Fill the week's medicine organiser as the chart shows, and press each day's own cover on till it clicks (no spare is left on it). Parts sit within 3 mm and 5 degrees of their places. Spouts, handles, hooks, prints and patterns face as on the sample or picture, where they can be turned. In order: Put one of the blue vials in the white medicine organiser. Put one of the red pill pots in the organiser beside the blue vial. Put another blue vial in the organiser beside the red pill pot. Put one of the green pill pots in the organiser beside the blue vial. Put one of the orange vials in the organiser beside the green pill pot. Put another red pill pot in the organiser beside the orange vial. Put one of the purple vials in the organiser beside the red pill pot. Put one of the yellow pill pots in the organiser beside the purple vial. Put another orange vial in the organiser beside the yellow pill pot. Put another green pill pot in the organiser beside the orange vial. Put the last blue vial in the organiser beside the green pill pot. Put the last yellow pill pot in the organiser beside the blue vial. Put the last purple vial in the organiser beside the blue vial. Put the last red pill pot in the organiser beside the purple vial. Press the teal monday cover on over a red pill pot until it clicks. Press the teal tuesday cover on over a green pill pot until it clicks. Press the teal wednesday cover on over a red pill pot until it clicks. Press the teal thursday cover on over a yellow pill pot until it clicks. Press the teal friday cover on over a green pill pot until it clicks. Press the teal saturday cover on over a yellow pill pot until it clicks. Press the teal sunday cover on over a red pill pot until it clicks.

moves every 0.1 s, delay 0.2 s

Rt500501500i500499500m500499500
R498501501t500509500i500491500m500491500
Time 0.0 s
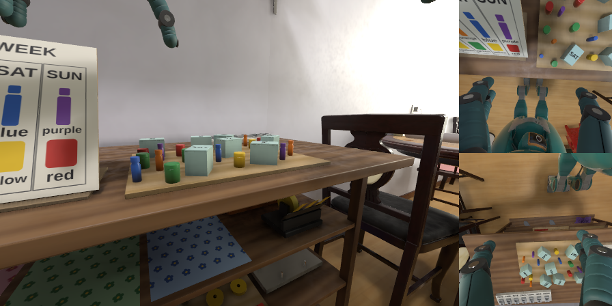C512 R549461312500600499411500455126t500425646i512574647m488574647e612424279 L465475309501600500590499545126t500575645i512426647m488426647e406435265 E474511

R495503504t500512500i500488500m500488500
R493504505t500511500i500489500m500489500
R492504505t500508499i500490499m500490499
R494503504t500506500i500489500m500489500
R497502502t500506500i500489500m500489500
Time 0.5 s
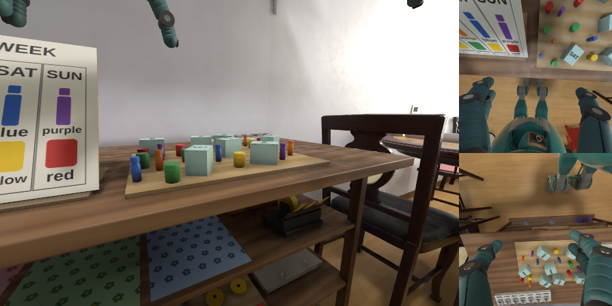C512 R547462313500600499411500455108t500436646i512562647m488562647e611423280 L465475309501600501590499545126t500575645i512426647m488426647e406435265 E474511

Rt500506500i500488500m500488500
Rt500507500i500489500m500489500
Rt500508500i500489500m500489500
Rt500508500i500488500m500488500
Rt500509500i500488500m500488500 B500499501
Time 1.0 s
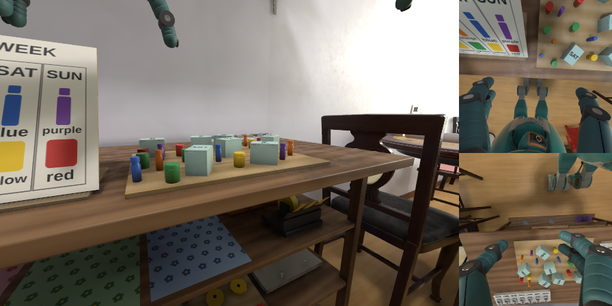C512 R545463314500600499411500455082t500446646i512545647m488545647e610422281 L465475309501600501590499545126t500575645i512426647m488426647e406435265 E474511

Rt500509500i500488500m500488500 B499497503
Rt500509500i500488500m500488500 B498495506
Rt500511500i500494500m500494500 B497493508
Rt500512500i500495500m500495500 B496490511
Rt500512500 B495488514
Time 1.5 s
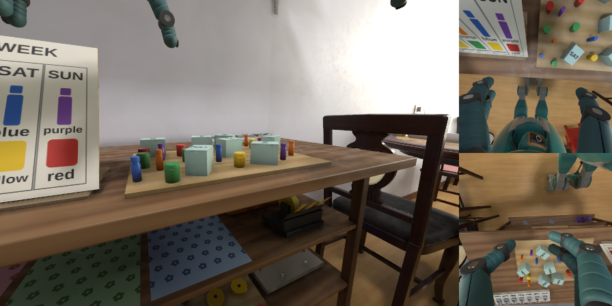C512 R545463314500600499411500455049t500460646i512527647m488527647e610422281 L465475309501600500589499545126t500575645i512426647m488426647e406436265 E474511

Rt500508498i500492498m500492498 B495486516
Rt500502500i500499500m500499500 B494483518
Rt500508498i500495499m500495499 B493481521
Rt500502501i500503501m500503501 B492479523
B492477525
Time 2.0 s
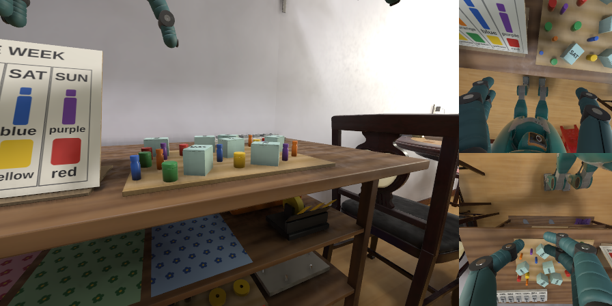C511 R545460312500600499411500455031t500473645i512521646m488521646e609419278 L465472306501600501589499545126t500575645i512426647m488426647e405433263 E474511

B491475528
B490474530
B490472532
B490470533
B489468535
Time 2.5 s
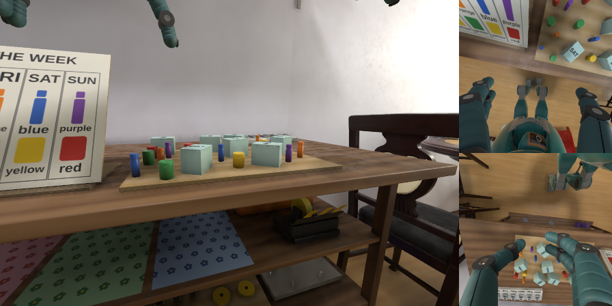C511 R544463311500600499411500454031t500475646i512523647m488523647e608421277 L463474306501600501589499545126t500575645i512426647m488426647e404435263 E474511

B488467536
B488466538
B487464540
B487463541
B487462542
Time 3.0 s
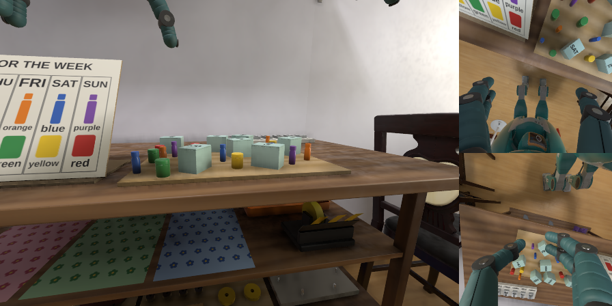C510 R542459315500600499411500454031t500475646i512523647m488523647e606417281 L461470309501600501589499546126t500575645i512426647m488426647e401431266 E474511

B487461543
B486460544
B486460545
B486460545
B486459545
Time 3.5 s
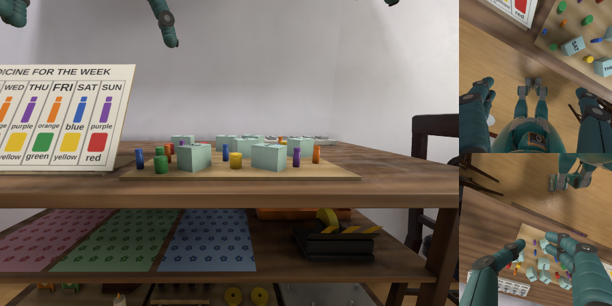C511 R546461313500600499411500455031t500475646i512523647m488523647e610420278 L466473307501600501589499545126t500575645i512426647m488426647e405434265 E474511

B486459546
B486459546
B486459545
B486458546
B486459545
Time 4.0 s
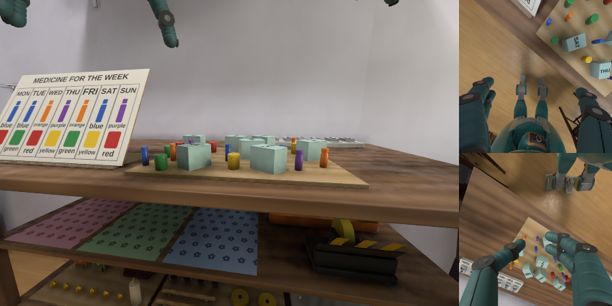C511 R544461317500600499411500455031t500475646i512523647m488523647e609419284 L464472312501600501589499545126t500575645i512426647m488426647e405433268 E474511

B486460545
B486461544
B486461543
B487462541
B487463541
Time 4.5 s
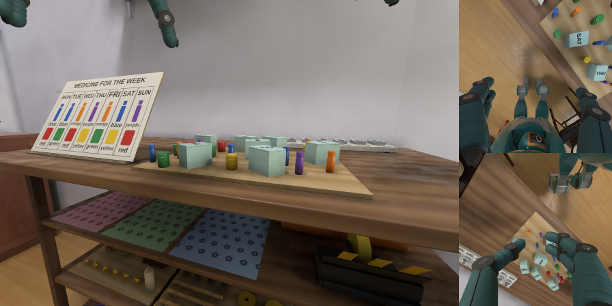C511 R546461311500600499411500455031t500475646i512523647m488523647e611420277 L466473306501600501590499545126t500575645i512426647m488426647e407434262 E474511

B488464540
B488465539
B488467536
B488469535
B489470534
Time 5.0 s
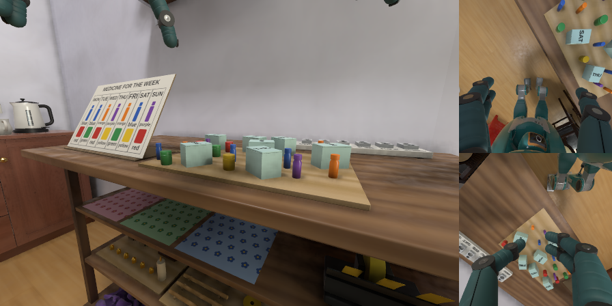C511 R546461311500600499411500455031t500475646i512523647m488523647e610420277 L466473306501600501589499545126t500575645i512426647m488426647e405434263 E474511

B490472532
B491473530
B491475528
B492477525
B492479523
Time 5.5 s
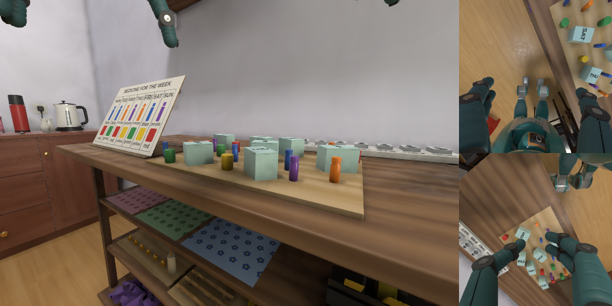C511 R546462310500600499410500456031t500475646i512523647m488523647e610421276 L465474306501600501590499544126t500575645i512426647m488426647e406434263 E474511

B493481521
B494484518
B495486516
B495488514
B496490512
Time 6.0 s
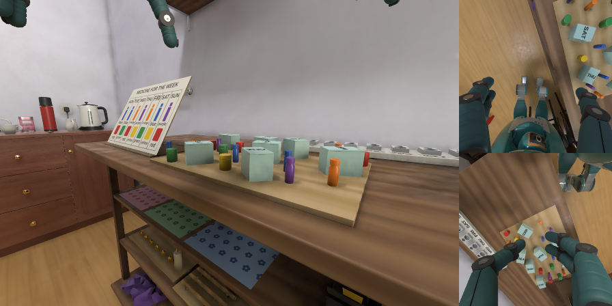C511 R546466309500600499410500456031t500475646i512523647m488523647e610424275 L465477304501600501590499544126t500575645i512426647m488426647e406438261 E474511

B497492508
B498494506
hold
hold
hold
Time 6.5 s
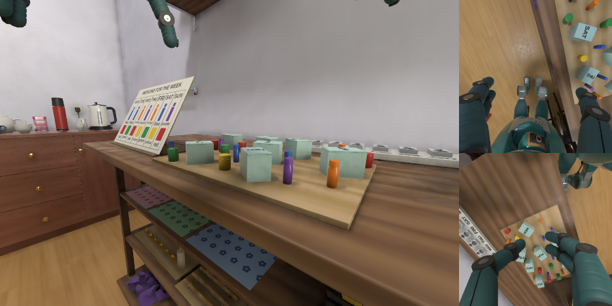C511 R546464308500600499410500456031t500475646i512523647m488523647e610422274 L465475304501600501590499544126t500575645i512426647m488426647e405436261 E474511

E496499
E482496
E468493
E466493
hold
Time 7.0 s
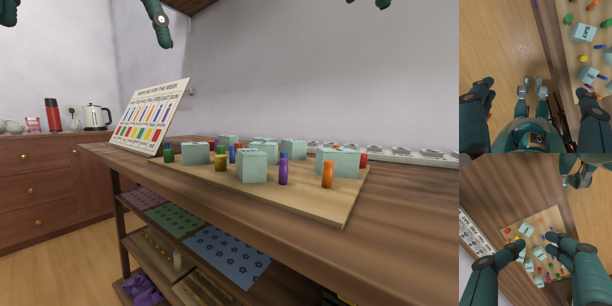C511 R544464309500600499411500454031t500475646i512523647m488523647e609423276 L464476303501600501589499545126t500575645i512426647m488426647e405436259 E472511

hold
hold
hold
hold
hold
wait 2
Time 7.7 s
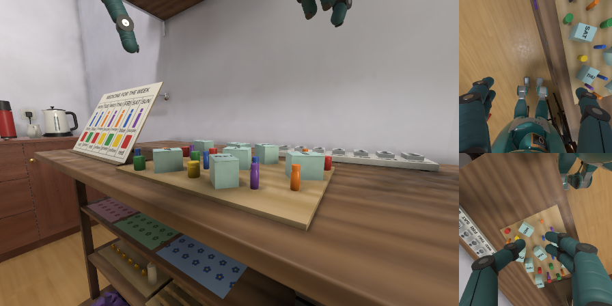C509 R535462315500600499418500442031t500475646i512523647m488523647e603421292 L456474298501600501582499557126t500575645i512426647m488426647e404434246 E466509

R500501501
R501501503499501502500
R502502506499502503500
R503504508499503504500
R503506510498504505500
R502507512497504506500e508518512
R500509513497504506500e507521515
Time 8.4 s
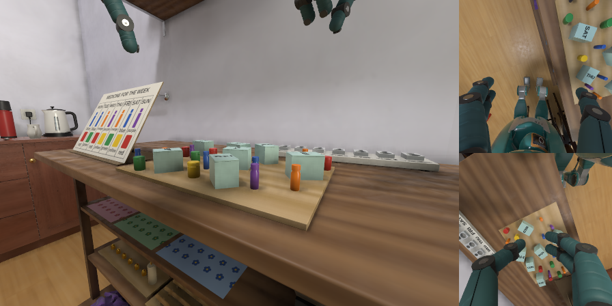C509 R535463317496600498417496445031t500475646i512523647m488523647e605424293 L456474298501600501582499557126t500575645i512426647m488426647e404434246 E466509

R498511514497504506500e505522517
R495513514496504506500e503523519
R492515514496503505500e500523522
R488516513496502504500e496523524
R483516512496501504500e492522526
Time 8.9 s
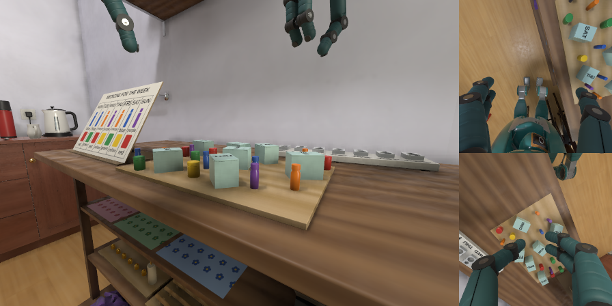C509 R534469325484598491414481452031t500475646i512523647m488523647e609435301 L456474298501600501582499557126t500575645i512426647m488426647e404434246 E466509

R479516510496500503500e487519527
R476516508497498501500e482515527
R474516506498498499500e478513527
R471514505499498498500e476508525
R470511503500497497500e473502523
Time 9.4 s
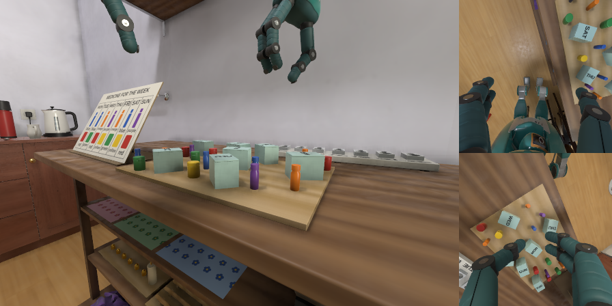C509 R523478330480597484415475454031t500475646i512523647m488523647e603446315 L456474298501600501582499557126t500575645i512426647m488426647e404435246 E466509

R471510501502497496500e472498520
R473509499503497496500e471495517
R475507499504497495500e473493514
R478504499505497495500e474488510
R481503499506498495500e476487507
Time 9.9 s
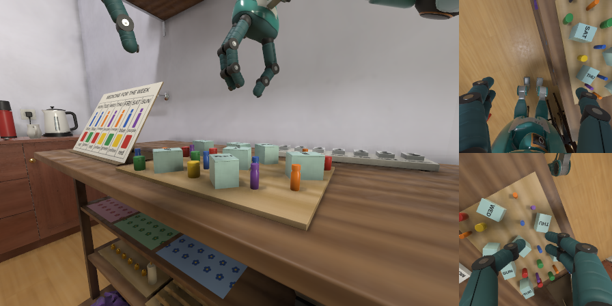C509 R509483331486598485416481449031t500475646i512523647m488523647e588447327 L456474298501600501582499557126t500575645i512426647m488426647e404434246 E466509

R484502499506498495500e478487505
R486502500505499495500e482487503
R489501500505499496500e484489502
R492500500504499497500e488492501
R495500500503499498500e492493500
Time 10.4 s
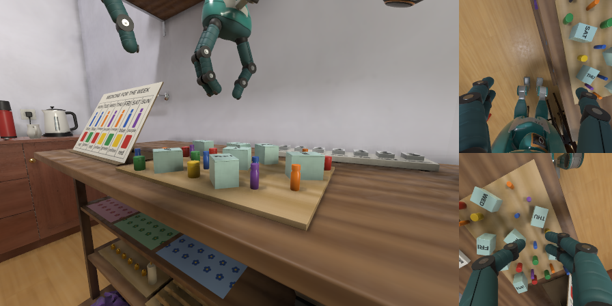C509 R499485330497600496417496445031t500475646i512523647m488523647e575440331 L456474298501600501582499557126t500575645i512426647m488426647e404434246 E466509

R497499500502500499500
hold
hold
hold
R494503503
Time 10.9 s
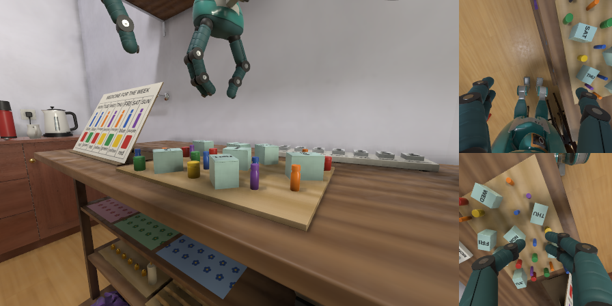C509 R497485330500600500417500444031t500475646i512523647m488523647e571437331 L456474298501600501582499557126t500575645i512426647m488426647e404435246 E466509

R487506507
R478510512
R470513516
R463516519
R460517521e460505507
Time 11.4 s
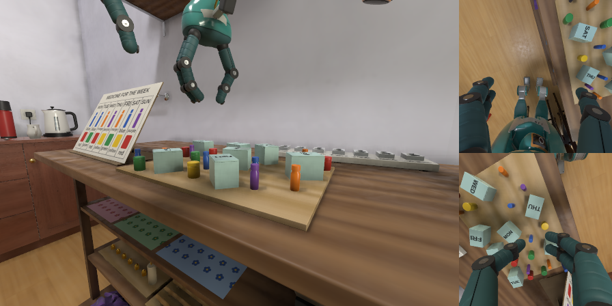C509 R491487333500600500417500444031t500475646i512523647m488523647e566438333 L456474298501600501582499557126t500575645i512426647m488426647e404435246 E466509

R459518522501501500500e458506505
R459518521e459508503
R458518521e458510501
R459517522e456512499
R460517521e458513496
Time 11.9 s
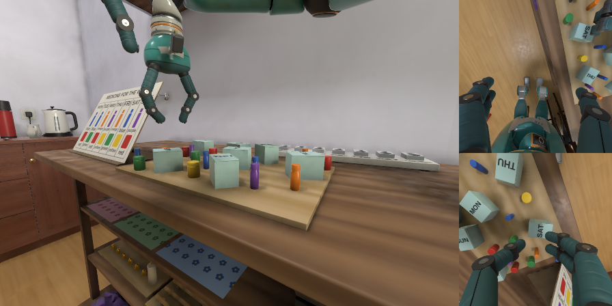C509 R468498345501600499417500444031t500475646i512523647m488523647e544441336 L456474298501600501582499557126t500575645i512426647m488426647e404434246 E466509

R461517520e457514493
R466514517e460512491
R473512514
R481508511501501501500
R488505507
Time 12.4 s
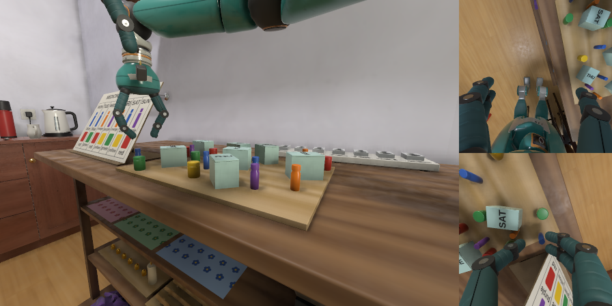C509 R448507355501600499417500444031t500475646i512523647m488523647e520448333 L456474298501600501582499557126t500575645i512426647m488426647e404434246 E466509

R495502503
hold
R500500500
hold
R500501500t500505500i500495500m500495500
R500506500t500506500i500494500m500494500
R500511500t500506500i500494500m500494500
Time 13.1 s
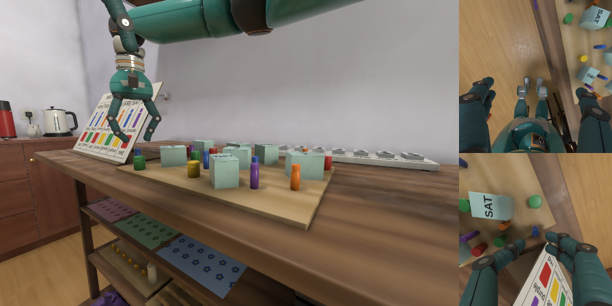C509 R443508357500600500416500445031t500475646i512523647m488523647e513451330 L456474298501600501582499557126t500575645i512426647m488426647e404434246 E466509

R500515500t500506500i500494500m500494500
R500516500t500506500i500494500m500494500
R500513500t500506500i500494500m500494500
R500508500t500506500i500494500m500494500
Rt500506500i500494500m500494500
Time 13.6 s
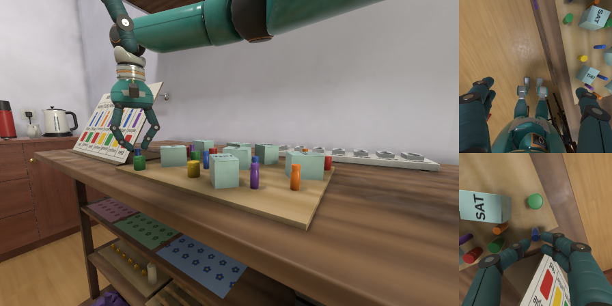C509 R443514357500600500416500445014t500484646i512515647m488515647e513454331 L456474298501600501582499557126t500575645i512426647m488426647e404434246 E466509

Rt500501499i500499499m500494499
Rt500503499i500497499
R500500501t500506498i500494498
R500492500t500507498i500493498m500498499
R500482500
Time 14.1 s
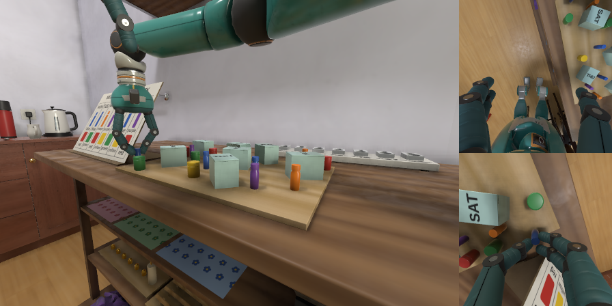C509 R443516357500600500416500445005t500488646i512513647m488507647e513455331 L456474298501600501582499557126t500575645i512426647m488426647e404434246 E466509

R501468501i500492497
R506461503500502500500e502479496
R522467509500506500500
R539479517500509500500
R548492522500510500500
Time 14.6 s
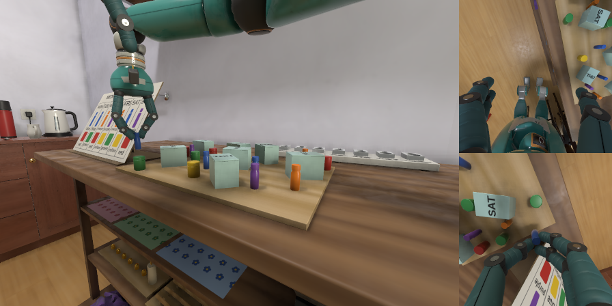C509 R443506358500600500416500445002t500490646i512513648m488505646e514450330 L456474298501600501582499557126t500575645i512426647m488426647e404434246 E466509

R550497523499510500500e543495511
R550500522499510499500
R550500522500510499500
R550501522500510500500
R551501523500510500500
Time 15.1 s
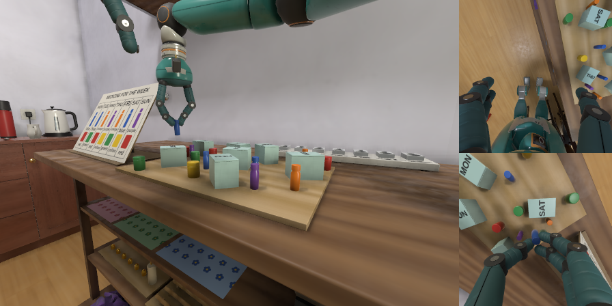C509 R468499369500600500408500462002t500490646i512513648m488505646e535445336 L456474298501600501582499557126t500575645i512426647m488426647e404435246 E466509

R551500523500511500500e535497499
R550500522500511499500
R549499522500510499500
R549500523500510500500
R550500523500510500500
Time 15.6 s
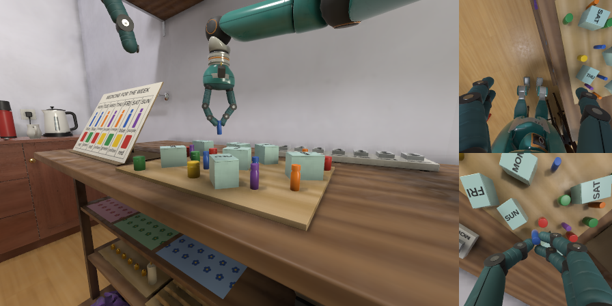C509 R495499382500600500402500481002t500490646i512513648m488505646e555446337 L456474298501600501582499557126t500575645i512426647m488426647e404434246 E466509

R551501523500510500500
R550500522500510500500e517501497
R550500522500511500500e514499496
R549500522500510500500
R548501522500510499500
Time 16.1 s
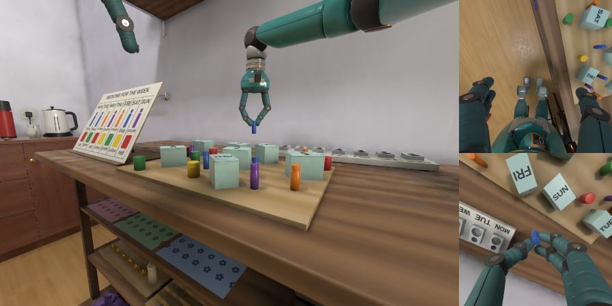C509 R522499395500600500400500500002t500490646i512513648m488505646e568448336 L456474298501600501582499557126t500575645i512426647m488426647e404435246 E466509

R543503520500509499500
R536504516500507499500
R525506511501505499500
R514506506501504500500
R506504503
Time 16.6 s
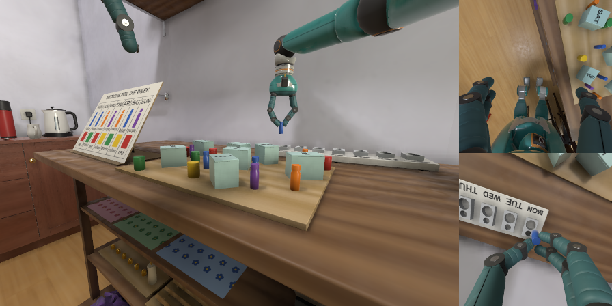C509 R546500406500600499401500517002t500490646i512513648m488505646e570450336 L456474298501600501582499557126t500575645i512426647m488426647e404434246 E466509

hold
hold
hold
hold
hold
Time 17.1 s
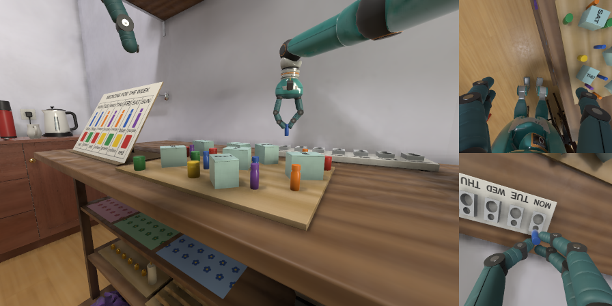C509 R549501408500600500402500520002t500490646i512513648m488505646e570451336 L456474298501600501582499557126t500575645i512426647m488426647e404434246 E466509

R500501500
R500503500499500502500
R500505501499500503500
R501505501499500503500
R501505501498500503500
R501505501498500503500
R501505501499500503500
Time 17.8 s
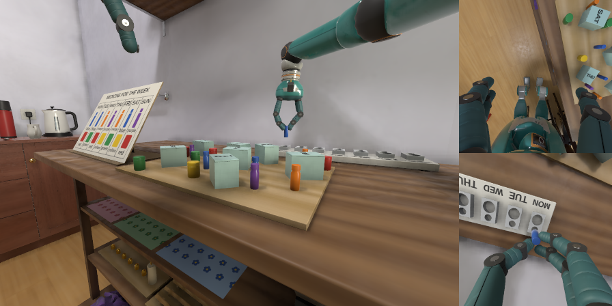C509 R549503408497600499402497520002t500490646i512513648m488505646e570452336 L456474298501600501582499557126t500575645i512426647m488426647e404434246 E466509

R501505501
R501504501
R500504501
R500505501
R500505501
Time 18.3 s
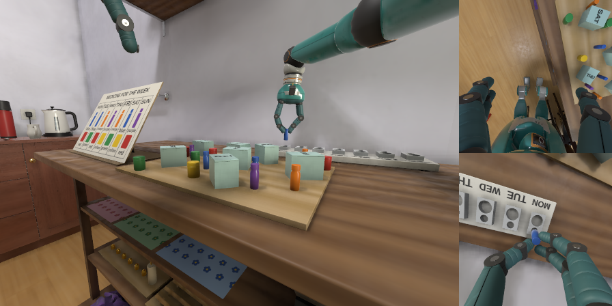C509 R550506408493600497402494520002t500490646i512513648m488505646e568454337 L456474298501600501582499557126t500575645i512426647m488426647e404434246 E466509

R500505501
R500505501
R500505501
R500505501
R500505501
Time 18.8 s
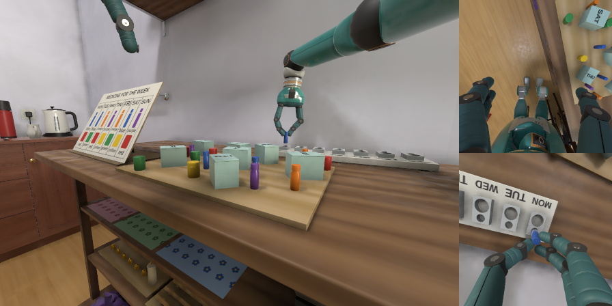C509 R550508409493600497402494520002t500490646i512513648m488505646e568455337 L456474298501600501582499557126t500575645i512426647m488426647e404434246 E466509

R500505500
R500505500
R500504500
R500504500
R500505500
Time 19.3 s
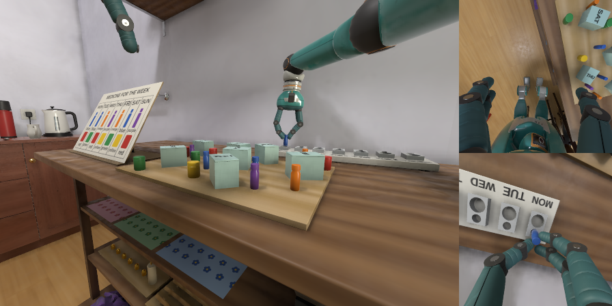C509 R550511409493600497402494520002t500490646i512513648m488505646e568457337 L456474298501600501582499557126t500575645i512426647m488426647e404434246 E466509

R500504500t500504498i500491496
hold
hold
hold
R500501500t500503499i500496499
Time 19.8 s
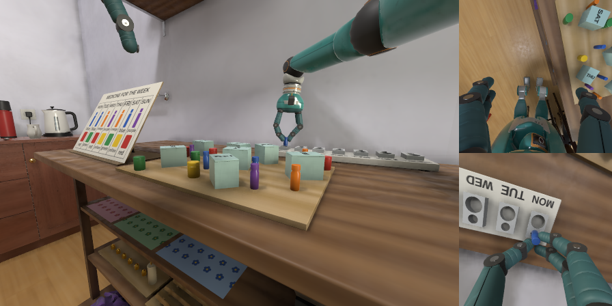C509 R550513409493600497402494520002t500489646i512512647m488505646e569457338 L456474298501600501582499557126t500575645i512426647m488426647e404434246 E466509

Rt500501500i500500501
Rt500499500i500502500m500502500
Rt500497500i500502499m500503500
Rt500496500i500503499m500505500
Rt500492499i500507499m500510500
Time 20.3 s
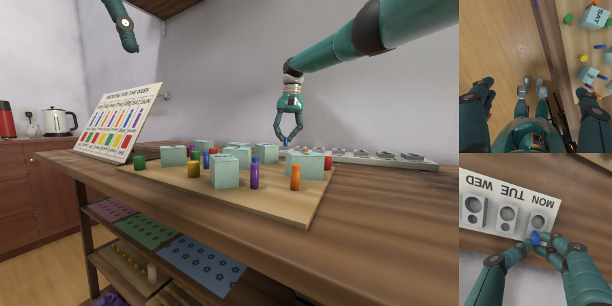C509 R550513409493600497402494520003t500489646i512513648m488505646e569457338 L456474298501600501582499557126t500575645i512426647m488426647e404434246 E466509

R500498500t500485500i500514500m500518501
R500496500t500486500m500518501
R500491500500500499500i500508500
R498486499500499499500
R488482494501497499500
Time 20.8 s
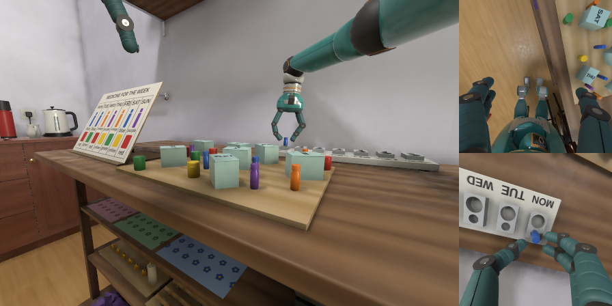C509 R550512409493600497402494520032t500474646i512525647m488522646e569457338 L456474298501600501582499557126t500575645i512426647m488426647e404434246 E466509

R476481488501493499500e507483494
R465487482501490499500
R458495478501489499500
R455500478501488500500
R454500478500487500500
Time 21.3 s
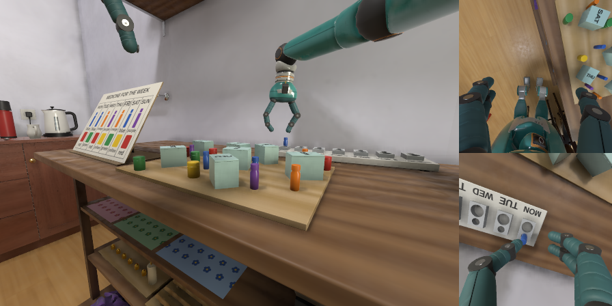C509 R541504404495600498401496511041t500470646i512528647m488528647e570451336 L456474298501600501582499557126t500575645i512426647m488426647e404434246 E466509

R454500477500487499500
R454500477501487499500e488496502
R454500477501488500500e486495502
R455500477500488500500e482496503
R456502478500488499500e478498504
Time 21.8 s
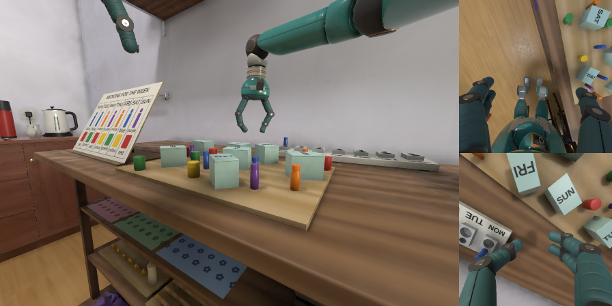C509 R516504392498600499401497488041t500470646i512528647m488528647e568449336 L456474298501600501582499557126t500575645i512426647m488426647e404435246 E466509

R457504479500488499500e478500503
R463506482501489499500e480502503
R471509485501491499500e483501502
R481510490500494500500e489504502
R491509496500497500500e494502501
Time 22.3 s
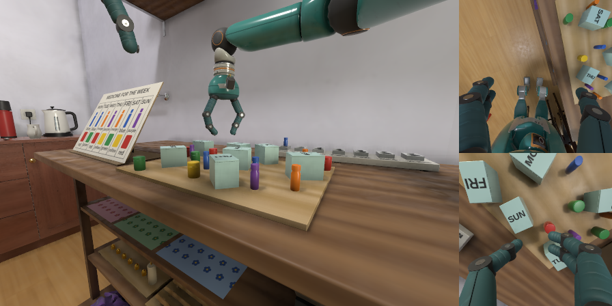C509 R494506380499600500406499466041t500470646i512528647m488528647e557449338 L456474298501600501582499557126t500575645i512426647m488426647e404435246 E466509

R497507499e497502501
R499502500500499500500
hold
R501500500
R501501500t500505500i500495500m500496500
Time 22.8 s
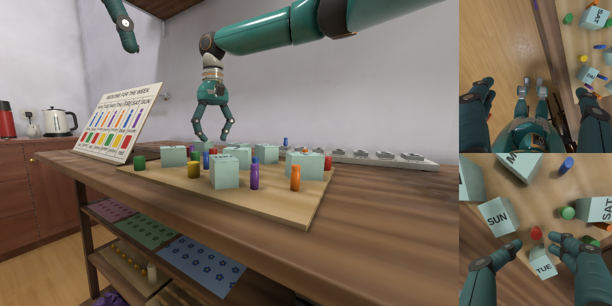C509 R489510377500600500408500460041t500470646i512528647m488528647e553450338 L456474298501600501582499557126t500575645i512426647m488426647e404435246 E466509

R500506500t500506500i500494500m500495500
R500513500t500506500i500494500m500495500
R500518500t500506500i500494500m500495500
R500519500t500506500i500494500m500495500
R500514500t500506500i500494500m500495500
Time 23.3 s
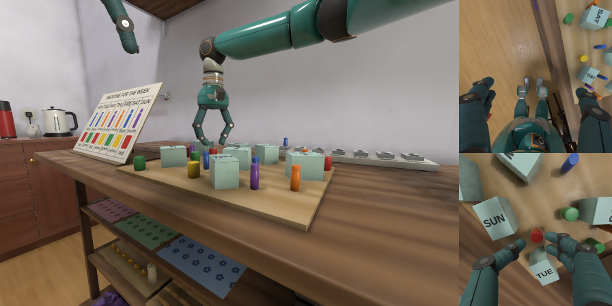C509 R489514377500600500408500460029t500476646i512523647m488523647e553451339 L456474298501600501582499557126t500575645i512426647m488426647e404435246 E466509

R500508500t500506500i500494500m500495500
R500504500t500506500i500494500m500495500
Rt500501499i500499499m500495500
Rt500504498i500497498m500498499
R500500500t500507497i500495498m500497498
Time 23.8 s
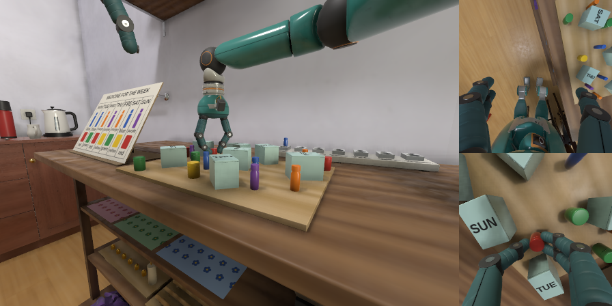C509 R489519377500600500408500460017t500483646i512516647m488518647e553454339 L456474298501600501582499557126t500575645i512426647m488426647e404435246 E466509

R500493500
R500484500t500506498
R500471500m500497499
R504462501500501500500e501483496
R518466507500506500500
R534477514500511500500m500496499
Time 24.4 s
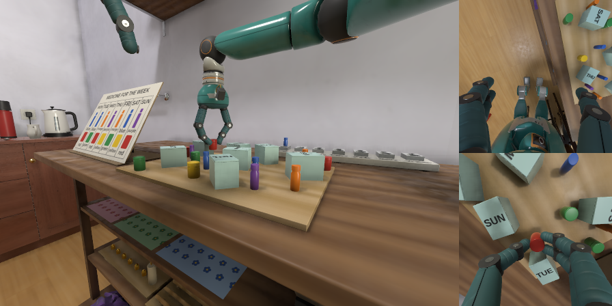C509 R489510377500600500408500460016t500484646i512516647m488517646e553451339 L456474298501600501582499557126t500575645i512426647m488426647e404435246 E466509

R544489518500514500500
R547496520500514500500t500506498
R548500520500514500500
R548501520500514500500i500494498e523500494
R548500520500514499500e519500494
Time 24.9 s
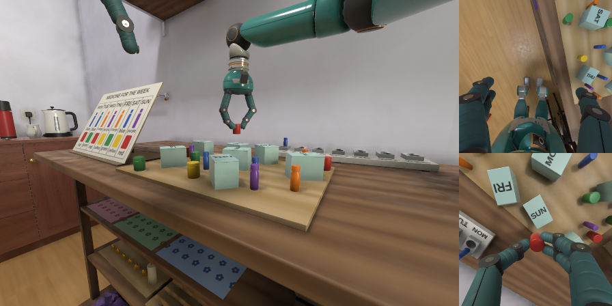C509 R506501384500600500402500478016t500484646i512516647m488517646e564448336 L456474298501600501582499557126t500575645i512426647m488426647e404435246 E466509

R548500520500514499500e516501495
R547501519500513500500e514503497
R546502519500513500500e511503497
R540504517500512500500t500507498m500495499e507503498
R532506513500510500500
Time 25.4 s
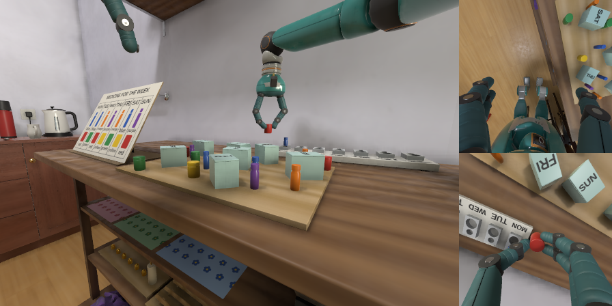C509 R534501397500600500400500506015t500484646i512516647m488517646e574448334 L456474298501600501582499557126t500575645i512426647m488426647e404434246 E466509

R521507509500507499500
R512507505501504499500
R504505502
hold
hold
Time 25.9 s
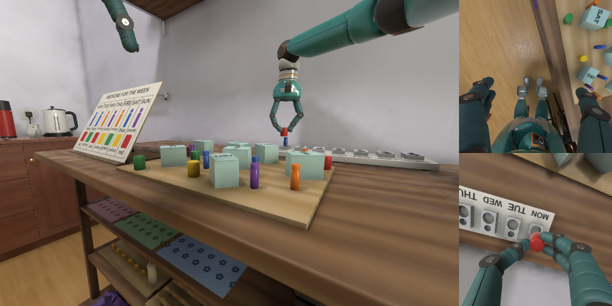C509 R547505402500600500402500520015t500484646i512516647m488517647e577450334 L456474298501600501582499557126t500575645i512426647m488426647e404434246 E466509

hold
hold
hold
R499499500
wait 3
R500501500499500501500
R500503500
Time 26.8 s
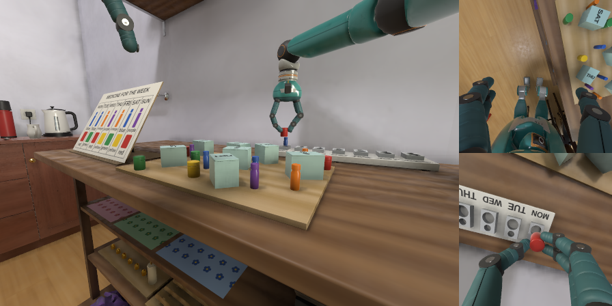C509 R547505402501600501402500520015t500484646i512516647m488517647e577450334 L456474298501600501582499557126t500575645i512426647m488426647e404434246 E466509

R501505499
R501505499
R501505500499500500500
R500505500
R500505500
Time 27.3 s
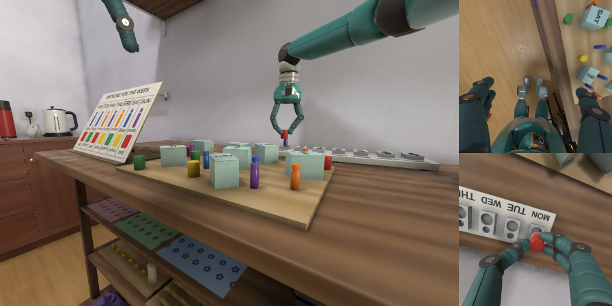C509 R547506402500600499402500520015t500484646i512516647m488517647e577451334 L456474298501600501582499557126t500575645i512426647m488426647e404434246 E466509

R500505500
R500505500
R500505500
R500505500
R500505500
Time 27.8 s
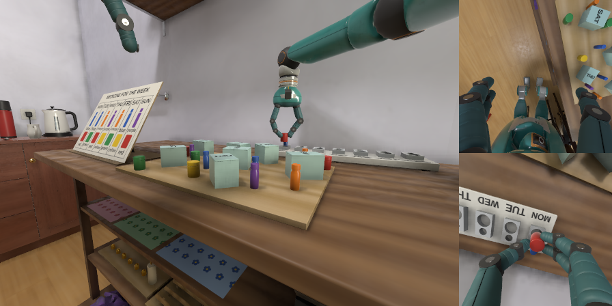C509 R547509402500600499402500520015t500484646i512516647m488517647e577452334 L456474298501600501582499557126t500575645i512426647m488426647e404434246 E466509

R500505500
R500505500
R500505500
R500505500
R500505500
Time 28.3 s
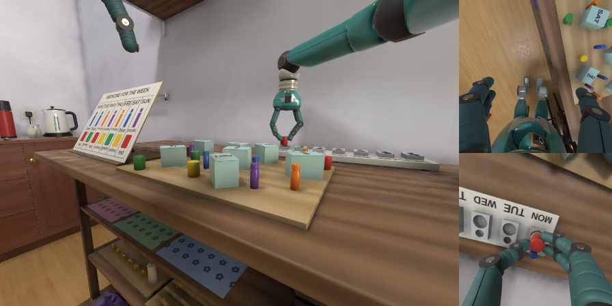C509 R547512402500600499402500520015t500484646i512516647m488517647e577453334 L456474298501600501582499557126t500575645i512426647m488426647e404434246 E466509

R500505500
R500505500
R500505500
R500504500
hold
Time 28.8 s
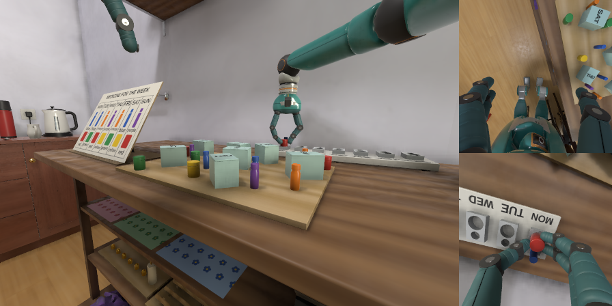C509 R547515402500600499402500520015t500484646i512516647m488517647e577454334 L456474298501600501582499557126t500575645i512426647m488426647e404434246 E466509

hold
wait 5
Rt500503499i500497499m500497499
R501501500t500499500i500499500m500499500
Rt500498500i500502500m500502500
Rt500498500i500503500m500503500
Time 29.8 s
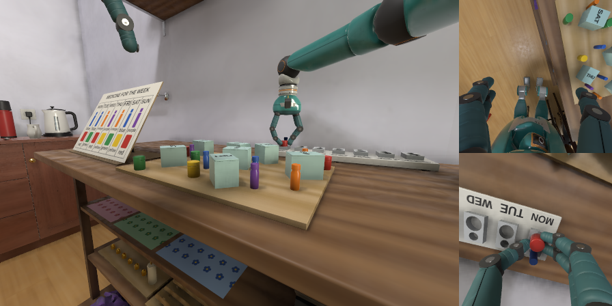C509 R547515402500600499402500520015t500484646i512516647m488517647e577454334 L456474298501600501582499557126t500575645i512426647m488426647e404434246 E466509

R500500500t500497500i500504500m500504500
R500498500t500493500i500507500m500507500
R500492500i500505500m500504500
R499484499
R493476494500502500500
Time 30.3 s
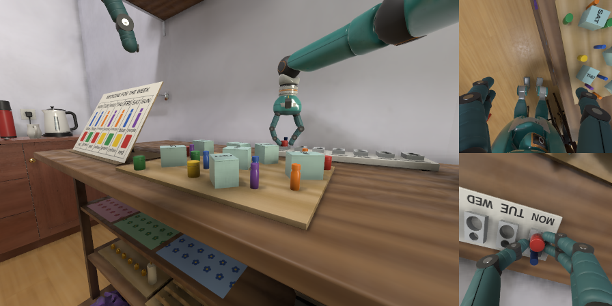C509 R547516402500600499402500520022t500480646i512519647m488521647e578454334 L456474298501600501582499557126t500575645i512426647m488426647e404434246 E466509

R486473488500505500500
R475481478500509500500e506486494
R466491469500513500500
R462498465500515500500
R462500466500515500500
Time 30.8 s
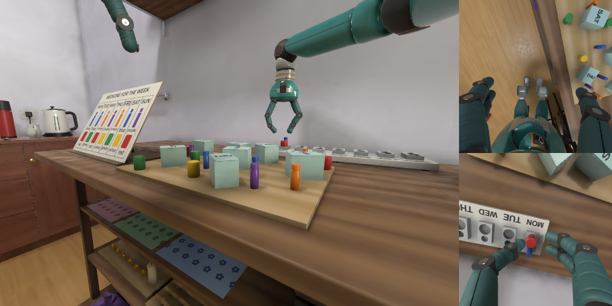C509 R543505398499600499403500525031t500475646i512524647m488524647e579449332 L456474298501600501582499557126t500575645i512426647m488426647e404434246 E466509

R461500466500515500500
R461500465499514500500
R461500465499514501500
R462500465499515501500e489494503
R462500465499515500500e484492504
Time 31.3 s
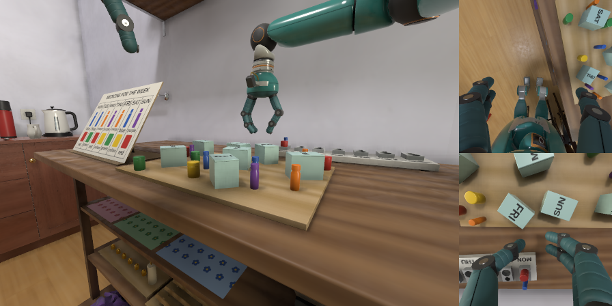C509 R523504379500600500413500550031t500475646i512524647m488524647e580447331 L456474298501600501582499557126t500575645i512426647m488426647e404434246 E466509

R461500465500515500500
R462502466500515500500
R463503467500514501500
R468506472500512501500
R475509478500510500500e480497504
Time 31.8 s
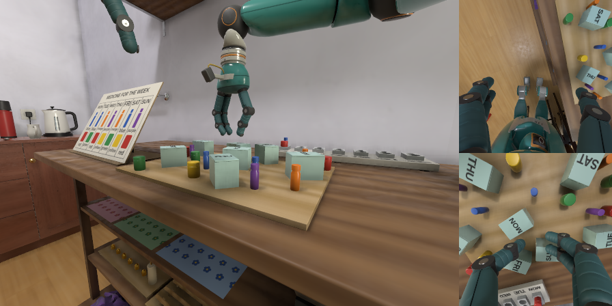C509 R503504360500600500430500571031t500475646i512524647m488524647e571444334 L456474298501600501582499557126t500575645i512426647m488426647e404435246 E466509

R485510486499507500500
R492509493499505501500
R498507497
hold
hold
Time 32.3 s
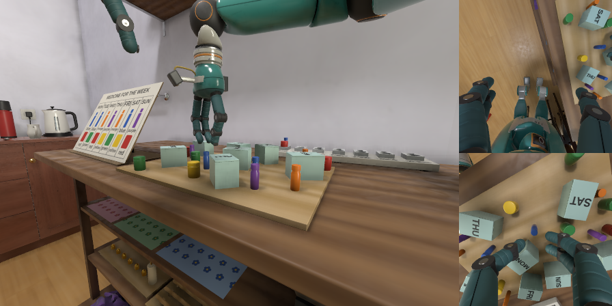C510 R489508349500600500446500584031t500475646i512524647m488524647e562443337 L455473300501600501583499556126t500575645i512426647m488426647e402434249 E466509

hold
R500505500t500506500i500494500m500495500
R500510500
R500513499t500507500i500494500m500495500
R500513499t500507500i500494500m500495500
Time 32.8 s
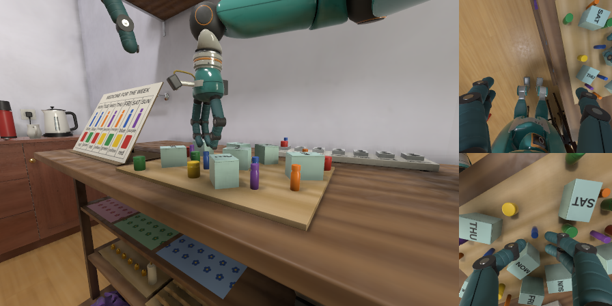C509 R489510347500600500445500584030t500476646i512523647m488523647e563444336 L456474298501600501582499557126t500575645i512426647m488426647e404435246 E466509

R500510500t500506500i500494500m500495500
R501506500t500506500i500494500m500495500
R501503500t500506500i500494500m500495500
Rt500506500i500494500m500495500
Rt500501499i500499499m500495500
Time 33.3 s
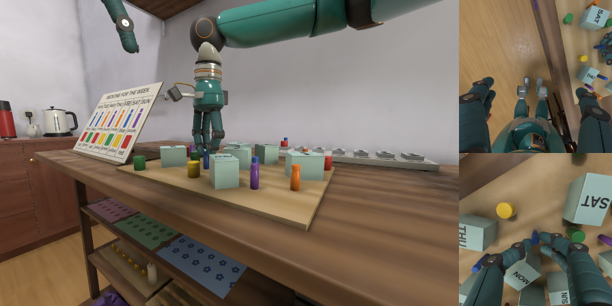C509 R489516347500600500445500584011t500486646i512513647m488515647e563446336 L456474298501600501582499557126t500575645i512426647m488426647e404435246 E466509

R500500500m500494500
R500493500m500494500
R500483500t500502499i500498499m500497499
R501470501t500505498i500495498
R504461503t500507497i500494498m500499498e503484494
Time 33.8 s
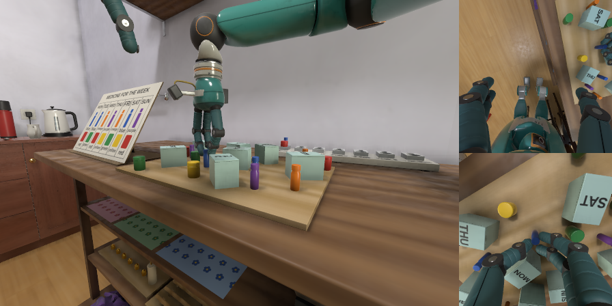C509 R489514347500600500445500584005t500488646i512513647m488507647e563446336 L456474298501600501582499557126t500575645i512426647m488426647e404435246 E466509

R517467512500501500500t500506498
R531478522500503500500
R541490530500503500500t500504499i500493498
R543497531500503499500
R544500531500503499500
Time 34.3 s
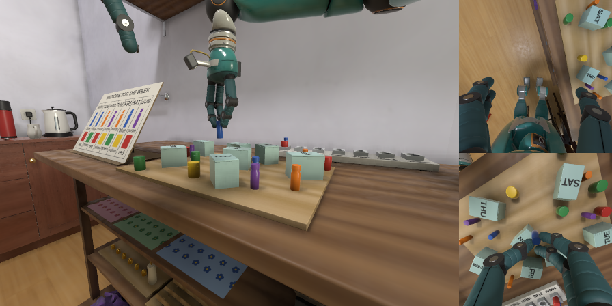C509 R499499354499600500447500585002t500490645i512513647m488505645e569442333 L456474298501600501582499557126t500575645i512426647m488426647e404435247 E466509

R543500531501503500500
R543500531501503500500
R543500531500503499500e515502493
R544500532500503499500e512501494
R543500532500503500500e510502495
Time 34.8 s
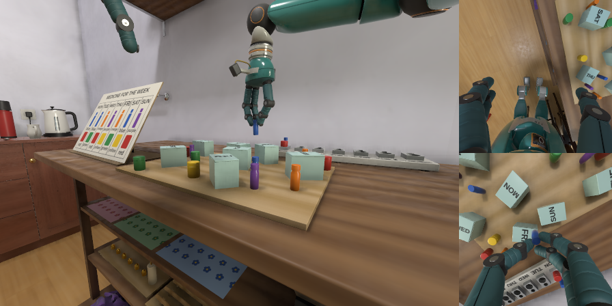C509 R522498371500600500452500588002t500490646i512513647m488505645e583445329 L456474298501600501582499557126t500575645i512426647m488426647e404435246 E466509

R543501531500503500500
R543501530
R543501530501502499500
R541502530501503499500
R537504527501503499500
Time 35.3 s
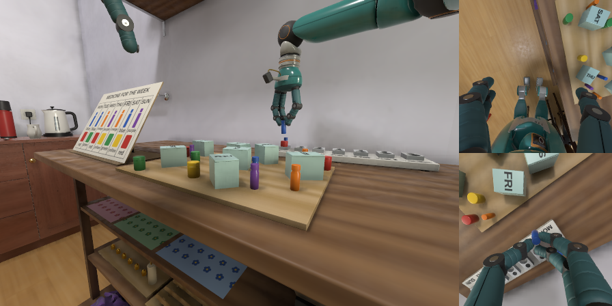C509 R542499387499600499456500590002t500490646i512513647m488505645e587446327 L456474298501600501582499557126t500575645i512426647m488426647e404434246 E466509

R530505521501502500500
R520507514
R510508508500501500500
R504505504500501499500
hold
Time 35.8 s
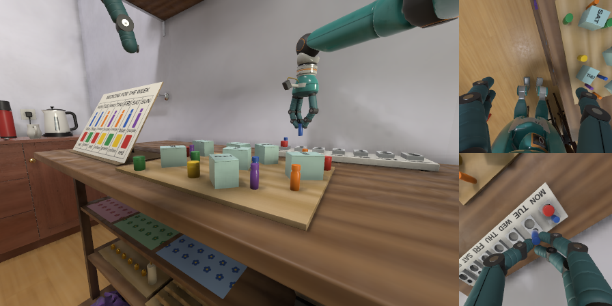C509 R560501400499600500460500592002t500490646i512513647m488505645e585449329 L456474298501600501582499557126t500575645i512426647m488426647e404434246 E466509

hold
hold
R500501500
R500503500501500501500
R501505499501500502500
R502505499501500503500
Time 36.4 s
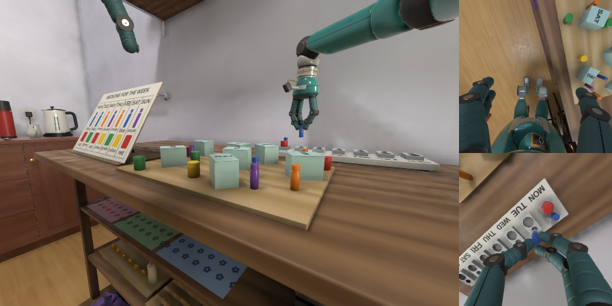C509 R561502401500600500460500592002t500490646i512513647m488505645e585449330 L456474298501600501582499557126t500575645i512426647m488426647e404434246 E466509

R502504499501500503500
R501505500501500502500
R501505500501500501500
R502505500
R501505500
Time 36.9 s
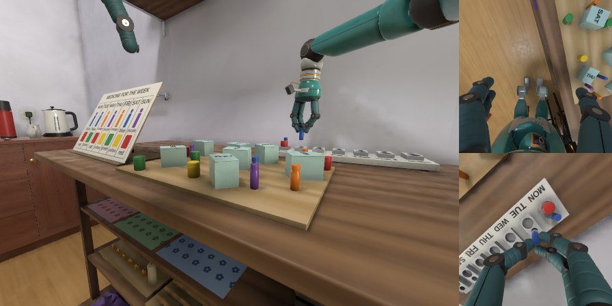C509 R562505401496600502460497592002t500490646i512513647m488505645e588450328 L456474298501600501582499557126t500575645i512426647m488426647e404434246 E466509

R500505500
R501505500
R501505501
R501505501
R501505500
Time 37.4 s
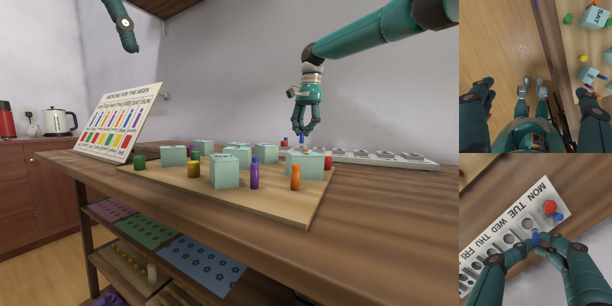C509 R562507401496600502461496592002t500490646i512513647m488505645e589451328 L456474298501600501582499557126t500575645i512426647m488426647e404434246 E466509

R501504500
R500504500
R500505500
R500505500
R500505500
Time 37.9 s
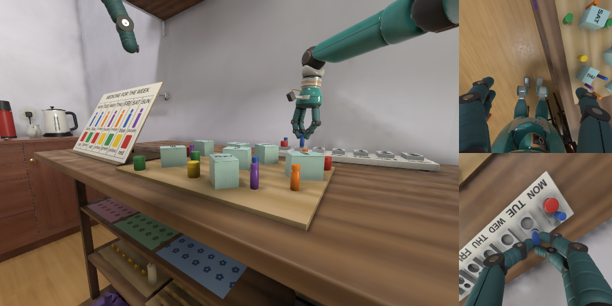C509 R563510401496600502460496592002t500490646i512513647m488505645e589451328 L456474298501600501582499557126t500575645i512426647m488426647e404434246 E466509

R500505500
R500504500e499497500
hold
hold
hold
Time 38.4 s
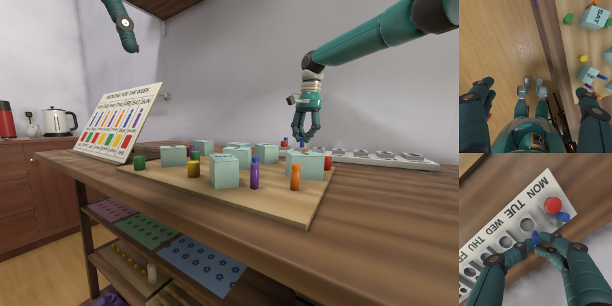C509 R563513401496600502461496592002t500490646i512513647m488505645e589451328 L456474298501600501582499557126t500575645i512426647m488426647e404434246 E466509

Rt500503499i500494498
R500501501t500501499i500498499
Rt500499500i500501500m500501500
Rt500498500i500502500m500503500
Rt500497500i500503500m500504500
Rt500496500i500504500m500505500
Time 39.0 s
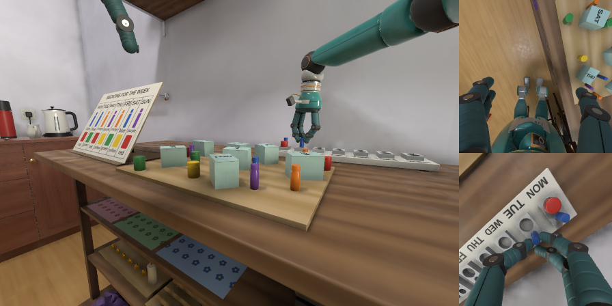C509 R563513401496600502460496592003t500489646i512513647m488505645e588451328 L456474298501600501582499557126t500575645i512426647m488426647e404435246 E466509

R500498500t500488500i500511500m500514501
R500495499t500484500i500514500m500519502
R500489499i500510500
R497483499i500505499
R483481493m500504500
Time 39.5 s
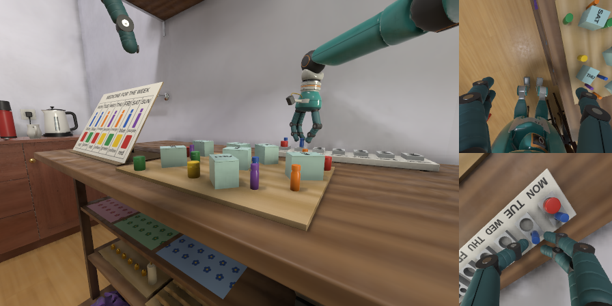C509 R562513401496600502460496592021t500480646i512521647m488515645e588451328 L456474298501600501582499557126t500575645i512426647m488426647e404435246 E466509

R467484485499501499500m500502500
R456490480
R450497478499501500500
R448500477499502500500
R448500477e486494506
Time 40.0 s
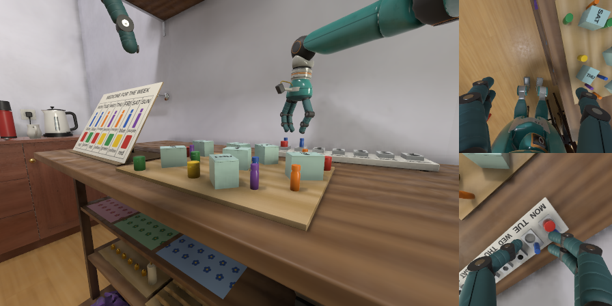C509 R551504395497600502461497592041t500470646i512528647m488528647e588449328 L456474298501600501582499557126t500575645i512426647m488426647e404435246 E466509

R448500477500501500500
R448500477500502500500
R449500477499502500500
R449500477
R448500476499501500500e469493509
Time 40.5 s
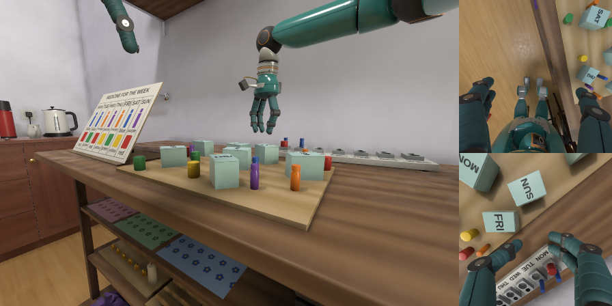C509 R523504382498600502464497593041t500470646i512528646m488528647e580447331 L456474298501600501582499557126t500575645i512426647m488426647e404435246 E466509

R449500477499502499500
R448500477
R450502478500501500500
R456506480500501500500
R463509484499501500500
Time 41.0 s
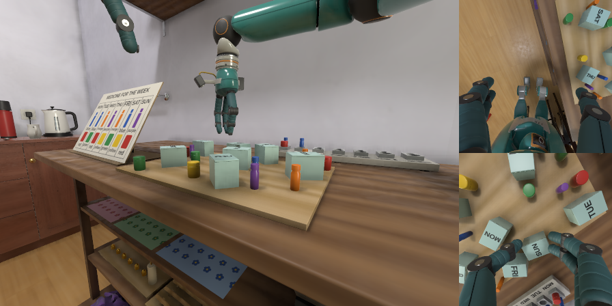C509 R495504369499600501467499594041t500470646i512528646m488528647e563444336 L456474298501600501582499557126t500575645i512426647m488426647e404434246 E466509

R476511490499501500500e479501502
R488511495
R496506498
R500503499500500500500
hold
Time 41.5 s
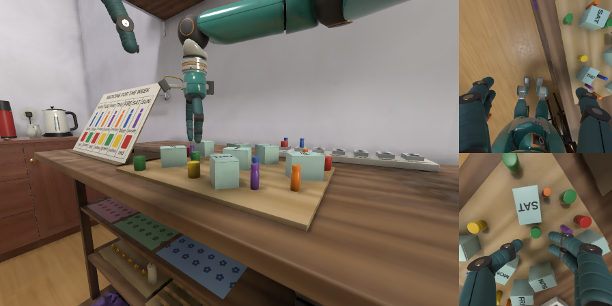C510 R478508363500600500469500595041t500470646i512528646m488528647e549445338 L455473300501600501583499556126t500575645i512426647m488426647e402434249 E466509

hold
R500507500t500505500i500496500m500496500
R500514500i500495500m500495500
R500518500t500505500m500495500
R500518500t500505500i500495500m500495500
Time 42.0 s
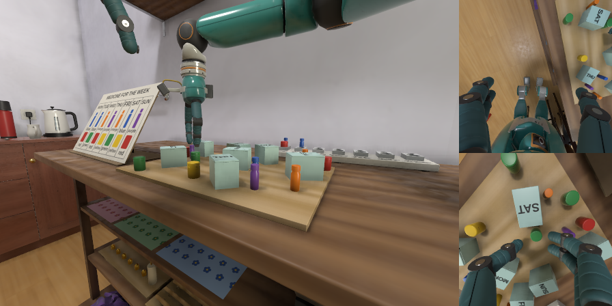C509 R479511361500600500468500595039t500471646i512528646m488527647e550446337 L456474298501600501582499557126t500575645i512426647m488426647e404435246 E466509

R500515500t500505500i500495500m500495500
R500509500t500505500i500495500m500495500
R500504500t500505500i500495500m500495500
Rt500505500i500495500m500495500
R500500500t500505500i500495500m500495500
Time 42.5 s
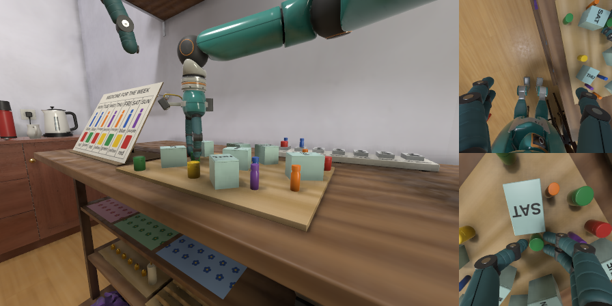C509 R479519361500600500468500595022t500480646i512520646m488519647e550449338 L456474298501600501582499557126t500575645i512426647m488426647e404435246 E466509

R500498500t500501500i500498500m500495500
R500492500t500503499i500498499m500498499
R500484500t500507497i500496498m500496498
R501472500t500508497
R504463501500499500500t500508497i500495498m500495498e503483495
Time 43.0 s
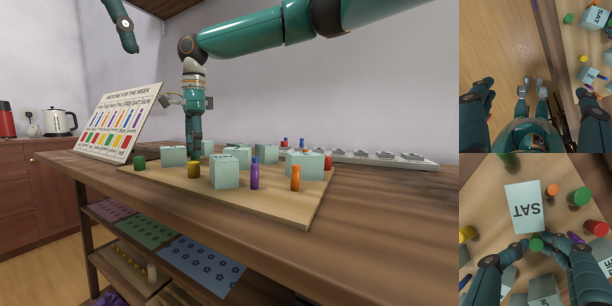C509 R479517361500600500468500595017t500482646i512517647m488516647e550449338 L456474298501600501582499557126t500575645i512426647m488426647e404435246 E466509

R518465507500494500500
R535476514500489500500
R545489518500487499500
R548497520500487499500
R548500520500487500500
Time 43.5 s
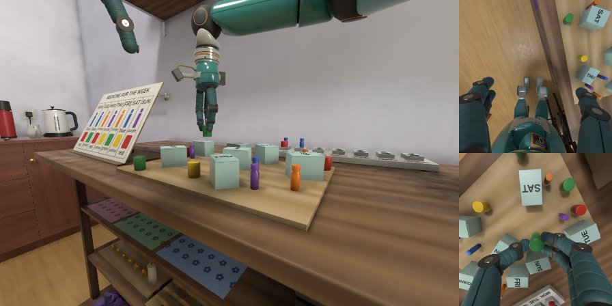C509 R489501365499600500458500591015t500483645i512516646m488516646e557443336 L456474298501600501582499557126t500575645i512426647m488426647e404435246 E466509

R549500520500487500500e532502492
R548501519500487499500e529502491
R548500520500487499500e526503491
R548500520500487500500e524502491
R549500520500486500500
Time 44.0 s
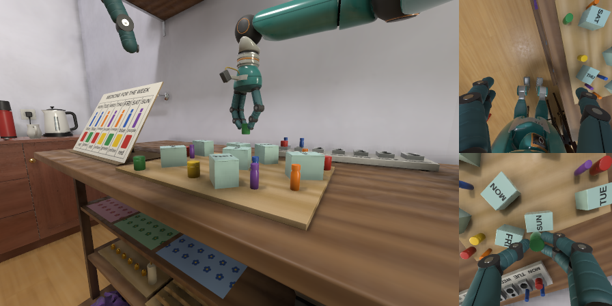C509 R515501376500600500438500578015t500483645i512516646m488516646e574445333 L456474298501600501582499557126t500575645i512426647m488426647e404435246 E466509

R548501519501486499500
R548501520501487499500
R547501519500487499500
R546502519500487500500
R540504516500489500500
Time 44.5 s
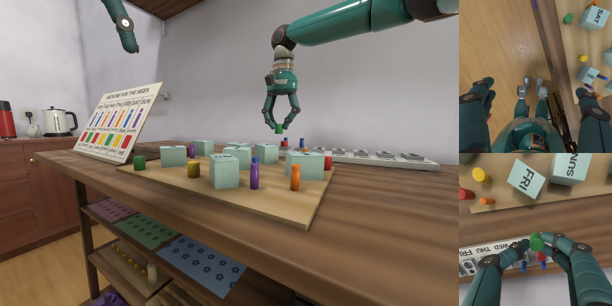C509 R538501386500600500422500562015t500483645i512516646m488516646e586447328 L456474298501600501582499557126t500575645i512426647m488426647e404435246 E466509

R532505513500491499500
R521506509501493499500
R512507505501496500500
R506505502
hold
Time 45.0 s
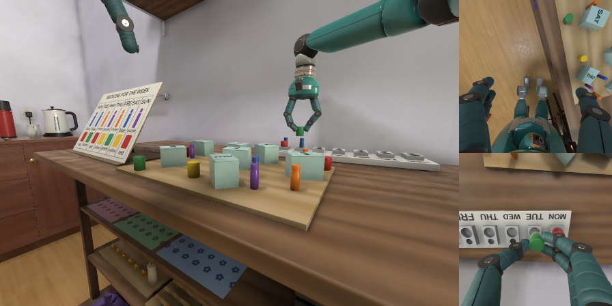C509 R558504395500600500411500546015t500483645i512516646m488516646e589449327 L456474298501600501582499557126t500575645i512426647m488426647e404435246 E466509

hold
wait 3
R500502500
R500504501
R500505501
R499505500
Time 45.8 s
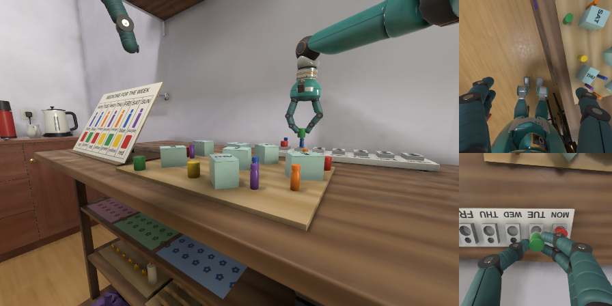C509 R558505395500600500411500545015t500483645i512516646m488516646e590450327 L456474298501600501582499557126t500575645i512426647m488426647e404435246 E466509

R499505500
R500505500
R500505500
R500505500
R500505500
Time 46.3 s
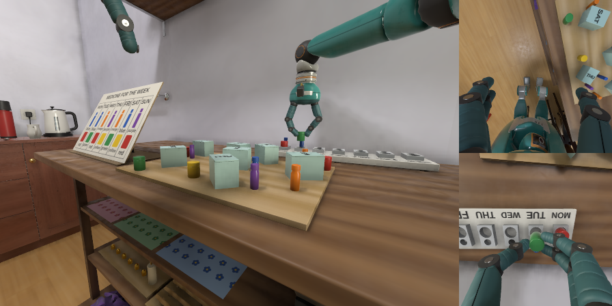C509 R558508395500600500411500545015t500483645i512516646m488516646e590450327 L456474298501600501582499557126t500575645i512426647m488426647e404435246 E466509

R500505500
R500504500
R500504500
R500505500
R500505500
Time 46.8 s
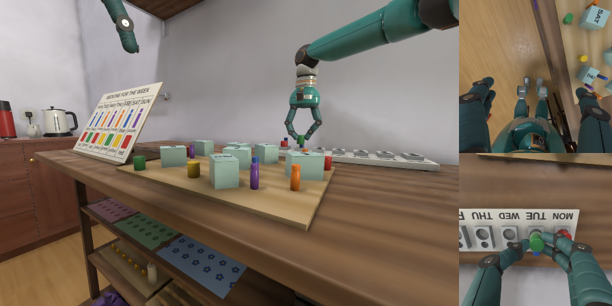C509 R558510395500600500411500545015t500483645i512516646m488516646e590451327 L456474298501600501582499557126t500575645i512426647m488426647e404435246 E466509

R500505500
R500505500
R500505500
R500505500
R500505500
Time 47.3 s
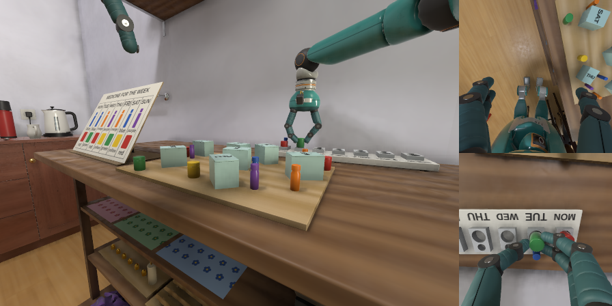C509 R558513395500600500411500545015t500483645i512516646m488516646e590451327 L456474298501600501582499557126t500575645i512426647m488426647e404435246 E466509

R500504500
hold
R500501500
hold
hold
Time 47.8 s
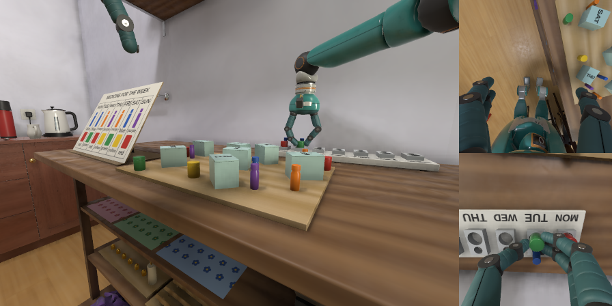C509 R558515395500600500411500545015t500483645i512516646m488516646e590452327 L456474298501600501582499557126t500575645i512426647m488426647e404435246 E466509

Rt500505498i500496499m500496498
R500501500t500502500i500499500m500499500
Rt500499500i500501500m500501500
Rt500498500i500502500m500502500
R500499500t500497500i500503500m500503500
R500497500t500496500i500504500m500504500
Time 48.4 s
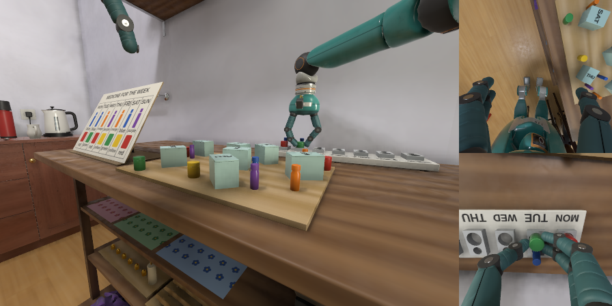C509 R558516395500600500411500545018t500482646i512518647m488517647e590452327 L456474298501600501582499557126t500575645i512426647m488426647e404435246 E466509

R500491500t500494500i500505500m500506500
R500484498
R496476490500502500500
R491473479500504501500
R486482465500506500500
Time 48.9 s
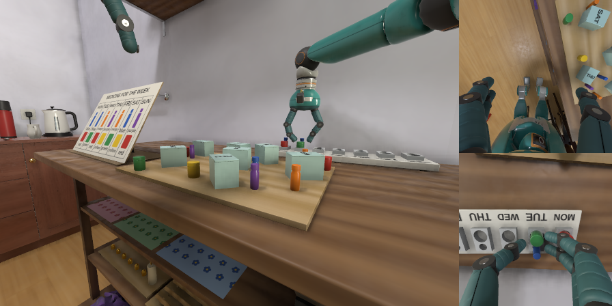C509 R558511394500600500411500546030t500476646i512523647m488523647e591451327 L456474298501600501582499557126t500575645i512426647m488426647e404435246 E466509

R482493455499508500500
R480498450499509500500
R480500449499510501500
R479500449499510501500
R479500449499509501500
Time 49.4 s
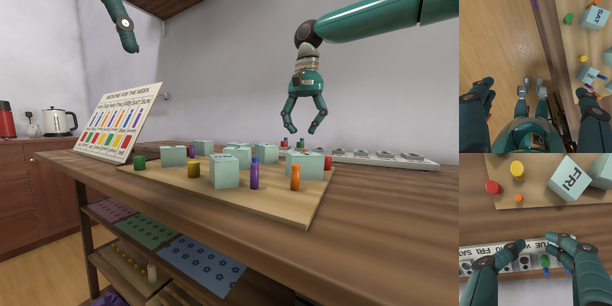C509 R551504376500600501417500556031t500475646i512523647m488524647e600449319 L456474298501600501582499557126t500575645i512426647m488426647e404435246 E466509

R479500449499509500500
R479501450499509500500
R479501450499509500500
R479500449499510501500e502502499
R480501450499510501500e499502502
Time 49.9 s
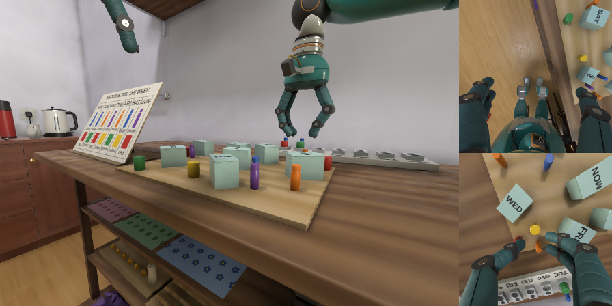C509 R539504345500600501429499570031t500475646i512523647m488524647e607448312 L456474298501600501582499557126t500575645i512426647m488426647e404435246 E466509

R480503452499509501500
R483507457498508500500
R486509465499507500500
R491508480499505500500
R496508491499503500500
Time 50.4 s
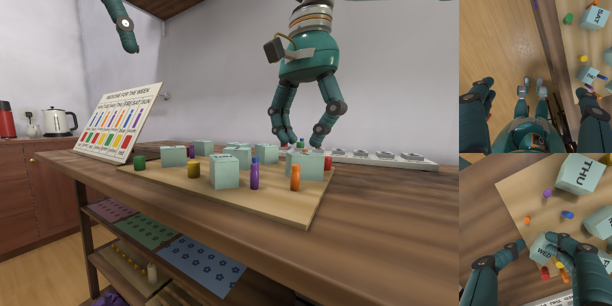C509 R530506320500600500441500581031t500475646i512523647m488524647e605448314 L456474298501600501582499557126t500575645i512426647m488426647e404435246 E466509

R498507496
R499504498
hold
hold
Rt500503500i500498500m500498500
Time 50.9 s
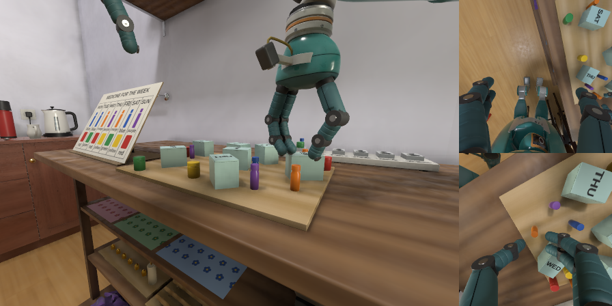C509 R528509315500600500445500583031t500475646i512523647m488524647e603447316 L456474298501600501582499557126t500575645i512426647m488426647e404435246 E466509

Rt500506500i500495500m500495500
hold
Rt500506500i500495500m500495500
Rt500506500i500495500m500495500
Rt500506500i500495500m500495500
Rt500506500i500495500m500495500
Rt500506500i500495500m500495500
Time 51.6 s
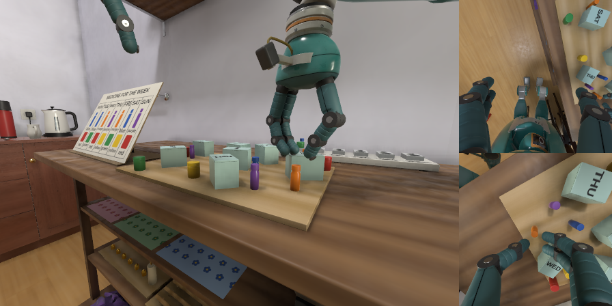C509 R528509315500600500445500583019t500482646i512518647m488518647e603447316 L456474298501600501582499557126t500575645i512426647m488426647e404435246 E466509

Rt500506500i500495500m500495500
Rt500506500i500495500m500495500
Rt500491500i500506500m500506500
R500500500498500499500t500483500i500513500m500513500
hold
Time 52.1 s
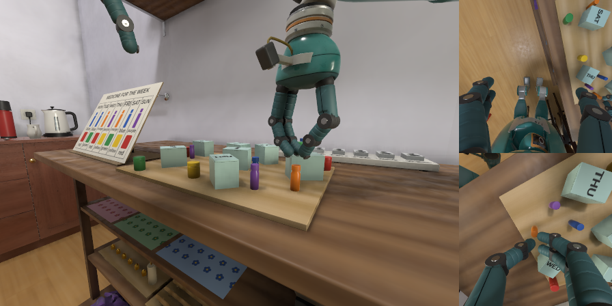C509 R528509315500600500445500583001t500492646i512510647m488510647e603447316 L456474298501600501582499557126t500575645i512426647m488426647e404435246 E466509

hold
hold
hold
hold
R500505499499500500500t500506500i500495500m500495500
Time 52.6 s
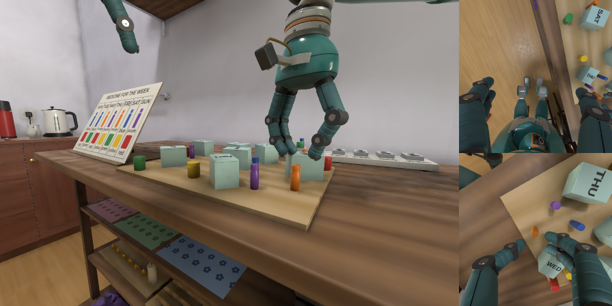C509 R528509315501600498445502583030t500475646i512523647m488523647e603447316 L456474298501600501582499557126t500575645i512426647m488426647e404435246 E466509

R500510499
R500511499t500506500i500495500m500495500
R499510500t500506500i500494500m500494500
R499509500t500506500i500495500m500495500
R500508500t500506500i500494500m500494500
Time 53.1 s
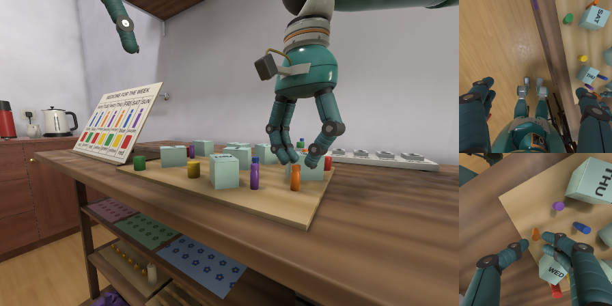C509 R528513315501600497445503583020t500481646i512518647m488518647e602448317 L456474298501600501582499557126t500575645i512426647m488426647e404435246 E466509

R501506500t500506500i500494500m500494500
R500503500t500506500i500494500m500494500
Rt500501500i500499500m500494500
R500501500t500500499m500494500
R500500500t500504498i500496498m500499499
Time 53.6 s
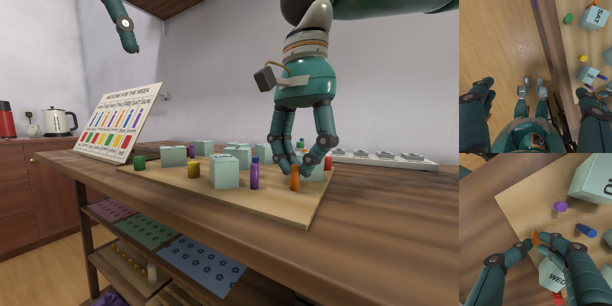C509 R528516315501600497445503583006t500489647i512513648m488510647e602448317 L456474298501600501582499557126t500575645i512426647m488426647e404435246 E466509

R500494499t500508497i500493498m500498498
R500485499
R501471501500501501500
R502461503500503500500i500492497
R509465514501508500500
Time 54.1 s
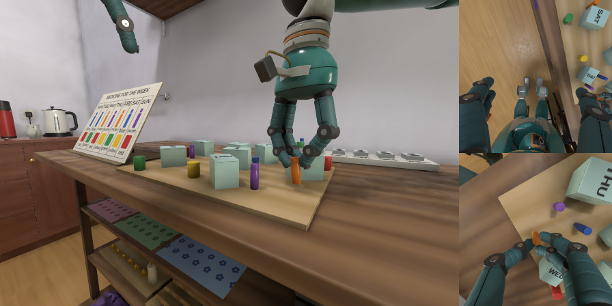C509 R528512315501600497445503583002t500491645i512514648m488506645e602448317 L456474298501600501582499557126t500575645i512426647m488426647e404435246 E466509

R516477528500514500500t500504499e511505492
R522489536500518500500e512510490
R525496542500520499500e511510491
R525500541500520499500e508507493
R524501540501519499500
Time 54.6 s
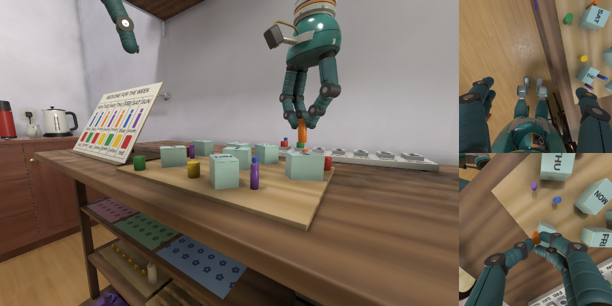C509 R535498327500600498465502594002t500490646i512513648m488505645e607449312 L456474298501600501582499557126t500575645i512426647m488426647e404435246 E466509

R524500540501519499500
R524501540501519499500
R523500540501519500500
R523500540501518500500
R523500539501518499500
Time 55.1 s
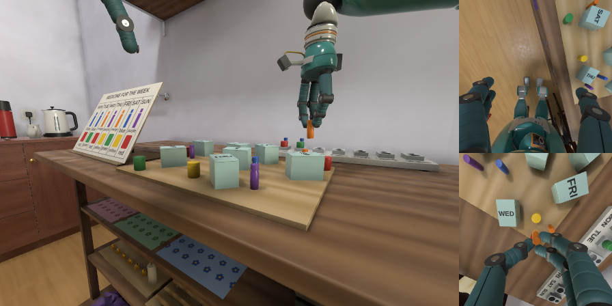C509 R548499350500600498500502600002t500490646i512513648m488505645e610451310 L456474298501600501582499557126t500575645i512426647m488426647e404435246 E466509

R524500540501519499500
R524500540501519500500
R524501540501519500500
R523501539501518499500
R523501539501518499500
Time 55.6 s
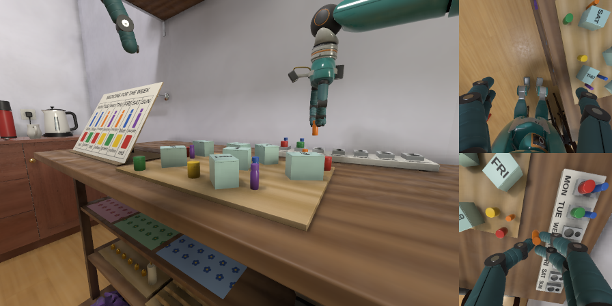C509 R560499371499600498535502594002t500490646i512513648m488505645e607449313 L456474298501600501582499557126t500575645i512426647m488426647e404435246 E466509

R522503537501518500500
R521506534501517500500
R515508525501512499500e485496511
R508508515501508499500
R503505506501504500500
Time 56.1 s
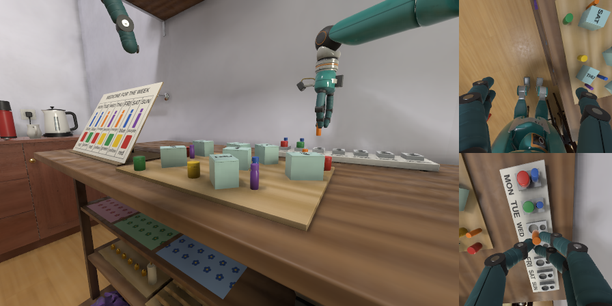C509 R572501391500600499563501578002t500490646i512513648m488505645e598448321 L456474298501600501582499557126t500575645i512426647m488426647e404435246 E466509

R502503501
hold
hold
R500500500501500500500
R500503499
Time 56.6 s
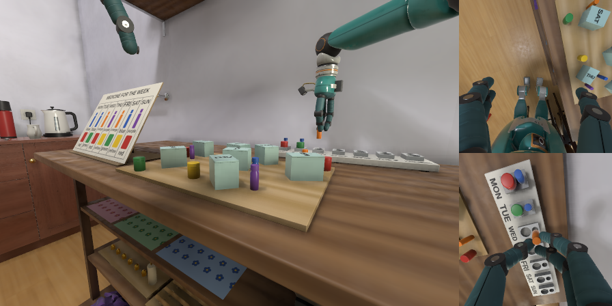C509 R573503394500600500567500575002t500490646i512513648m488505645e596447322 L456474298501600501582499557126t500575645i512426647m488426647e404435246 E466509

R500505498502500500500
R500505498503500501500
R500505498503500501500
R501505498503500501500
R501505498
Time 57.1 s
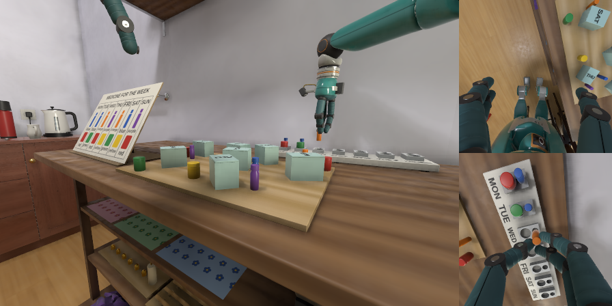C509 R573505393499600503567499575002t500490646i512513648m488505645e598448321 L456474298501600501582499557126t500575645i512426647m488426647e404435246 E466509

R501505498502500500500
R501506499i500491496
R501505499
R500505499
R500505499
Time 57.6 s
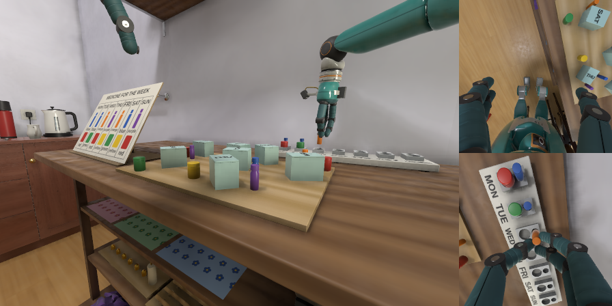C509 R573508392499600507567496574002t500490646i512513648m488505645e601449318 L456474298501600501582499557126t500575645i512426647m488426647e404435246 E466509

R501505499
R501505500
R501505500
R500505500
R500506500
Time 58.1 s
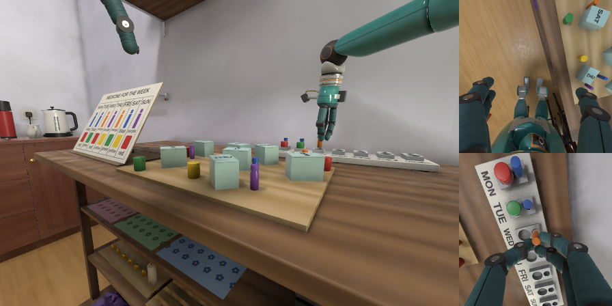C509 R574510392499600506567496574002t500490646i512513647m488505645e602449318 L456474298501600501582499557126t500575645i512426647m488426647e404435246 E466509

R500506500
R500505500
R500503500
hold
hold
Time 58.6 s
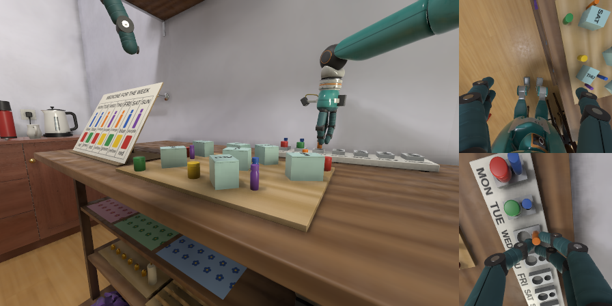C509 R574513392499600506567496574002t500490646i512513647m488505645e602450318 L456474298501600501582499557126t500575645i512426647m488426647e404435246 E466509

Rt500504498i500493498
R500501500t500502499i500497499
Rt500499500i500501500
Rt500498500i500502500m500502500
Rt500497500i500503500m500504500
R500500500t500496500i500504499m500505500
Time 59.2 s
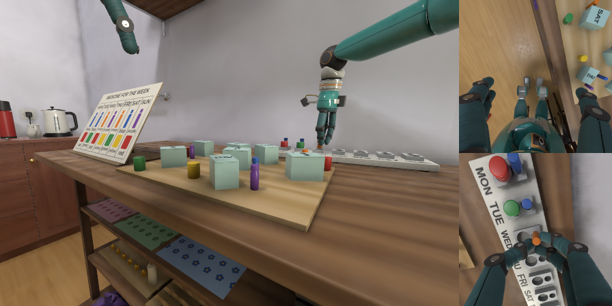C509 R574514392498600506567496574003t500490646i512514648m488505645e602450318 L456474298501600501582499557126t500575645i512426647m488426647e404435246 E466509

R500498500t500489500i500509499m500512501
R500495500t500483499i500515499m500519501
R500490500499500500500i500511500m500517501
R499485499499501500500i500506500
R494482489499506500500t500497500i500501500
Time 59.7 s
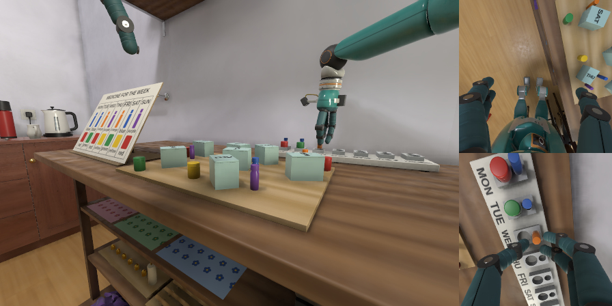C509 R574513392499600506567496574019t500481646i512521647m488514646e602450318 L456474298501600501582499557126t500575645i512426647m488426647e404435246 E466509

R490482478499511500500
R486488469499515501500
R484496465498517501500
R483500464498517501500
R482500463498517501500e513508487
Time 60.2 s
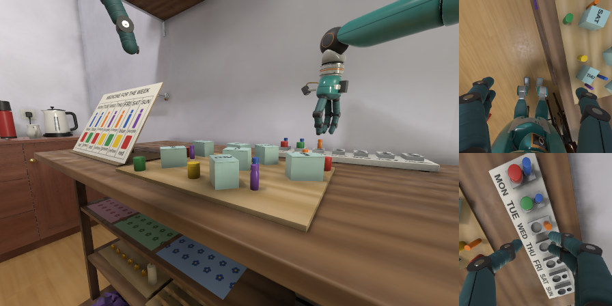C510 R570504386499600505575497566041t500470645i512529647m488528646e605449315 L455474300501600501583499556126t500575645i512426647m488426647e402434249 E466509

R483500462498518501500e512508487
R483500463498518501500e510507489
R483502463498518500500e508506491
R482504464498518500500
R484507467498517501500
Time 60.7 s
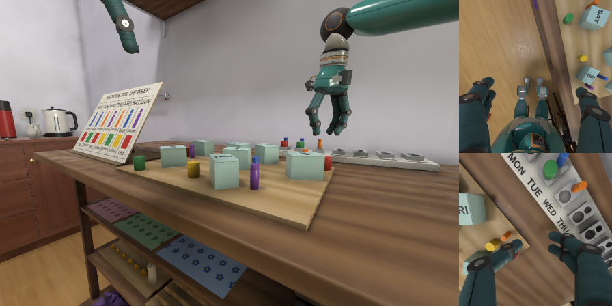C509 R561504363499600503593499536041t500470645i512529647m488528646e613453307 L456474298501600501582499557126t500575645i512426647m488426647e404435246 E466509

R486508471498515501500
R491510481498511500500
R496510491498507500500
R498506497
hold
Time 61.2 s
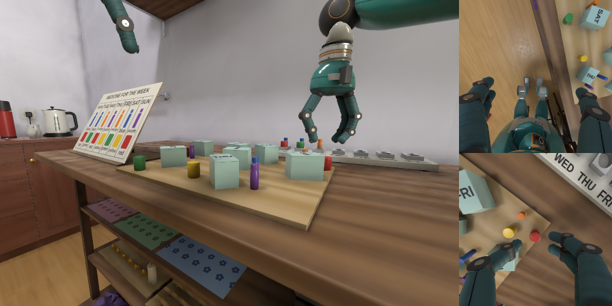C509 R554508347500600501600500509041t500470645i512529647m488528646e615454304 L456474298501600501582499557126t500575645i512426647m488426647e404435246 E466509

R500500500500500500500
hold
R500501500t500504500i500496500m500496500
R500507499t500505500i500495500
R500514499t500505500i500495500m500496500
R500518500t500505500i500495500m500496500
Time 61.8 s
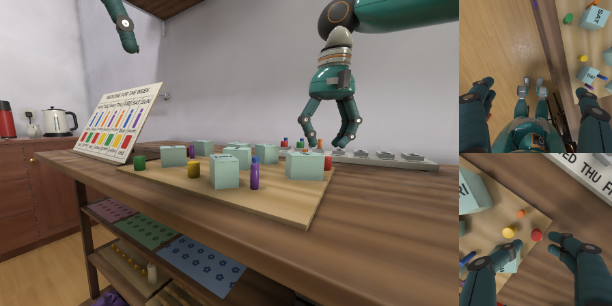C509 R553510346500600500600500506038t500472645i512527647m488526646e615454304 L456474298501600501582499557126t500575645i512426647m488426647e404435246 E466509

R500518500t500505500i500495500m500496500
R500514500t500505500i500495500m500496500
R499508500t500505500i500495500m500496500
R499504499t500505500i500495500m500496500
Rt500505500i500495500m500496500
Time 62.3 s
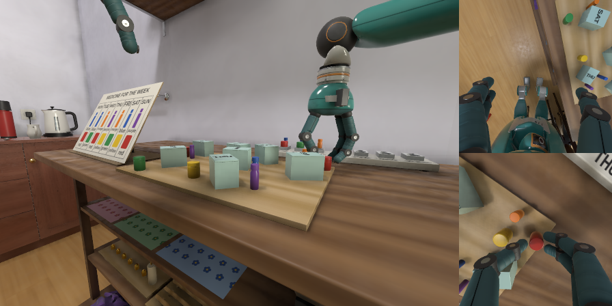C509 R553518346500600500600500506023t500480645i512520647m488521646e615454304 L456474298501600501582499557126t500575645i512426647m488426647e404435246 E466509

R501500500t500505500i500495500m500496500
R501498501t500499500i500500499m500496500
R500492500t500503499i500497499m500499500
R500484500t500507497i500495498m500497499
R500472500500501500500e501504500
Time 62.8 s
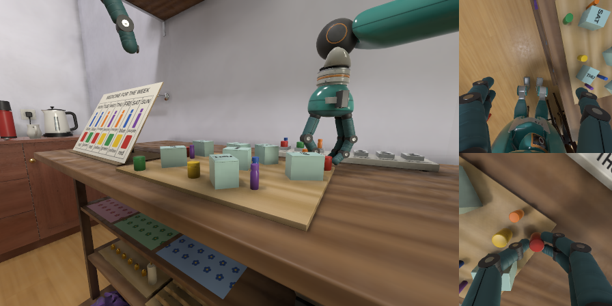C509 R553518346500600500600500506017t500482646i512517647m488517647e615454304 L456474298501600501582499557126t500575645i512426647m488426647e404435246 E466509

R501463503500502500500t500506498
R506467515500508500500
R511477528500514500500i500495498m500496498
R514489537499518500500t500506498i500494498
R516496540500518499500
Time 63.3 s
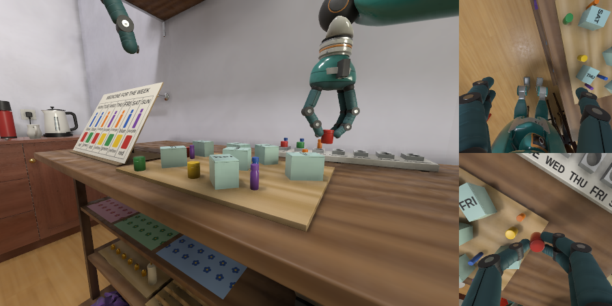C509 R554504348500600500600500501016t500484645i512516647m488517647e615454304 L456474298501600501582499557126t500575645i512426647m488426647e404435246 E466509

R517500540500518499500
R516500540501518500500t500507498m500495499
R516501541501518500500
R516502540501518499500
R515504537501517499500
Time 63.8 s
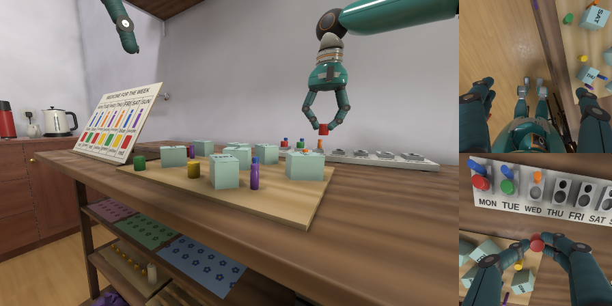C509 R562501369500600499595500468015t500484645i512516647m488517646e609450311 L456474298501600501582499557126t500575645i512426647m488426647e404435246 E466509

R513506532500514500500
R509508522500511500500
R505508512501507500500
R503505505
hold
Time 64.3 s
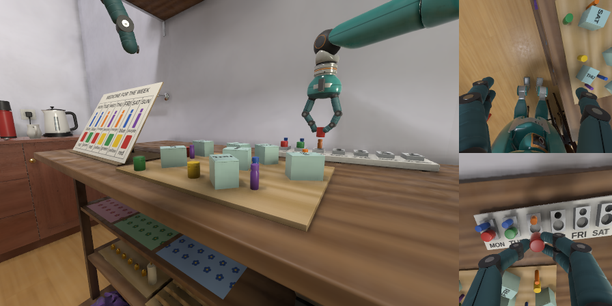C510 R569503388500600499581500442015t500484646i512516647m488517647e599448320 L455473300501600501583499556126t500575645i512426647m488426647e402434249 E466509

hold
hold
R499501500
R499503500
R499505500
R499505500
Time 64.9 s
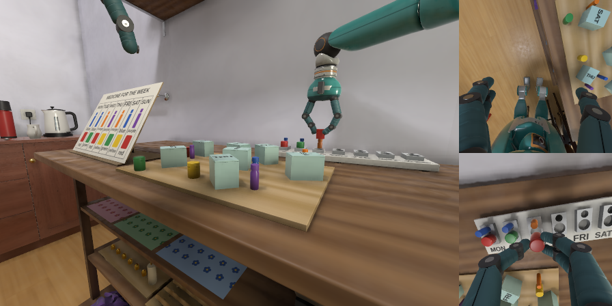C509 R570505389500600500580500440015t500484646i512516647m488517647e599448320 L456474298501600501582499557126t500575645i512426647m488426647e404435246 E466509

R499505500
R500505500
R500505500
R500504500
R500504500
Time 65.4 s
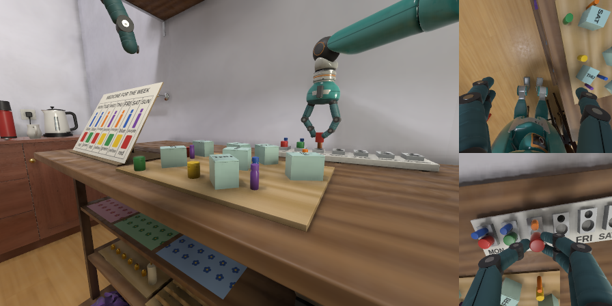C509 R569508389500600500580500440015t500484646i512516647m488517647e599449320 L456474298501600501582499557126t500575645i512426647m488426647e404435246 E466509

R500505500
R500505500
R500505500
R500505500
R500505500
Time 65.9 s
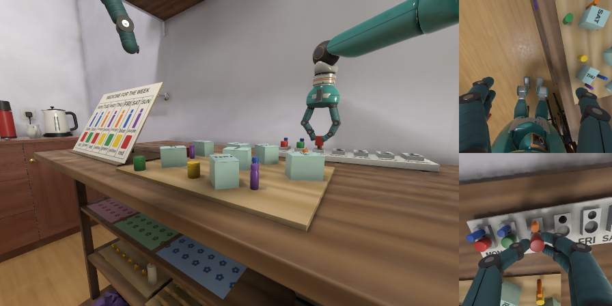C509 R569511389500600500580500440015t500484646i512516647m488517647e599449320 L456474298501600501582499557126t500575645i512426647m488426647e404435246 E466509

R500504501
R500504501
R500505500
R500505500
R500505500
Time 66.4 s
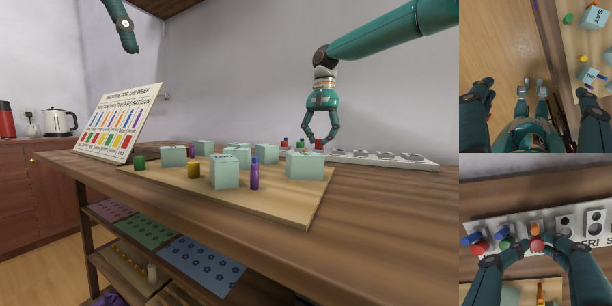C509 R569513389500600500580500440015t500484646i512516647m488517647e599449320 L456474298501600501582499557126t500575645i512426647m488426647e404435246 E466509

R500505500
hold
R500501500
hold
hold
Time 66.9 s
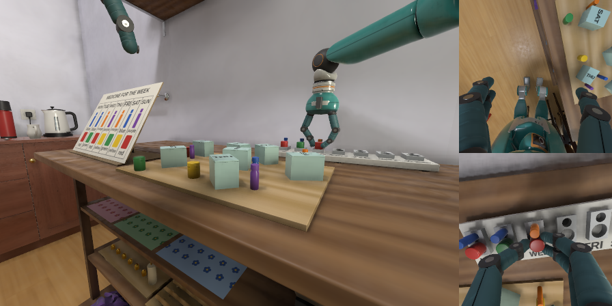C509 R569515389500600500580500440015t500484646i512516647m488517647e599450320 L456474298501600501582499557126t500575645i512426647m488426647e404435246 E466509

R500501500t500504499i500497500m500497499
Rt500499500i500499500m500499500
Rt500498500i500501500m500502500
Rt500497500i500503500m500503500
Rt500497500i500504500m500504500
R500498500t500494500i500506500m500506500
R500491500m500504500
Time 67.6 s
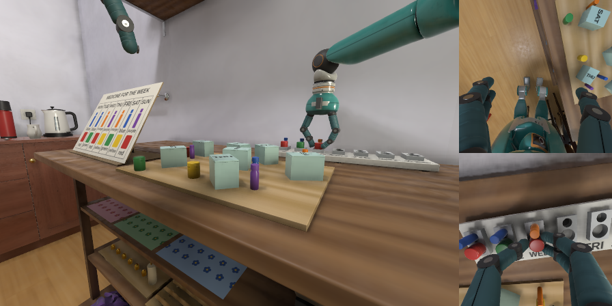C509 R569516389500600500580500440019t500481646i512517647m488518647e599450320 L456474298501600501582499557126t500575645i512426647m488426647e404435246 E466509

R498483500
R489476498500498500500
R477474497500496500500
R461482496500494500500e486493509
R451494494499492499500e480491512
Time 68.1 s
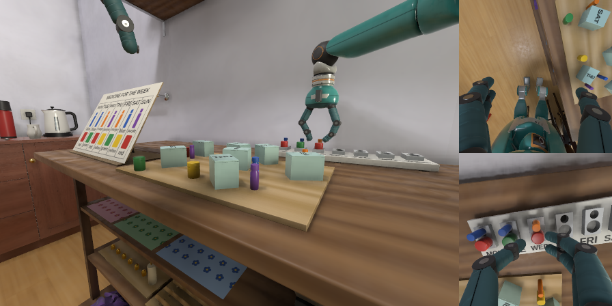C509 R567509388500600500581500441030t500476646i512523647m488523647e599449320 L456474298501600501582499557126t500575645i512426647m488426647e404435246 E466509

R447498494500490500500
R445500494500490500500
R446501493500491500500
R446500493500490500500
R446500494500490501500
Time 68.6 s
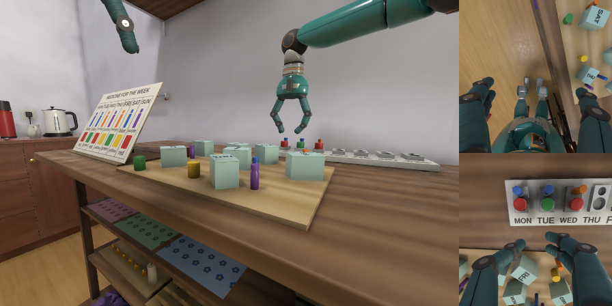C510 R545504387500600500588500452031t500475646i512523647m488523647e588445327 L455473300501600501583499556126t500575645i512426647m488426647e402434249 E466509

R446500494500491501500e465494513
R446500494500491500500e463494511
R446499494500490500500e461495510
R446500493500490500500
R446500493500491501500
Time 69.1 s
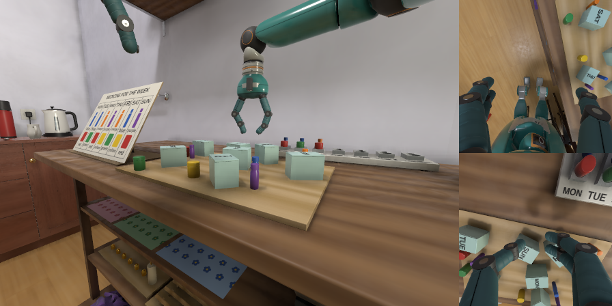C509 R513504381500600500596500471031t500475646i512523647m488523647e571443333 L456474298501600501582499557126t500575645i512426647m488426647e404435246 E466509

R446501493500491501500
R448503494500490500500
R455506495501491500500
R463509496501493500500e467505499
R476511497500496500500e478504498
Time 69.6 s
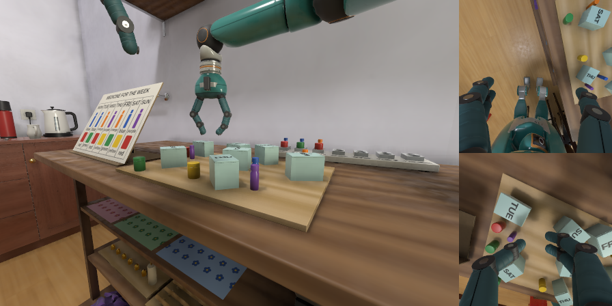C509 R487505377500600499599500487031t500475646i512523647m488523647e547444337 L456474298501600501582499557126t500575645i512426647m488426647e404435246 E466509

R488509499500497501500
R496506500
hold
hold
hold
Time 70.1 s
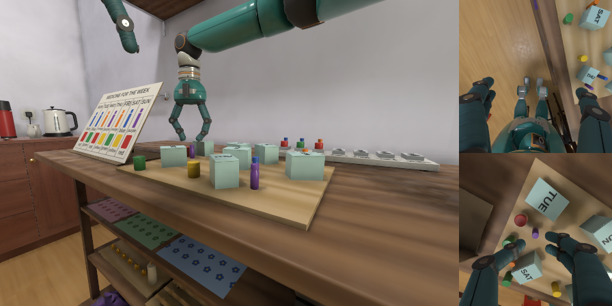C509 R473509375500600500600500497031t500475646i512523647m488523647e537446336 L456474298501600501582499557126t500575645i512426647m488426647e404435246 E466509

R500505499t500506500i500494500m500495500
R499510499
R500514500t500506500i500494500m500495500
R500513500t500506500i500494500m500495500
R500510500t500506500i500494500m500495500
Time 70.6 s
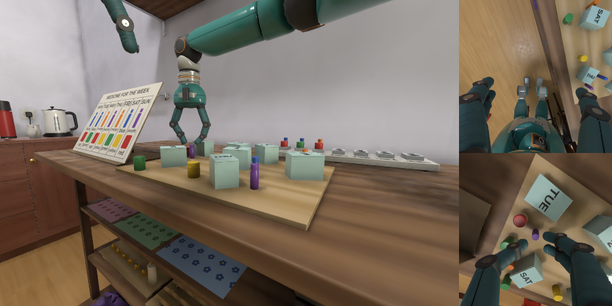C509 R473513375500600500600500497022t500480646i512519647m488520647e537447337 L456474298501600501582499557126t500575645i512426647m488426647e404435246 E466509

R500506500t500506500i500494500m500495500
R500503500t500506500i500494500m500494500
Rt500506500i500493500m500494500
Rt500501499i500499499m500494500
R500499500m500494500
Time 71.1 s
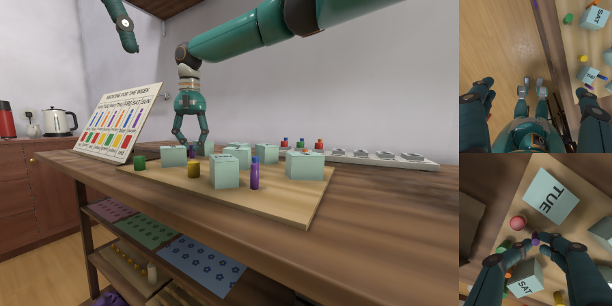C509 R473516375500600500600500497007t500488646i512512648m488512647e537449337 L456474298501600501582499557126t500575645i512426647m488426647e404435246 E466509

R500493500m500494500
R500484500t500507498i500493498m500498499
R501470500t500509498i500492498m500499498
R505461500t500508498i500492498
R521466502t500506498e517482496
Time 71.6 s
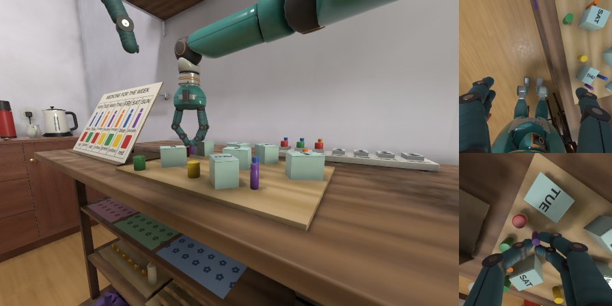C509 R473512375500600500600500497003t500489646i512513647m488505646e537448337 L456474298501600501582499557126t500575645i512426647m488426647e404435246 E466509

R539478503500500499500t500505498i500491497e534485497
R550490504e544491498
R552497504
R553500505
R553501505
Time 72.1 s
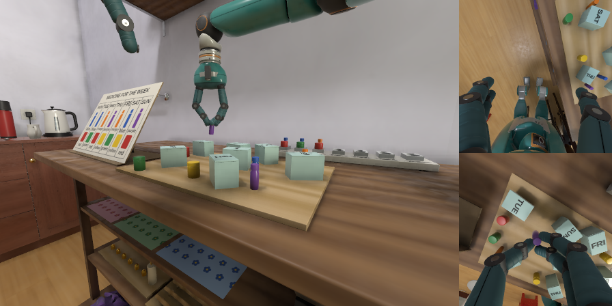C509 R490499377500600500600500497002t500490646i512513648m488505645e550440336 L456474298501600501582499557126t500575645i512426647m488426647e404435246 E466509

R553501505
R553500504
R553500504
R553500505
R553500505
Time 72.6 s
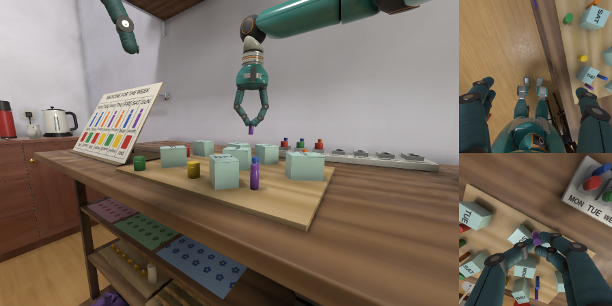C509 R518499380500600500600500497002t500490646i512513648m488505645e574442332 L456474298501600501582499557126t500575645i512426647m488426647e404435246 E466509

R552500504
R553500504
R553500505
R553500505
R553500504
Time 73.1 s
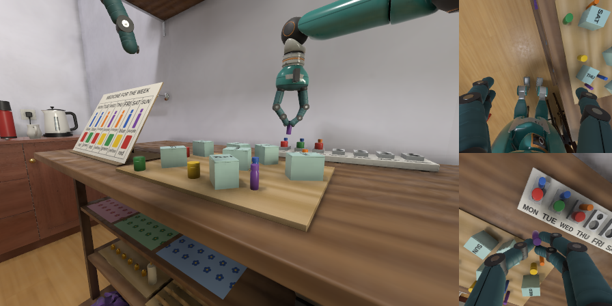C509 R547499383500600500600500497002t500490646i512513648m488505645e592446325 L456474298501600501582499557126t500575645i512426647m488426647e404435246 E466509

R552501504
R552502505
R545504504
R537506503
R524506502
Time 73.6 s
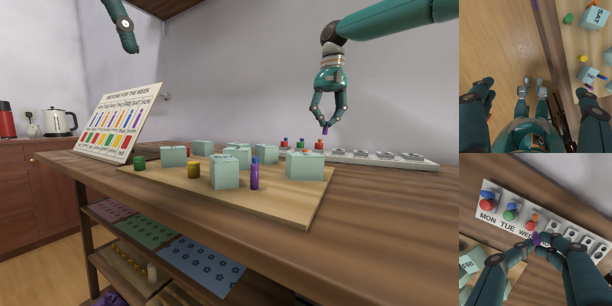C509 R572499386500600500600500497002t500490646i512513648m488505645e602448317 L456474298501600501582499557126t500575645i512426647m488426647e404435246 E466509

R513506501
R505505501
hold
R500500500
hold
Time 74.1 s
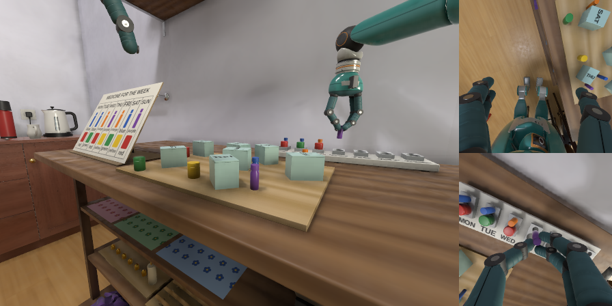C509 R584502387500600500600500497002t500490646i512513648m488505645e605449315 L456474298501600501582499557126t500575645i512426647m488426647e404435246 E466509

hold
R499502500501500498500
R498504499502500497500
R498505498502500497500
R498505499503500497500
R498505499503500496500
R498505498502500497500
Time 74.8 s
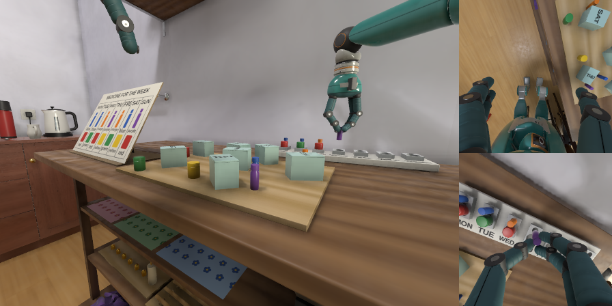C509 R584503386503600502600497497002t500490646i512513648m488505645e606450314 L456474298501600501582499557126t500575645i512426647m488426647e404435246 E466509

R499505498
R500505499
R500505499t500504498i500490496
R500505499
R500505499
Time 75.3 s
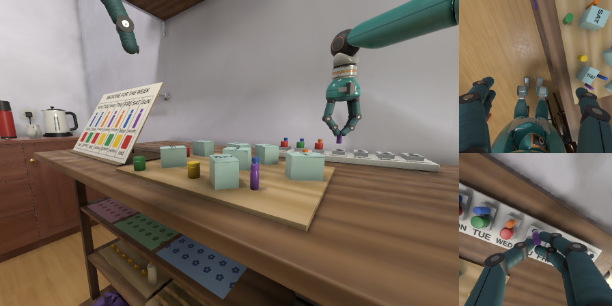C509 R583506386507600505600493497002t500490646i512513648m488505645e607450313 L456474298501600501582499557126t500575645i512426647m488426647e404435246 E466509

R500505499
R500505499
R500505499
R500505500
R500505500
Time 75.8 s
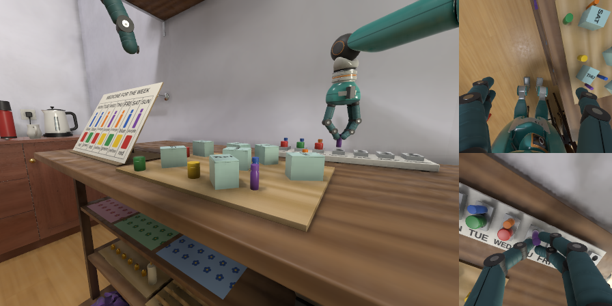C509 R583509385507600505600493497002t500490646i512513648m488505645e607450313 L456474298501600501582499557126t500575645i512426647m488426647e404435246 E466509

R500505500
R500505500
R500504500
R500504500
hold
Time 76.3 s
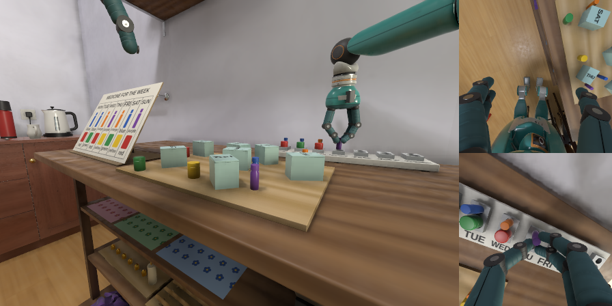C509 R583512385507600505600493497002t500490646i512513648m488505645e607450313 L456474298501600501582499557126t500575645i512426647m488426647e404435246 E466509

hold
hold
R500501500t500502499i500495498
Rt500499500i500499500
R500501500t500499500i500502500m500502500
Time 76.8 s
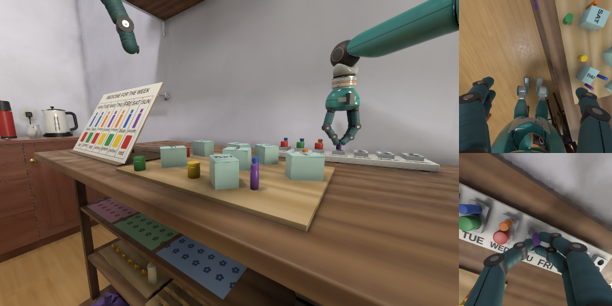C509 R583513385507600505600493497002t500490646i512513648m488505645e607450313 L456474298501600501582499557126t500575645i512426647m488426647e404435246 E466509

Rt500498500i500503500m500503500
Rt500497499i500504499m500505500
Rt500492500i500507500m500509501
R500498500t500485500i500514499m500518501
R500495500t500485500m500518501
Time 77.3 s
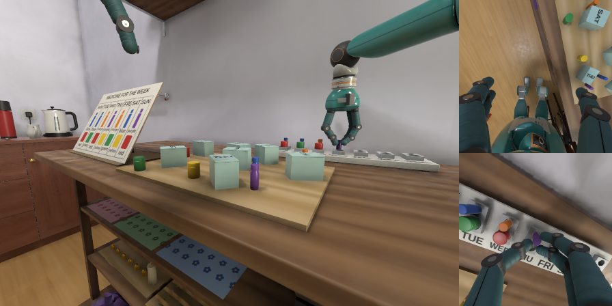C509 R583513385507600505600493497008t500487646i512515648m488508645e607450313 L456474298501600501582499557126t500575645i512426647m488426647e404435246 E466509

R501489500i500508499
R498484499t500496500
R484482492499497500500t500499500
R469484484499494501500
R458490479499492501500
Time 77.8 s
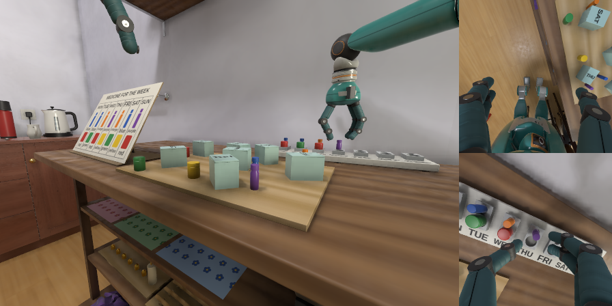C509 R582508384507600505600493497041t500470646i512529647m488528646e607450312 L456474298501600501582499557126t500575645i512426647m488426647e404435246 E466509

R453497476498491500500
R451500474498490500500
R452500475498490501500
R451500475499491501500
R450501474499491501500
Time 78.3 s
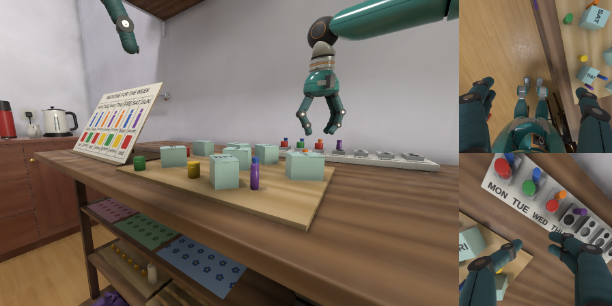C509 R559504372506600504599493514041t500470646i512529647m488528646e606449313 L456474298501600501582499557126t500575645i512426647m488426647e404435246 E466509

R451500475498490501500
R451500475498490501500
R451500475499491501500e477493516
R451500475499491501500
R452499475499490501500
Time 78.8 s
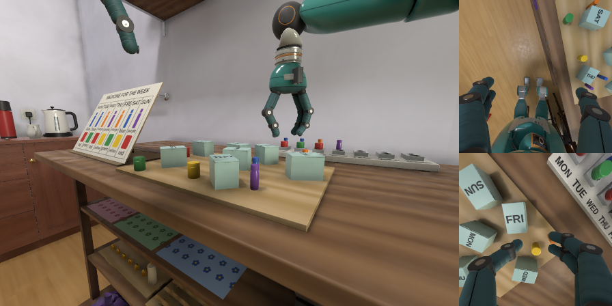C509 R533505357504600503595495531041t500470646i512529647m488528646e598448320 L456474298501600501582499557126t500575645i512426647m488426647e404435246 E466509

R451501474498490501500
R451500475499491502500
R451500474499491502500
R452501475499490501500e460493514
R454503476499491501500e457494512
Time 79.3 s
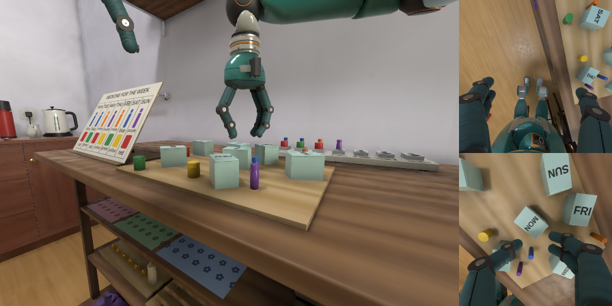C509 R509504345503600502589497546041t500470646i512529647m488528646e581444330 L456474298501600501582499557126t500575645i512426647m488426647e404434246 E466509

R458506479499492501500e461496509
R466509482499493501500
R478510489499495502500
R490510495500497502500
R497506498500498501500
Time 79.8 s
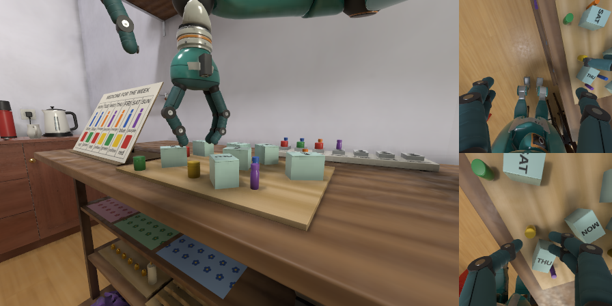C510 R486507334502600500581498559041t500470646i512529647m488528646e559441336 L455473300501600501583499556126t500575645i512426647m488426647e402434249 E466509

R499502499
hold
hold
R501507500t500505500i500496500m500496500
R501514500t500506500i500495500
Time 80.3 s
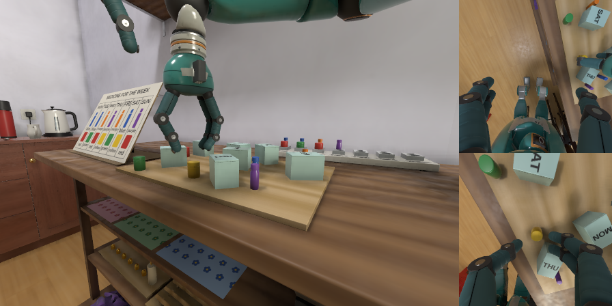C509 R483510330500600500578500562041t500470646i512529647m488528646e558443336 L456474298501600501582499557126t500575645i512426647m488426647e404435246 E466509

R500519500t500506500m500496500
R500518500t500506500i500495500m500496500
R500514500t500506500i500495500m500496500
R500508500t500506500i500495500m500496500
R500504500t500506500i500495500m500496500
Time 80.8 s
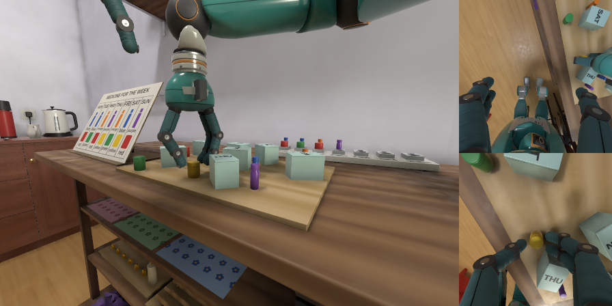C509 R484517330500600500578500562029t500477646i512524646m488524646e557446337 L456474298501600501582499557126t500575645i512426647m488426647e404435246 E466509

Rt500506500i500495500m500496500
Rt500506500i500495500m500496500
R500499500t500500499i500501500m500499500
R500492500t500504498i500498499m500498499
R500483500t500507497i500495498m500496499
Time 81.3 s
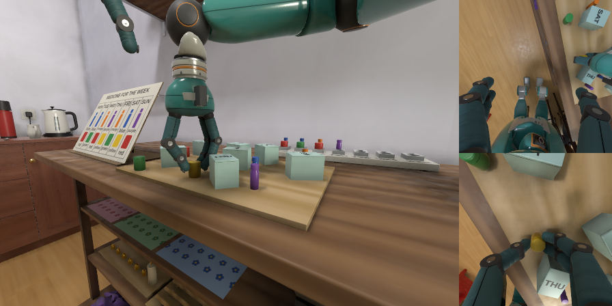C509 R484519330500600500578500562017t500485646i512518647m488519647e557447337 L456474298501600501582499557126t500575645i512426647m488426647e404435246 E466509

R501469500500501500500t500508497i500494498
R505461502500503500500e508482493
R520467510500509500500t500506498m500495498
R535479518500515500500
R544491522499518500500i500494498
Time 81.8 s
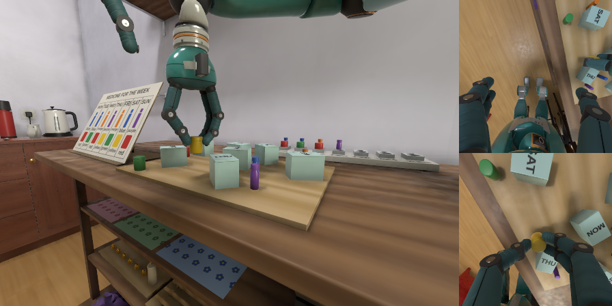C510 R484505333500600500581500558015t500486645i512518647m488519647e558442337 L454473300501600501583499556126t500575645i512426647m488426647e402434249 E466509

R546497523500519500500
R545500523500518499500
R545500523500518499500
R546500523500518500500
R546500523500518500500
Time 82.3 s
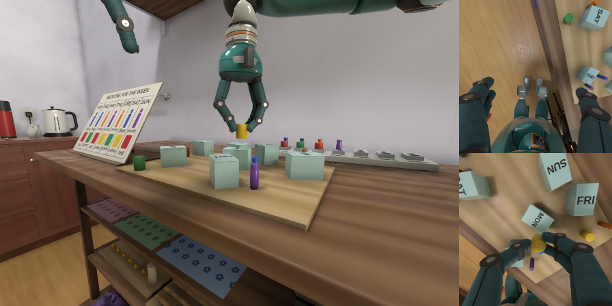C509 R506501342500600500595500533015t500486645i512518646m488519646e580443330 L456474298501600501582499557126t500575645i512426647m488426647e404435246 E466509

R546500523500519499500
R546500523500519499500
R546500524500518500500
R546500523500518500500
R546500523500518500500
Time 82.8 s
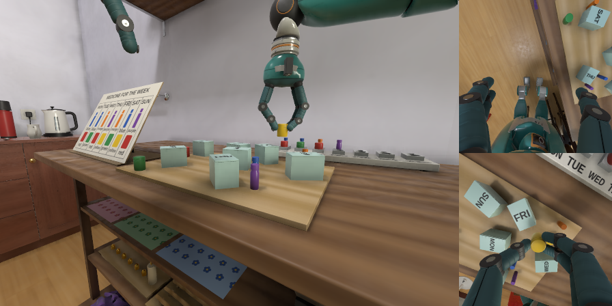C509 R533501356500600500600500495015t500486645i512518646m488519646e597447321 L456474298501600501582499557126t500575645i512426647m488426647e404435246 E466509

R546501523500518499500
R546501523500518499500
R546500523501518499500
R546500523501518500500
R545501523500518500500
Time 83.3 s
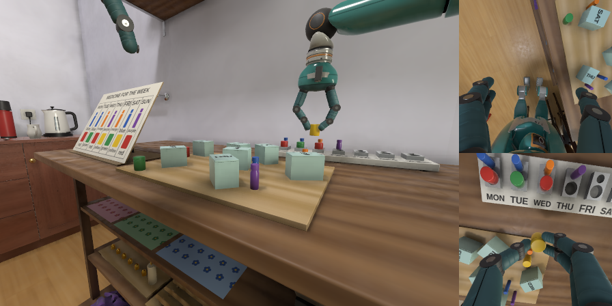C509 R558501370500600499592500462015t500486645i512518646m488519646e606449313 L456474298501600501582499557126t500575645i512426647m488426647e404435246 E466509

R541504520500517499500
R533506517500514499500
R522507511501510500500
R512507507501506500500
R506504503
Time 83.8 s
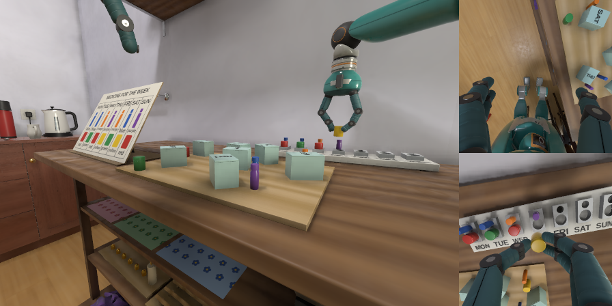C509 R579503381500600499577500436015t500486645i512518646m488519646e608449312 L456474298501600501582499557126t500575645i512426647m488426647e404435246 E466509

hold
hold
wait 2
R499501500
R499503501
R499504502499500499500
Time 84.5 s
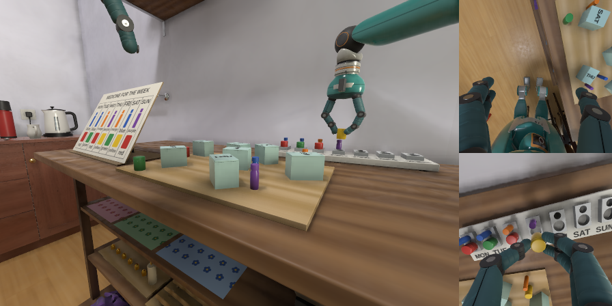C509 R581505382500600500575500434015t500486645i512518646m488519646e608449312 L456474298501600501582499557126t500575645i512426647m488426647e404435246 E466509

R499505502
R499505501
R500505500
R500505499
R500505500
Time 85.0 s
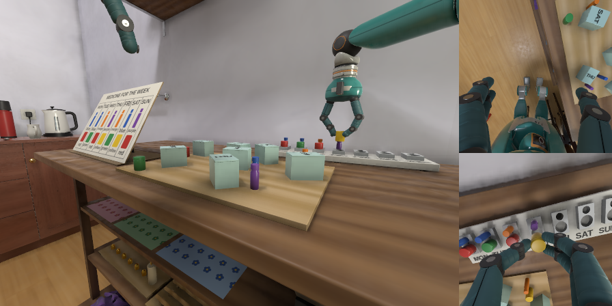C510 R580506383501600499574499433015t500486645i512518646m488519646e606449313 L455473300501600501583499556126t500575645i512426647m488426647e402434249 E466509

R500505500
R500505500
R500504500
R500504500
R500505500
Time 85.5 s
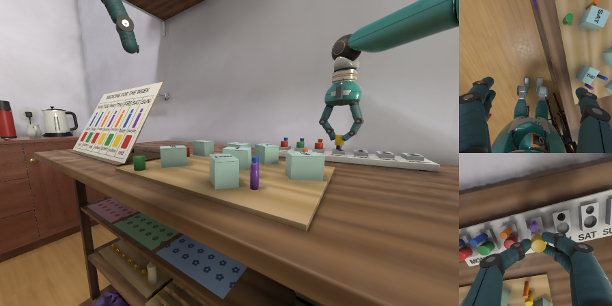C509 R580510382501600499575499434015t500486645i512518646m488519646e607449313 L456474298501600501582499557126t500575645i512426647m488426647e404435246 E466509

R500505500
R500505500
R500505500
R500505500
R500505500
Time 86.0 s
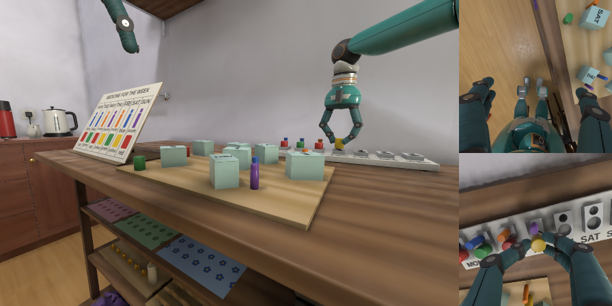C509 R581512382501600499575499434015t500486645i512518646m488519646e607450313 L456474298501600501582499557126t500575645i512426647m488426647e404435246 E466509

R500505500
R500505500
R500504500
R500503500
R500501500
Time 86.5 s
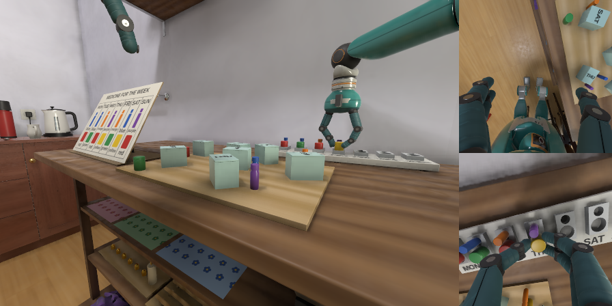C509 R581515382501600499575499434015t500486645i512518646m488519646e607450313 L456474298501600501582499557126t500575645i512426647m488426647e404435246 E466509

hold
hold
R500500500t500503499i500497499m500498499
R500501500t500499500i500499500m500499500
Rt500498500i500502500m500501500
Rt500497500i500503500m500503500
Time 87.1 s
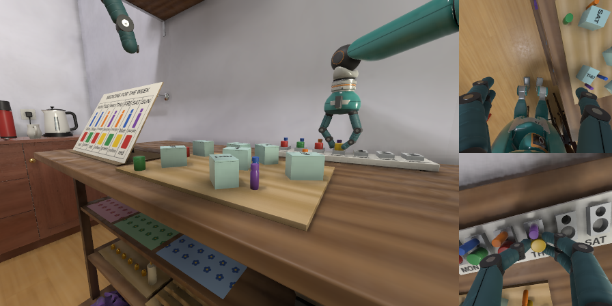C509 R581516382501600499575499434016t500485646i512518646m488519646e607450313 L456474298501600501582499557126t500575645i512426647m488426647e404435246 E466509

R500499500t500497500i500504500m500504500
R500498500t500492500i500506500m500506500
R500492500i500503500m500503500
R499485499m500501500
R495477496500498500500
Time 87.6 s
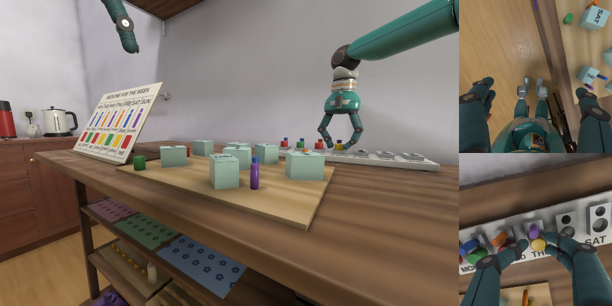C509 R581515382501600499575499434028t500478646i512523647m488524646e607450313 L456474298501600501582499557126t500575645i512426647m488426647e404435246 E466509

R488473491500495500500
R476479482500490500500
R465490474500486500500
R460498470500484500500
R459500469500483501500
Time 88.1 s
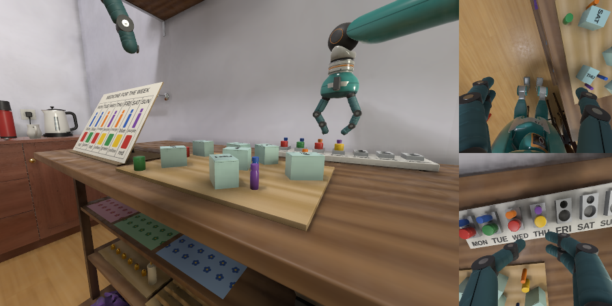C509 R575505378501600500580499440031t500475646i512524647m488524646e608449311 L456474298501600501582499557126t500575645i512426647m488426647e404435246 E466509

R460502470499483501500
R462504472499484500500
R467507476500486500500
R475509481500489501500
R484510488499492501500
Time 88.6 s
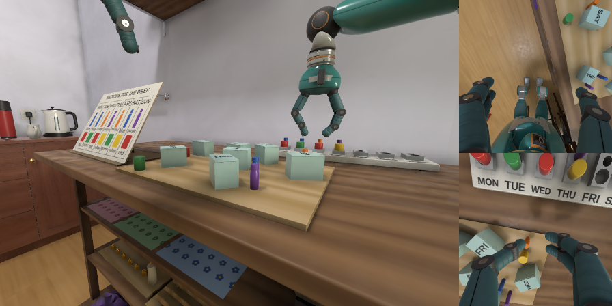C509 R552505360501600500595499469031t500475646i512524647m488524646e609448310 L456474298501600501582499557126t500575645i512426647m488426647e404435246 E466509

R492509494499495501500
R497506498
hold
R500501500500500500500
hold
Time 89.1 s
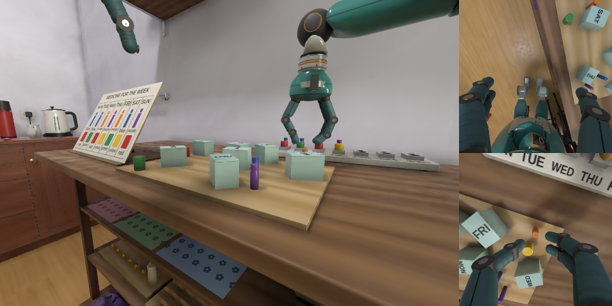C509 R546509355500600500598500479031t500475646i512524647m488524646e607448312 L456474298501600501582499557126t500575645i512426647m488426647e404435246 E466509

Rt500505499i500496500m500497500
R500505500t500506499i500495500m500496500
R500510500t500505500i500495500m500496500
R500513500t500504500i500495500m500496500
R500514500t500504500i500495500m500496500
R500511500t500505500i500495500m500496500
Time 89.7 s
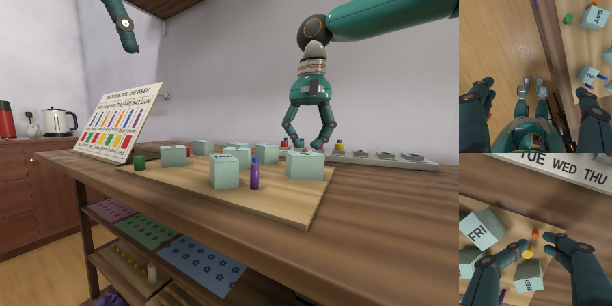C509 R546512355500600500598500479022t500480645i512519647m488520646e607448312 L456474298501600501582499557126t500575645i512426647m488426647e404435246 E466509

R500506500t500504500i500495500m500496500
R500503500t500504500i500495500m500496500
Rt500504500i500495500m500496500
Rt500504500i500495500m500496500
R500498500t500499500i500500499m500496500
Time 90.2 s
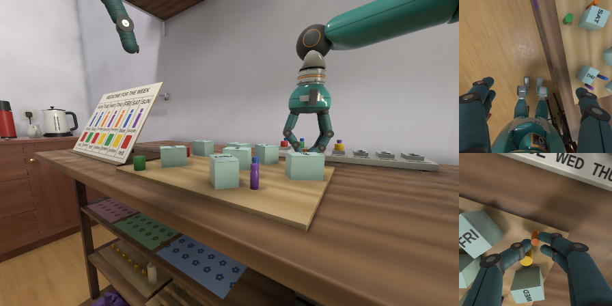C509 R546516355500600500598500479010t500486645i512512647m488515646e607449312 L456474298501600501582499557126t500575645i512426647m488426647e404435246 E466509

R500492500i500500499m500496500
R500483500m500496500
R501470500m500496500
R505461502500499500500m500496500
R520466509500496500500m500496500e506502494
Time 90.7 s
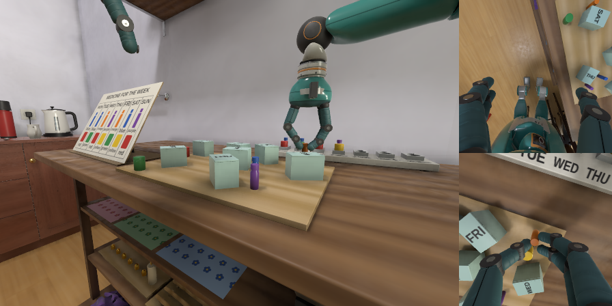C509 R546513355500600500598500479008t500486646i512512647m488510646e607448312 L456474298501600501582499557126t500575645i512426647m488426647e404435246 E466509

R535479516500494500500t500504499i500498499m500499499
R545490521500493500500t500506498i500496499m500498499
R548497523500493499500m500499499
R549500523500493499500i500495499
R548501523500493499500i500494498
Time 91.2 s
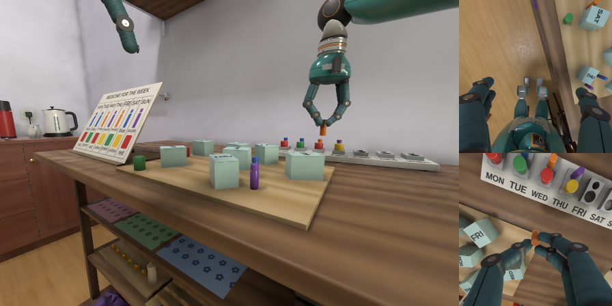C509 R559499362499600500599500487004t500487645i512512646m488505646e611449308 L456474298501600501582499557126t500575645i512426647m488426647e404435246 E466509

R548501523501493500500
R547502522501493500500
R542504519500494499500
R533505516500495499500
R522507511501496499500
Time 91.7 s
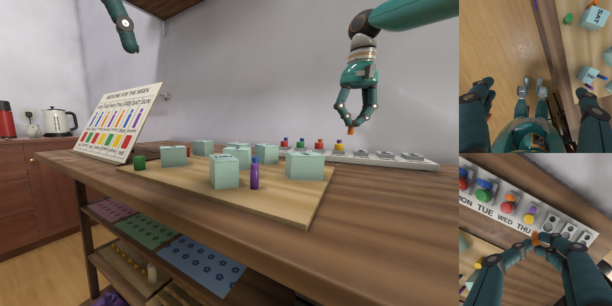C509 R587499376499600500600501501003t500488645i512512647m488505645e613448305 L456474298501600501582499557126t500575645i512426647m488426647e404435246 E466509

R512507506
R505505502
hold
R500500500
hold
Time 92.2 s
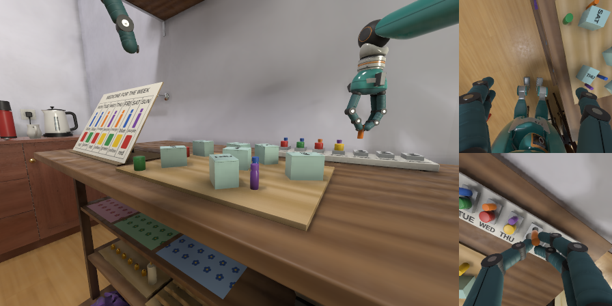C509 R596502380500600500600500505003t500488645i512512647m488505645e612448307 L456474298501600501582499557126t500575645i512426647m488426647e404435246 E466509

hold
R500502500500500499500
R499504500
R499505500501500499500
R500505499501500498500e502503499
R500505498e502503499
R499505499501500499500e502502499
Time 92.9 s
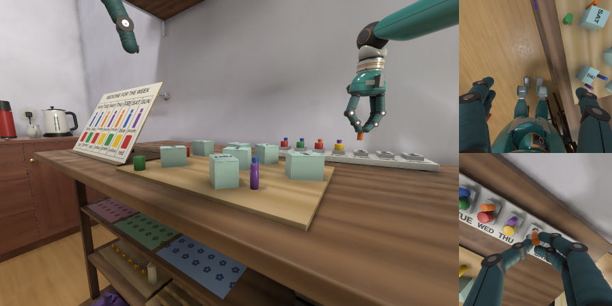C509 R596503380501600500600499505003t500488645i512512647m488505645e612448306 L456474298501600501582499557126t500575645i512426647m488426647e404435246 E466509

R500505499
R500505499500500500500
R500505499
R500505499
R500505499
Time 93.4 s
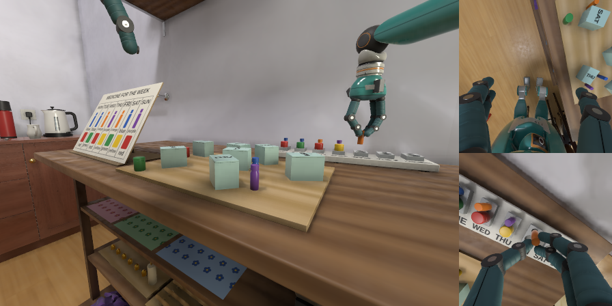C509 R596506379503600502600496505003t500488645i512512647m488505645e613450306 L456474298501600501582499557126t500575645i512426647m488426647e404435246 E466509

R500505499
R500505499t500502500i500493498
R500505499
R500505499
R500505500t500504499m500499500
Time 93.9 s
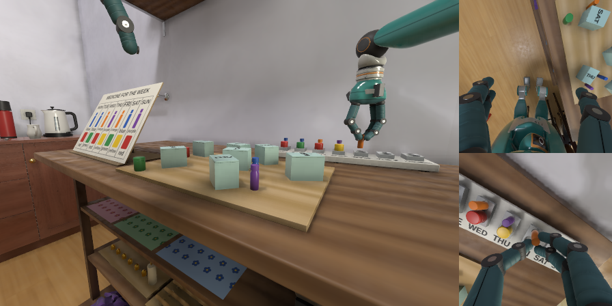C509 R596509379503600502600497505003t500488645i512512647m488505645e613450305 L456474298501600501582499557126t500575645i512426647m488426647e404435246 E466509

R500505500
R500505500
R501505500
R500505500
R500499501
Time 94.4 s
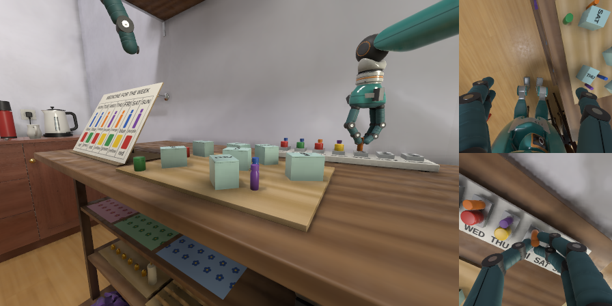C509 R596511379503600502600497505003t500487646i512511647m488504645e613450305 L456474298501600501582499557126t500575645i512426647m488426647e404435246 E466509

hold
hold
hold
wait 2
R500497500
R500494500
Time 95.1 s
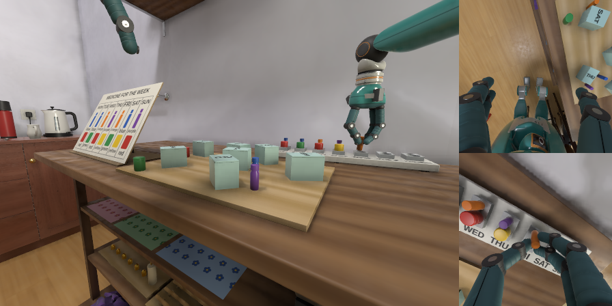C509 R596512379503600502600497505003t500487646i512511647m488504645e613450305 L456474298501600501582499557126t500575645i512426647m488426647e404435246 E466509

R500492500
R501492500
hold
R500499500
hold
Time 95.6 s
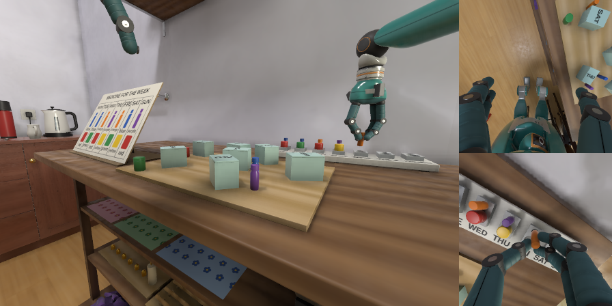C509 R596509379503600502600497505003t500487646i512511647m488504645e613450305 L456474298501600501582499557126t500575645i512426647m488426647e404435246 E466509

hold
R500501501496500499500
R500503503490500499500
R499505504489499499500
R499505502
R500505500
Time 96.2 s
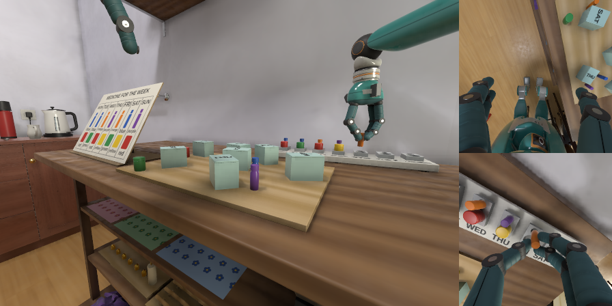C509 R596509379504600495600496505003t500487646i512511647m488504645e610450309 L456474298501600501582499557126t500575645i512426647m488426647e404435246 E466509

R500505499
R500505499
R500505500
R500505500
R500505500
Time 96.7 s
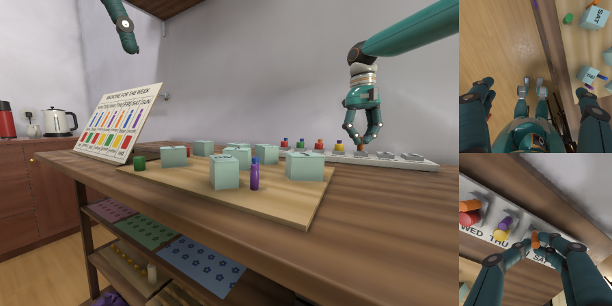C509 R596512379505599490600496506003t500487646i512511647m488504645e608450312 L456474298501600501582499557126t500575645i512426647m488426647e404435246 E466509

R500504500
hold
hold
R500500500
hold
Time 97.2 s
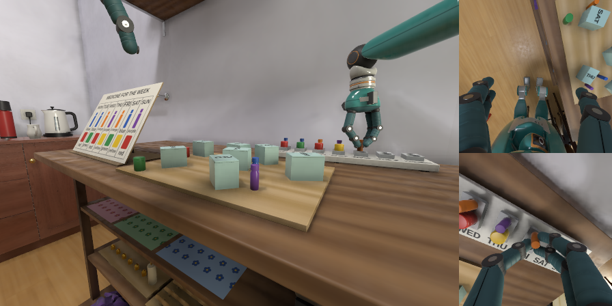C509 R596514379505599490600496506003t500487646i512511647m488504645e608450312 L456474298501600501582499557126t500575645i512426647m488426647e404435246 E466509

Rt500502499i500497499
R500501500t500499500i500499500
Rt500498500i500501500m500502500
Rt500497500i500503500m500503500
Rt500497500i500504500m500505500
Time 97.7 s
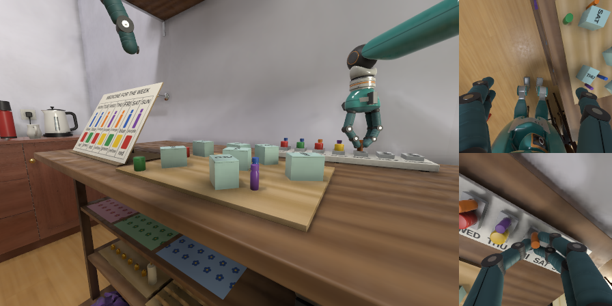C509 R596514379505599490600496506005t500486646i512512648m488504645e608450312 L456474298501600501582499557126t500575645i512426647m488426647e404435246 E466509

Rt500493500i500507500m500512501
R500499500t500486499i500514499m500520501
R500497500i500513499m500519501
R500493500
R500486500
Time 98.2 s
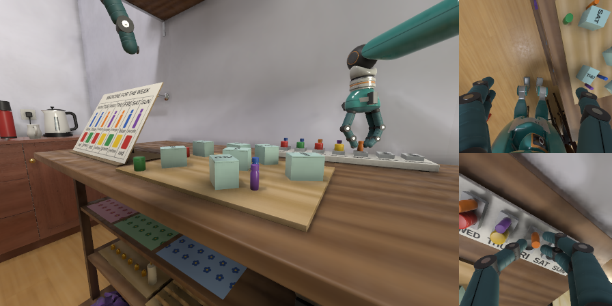C509 R596514379505599490600496506028t500475646i512522647m488519646e608450312 L456474298501600501582499557126t500575645i512426647m488426647e404435246 E466509

R492482498500498500500
R477480495501494501500
R462484491501490502500
R452492489500487502500
R447499488500486501500
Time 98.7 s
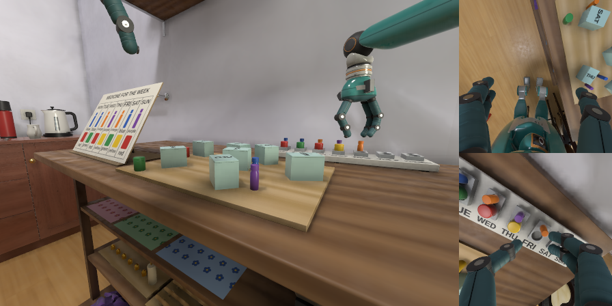C509 R589506378505600491599497512041t500470645i512529647m488528646e608449311 L456474298501600501582499557126t500575645i512426647m488426647e404435246 E466509

R446501488500485501500
R446500487500485502500
R446500487500486502500
R446500488500486502500
R446500488500485502500
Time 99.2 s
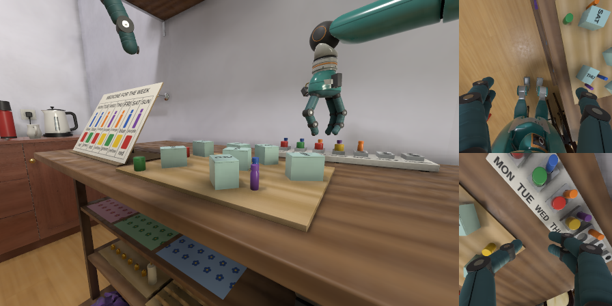C510 R563504372504600493594498535041t500470645i512529647m488528646e604448315 L455474300501600501583499556126t500575645i512426647m488426647e402434249 E466509

R446500487500485502500e478496517
R446500487500486502500e475495518
R446499488500486502500
R446501488500485501500
R447501488501485502500
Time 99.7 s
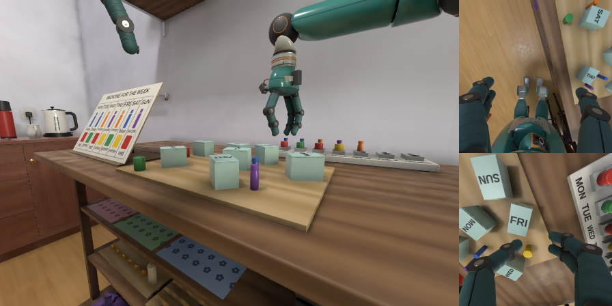C509 R532505363503600494579501562041t500470645i512529647m488528646e594448324 L456474298501600501582499557126t500575645i512426647m488426647e404435246 E466509

R446500487501486502500
R447500487500486501500
R446500488500485501500
R446501488501485502500e456498512
R447500488501486502500e455497509
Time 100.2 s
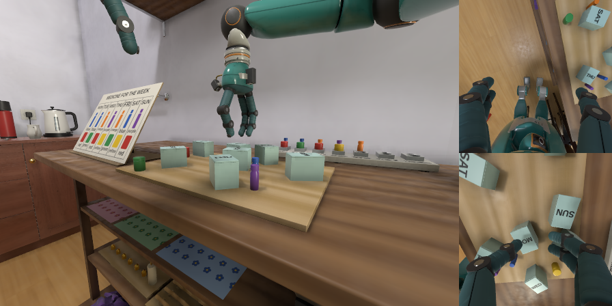C509 R503505356503600496559502581041t500470645i512529647m488528646e575447333 L456474298501600501582499557126t500575645i512426647m488426647e404435246 E466509

R447499487501486501500e454497506
R446500487501485501500
R447501488501485501500
R447502488501486501500
R451504488501487501500
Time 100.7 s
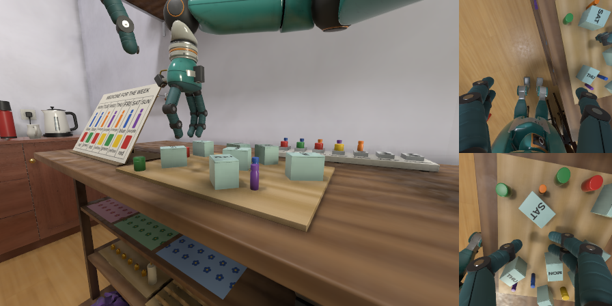C509 R477505349502600497537502593041t500470645i512529647m488528646e549447338 L456474298501600501582499557126t500575645i512426647m488426647e404435246 E466509

R458507490501488501500
R470510493501491501500
R483511496501494501500
R492509498501496501500
hold
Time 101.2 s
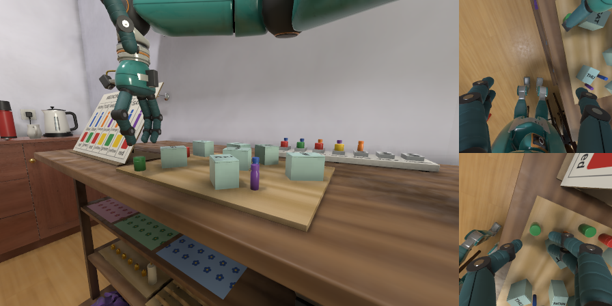C510 R451508345501600499515501599041t500470645i512529647m488528646e526450337 L455474300501600501583499556126t500575645i512426647m488426647e402434249 E466509

hold
hold
R501507500t500504500i500495500m500495500e503499500
R501515500
R501518500t500504500i500495500m500495500
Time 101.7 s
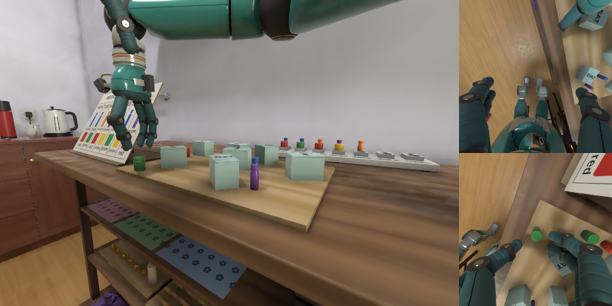C509 R451511343501600500511500599041t500470645i512529647m488528646e525452335 L456474298501600501582499557126t500575645i512426647m488426647e404435246 E466509

R500518500t500504500i500495500m500495500
R500513500t500504500i500495500m500495500
R500509500t500504500i500495500m500495500
Rt500504500i500495500m500495500
Rt500504500i500495500m500495500
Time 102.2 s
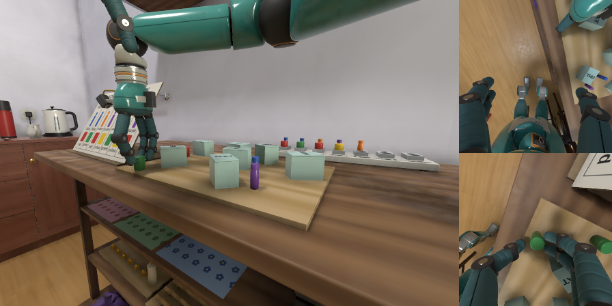C509 R451519343501600500511500599027t500477645i512521647m488520646e525454336 L456474298501600501582499557126t500575645i512426647m488426647e404434246 E466509

Rt500504500i500495500m500495500
R500498500t500504500i500495500m500495500
R500491500t500499500i500495500m500495500
R500482500t500502499i500498499m500498499
R503468500500502501500t500506498i500497498m500497498
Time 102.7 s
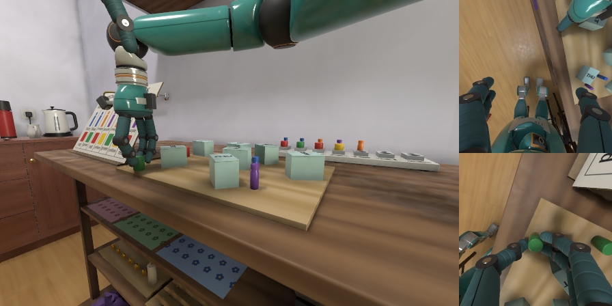C509 R451519343501600500511500599017t500481646i512515647m488514647e525455336 L456474298501600501582499557126t500575645i512426647m488426647e404435246 E466509

R508459502500505500500t500508497
R525466505500513500500t500508498i500496499m500497499e525481501
R543482509500521500500m500496499e543484504
R554493512500525500500t500506498i500495498
R555498512499525500500m500495498
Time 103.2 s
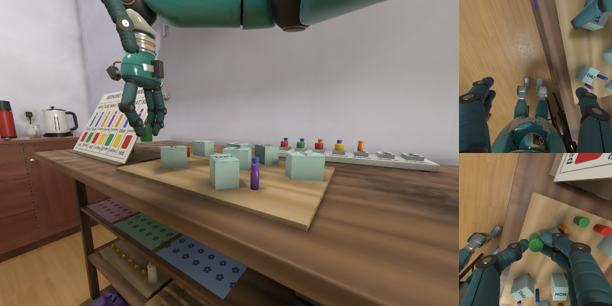C510 R458502347500600500526500597016t500482645i512515647m488514647e530447337 L454473300501600501583499556126t500575645i512426647m488426647e402434249 E466509

R555500511499525499500
R555500511500525499500
R555500511500525500500
R555500512499524500500e549498488
R555500512499524500500
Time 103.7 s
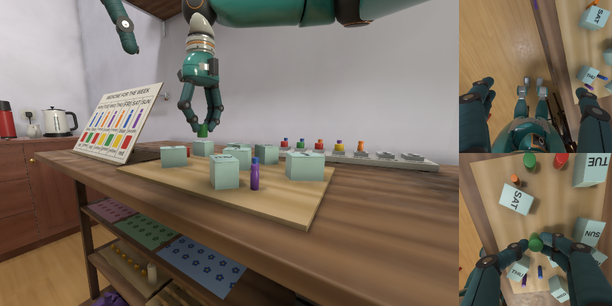C510 R487501353500600500567500574015t500482645i512515646m488514646e558445338 L455474300501600501583499556126t500575645i512426647m488426647e402434249 E466509

R554500511500525499500
R555500512500525499500
R555500512500524500500
R555500512500524500500
R554500511500525499500
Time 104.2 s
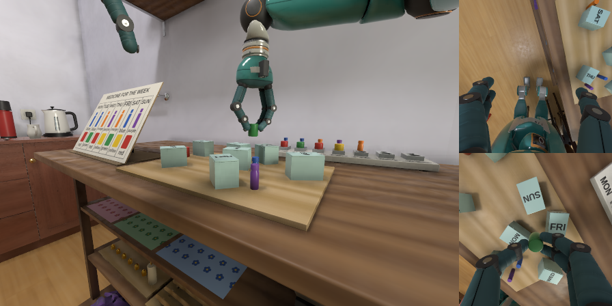C509 R518502358500600500593500537015t500482645i512515646m488514646e584446329 L456474298501600501582499557126t500575645i512426647m488426647e404435246 E466509

R554500511499525499500
R555500511500524500500
R555500512500525500500
R556500512500525500500
R555500512500524499500
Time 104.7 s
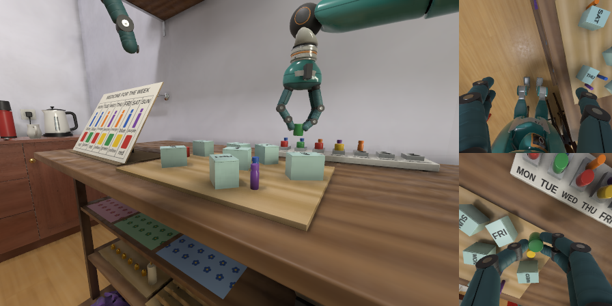C510 R547501366500600500600500491015t500482645i512515646m488514646e601448317 L455473300501600501583499556126t500575645i512426647m488426647e402434249 E466509

R554500511500524499500
R554500511500525500500e513504485
R554501511500524500500e511505487
R547504510500521499500
R539506508500518499500
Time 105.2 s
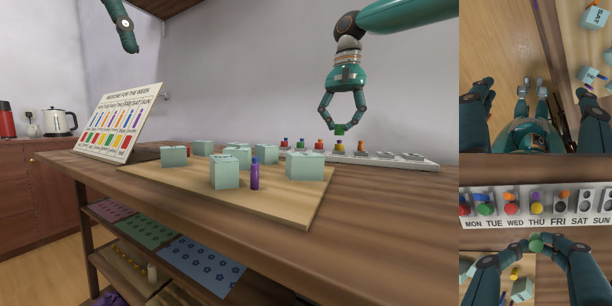C509 R577502371499600500585500447015t500482645i512515646m488514646e612449307 L456474298501600501582499557126t500575645i512426647m488426647e404435246 E466509

R526507506500513499500
R516507503500508499500
R506505501501504500500
hold
R500500500
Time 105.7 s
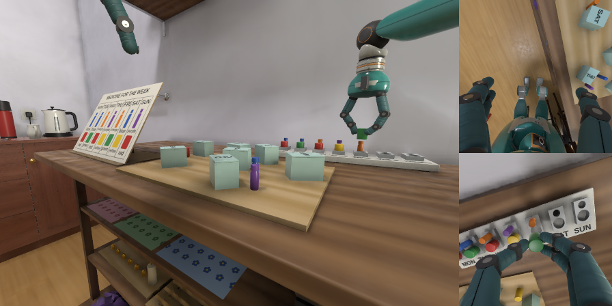C509 R592505375500600499570499428015t500482645i512515646m488514646e614450304 L456474298501600501582499557126t500575645i512426647m488426647e404435246 E466509

hold
hold
R500502500499500499500
R500504500
R500505500499500499500
R500505500
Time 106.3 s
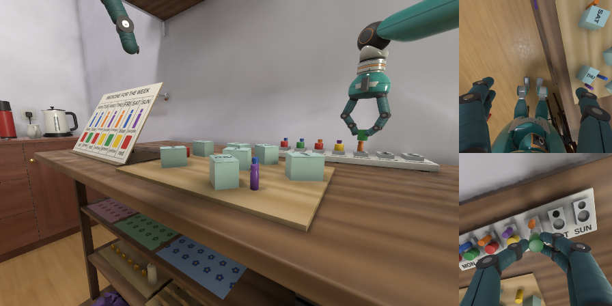C509 R593506375501600499569499427015t500482645i512515646m488514646e614450303 L456474298501600501582499557126t500575645i512426647m488426647e404435246 E466509

R500505500499500500500
R500505500
R500505500
R500505500
R500504500
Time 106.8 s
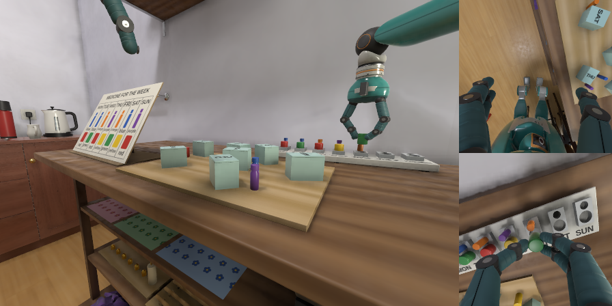C509 R593508375501600498569498427015t500482645i512515646m488514646e614450304 L456474298501600501582499557126t500575645i512426647m488426647e404435246 E466509

R500504500
R500505500
R500505500
R500505500
R500505500
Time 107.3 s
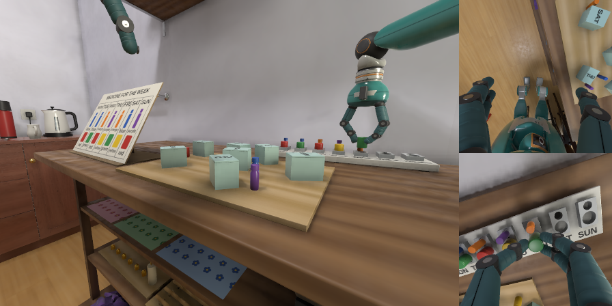C509 R593511375501600498569498427015t500482645i512515646m488514646e614450304 L456474298501600501582499557126t500575645i512426647m488426647e404435246 E466509

R500505500
R500505500
R500505500
R500504500
R500504500
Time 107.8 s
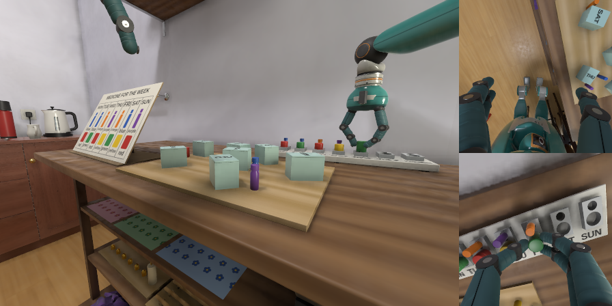C509 R593514375501600498569498427015t500482645i512515646m488514646e614450304 L456474298501600501582499557126t500575645i512426647m488426647e404435246 E466509

R500504500
R500503500
hold
hold
hold
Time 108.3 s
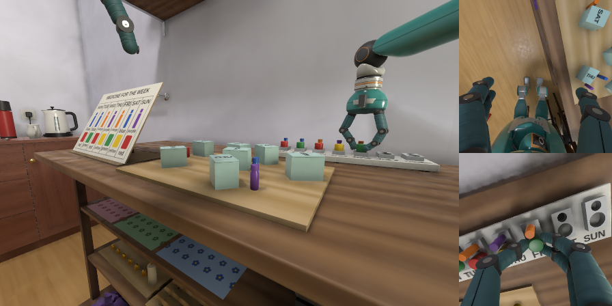C509 R593516375501600498569498427015t500482645i512515646m488514646e614450304 L456474298501600501582499557126t500575645i512426647m488426647e404435246 E466509

Rt500503499i500498499m500498499
R500501500t500499500i500499500m500499500
Rt500498500i500501500m500501500
Rt500497500i500503500m500503500
R500499500t500497500i500504500m500504500
R500497500t500495500i500507500m500508500
R500491500t500497500
R499483499500499500500
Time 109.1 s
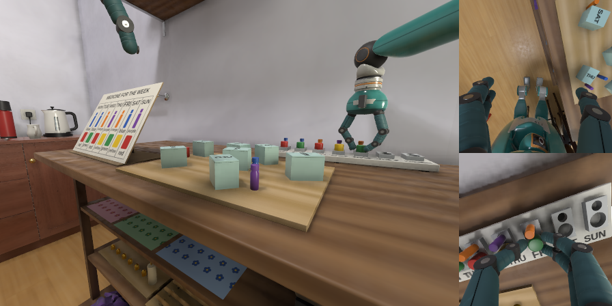C509 R593516375501600498569498427020t500479645i512517646m488516646e614450304 L456474298501600501582499557126t500575645i512426647m488426647e404435246 E466509

R491476495500496500500
R480474489500492500500
R468482483500486500500e504503495
R461493478500483501500
R457499476500481501500
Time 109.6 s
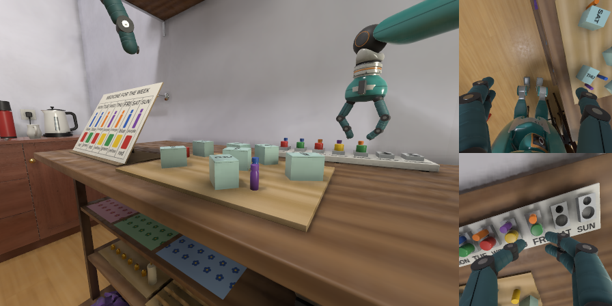C509 R589506372501600498573498432030t500475645i512523646m488523646e614449303 L456474298501600501582499557126t500575645i512426647m488426647e404435246 E466509

R457500476500481500500
R455500476500481500500
R455500476499481501500
R456500476499482501500
R456500475500481501500
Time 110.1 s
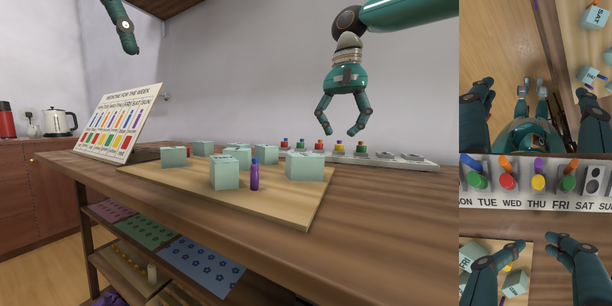C509 R566505360502600500592498460030t500475645i512523646m488523647e615450303 L456474298501600501582499557126t500575645i512426647m488426647e404435246 E466509

R456500475500481501500
R456500476500481501500
R456500476500481500500
R456501476499481500500
R457502476499482501500
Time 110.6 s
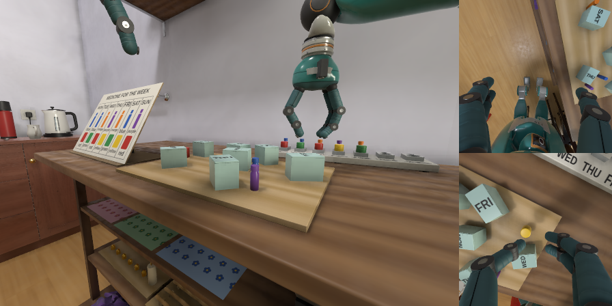C509 R543505346501600500600499495030t500475645i512523646m488523647e609448310 L456474298501600501582499557126t500575645i512426647m488426647e404435246 E466509

R458503476500482501500
R461505478500483501500e471495521
R467508482500485500500e473494518
R478510488500489500500
R488511493500493501500
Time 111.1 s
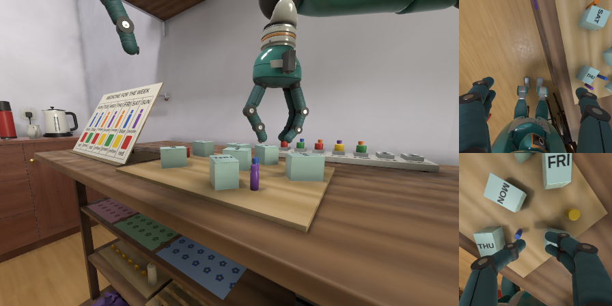C509 R521506333501600500596499529030t500475645i512523646m488523646e595447323 L456474298501600501582499557126t500575645i512426647m488426647e404435246 E466509

R496507498500497501500
hold
R500500500
hold
R500501500t500504500i500496500m500496500
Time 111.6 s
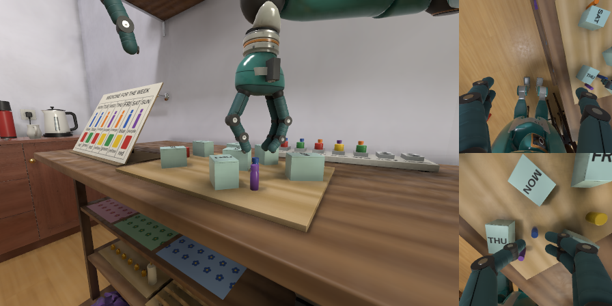C509 R514510329500600500592500540030t500475645i512523646m488523646e589446326 L456474298501600501582499557126t500575645i512426647m488426647e404435246 E466509

R500505500i500495500m500495500
R500510499t500504500
R499513499t500504500i500495500m500495500
R499514500t500504500i500495500m500495500
R500511500t500504500i500495500m500495500
R500506500t500504500i500495500m500495500
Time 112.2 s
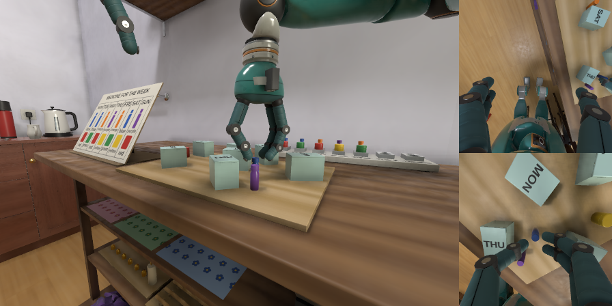C509 R514514329500600500592500539019t500481645i512517647m488517647e588447327 L456474298501600501582499557126t500575645i512426647m488426647e404435246 E466509

Rt500504500i500495500m500495500
R500501500t500504500i500495500m500495500
Rt500504500i500495500m500495500
R500499500t500499500i500500499m500495500
R500492500i500500499m500495500
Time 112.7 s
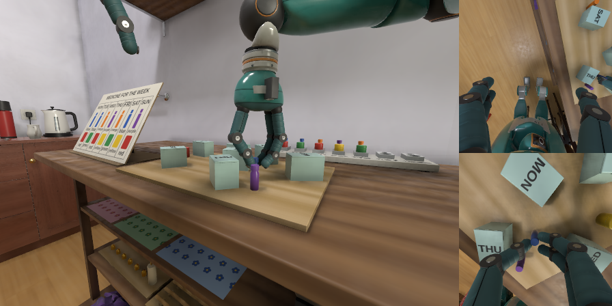C509 R514517329500600500592500539007t500486645i512511647m488510647e588448327 L456474298501600501582499557126t500575645i512426647m488426647e404435246 E466509

R501483500t500503499i500496499m500499499
R502469500t500507498i500494499m500498499
R505460502
R521466510500503500500i500494497m500499499
R537479517500506500500t500504499i500492497
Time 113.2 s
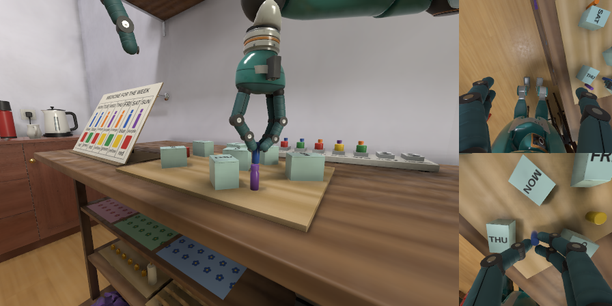C510 R514506330500600500592500538004t500487645i512511647m488506646e588446327 L455474300501600501583499556126t500575645i512426647m488426647e402434249 E466509

R547491521499506500500
R550497522499506500500
R550500523500507499500
R549501523501507499500e525508474
R549500522501506500500e522509475
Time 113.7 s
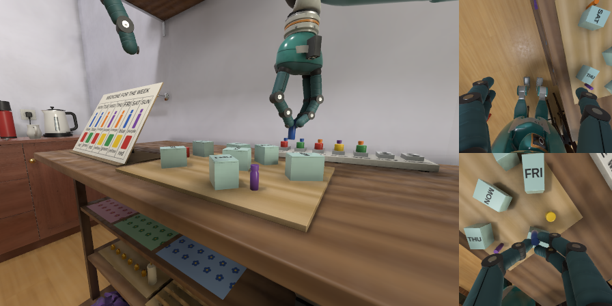C509 R533499338499600499595501531003t500488645i512511647m488505645e604447315 L456474298501600501582499557126t500575645i512426647m488426647e404435246 E466509

R550500522500506500500e518509478
R550500522500506499500e514506481
R549500523500507499500
R550500523500507499500
R550501522501506499500
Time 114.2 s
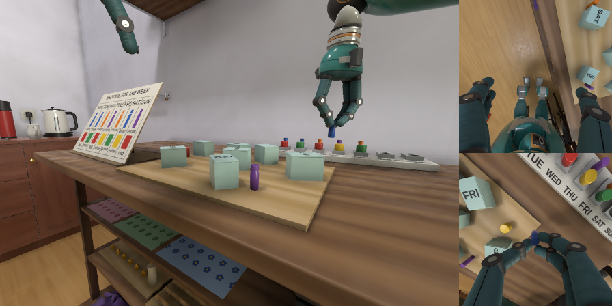C509 R559499350500600500598500520003t500488645i512511647m488505645e616451302 L456474298501600501582499557126t500575645i512426647m488426647e404435246 E466509

R549500522501506499500
R549500523500507500500e502502497
R549501522500506500500e500501501
R547502521501506499500e499500502
R541504519501506499500e497499506
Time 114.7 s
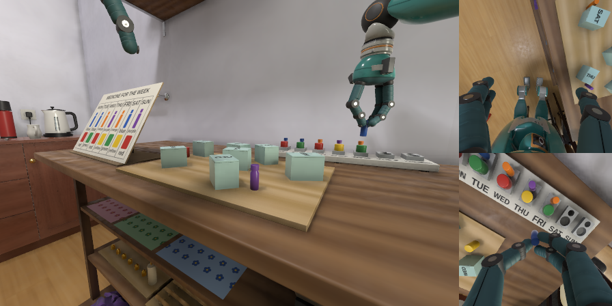C509 R589499364499600499600501506003t500488645i512511647m488505645e619452297 L456474298501600501582499557126t500575645i512426647m488426647e404435246 E466509

R534505516500505499500e496500507
R523507511500503499500
R513508506
R505505502501501500500
hold
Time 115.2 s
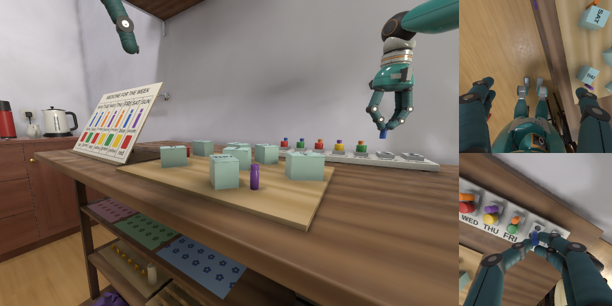C509 R606501373500600499600500498003t500488645i512511647m488505645e617452299 L456474298501600501582499557126t500575645i512426647m488426647e404435246 E466509

R500500500
hold
R500500500
R500502500500500499500
R500504500
R500505499501500499500
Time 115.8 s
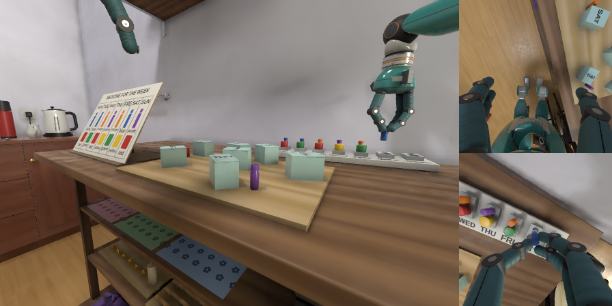C509 R607502373500600500600500497003t500488645i512511647m488505645e617452299 L456474298501600501582499557126t500575645i512426647m488426647e404435246 E466509

R500505499501500499500
R500505498501500499500
R500505498
R500504499
R500504499
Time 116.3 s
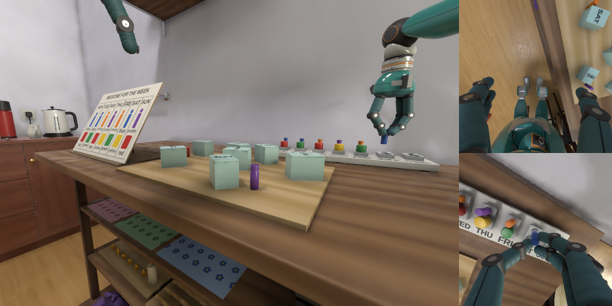C509 R608505373502600501600498497003t500488645i512511647m488505645e618452298 L456474298501600501582499557126t500575645i512426647m488426647e404435246 E466509

R500505499
R500505499
R500505499
R500505499
R500505499
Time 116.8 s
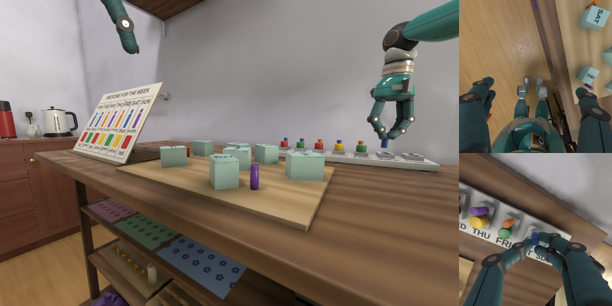C509 R608507372502600501600498497003t500488645i512511647m488505645e619452297 L456474298501600501582499557126t500575645i512426647m488426647e404435246 E466509

R500505499
R500505500
R500505500
R500504500
R500504500
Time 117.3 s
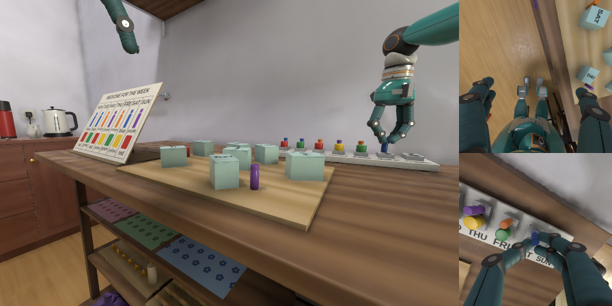C509 R608510372502600501600498497003t500488645i512511647m488505645e619452297 L456474298501600501582499557126t500575645i512426647m488426647e404435246 E466509

R500505500
R500505500
hold
hold
hold
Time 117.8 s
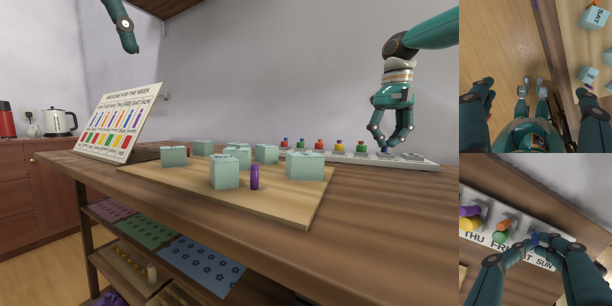C509 R608513372502600501600498497003t500488645i512511647m488505645e619452297 L456474298501600501582499557126t500575645i512426647m488426647e404435246 E466509

R500501500t500502499i500496498
Rt500499500i500499500
Rt500498500i500502500m500502500
Rt500497500i500503500m500503500
Rt500497500i500504500m500505500
Rt500493500i500508500m500511501
R500498500t500485500i500515500m500519502
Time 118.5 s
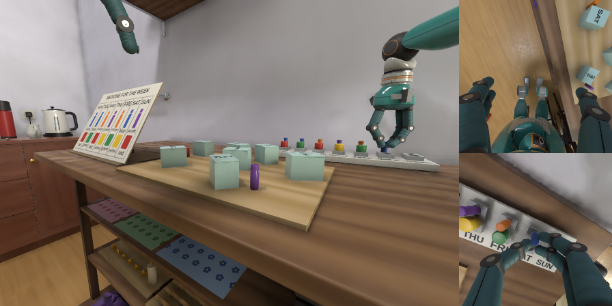C509 R608513372502600501600498497006t500486646i512512647m488506645e619452297 L456474298501600501582499557126t500575645i512426647m488426647e404435246 E466509

R500496500t500488500i500513499m500518501
R500490500
R498485499m500506500
R486482495
R472483491e501501499
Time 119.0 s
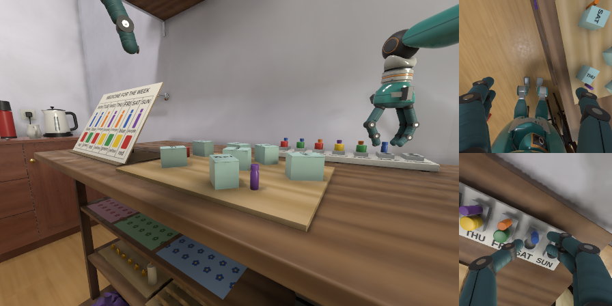C509 R608512372502600501600498497036t500472646i512526647m488524646e619452297 L456474298501600501582499557126t500575645i512426647m488426647e404435246 E466509

R459489487e501502499
R452496484e500501501
R451499483499500501500e498500504
R451500483e496499507
R450500483e494498510
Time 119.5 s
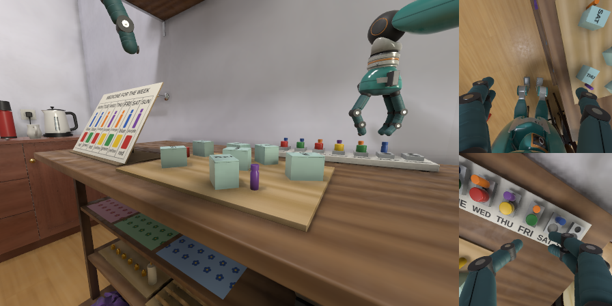C509 R591504366503600502600498497040t500471646i512529646m488528646e619452296 L456474298501600501582499557126t500575645i512426647m488426647e404435246 E466509

R449500484e492499514
R450500484e490497516
R451501483499500501500e488497518
R451502483e487497519
R452503484e484495521
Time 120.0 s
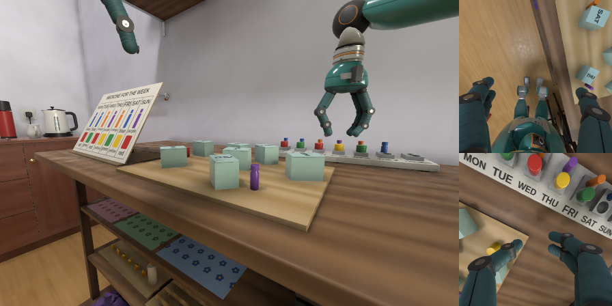C509 R565504357502600501600498497040t500471646i512529646m488528646e616451302 L456474298501600501582499557126t500575645i512426647m488426647e404435246 E466509

R459506487
R467509489499500501500
R479511493
R489510496
R496506499500500501500
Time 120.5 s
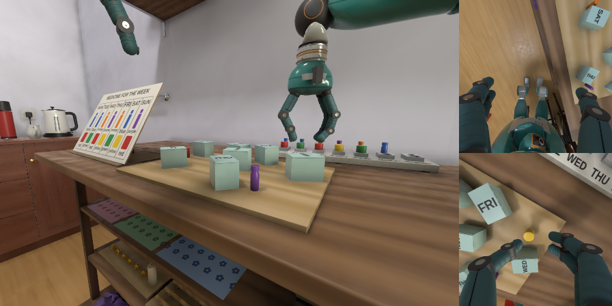C510 R541507349501600500600499496040t500471646i512529646m488528646e606449313 L455474300501600501583499556126t500575645i512426647m488426647e402434249 E466509

hold
hold
R501507500t500505500i500496500m500496500
R501514500t500506500i500495500m500495500
R501518500
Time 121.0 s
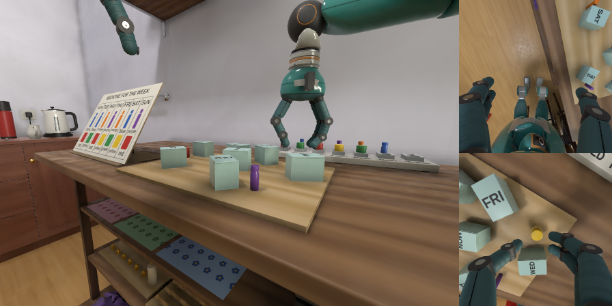C509 R539510347501600500600499497040t500471646i512529646m488528646e606449314 L456474298501600501582499557126t500575645i512426647m488426647e404435246 E466509

R500518500t500506500i500495500m500495500
R500514500t500506500i500495500m500495500
R500509501t500506500i500495500m500495500
Rt500506500i500495500m500495500
R500501500t500506500i500495500m500495500
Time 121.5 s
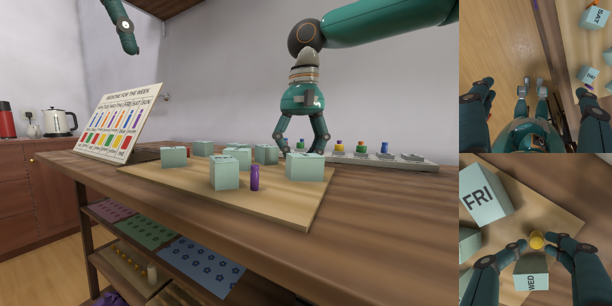C510 R539518348501600500600499496025t500479646i512522646m488521646e605449315 L455474300501600501583499556126t500575645i512426647m488426647e402434249 E466509

Rt500503500i500495500m500495500
R500498500t500503499i500499500m500499500
R500491500t500506497i500497498m500497498
R500482500t500508497i500496498m500496498
R502469500500501500500t500507497i500495498m500495498
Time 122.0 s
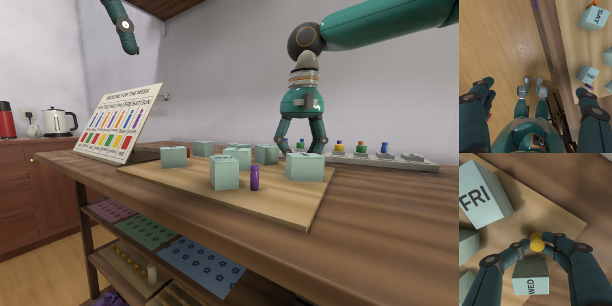C509 R539519347500600500600500497017t500483646i512518647m488517647e606449314 L456474298501600501582499557126t500575645i512426647m488426647e404435246 E466509

R507461502500504500500i500494498m500494498
R523467507500510500500
R539480512500516500500
R549491515500518500500
R551498515500519500500e518508477
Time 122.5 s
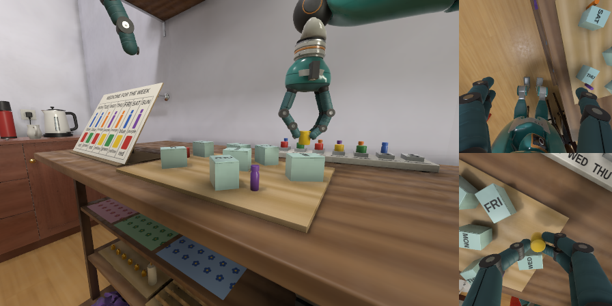C510 R543503350500600500599500489015t500485645i512518646m488517646e607448312 L454474300501600501583499556126t500575645i512426647m488426647e402434249 E466509

R551501515500519500500
R550500516500518500500
R552500516500518499500
R551500515500519499500e507503488
R551501515500519500500e506505491
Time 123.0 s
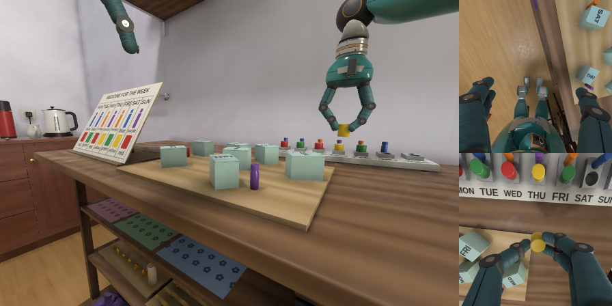C509 R570501357499600500590500457015t500485645i512518646m488517646e617451299 L456474298501600501582499557126t500575645i512426647m488426647e404435246 E466509

R549502515500518500500
R545504514500517499500
R537505511501514499500
R525507508501510499500
R515508504500506499500
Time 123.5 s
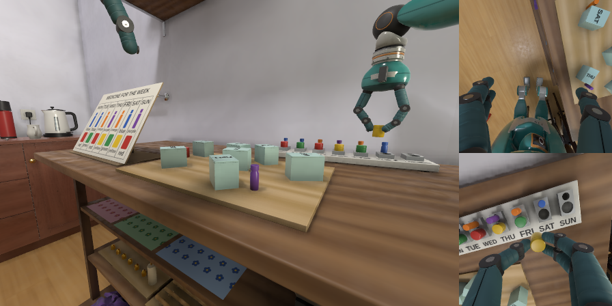C509 R597502366500600499570500429015t500485645i512518646m488517646e620452295 L456474298501600501582499557126t500575645i512426647m488426647e404435246 E466509

R506505502500503499500
hold
hold
R500500500
hold
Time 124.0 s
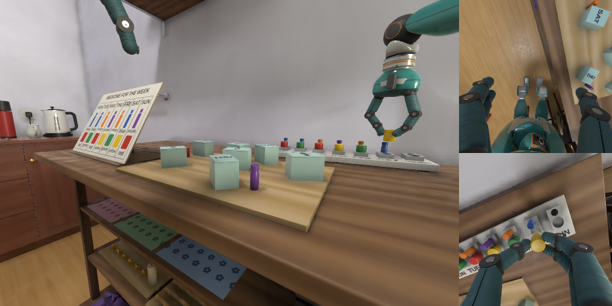C509 R604505368500600500562500422015t500485645i512518646m488517646e620452295 L456474298501600501582499557126t500575645i512426647m488426647e404435246 E466509

R499502501
R499504502
R499505501499500500500
R499505501
R499505501
R500505500
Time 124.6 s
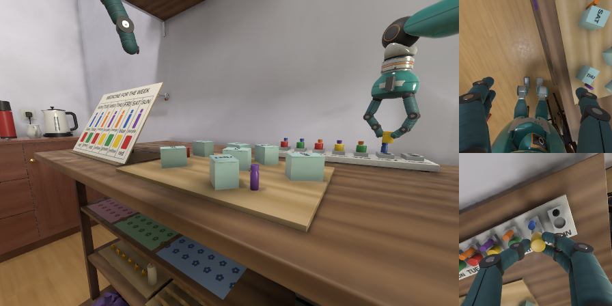C509 R604506369501600499562499422015t500485645i512518646m488517646e619452296 L456474298501600501582499557126t500575645i512426647m488426647e404435246 E466509

R500505499
R500505500
R500505500
R500504500
R500504500
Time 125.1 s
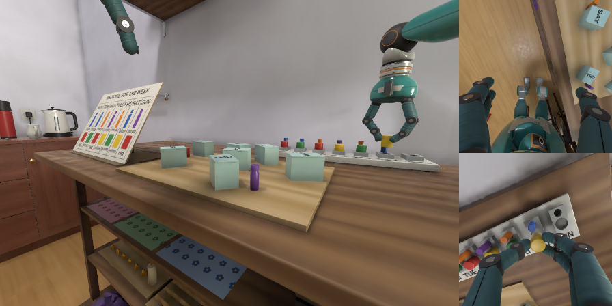C509 R604509369501600499562499422015t500485645i512518646m488517646e619452296 L456474298501600501582499557126t500575645i512426647m488426647e404435246 E466509

R500505500
R500505500
R500505500
R500505500
R500505500
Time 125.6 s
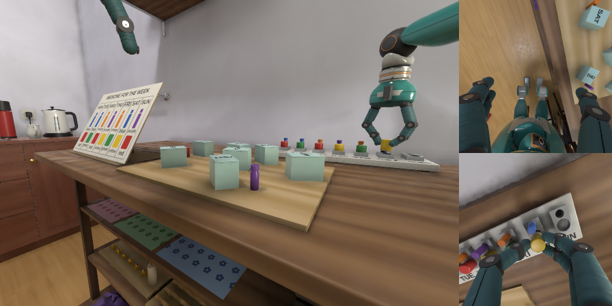C509 R604511369501600499562499422015t500485645i512518646m488517646e619452296 L456474298501600501582499557126t500575645i512426647m488426647e404435246 E466509

R500505500
R500504500
R500504500
R500504500
R500503500
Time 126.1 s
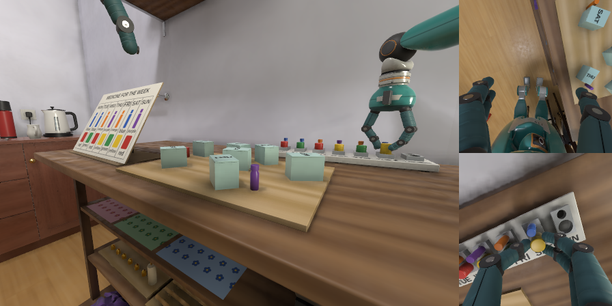C509 R604514369501600499562499422015t500485645i512518646m488517646e619452296 L456474298501600501582499557126t500575645i512426647m488426647e404435246 E466509

hold
hold
hold
R500501500t500503499i500497499m500497499
Rt500499500i500499500m500499500
Rt500499500i500502500m500502500
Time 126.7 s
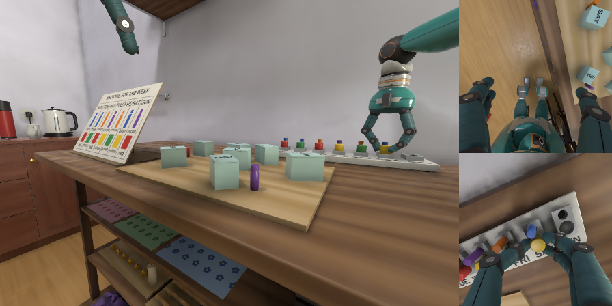C509 R604516369501600499562499422015t500485645i512518646m488517646e619452296 L456474298501600501582499557126t500575645i512426647m488426647e404435246 E466509

Rt500498500i500503500m500503500
Rt500497500i500504500m500504500
R500498500t500493500i500506500m500506500
R500491500i500503500m500503500e501503499
R499484499m500502500
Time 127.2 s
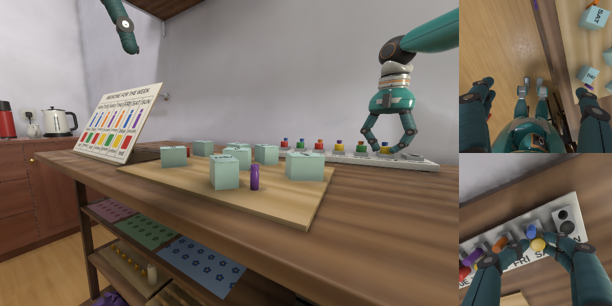C509 R604516369501600499562499422022t500481646i512521646m488521646e619452296 L456474298501600501582499557126t500575645i512426647m488426647e404435246 E466509

R493477496500497500500t500498500
R485474491500492500500
R475482485500487500500
R466492481500484500500
R463498479500483500500e503504495
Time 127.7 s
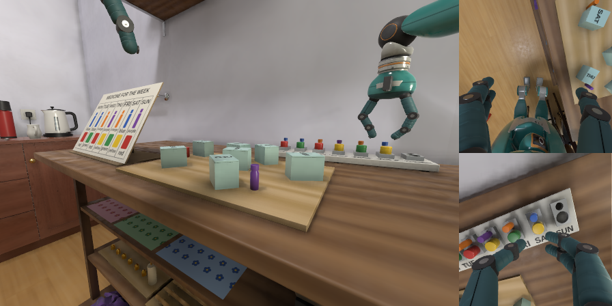C509 R599505366501600500568499427031t500476646i512524646m488523647e620452295 L456474298501600501582499557126t500575645i512426647m488426647e404435246 E466509

R463499479499482500500e502505498
R462500479499482500500e501503500
R462500479500482501500
R462501478500482501500
R462500479499482501500
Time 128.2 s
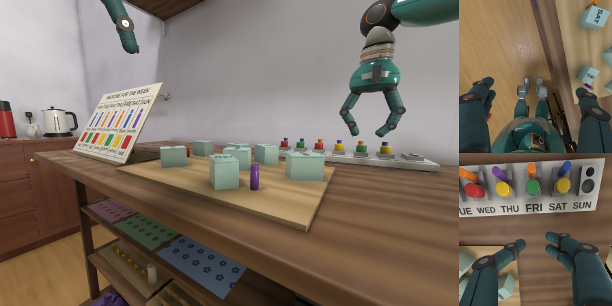C509 R580504354501600500588499453031t500476646i512524646m488523647e621453293 L456474298501600501582499557126t500575645i512426647m488426647e404435246 E466509

R462500479499482501500
R462500479500482500500e494502513
R462500478500482500500
R462500479499482501500
R463500479499482501500
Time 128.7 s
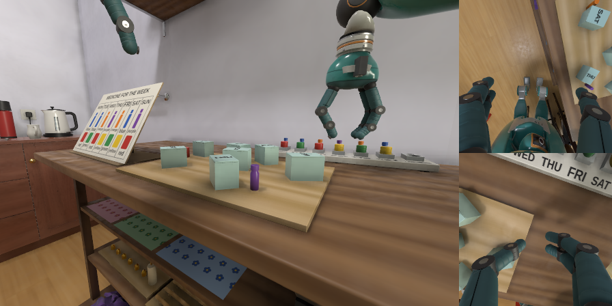C509 R560504342501600500599499485031t500476646i512524646m488523647e619453297 L456474298501600501582499557126t500575645i512426647m488426647e404435246 E466509

R463500479500482500500
R462500478500482500500
R462500479500482501500
R462500479499482501500
R463501478499483500500
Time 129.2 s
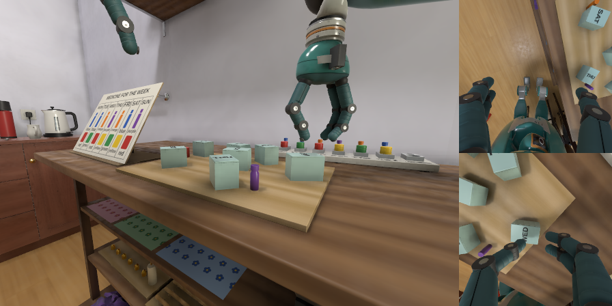C509 R539505330501600500598499519031t500476646i512524646m488523647e612450307 L456474298501600501582499557126t500575645i512426647m488426647e404435246 E466509

R463502478500483500500
R463503479500482501500
R465506481500483501500
R470509483500485500500e467493520
R480510489500489501500
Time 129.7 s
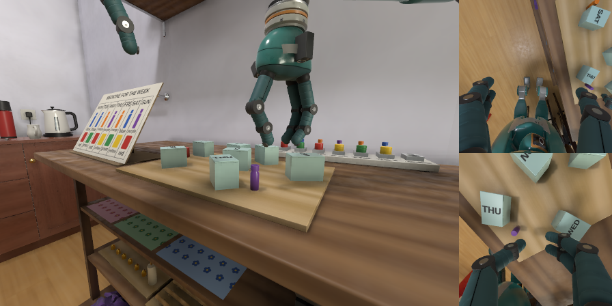C510 R519505320501600500587499549031t500476646i512524646m488523647e595445322 L455474300501600501583499556126t500575645i512426647m488426647e402434249 E466509

R490509495500493501500
R497506498
hold
hold
hold
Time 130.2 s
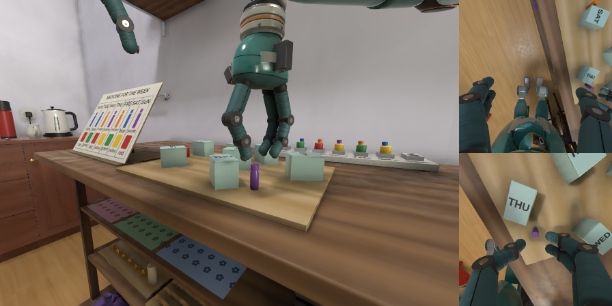C509 R512510314500600500578500562031t500476646i512524646m488523647e586444328 L456474298501600501582499557126t500575645i512426647m488426647e404435246 E466509

R501505500t500506500i500495500m500495500
R500511500
R500514500t500506500m500495500
R500513500t500506500i500495500m500495500
R500510500t500506500m500495500
R500507500t500506500i500495500m500495500
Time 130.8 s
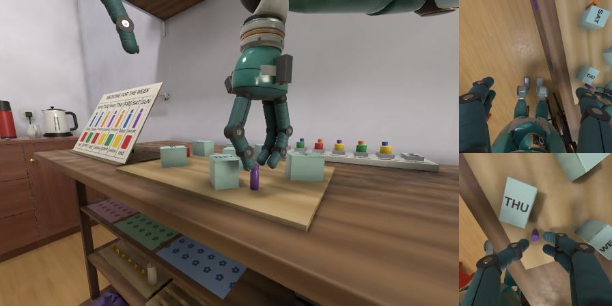C509 R512514314500600500579500562020t500482646i512519646m488519647e585445328 L456474298501600501582499557126t500575645i512426647m488426647e404435246 E466509

Rt500506500i500495500m500495500
Rt500506500i500495500m500495500
Rt500503500i500498500m500495500
R500498500t500500499i500501500m500495500
R500492500i500500499m500495500
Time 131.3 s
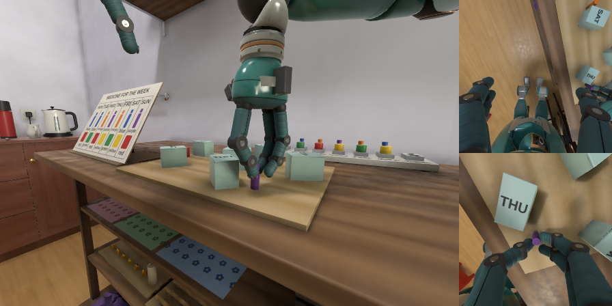C509 R512517314500600500579500562006t500490646i512514647m488511647e585446329 L456474298501600501582499557126t500575645i512426647m488426647e404435246 E466509

R501482500m500495500
R502468501t500505499i500496499m500499499
R506459503t500507498i500495499m500499498
R522467510500499500500i500495499
R539481518i500494498
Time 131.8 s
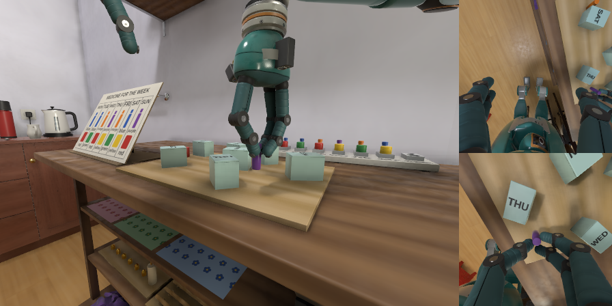C509 R513506314500600500579500562003t500490645i512515647m488506646e587444327 L456474298501600501582499557126t500575645i512426647m488426647e404435246 E466509

R548492523499499500500i500493498
R551498523500499499500t500503499
R551500523500499499500
R551500524500498499500e532514465
R551500524e526515468
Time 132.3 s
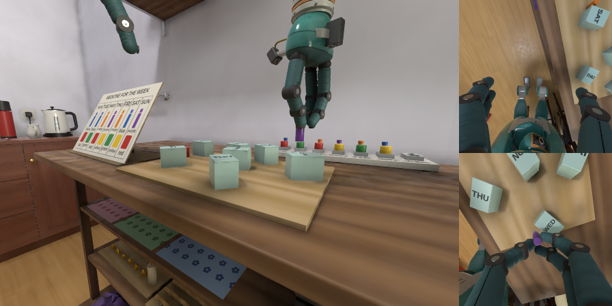C509 R535499325500600500577500563001t500492645i512515647m488505645e606447313 L456474298501600501582499557126t500575645i512426647m488426647e404435246 E466509

R550500524
R550501524501499499500
R550500524
R550500523500498500500e510509481
R551500523
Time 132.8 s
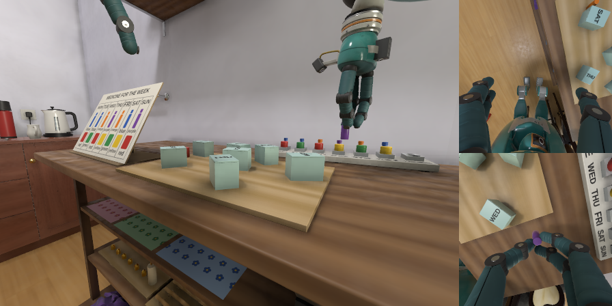C509 R562499338500600500576500565001t500491645i512515647m488505645e620454295 L456474298501600501582499557126t500575645i512426647m488426647e404435246 E466509

R550500523501499499500
R550500523501499499500e503501492
R550500524e501502498
R550501524500498499500e499500503
R549501524e498498505
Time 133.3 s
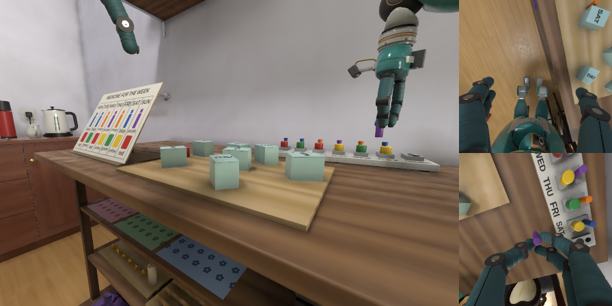C509 R589499352499600500575501566001t500491645i512515647m488505645e624456287 L456474298501600501582499557126t500575645i512426647m488426647e404435246 E466509

R548502523e497498506
R543503520501499499500
R535505517
R523506512
R513507507
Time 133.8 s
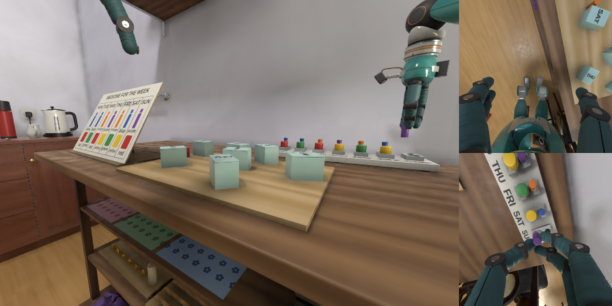C509 R614500364500600500573501568001t500491645i512515647m488505645e623456290 L456474298501600501582499557126t500575645i512426647m488426647e404435246 E466509

R506505503
hold
hold
hold
R500501500501499500500
R499503499502500499500
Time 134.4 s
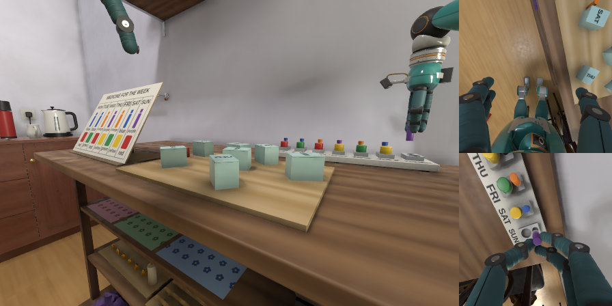C509 R619502367500600500573500568001t500491645i512515647m488505645e622455292 L456474298501600501582499557126t500575645i512426647m488426647e404435246 E466509

R499505498503500499500
R499505498503500499500
R500505498504500499500
R500505498503500499500
R500505498502500499500
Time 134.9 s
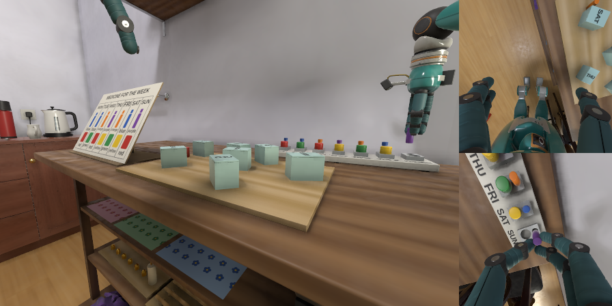C509 R619504366502600504573496568001t500491645i512515647m488505645e623456290 L456474298501600501582499557126t500575645i512426647m488426647e404435246 E466509

R501505498
R501505499
R500505500
R500505500
R501505499
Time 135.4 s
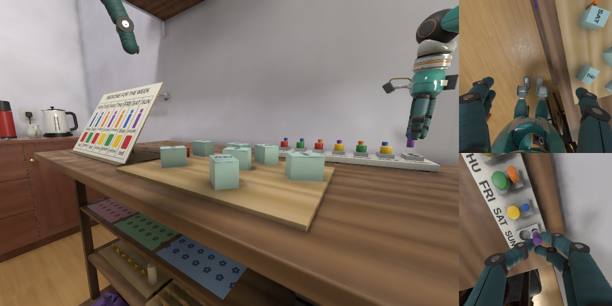C509 R619507365503600507573493568001t500491645i512515647m488505645e624456287 L456474298501600501582499557126t500575645i512426647m488426647e404435246 E466509

R501505499
R501505499
R500504500
R500504500
R500505500e501506499
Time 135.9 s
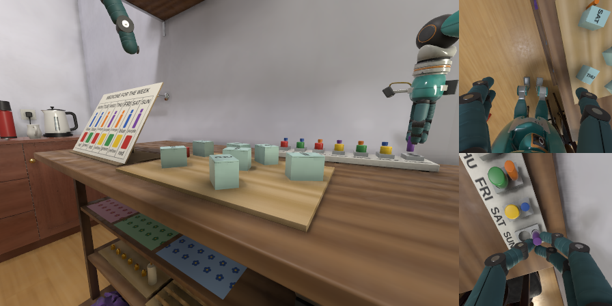C509 R619509365503600507573493568001t500491645i512515647m488505645e625457286 L456474298501600501582499557126t500575645i512426647m488426647e404435246 E466509

R500505500e501505499
R500505500
R501505500
R500504500
hold
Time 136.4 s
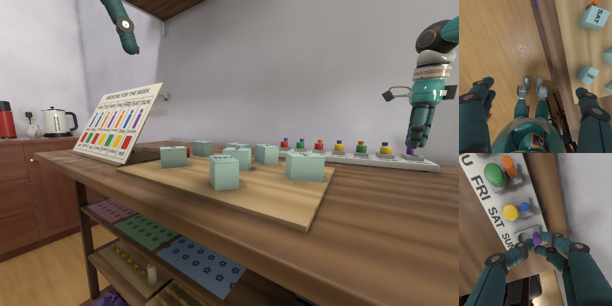C509 R619512365503600507573493568001t500491645i512515647m488505645e625458286 L456474298501600501582499557126t500575645i512426647m488426647e404435246 E466509

hold
hold
Rt500502499i500496499
R500501500t500501500i500499500
Rt500498500i500502500m500502500
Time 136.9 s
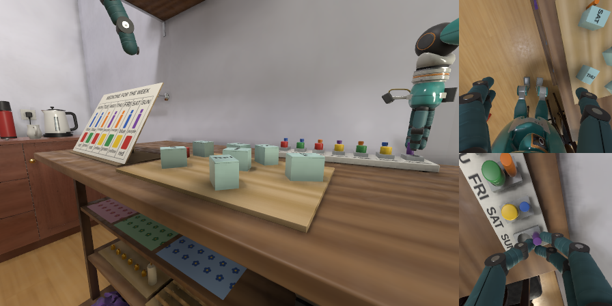C509 R620513365503600507573493568001t500491645i512515647m488505645e625458286 L456474298501600501582499557126t500575645i512426647m488426647e404435246 E466509

Rt500497500i500503500m500503500
Rt500496499i500504499m500505500
Rt500491500i500507500m500509501
R500498500t500483500i500514499m500518501
R500495500t500484500m500517501
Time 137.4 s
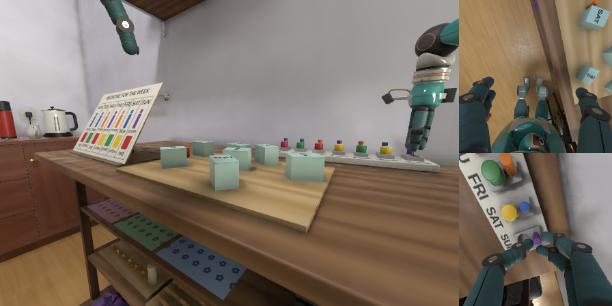C510 R619513365503600507573493567007t500488645i512518647m488508645e623458286 L455474300501600501583499556126t500575645i512426647m488426647e402434249 E466509

R500489500i500506500m500513501
R497484500500499500500i500501500
R483483502499494500500
R467485505499488500500i500499500
R455490507499484499500m500501500
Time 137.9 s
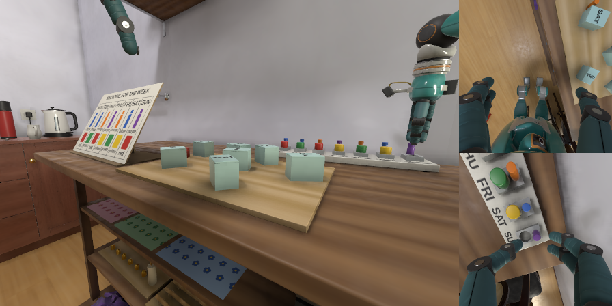C509 R618508365503600507572493569041t500470645i512529647m488527646e625457286 L456474298501600501582499557126t500575645i512426647m488426647e404435246 E466509

R449496508499482499500e492498519
R448500507499482499500e490498522
R448500507499482499500e488495523
R449500507499482499500e486495525
R448500507499481500500
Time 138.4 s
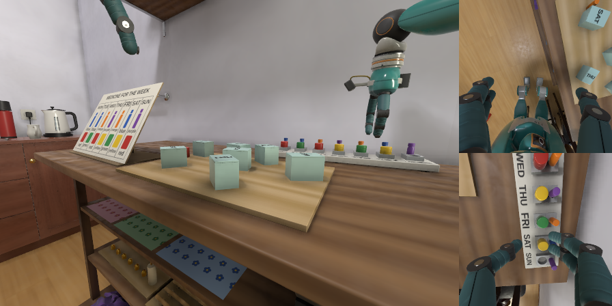C510 R595504368503600506551493586041t500470645i512529647m488528646e620455295 L455474300501600501583499556126t500575645i512426647m488426647e402434249 E466509

R448499508499481500500
R449500507499482500500
R449500507499482500500
R448500507499482500500
R448499508499482500500
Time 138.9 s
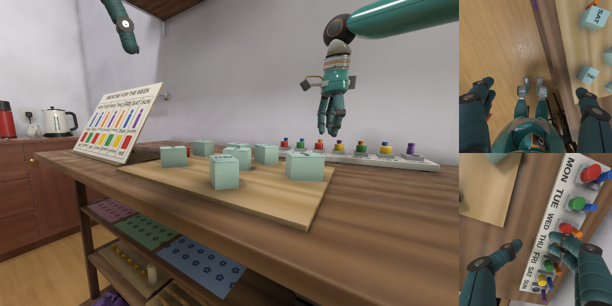C509 R568505371502600505517495598041t500470645i512529647m488528646e611451308 L456474298501600501582499557126t500575645i512426647m488426647e404435246 E466509

R448499508499482500500
R448500507500481500500
R448500507500481500500
R448500507499482500500e461493523
R449500507499482500500e459493521
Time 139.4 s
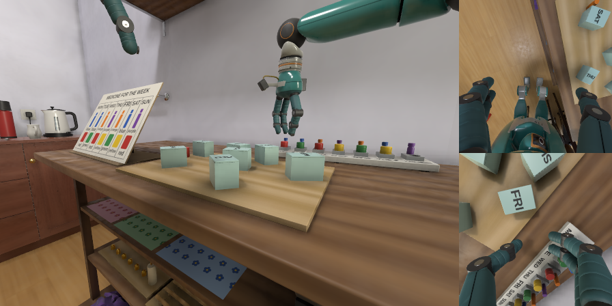C510 R536504376501600503480497598041t500470645i512529647m488528646e594446323 L455474300501600501583499556126t500575645i512426647m488426647e402434249 E466509

R448499508500482500500e457495519
R448500508500482500500e456498517
R448500507500481500500e454499515
R448500507500481500500
R448500507500482500500
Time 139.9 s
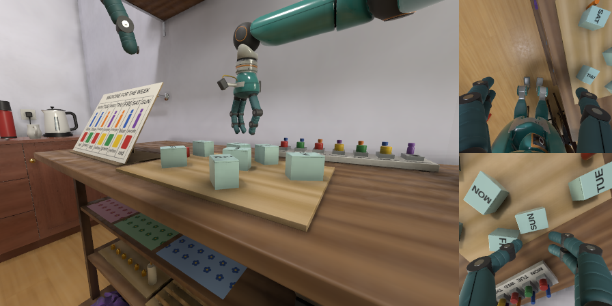C509 R509505378501600502448499585041t500470645i512529647m488528646e572444333 L456474298501600501582499557126t500575645i512426647m488426647e404435246 E466509

R449500507500482500500
R449501507500482500500
R450502507499482500500
R456506506500484500500
R463509505500486500500
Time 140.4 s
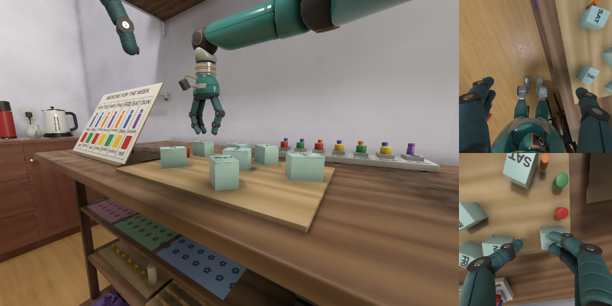C509 R481505381501600501422500563041t500470645i512529647m488528646e545447337 L456474298501600501582499557126t500575645i512426647m488426647e404435246 E466509

R476510504500490501500
R488510502500494501500
R496507502
R499502501500499500500
hold
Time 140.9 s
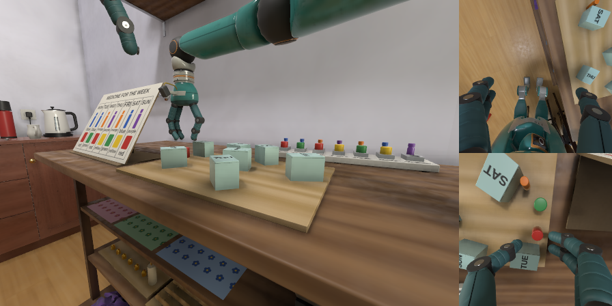C510 R467510385500600500412500547041t500470645i512529647m488528646e524453337 L455474300501600501583499556126t500575645i512426647m488426647e402434249 E466509

hold
R500506500t500504500i500496500m500496500
R500514501t500505500i500495500m500495500e503502501 Le500501500
R501519501i500495500
R501518501t500505500i500495500m500495500
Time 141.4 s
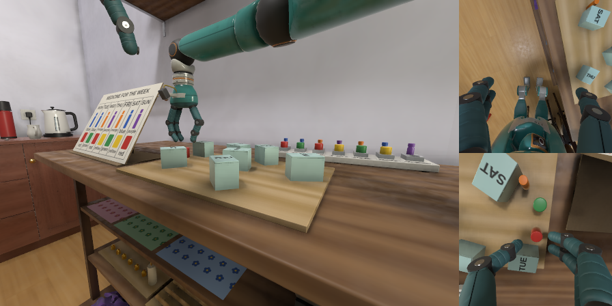C509 R467512383500600500411500546038t500472645i512527647m488527646e524454335 L456474298501600501582499557126t500575645i512426647m488426647e404435246 E466509

R500514500t500504500i500495500m500495500
R500509500t500504500i500495500m500495500
R500504500t500504500i500495500m500495500
Rt500504500i500495500m500495500
Rt500504500i500495500m500495500
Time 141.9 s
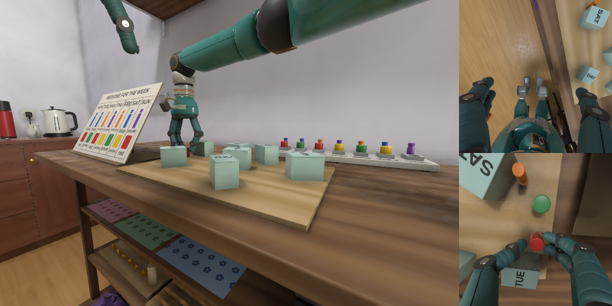C509 R467519383500600500411500546025t500478645i512520647m488520646e525457336 L456474298501600501582499557126t500575645i512426647m488426647e404435246 E466509

R500499500t500504500i500495500m500495500
R500492500t500499500i500499500m500498500
R500482500t500503499i500498499m500498499
R502469499501499500500t500507497i500496498m500496498
R506461499
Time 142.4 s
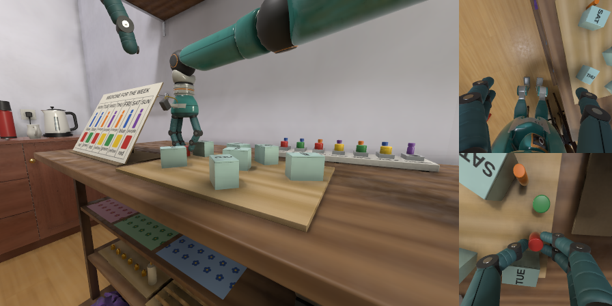C510 R466517385500600500412500547018t500481646i512516647m488515647e524456337 L455474300501600501583499556126t500575645i512426647m488426647e402434249 E466509

R523467496500497500500t500507498i500495499
R541479493499495500500i500495498m500495498e549480505
R551490492499494500500
R553498491500493500500
R553501491500493500500
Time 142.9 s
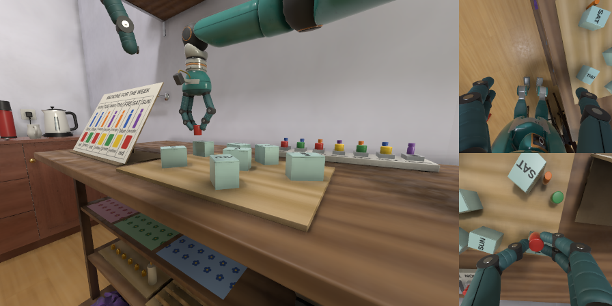C510 R479501383500600500409500542015t500482645i512515647m488515646e536447338 L455474300501600501583499556126t500575645i512426647m488426647e402434249 E466509

R554501491499494500500
R554500491499494500500
R554500491500494499500
R554500491500494499500
R553500491499494500500
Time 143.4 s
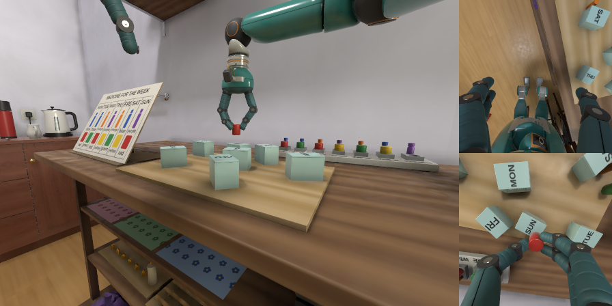C509 R508502377499600501404499529015t500482645i512515646m488515646e568445335 L456474298501600501582499557126t500575645i512426647m488426647e404435246 E466509

R553500491499494500500
R553501491499493500500
R554500492500493499500
R554500492500494499500
R553500491500494500500
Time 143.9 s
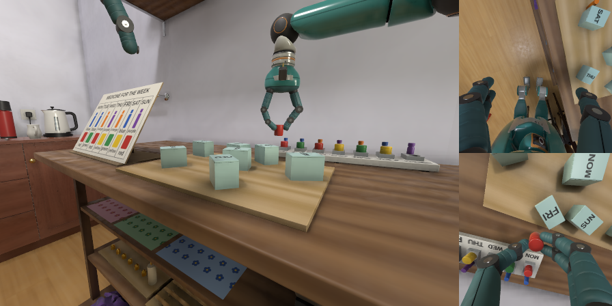C509 R537502373499600500402499517015t500482645i512515646m488515646e592447325 L456474298501600501582499557126t500575645i512426647m488426647e404435246 E466509

R553500491500494500500
R553500491500494499500e527507472
R554501491499494499500
R554501491499494500500
R554500491500494500500
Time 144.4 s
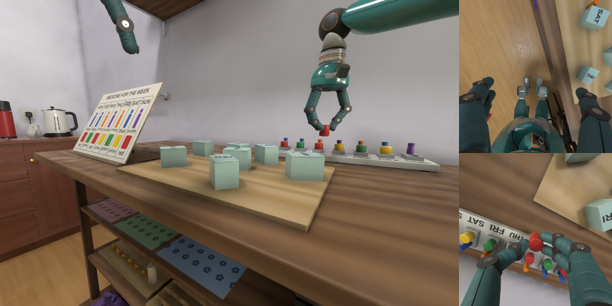C509 R566502369500600501400500506015t500482645i512515646m488515646e610450310 L456474298501600501582499557126t500575645i512426647m488426647e404435246 E466509

R553500491500493499500
R553500491500493499500e514508477
R554501492500494500500e512508479
R552502492500494500500e510506480
R546503492500495499500e507503485
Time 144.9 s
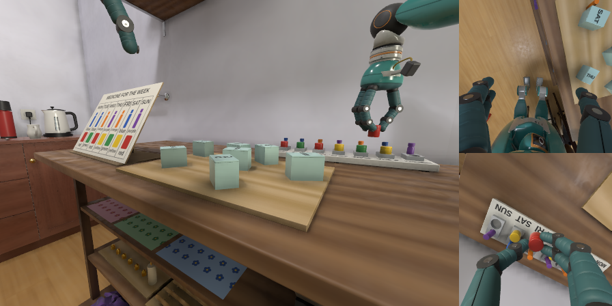C509 R593502365500600500400500495015t500482645i512515646m488515646e620453295 L456474298501600501582499557126t500575645i512426647m488426647e404435246 E466509

R537504494500496499500e505503488
R526507496500497499500
R514507498500498500500
R506504499500499500500
R502501499
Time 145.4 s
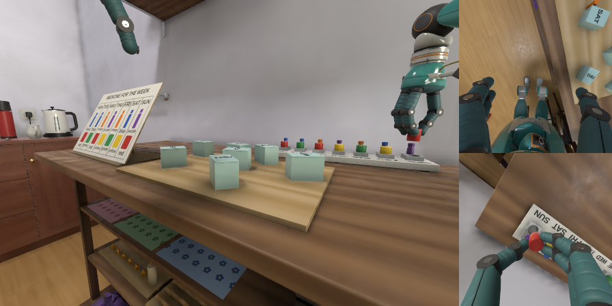C509 R615504362500600500401500486015t500482645i512515646m488515646e624456288 L456474298501600501582499557126t500575645i512426647m488426647e404435246 E466509

R500500500500500499500
hold
hold
R500502500
R499504501
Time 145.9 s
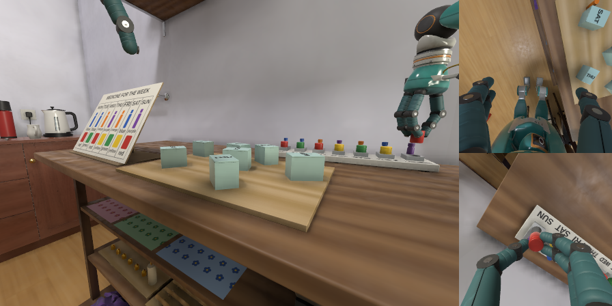C509 R617505361500600500401500486015t500482645i512515646m488515646e624456287 L456474298501600501582499557126t500575645i512426647m488426647e404435246 E466509

R499505501
R499505501
R500505500499500501500
R500505500
R500505500500500500500
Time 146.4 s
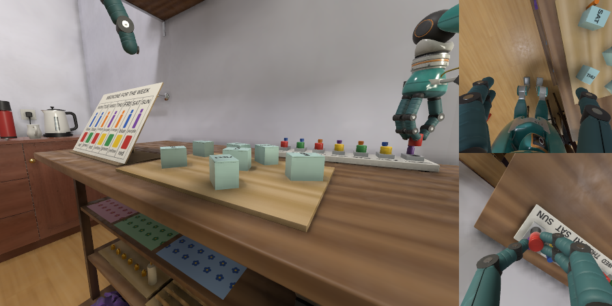C509 R616507362500600500401500486015t500482645i512515646m488515646e624456287 L456474298501600501582499557126t500575645i512426647m488426647e404435246 E466509

R500505500
R500505500
R500505500
R500505500
R500505500
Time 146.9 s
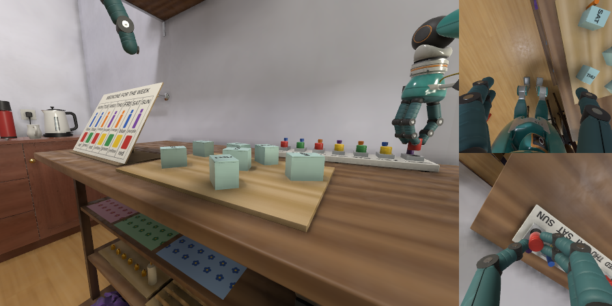C509 R616510362500600500401500486015t500482645i512515646m488515646e624456287 L456474298501600501582499557126t500575645i512426647m488426647e404435246 E466509

R500505500
R500505500i500496499m500496499
R500505500
R500505500
R500504500
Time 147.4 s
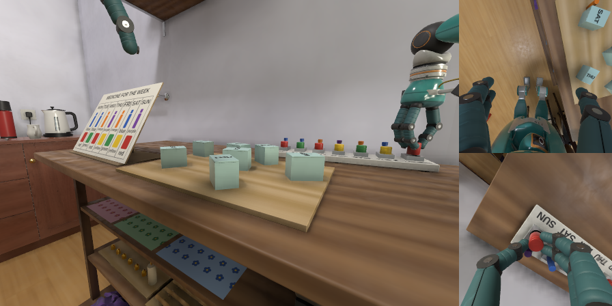C509 R616513362500600500401500486015t500482645i512515646m488515646e624456287 L456474298501600501582499557126t500575645i512426647m488426647e404435246 E466509

R500504500
R500505500
R500505500
R500503500
hold
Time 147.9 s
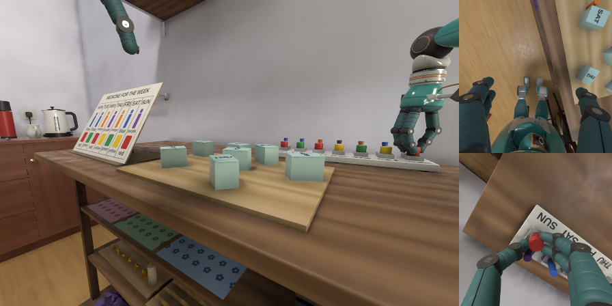C509 R616515362500600499401500486015t500483645i512515647m488515646e624456287 L456474298501600501582499557126t500575645i512426647m488426647e404435246 E466509

hold
Rt500505498i500496499m500497499
R500501500t500502500i500499500m500499500
Rt500499500i500501500m500501500
Rt500498500i500502500m500502500
R500500500t500497500i500504500m500504500
R500498500t500496500i500505500m500505500
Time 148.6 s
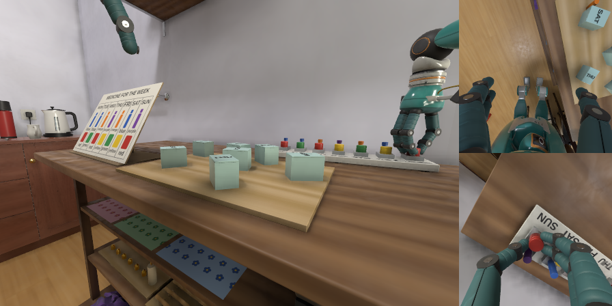C509 R616516362500600500401500486018t500481646i512517647m488516647e624457287 L456474298501600501582499557126t500575645i512426647m488426647e404435246 E466509

R500491500t500488500i500512500m500512500
R498483500t500481500i500519500m500519500
R488476499500501500500t500476500i500524500m500524500e500501500
R476474498500503500500t500483500
R461482496500505500500
R450493495500506500500
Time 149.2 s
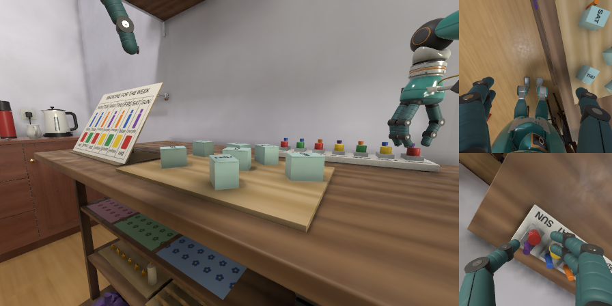C509 R614509361500600500401500486056t500462646i512535647m488535647e624456287 L456474298501600501582499557126t500575645i512426647m488426647e404435246 E466509

R444498495500506500500
R444500496500506501500e493498516
R444500496500507501500e491498519
R444500495499507501500e489495521
R445500495499506500500e487493523
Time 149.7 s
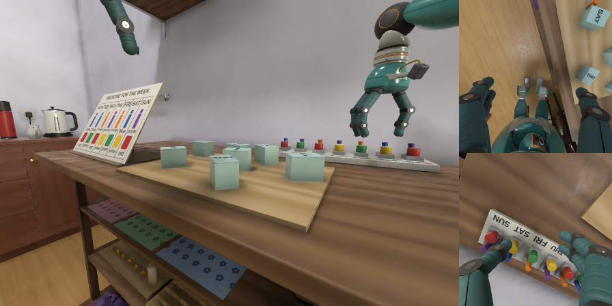C509 R592505359501600500400501495075t500453646i512546647m488545647e622455292 L456474298501600501582499557126t500575645i512426647m488426647e404435246 E466509

R445500495500506500500e484494526
R444500495500507501500
R445500495500507501500
R445500495500507501500
R445499495500507501500
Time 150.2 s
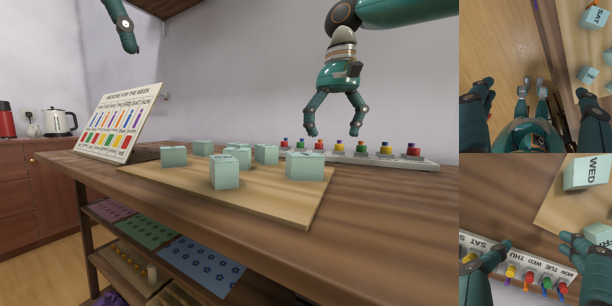C509 R559504355500600500400500509075t500453646i512546647m488545647e614451305 L456474298501600501582499557126t500575645i512426647m488426647e404435246 E466509

R445500495500506500500
R444500495500506500500
R444501495500507501500
R447502495500507501500e460491524
R453506496500505501500
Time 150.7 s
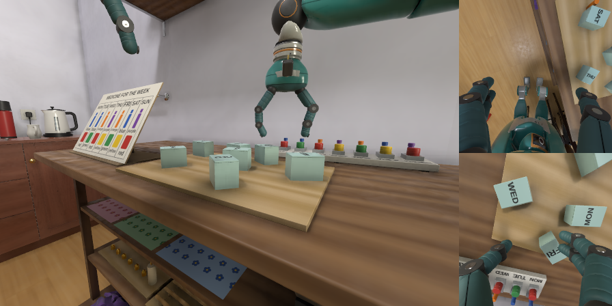C509 R532505352501600500402501520075t500453646i512546647m488545647e597447321 L456474298501600501582499557126t500575645i512426647m488426647e404435246 E466509

R462508497500504500500
R476511498500504500500
R488510499
R496506500
R499502500
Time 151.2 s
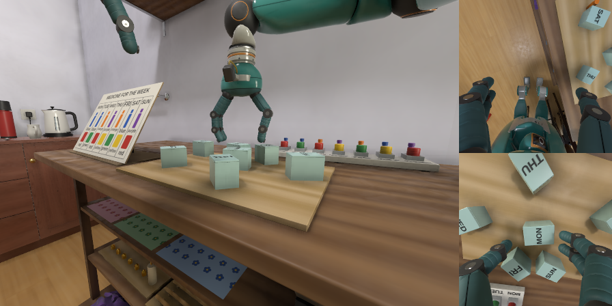C510 R506508351501600500405501532075t500453646i512546647m488545647e578444332 L454474300501600501583499556126t500575645i512426647m488426647e402434249 E466509

hold
hold
R501505500500499500500t500505500i500496500m500495500
R501510500500497500500
R500513501i500495500m500495500
R500513501t500504500i500495500m500495500
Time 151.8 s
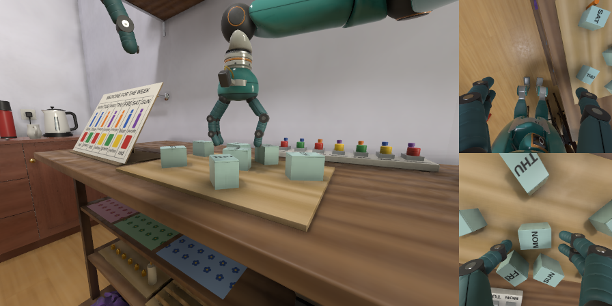C509 R505510349500600500405500531075t500453646i512546647m488545647e578445332 L456474298501600501582499557126t500575645i512426647m488426647e404435246 E466509

R500510500t500504500i500495500m500495500
R500506500t500505500i500495500m500495500
Rt500505500i500495500m500495500
Rt500505500i500495500m500495500
R500500500t500500499i500495500m500499500
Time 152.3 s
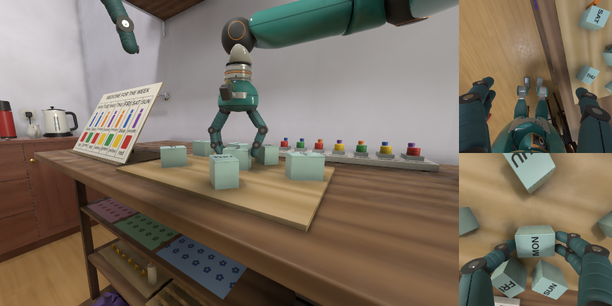C509 R505516350500600500404500528059t500461646i512538647m488537647e577447332 L456474298501600501582499557126t500575645i512426647m488426647e404435246 E466509

R500499500t500506499i500495499m500495499
R500492500t500520495i500486497m500485497
R500482500t500533490i500477494m500476494
R500471500t500536487i500474492m500473492
R502464502500498500500t500536487i500472492m500472492
R508468510500492500500
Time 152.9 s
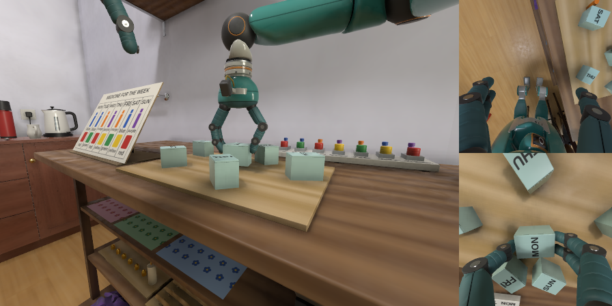C509 R505514350500600500404500528052t500464645i512534647m488534646e578446332 L456474298501600501582499557126t500575645i512426647m488426647e404435246 E466509

R515478518500485500500e509494494
R520489524500482500500
R522495526500481500500
R522499527500481500500
R522500527501482500500
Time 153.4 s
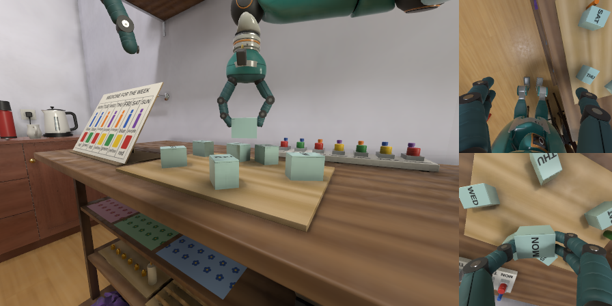C509 R511499357500600500401500510051t500465645i512534647m488534646e581443330 L456474298501600501582499557126t500575645i512426647m488426647e404435246 E466509

R522501528501482499500
R522500527501481499500
R522500527500481499500
R522500528500481500500
R521500527501481500500
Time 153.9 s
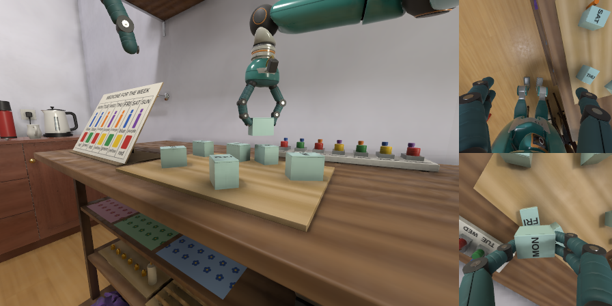C509 R522499371500600500403500476051t500465645i512534647m488534646e584446329 L456474298501600501582499557126t500575645i512426647m488426647e404435246 E466509

R522500527501482500500
R522500527501482499500e494498503
R522501527500481499500
R521500527501481500500
R522502527501481500500
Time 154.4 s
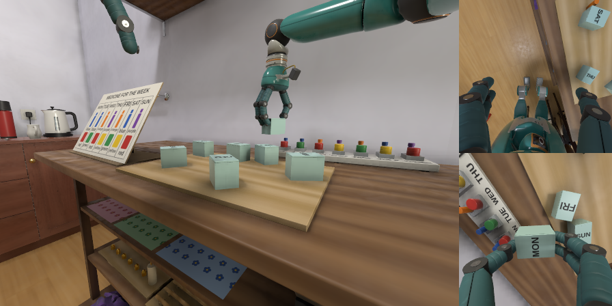C509 R534499387500600500417500445051t500465645i512534647m488534646e583447330 L456474298501600501582499557126t500575645i512426647m488426647e404435246 E466509

R522504527501481499500
R520505525500483499500
R515507518500486500500
R508508511501491500500
R504505505501495499500
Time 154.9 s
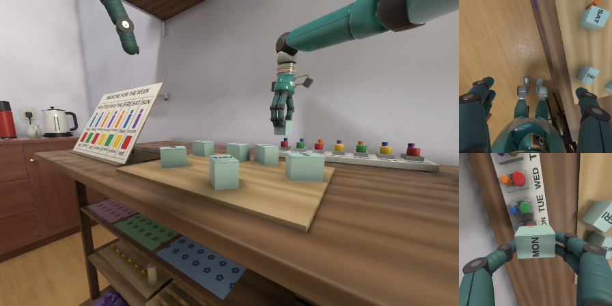C509 R545500401500600500440500420051t500465645i512534647m488534646e576449333 L456474298501600501582499557126t500575645i512426647m488426647e404435246 E466509

hold
hold
R500500500
R500502500500499500500
R499504500500498500500
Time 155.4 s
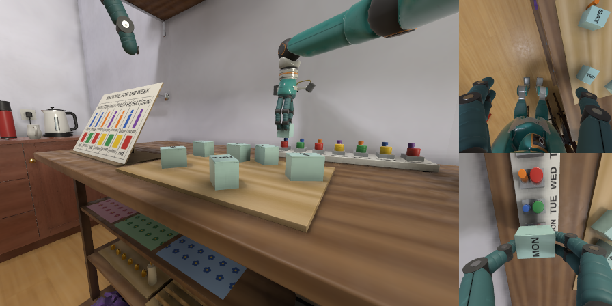C509 R547502404500600500448500415051t500465645i512534647m488534646e574451334 L456474298501600501582499557126t500575645i512426647m488426647e404435246 E466509

R499506499500498500500
R499506499
R500505500
R500505500
R500506500
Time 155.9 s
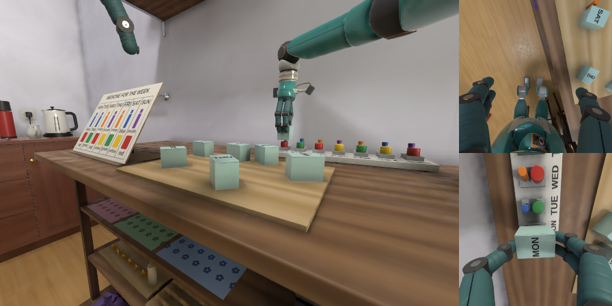C510 R547504405500600500449500414051t500465645i512534647m488534646e574451335 L455474300501600501583499556126t500575645i512426647m488426647e402434249 E466509

R500506500
R500505500
R500505500
R500505500
R500506500
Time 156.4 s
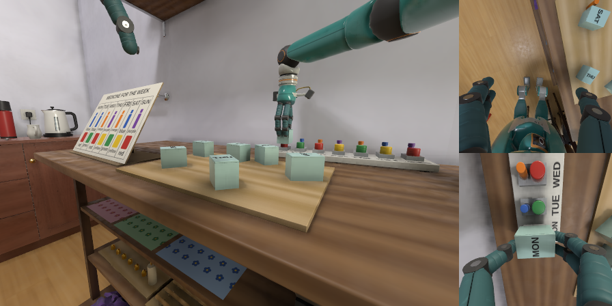C509 R547507404500600500450500413051t500465645i512534647m488534646e575452334 L456474298501600501582499557126t500575645i512426647m488426647e404435246 E466509

R500506500
R500505500
R500505500
R500505500
R500506500
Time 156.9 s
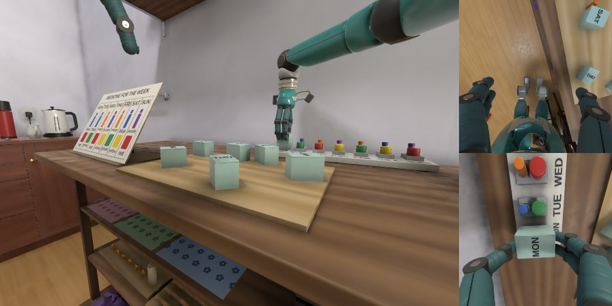C509 R547511404500600500450500413051t500465645i512534647m488534646e576453335 L456474298501600501582499557126t500575645i512426647m488426647e404435246 E466509

R500506501
R500505501
R500505500
R500507500
R500509500
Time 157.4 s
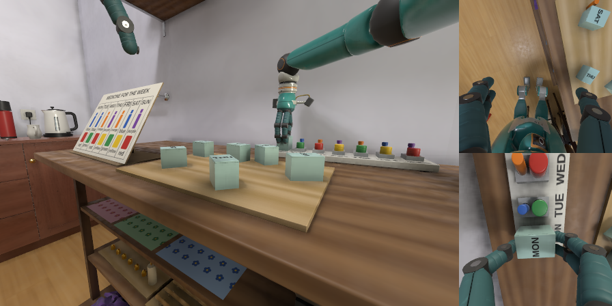C509 R547513404500600500450500414051t500465645i512534647m488534646e576454335 L456474298501600501582499557126t500575645i512426647m488426647e404435246 E466509

R500512500
R500514500
R500516500
R500517500
R500501501
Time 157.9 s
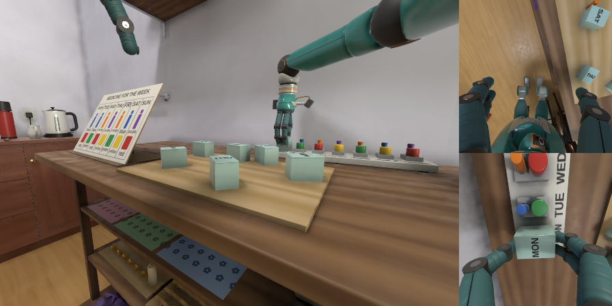C509 R547514404499600501450500414051t500465645i512533646m488533646e576455335 L456474298501600501582499557126t500575645i512426647m488426647e404435247 E466509

hold
R501503501500500500500
hold
hold
hold
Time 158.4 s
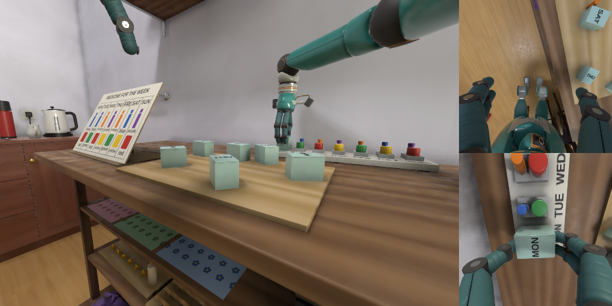C510 R547513405500600500449500414051t500465645i512534646m488533646e575454336 L455474300501600501583499556126t500575645i512426647m488426647e402434249 E466509

R500501500
R500499500
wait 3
R500498501
hold
R500497500
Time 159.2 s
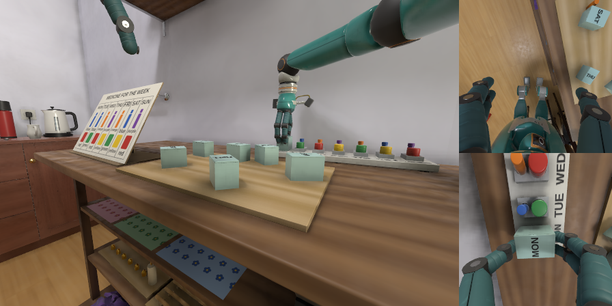C510 R547513405500600500449500414051t500465645i512534646m488533646e575454336 L455474300501600501583499556126t500575645i512426647m488426647e402434249 E466509

hold
R500498500
hold
Rt500527492i500479495m500479495
R500499500t500510498i500493499m500493499
Rt500499500i500501500m500501500
R500500500t500498500i500502500m500502500
R500500500t500497500i500503500m500503500
Rt500497500i500504500m500504500
Rt500490500i500510500m500510500
Rt500492500
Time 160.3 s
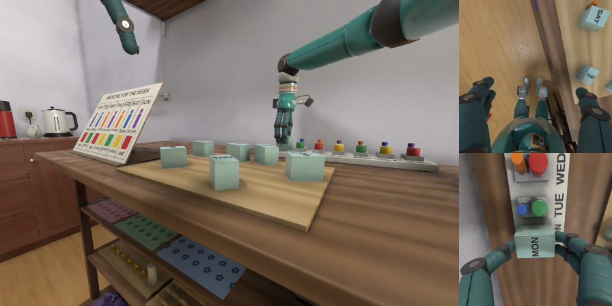C509 R547514404500600500450500413057t500462645i512536646m488536646e576455335 L456474298501600501582499557126t500575645i512426647m488426647e404435246 E466509

Ri500506500
R500499500
R500496500
R500490500
R498485499500501500500
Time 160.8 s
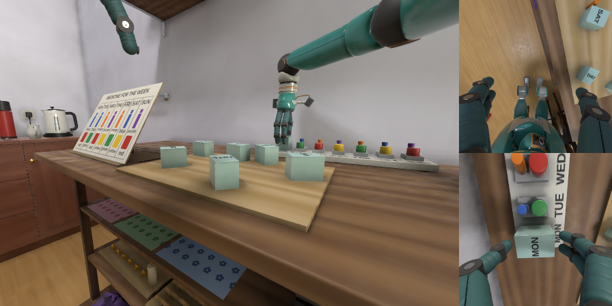C509 R547513404500600500450500413075t500454645i512545646m488546646e576455335 L456474298501600501582499557126t500575645i512426647m488426647e404435246 E466509

R485482497500510500500
R471482495500521500500
R459488493499529500500
R454496493499533500500e476494506
R451500492500535500500
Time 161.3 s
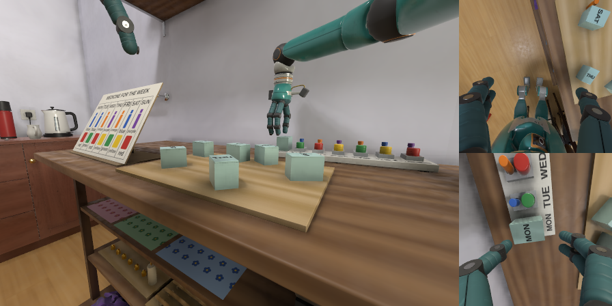C509 R541506403500600500437500422075t500453645i512545646m488546646e573452335 L456474298501600501582499557126t500575645i512426647m488426647e404435246 E466509

R451500492500535500500
R451500492500535501500
R451500492500536501500
R452500492500536501500
R452500492500536500500
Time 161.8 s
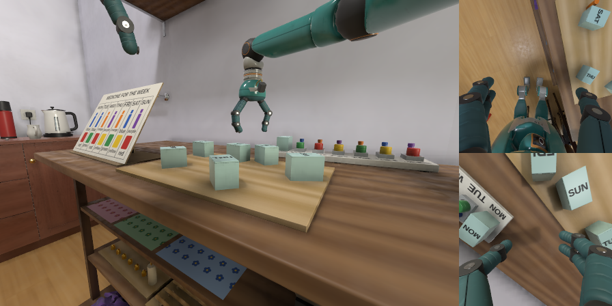C509 R515505398500600500403500474075t500453645i512545646m488546646e560451338 L456474298501600501582499557126t500575645i512426647m488426647e404435246 E466509

R452501492500535500500e462500500
R452503492500535501500e461499498
R458506493500531501500
R466509495500527500500
R478510497500520500500
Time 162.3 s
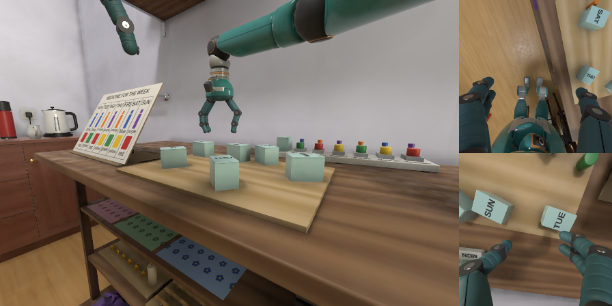C510 R489505395500600500408500540075t500453645i512545646m488546646e539451339 L455474300501600501583499556126t500575645i512426647m488426647e402434249 E466509

R488510498500512501500
R496507499500506501500
hold
hold
hold
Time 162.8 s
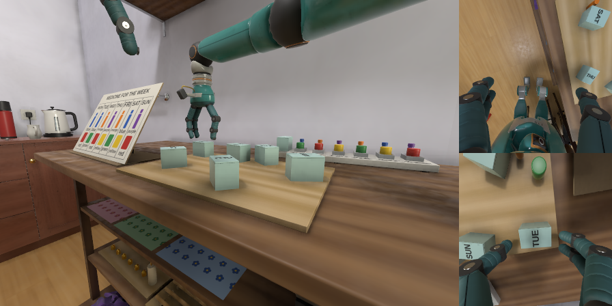C510 R478509393500600500426500567075t500453645i512545646m488546646e530454338 L455474300501600501583499556126t500575645i512426647m488426647e402434249 E466509

R500504501500498500500t500506500i500495500m500495500
R500510501500496500500
R500514501i500495500m500495500
R500513500t500505500i500495500m500495500
R500510500t500505500i500495500m500495500
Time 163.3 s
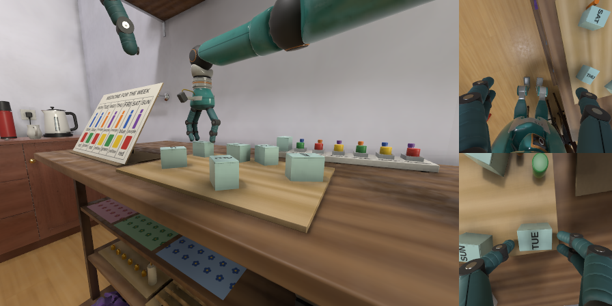C509 R478512391500600500423500564068t500457645i512542646m488543646e531455337 L456474298501600501582499557126t500575645i512426647m488426647e404435246 E466509

R500506500t500505500i500495500m500495500
R500503500t500505500i500495500m500495500
Rt500505500i500495500m500495500
Rt500500501i500499500m500500501
R500499500t500513498i500490499m500491499
R500493500t500526493i500480496m500480496
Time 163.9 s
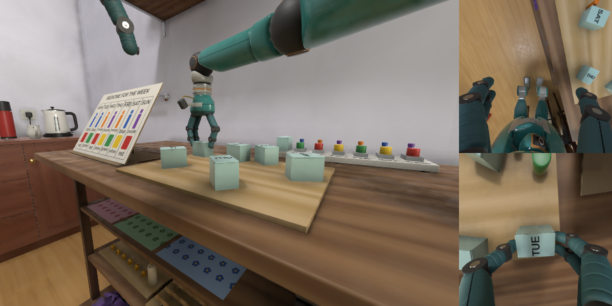C509 R478516391500600500423500564055t500464645i512536647m488536646e531457338 L456474298501600501582499557126t500575645i512426647m488426647e404435246 E466509

R500483500t500535487i500473493m500473493
R502469500500499500500
R506460500500495500500t500535487i500471492m500471492
R523467501500484500500e520481499
R541480502500473499500t500534487e539484502
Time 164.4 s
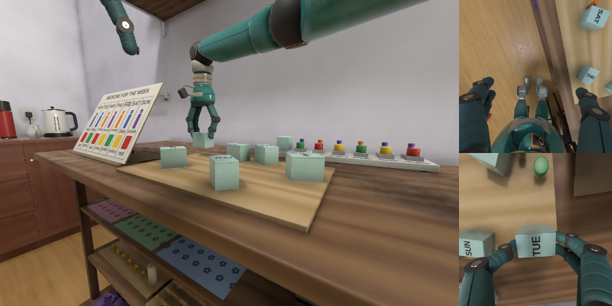C510 R479506393500600500423500563051t500467645i512535647m488535647e530454338 L455474300501600501583499556126t500575645i512426647m488426647e402434249 E466509

R552491503500469499500e549491503
R554497503500468500500e551496501
R554500503500467500500e549499498
R554500503500467500500e544500496
R554500503500467499500e540501494
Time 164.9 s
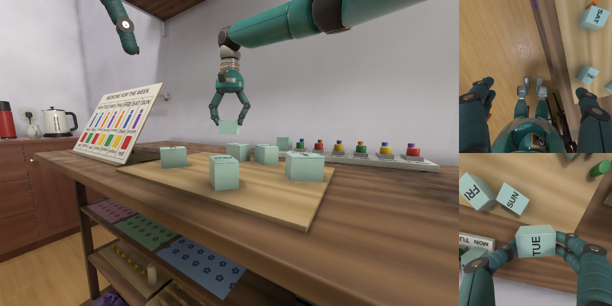C509 R500499393500600500403500523051t500467645i512535647m488535647e550448338 L456474298501600501582499557126t500575645i512426647m488426647e404435246 E466509

R555501503500467499500e538501492
R554500503500468500500
R554500503500468500500
R553500503500468499500
R552501503500468499500
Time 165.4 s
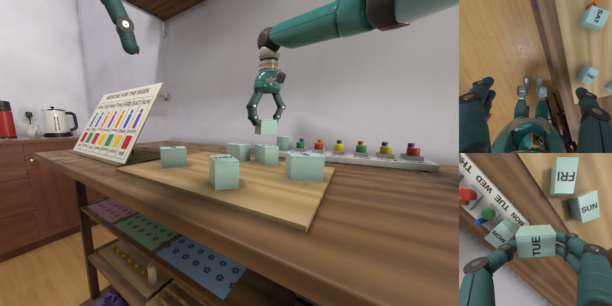C509 R529499395500600500407500463051t500467645i512535647m488535647e573448334 L456474298501600501582499557126t500575645i512426647m488426647e404435246 E466509

R547502503500472499500
R539503502500476499500
R526504502500483499500
R516504501500490499500
R507503501500495500500
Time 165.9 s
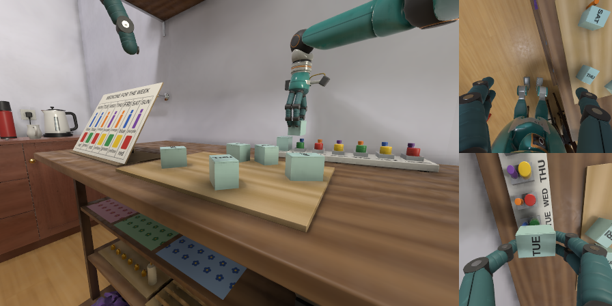C509 R555500397500600500440500420051t500467645i512535647m488535647e586449329 L456474298501600501582499557126t500575645i512426647m488426647e404435246 E466509

R502501500
hold
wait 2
R499502500500499500500
R499504501500498500500
R499506501500498500500
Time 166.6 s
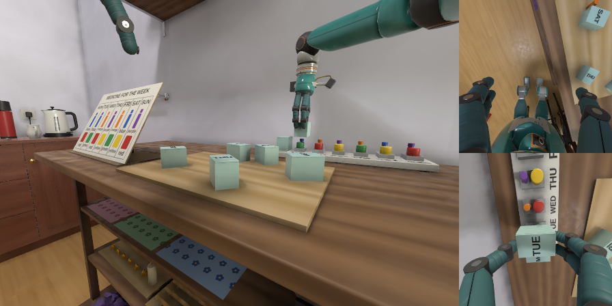C509 R559501398500600500448500415051t500467645i512535647m488535647e588450328 L456474298501600501582499557126t500575645i512426647m488426647e404435246 E466509

R500506500
R500505500500499500500
R500505500
R500506500
R500506500
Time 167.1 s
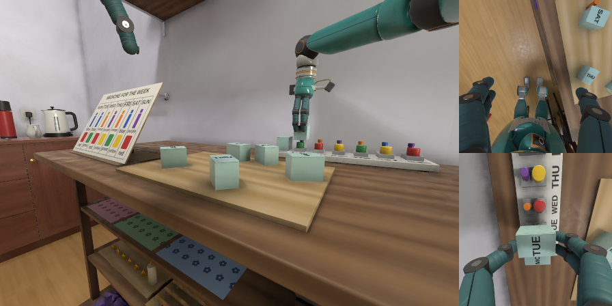C510 R559503399500600500449500414051t500467645i512535647m488535647e587450329 L455474300501600501583499556126t500575645i512426647m488426647e402434249 E466509

R500505500
R500505500
R500506500
R500506500
R500506500
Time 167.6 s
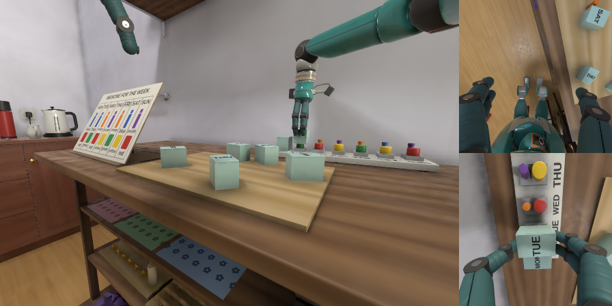C509 R559506398500600500450500413051t500467645i512535647m488535647e588451329 L456474298501600501582499557126t500575645i512426647m488426647e404435246 E466509

R500505500
R500505500
R500505500
R500506500
R500506500
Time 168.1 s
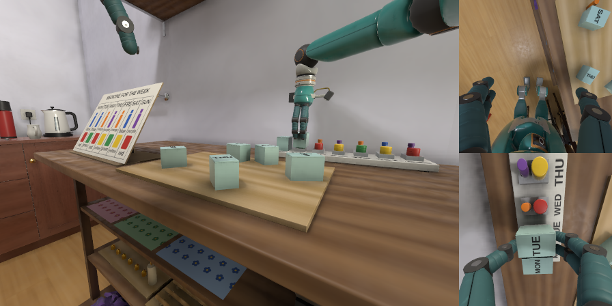C509 R559510398500600500450500413051t500467645i512535647m488535647e588452329 L456474298501600501582499557126t500575645i512426647m488426647e404435246 E466509

R500506500
R500505500
R500505500e499498501
R500505501
R500507501
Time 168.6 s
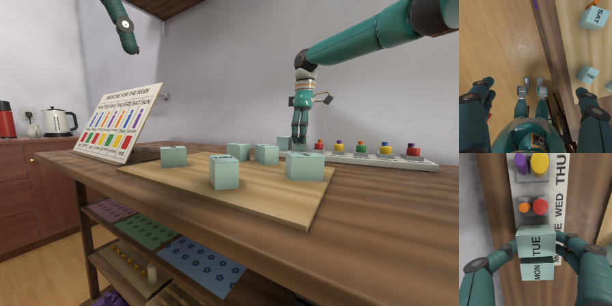C509 R559513398500600500450500413051t500467645i512535647m488535647e588453329 L456474298501600501582499557126t500575645i512426647m488426647e404435246 E466509

R500510501
R500512501
R501513500
R500515501
R500517501
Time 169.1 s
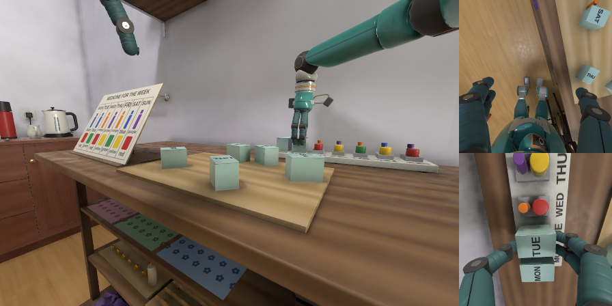C509 R559514398499600500450500413051t500467645i512535646m488535646e588453329 L456474298501600501582499557126t500575645i512426647m488426647e404435247 E466509

R500501502
hold
hold
R500502501501500500500
hold
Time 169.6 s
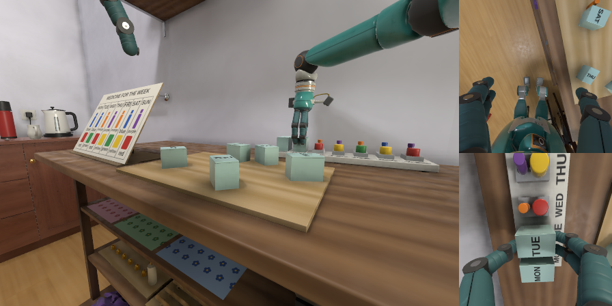C509 R559513398500600499450499413051t500466645i512535646m488535646e588453329 L456475298501600501582499557126t500575645i512426647m488426647e404435246 E466509

hold
R500500501
R500498501
hold
R500498501
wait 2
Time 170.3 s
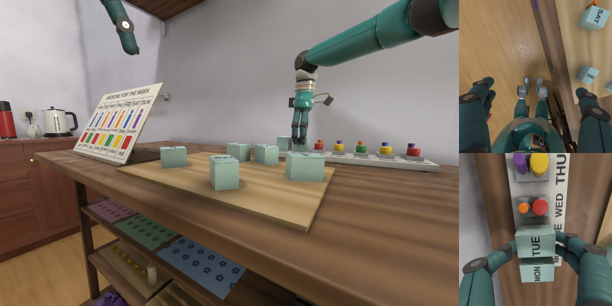C510 R559513399499600499449499414051t500466645i512535646m488534646e587452329 L455474300501600501583499556126t500575645i512426647m488426647e402434249 E466509

R500499501t500518495i500485497m500485497
R500500501t500499500i500499500m500499500
Rt500499500i500501500m500501500
Rt500498500i500502500m500502500
Rt500497500i500503500m500503500
Rt500492500i500507500m500507500
Rt500490500i500511500m500511500
Ri500507500m500507500
R500498500
R500496500t500498501
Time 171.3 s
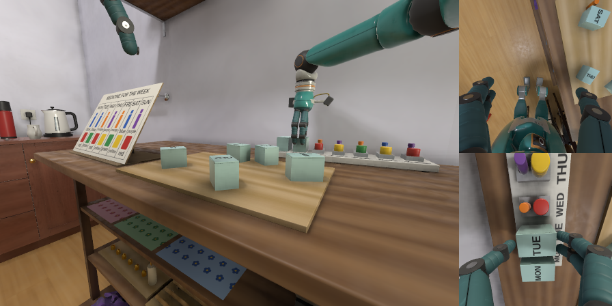C510 R559513399500600500449500414068t500457645i512543646m488543646e587452329 L455474300501600501583499556126t500575645i512426647m488426647e402434249 E466509

R500490500
R499485497500501500500
R495482486500506500500
R491483475500512500500
R488489466500516500500
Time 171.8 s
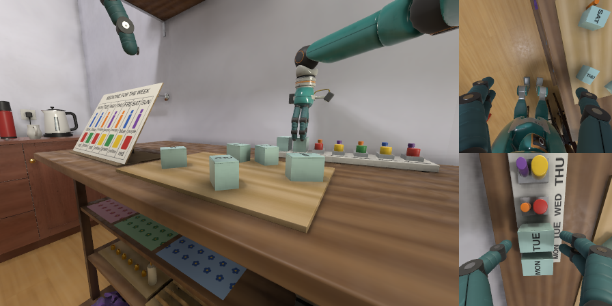C510 R558509398500600500449500414076t500453646i512546646m488546646e587451329 L455474300501600501583499556126t500575645i512426647m488426647e402434249 E466509

R486496462499517500500
R486500461499518500500
R486500461499519500500
R486500461499519501500
R486500461499518501500
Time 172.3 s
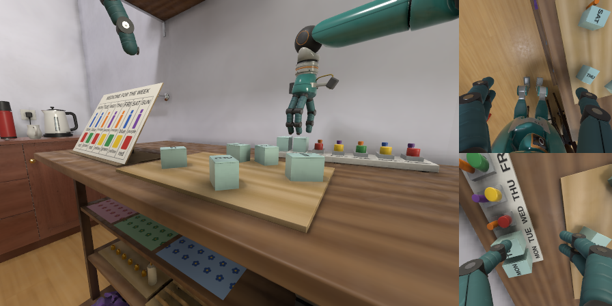C509 R553505380500600501428501431076t500453646i512546646m488546646e599449320 L456474298501600501582499557126t500575645i512426647m488426647e404435246 E466509

R486500461499518500500
R486501461499519500500
R485501461500519501500
R486501461500518501500
R486501460499518500500
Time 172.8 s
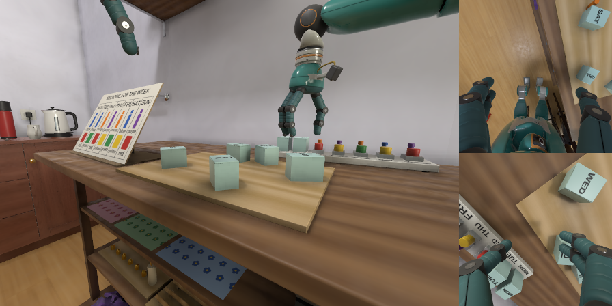C509 R546505358500600500409501459076t500453646i512546646m488546646e606448314 L456474298501600501582499557126t500575645i512426647m488426647e404435246 E466509

R486503461499518500500
R487506465499518500500
R489509469499516501500
R492510479499512501500
R496510489499508500500
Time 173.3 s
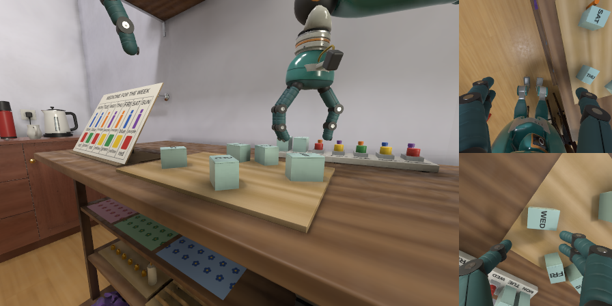C510 R538505339501600501400501493076t500453646i512546646m488546646e607447311 L455474300501600501583499556126t500575645i512426647m488426647e402434249 E466509

R498507496
hold
hold
hold
R500504500500499501500t500505500i500495500m500495500
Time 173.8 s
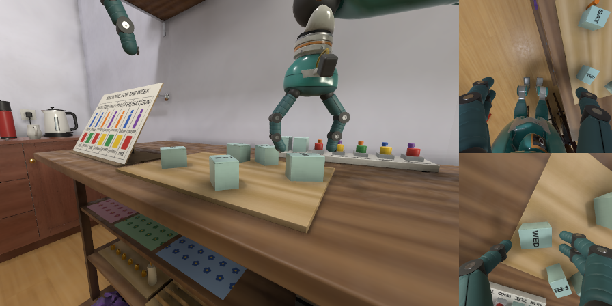C510 R536509333500600500400500506076t500453646i512546646m488546646e607447311 L455474300501600501583499556126t500575645i512426647m488426647e402434249 E466509

R499509500500497501500
R500513500i500495500m500495500
R500513500t500504500i500495500m500495500
R500510501t500504500i500495500m500495500
R500506500t500505500i500495500m500495500
R500503500t500505500i500495500m500495500
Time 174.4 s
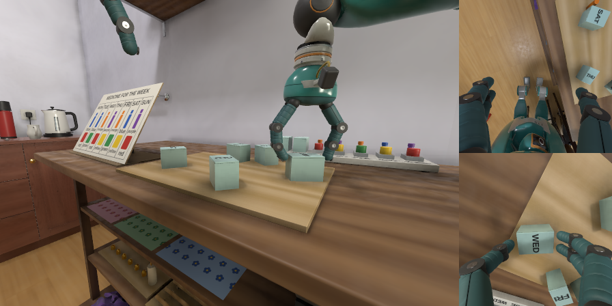C510 R535513333499600500400499503067t500457646i512541646m488541646e607447311 L455474300501600501583499556126t500575645i512426647m488426647e402434249 E466509

Rt500505500i500495500m500495500
Rt500505500i500495500m500495500
R500498500t500506499
R500492500t500519495i500486497m500487497
R500484500t500532489i500477494m500477494
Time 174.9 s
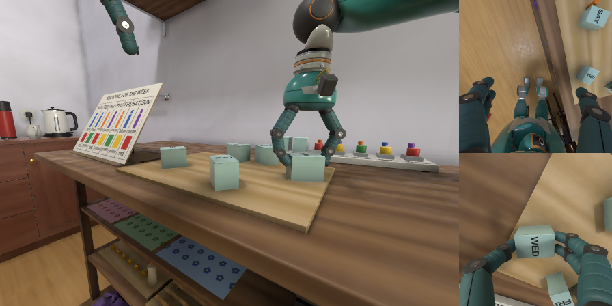C510 R535516333499600500400499503055t500463646i512535647m488535646e607447311 L455474300501600501583499556126t500575645i512426647m488426647e402434249 E466509

R500473500t500535487i500473492m500473492
R501465502500503500500t500535487i500472492m500472492e501502500
R507468512500515500500
R513476522500527500500i500471492
R518488529499533500500
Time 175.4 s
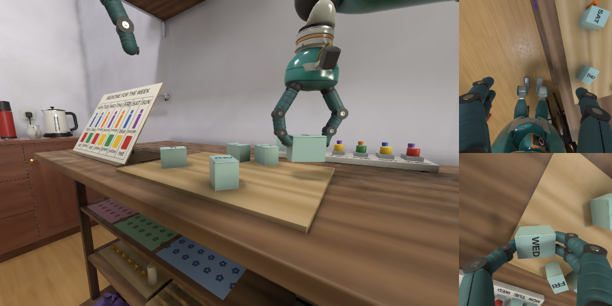C510 R536505333499600500400499505051t500466645i512534646m488534646e608447311 L455474300501600501583499556126t500575645i512426647m488426647e402434249 E466509

R520495533499534500500
R521499535500535499500
R521500534500534499500
R521500534500534500500
R520500534501534500500
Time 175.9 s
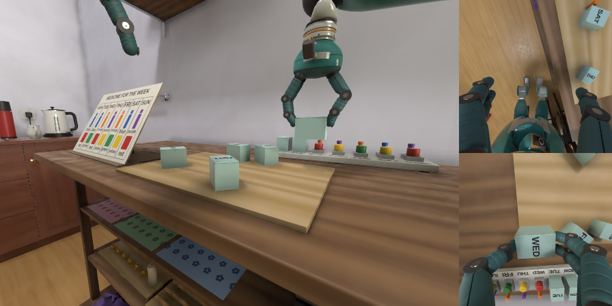C510 R545498348500600499419500559051t500466645i512534646m488534646e609448310 L455474300501600501583499556126t500575645i512426647m488426647e402434249 E466509

R521500534501534500500
R521500534500534500500
R521500534500534500500
R520500534500534499500
R521501534501534499500
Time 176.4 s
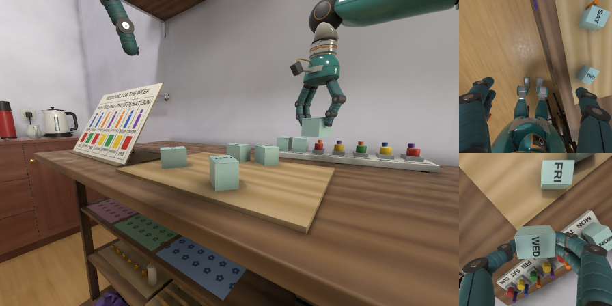C510 R556498367499600499471500596051t500466645i512534646m488534646e607447312 L455474300501600501583499556126t500575645i512426647m488426647e402434249 E466509

R520502533501533500500
R519502531500531500500
R517502528500528500500
R512504520501521499500
R507505512501514499500
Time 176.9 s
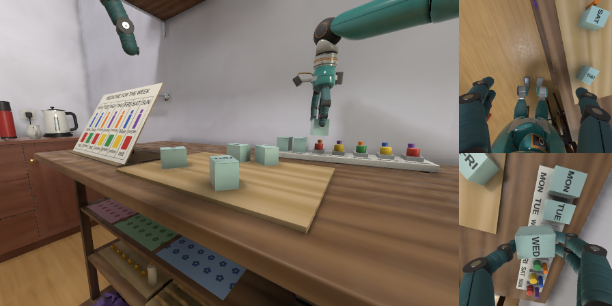C510 R567499385499600499532501595051t500466645i512534646m488534646e600449319 L455474300501600501583499556126t500575645i512426647m488426647e402434249 E466509

R504503506500507500500
hold
hold
hold
R500501500501499500500
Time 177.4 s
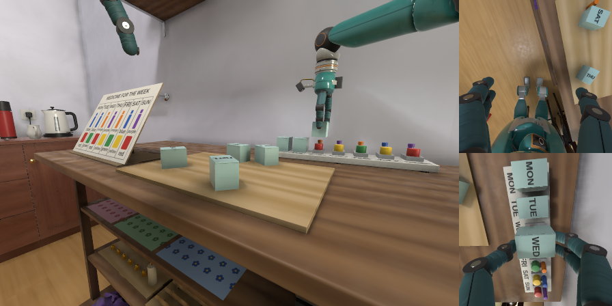C510 R570501392500600499554501584051t500466645i512534646m488534646e597450322 L455474300501600501583499556126t500575645i512426647m488426647e402434249 E466509

R500503500500498500500
R500505500499498500500
R500506500500498500500
R500505500
R500505499
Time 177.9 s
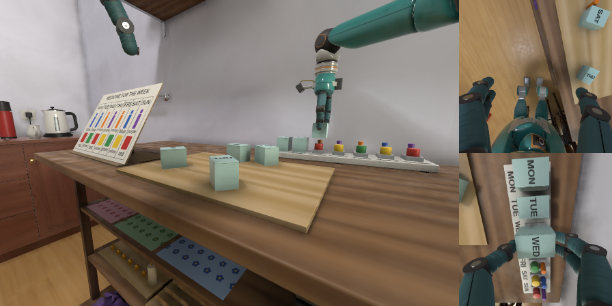C509 R571502391500600499551501586051t500466645i512534646m488534646e598450321 L456474298501600501582499557126t500575645i512426647m488426647e404435246 E466509

R500505499
R500505500
R500505501
R500506500
R500506500
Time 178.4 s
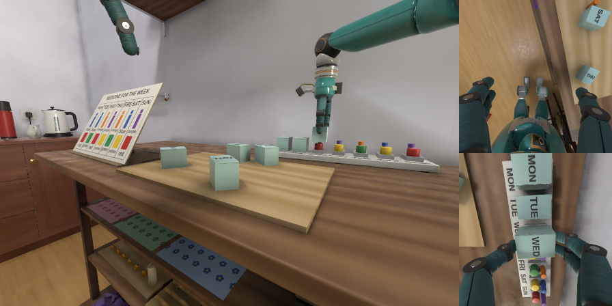C510 R571505391500600500551500586051t500466645i512534646m488534646e598450321 L455474300501600501583499556126t500575645i512426647m488426647e402434249 E466509

R500505500
R500505500
R500505500
R500505500
R500505500
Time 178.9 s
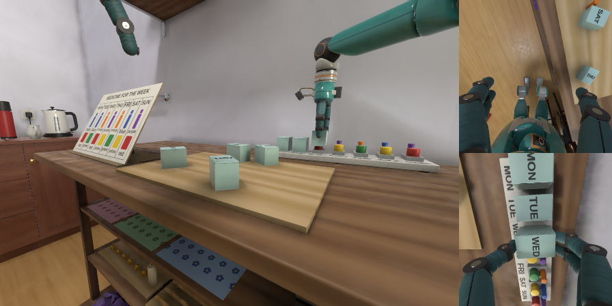C510 R570508391500600500551500586051t500466645i512534646m488534646e598450322 L455474300501600501583499556126t500575645i512426647m488426647e402434249 E466509

R500506500
R499506500
R499505500
R500505500
R500505500
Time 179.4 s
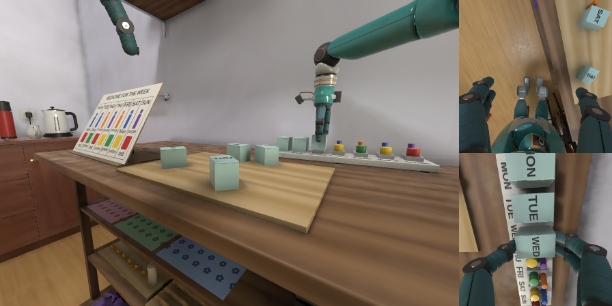C510 R570511391500600500551500586051t500466645i512534646m488534646e598451322 L455474300501600501583499556126t500575645i512426647m488426647e402434249 E466509

R500505500
R500505500
R500505500
R500507500
R500509500
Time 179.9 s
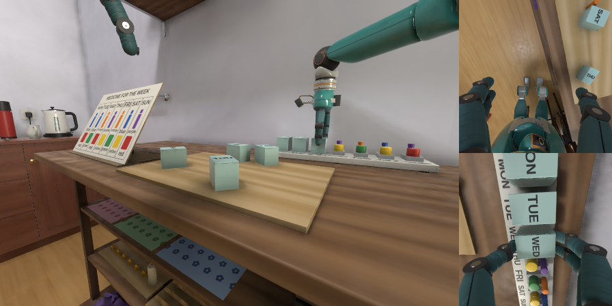C510 R570513391500600500551500586051t500466645i512534646m488534646e598451322 L455474300501600501583499556126t500575645i512426647m488426647e402434249 E466509

R500511500
R500513501t500533489m500471492
R500515501t500534488i500472493m500472493
R500501502500500500500
R500501501499500500500
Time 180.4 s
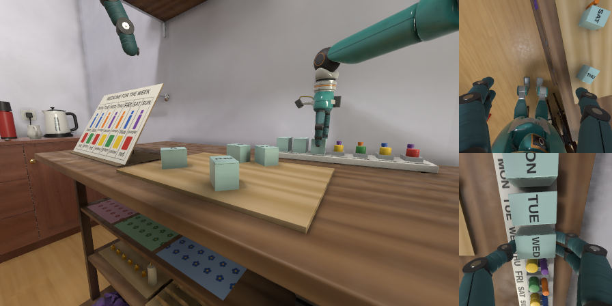C509 R571514391499600501550500586051t500466645i512534646m488534646e599452321 L456475298501600501582499557126t500575645i512426647m488426647e404435247 E466509

hold
hold
hold
hold
R500500500499500500500
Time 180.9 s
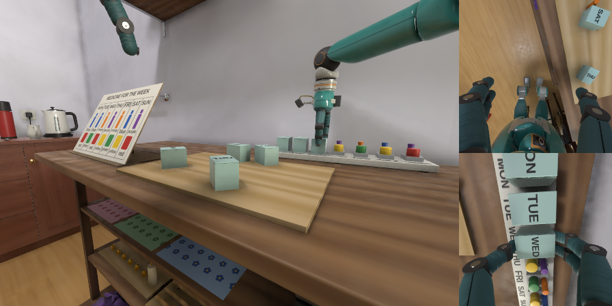C509 R571514390500600501550500586051t500465645i512534646m488534646e599452321 L456474298501600501582499557126t500575645i512426647m488426647e404435246 E466509

R500498500
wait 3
R500499500t500519495i500486497m500486497
R500500500t500499500i500499500m500499500
Rt500499500i500501500m500501500
Rt500498500i500503500m500503500
Rt500498500i500504500m500504500
Rt500493500i500508500m500508500
Rt500490500i500509500m500509500
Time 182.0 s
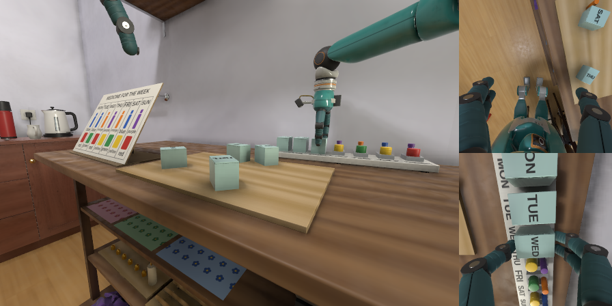C510 R571513391500600500551500586056t500462645i512536646m488536646e598451321 L455474300501600501583499556126t500575645i512426647m488426647e402434249 E466509

R500500500t500492500
R500499500t500496500
R500497500
R500490500
R498484498500499500500
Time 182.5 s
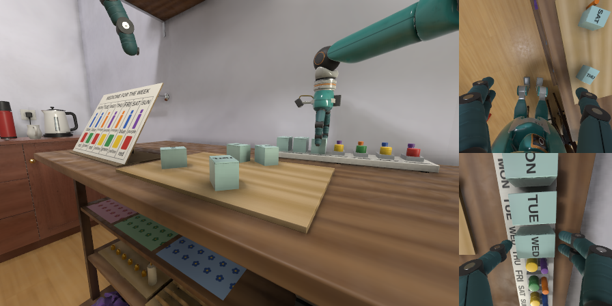C510 R570513391500600500551500586075t500453645i512545646m488545646e598451322 L455474300501600501583499556126t500575645i512426647m488426647e402434249 E466509

R488481489500496500500
R476482479500493500500
R468489471500490500500
R462496466500489500500
R460499464499488500500
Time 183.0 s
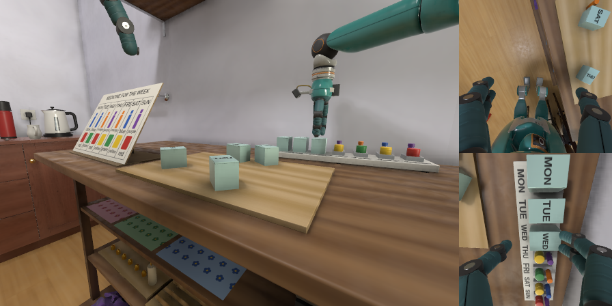C510 R565505387500600500546500589075t500453645i512546646m488546646e600450320 L455474300501600501583499556126t500575645i512426647m488426647e402434249 E466509

R459500464499488500500
R460500464499488501500
R459501464500488501500
R460500464500488500500
R460500464499488500500
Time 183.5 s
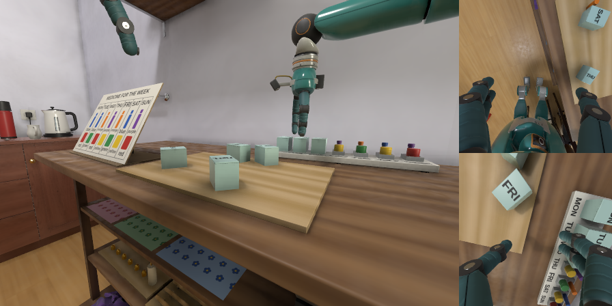C510 R544504367500600500526500597075t500453645i512546646m488546646e601448318 L455474300501600501583499556126t500575645i512426647m488426647e402434249 E466509

R460500464499488500500
R460500464500489501500e481499514
R460500464500489501500e478497515
R460500464499488500500
R460502464499488500500
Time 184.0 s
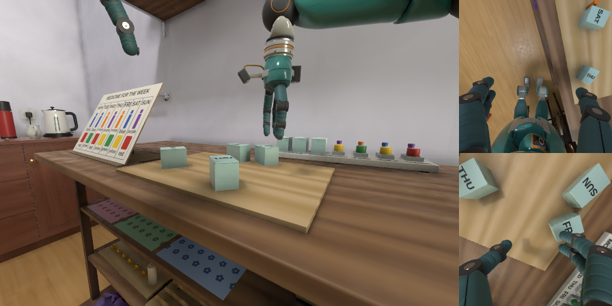C510 R523504348500600501504499600075t500453645i512546646m488546646e594449324 L455474300501600501583499556126t500575645i512426647m488426647e402434249 E466509

R460503465500488500500
R466506469500490500500
R473509475499492500500
R483511485499494501500
R491510492500496501500
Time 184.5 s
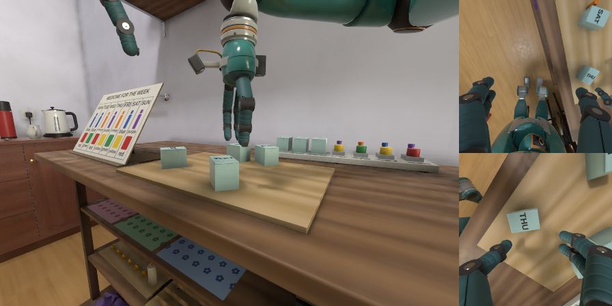C510 R502506329501600501483499598075t500453645i512546646m488546646e577450334 L455474300501600501583499556126t500575645i512426647m488426647e402434249 E466509

R497506497
hold
hold
hold
R500505500500498500500t500506500i500495500m500494500
R501510501500497500500
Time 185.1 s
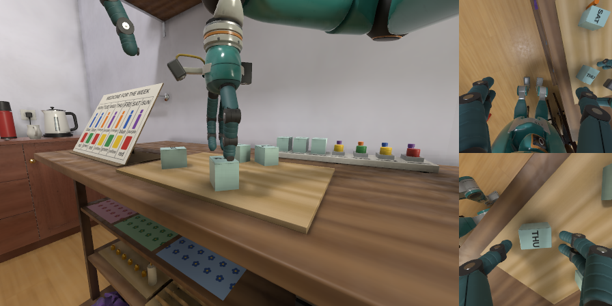C510 R498510324500600500477500597075t500453645i512546646m488546646e572451336 L455474300501600501583499556126t500575645i512426647m488426647e402434249 E466509

R501514501i500495500
R500514500500499500500t500505500i500495500m500495500e500503501
R500510500t500505500i500495500m500495500e499500500
R500506500t500505500i500495500m500495500
Rt500505500i500495500m500495500
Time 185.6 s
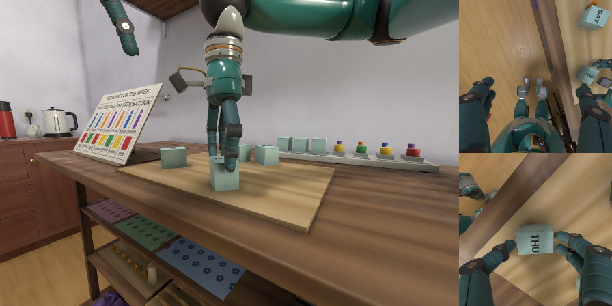C510 R498514324500600500474500597065t500458645i512541646m488540646e572453337 L455474300501600501583499556126t500575645i512426647m488426647e402434249 E466509

Rt500505500i500495500m500495500
Rt500500501i500500501m500500501
R500499500t500513498i500491499m500491499
R500492500t500526493i500481496m500481496
R500483500t500535487i500472492m500472492
R501470501500501500500
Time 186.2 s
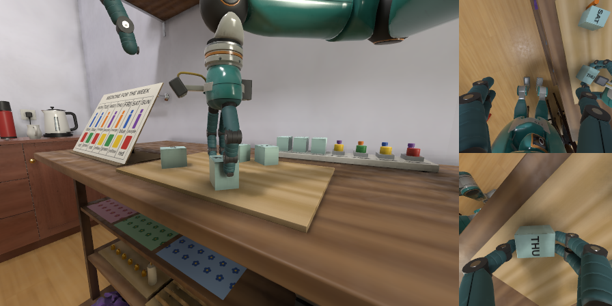C509 R499516323500600500472500596054t500464646i512536647m488535647e573453336 L456474298501600501582499557126t500575645i512426647m488426647e404435246 E466509

R505461503499502500500t500535487i500471492m500471492
R519467513499506500500t500534487
R533479524500510500500
R542490530500512500500
R545497531500512500500
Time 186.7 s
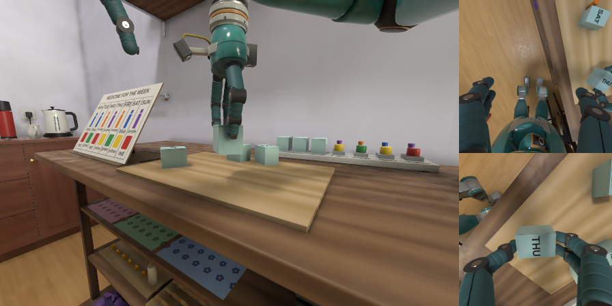C510 R501501327500600500477500597051t500466645i512535647m488535646e576448334 L454474300501600501583499556126t500575645i512426647m488426647e402434249 E466509

R544500531500512500500
R543501531500512499500
R544501531500512499500
R544500531501512499500
R545500531501513500500
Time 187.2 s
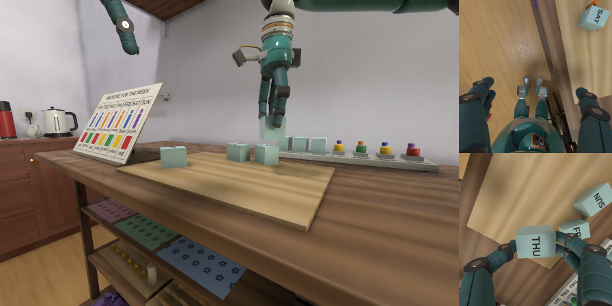C509 R525499342499600499499501600051t500466645i512535647m488535646e597448321 L456474298501600501582499557126t500575645i512426647m488426647e404435246 E466509

R544500531500512500500
R544500531500512499500
R544500531500512499500
R544500531501512500500
R544500531501512500500
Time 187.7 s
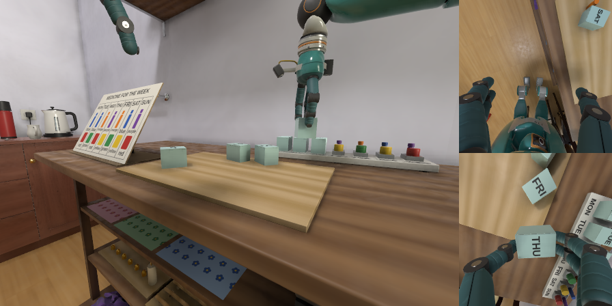C509 R549499359500600499522501598051t500466645i512535647m488535646e607447312 L456474298501600501582499557126t500575645i512426647m488426647e404435246 E466509

R544501530500512499500
R542501529500512499500
R538502526501510499500
R531503522501508500500
R521504516500506500500
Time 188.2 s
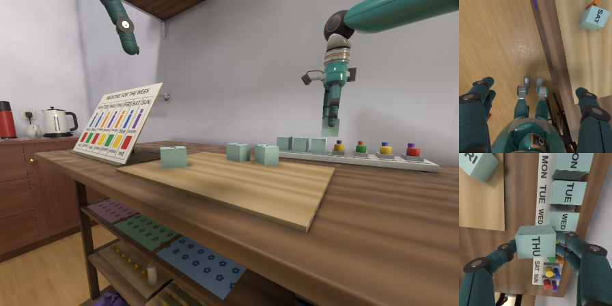C509 R572499376500600499543501590051t500466645i512535647m488535646e608447311 L456474298501600501582499557126t500575645i512426647m488426647e404435246 E466509

R513504509500504499500
R506503504501502499500
hold
hold
hold
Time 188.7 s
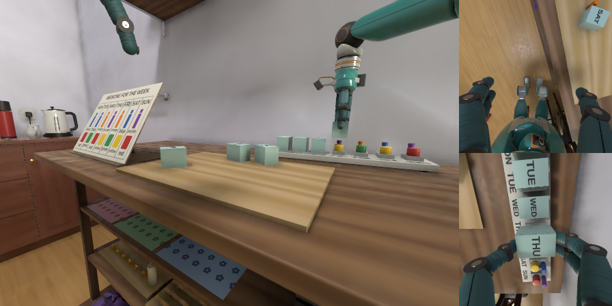C510 R582501385500600500553500585051t500466645i512535647m488535646e605447314 L455474300501600501583499556126t500575645i512426647m488426647e402434249 E466509

hold
R500501500
R500503499500499500500
R500505499500498500500
R500506499
R501506500500499500500
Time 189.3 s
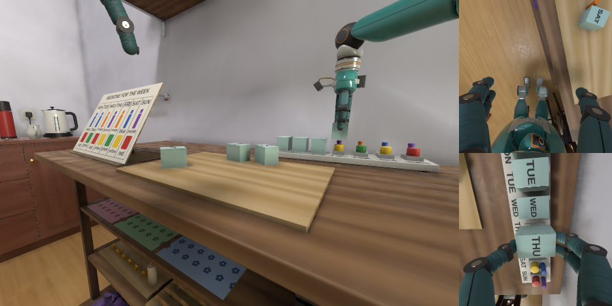C510 R582502384500600500552500585051t500466645i512535647m488535646e605447313 L455474300501600501583499556126t500575645i512426647m488426647e402434249 E466509

R501505500
R500505500
R500506500
R500506500
R499505500
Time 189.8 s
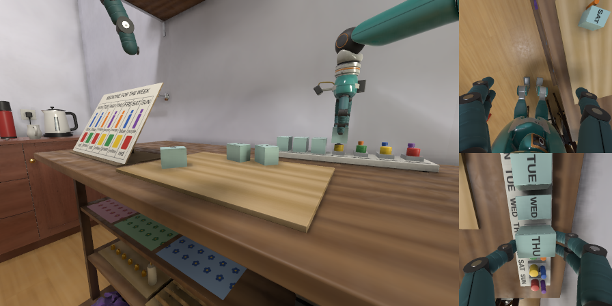C510 R582505384500600500551500586051t500466645i512535647m488535646e606447313 L455474300501600501583499556126t500575645i512426647m488426647e402434249 E466509

R499505500
R500506500
R500506500
R500505500
R500505500
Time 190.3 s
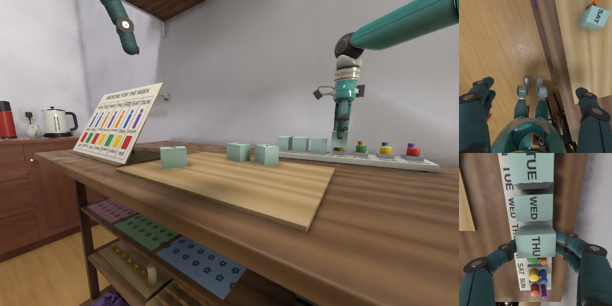C510 R582508384500600500551500586051t500466645i512535647m488535646e606448313 L455474300501600501583499556126t500575645i512426647m488426647e402434249 E466509

R500506500
R500506500
R500505500
R500505500
R500505500
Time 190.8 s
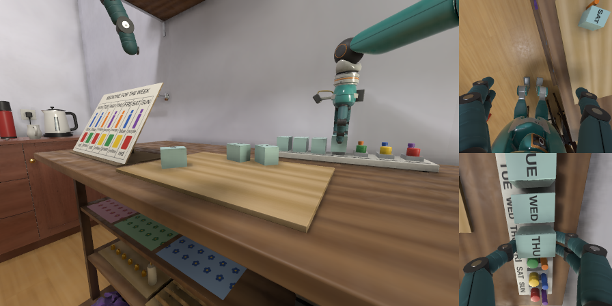C509 R582511383500600500550500587051t500466645i512535647m488535646e607448313 L456474298501600501582499557126t500575645i512426647m488426647e404435246 E466509

R500506500
R500506500
R500506500
R500509501
R500511501
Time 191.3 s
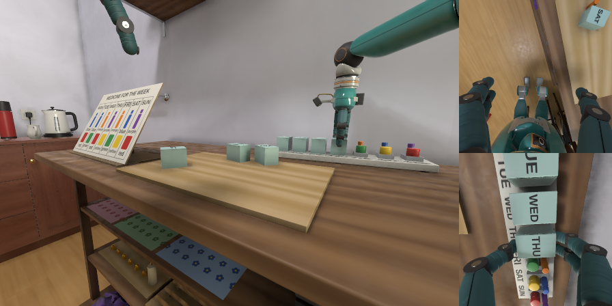C509 R582514383500600500550500586051t500467645i512535646m488535646e607448313 L456474298501600501582499557126t500575645i512426647m488426647e404435246 E466509

R500513501
R500515501
R500502502500500500500
R500500501499500500500
hold
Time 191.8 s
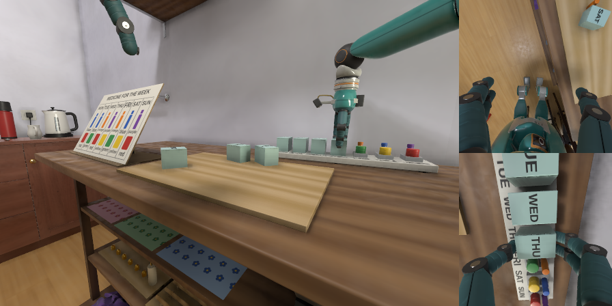C509 R583514384500600501550499586051t500466644i512534646m488534646e607449313 L456474298501600501582499557126t500575645i512426647m488426647e404435247 E466509

hold
hold
hold
R499499501499499500500
R499498501
R499497501
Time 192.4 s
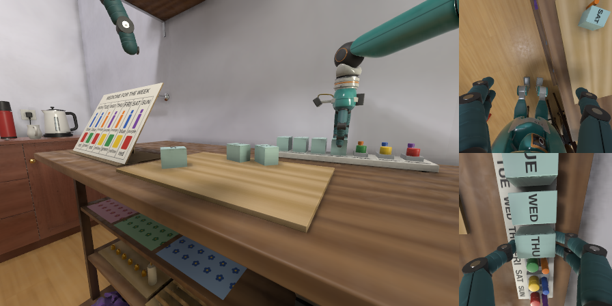C509 R583514383500600500550500586051t500466645i512534646m488534646e607448313 L456474298501600501582499557126t500575645i512426647m488426647e404435246 E466509

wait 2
R499499500t500519496i500486498m500486498
Rt500501500i500499500m500499500
Rt500499500i500501500m500501500
R499500501t500498500i500502500m500502500
Rt500497500i500503500m500503500
R500500500t500492500i500508500m500508500
Rt500489500i500509500m500509500
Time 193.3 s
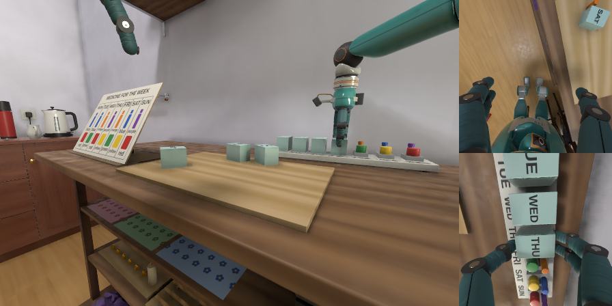C509 R582514384500600500550500587057t500463645i512537647m488537646e607449313 L456474298501600501582499557126t500575645i512426647m488426647e404435246 E466509

Rt500492500
R501499500
R500496500
R500489500
R498483499
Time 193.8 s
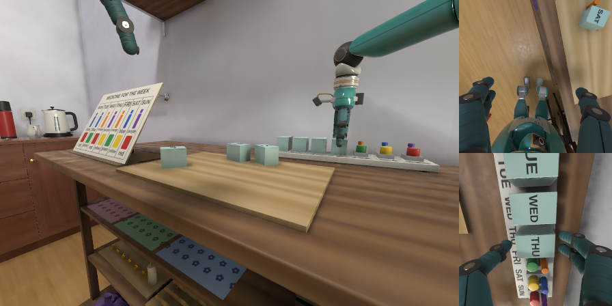C510 R582513384500600500551500586075t500453645i512546647m488545646e605448313 L455474300501600501583499556126t500575645i512426647m488426647e402434249 E466509

R485481495500494500500
R470483491500488500500
R459489488500484500500
R454496487500482500500
R452500486500481500500
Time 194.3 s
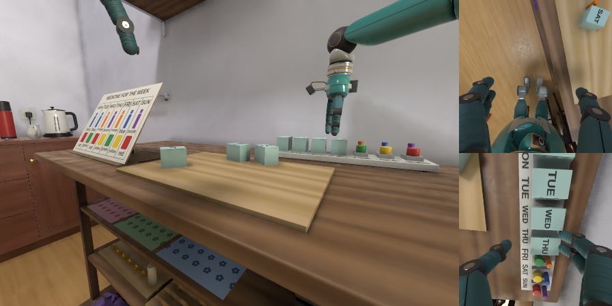C509 R574505381500600500539500592076t500453645i512546647m488546646e606448313 L456474298501600501582499557126t500575645i512426647m488426647e404435246 E466509

R452501486500482500500
R451500486499482500500
R452500486499481500500
R452502486500481500500
R454503486500482501500
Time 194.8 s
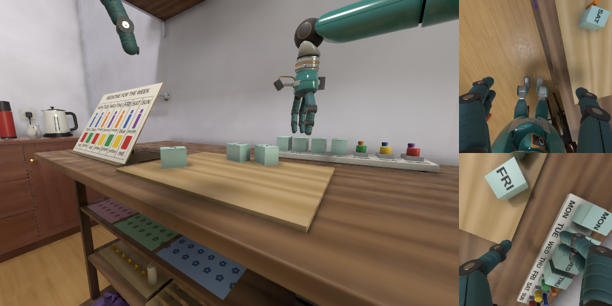C509 R548504373500600500506500600076t500453645i512546647m488546646e601450318 L456474298501600501582499557126t500575645i512426647m488426647e404435246 E466509

R457505487500483501500e481504515
R464508489500485500500
R476510493500489500500
R488511496500493500500
R496507499
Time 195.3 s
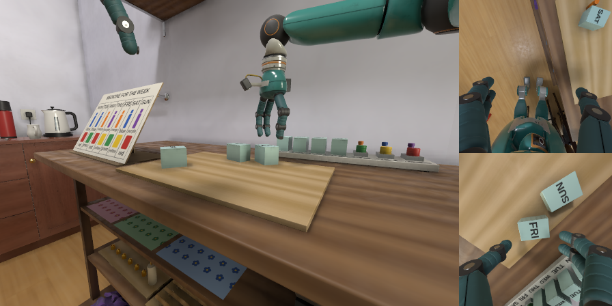C509 R527506366500600500477500597076t500453645i512546647m488546646e591453327 L456474298501600501582499557126t500575645i512426647m488426647e404435246 E466509

hold
hold
hold
R501505500499499501500t500506500i500495500m500495500
R502511500499497501500
R502514500500498500500t500506500i500495500m500495500
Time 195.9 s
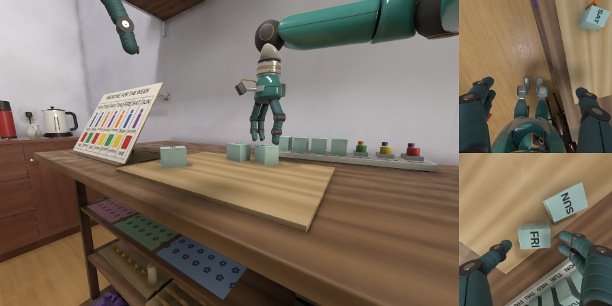C509 R524509365500600500471500596076t500453645i512546647m488546646e590454328 L456474298501600501582499557126t500575645i512426647m488426647e404435246 E466509

R501514500t500505500i500495500m500495500
R500511500t500505500i500495500m500495500
R499507500t500505500i500495500m500495500
Rt500505500i500495500m500495500
Rt500505500i500495500m500495500
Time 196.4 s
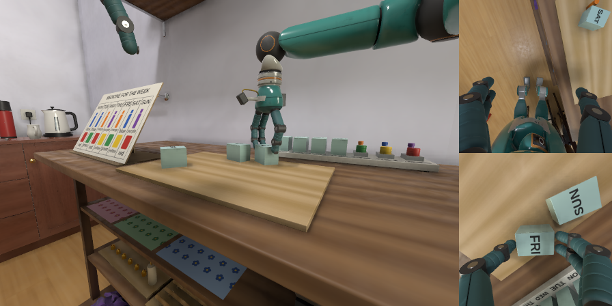C509 R525516365500600500468500595061t500461645i512539647m488539646e590455328 L456474298501600501582499557126t500575645i512426647m488426647e404435246 E466509

Rt500501500i500499500m500499500
R501499500t500513498i500490499m500491499
R501492500t500526493i500480496m500481496
R500482500t500535487i500473492m500473492
R502468500500502500500
R507460501500504500500t500535487i500471492m500471492
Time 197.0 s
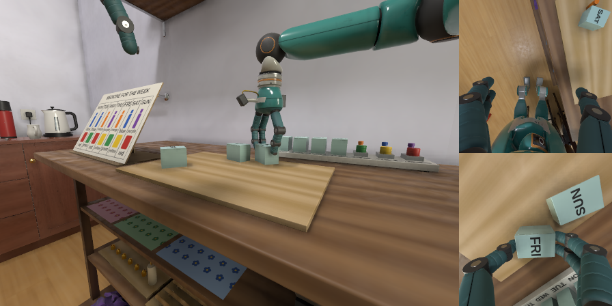C510 R524516366500600500469500595053t500465645i512535647m488535647e589455329 L455474300501600501583499556126t500575645i512426647m488426647e402434249 E466509

R524467503500510500500
R542480506500516500500t500534487
R552492508500518500500
R554498508500519500500
R554500508500519500500
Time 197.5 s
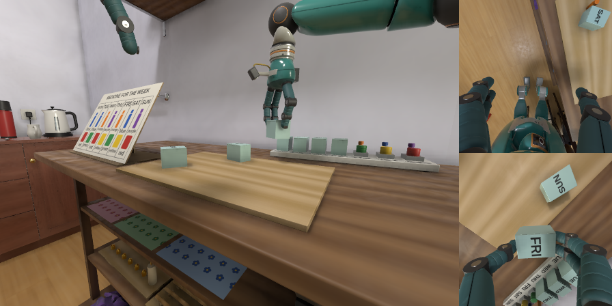C510 R534499368500600500483500599051t500466645i512535647m488535646e595450324 L455474300501600501583499556126t500575645i512426647m488426647e402434249 E466509

R554500508499519500500
R554500508500519499500
R554500508500518499500
R554501508500518500500
R553502508500518500500e509498488
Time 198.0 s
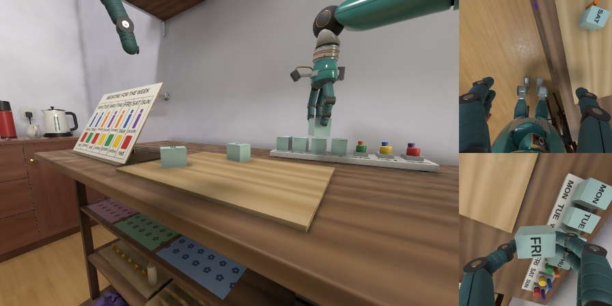C509 R564499372500600500518500598051t500466645i512535647m488535646e607446311 L456474298501600501582499557126t500575645i512426647m488426647e404435246 E466509

R547502507500517499500
R538502506500514499500
R527504504500510499500
R516504502500506500500
R508503501501503500500
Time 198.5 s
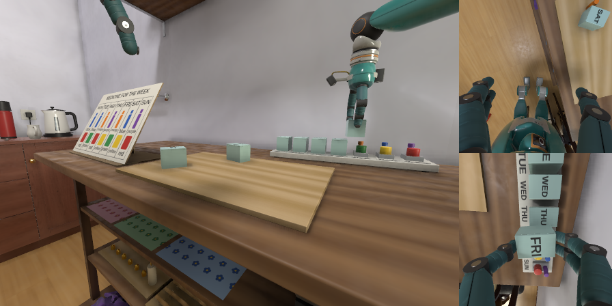C509 R588500376500600499545501589051t500466645i512535647m488535646e612445305 L456474298501600501582499557126t500575645i512426647m488426647e404435246 E466509

hold
hold
hold
hold
hold
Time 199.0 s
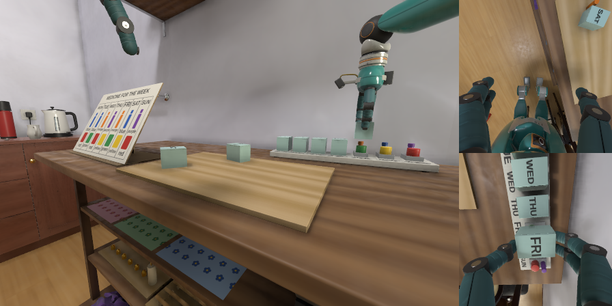C509 R594501377500600500553500585051t500466645i512535647m488535646e612444304 L456474298501600501582499557126t500575645i512426647m488426647e404435246 E466509

R499502500500499500500
R499505500500498500500
R500506500
R500505500500499500500
R500505499
R500505499
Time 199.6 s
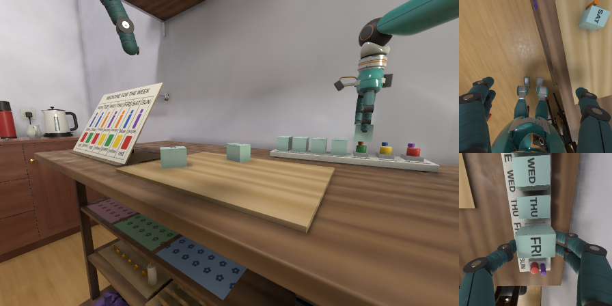C510 R594503377500600500552500586051t500466645i512535647m488535646e611444304 L455474300501600501583499556126t500575645i512426647m488426647e402434249 E466509

R500505500
R500505501
R500506500
R500505500
R500505500
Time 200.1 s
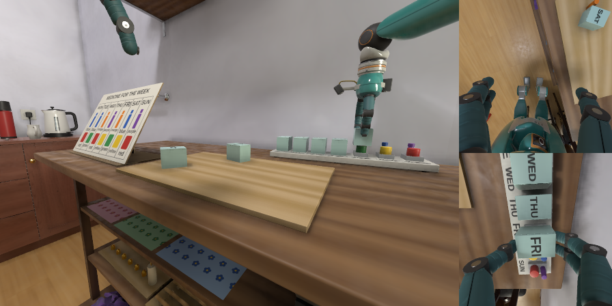C510 R594505377500600500551500586051t500466645i512535647m488535646e611444304 L455474300501600501583499556126t500575645i512426647m488426647e402434249 E466509

R499505500
R499505500
R500505500
R501506500
R500506500
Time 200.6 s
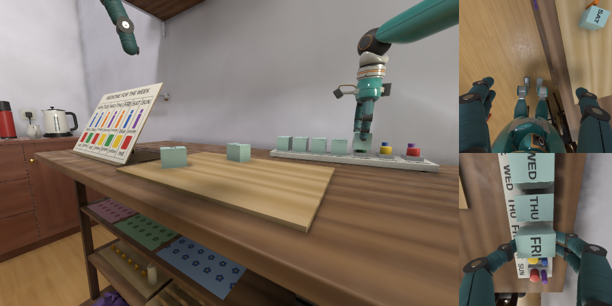C510 R593508377500600500551500586051t500466645i512535647m488535646e611444304 L455474300501600501583499556126t500575645i512426647m488426647e402434249 E466509

R500505500
R500505500
R500505500
R500505500
R500505500
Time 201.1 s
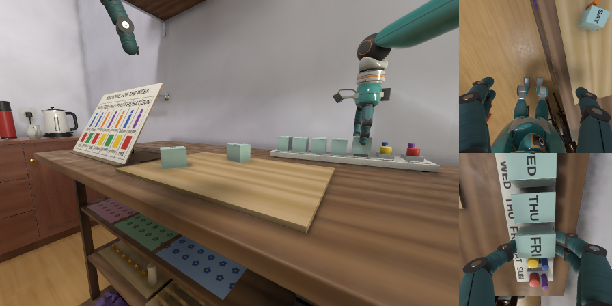C510 R593511377500600500551500586051t500466645i512535647m488535646e611444305 L455474300501600501583499556126t500575645i512426647m488426647e402434249 E466509

R500505500
R500505500
R500507500
R500509500
R500511500
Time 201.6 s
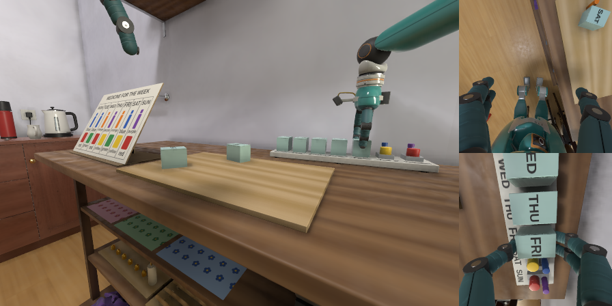C509 R594514377500600500551500586051t500466645i512535646m488535646e612445304 L456474298501600501582499557126t500575645i512426647m488426647e404435246 E466509

R500513500
R500514500
R500501501500500500500
R500501501499500500500
hold
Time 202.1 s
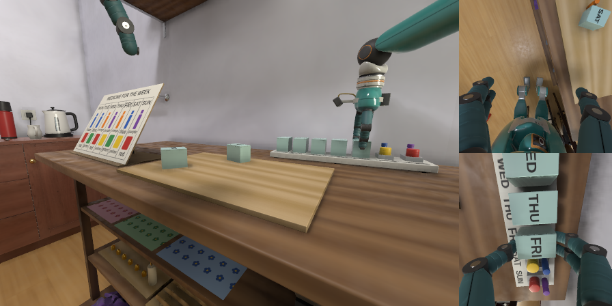C509 R594514377500600501551499586051t500467644i512535646m488535646e612445305 L456474298501600501582499557126t500575645i512426647m488426647e404435247 E466509

hold
hold
hold
R500500500499499500500
R500499500
R500499500499500500500
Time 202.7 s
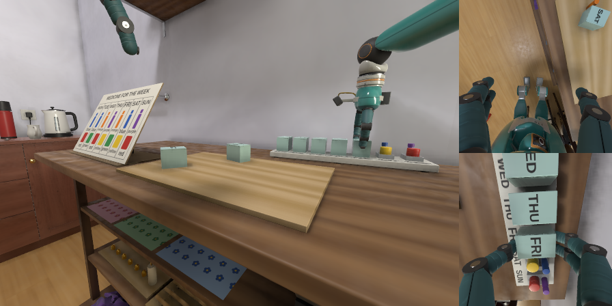C509 R594514377500600501551499586051t500466644i512535646m488535646e612445304 L456474298501600501582499557126t500575645i512426647m488426647e404435246 E466509

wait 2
R500500500t500518496i500485498m500485498
Rt500501500i500500501m500499500
R500501500t500499500i500501500m500501500
Rt500498500i500502500m500502500
Rt500497500i500503500m500503500
Rt500492500i500507500m500508500
R500500500t500489501i500509500m500510500
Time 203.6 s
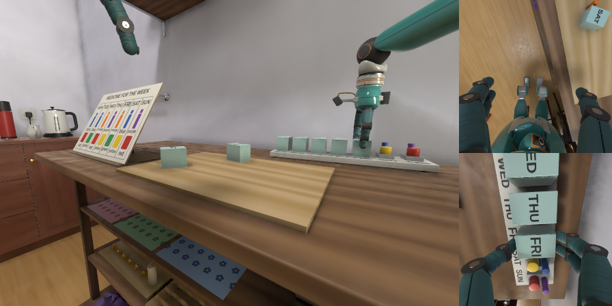C510 R594513377500600500551500586057t500463645i512537647m488537647e611444305 L455474300501600501583499556126t500575645i512426647m488426647e402434249 E466509

R500499500t500492501m500507500
R500498500m500503500
R500496500t500499500
R500490500
R497483499
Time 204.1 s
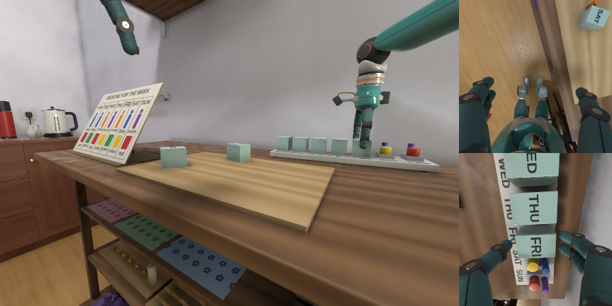C510 R593513377500600500551500586075t500453646i512546647m488546647e611444305 L455474300501600501583499556126t500575645i512426647m488426647e402434249 E466509

R482480497500503500500
R466483495500505500500
R453490493500507500500
R446496492500508500500
R443499492499508501500
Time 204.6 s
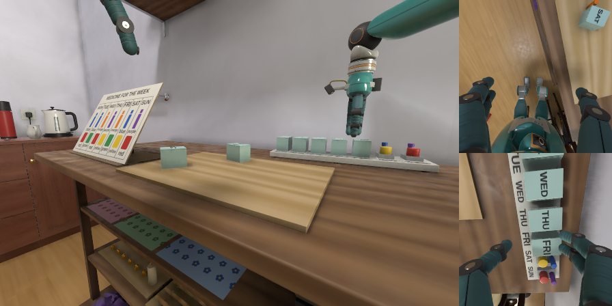C509 R584505375500600500555500584076t500453646i512546647m488546647e612444304 L456474298501600501582499557126t500575645i512426647m488426647e404435246 E466509

R443500492499508501500
R444500492500509500500
R443500492500509500500
R444500492500508501500
R444500491500508501500
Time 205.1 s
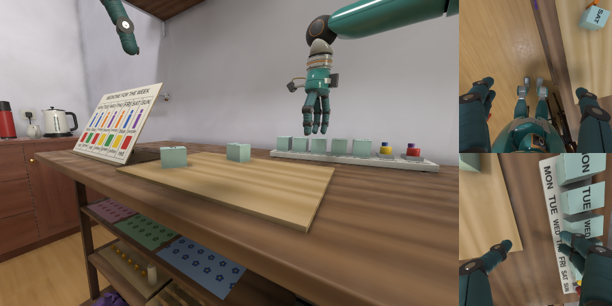C509 R557505370500600500566500575076t500453646i512546647m488546647e606447313 L456474298501600501582499557126t500575645i512426647m488426647e404435246 E466509

R445500491500509500500e471509526
R444500491499509500500e467508526
R443499492500508501500e464509525
R444501492500508501500e462510523
R444500492500509500500e458507521
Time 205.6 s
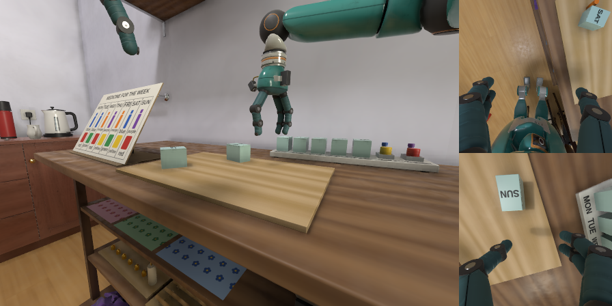C510 R526504366500600500577500563076t500453646i512546647m488546647e590453328 L455474300501600501583499556126t500575645i512426647m488426647e402434249 E466509

R444500492500509500500
R444500491500508500500
R445501491500508501500
R445501491500508501500
R446502492500508500500
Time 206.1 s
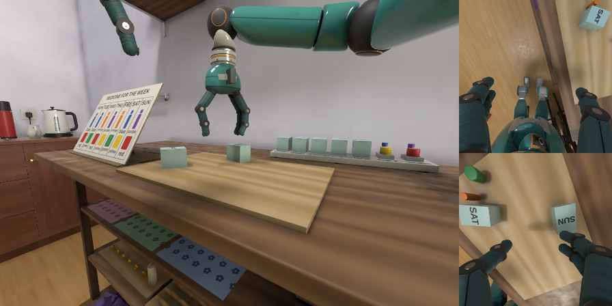C510 R493504361500600500587500549076t500453646i512546647m488546647e566457339 L455474300501600501583499556126t500575645i512426647m488426647e402434249 E466509

R452505493500507500500e455501502
R461509494500506501500
R475511496500505501500
R487510498
R495507500
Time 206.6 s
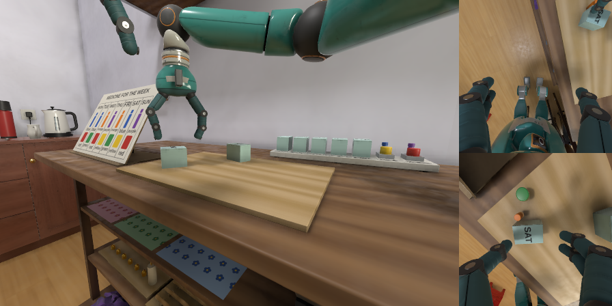C510 R468507357500600499593500537076t500453646i512546647m488546647e542459341 L455474300501600501583499556126t500575645i512426647m488426647e402434249 E466509

hold
hold
hold
R500505499501499500500t500505500i500496500m500495500
R500510499501497499500
R501514500i500496500m500495500
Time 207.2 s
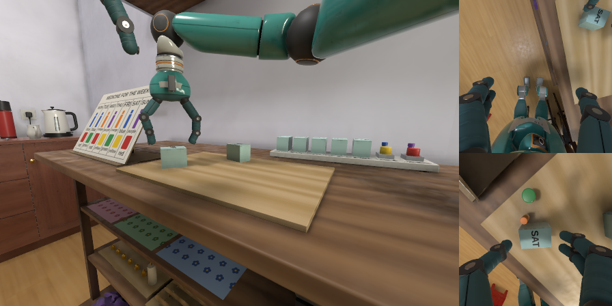C509 R466509355500600499593501537076t500453646i512546647m488546647e539461340 L456474298501600501582499557126t500575645i512426647m488426647e404435246 E466509

R500514500500499500500t500504500i500496500m500495500
R500511500t500504500i500495500m500495500
R500506500t500505500m500495500
R500503500t500505500i500495500m500495500
Rt500505500i500495500m500495500
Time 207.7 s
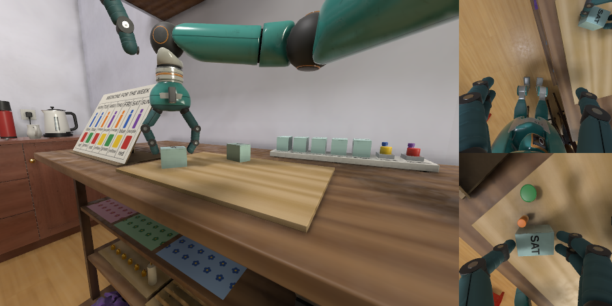C510 R466515357500600500592500539064t500459646i512541647m488540647e539463341 L455474300501600501583499556126t500575645i512426647m488426647e402434249 E466509

Rt500505500i500495500m500495500
R500499500t500499500i500495500m500500499
R500492500t500507499i500495499m500495499
R500483500t500521495i500485497m500485497
R502469500t500534488i500477493m500475494
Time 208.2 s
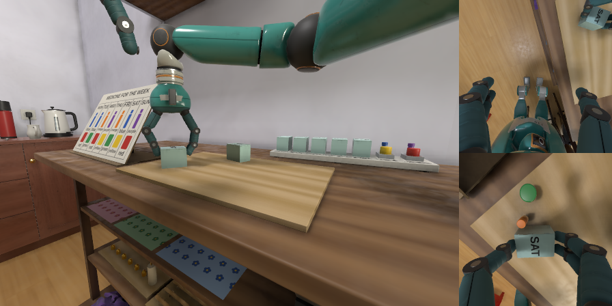C509 R466516355500600500592500540055t500463646i512535647m488535647e540464340 L456474298501600501582499557126t500575645i512426647m488426647e404435246 E466509

R506460500500499500500t500536486i500473492m500473492
R523467501500497500500i500472492m500471492e519483500
R541479504500494500500e540487499
R552491505500493500500
R554498505499493500500
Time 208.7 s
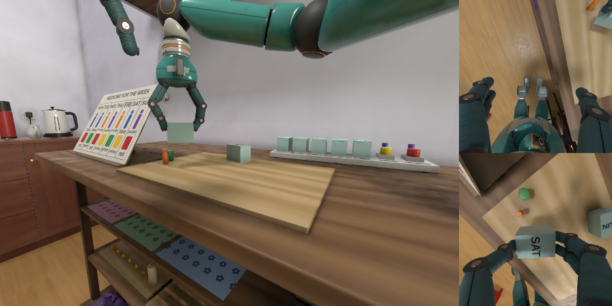C510 R473500357500600500591500541051t500466645i512534647m488534646e542457341 L455474300501600501583499556126t500575645i512426647m488426647e402434249 E466509

R554499505499493500500
R555500505500493499500
R554500505500494499500
R554500505500494500500
R554500505500493500500
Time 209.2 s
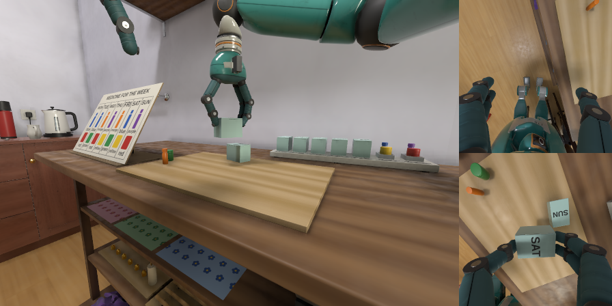C510 R499498360500600500585500552051t500466645i512534647m488534646e569455338 L455474300501600501583499556126t500575645i512426647m488426647e402434249 E466509

R553500505500493499500
R554500505500493499500
R555500505500493500500
R554500505499493500500
R554500505500494499500
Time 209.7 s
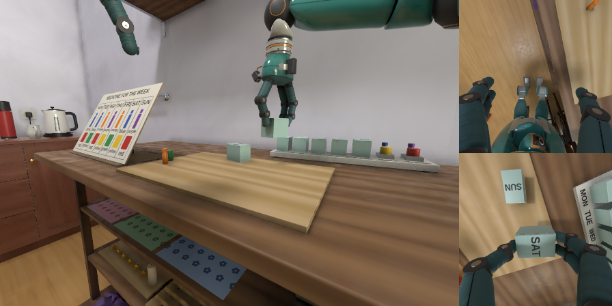C510 R531499363500600501577500563051t500466645i512534647m488534646e593451326 L455474300501600501583499556126t500575645i512426647m488426647e402434249 E466509

R554499505500494499500
R554499505500493499500
R554500505500493500500e518493474
R554500505500493500500
R554500505500493500500
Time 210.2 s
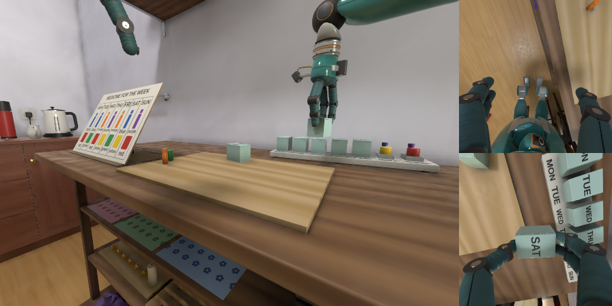C510 R557498366500600500570500571051t500466645i512534647m488534646e607445310 L455474300501600501583499556126t500575645i512426647m488426647e402434249 E466509

R555500505500493499500
R554501505500493499500
R552501505500493499500
R547501504500494499500
R539502503501495500500
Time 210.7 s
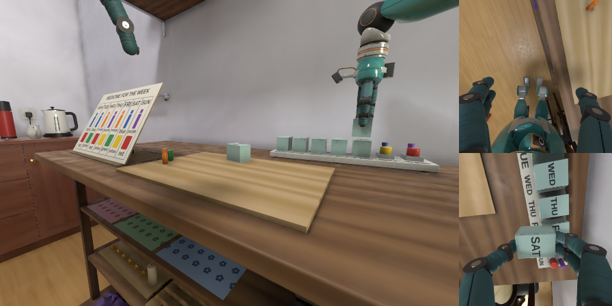C509 R590499368500600500558500581051t500466645i512534647m488534646e615442298 L456474298501600501582499557126t500575645i512426647m488426647e404435246 E466509

R527504502501497500500e503503497
R516504501500498499500
R507503501
hold
hold
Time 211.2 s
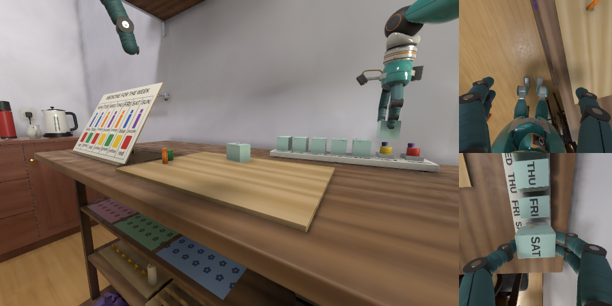C509 R606501370500600500553500585051t500466645i512534647m488534646e616442295 L456474298501600501582499557126t500575645i512426647m488426647e404435246 E466509

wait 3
R500502500500499500500
R499504499500498500500
R499505499
R500505500
R500506500
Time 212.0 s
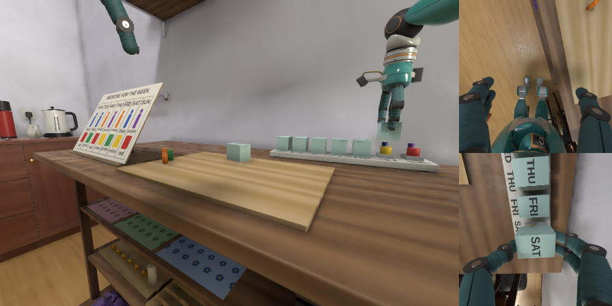C509 R606502370501600500551500586051t500466645i512534647m488534646e616442295 L456474298501600501582499557126t500575645i512426647m488426647e404435246 E466509

R500506500
R500505500
R500505500
R500506500
R500506500
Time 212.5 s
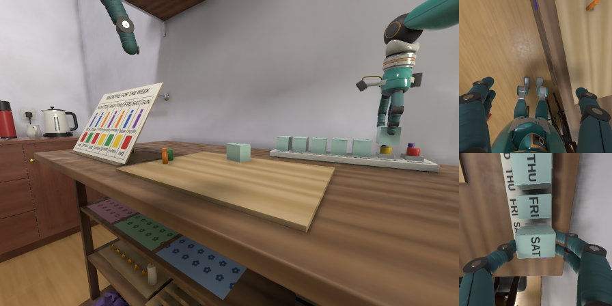C510 R605504370501600500552500585051t500466645i512534647m488534646e615442296 L455474300501600501583499556126t500575645i512426647m488426647e402434249 E466509

R500505500
R500505500
R500505500
R500505500
R500505500
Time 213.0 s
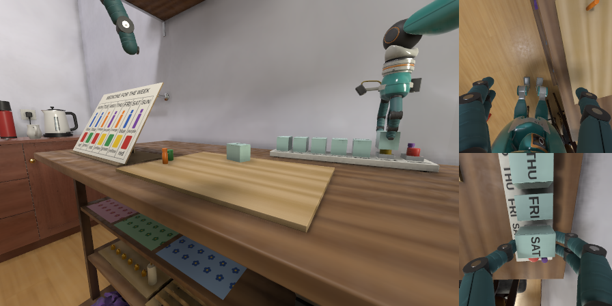C509 R606507370501600500551500586051t500466645i512534647m488534646e616442296 L456474298501600501582499557126t500575645i512426647m488426647e404435246 E466509

R500506500
R500506500
R500505500
R500505500
R500505500
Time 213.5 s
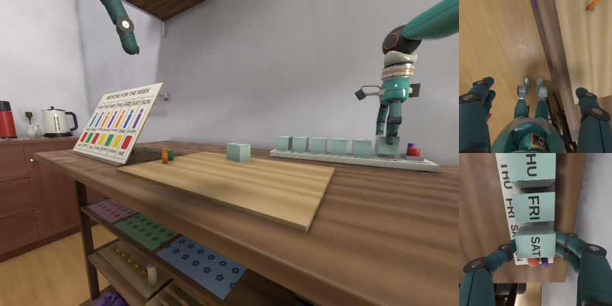C509 R606511370501600500551500586051t500466645i512534647m488534646e616443296 L456474298501600501582499557126t500575645i512426647m488426647e404435246 E466509

R500506500
R500506500
R500505500
R500506500
R500508500
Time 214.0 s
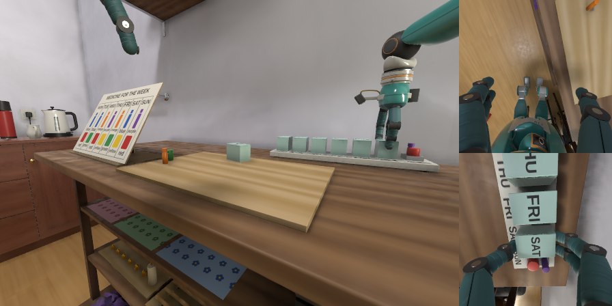C510 R605513370500600500552500585051t500466645i512535647m488534646e615442297 L455474300501600501583499556126t500575645i512426647m488426647e402434249 E466509

R500510500
R500512500
R500514500
R500516500
R500501501
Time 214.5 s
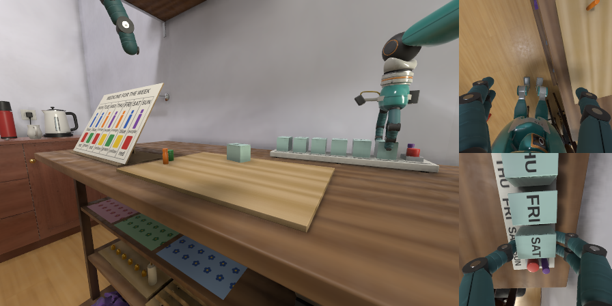C509 R606514370500600501551499586051t500467644i512535646m488535646e616443297 L456474298501600501582499557126t500575645i512426647m488426647e404435247 E466509

hold
hold
R500502500
hold
hold
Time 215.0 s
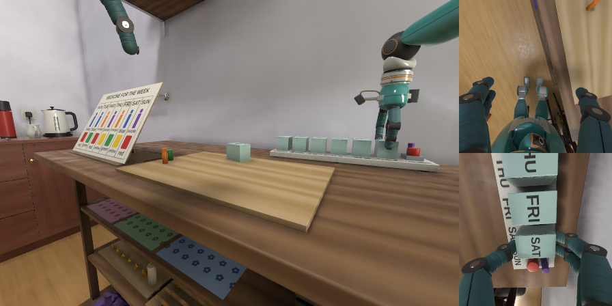C509 R606514370501600500551500586051t500466644i512535646m488534646e616443296 L456474298501600501582499557126t500575645i512426647m488426647e404435246 E466509

R500500500
R500498500
hold
hold
R500498499
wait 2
R500499500t500518496i500485498m500485498
R500500500t500501500i500499500m500499500
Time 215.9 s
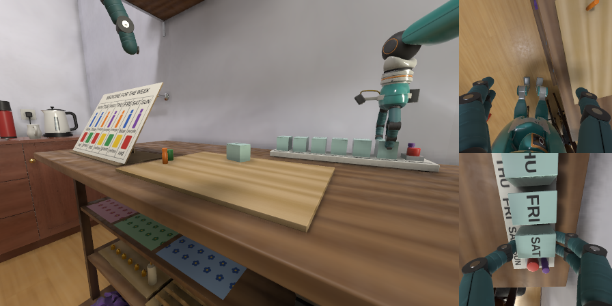C510 R605513370501600500552499585051t500466644i512535646m488535646e615442297 L455474300501600501583499556126t500575645i512426647m488426647e402434249 E466509

Rt500499500i500501500m500501500
Rt500498500i500502500m500502500
Rt500497500i500503500m500503500
Rt500492500i500508500m500508500
Rt500489501i500509500m500509500
Rt500492501
R500499500i500503500
R500496500m500501500
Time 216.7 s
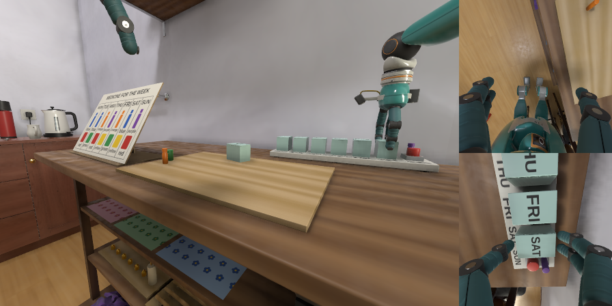C509 R606513370500600500551500586072t500455645i512544647m488544647e616443296 L456474298501600501582499557126t500575645i512426647m488426647e404435246 E466509

R500490500
R497484500500499500500
R483481501500494500500
R468482502500489500500
R455489503500484500500
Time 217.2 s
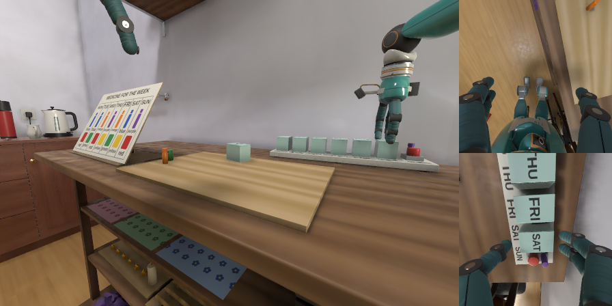C509 R605509370500600500551500586076t500453646i512546647m488546647e616442296 L456474298501600501582499557126t500575645i512426647m488426647e404435246 E466509

R448496503500482500500
R446500503500482500500
R446500503500482500500
R446500503499481500500
R446500504499481500500
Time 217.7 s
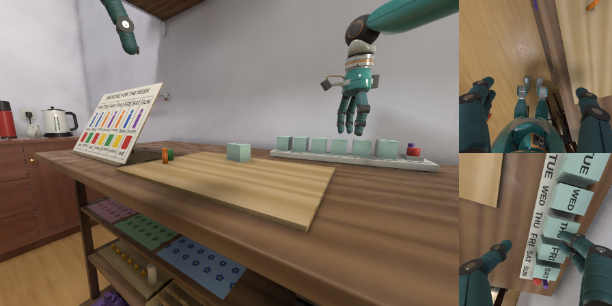C510 R578504372501600500522499597076t500453646i512546647m488546647e612443303 L455474300501600501583499556126t500575645i512426647m488426647e402434249 E466509

R447501504500482501500
R446500503500482501500
R447500503500482500500
R446500503500482500500
R446500504500482500500e468508527
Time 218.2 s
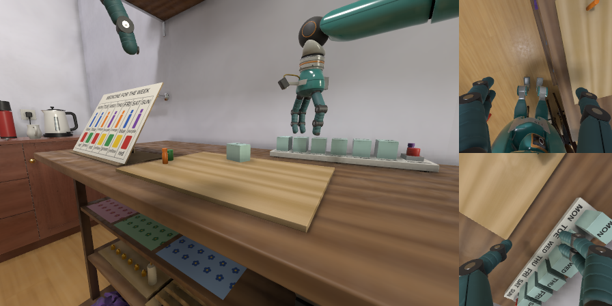C509 R550504372500600500487500599076t500453646i512546647m488546647e603449316 L456474298501600501582499557126t500575645i512426647m488426647e404435246 E466509

R446500504500481500500
R446501503500481501500
R448504503500482501500
R454506503501484500500
R463509502501487500500
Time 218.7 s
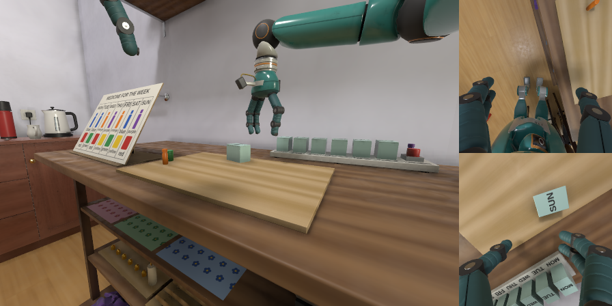C510 R520505375500600500454500589076t500453646i512546647m488546647e584454332 L455474300501600501583499556126t500575645i512426647m488426647e402434249 E466509

R476510501500491500500
R488510501500494500500
R496507500
hold
hold
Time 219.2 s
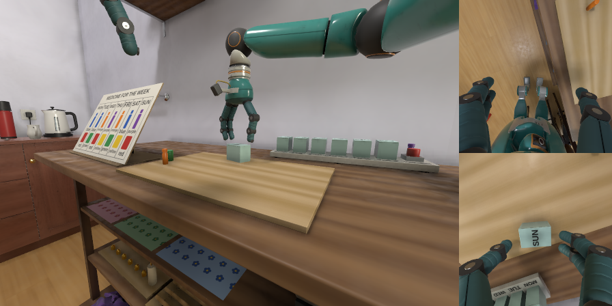C510 R506509375501600500438500579076t500453646i512546647m488546647e570458338 L455474300501600501583499556126t500575645i512426647m488426647e402434249 E466509

hold
R500505501500499501500t500505500i500495500m500495500
R500510501500497501500
R501513500t500505500m500495500
R500513500t500505500i500495500m500495500
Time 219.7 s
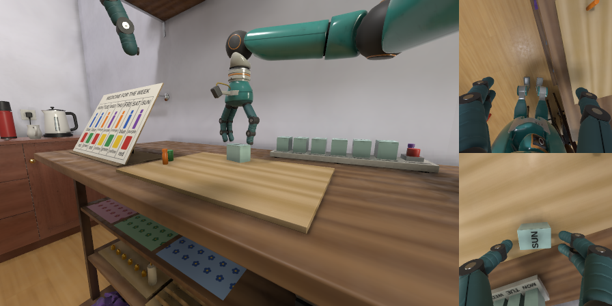C510 R506511376500600500437500578071t500455646i512544647m488544647e571459338 L455474300501600501583499556126t500575645i512426647m488426647e402434249 E466509

R500510500t500505500i500495500m500495500
R500506500t500505500i500495500m500495500
R500503500t500505500i500495500m500495500
Rt500505500i500495500m500495500
Rt500500499i500499500m500499500
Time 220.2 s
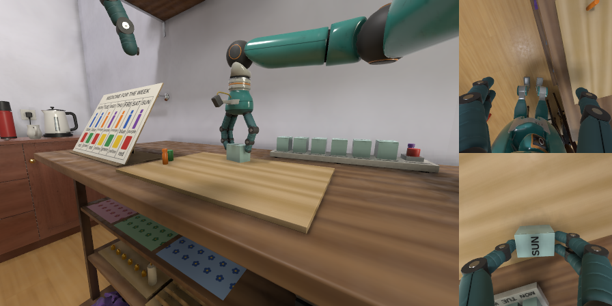C510 R506516375499600500436500577057t500462646i512537647m488537647e571461338 L455474300501600501583499556126t500575645i512426647m488426647e402434249 E466509

R500499500t500513497i500491498m500491498
R500493500t500526493i500481496m500481496e499494499
R500483500t500536487i500473492m500473492
R501470500t500534488m500473493
R505462499500497500500t500534487i500471492m500471492
R521467497500488500500
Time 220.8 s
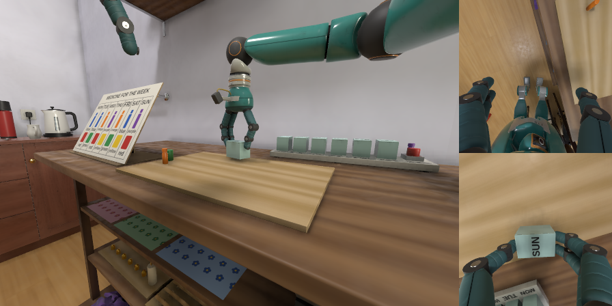C510 R506514375500600500436500577052t500465645i512535647m488535646e571459338 L455474300501600501583499556126t500575645i512426647m488426647e402434249 E466509

R538478495500480499500
R549489494500476499500
R552497495500474500500
R552500494500474500500
R552500494500474500500
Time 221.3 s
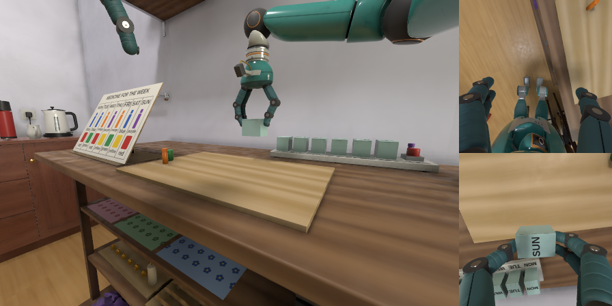C510 R520498374500600501419500559051t500466645i512535646m488535646e582453333 L455474300501600501583499556126t500575645i512426647m488426647e402434249 E466509

R552500494500475500500
R553500494500475499500
R552500494500474499500
R552500494500474499500
R553501494500475499500e521491470
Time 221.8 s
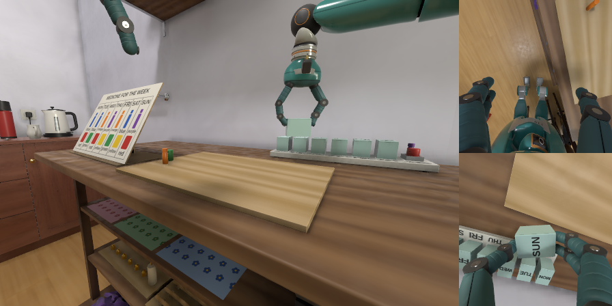C510 R549498371499600500401499515051t500466645i512535646m488535646e601448318 L455474300501600501583499556126t500575645i512426647m488426647e402434249 E466509

R552500494500475500500e518494473
R552500495500474500500
R552500494500474499500
R552501494500474499500
R552500494500474499500
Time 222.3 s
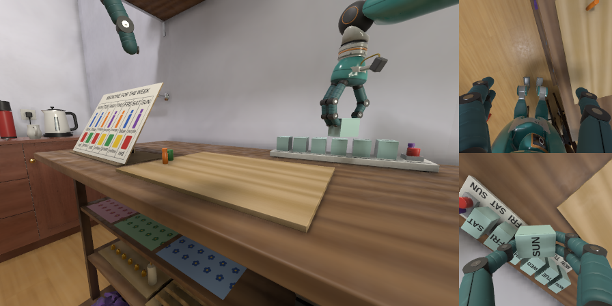C509 R577499367499600500406499467051t500466645i512535646m488535646e614444301 L456474298501600501582499557126t500575645i512426647m488426647e404435246 E466509

R551500494500475499500
R550501494500476499500
R544502495500478500500
R535503496500482500500
R525504497500487499500
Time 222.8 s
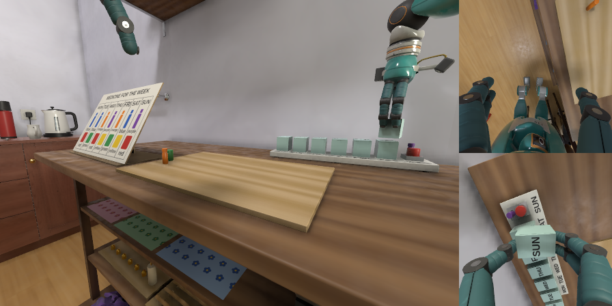C509 R603499365500600500427500431051t500466645i512535646m488535646e619442291 L456474298501600501582499557126t500575645i512426647m488426647e404435246 E466509

R516504498501492499500
R507502499501496499500
hold
hold
hold
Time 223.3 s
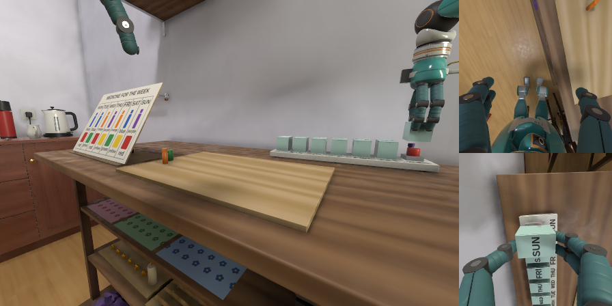C510 R617501363500600500446500416051t500466645i512535646m488535646e619442288 L455474300501600501583499556126t500575645i512426647m488426647e402434249 E466509

hold
R500502501
R499504501499499501500
R499505501499498501500
R499505501499498500500
R499505501
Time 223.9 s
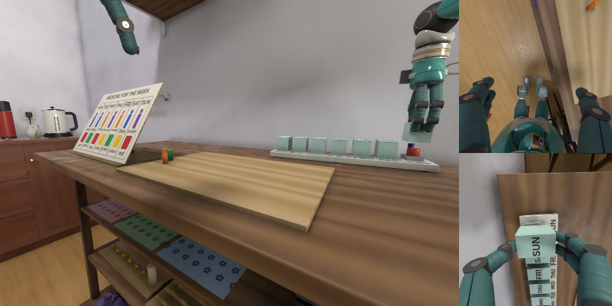C509 R617502363500600500448500415051t500466645i512535646m488535646e620442288 L456474298501600501582499557126t500575645i512426647m488426647e404435246 E466509

R500505500
R500505500
R500505500
R500506500
R500506500
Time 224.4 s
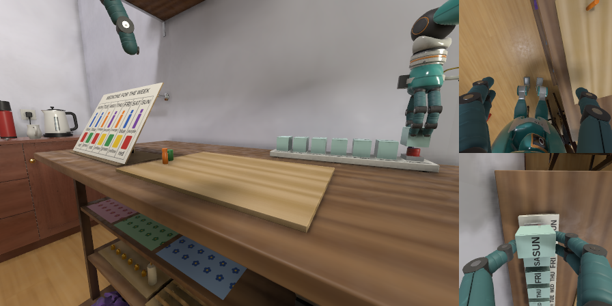C510 R616504364500600499448499414051t500466645i512535646m488535646e618442290 L455474300501600501583499556126t500575645i512426647m488426647e402434249 E466509

R500505500
R500505500
R500505500
R500505500
R500505500
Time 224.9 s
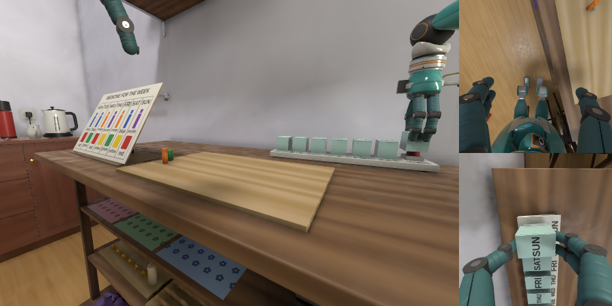C510 R616507364500600499448499414051t500466645i512535646m488535646e618442290 L455474300501600501583499556126t500575645i512426647m488426647e402434249 E466509

R500505500
R499505500
R499505500
R500506500
R500506500
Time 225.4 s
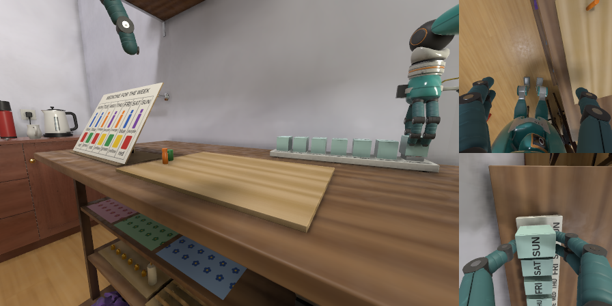C509 R617510364500600499449499414051t500466645i512535646m488535646e620443290 L456474298501600501582499557126t500575645i512426647m488426647e404435246 E466509

R500505500
R500505500
R500505500e501504501
R500506500
R500508500
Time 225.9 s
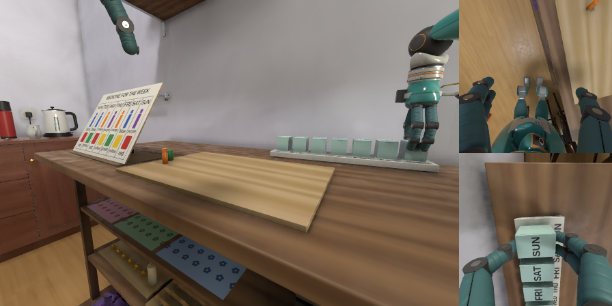C509 R617513363500600499449499414051t500466645i512535646m488535646e620443290 L456474298501600501582499557126t500575645i512426647m488426647e404435246 E466509

R500510500
R500511500
R500513501
R501501501500500500500
R500501501
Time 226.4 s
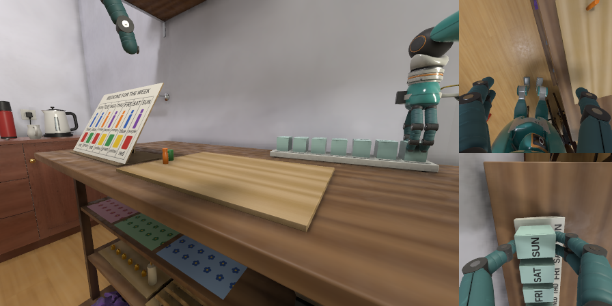C509 R617514364499600499449499414051t500466644i512534646m488534646e620444290 L456474298501600501582499557126t500575645i512426647m488426647e404435247 E466509

hold
hold
hold
hold
hold
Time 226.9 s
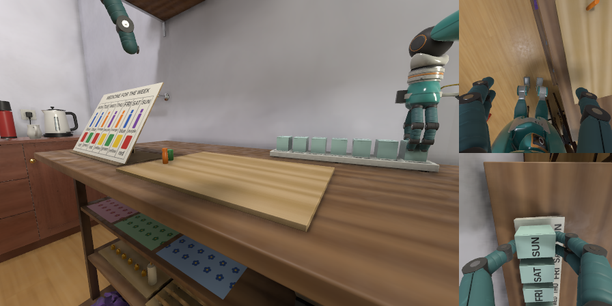C509 R617513364499600499449498414051t500466644i512534646m488534646e620444290 L456474298501600501582499557126t500575645i512426647m488426647e404435247 E466509

R499500501
R499499501
R499498501
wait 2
R499500500t500518496i500486498m500486498
Rt500501500i500499500m500499500
Rt500499500i500501500m500501500
R500501501t500498500i500503500m500503500
R500501501t500498500i500504500m500504500
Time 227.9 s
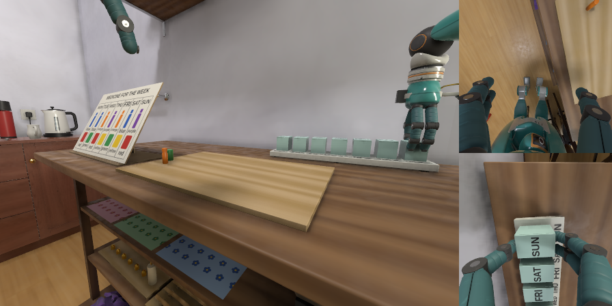C509 R617513363499600499449499414052t500465645i512534646m488534646e620444290 L456474298501600501582499557126t500575645i512426647m488426647e404435246 E466509

Rt500493500i500507500m500507500
Rt500493500
R500499500
R500498500
R500496500
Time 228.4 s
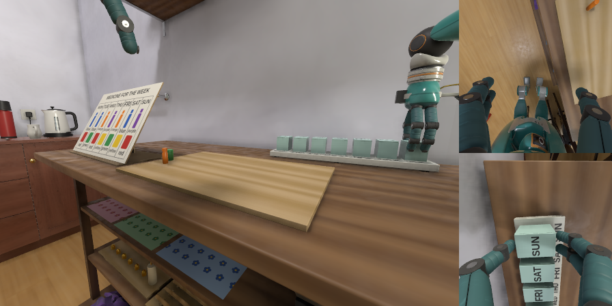C510 R616513364499600499448499414064t500459645i512540646m488540646e618443290 L455474300501600501583499556126t500575645i512426647m488426647e402434249 E466509

R501492500
R501486499499500500500
R500476499
R500468500
R500465500
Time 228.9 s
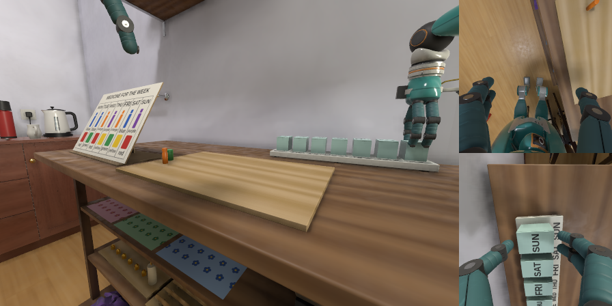C509 R617511364499600499449499414070t500456645i512543646m488543646e620444289 L456474298501600501582499557126t500575645i512426647m488426647e404435246 E466509

R500467500
R500473500
R500482500
R500491500
R500497500
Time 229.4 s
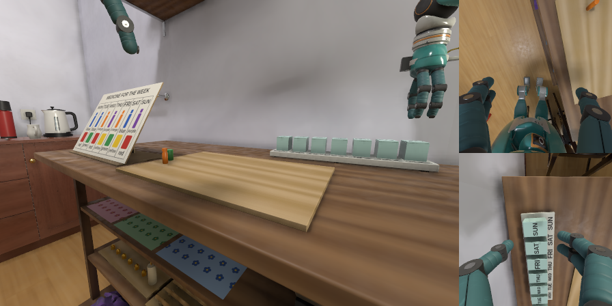C509 R617493364499600499449499414070t500456645i512543646m488543646e619442290 L456474298501600501582499557126t500575645i512426647m488426647e404435246 E466509

hold
hold
hold
hold
hold
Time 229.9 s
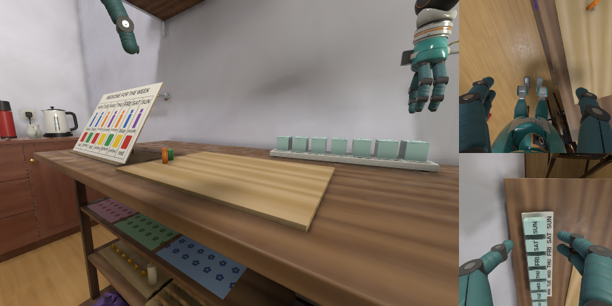C509 R617490364499600499449498414070t500456645i512543646m488543646e619441290 L456474298501600501582499557126t500575645i512426647m488426647e404435246 E466509

hold
hold
hold
hold
hold
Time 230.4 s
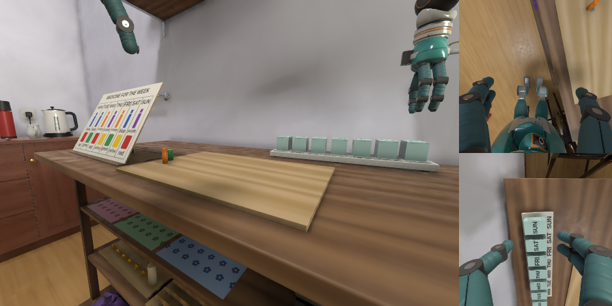C509 R617490364499600499449498414070t500456645i512543646m488543646e619441290 L456474298501600501582499557126t500575645i512426647m488426647e404435246 E466509

done
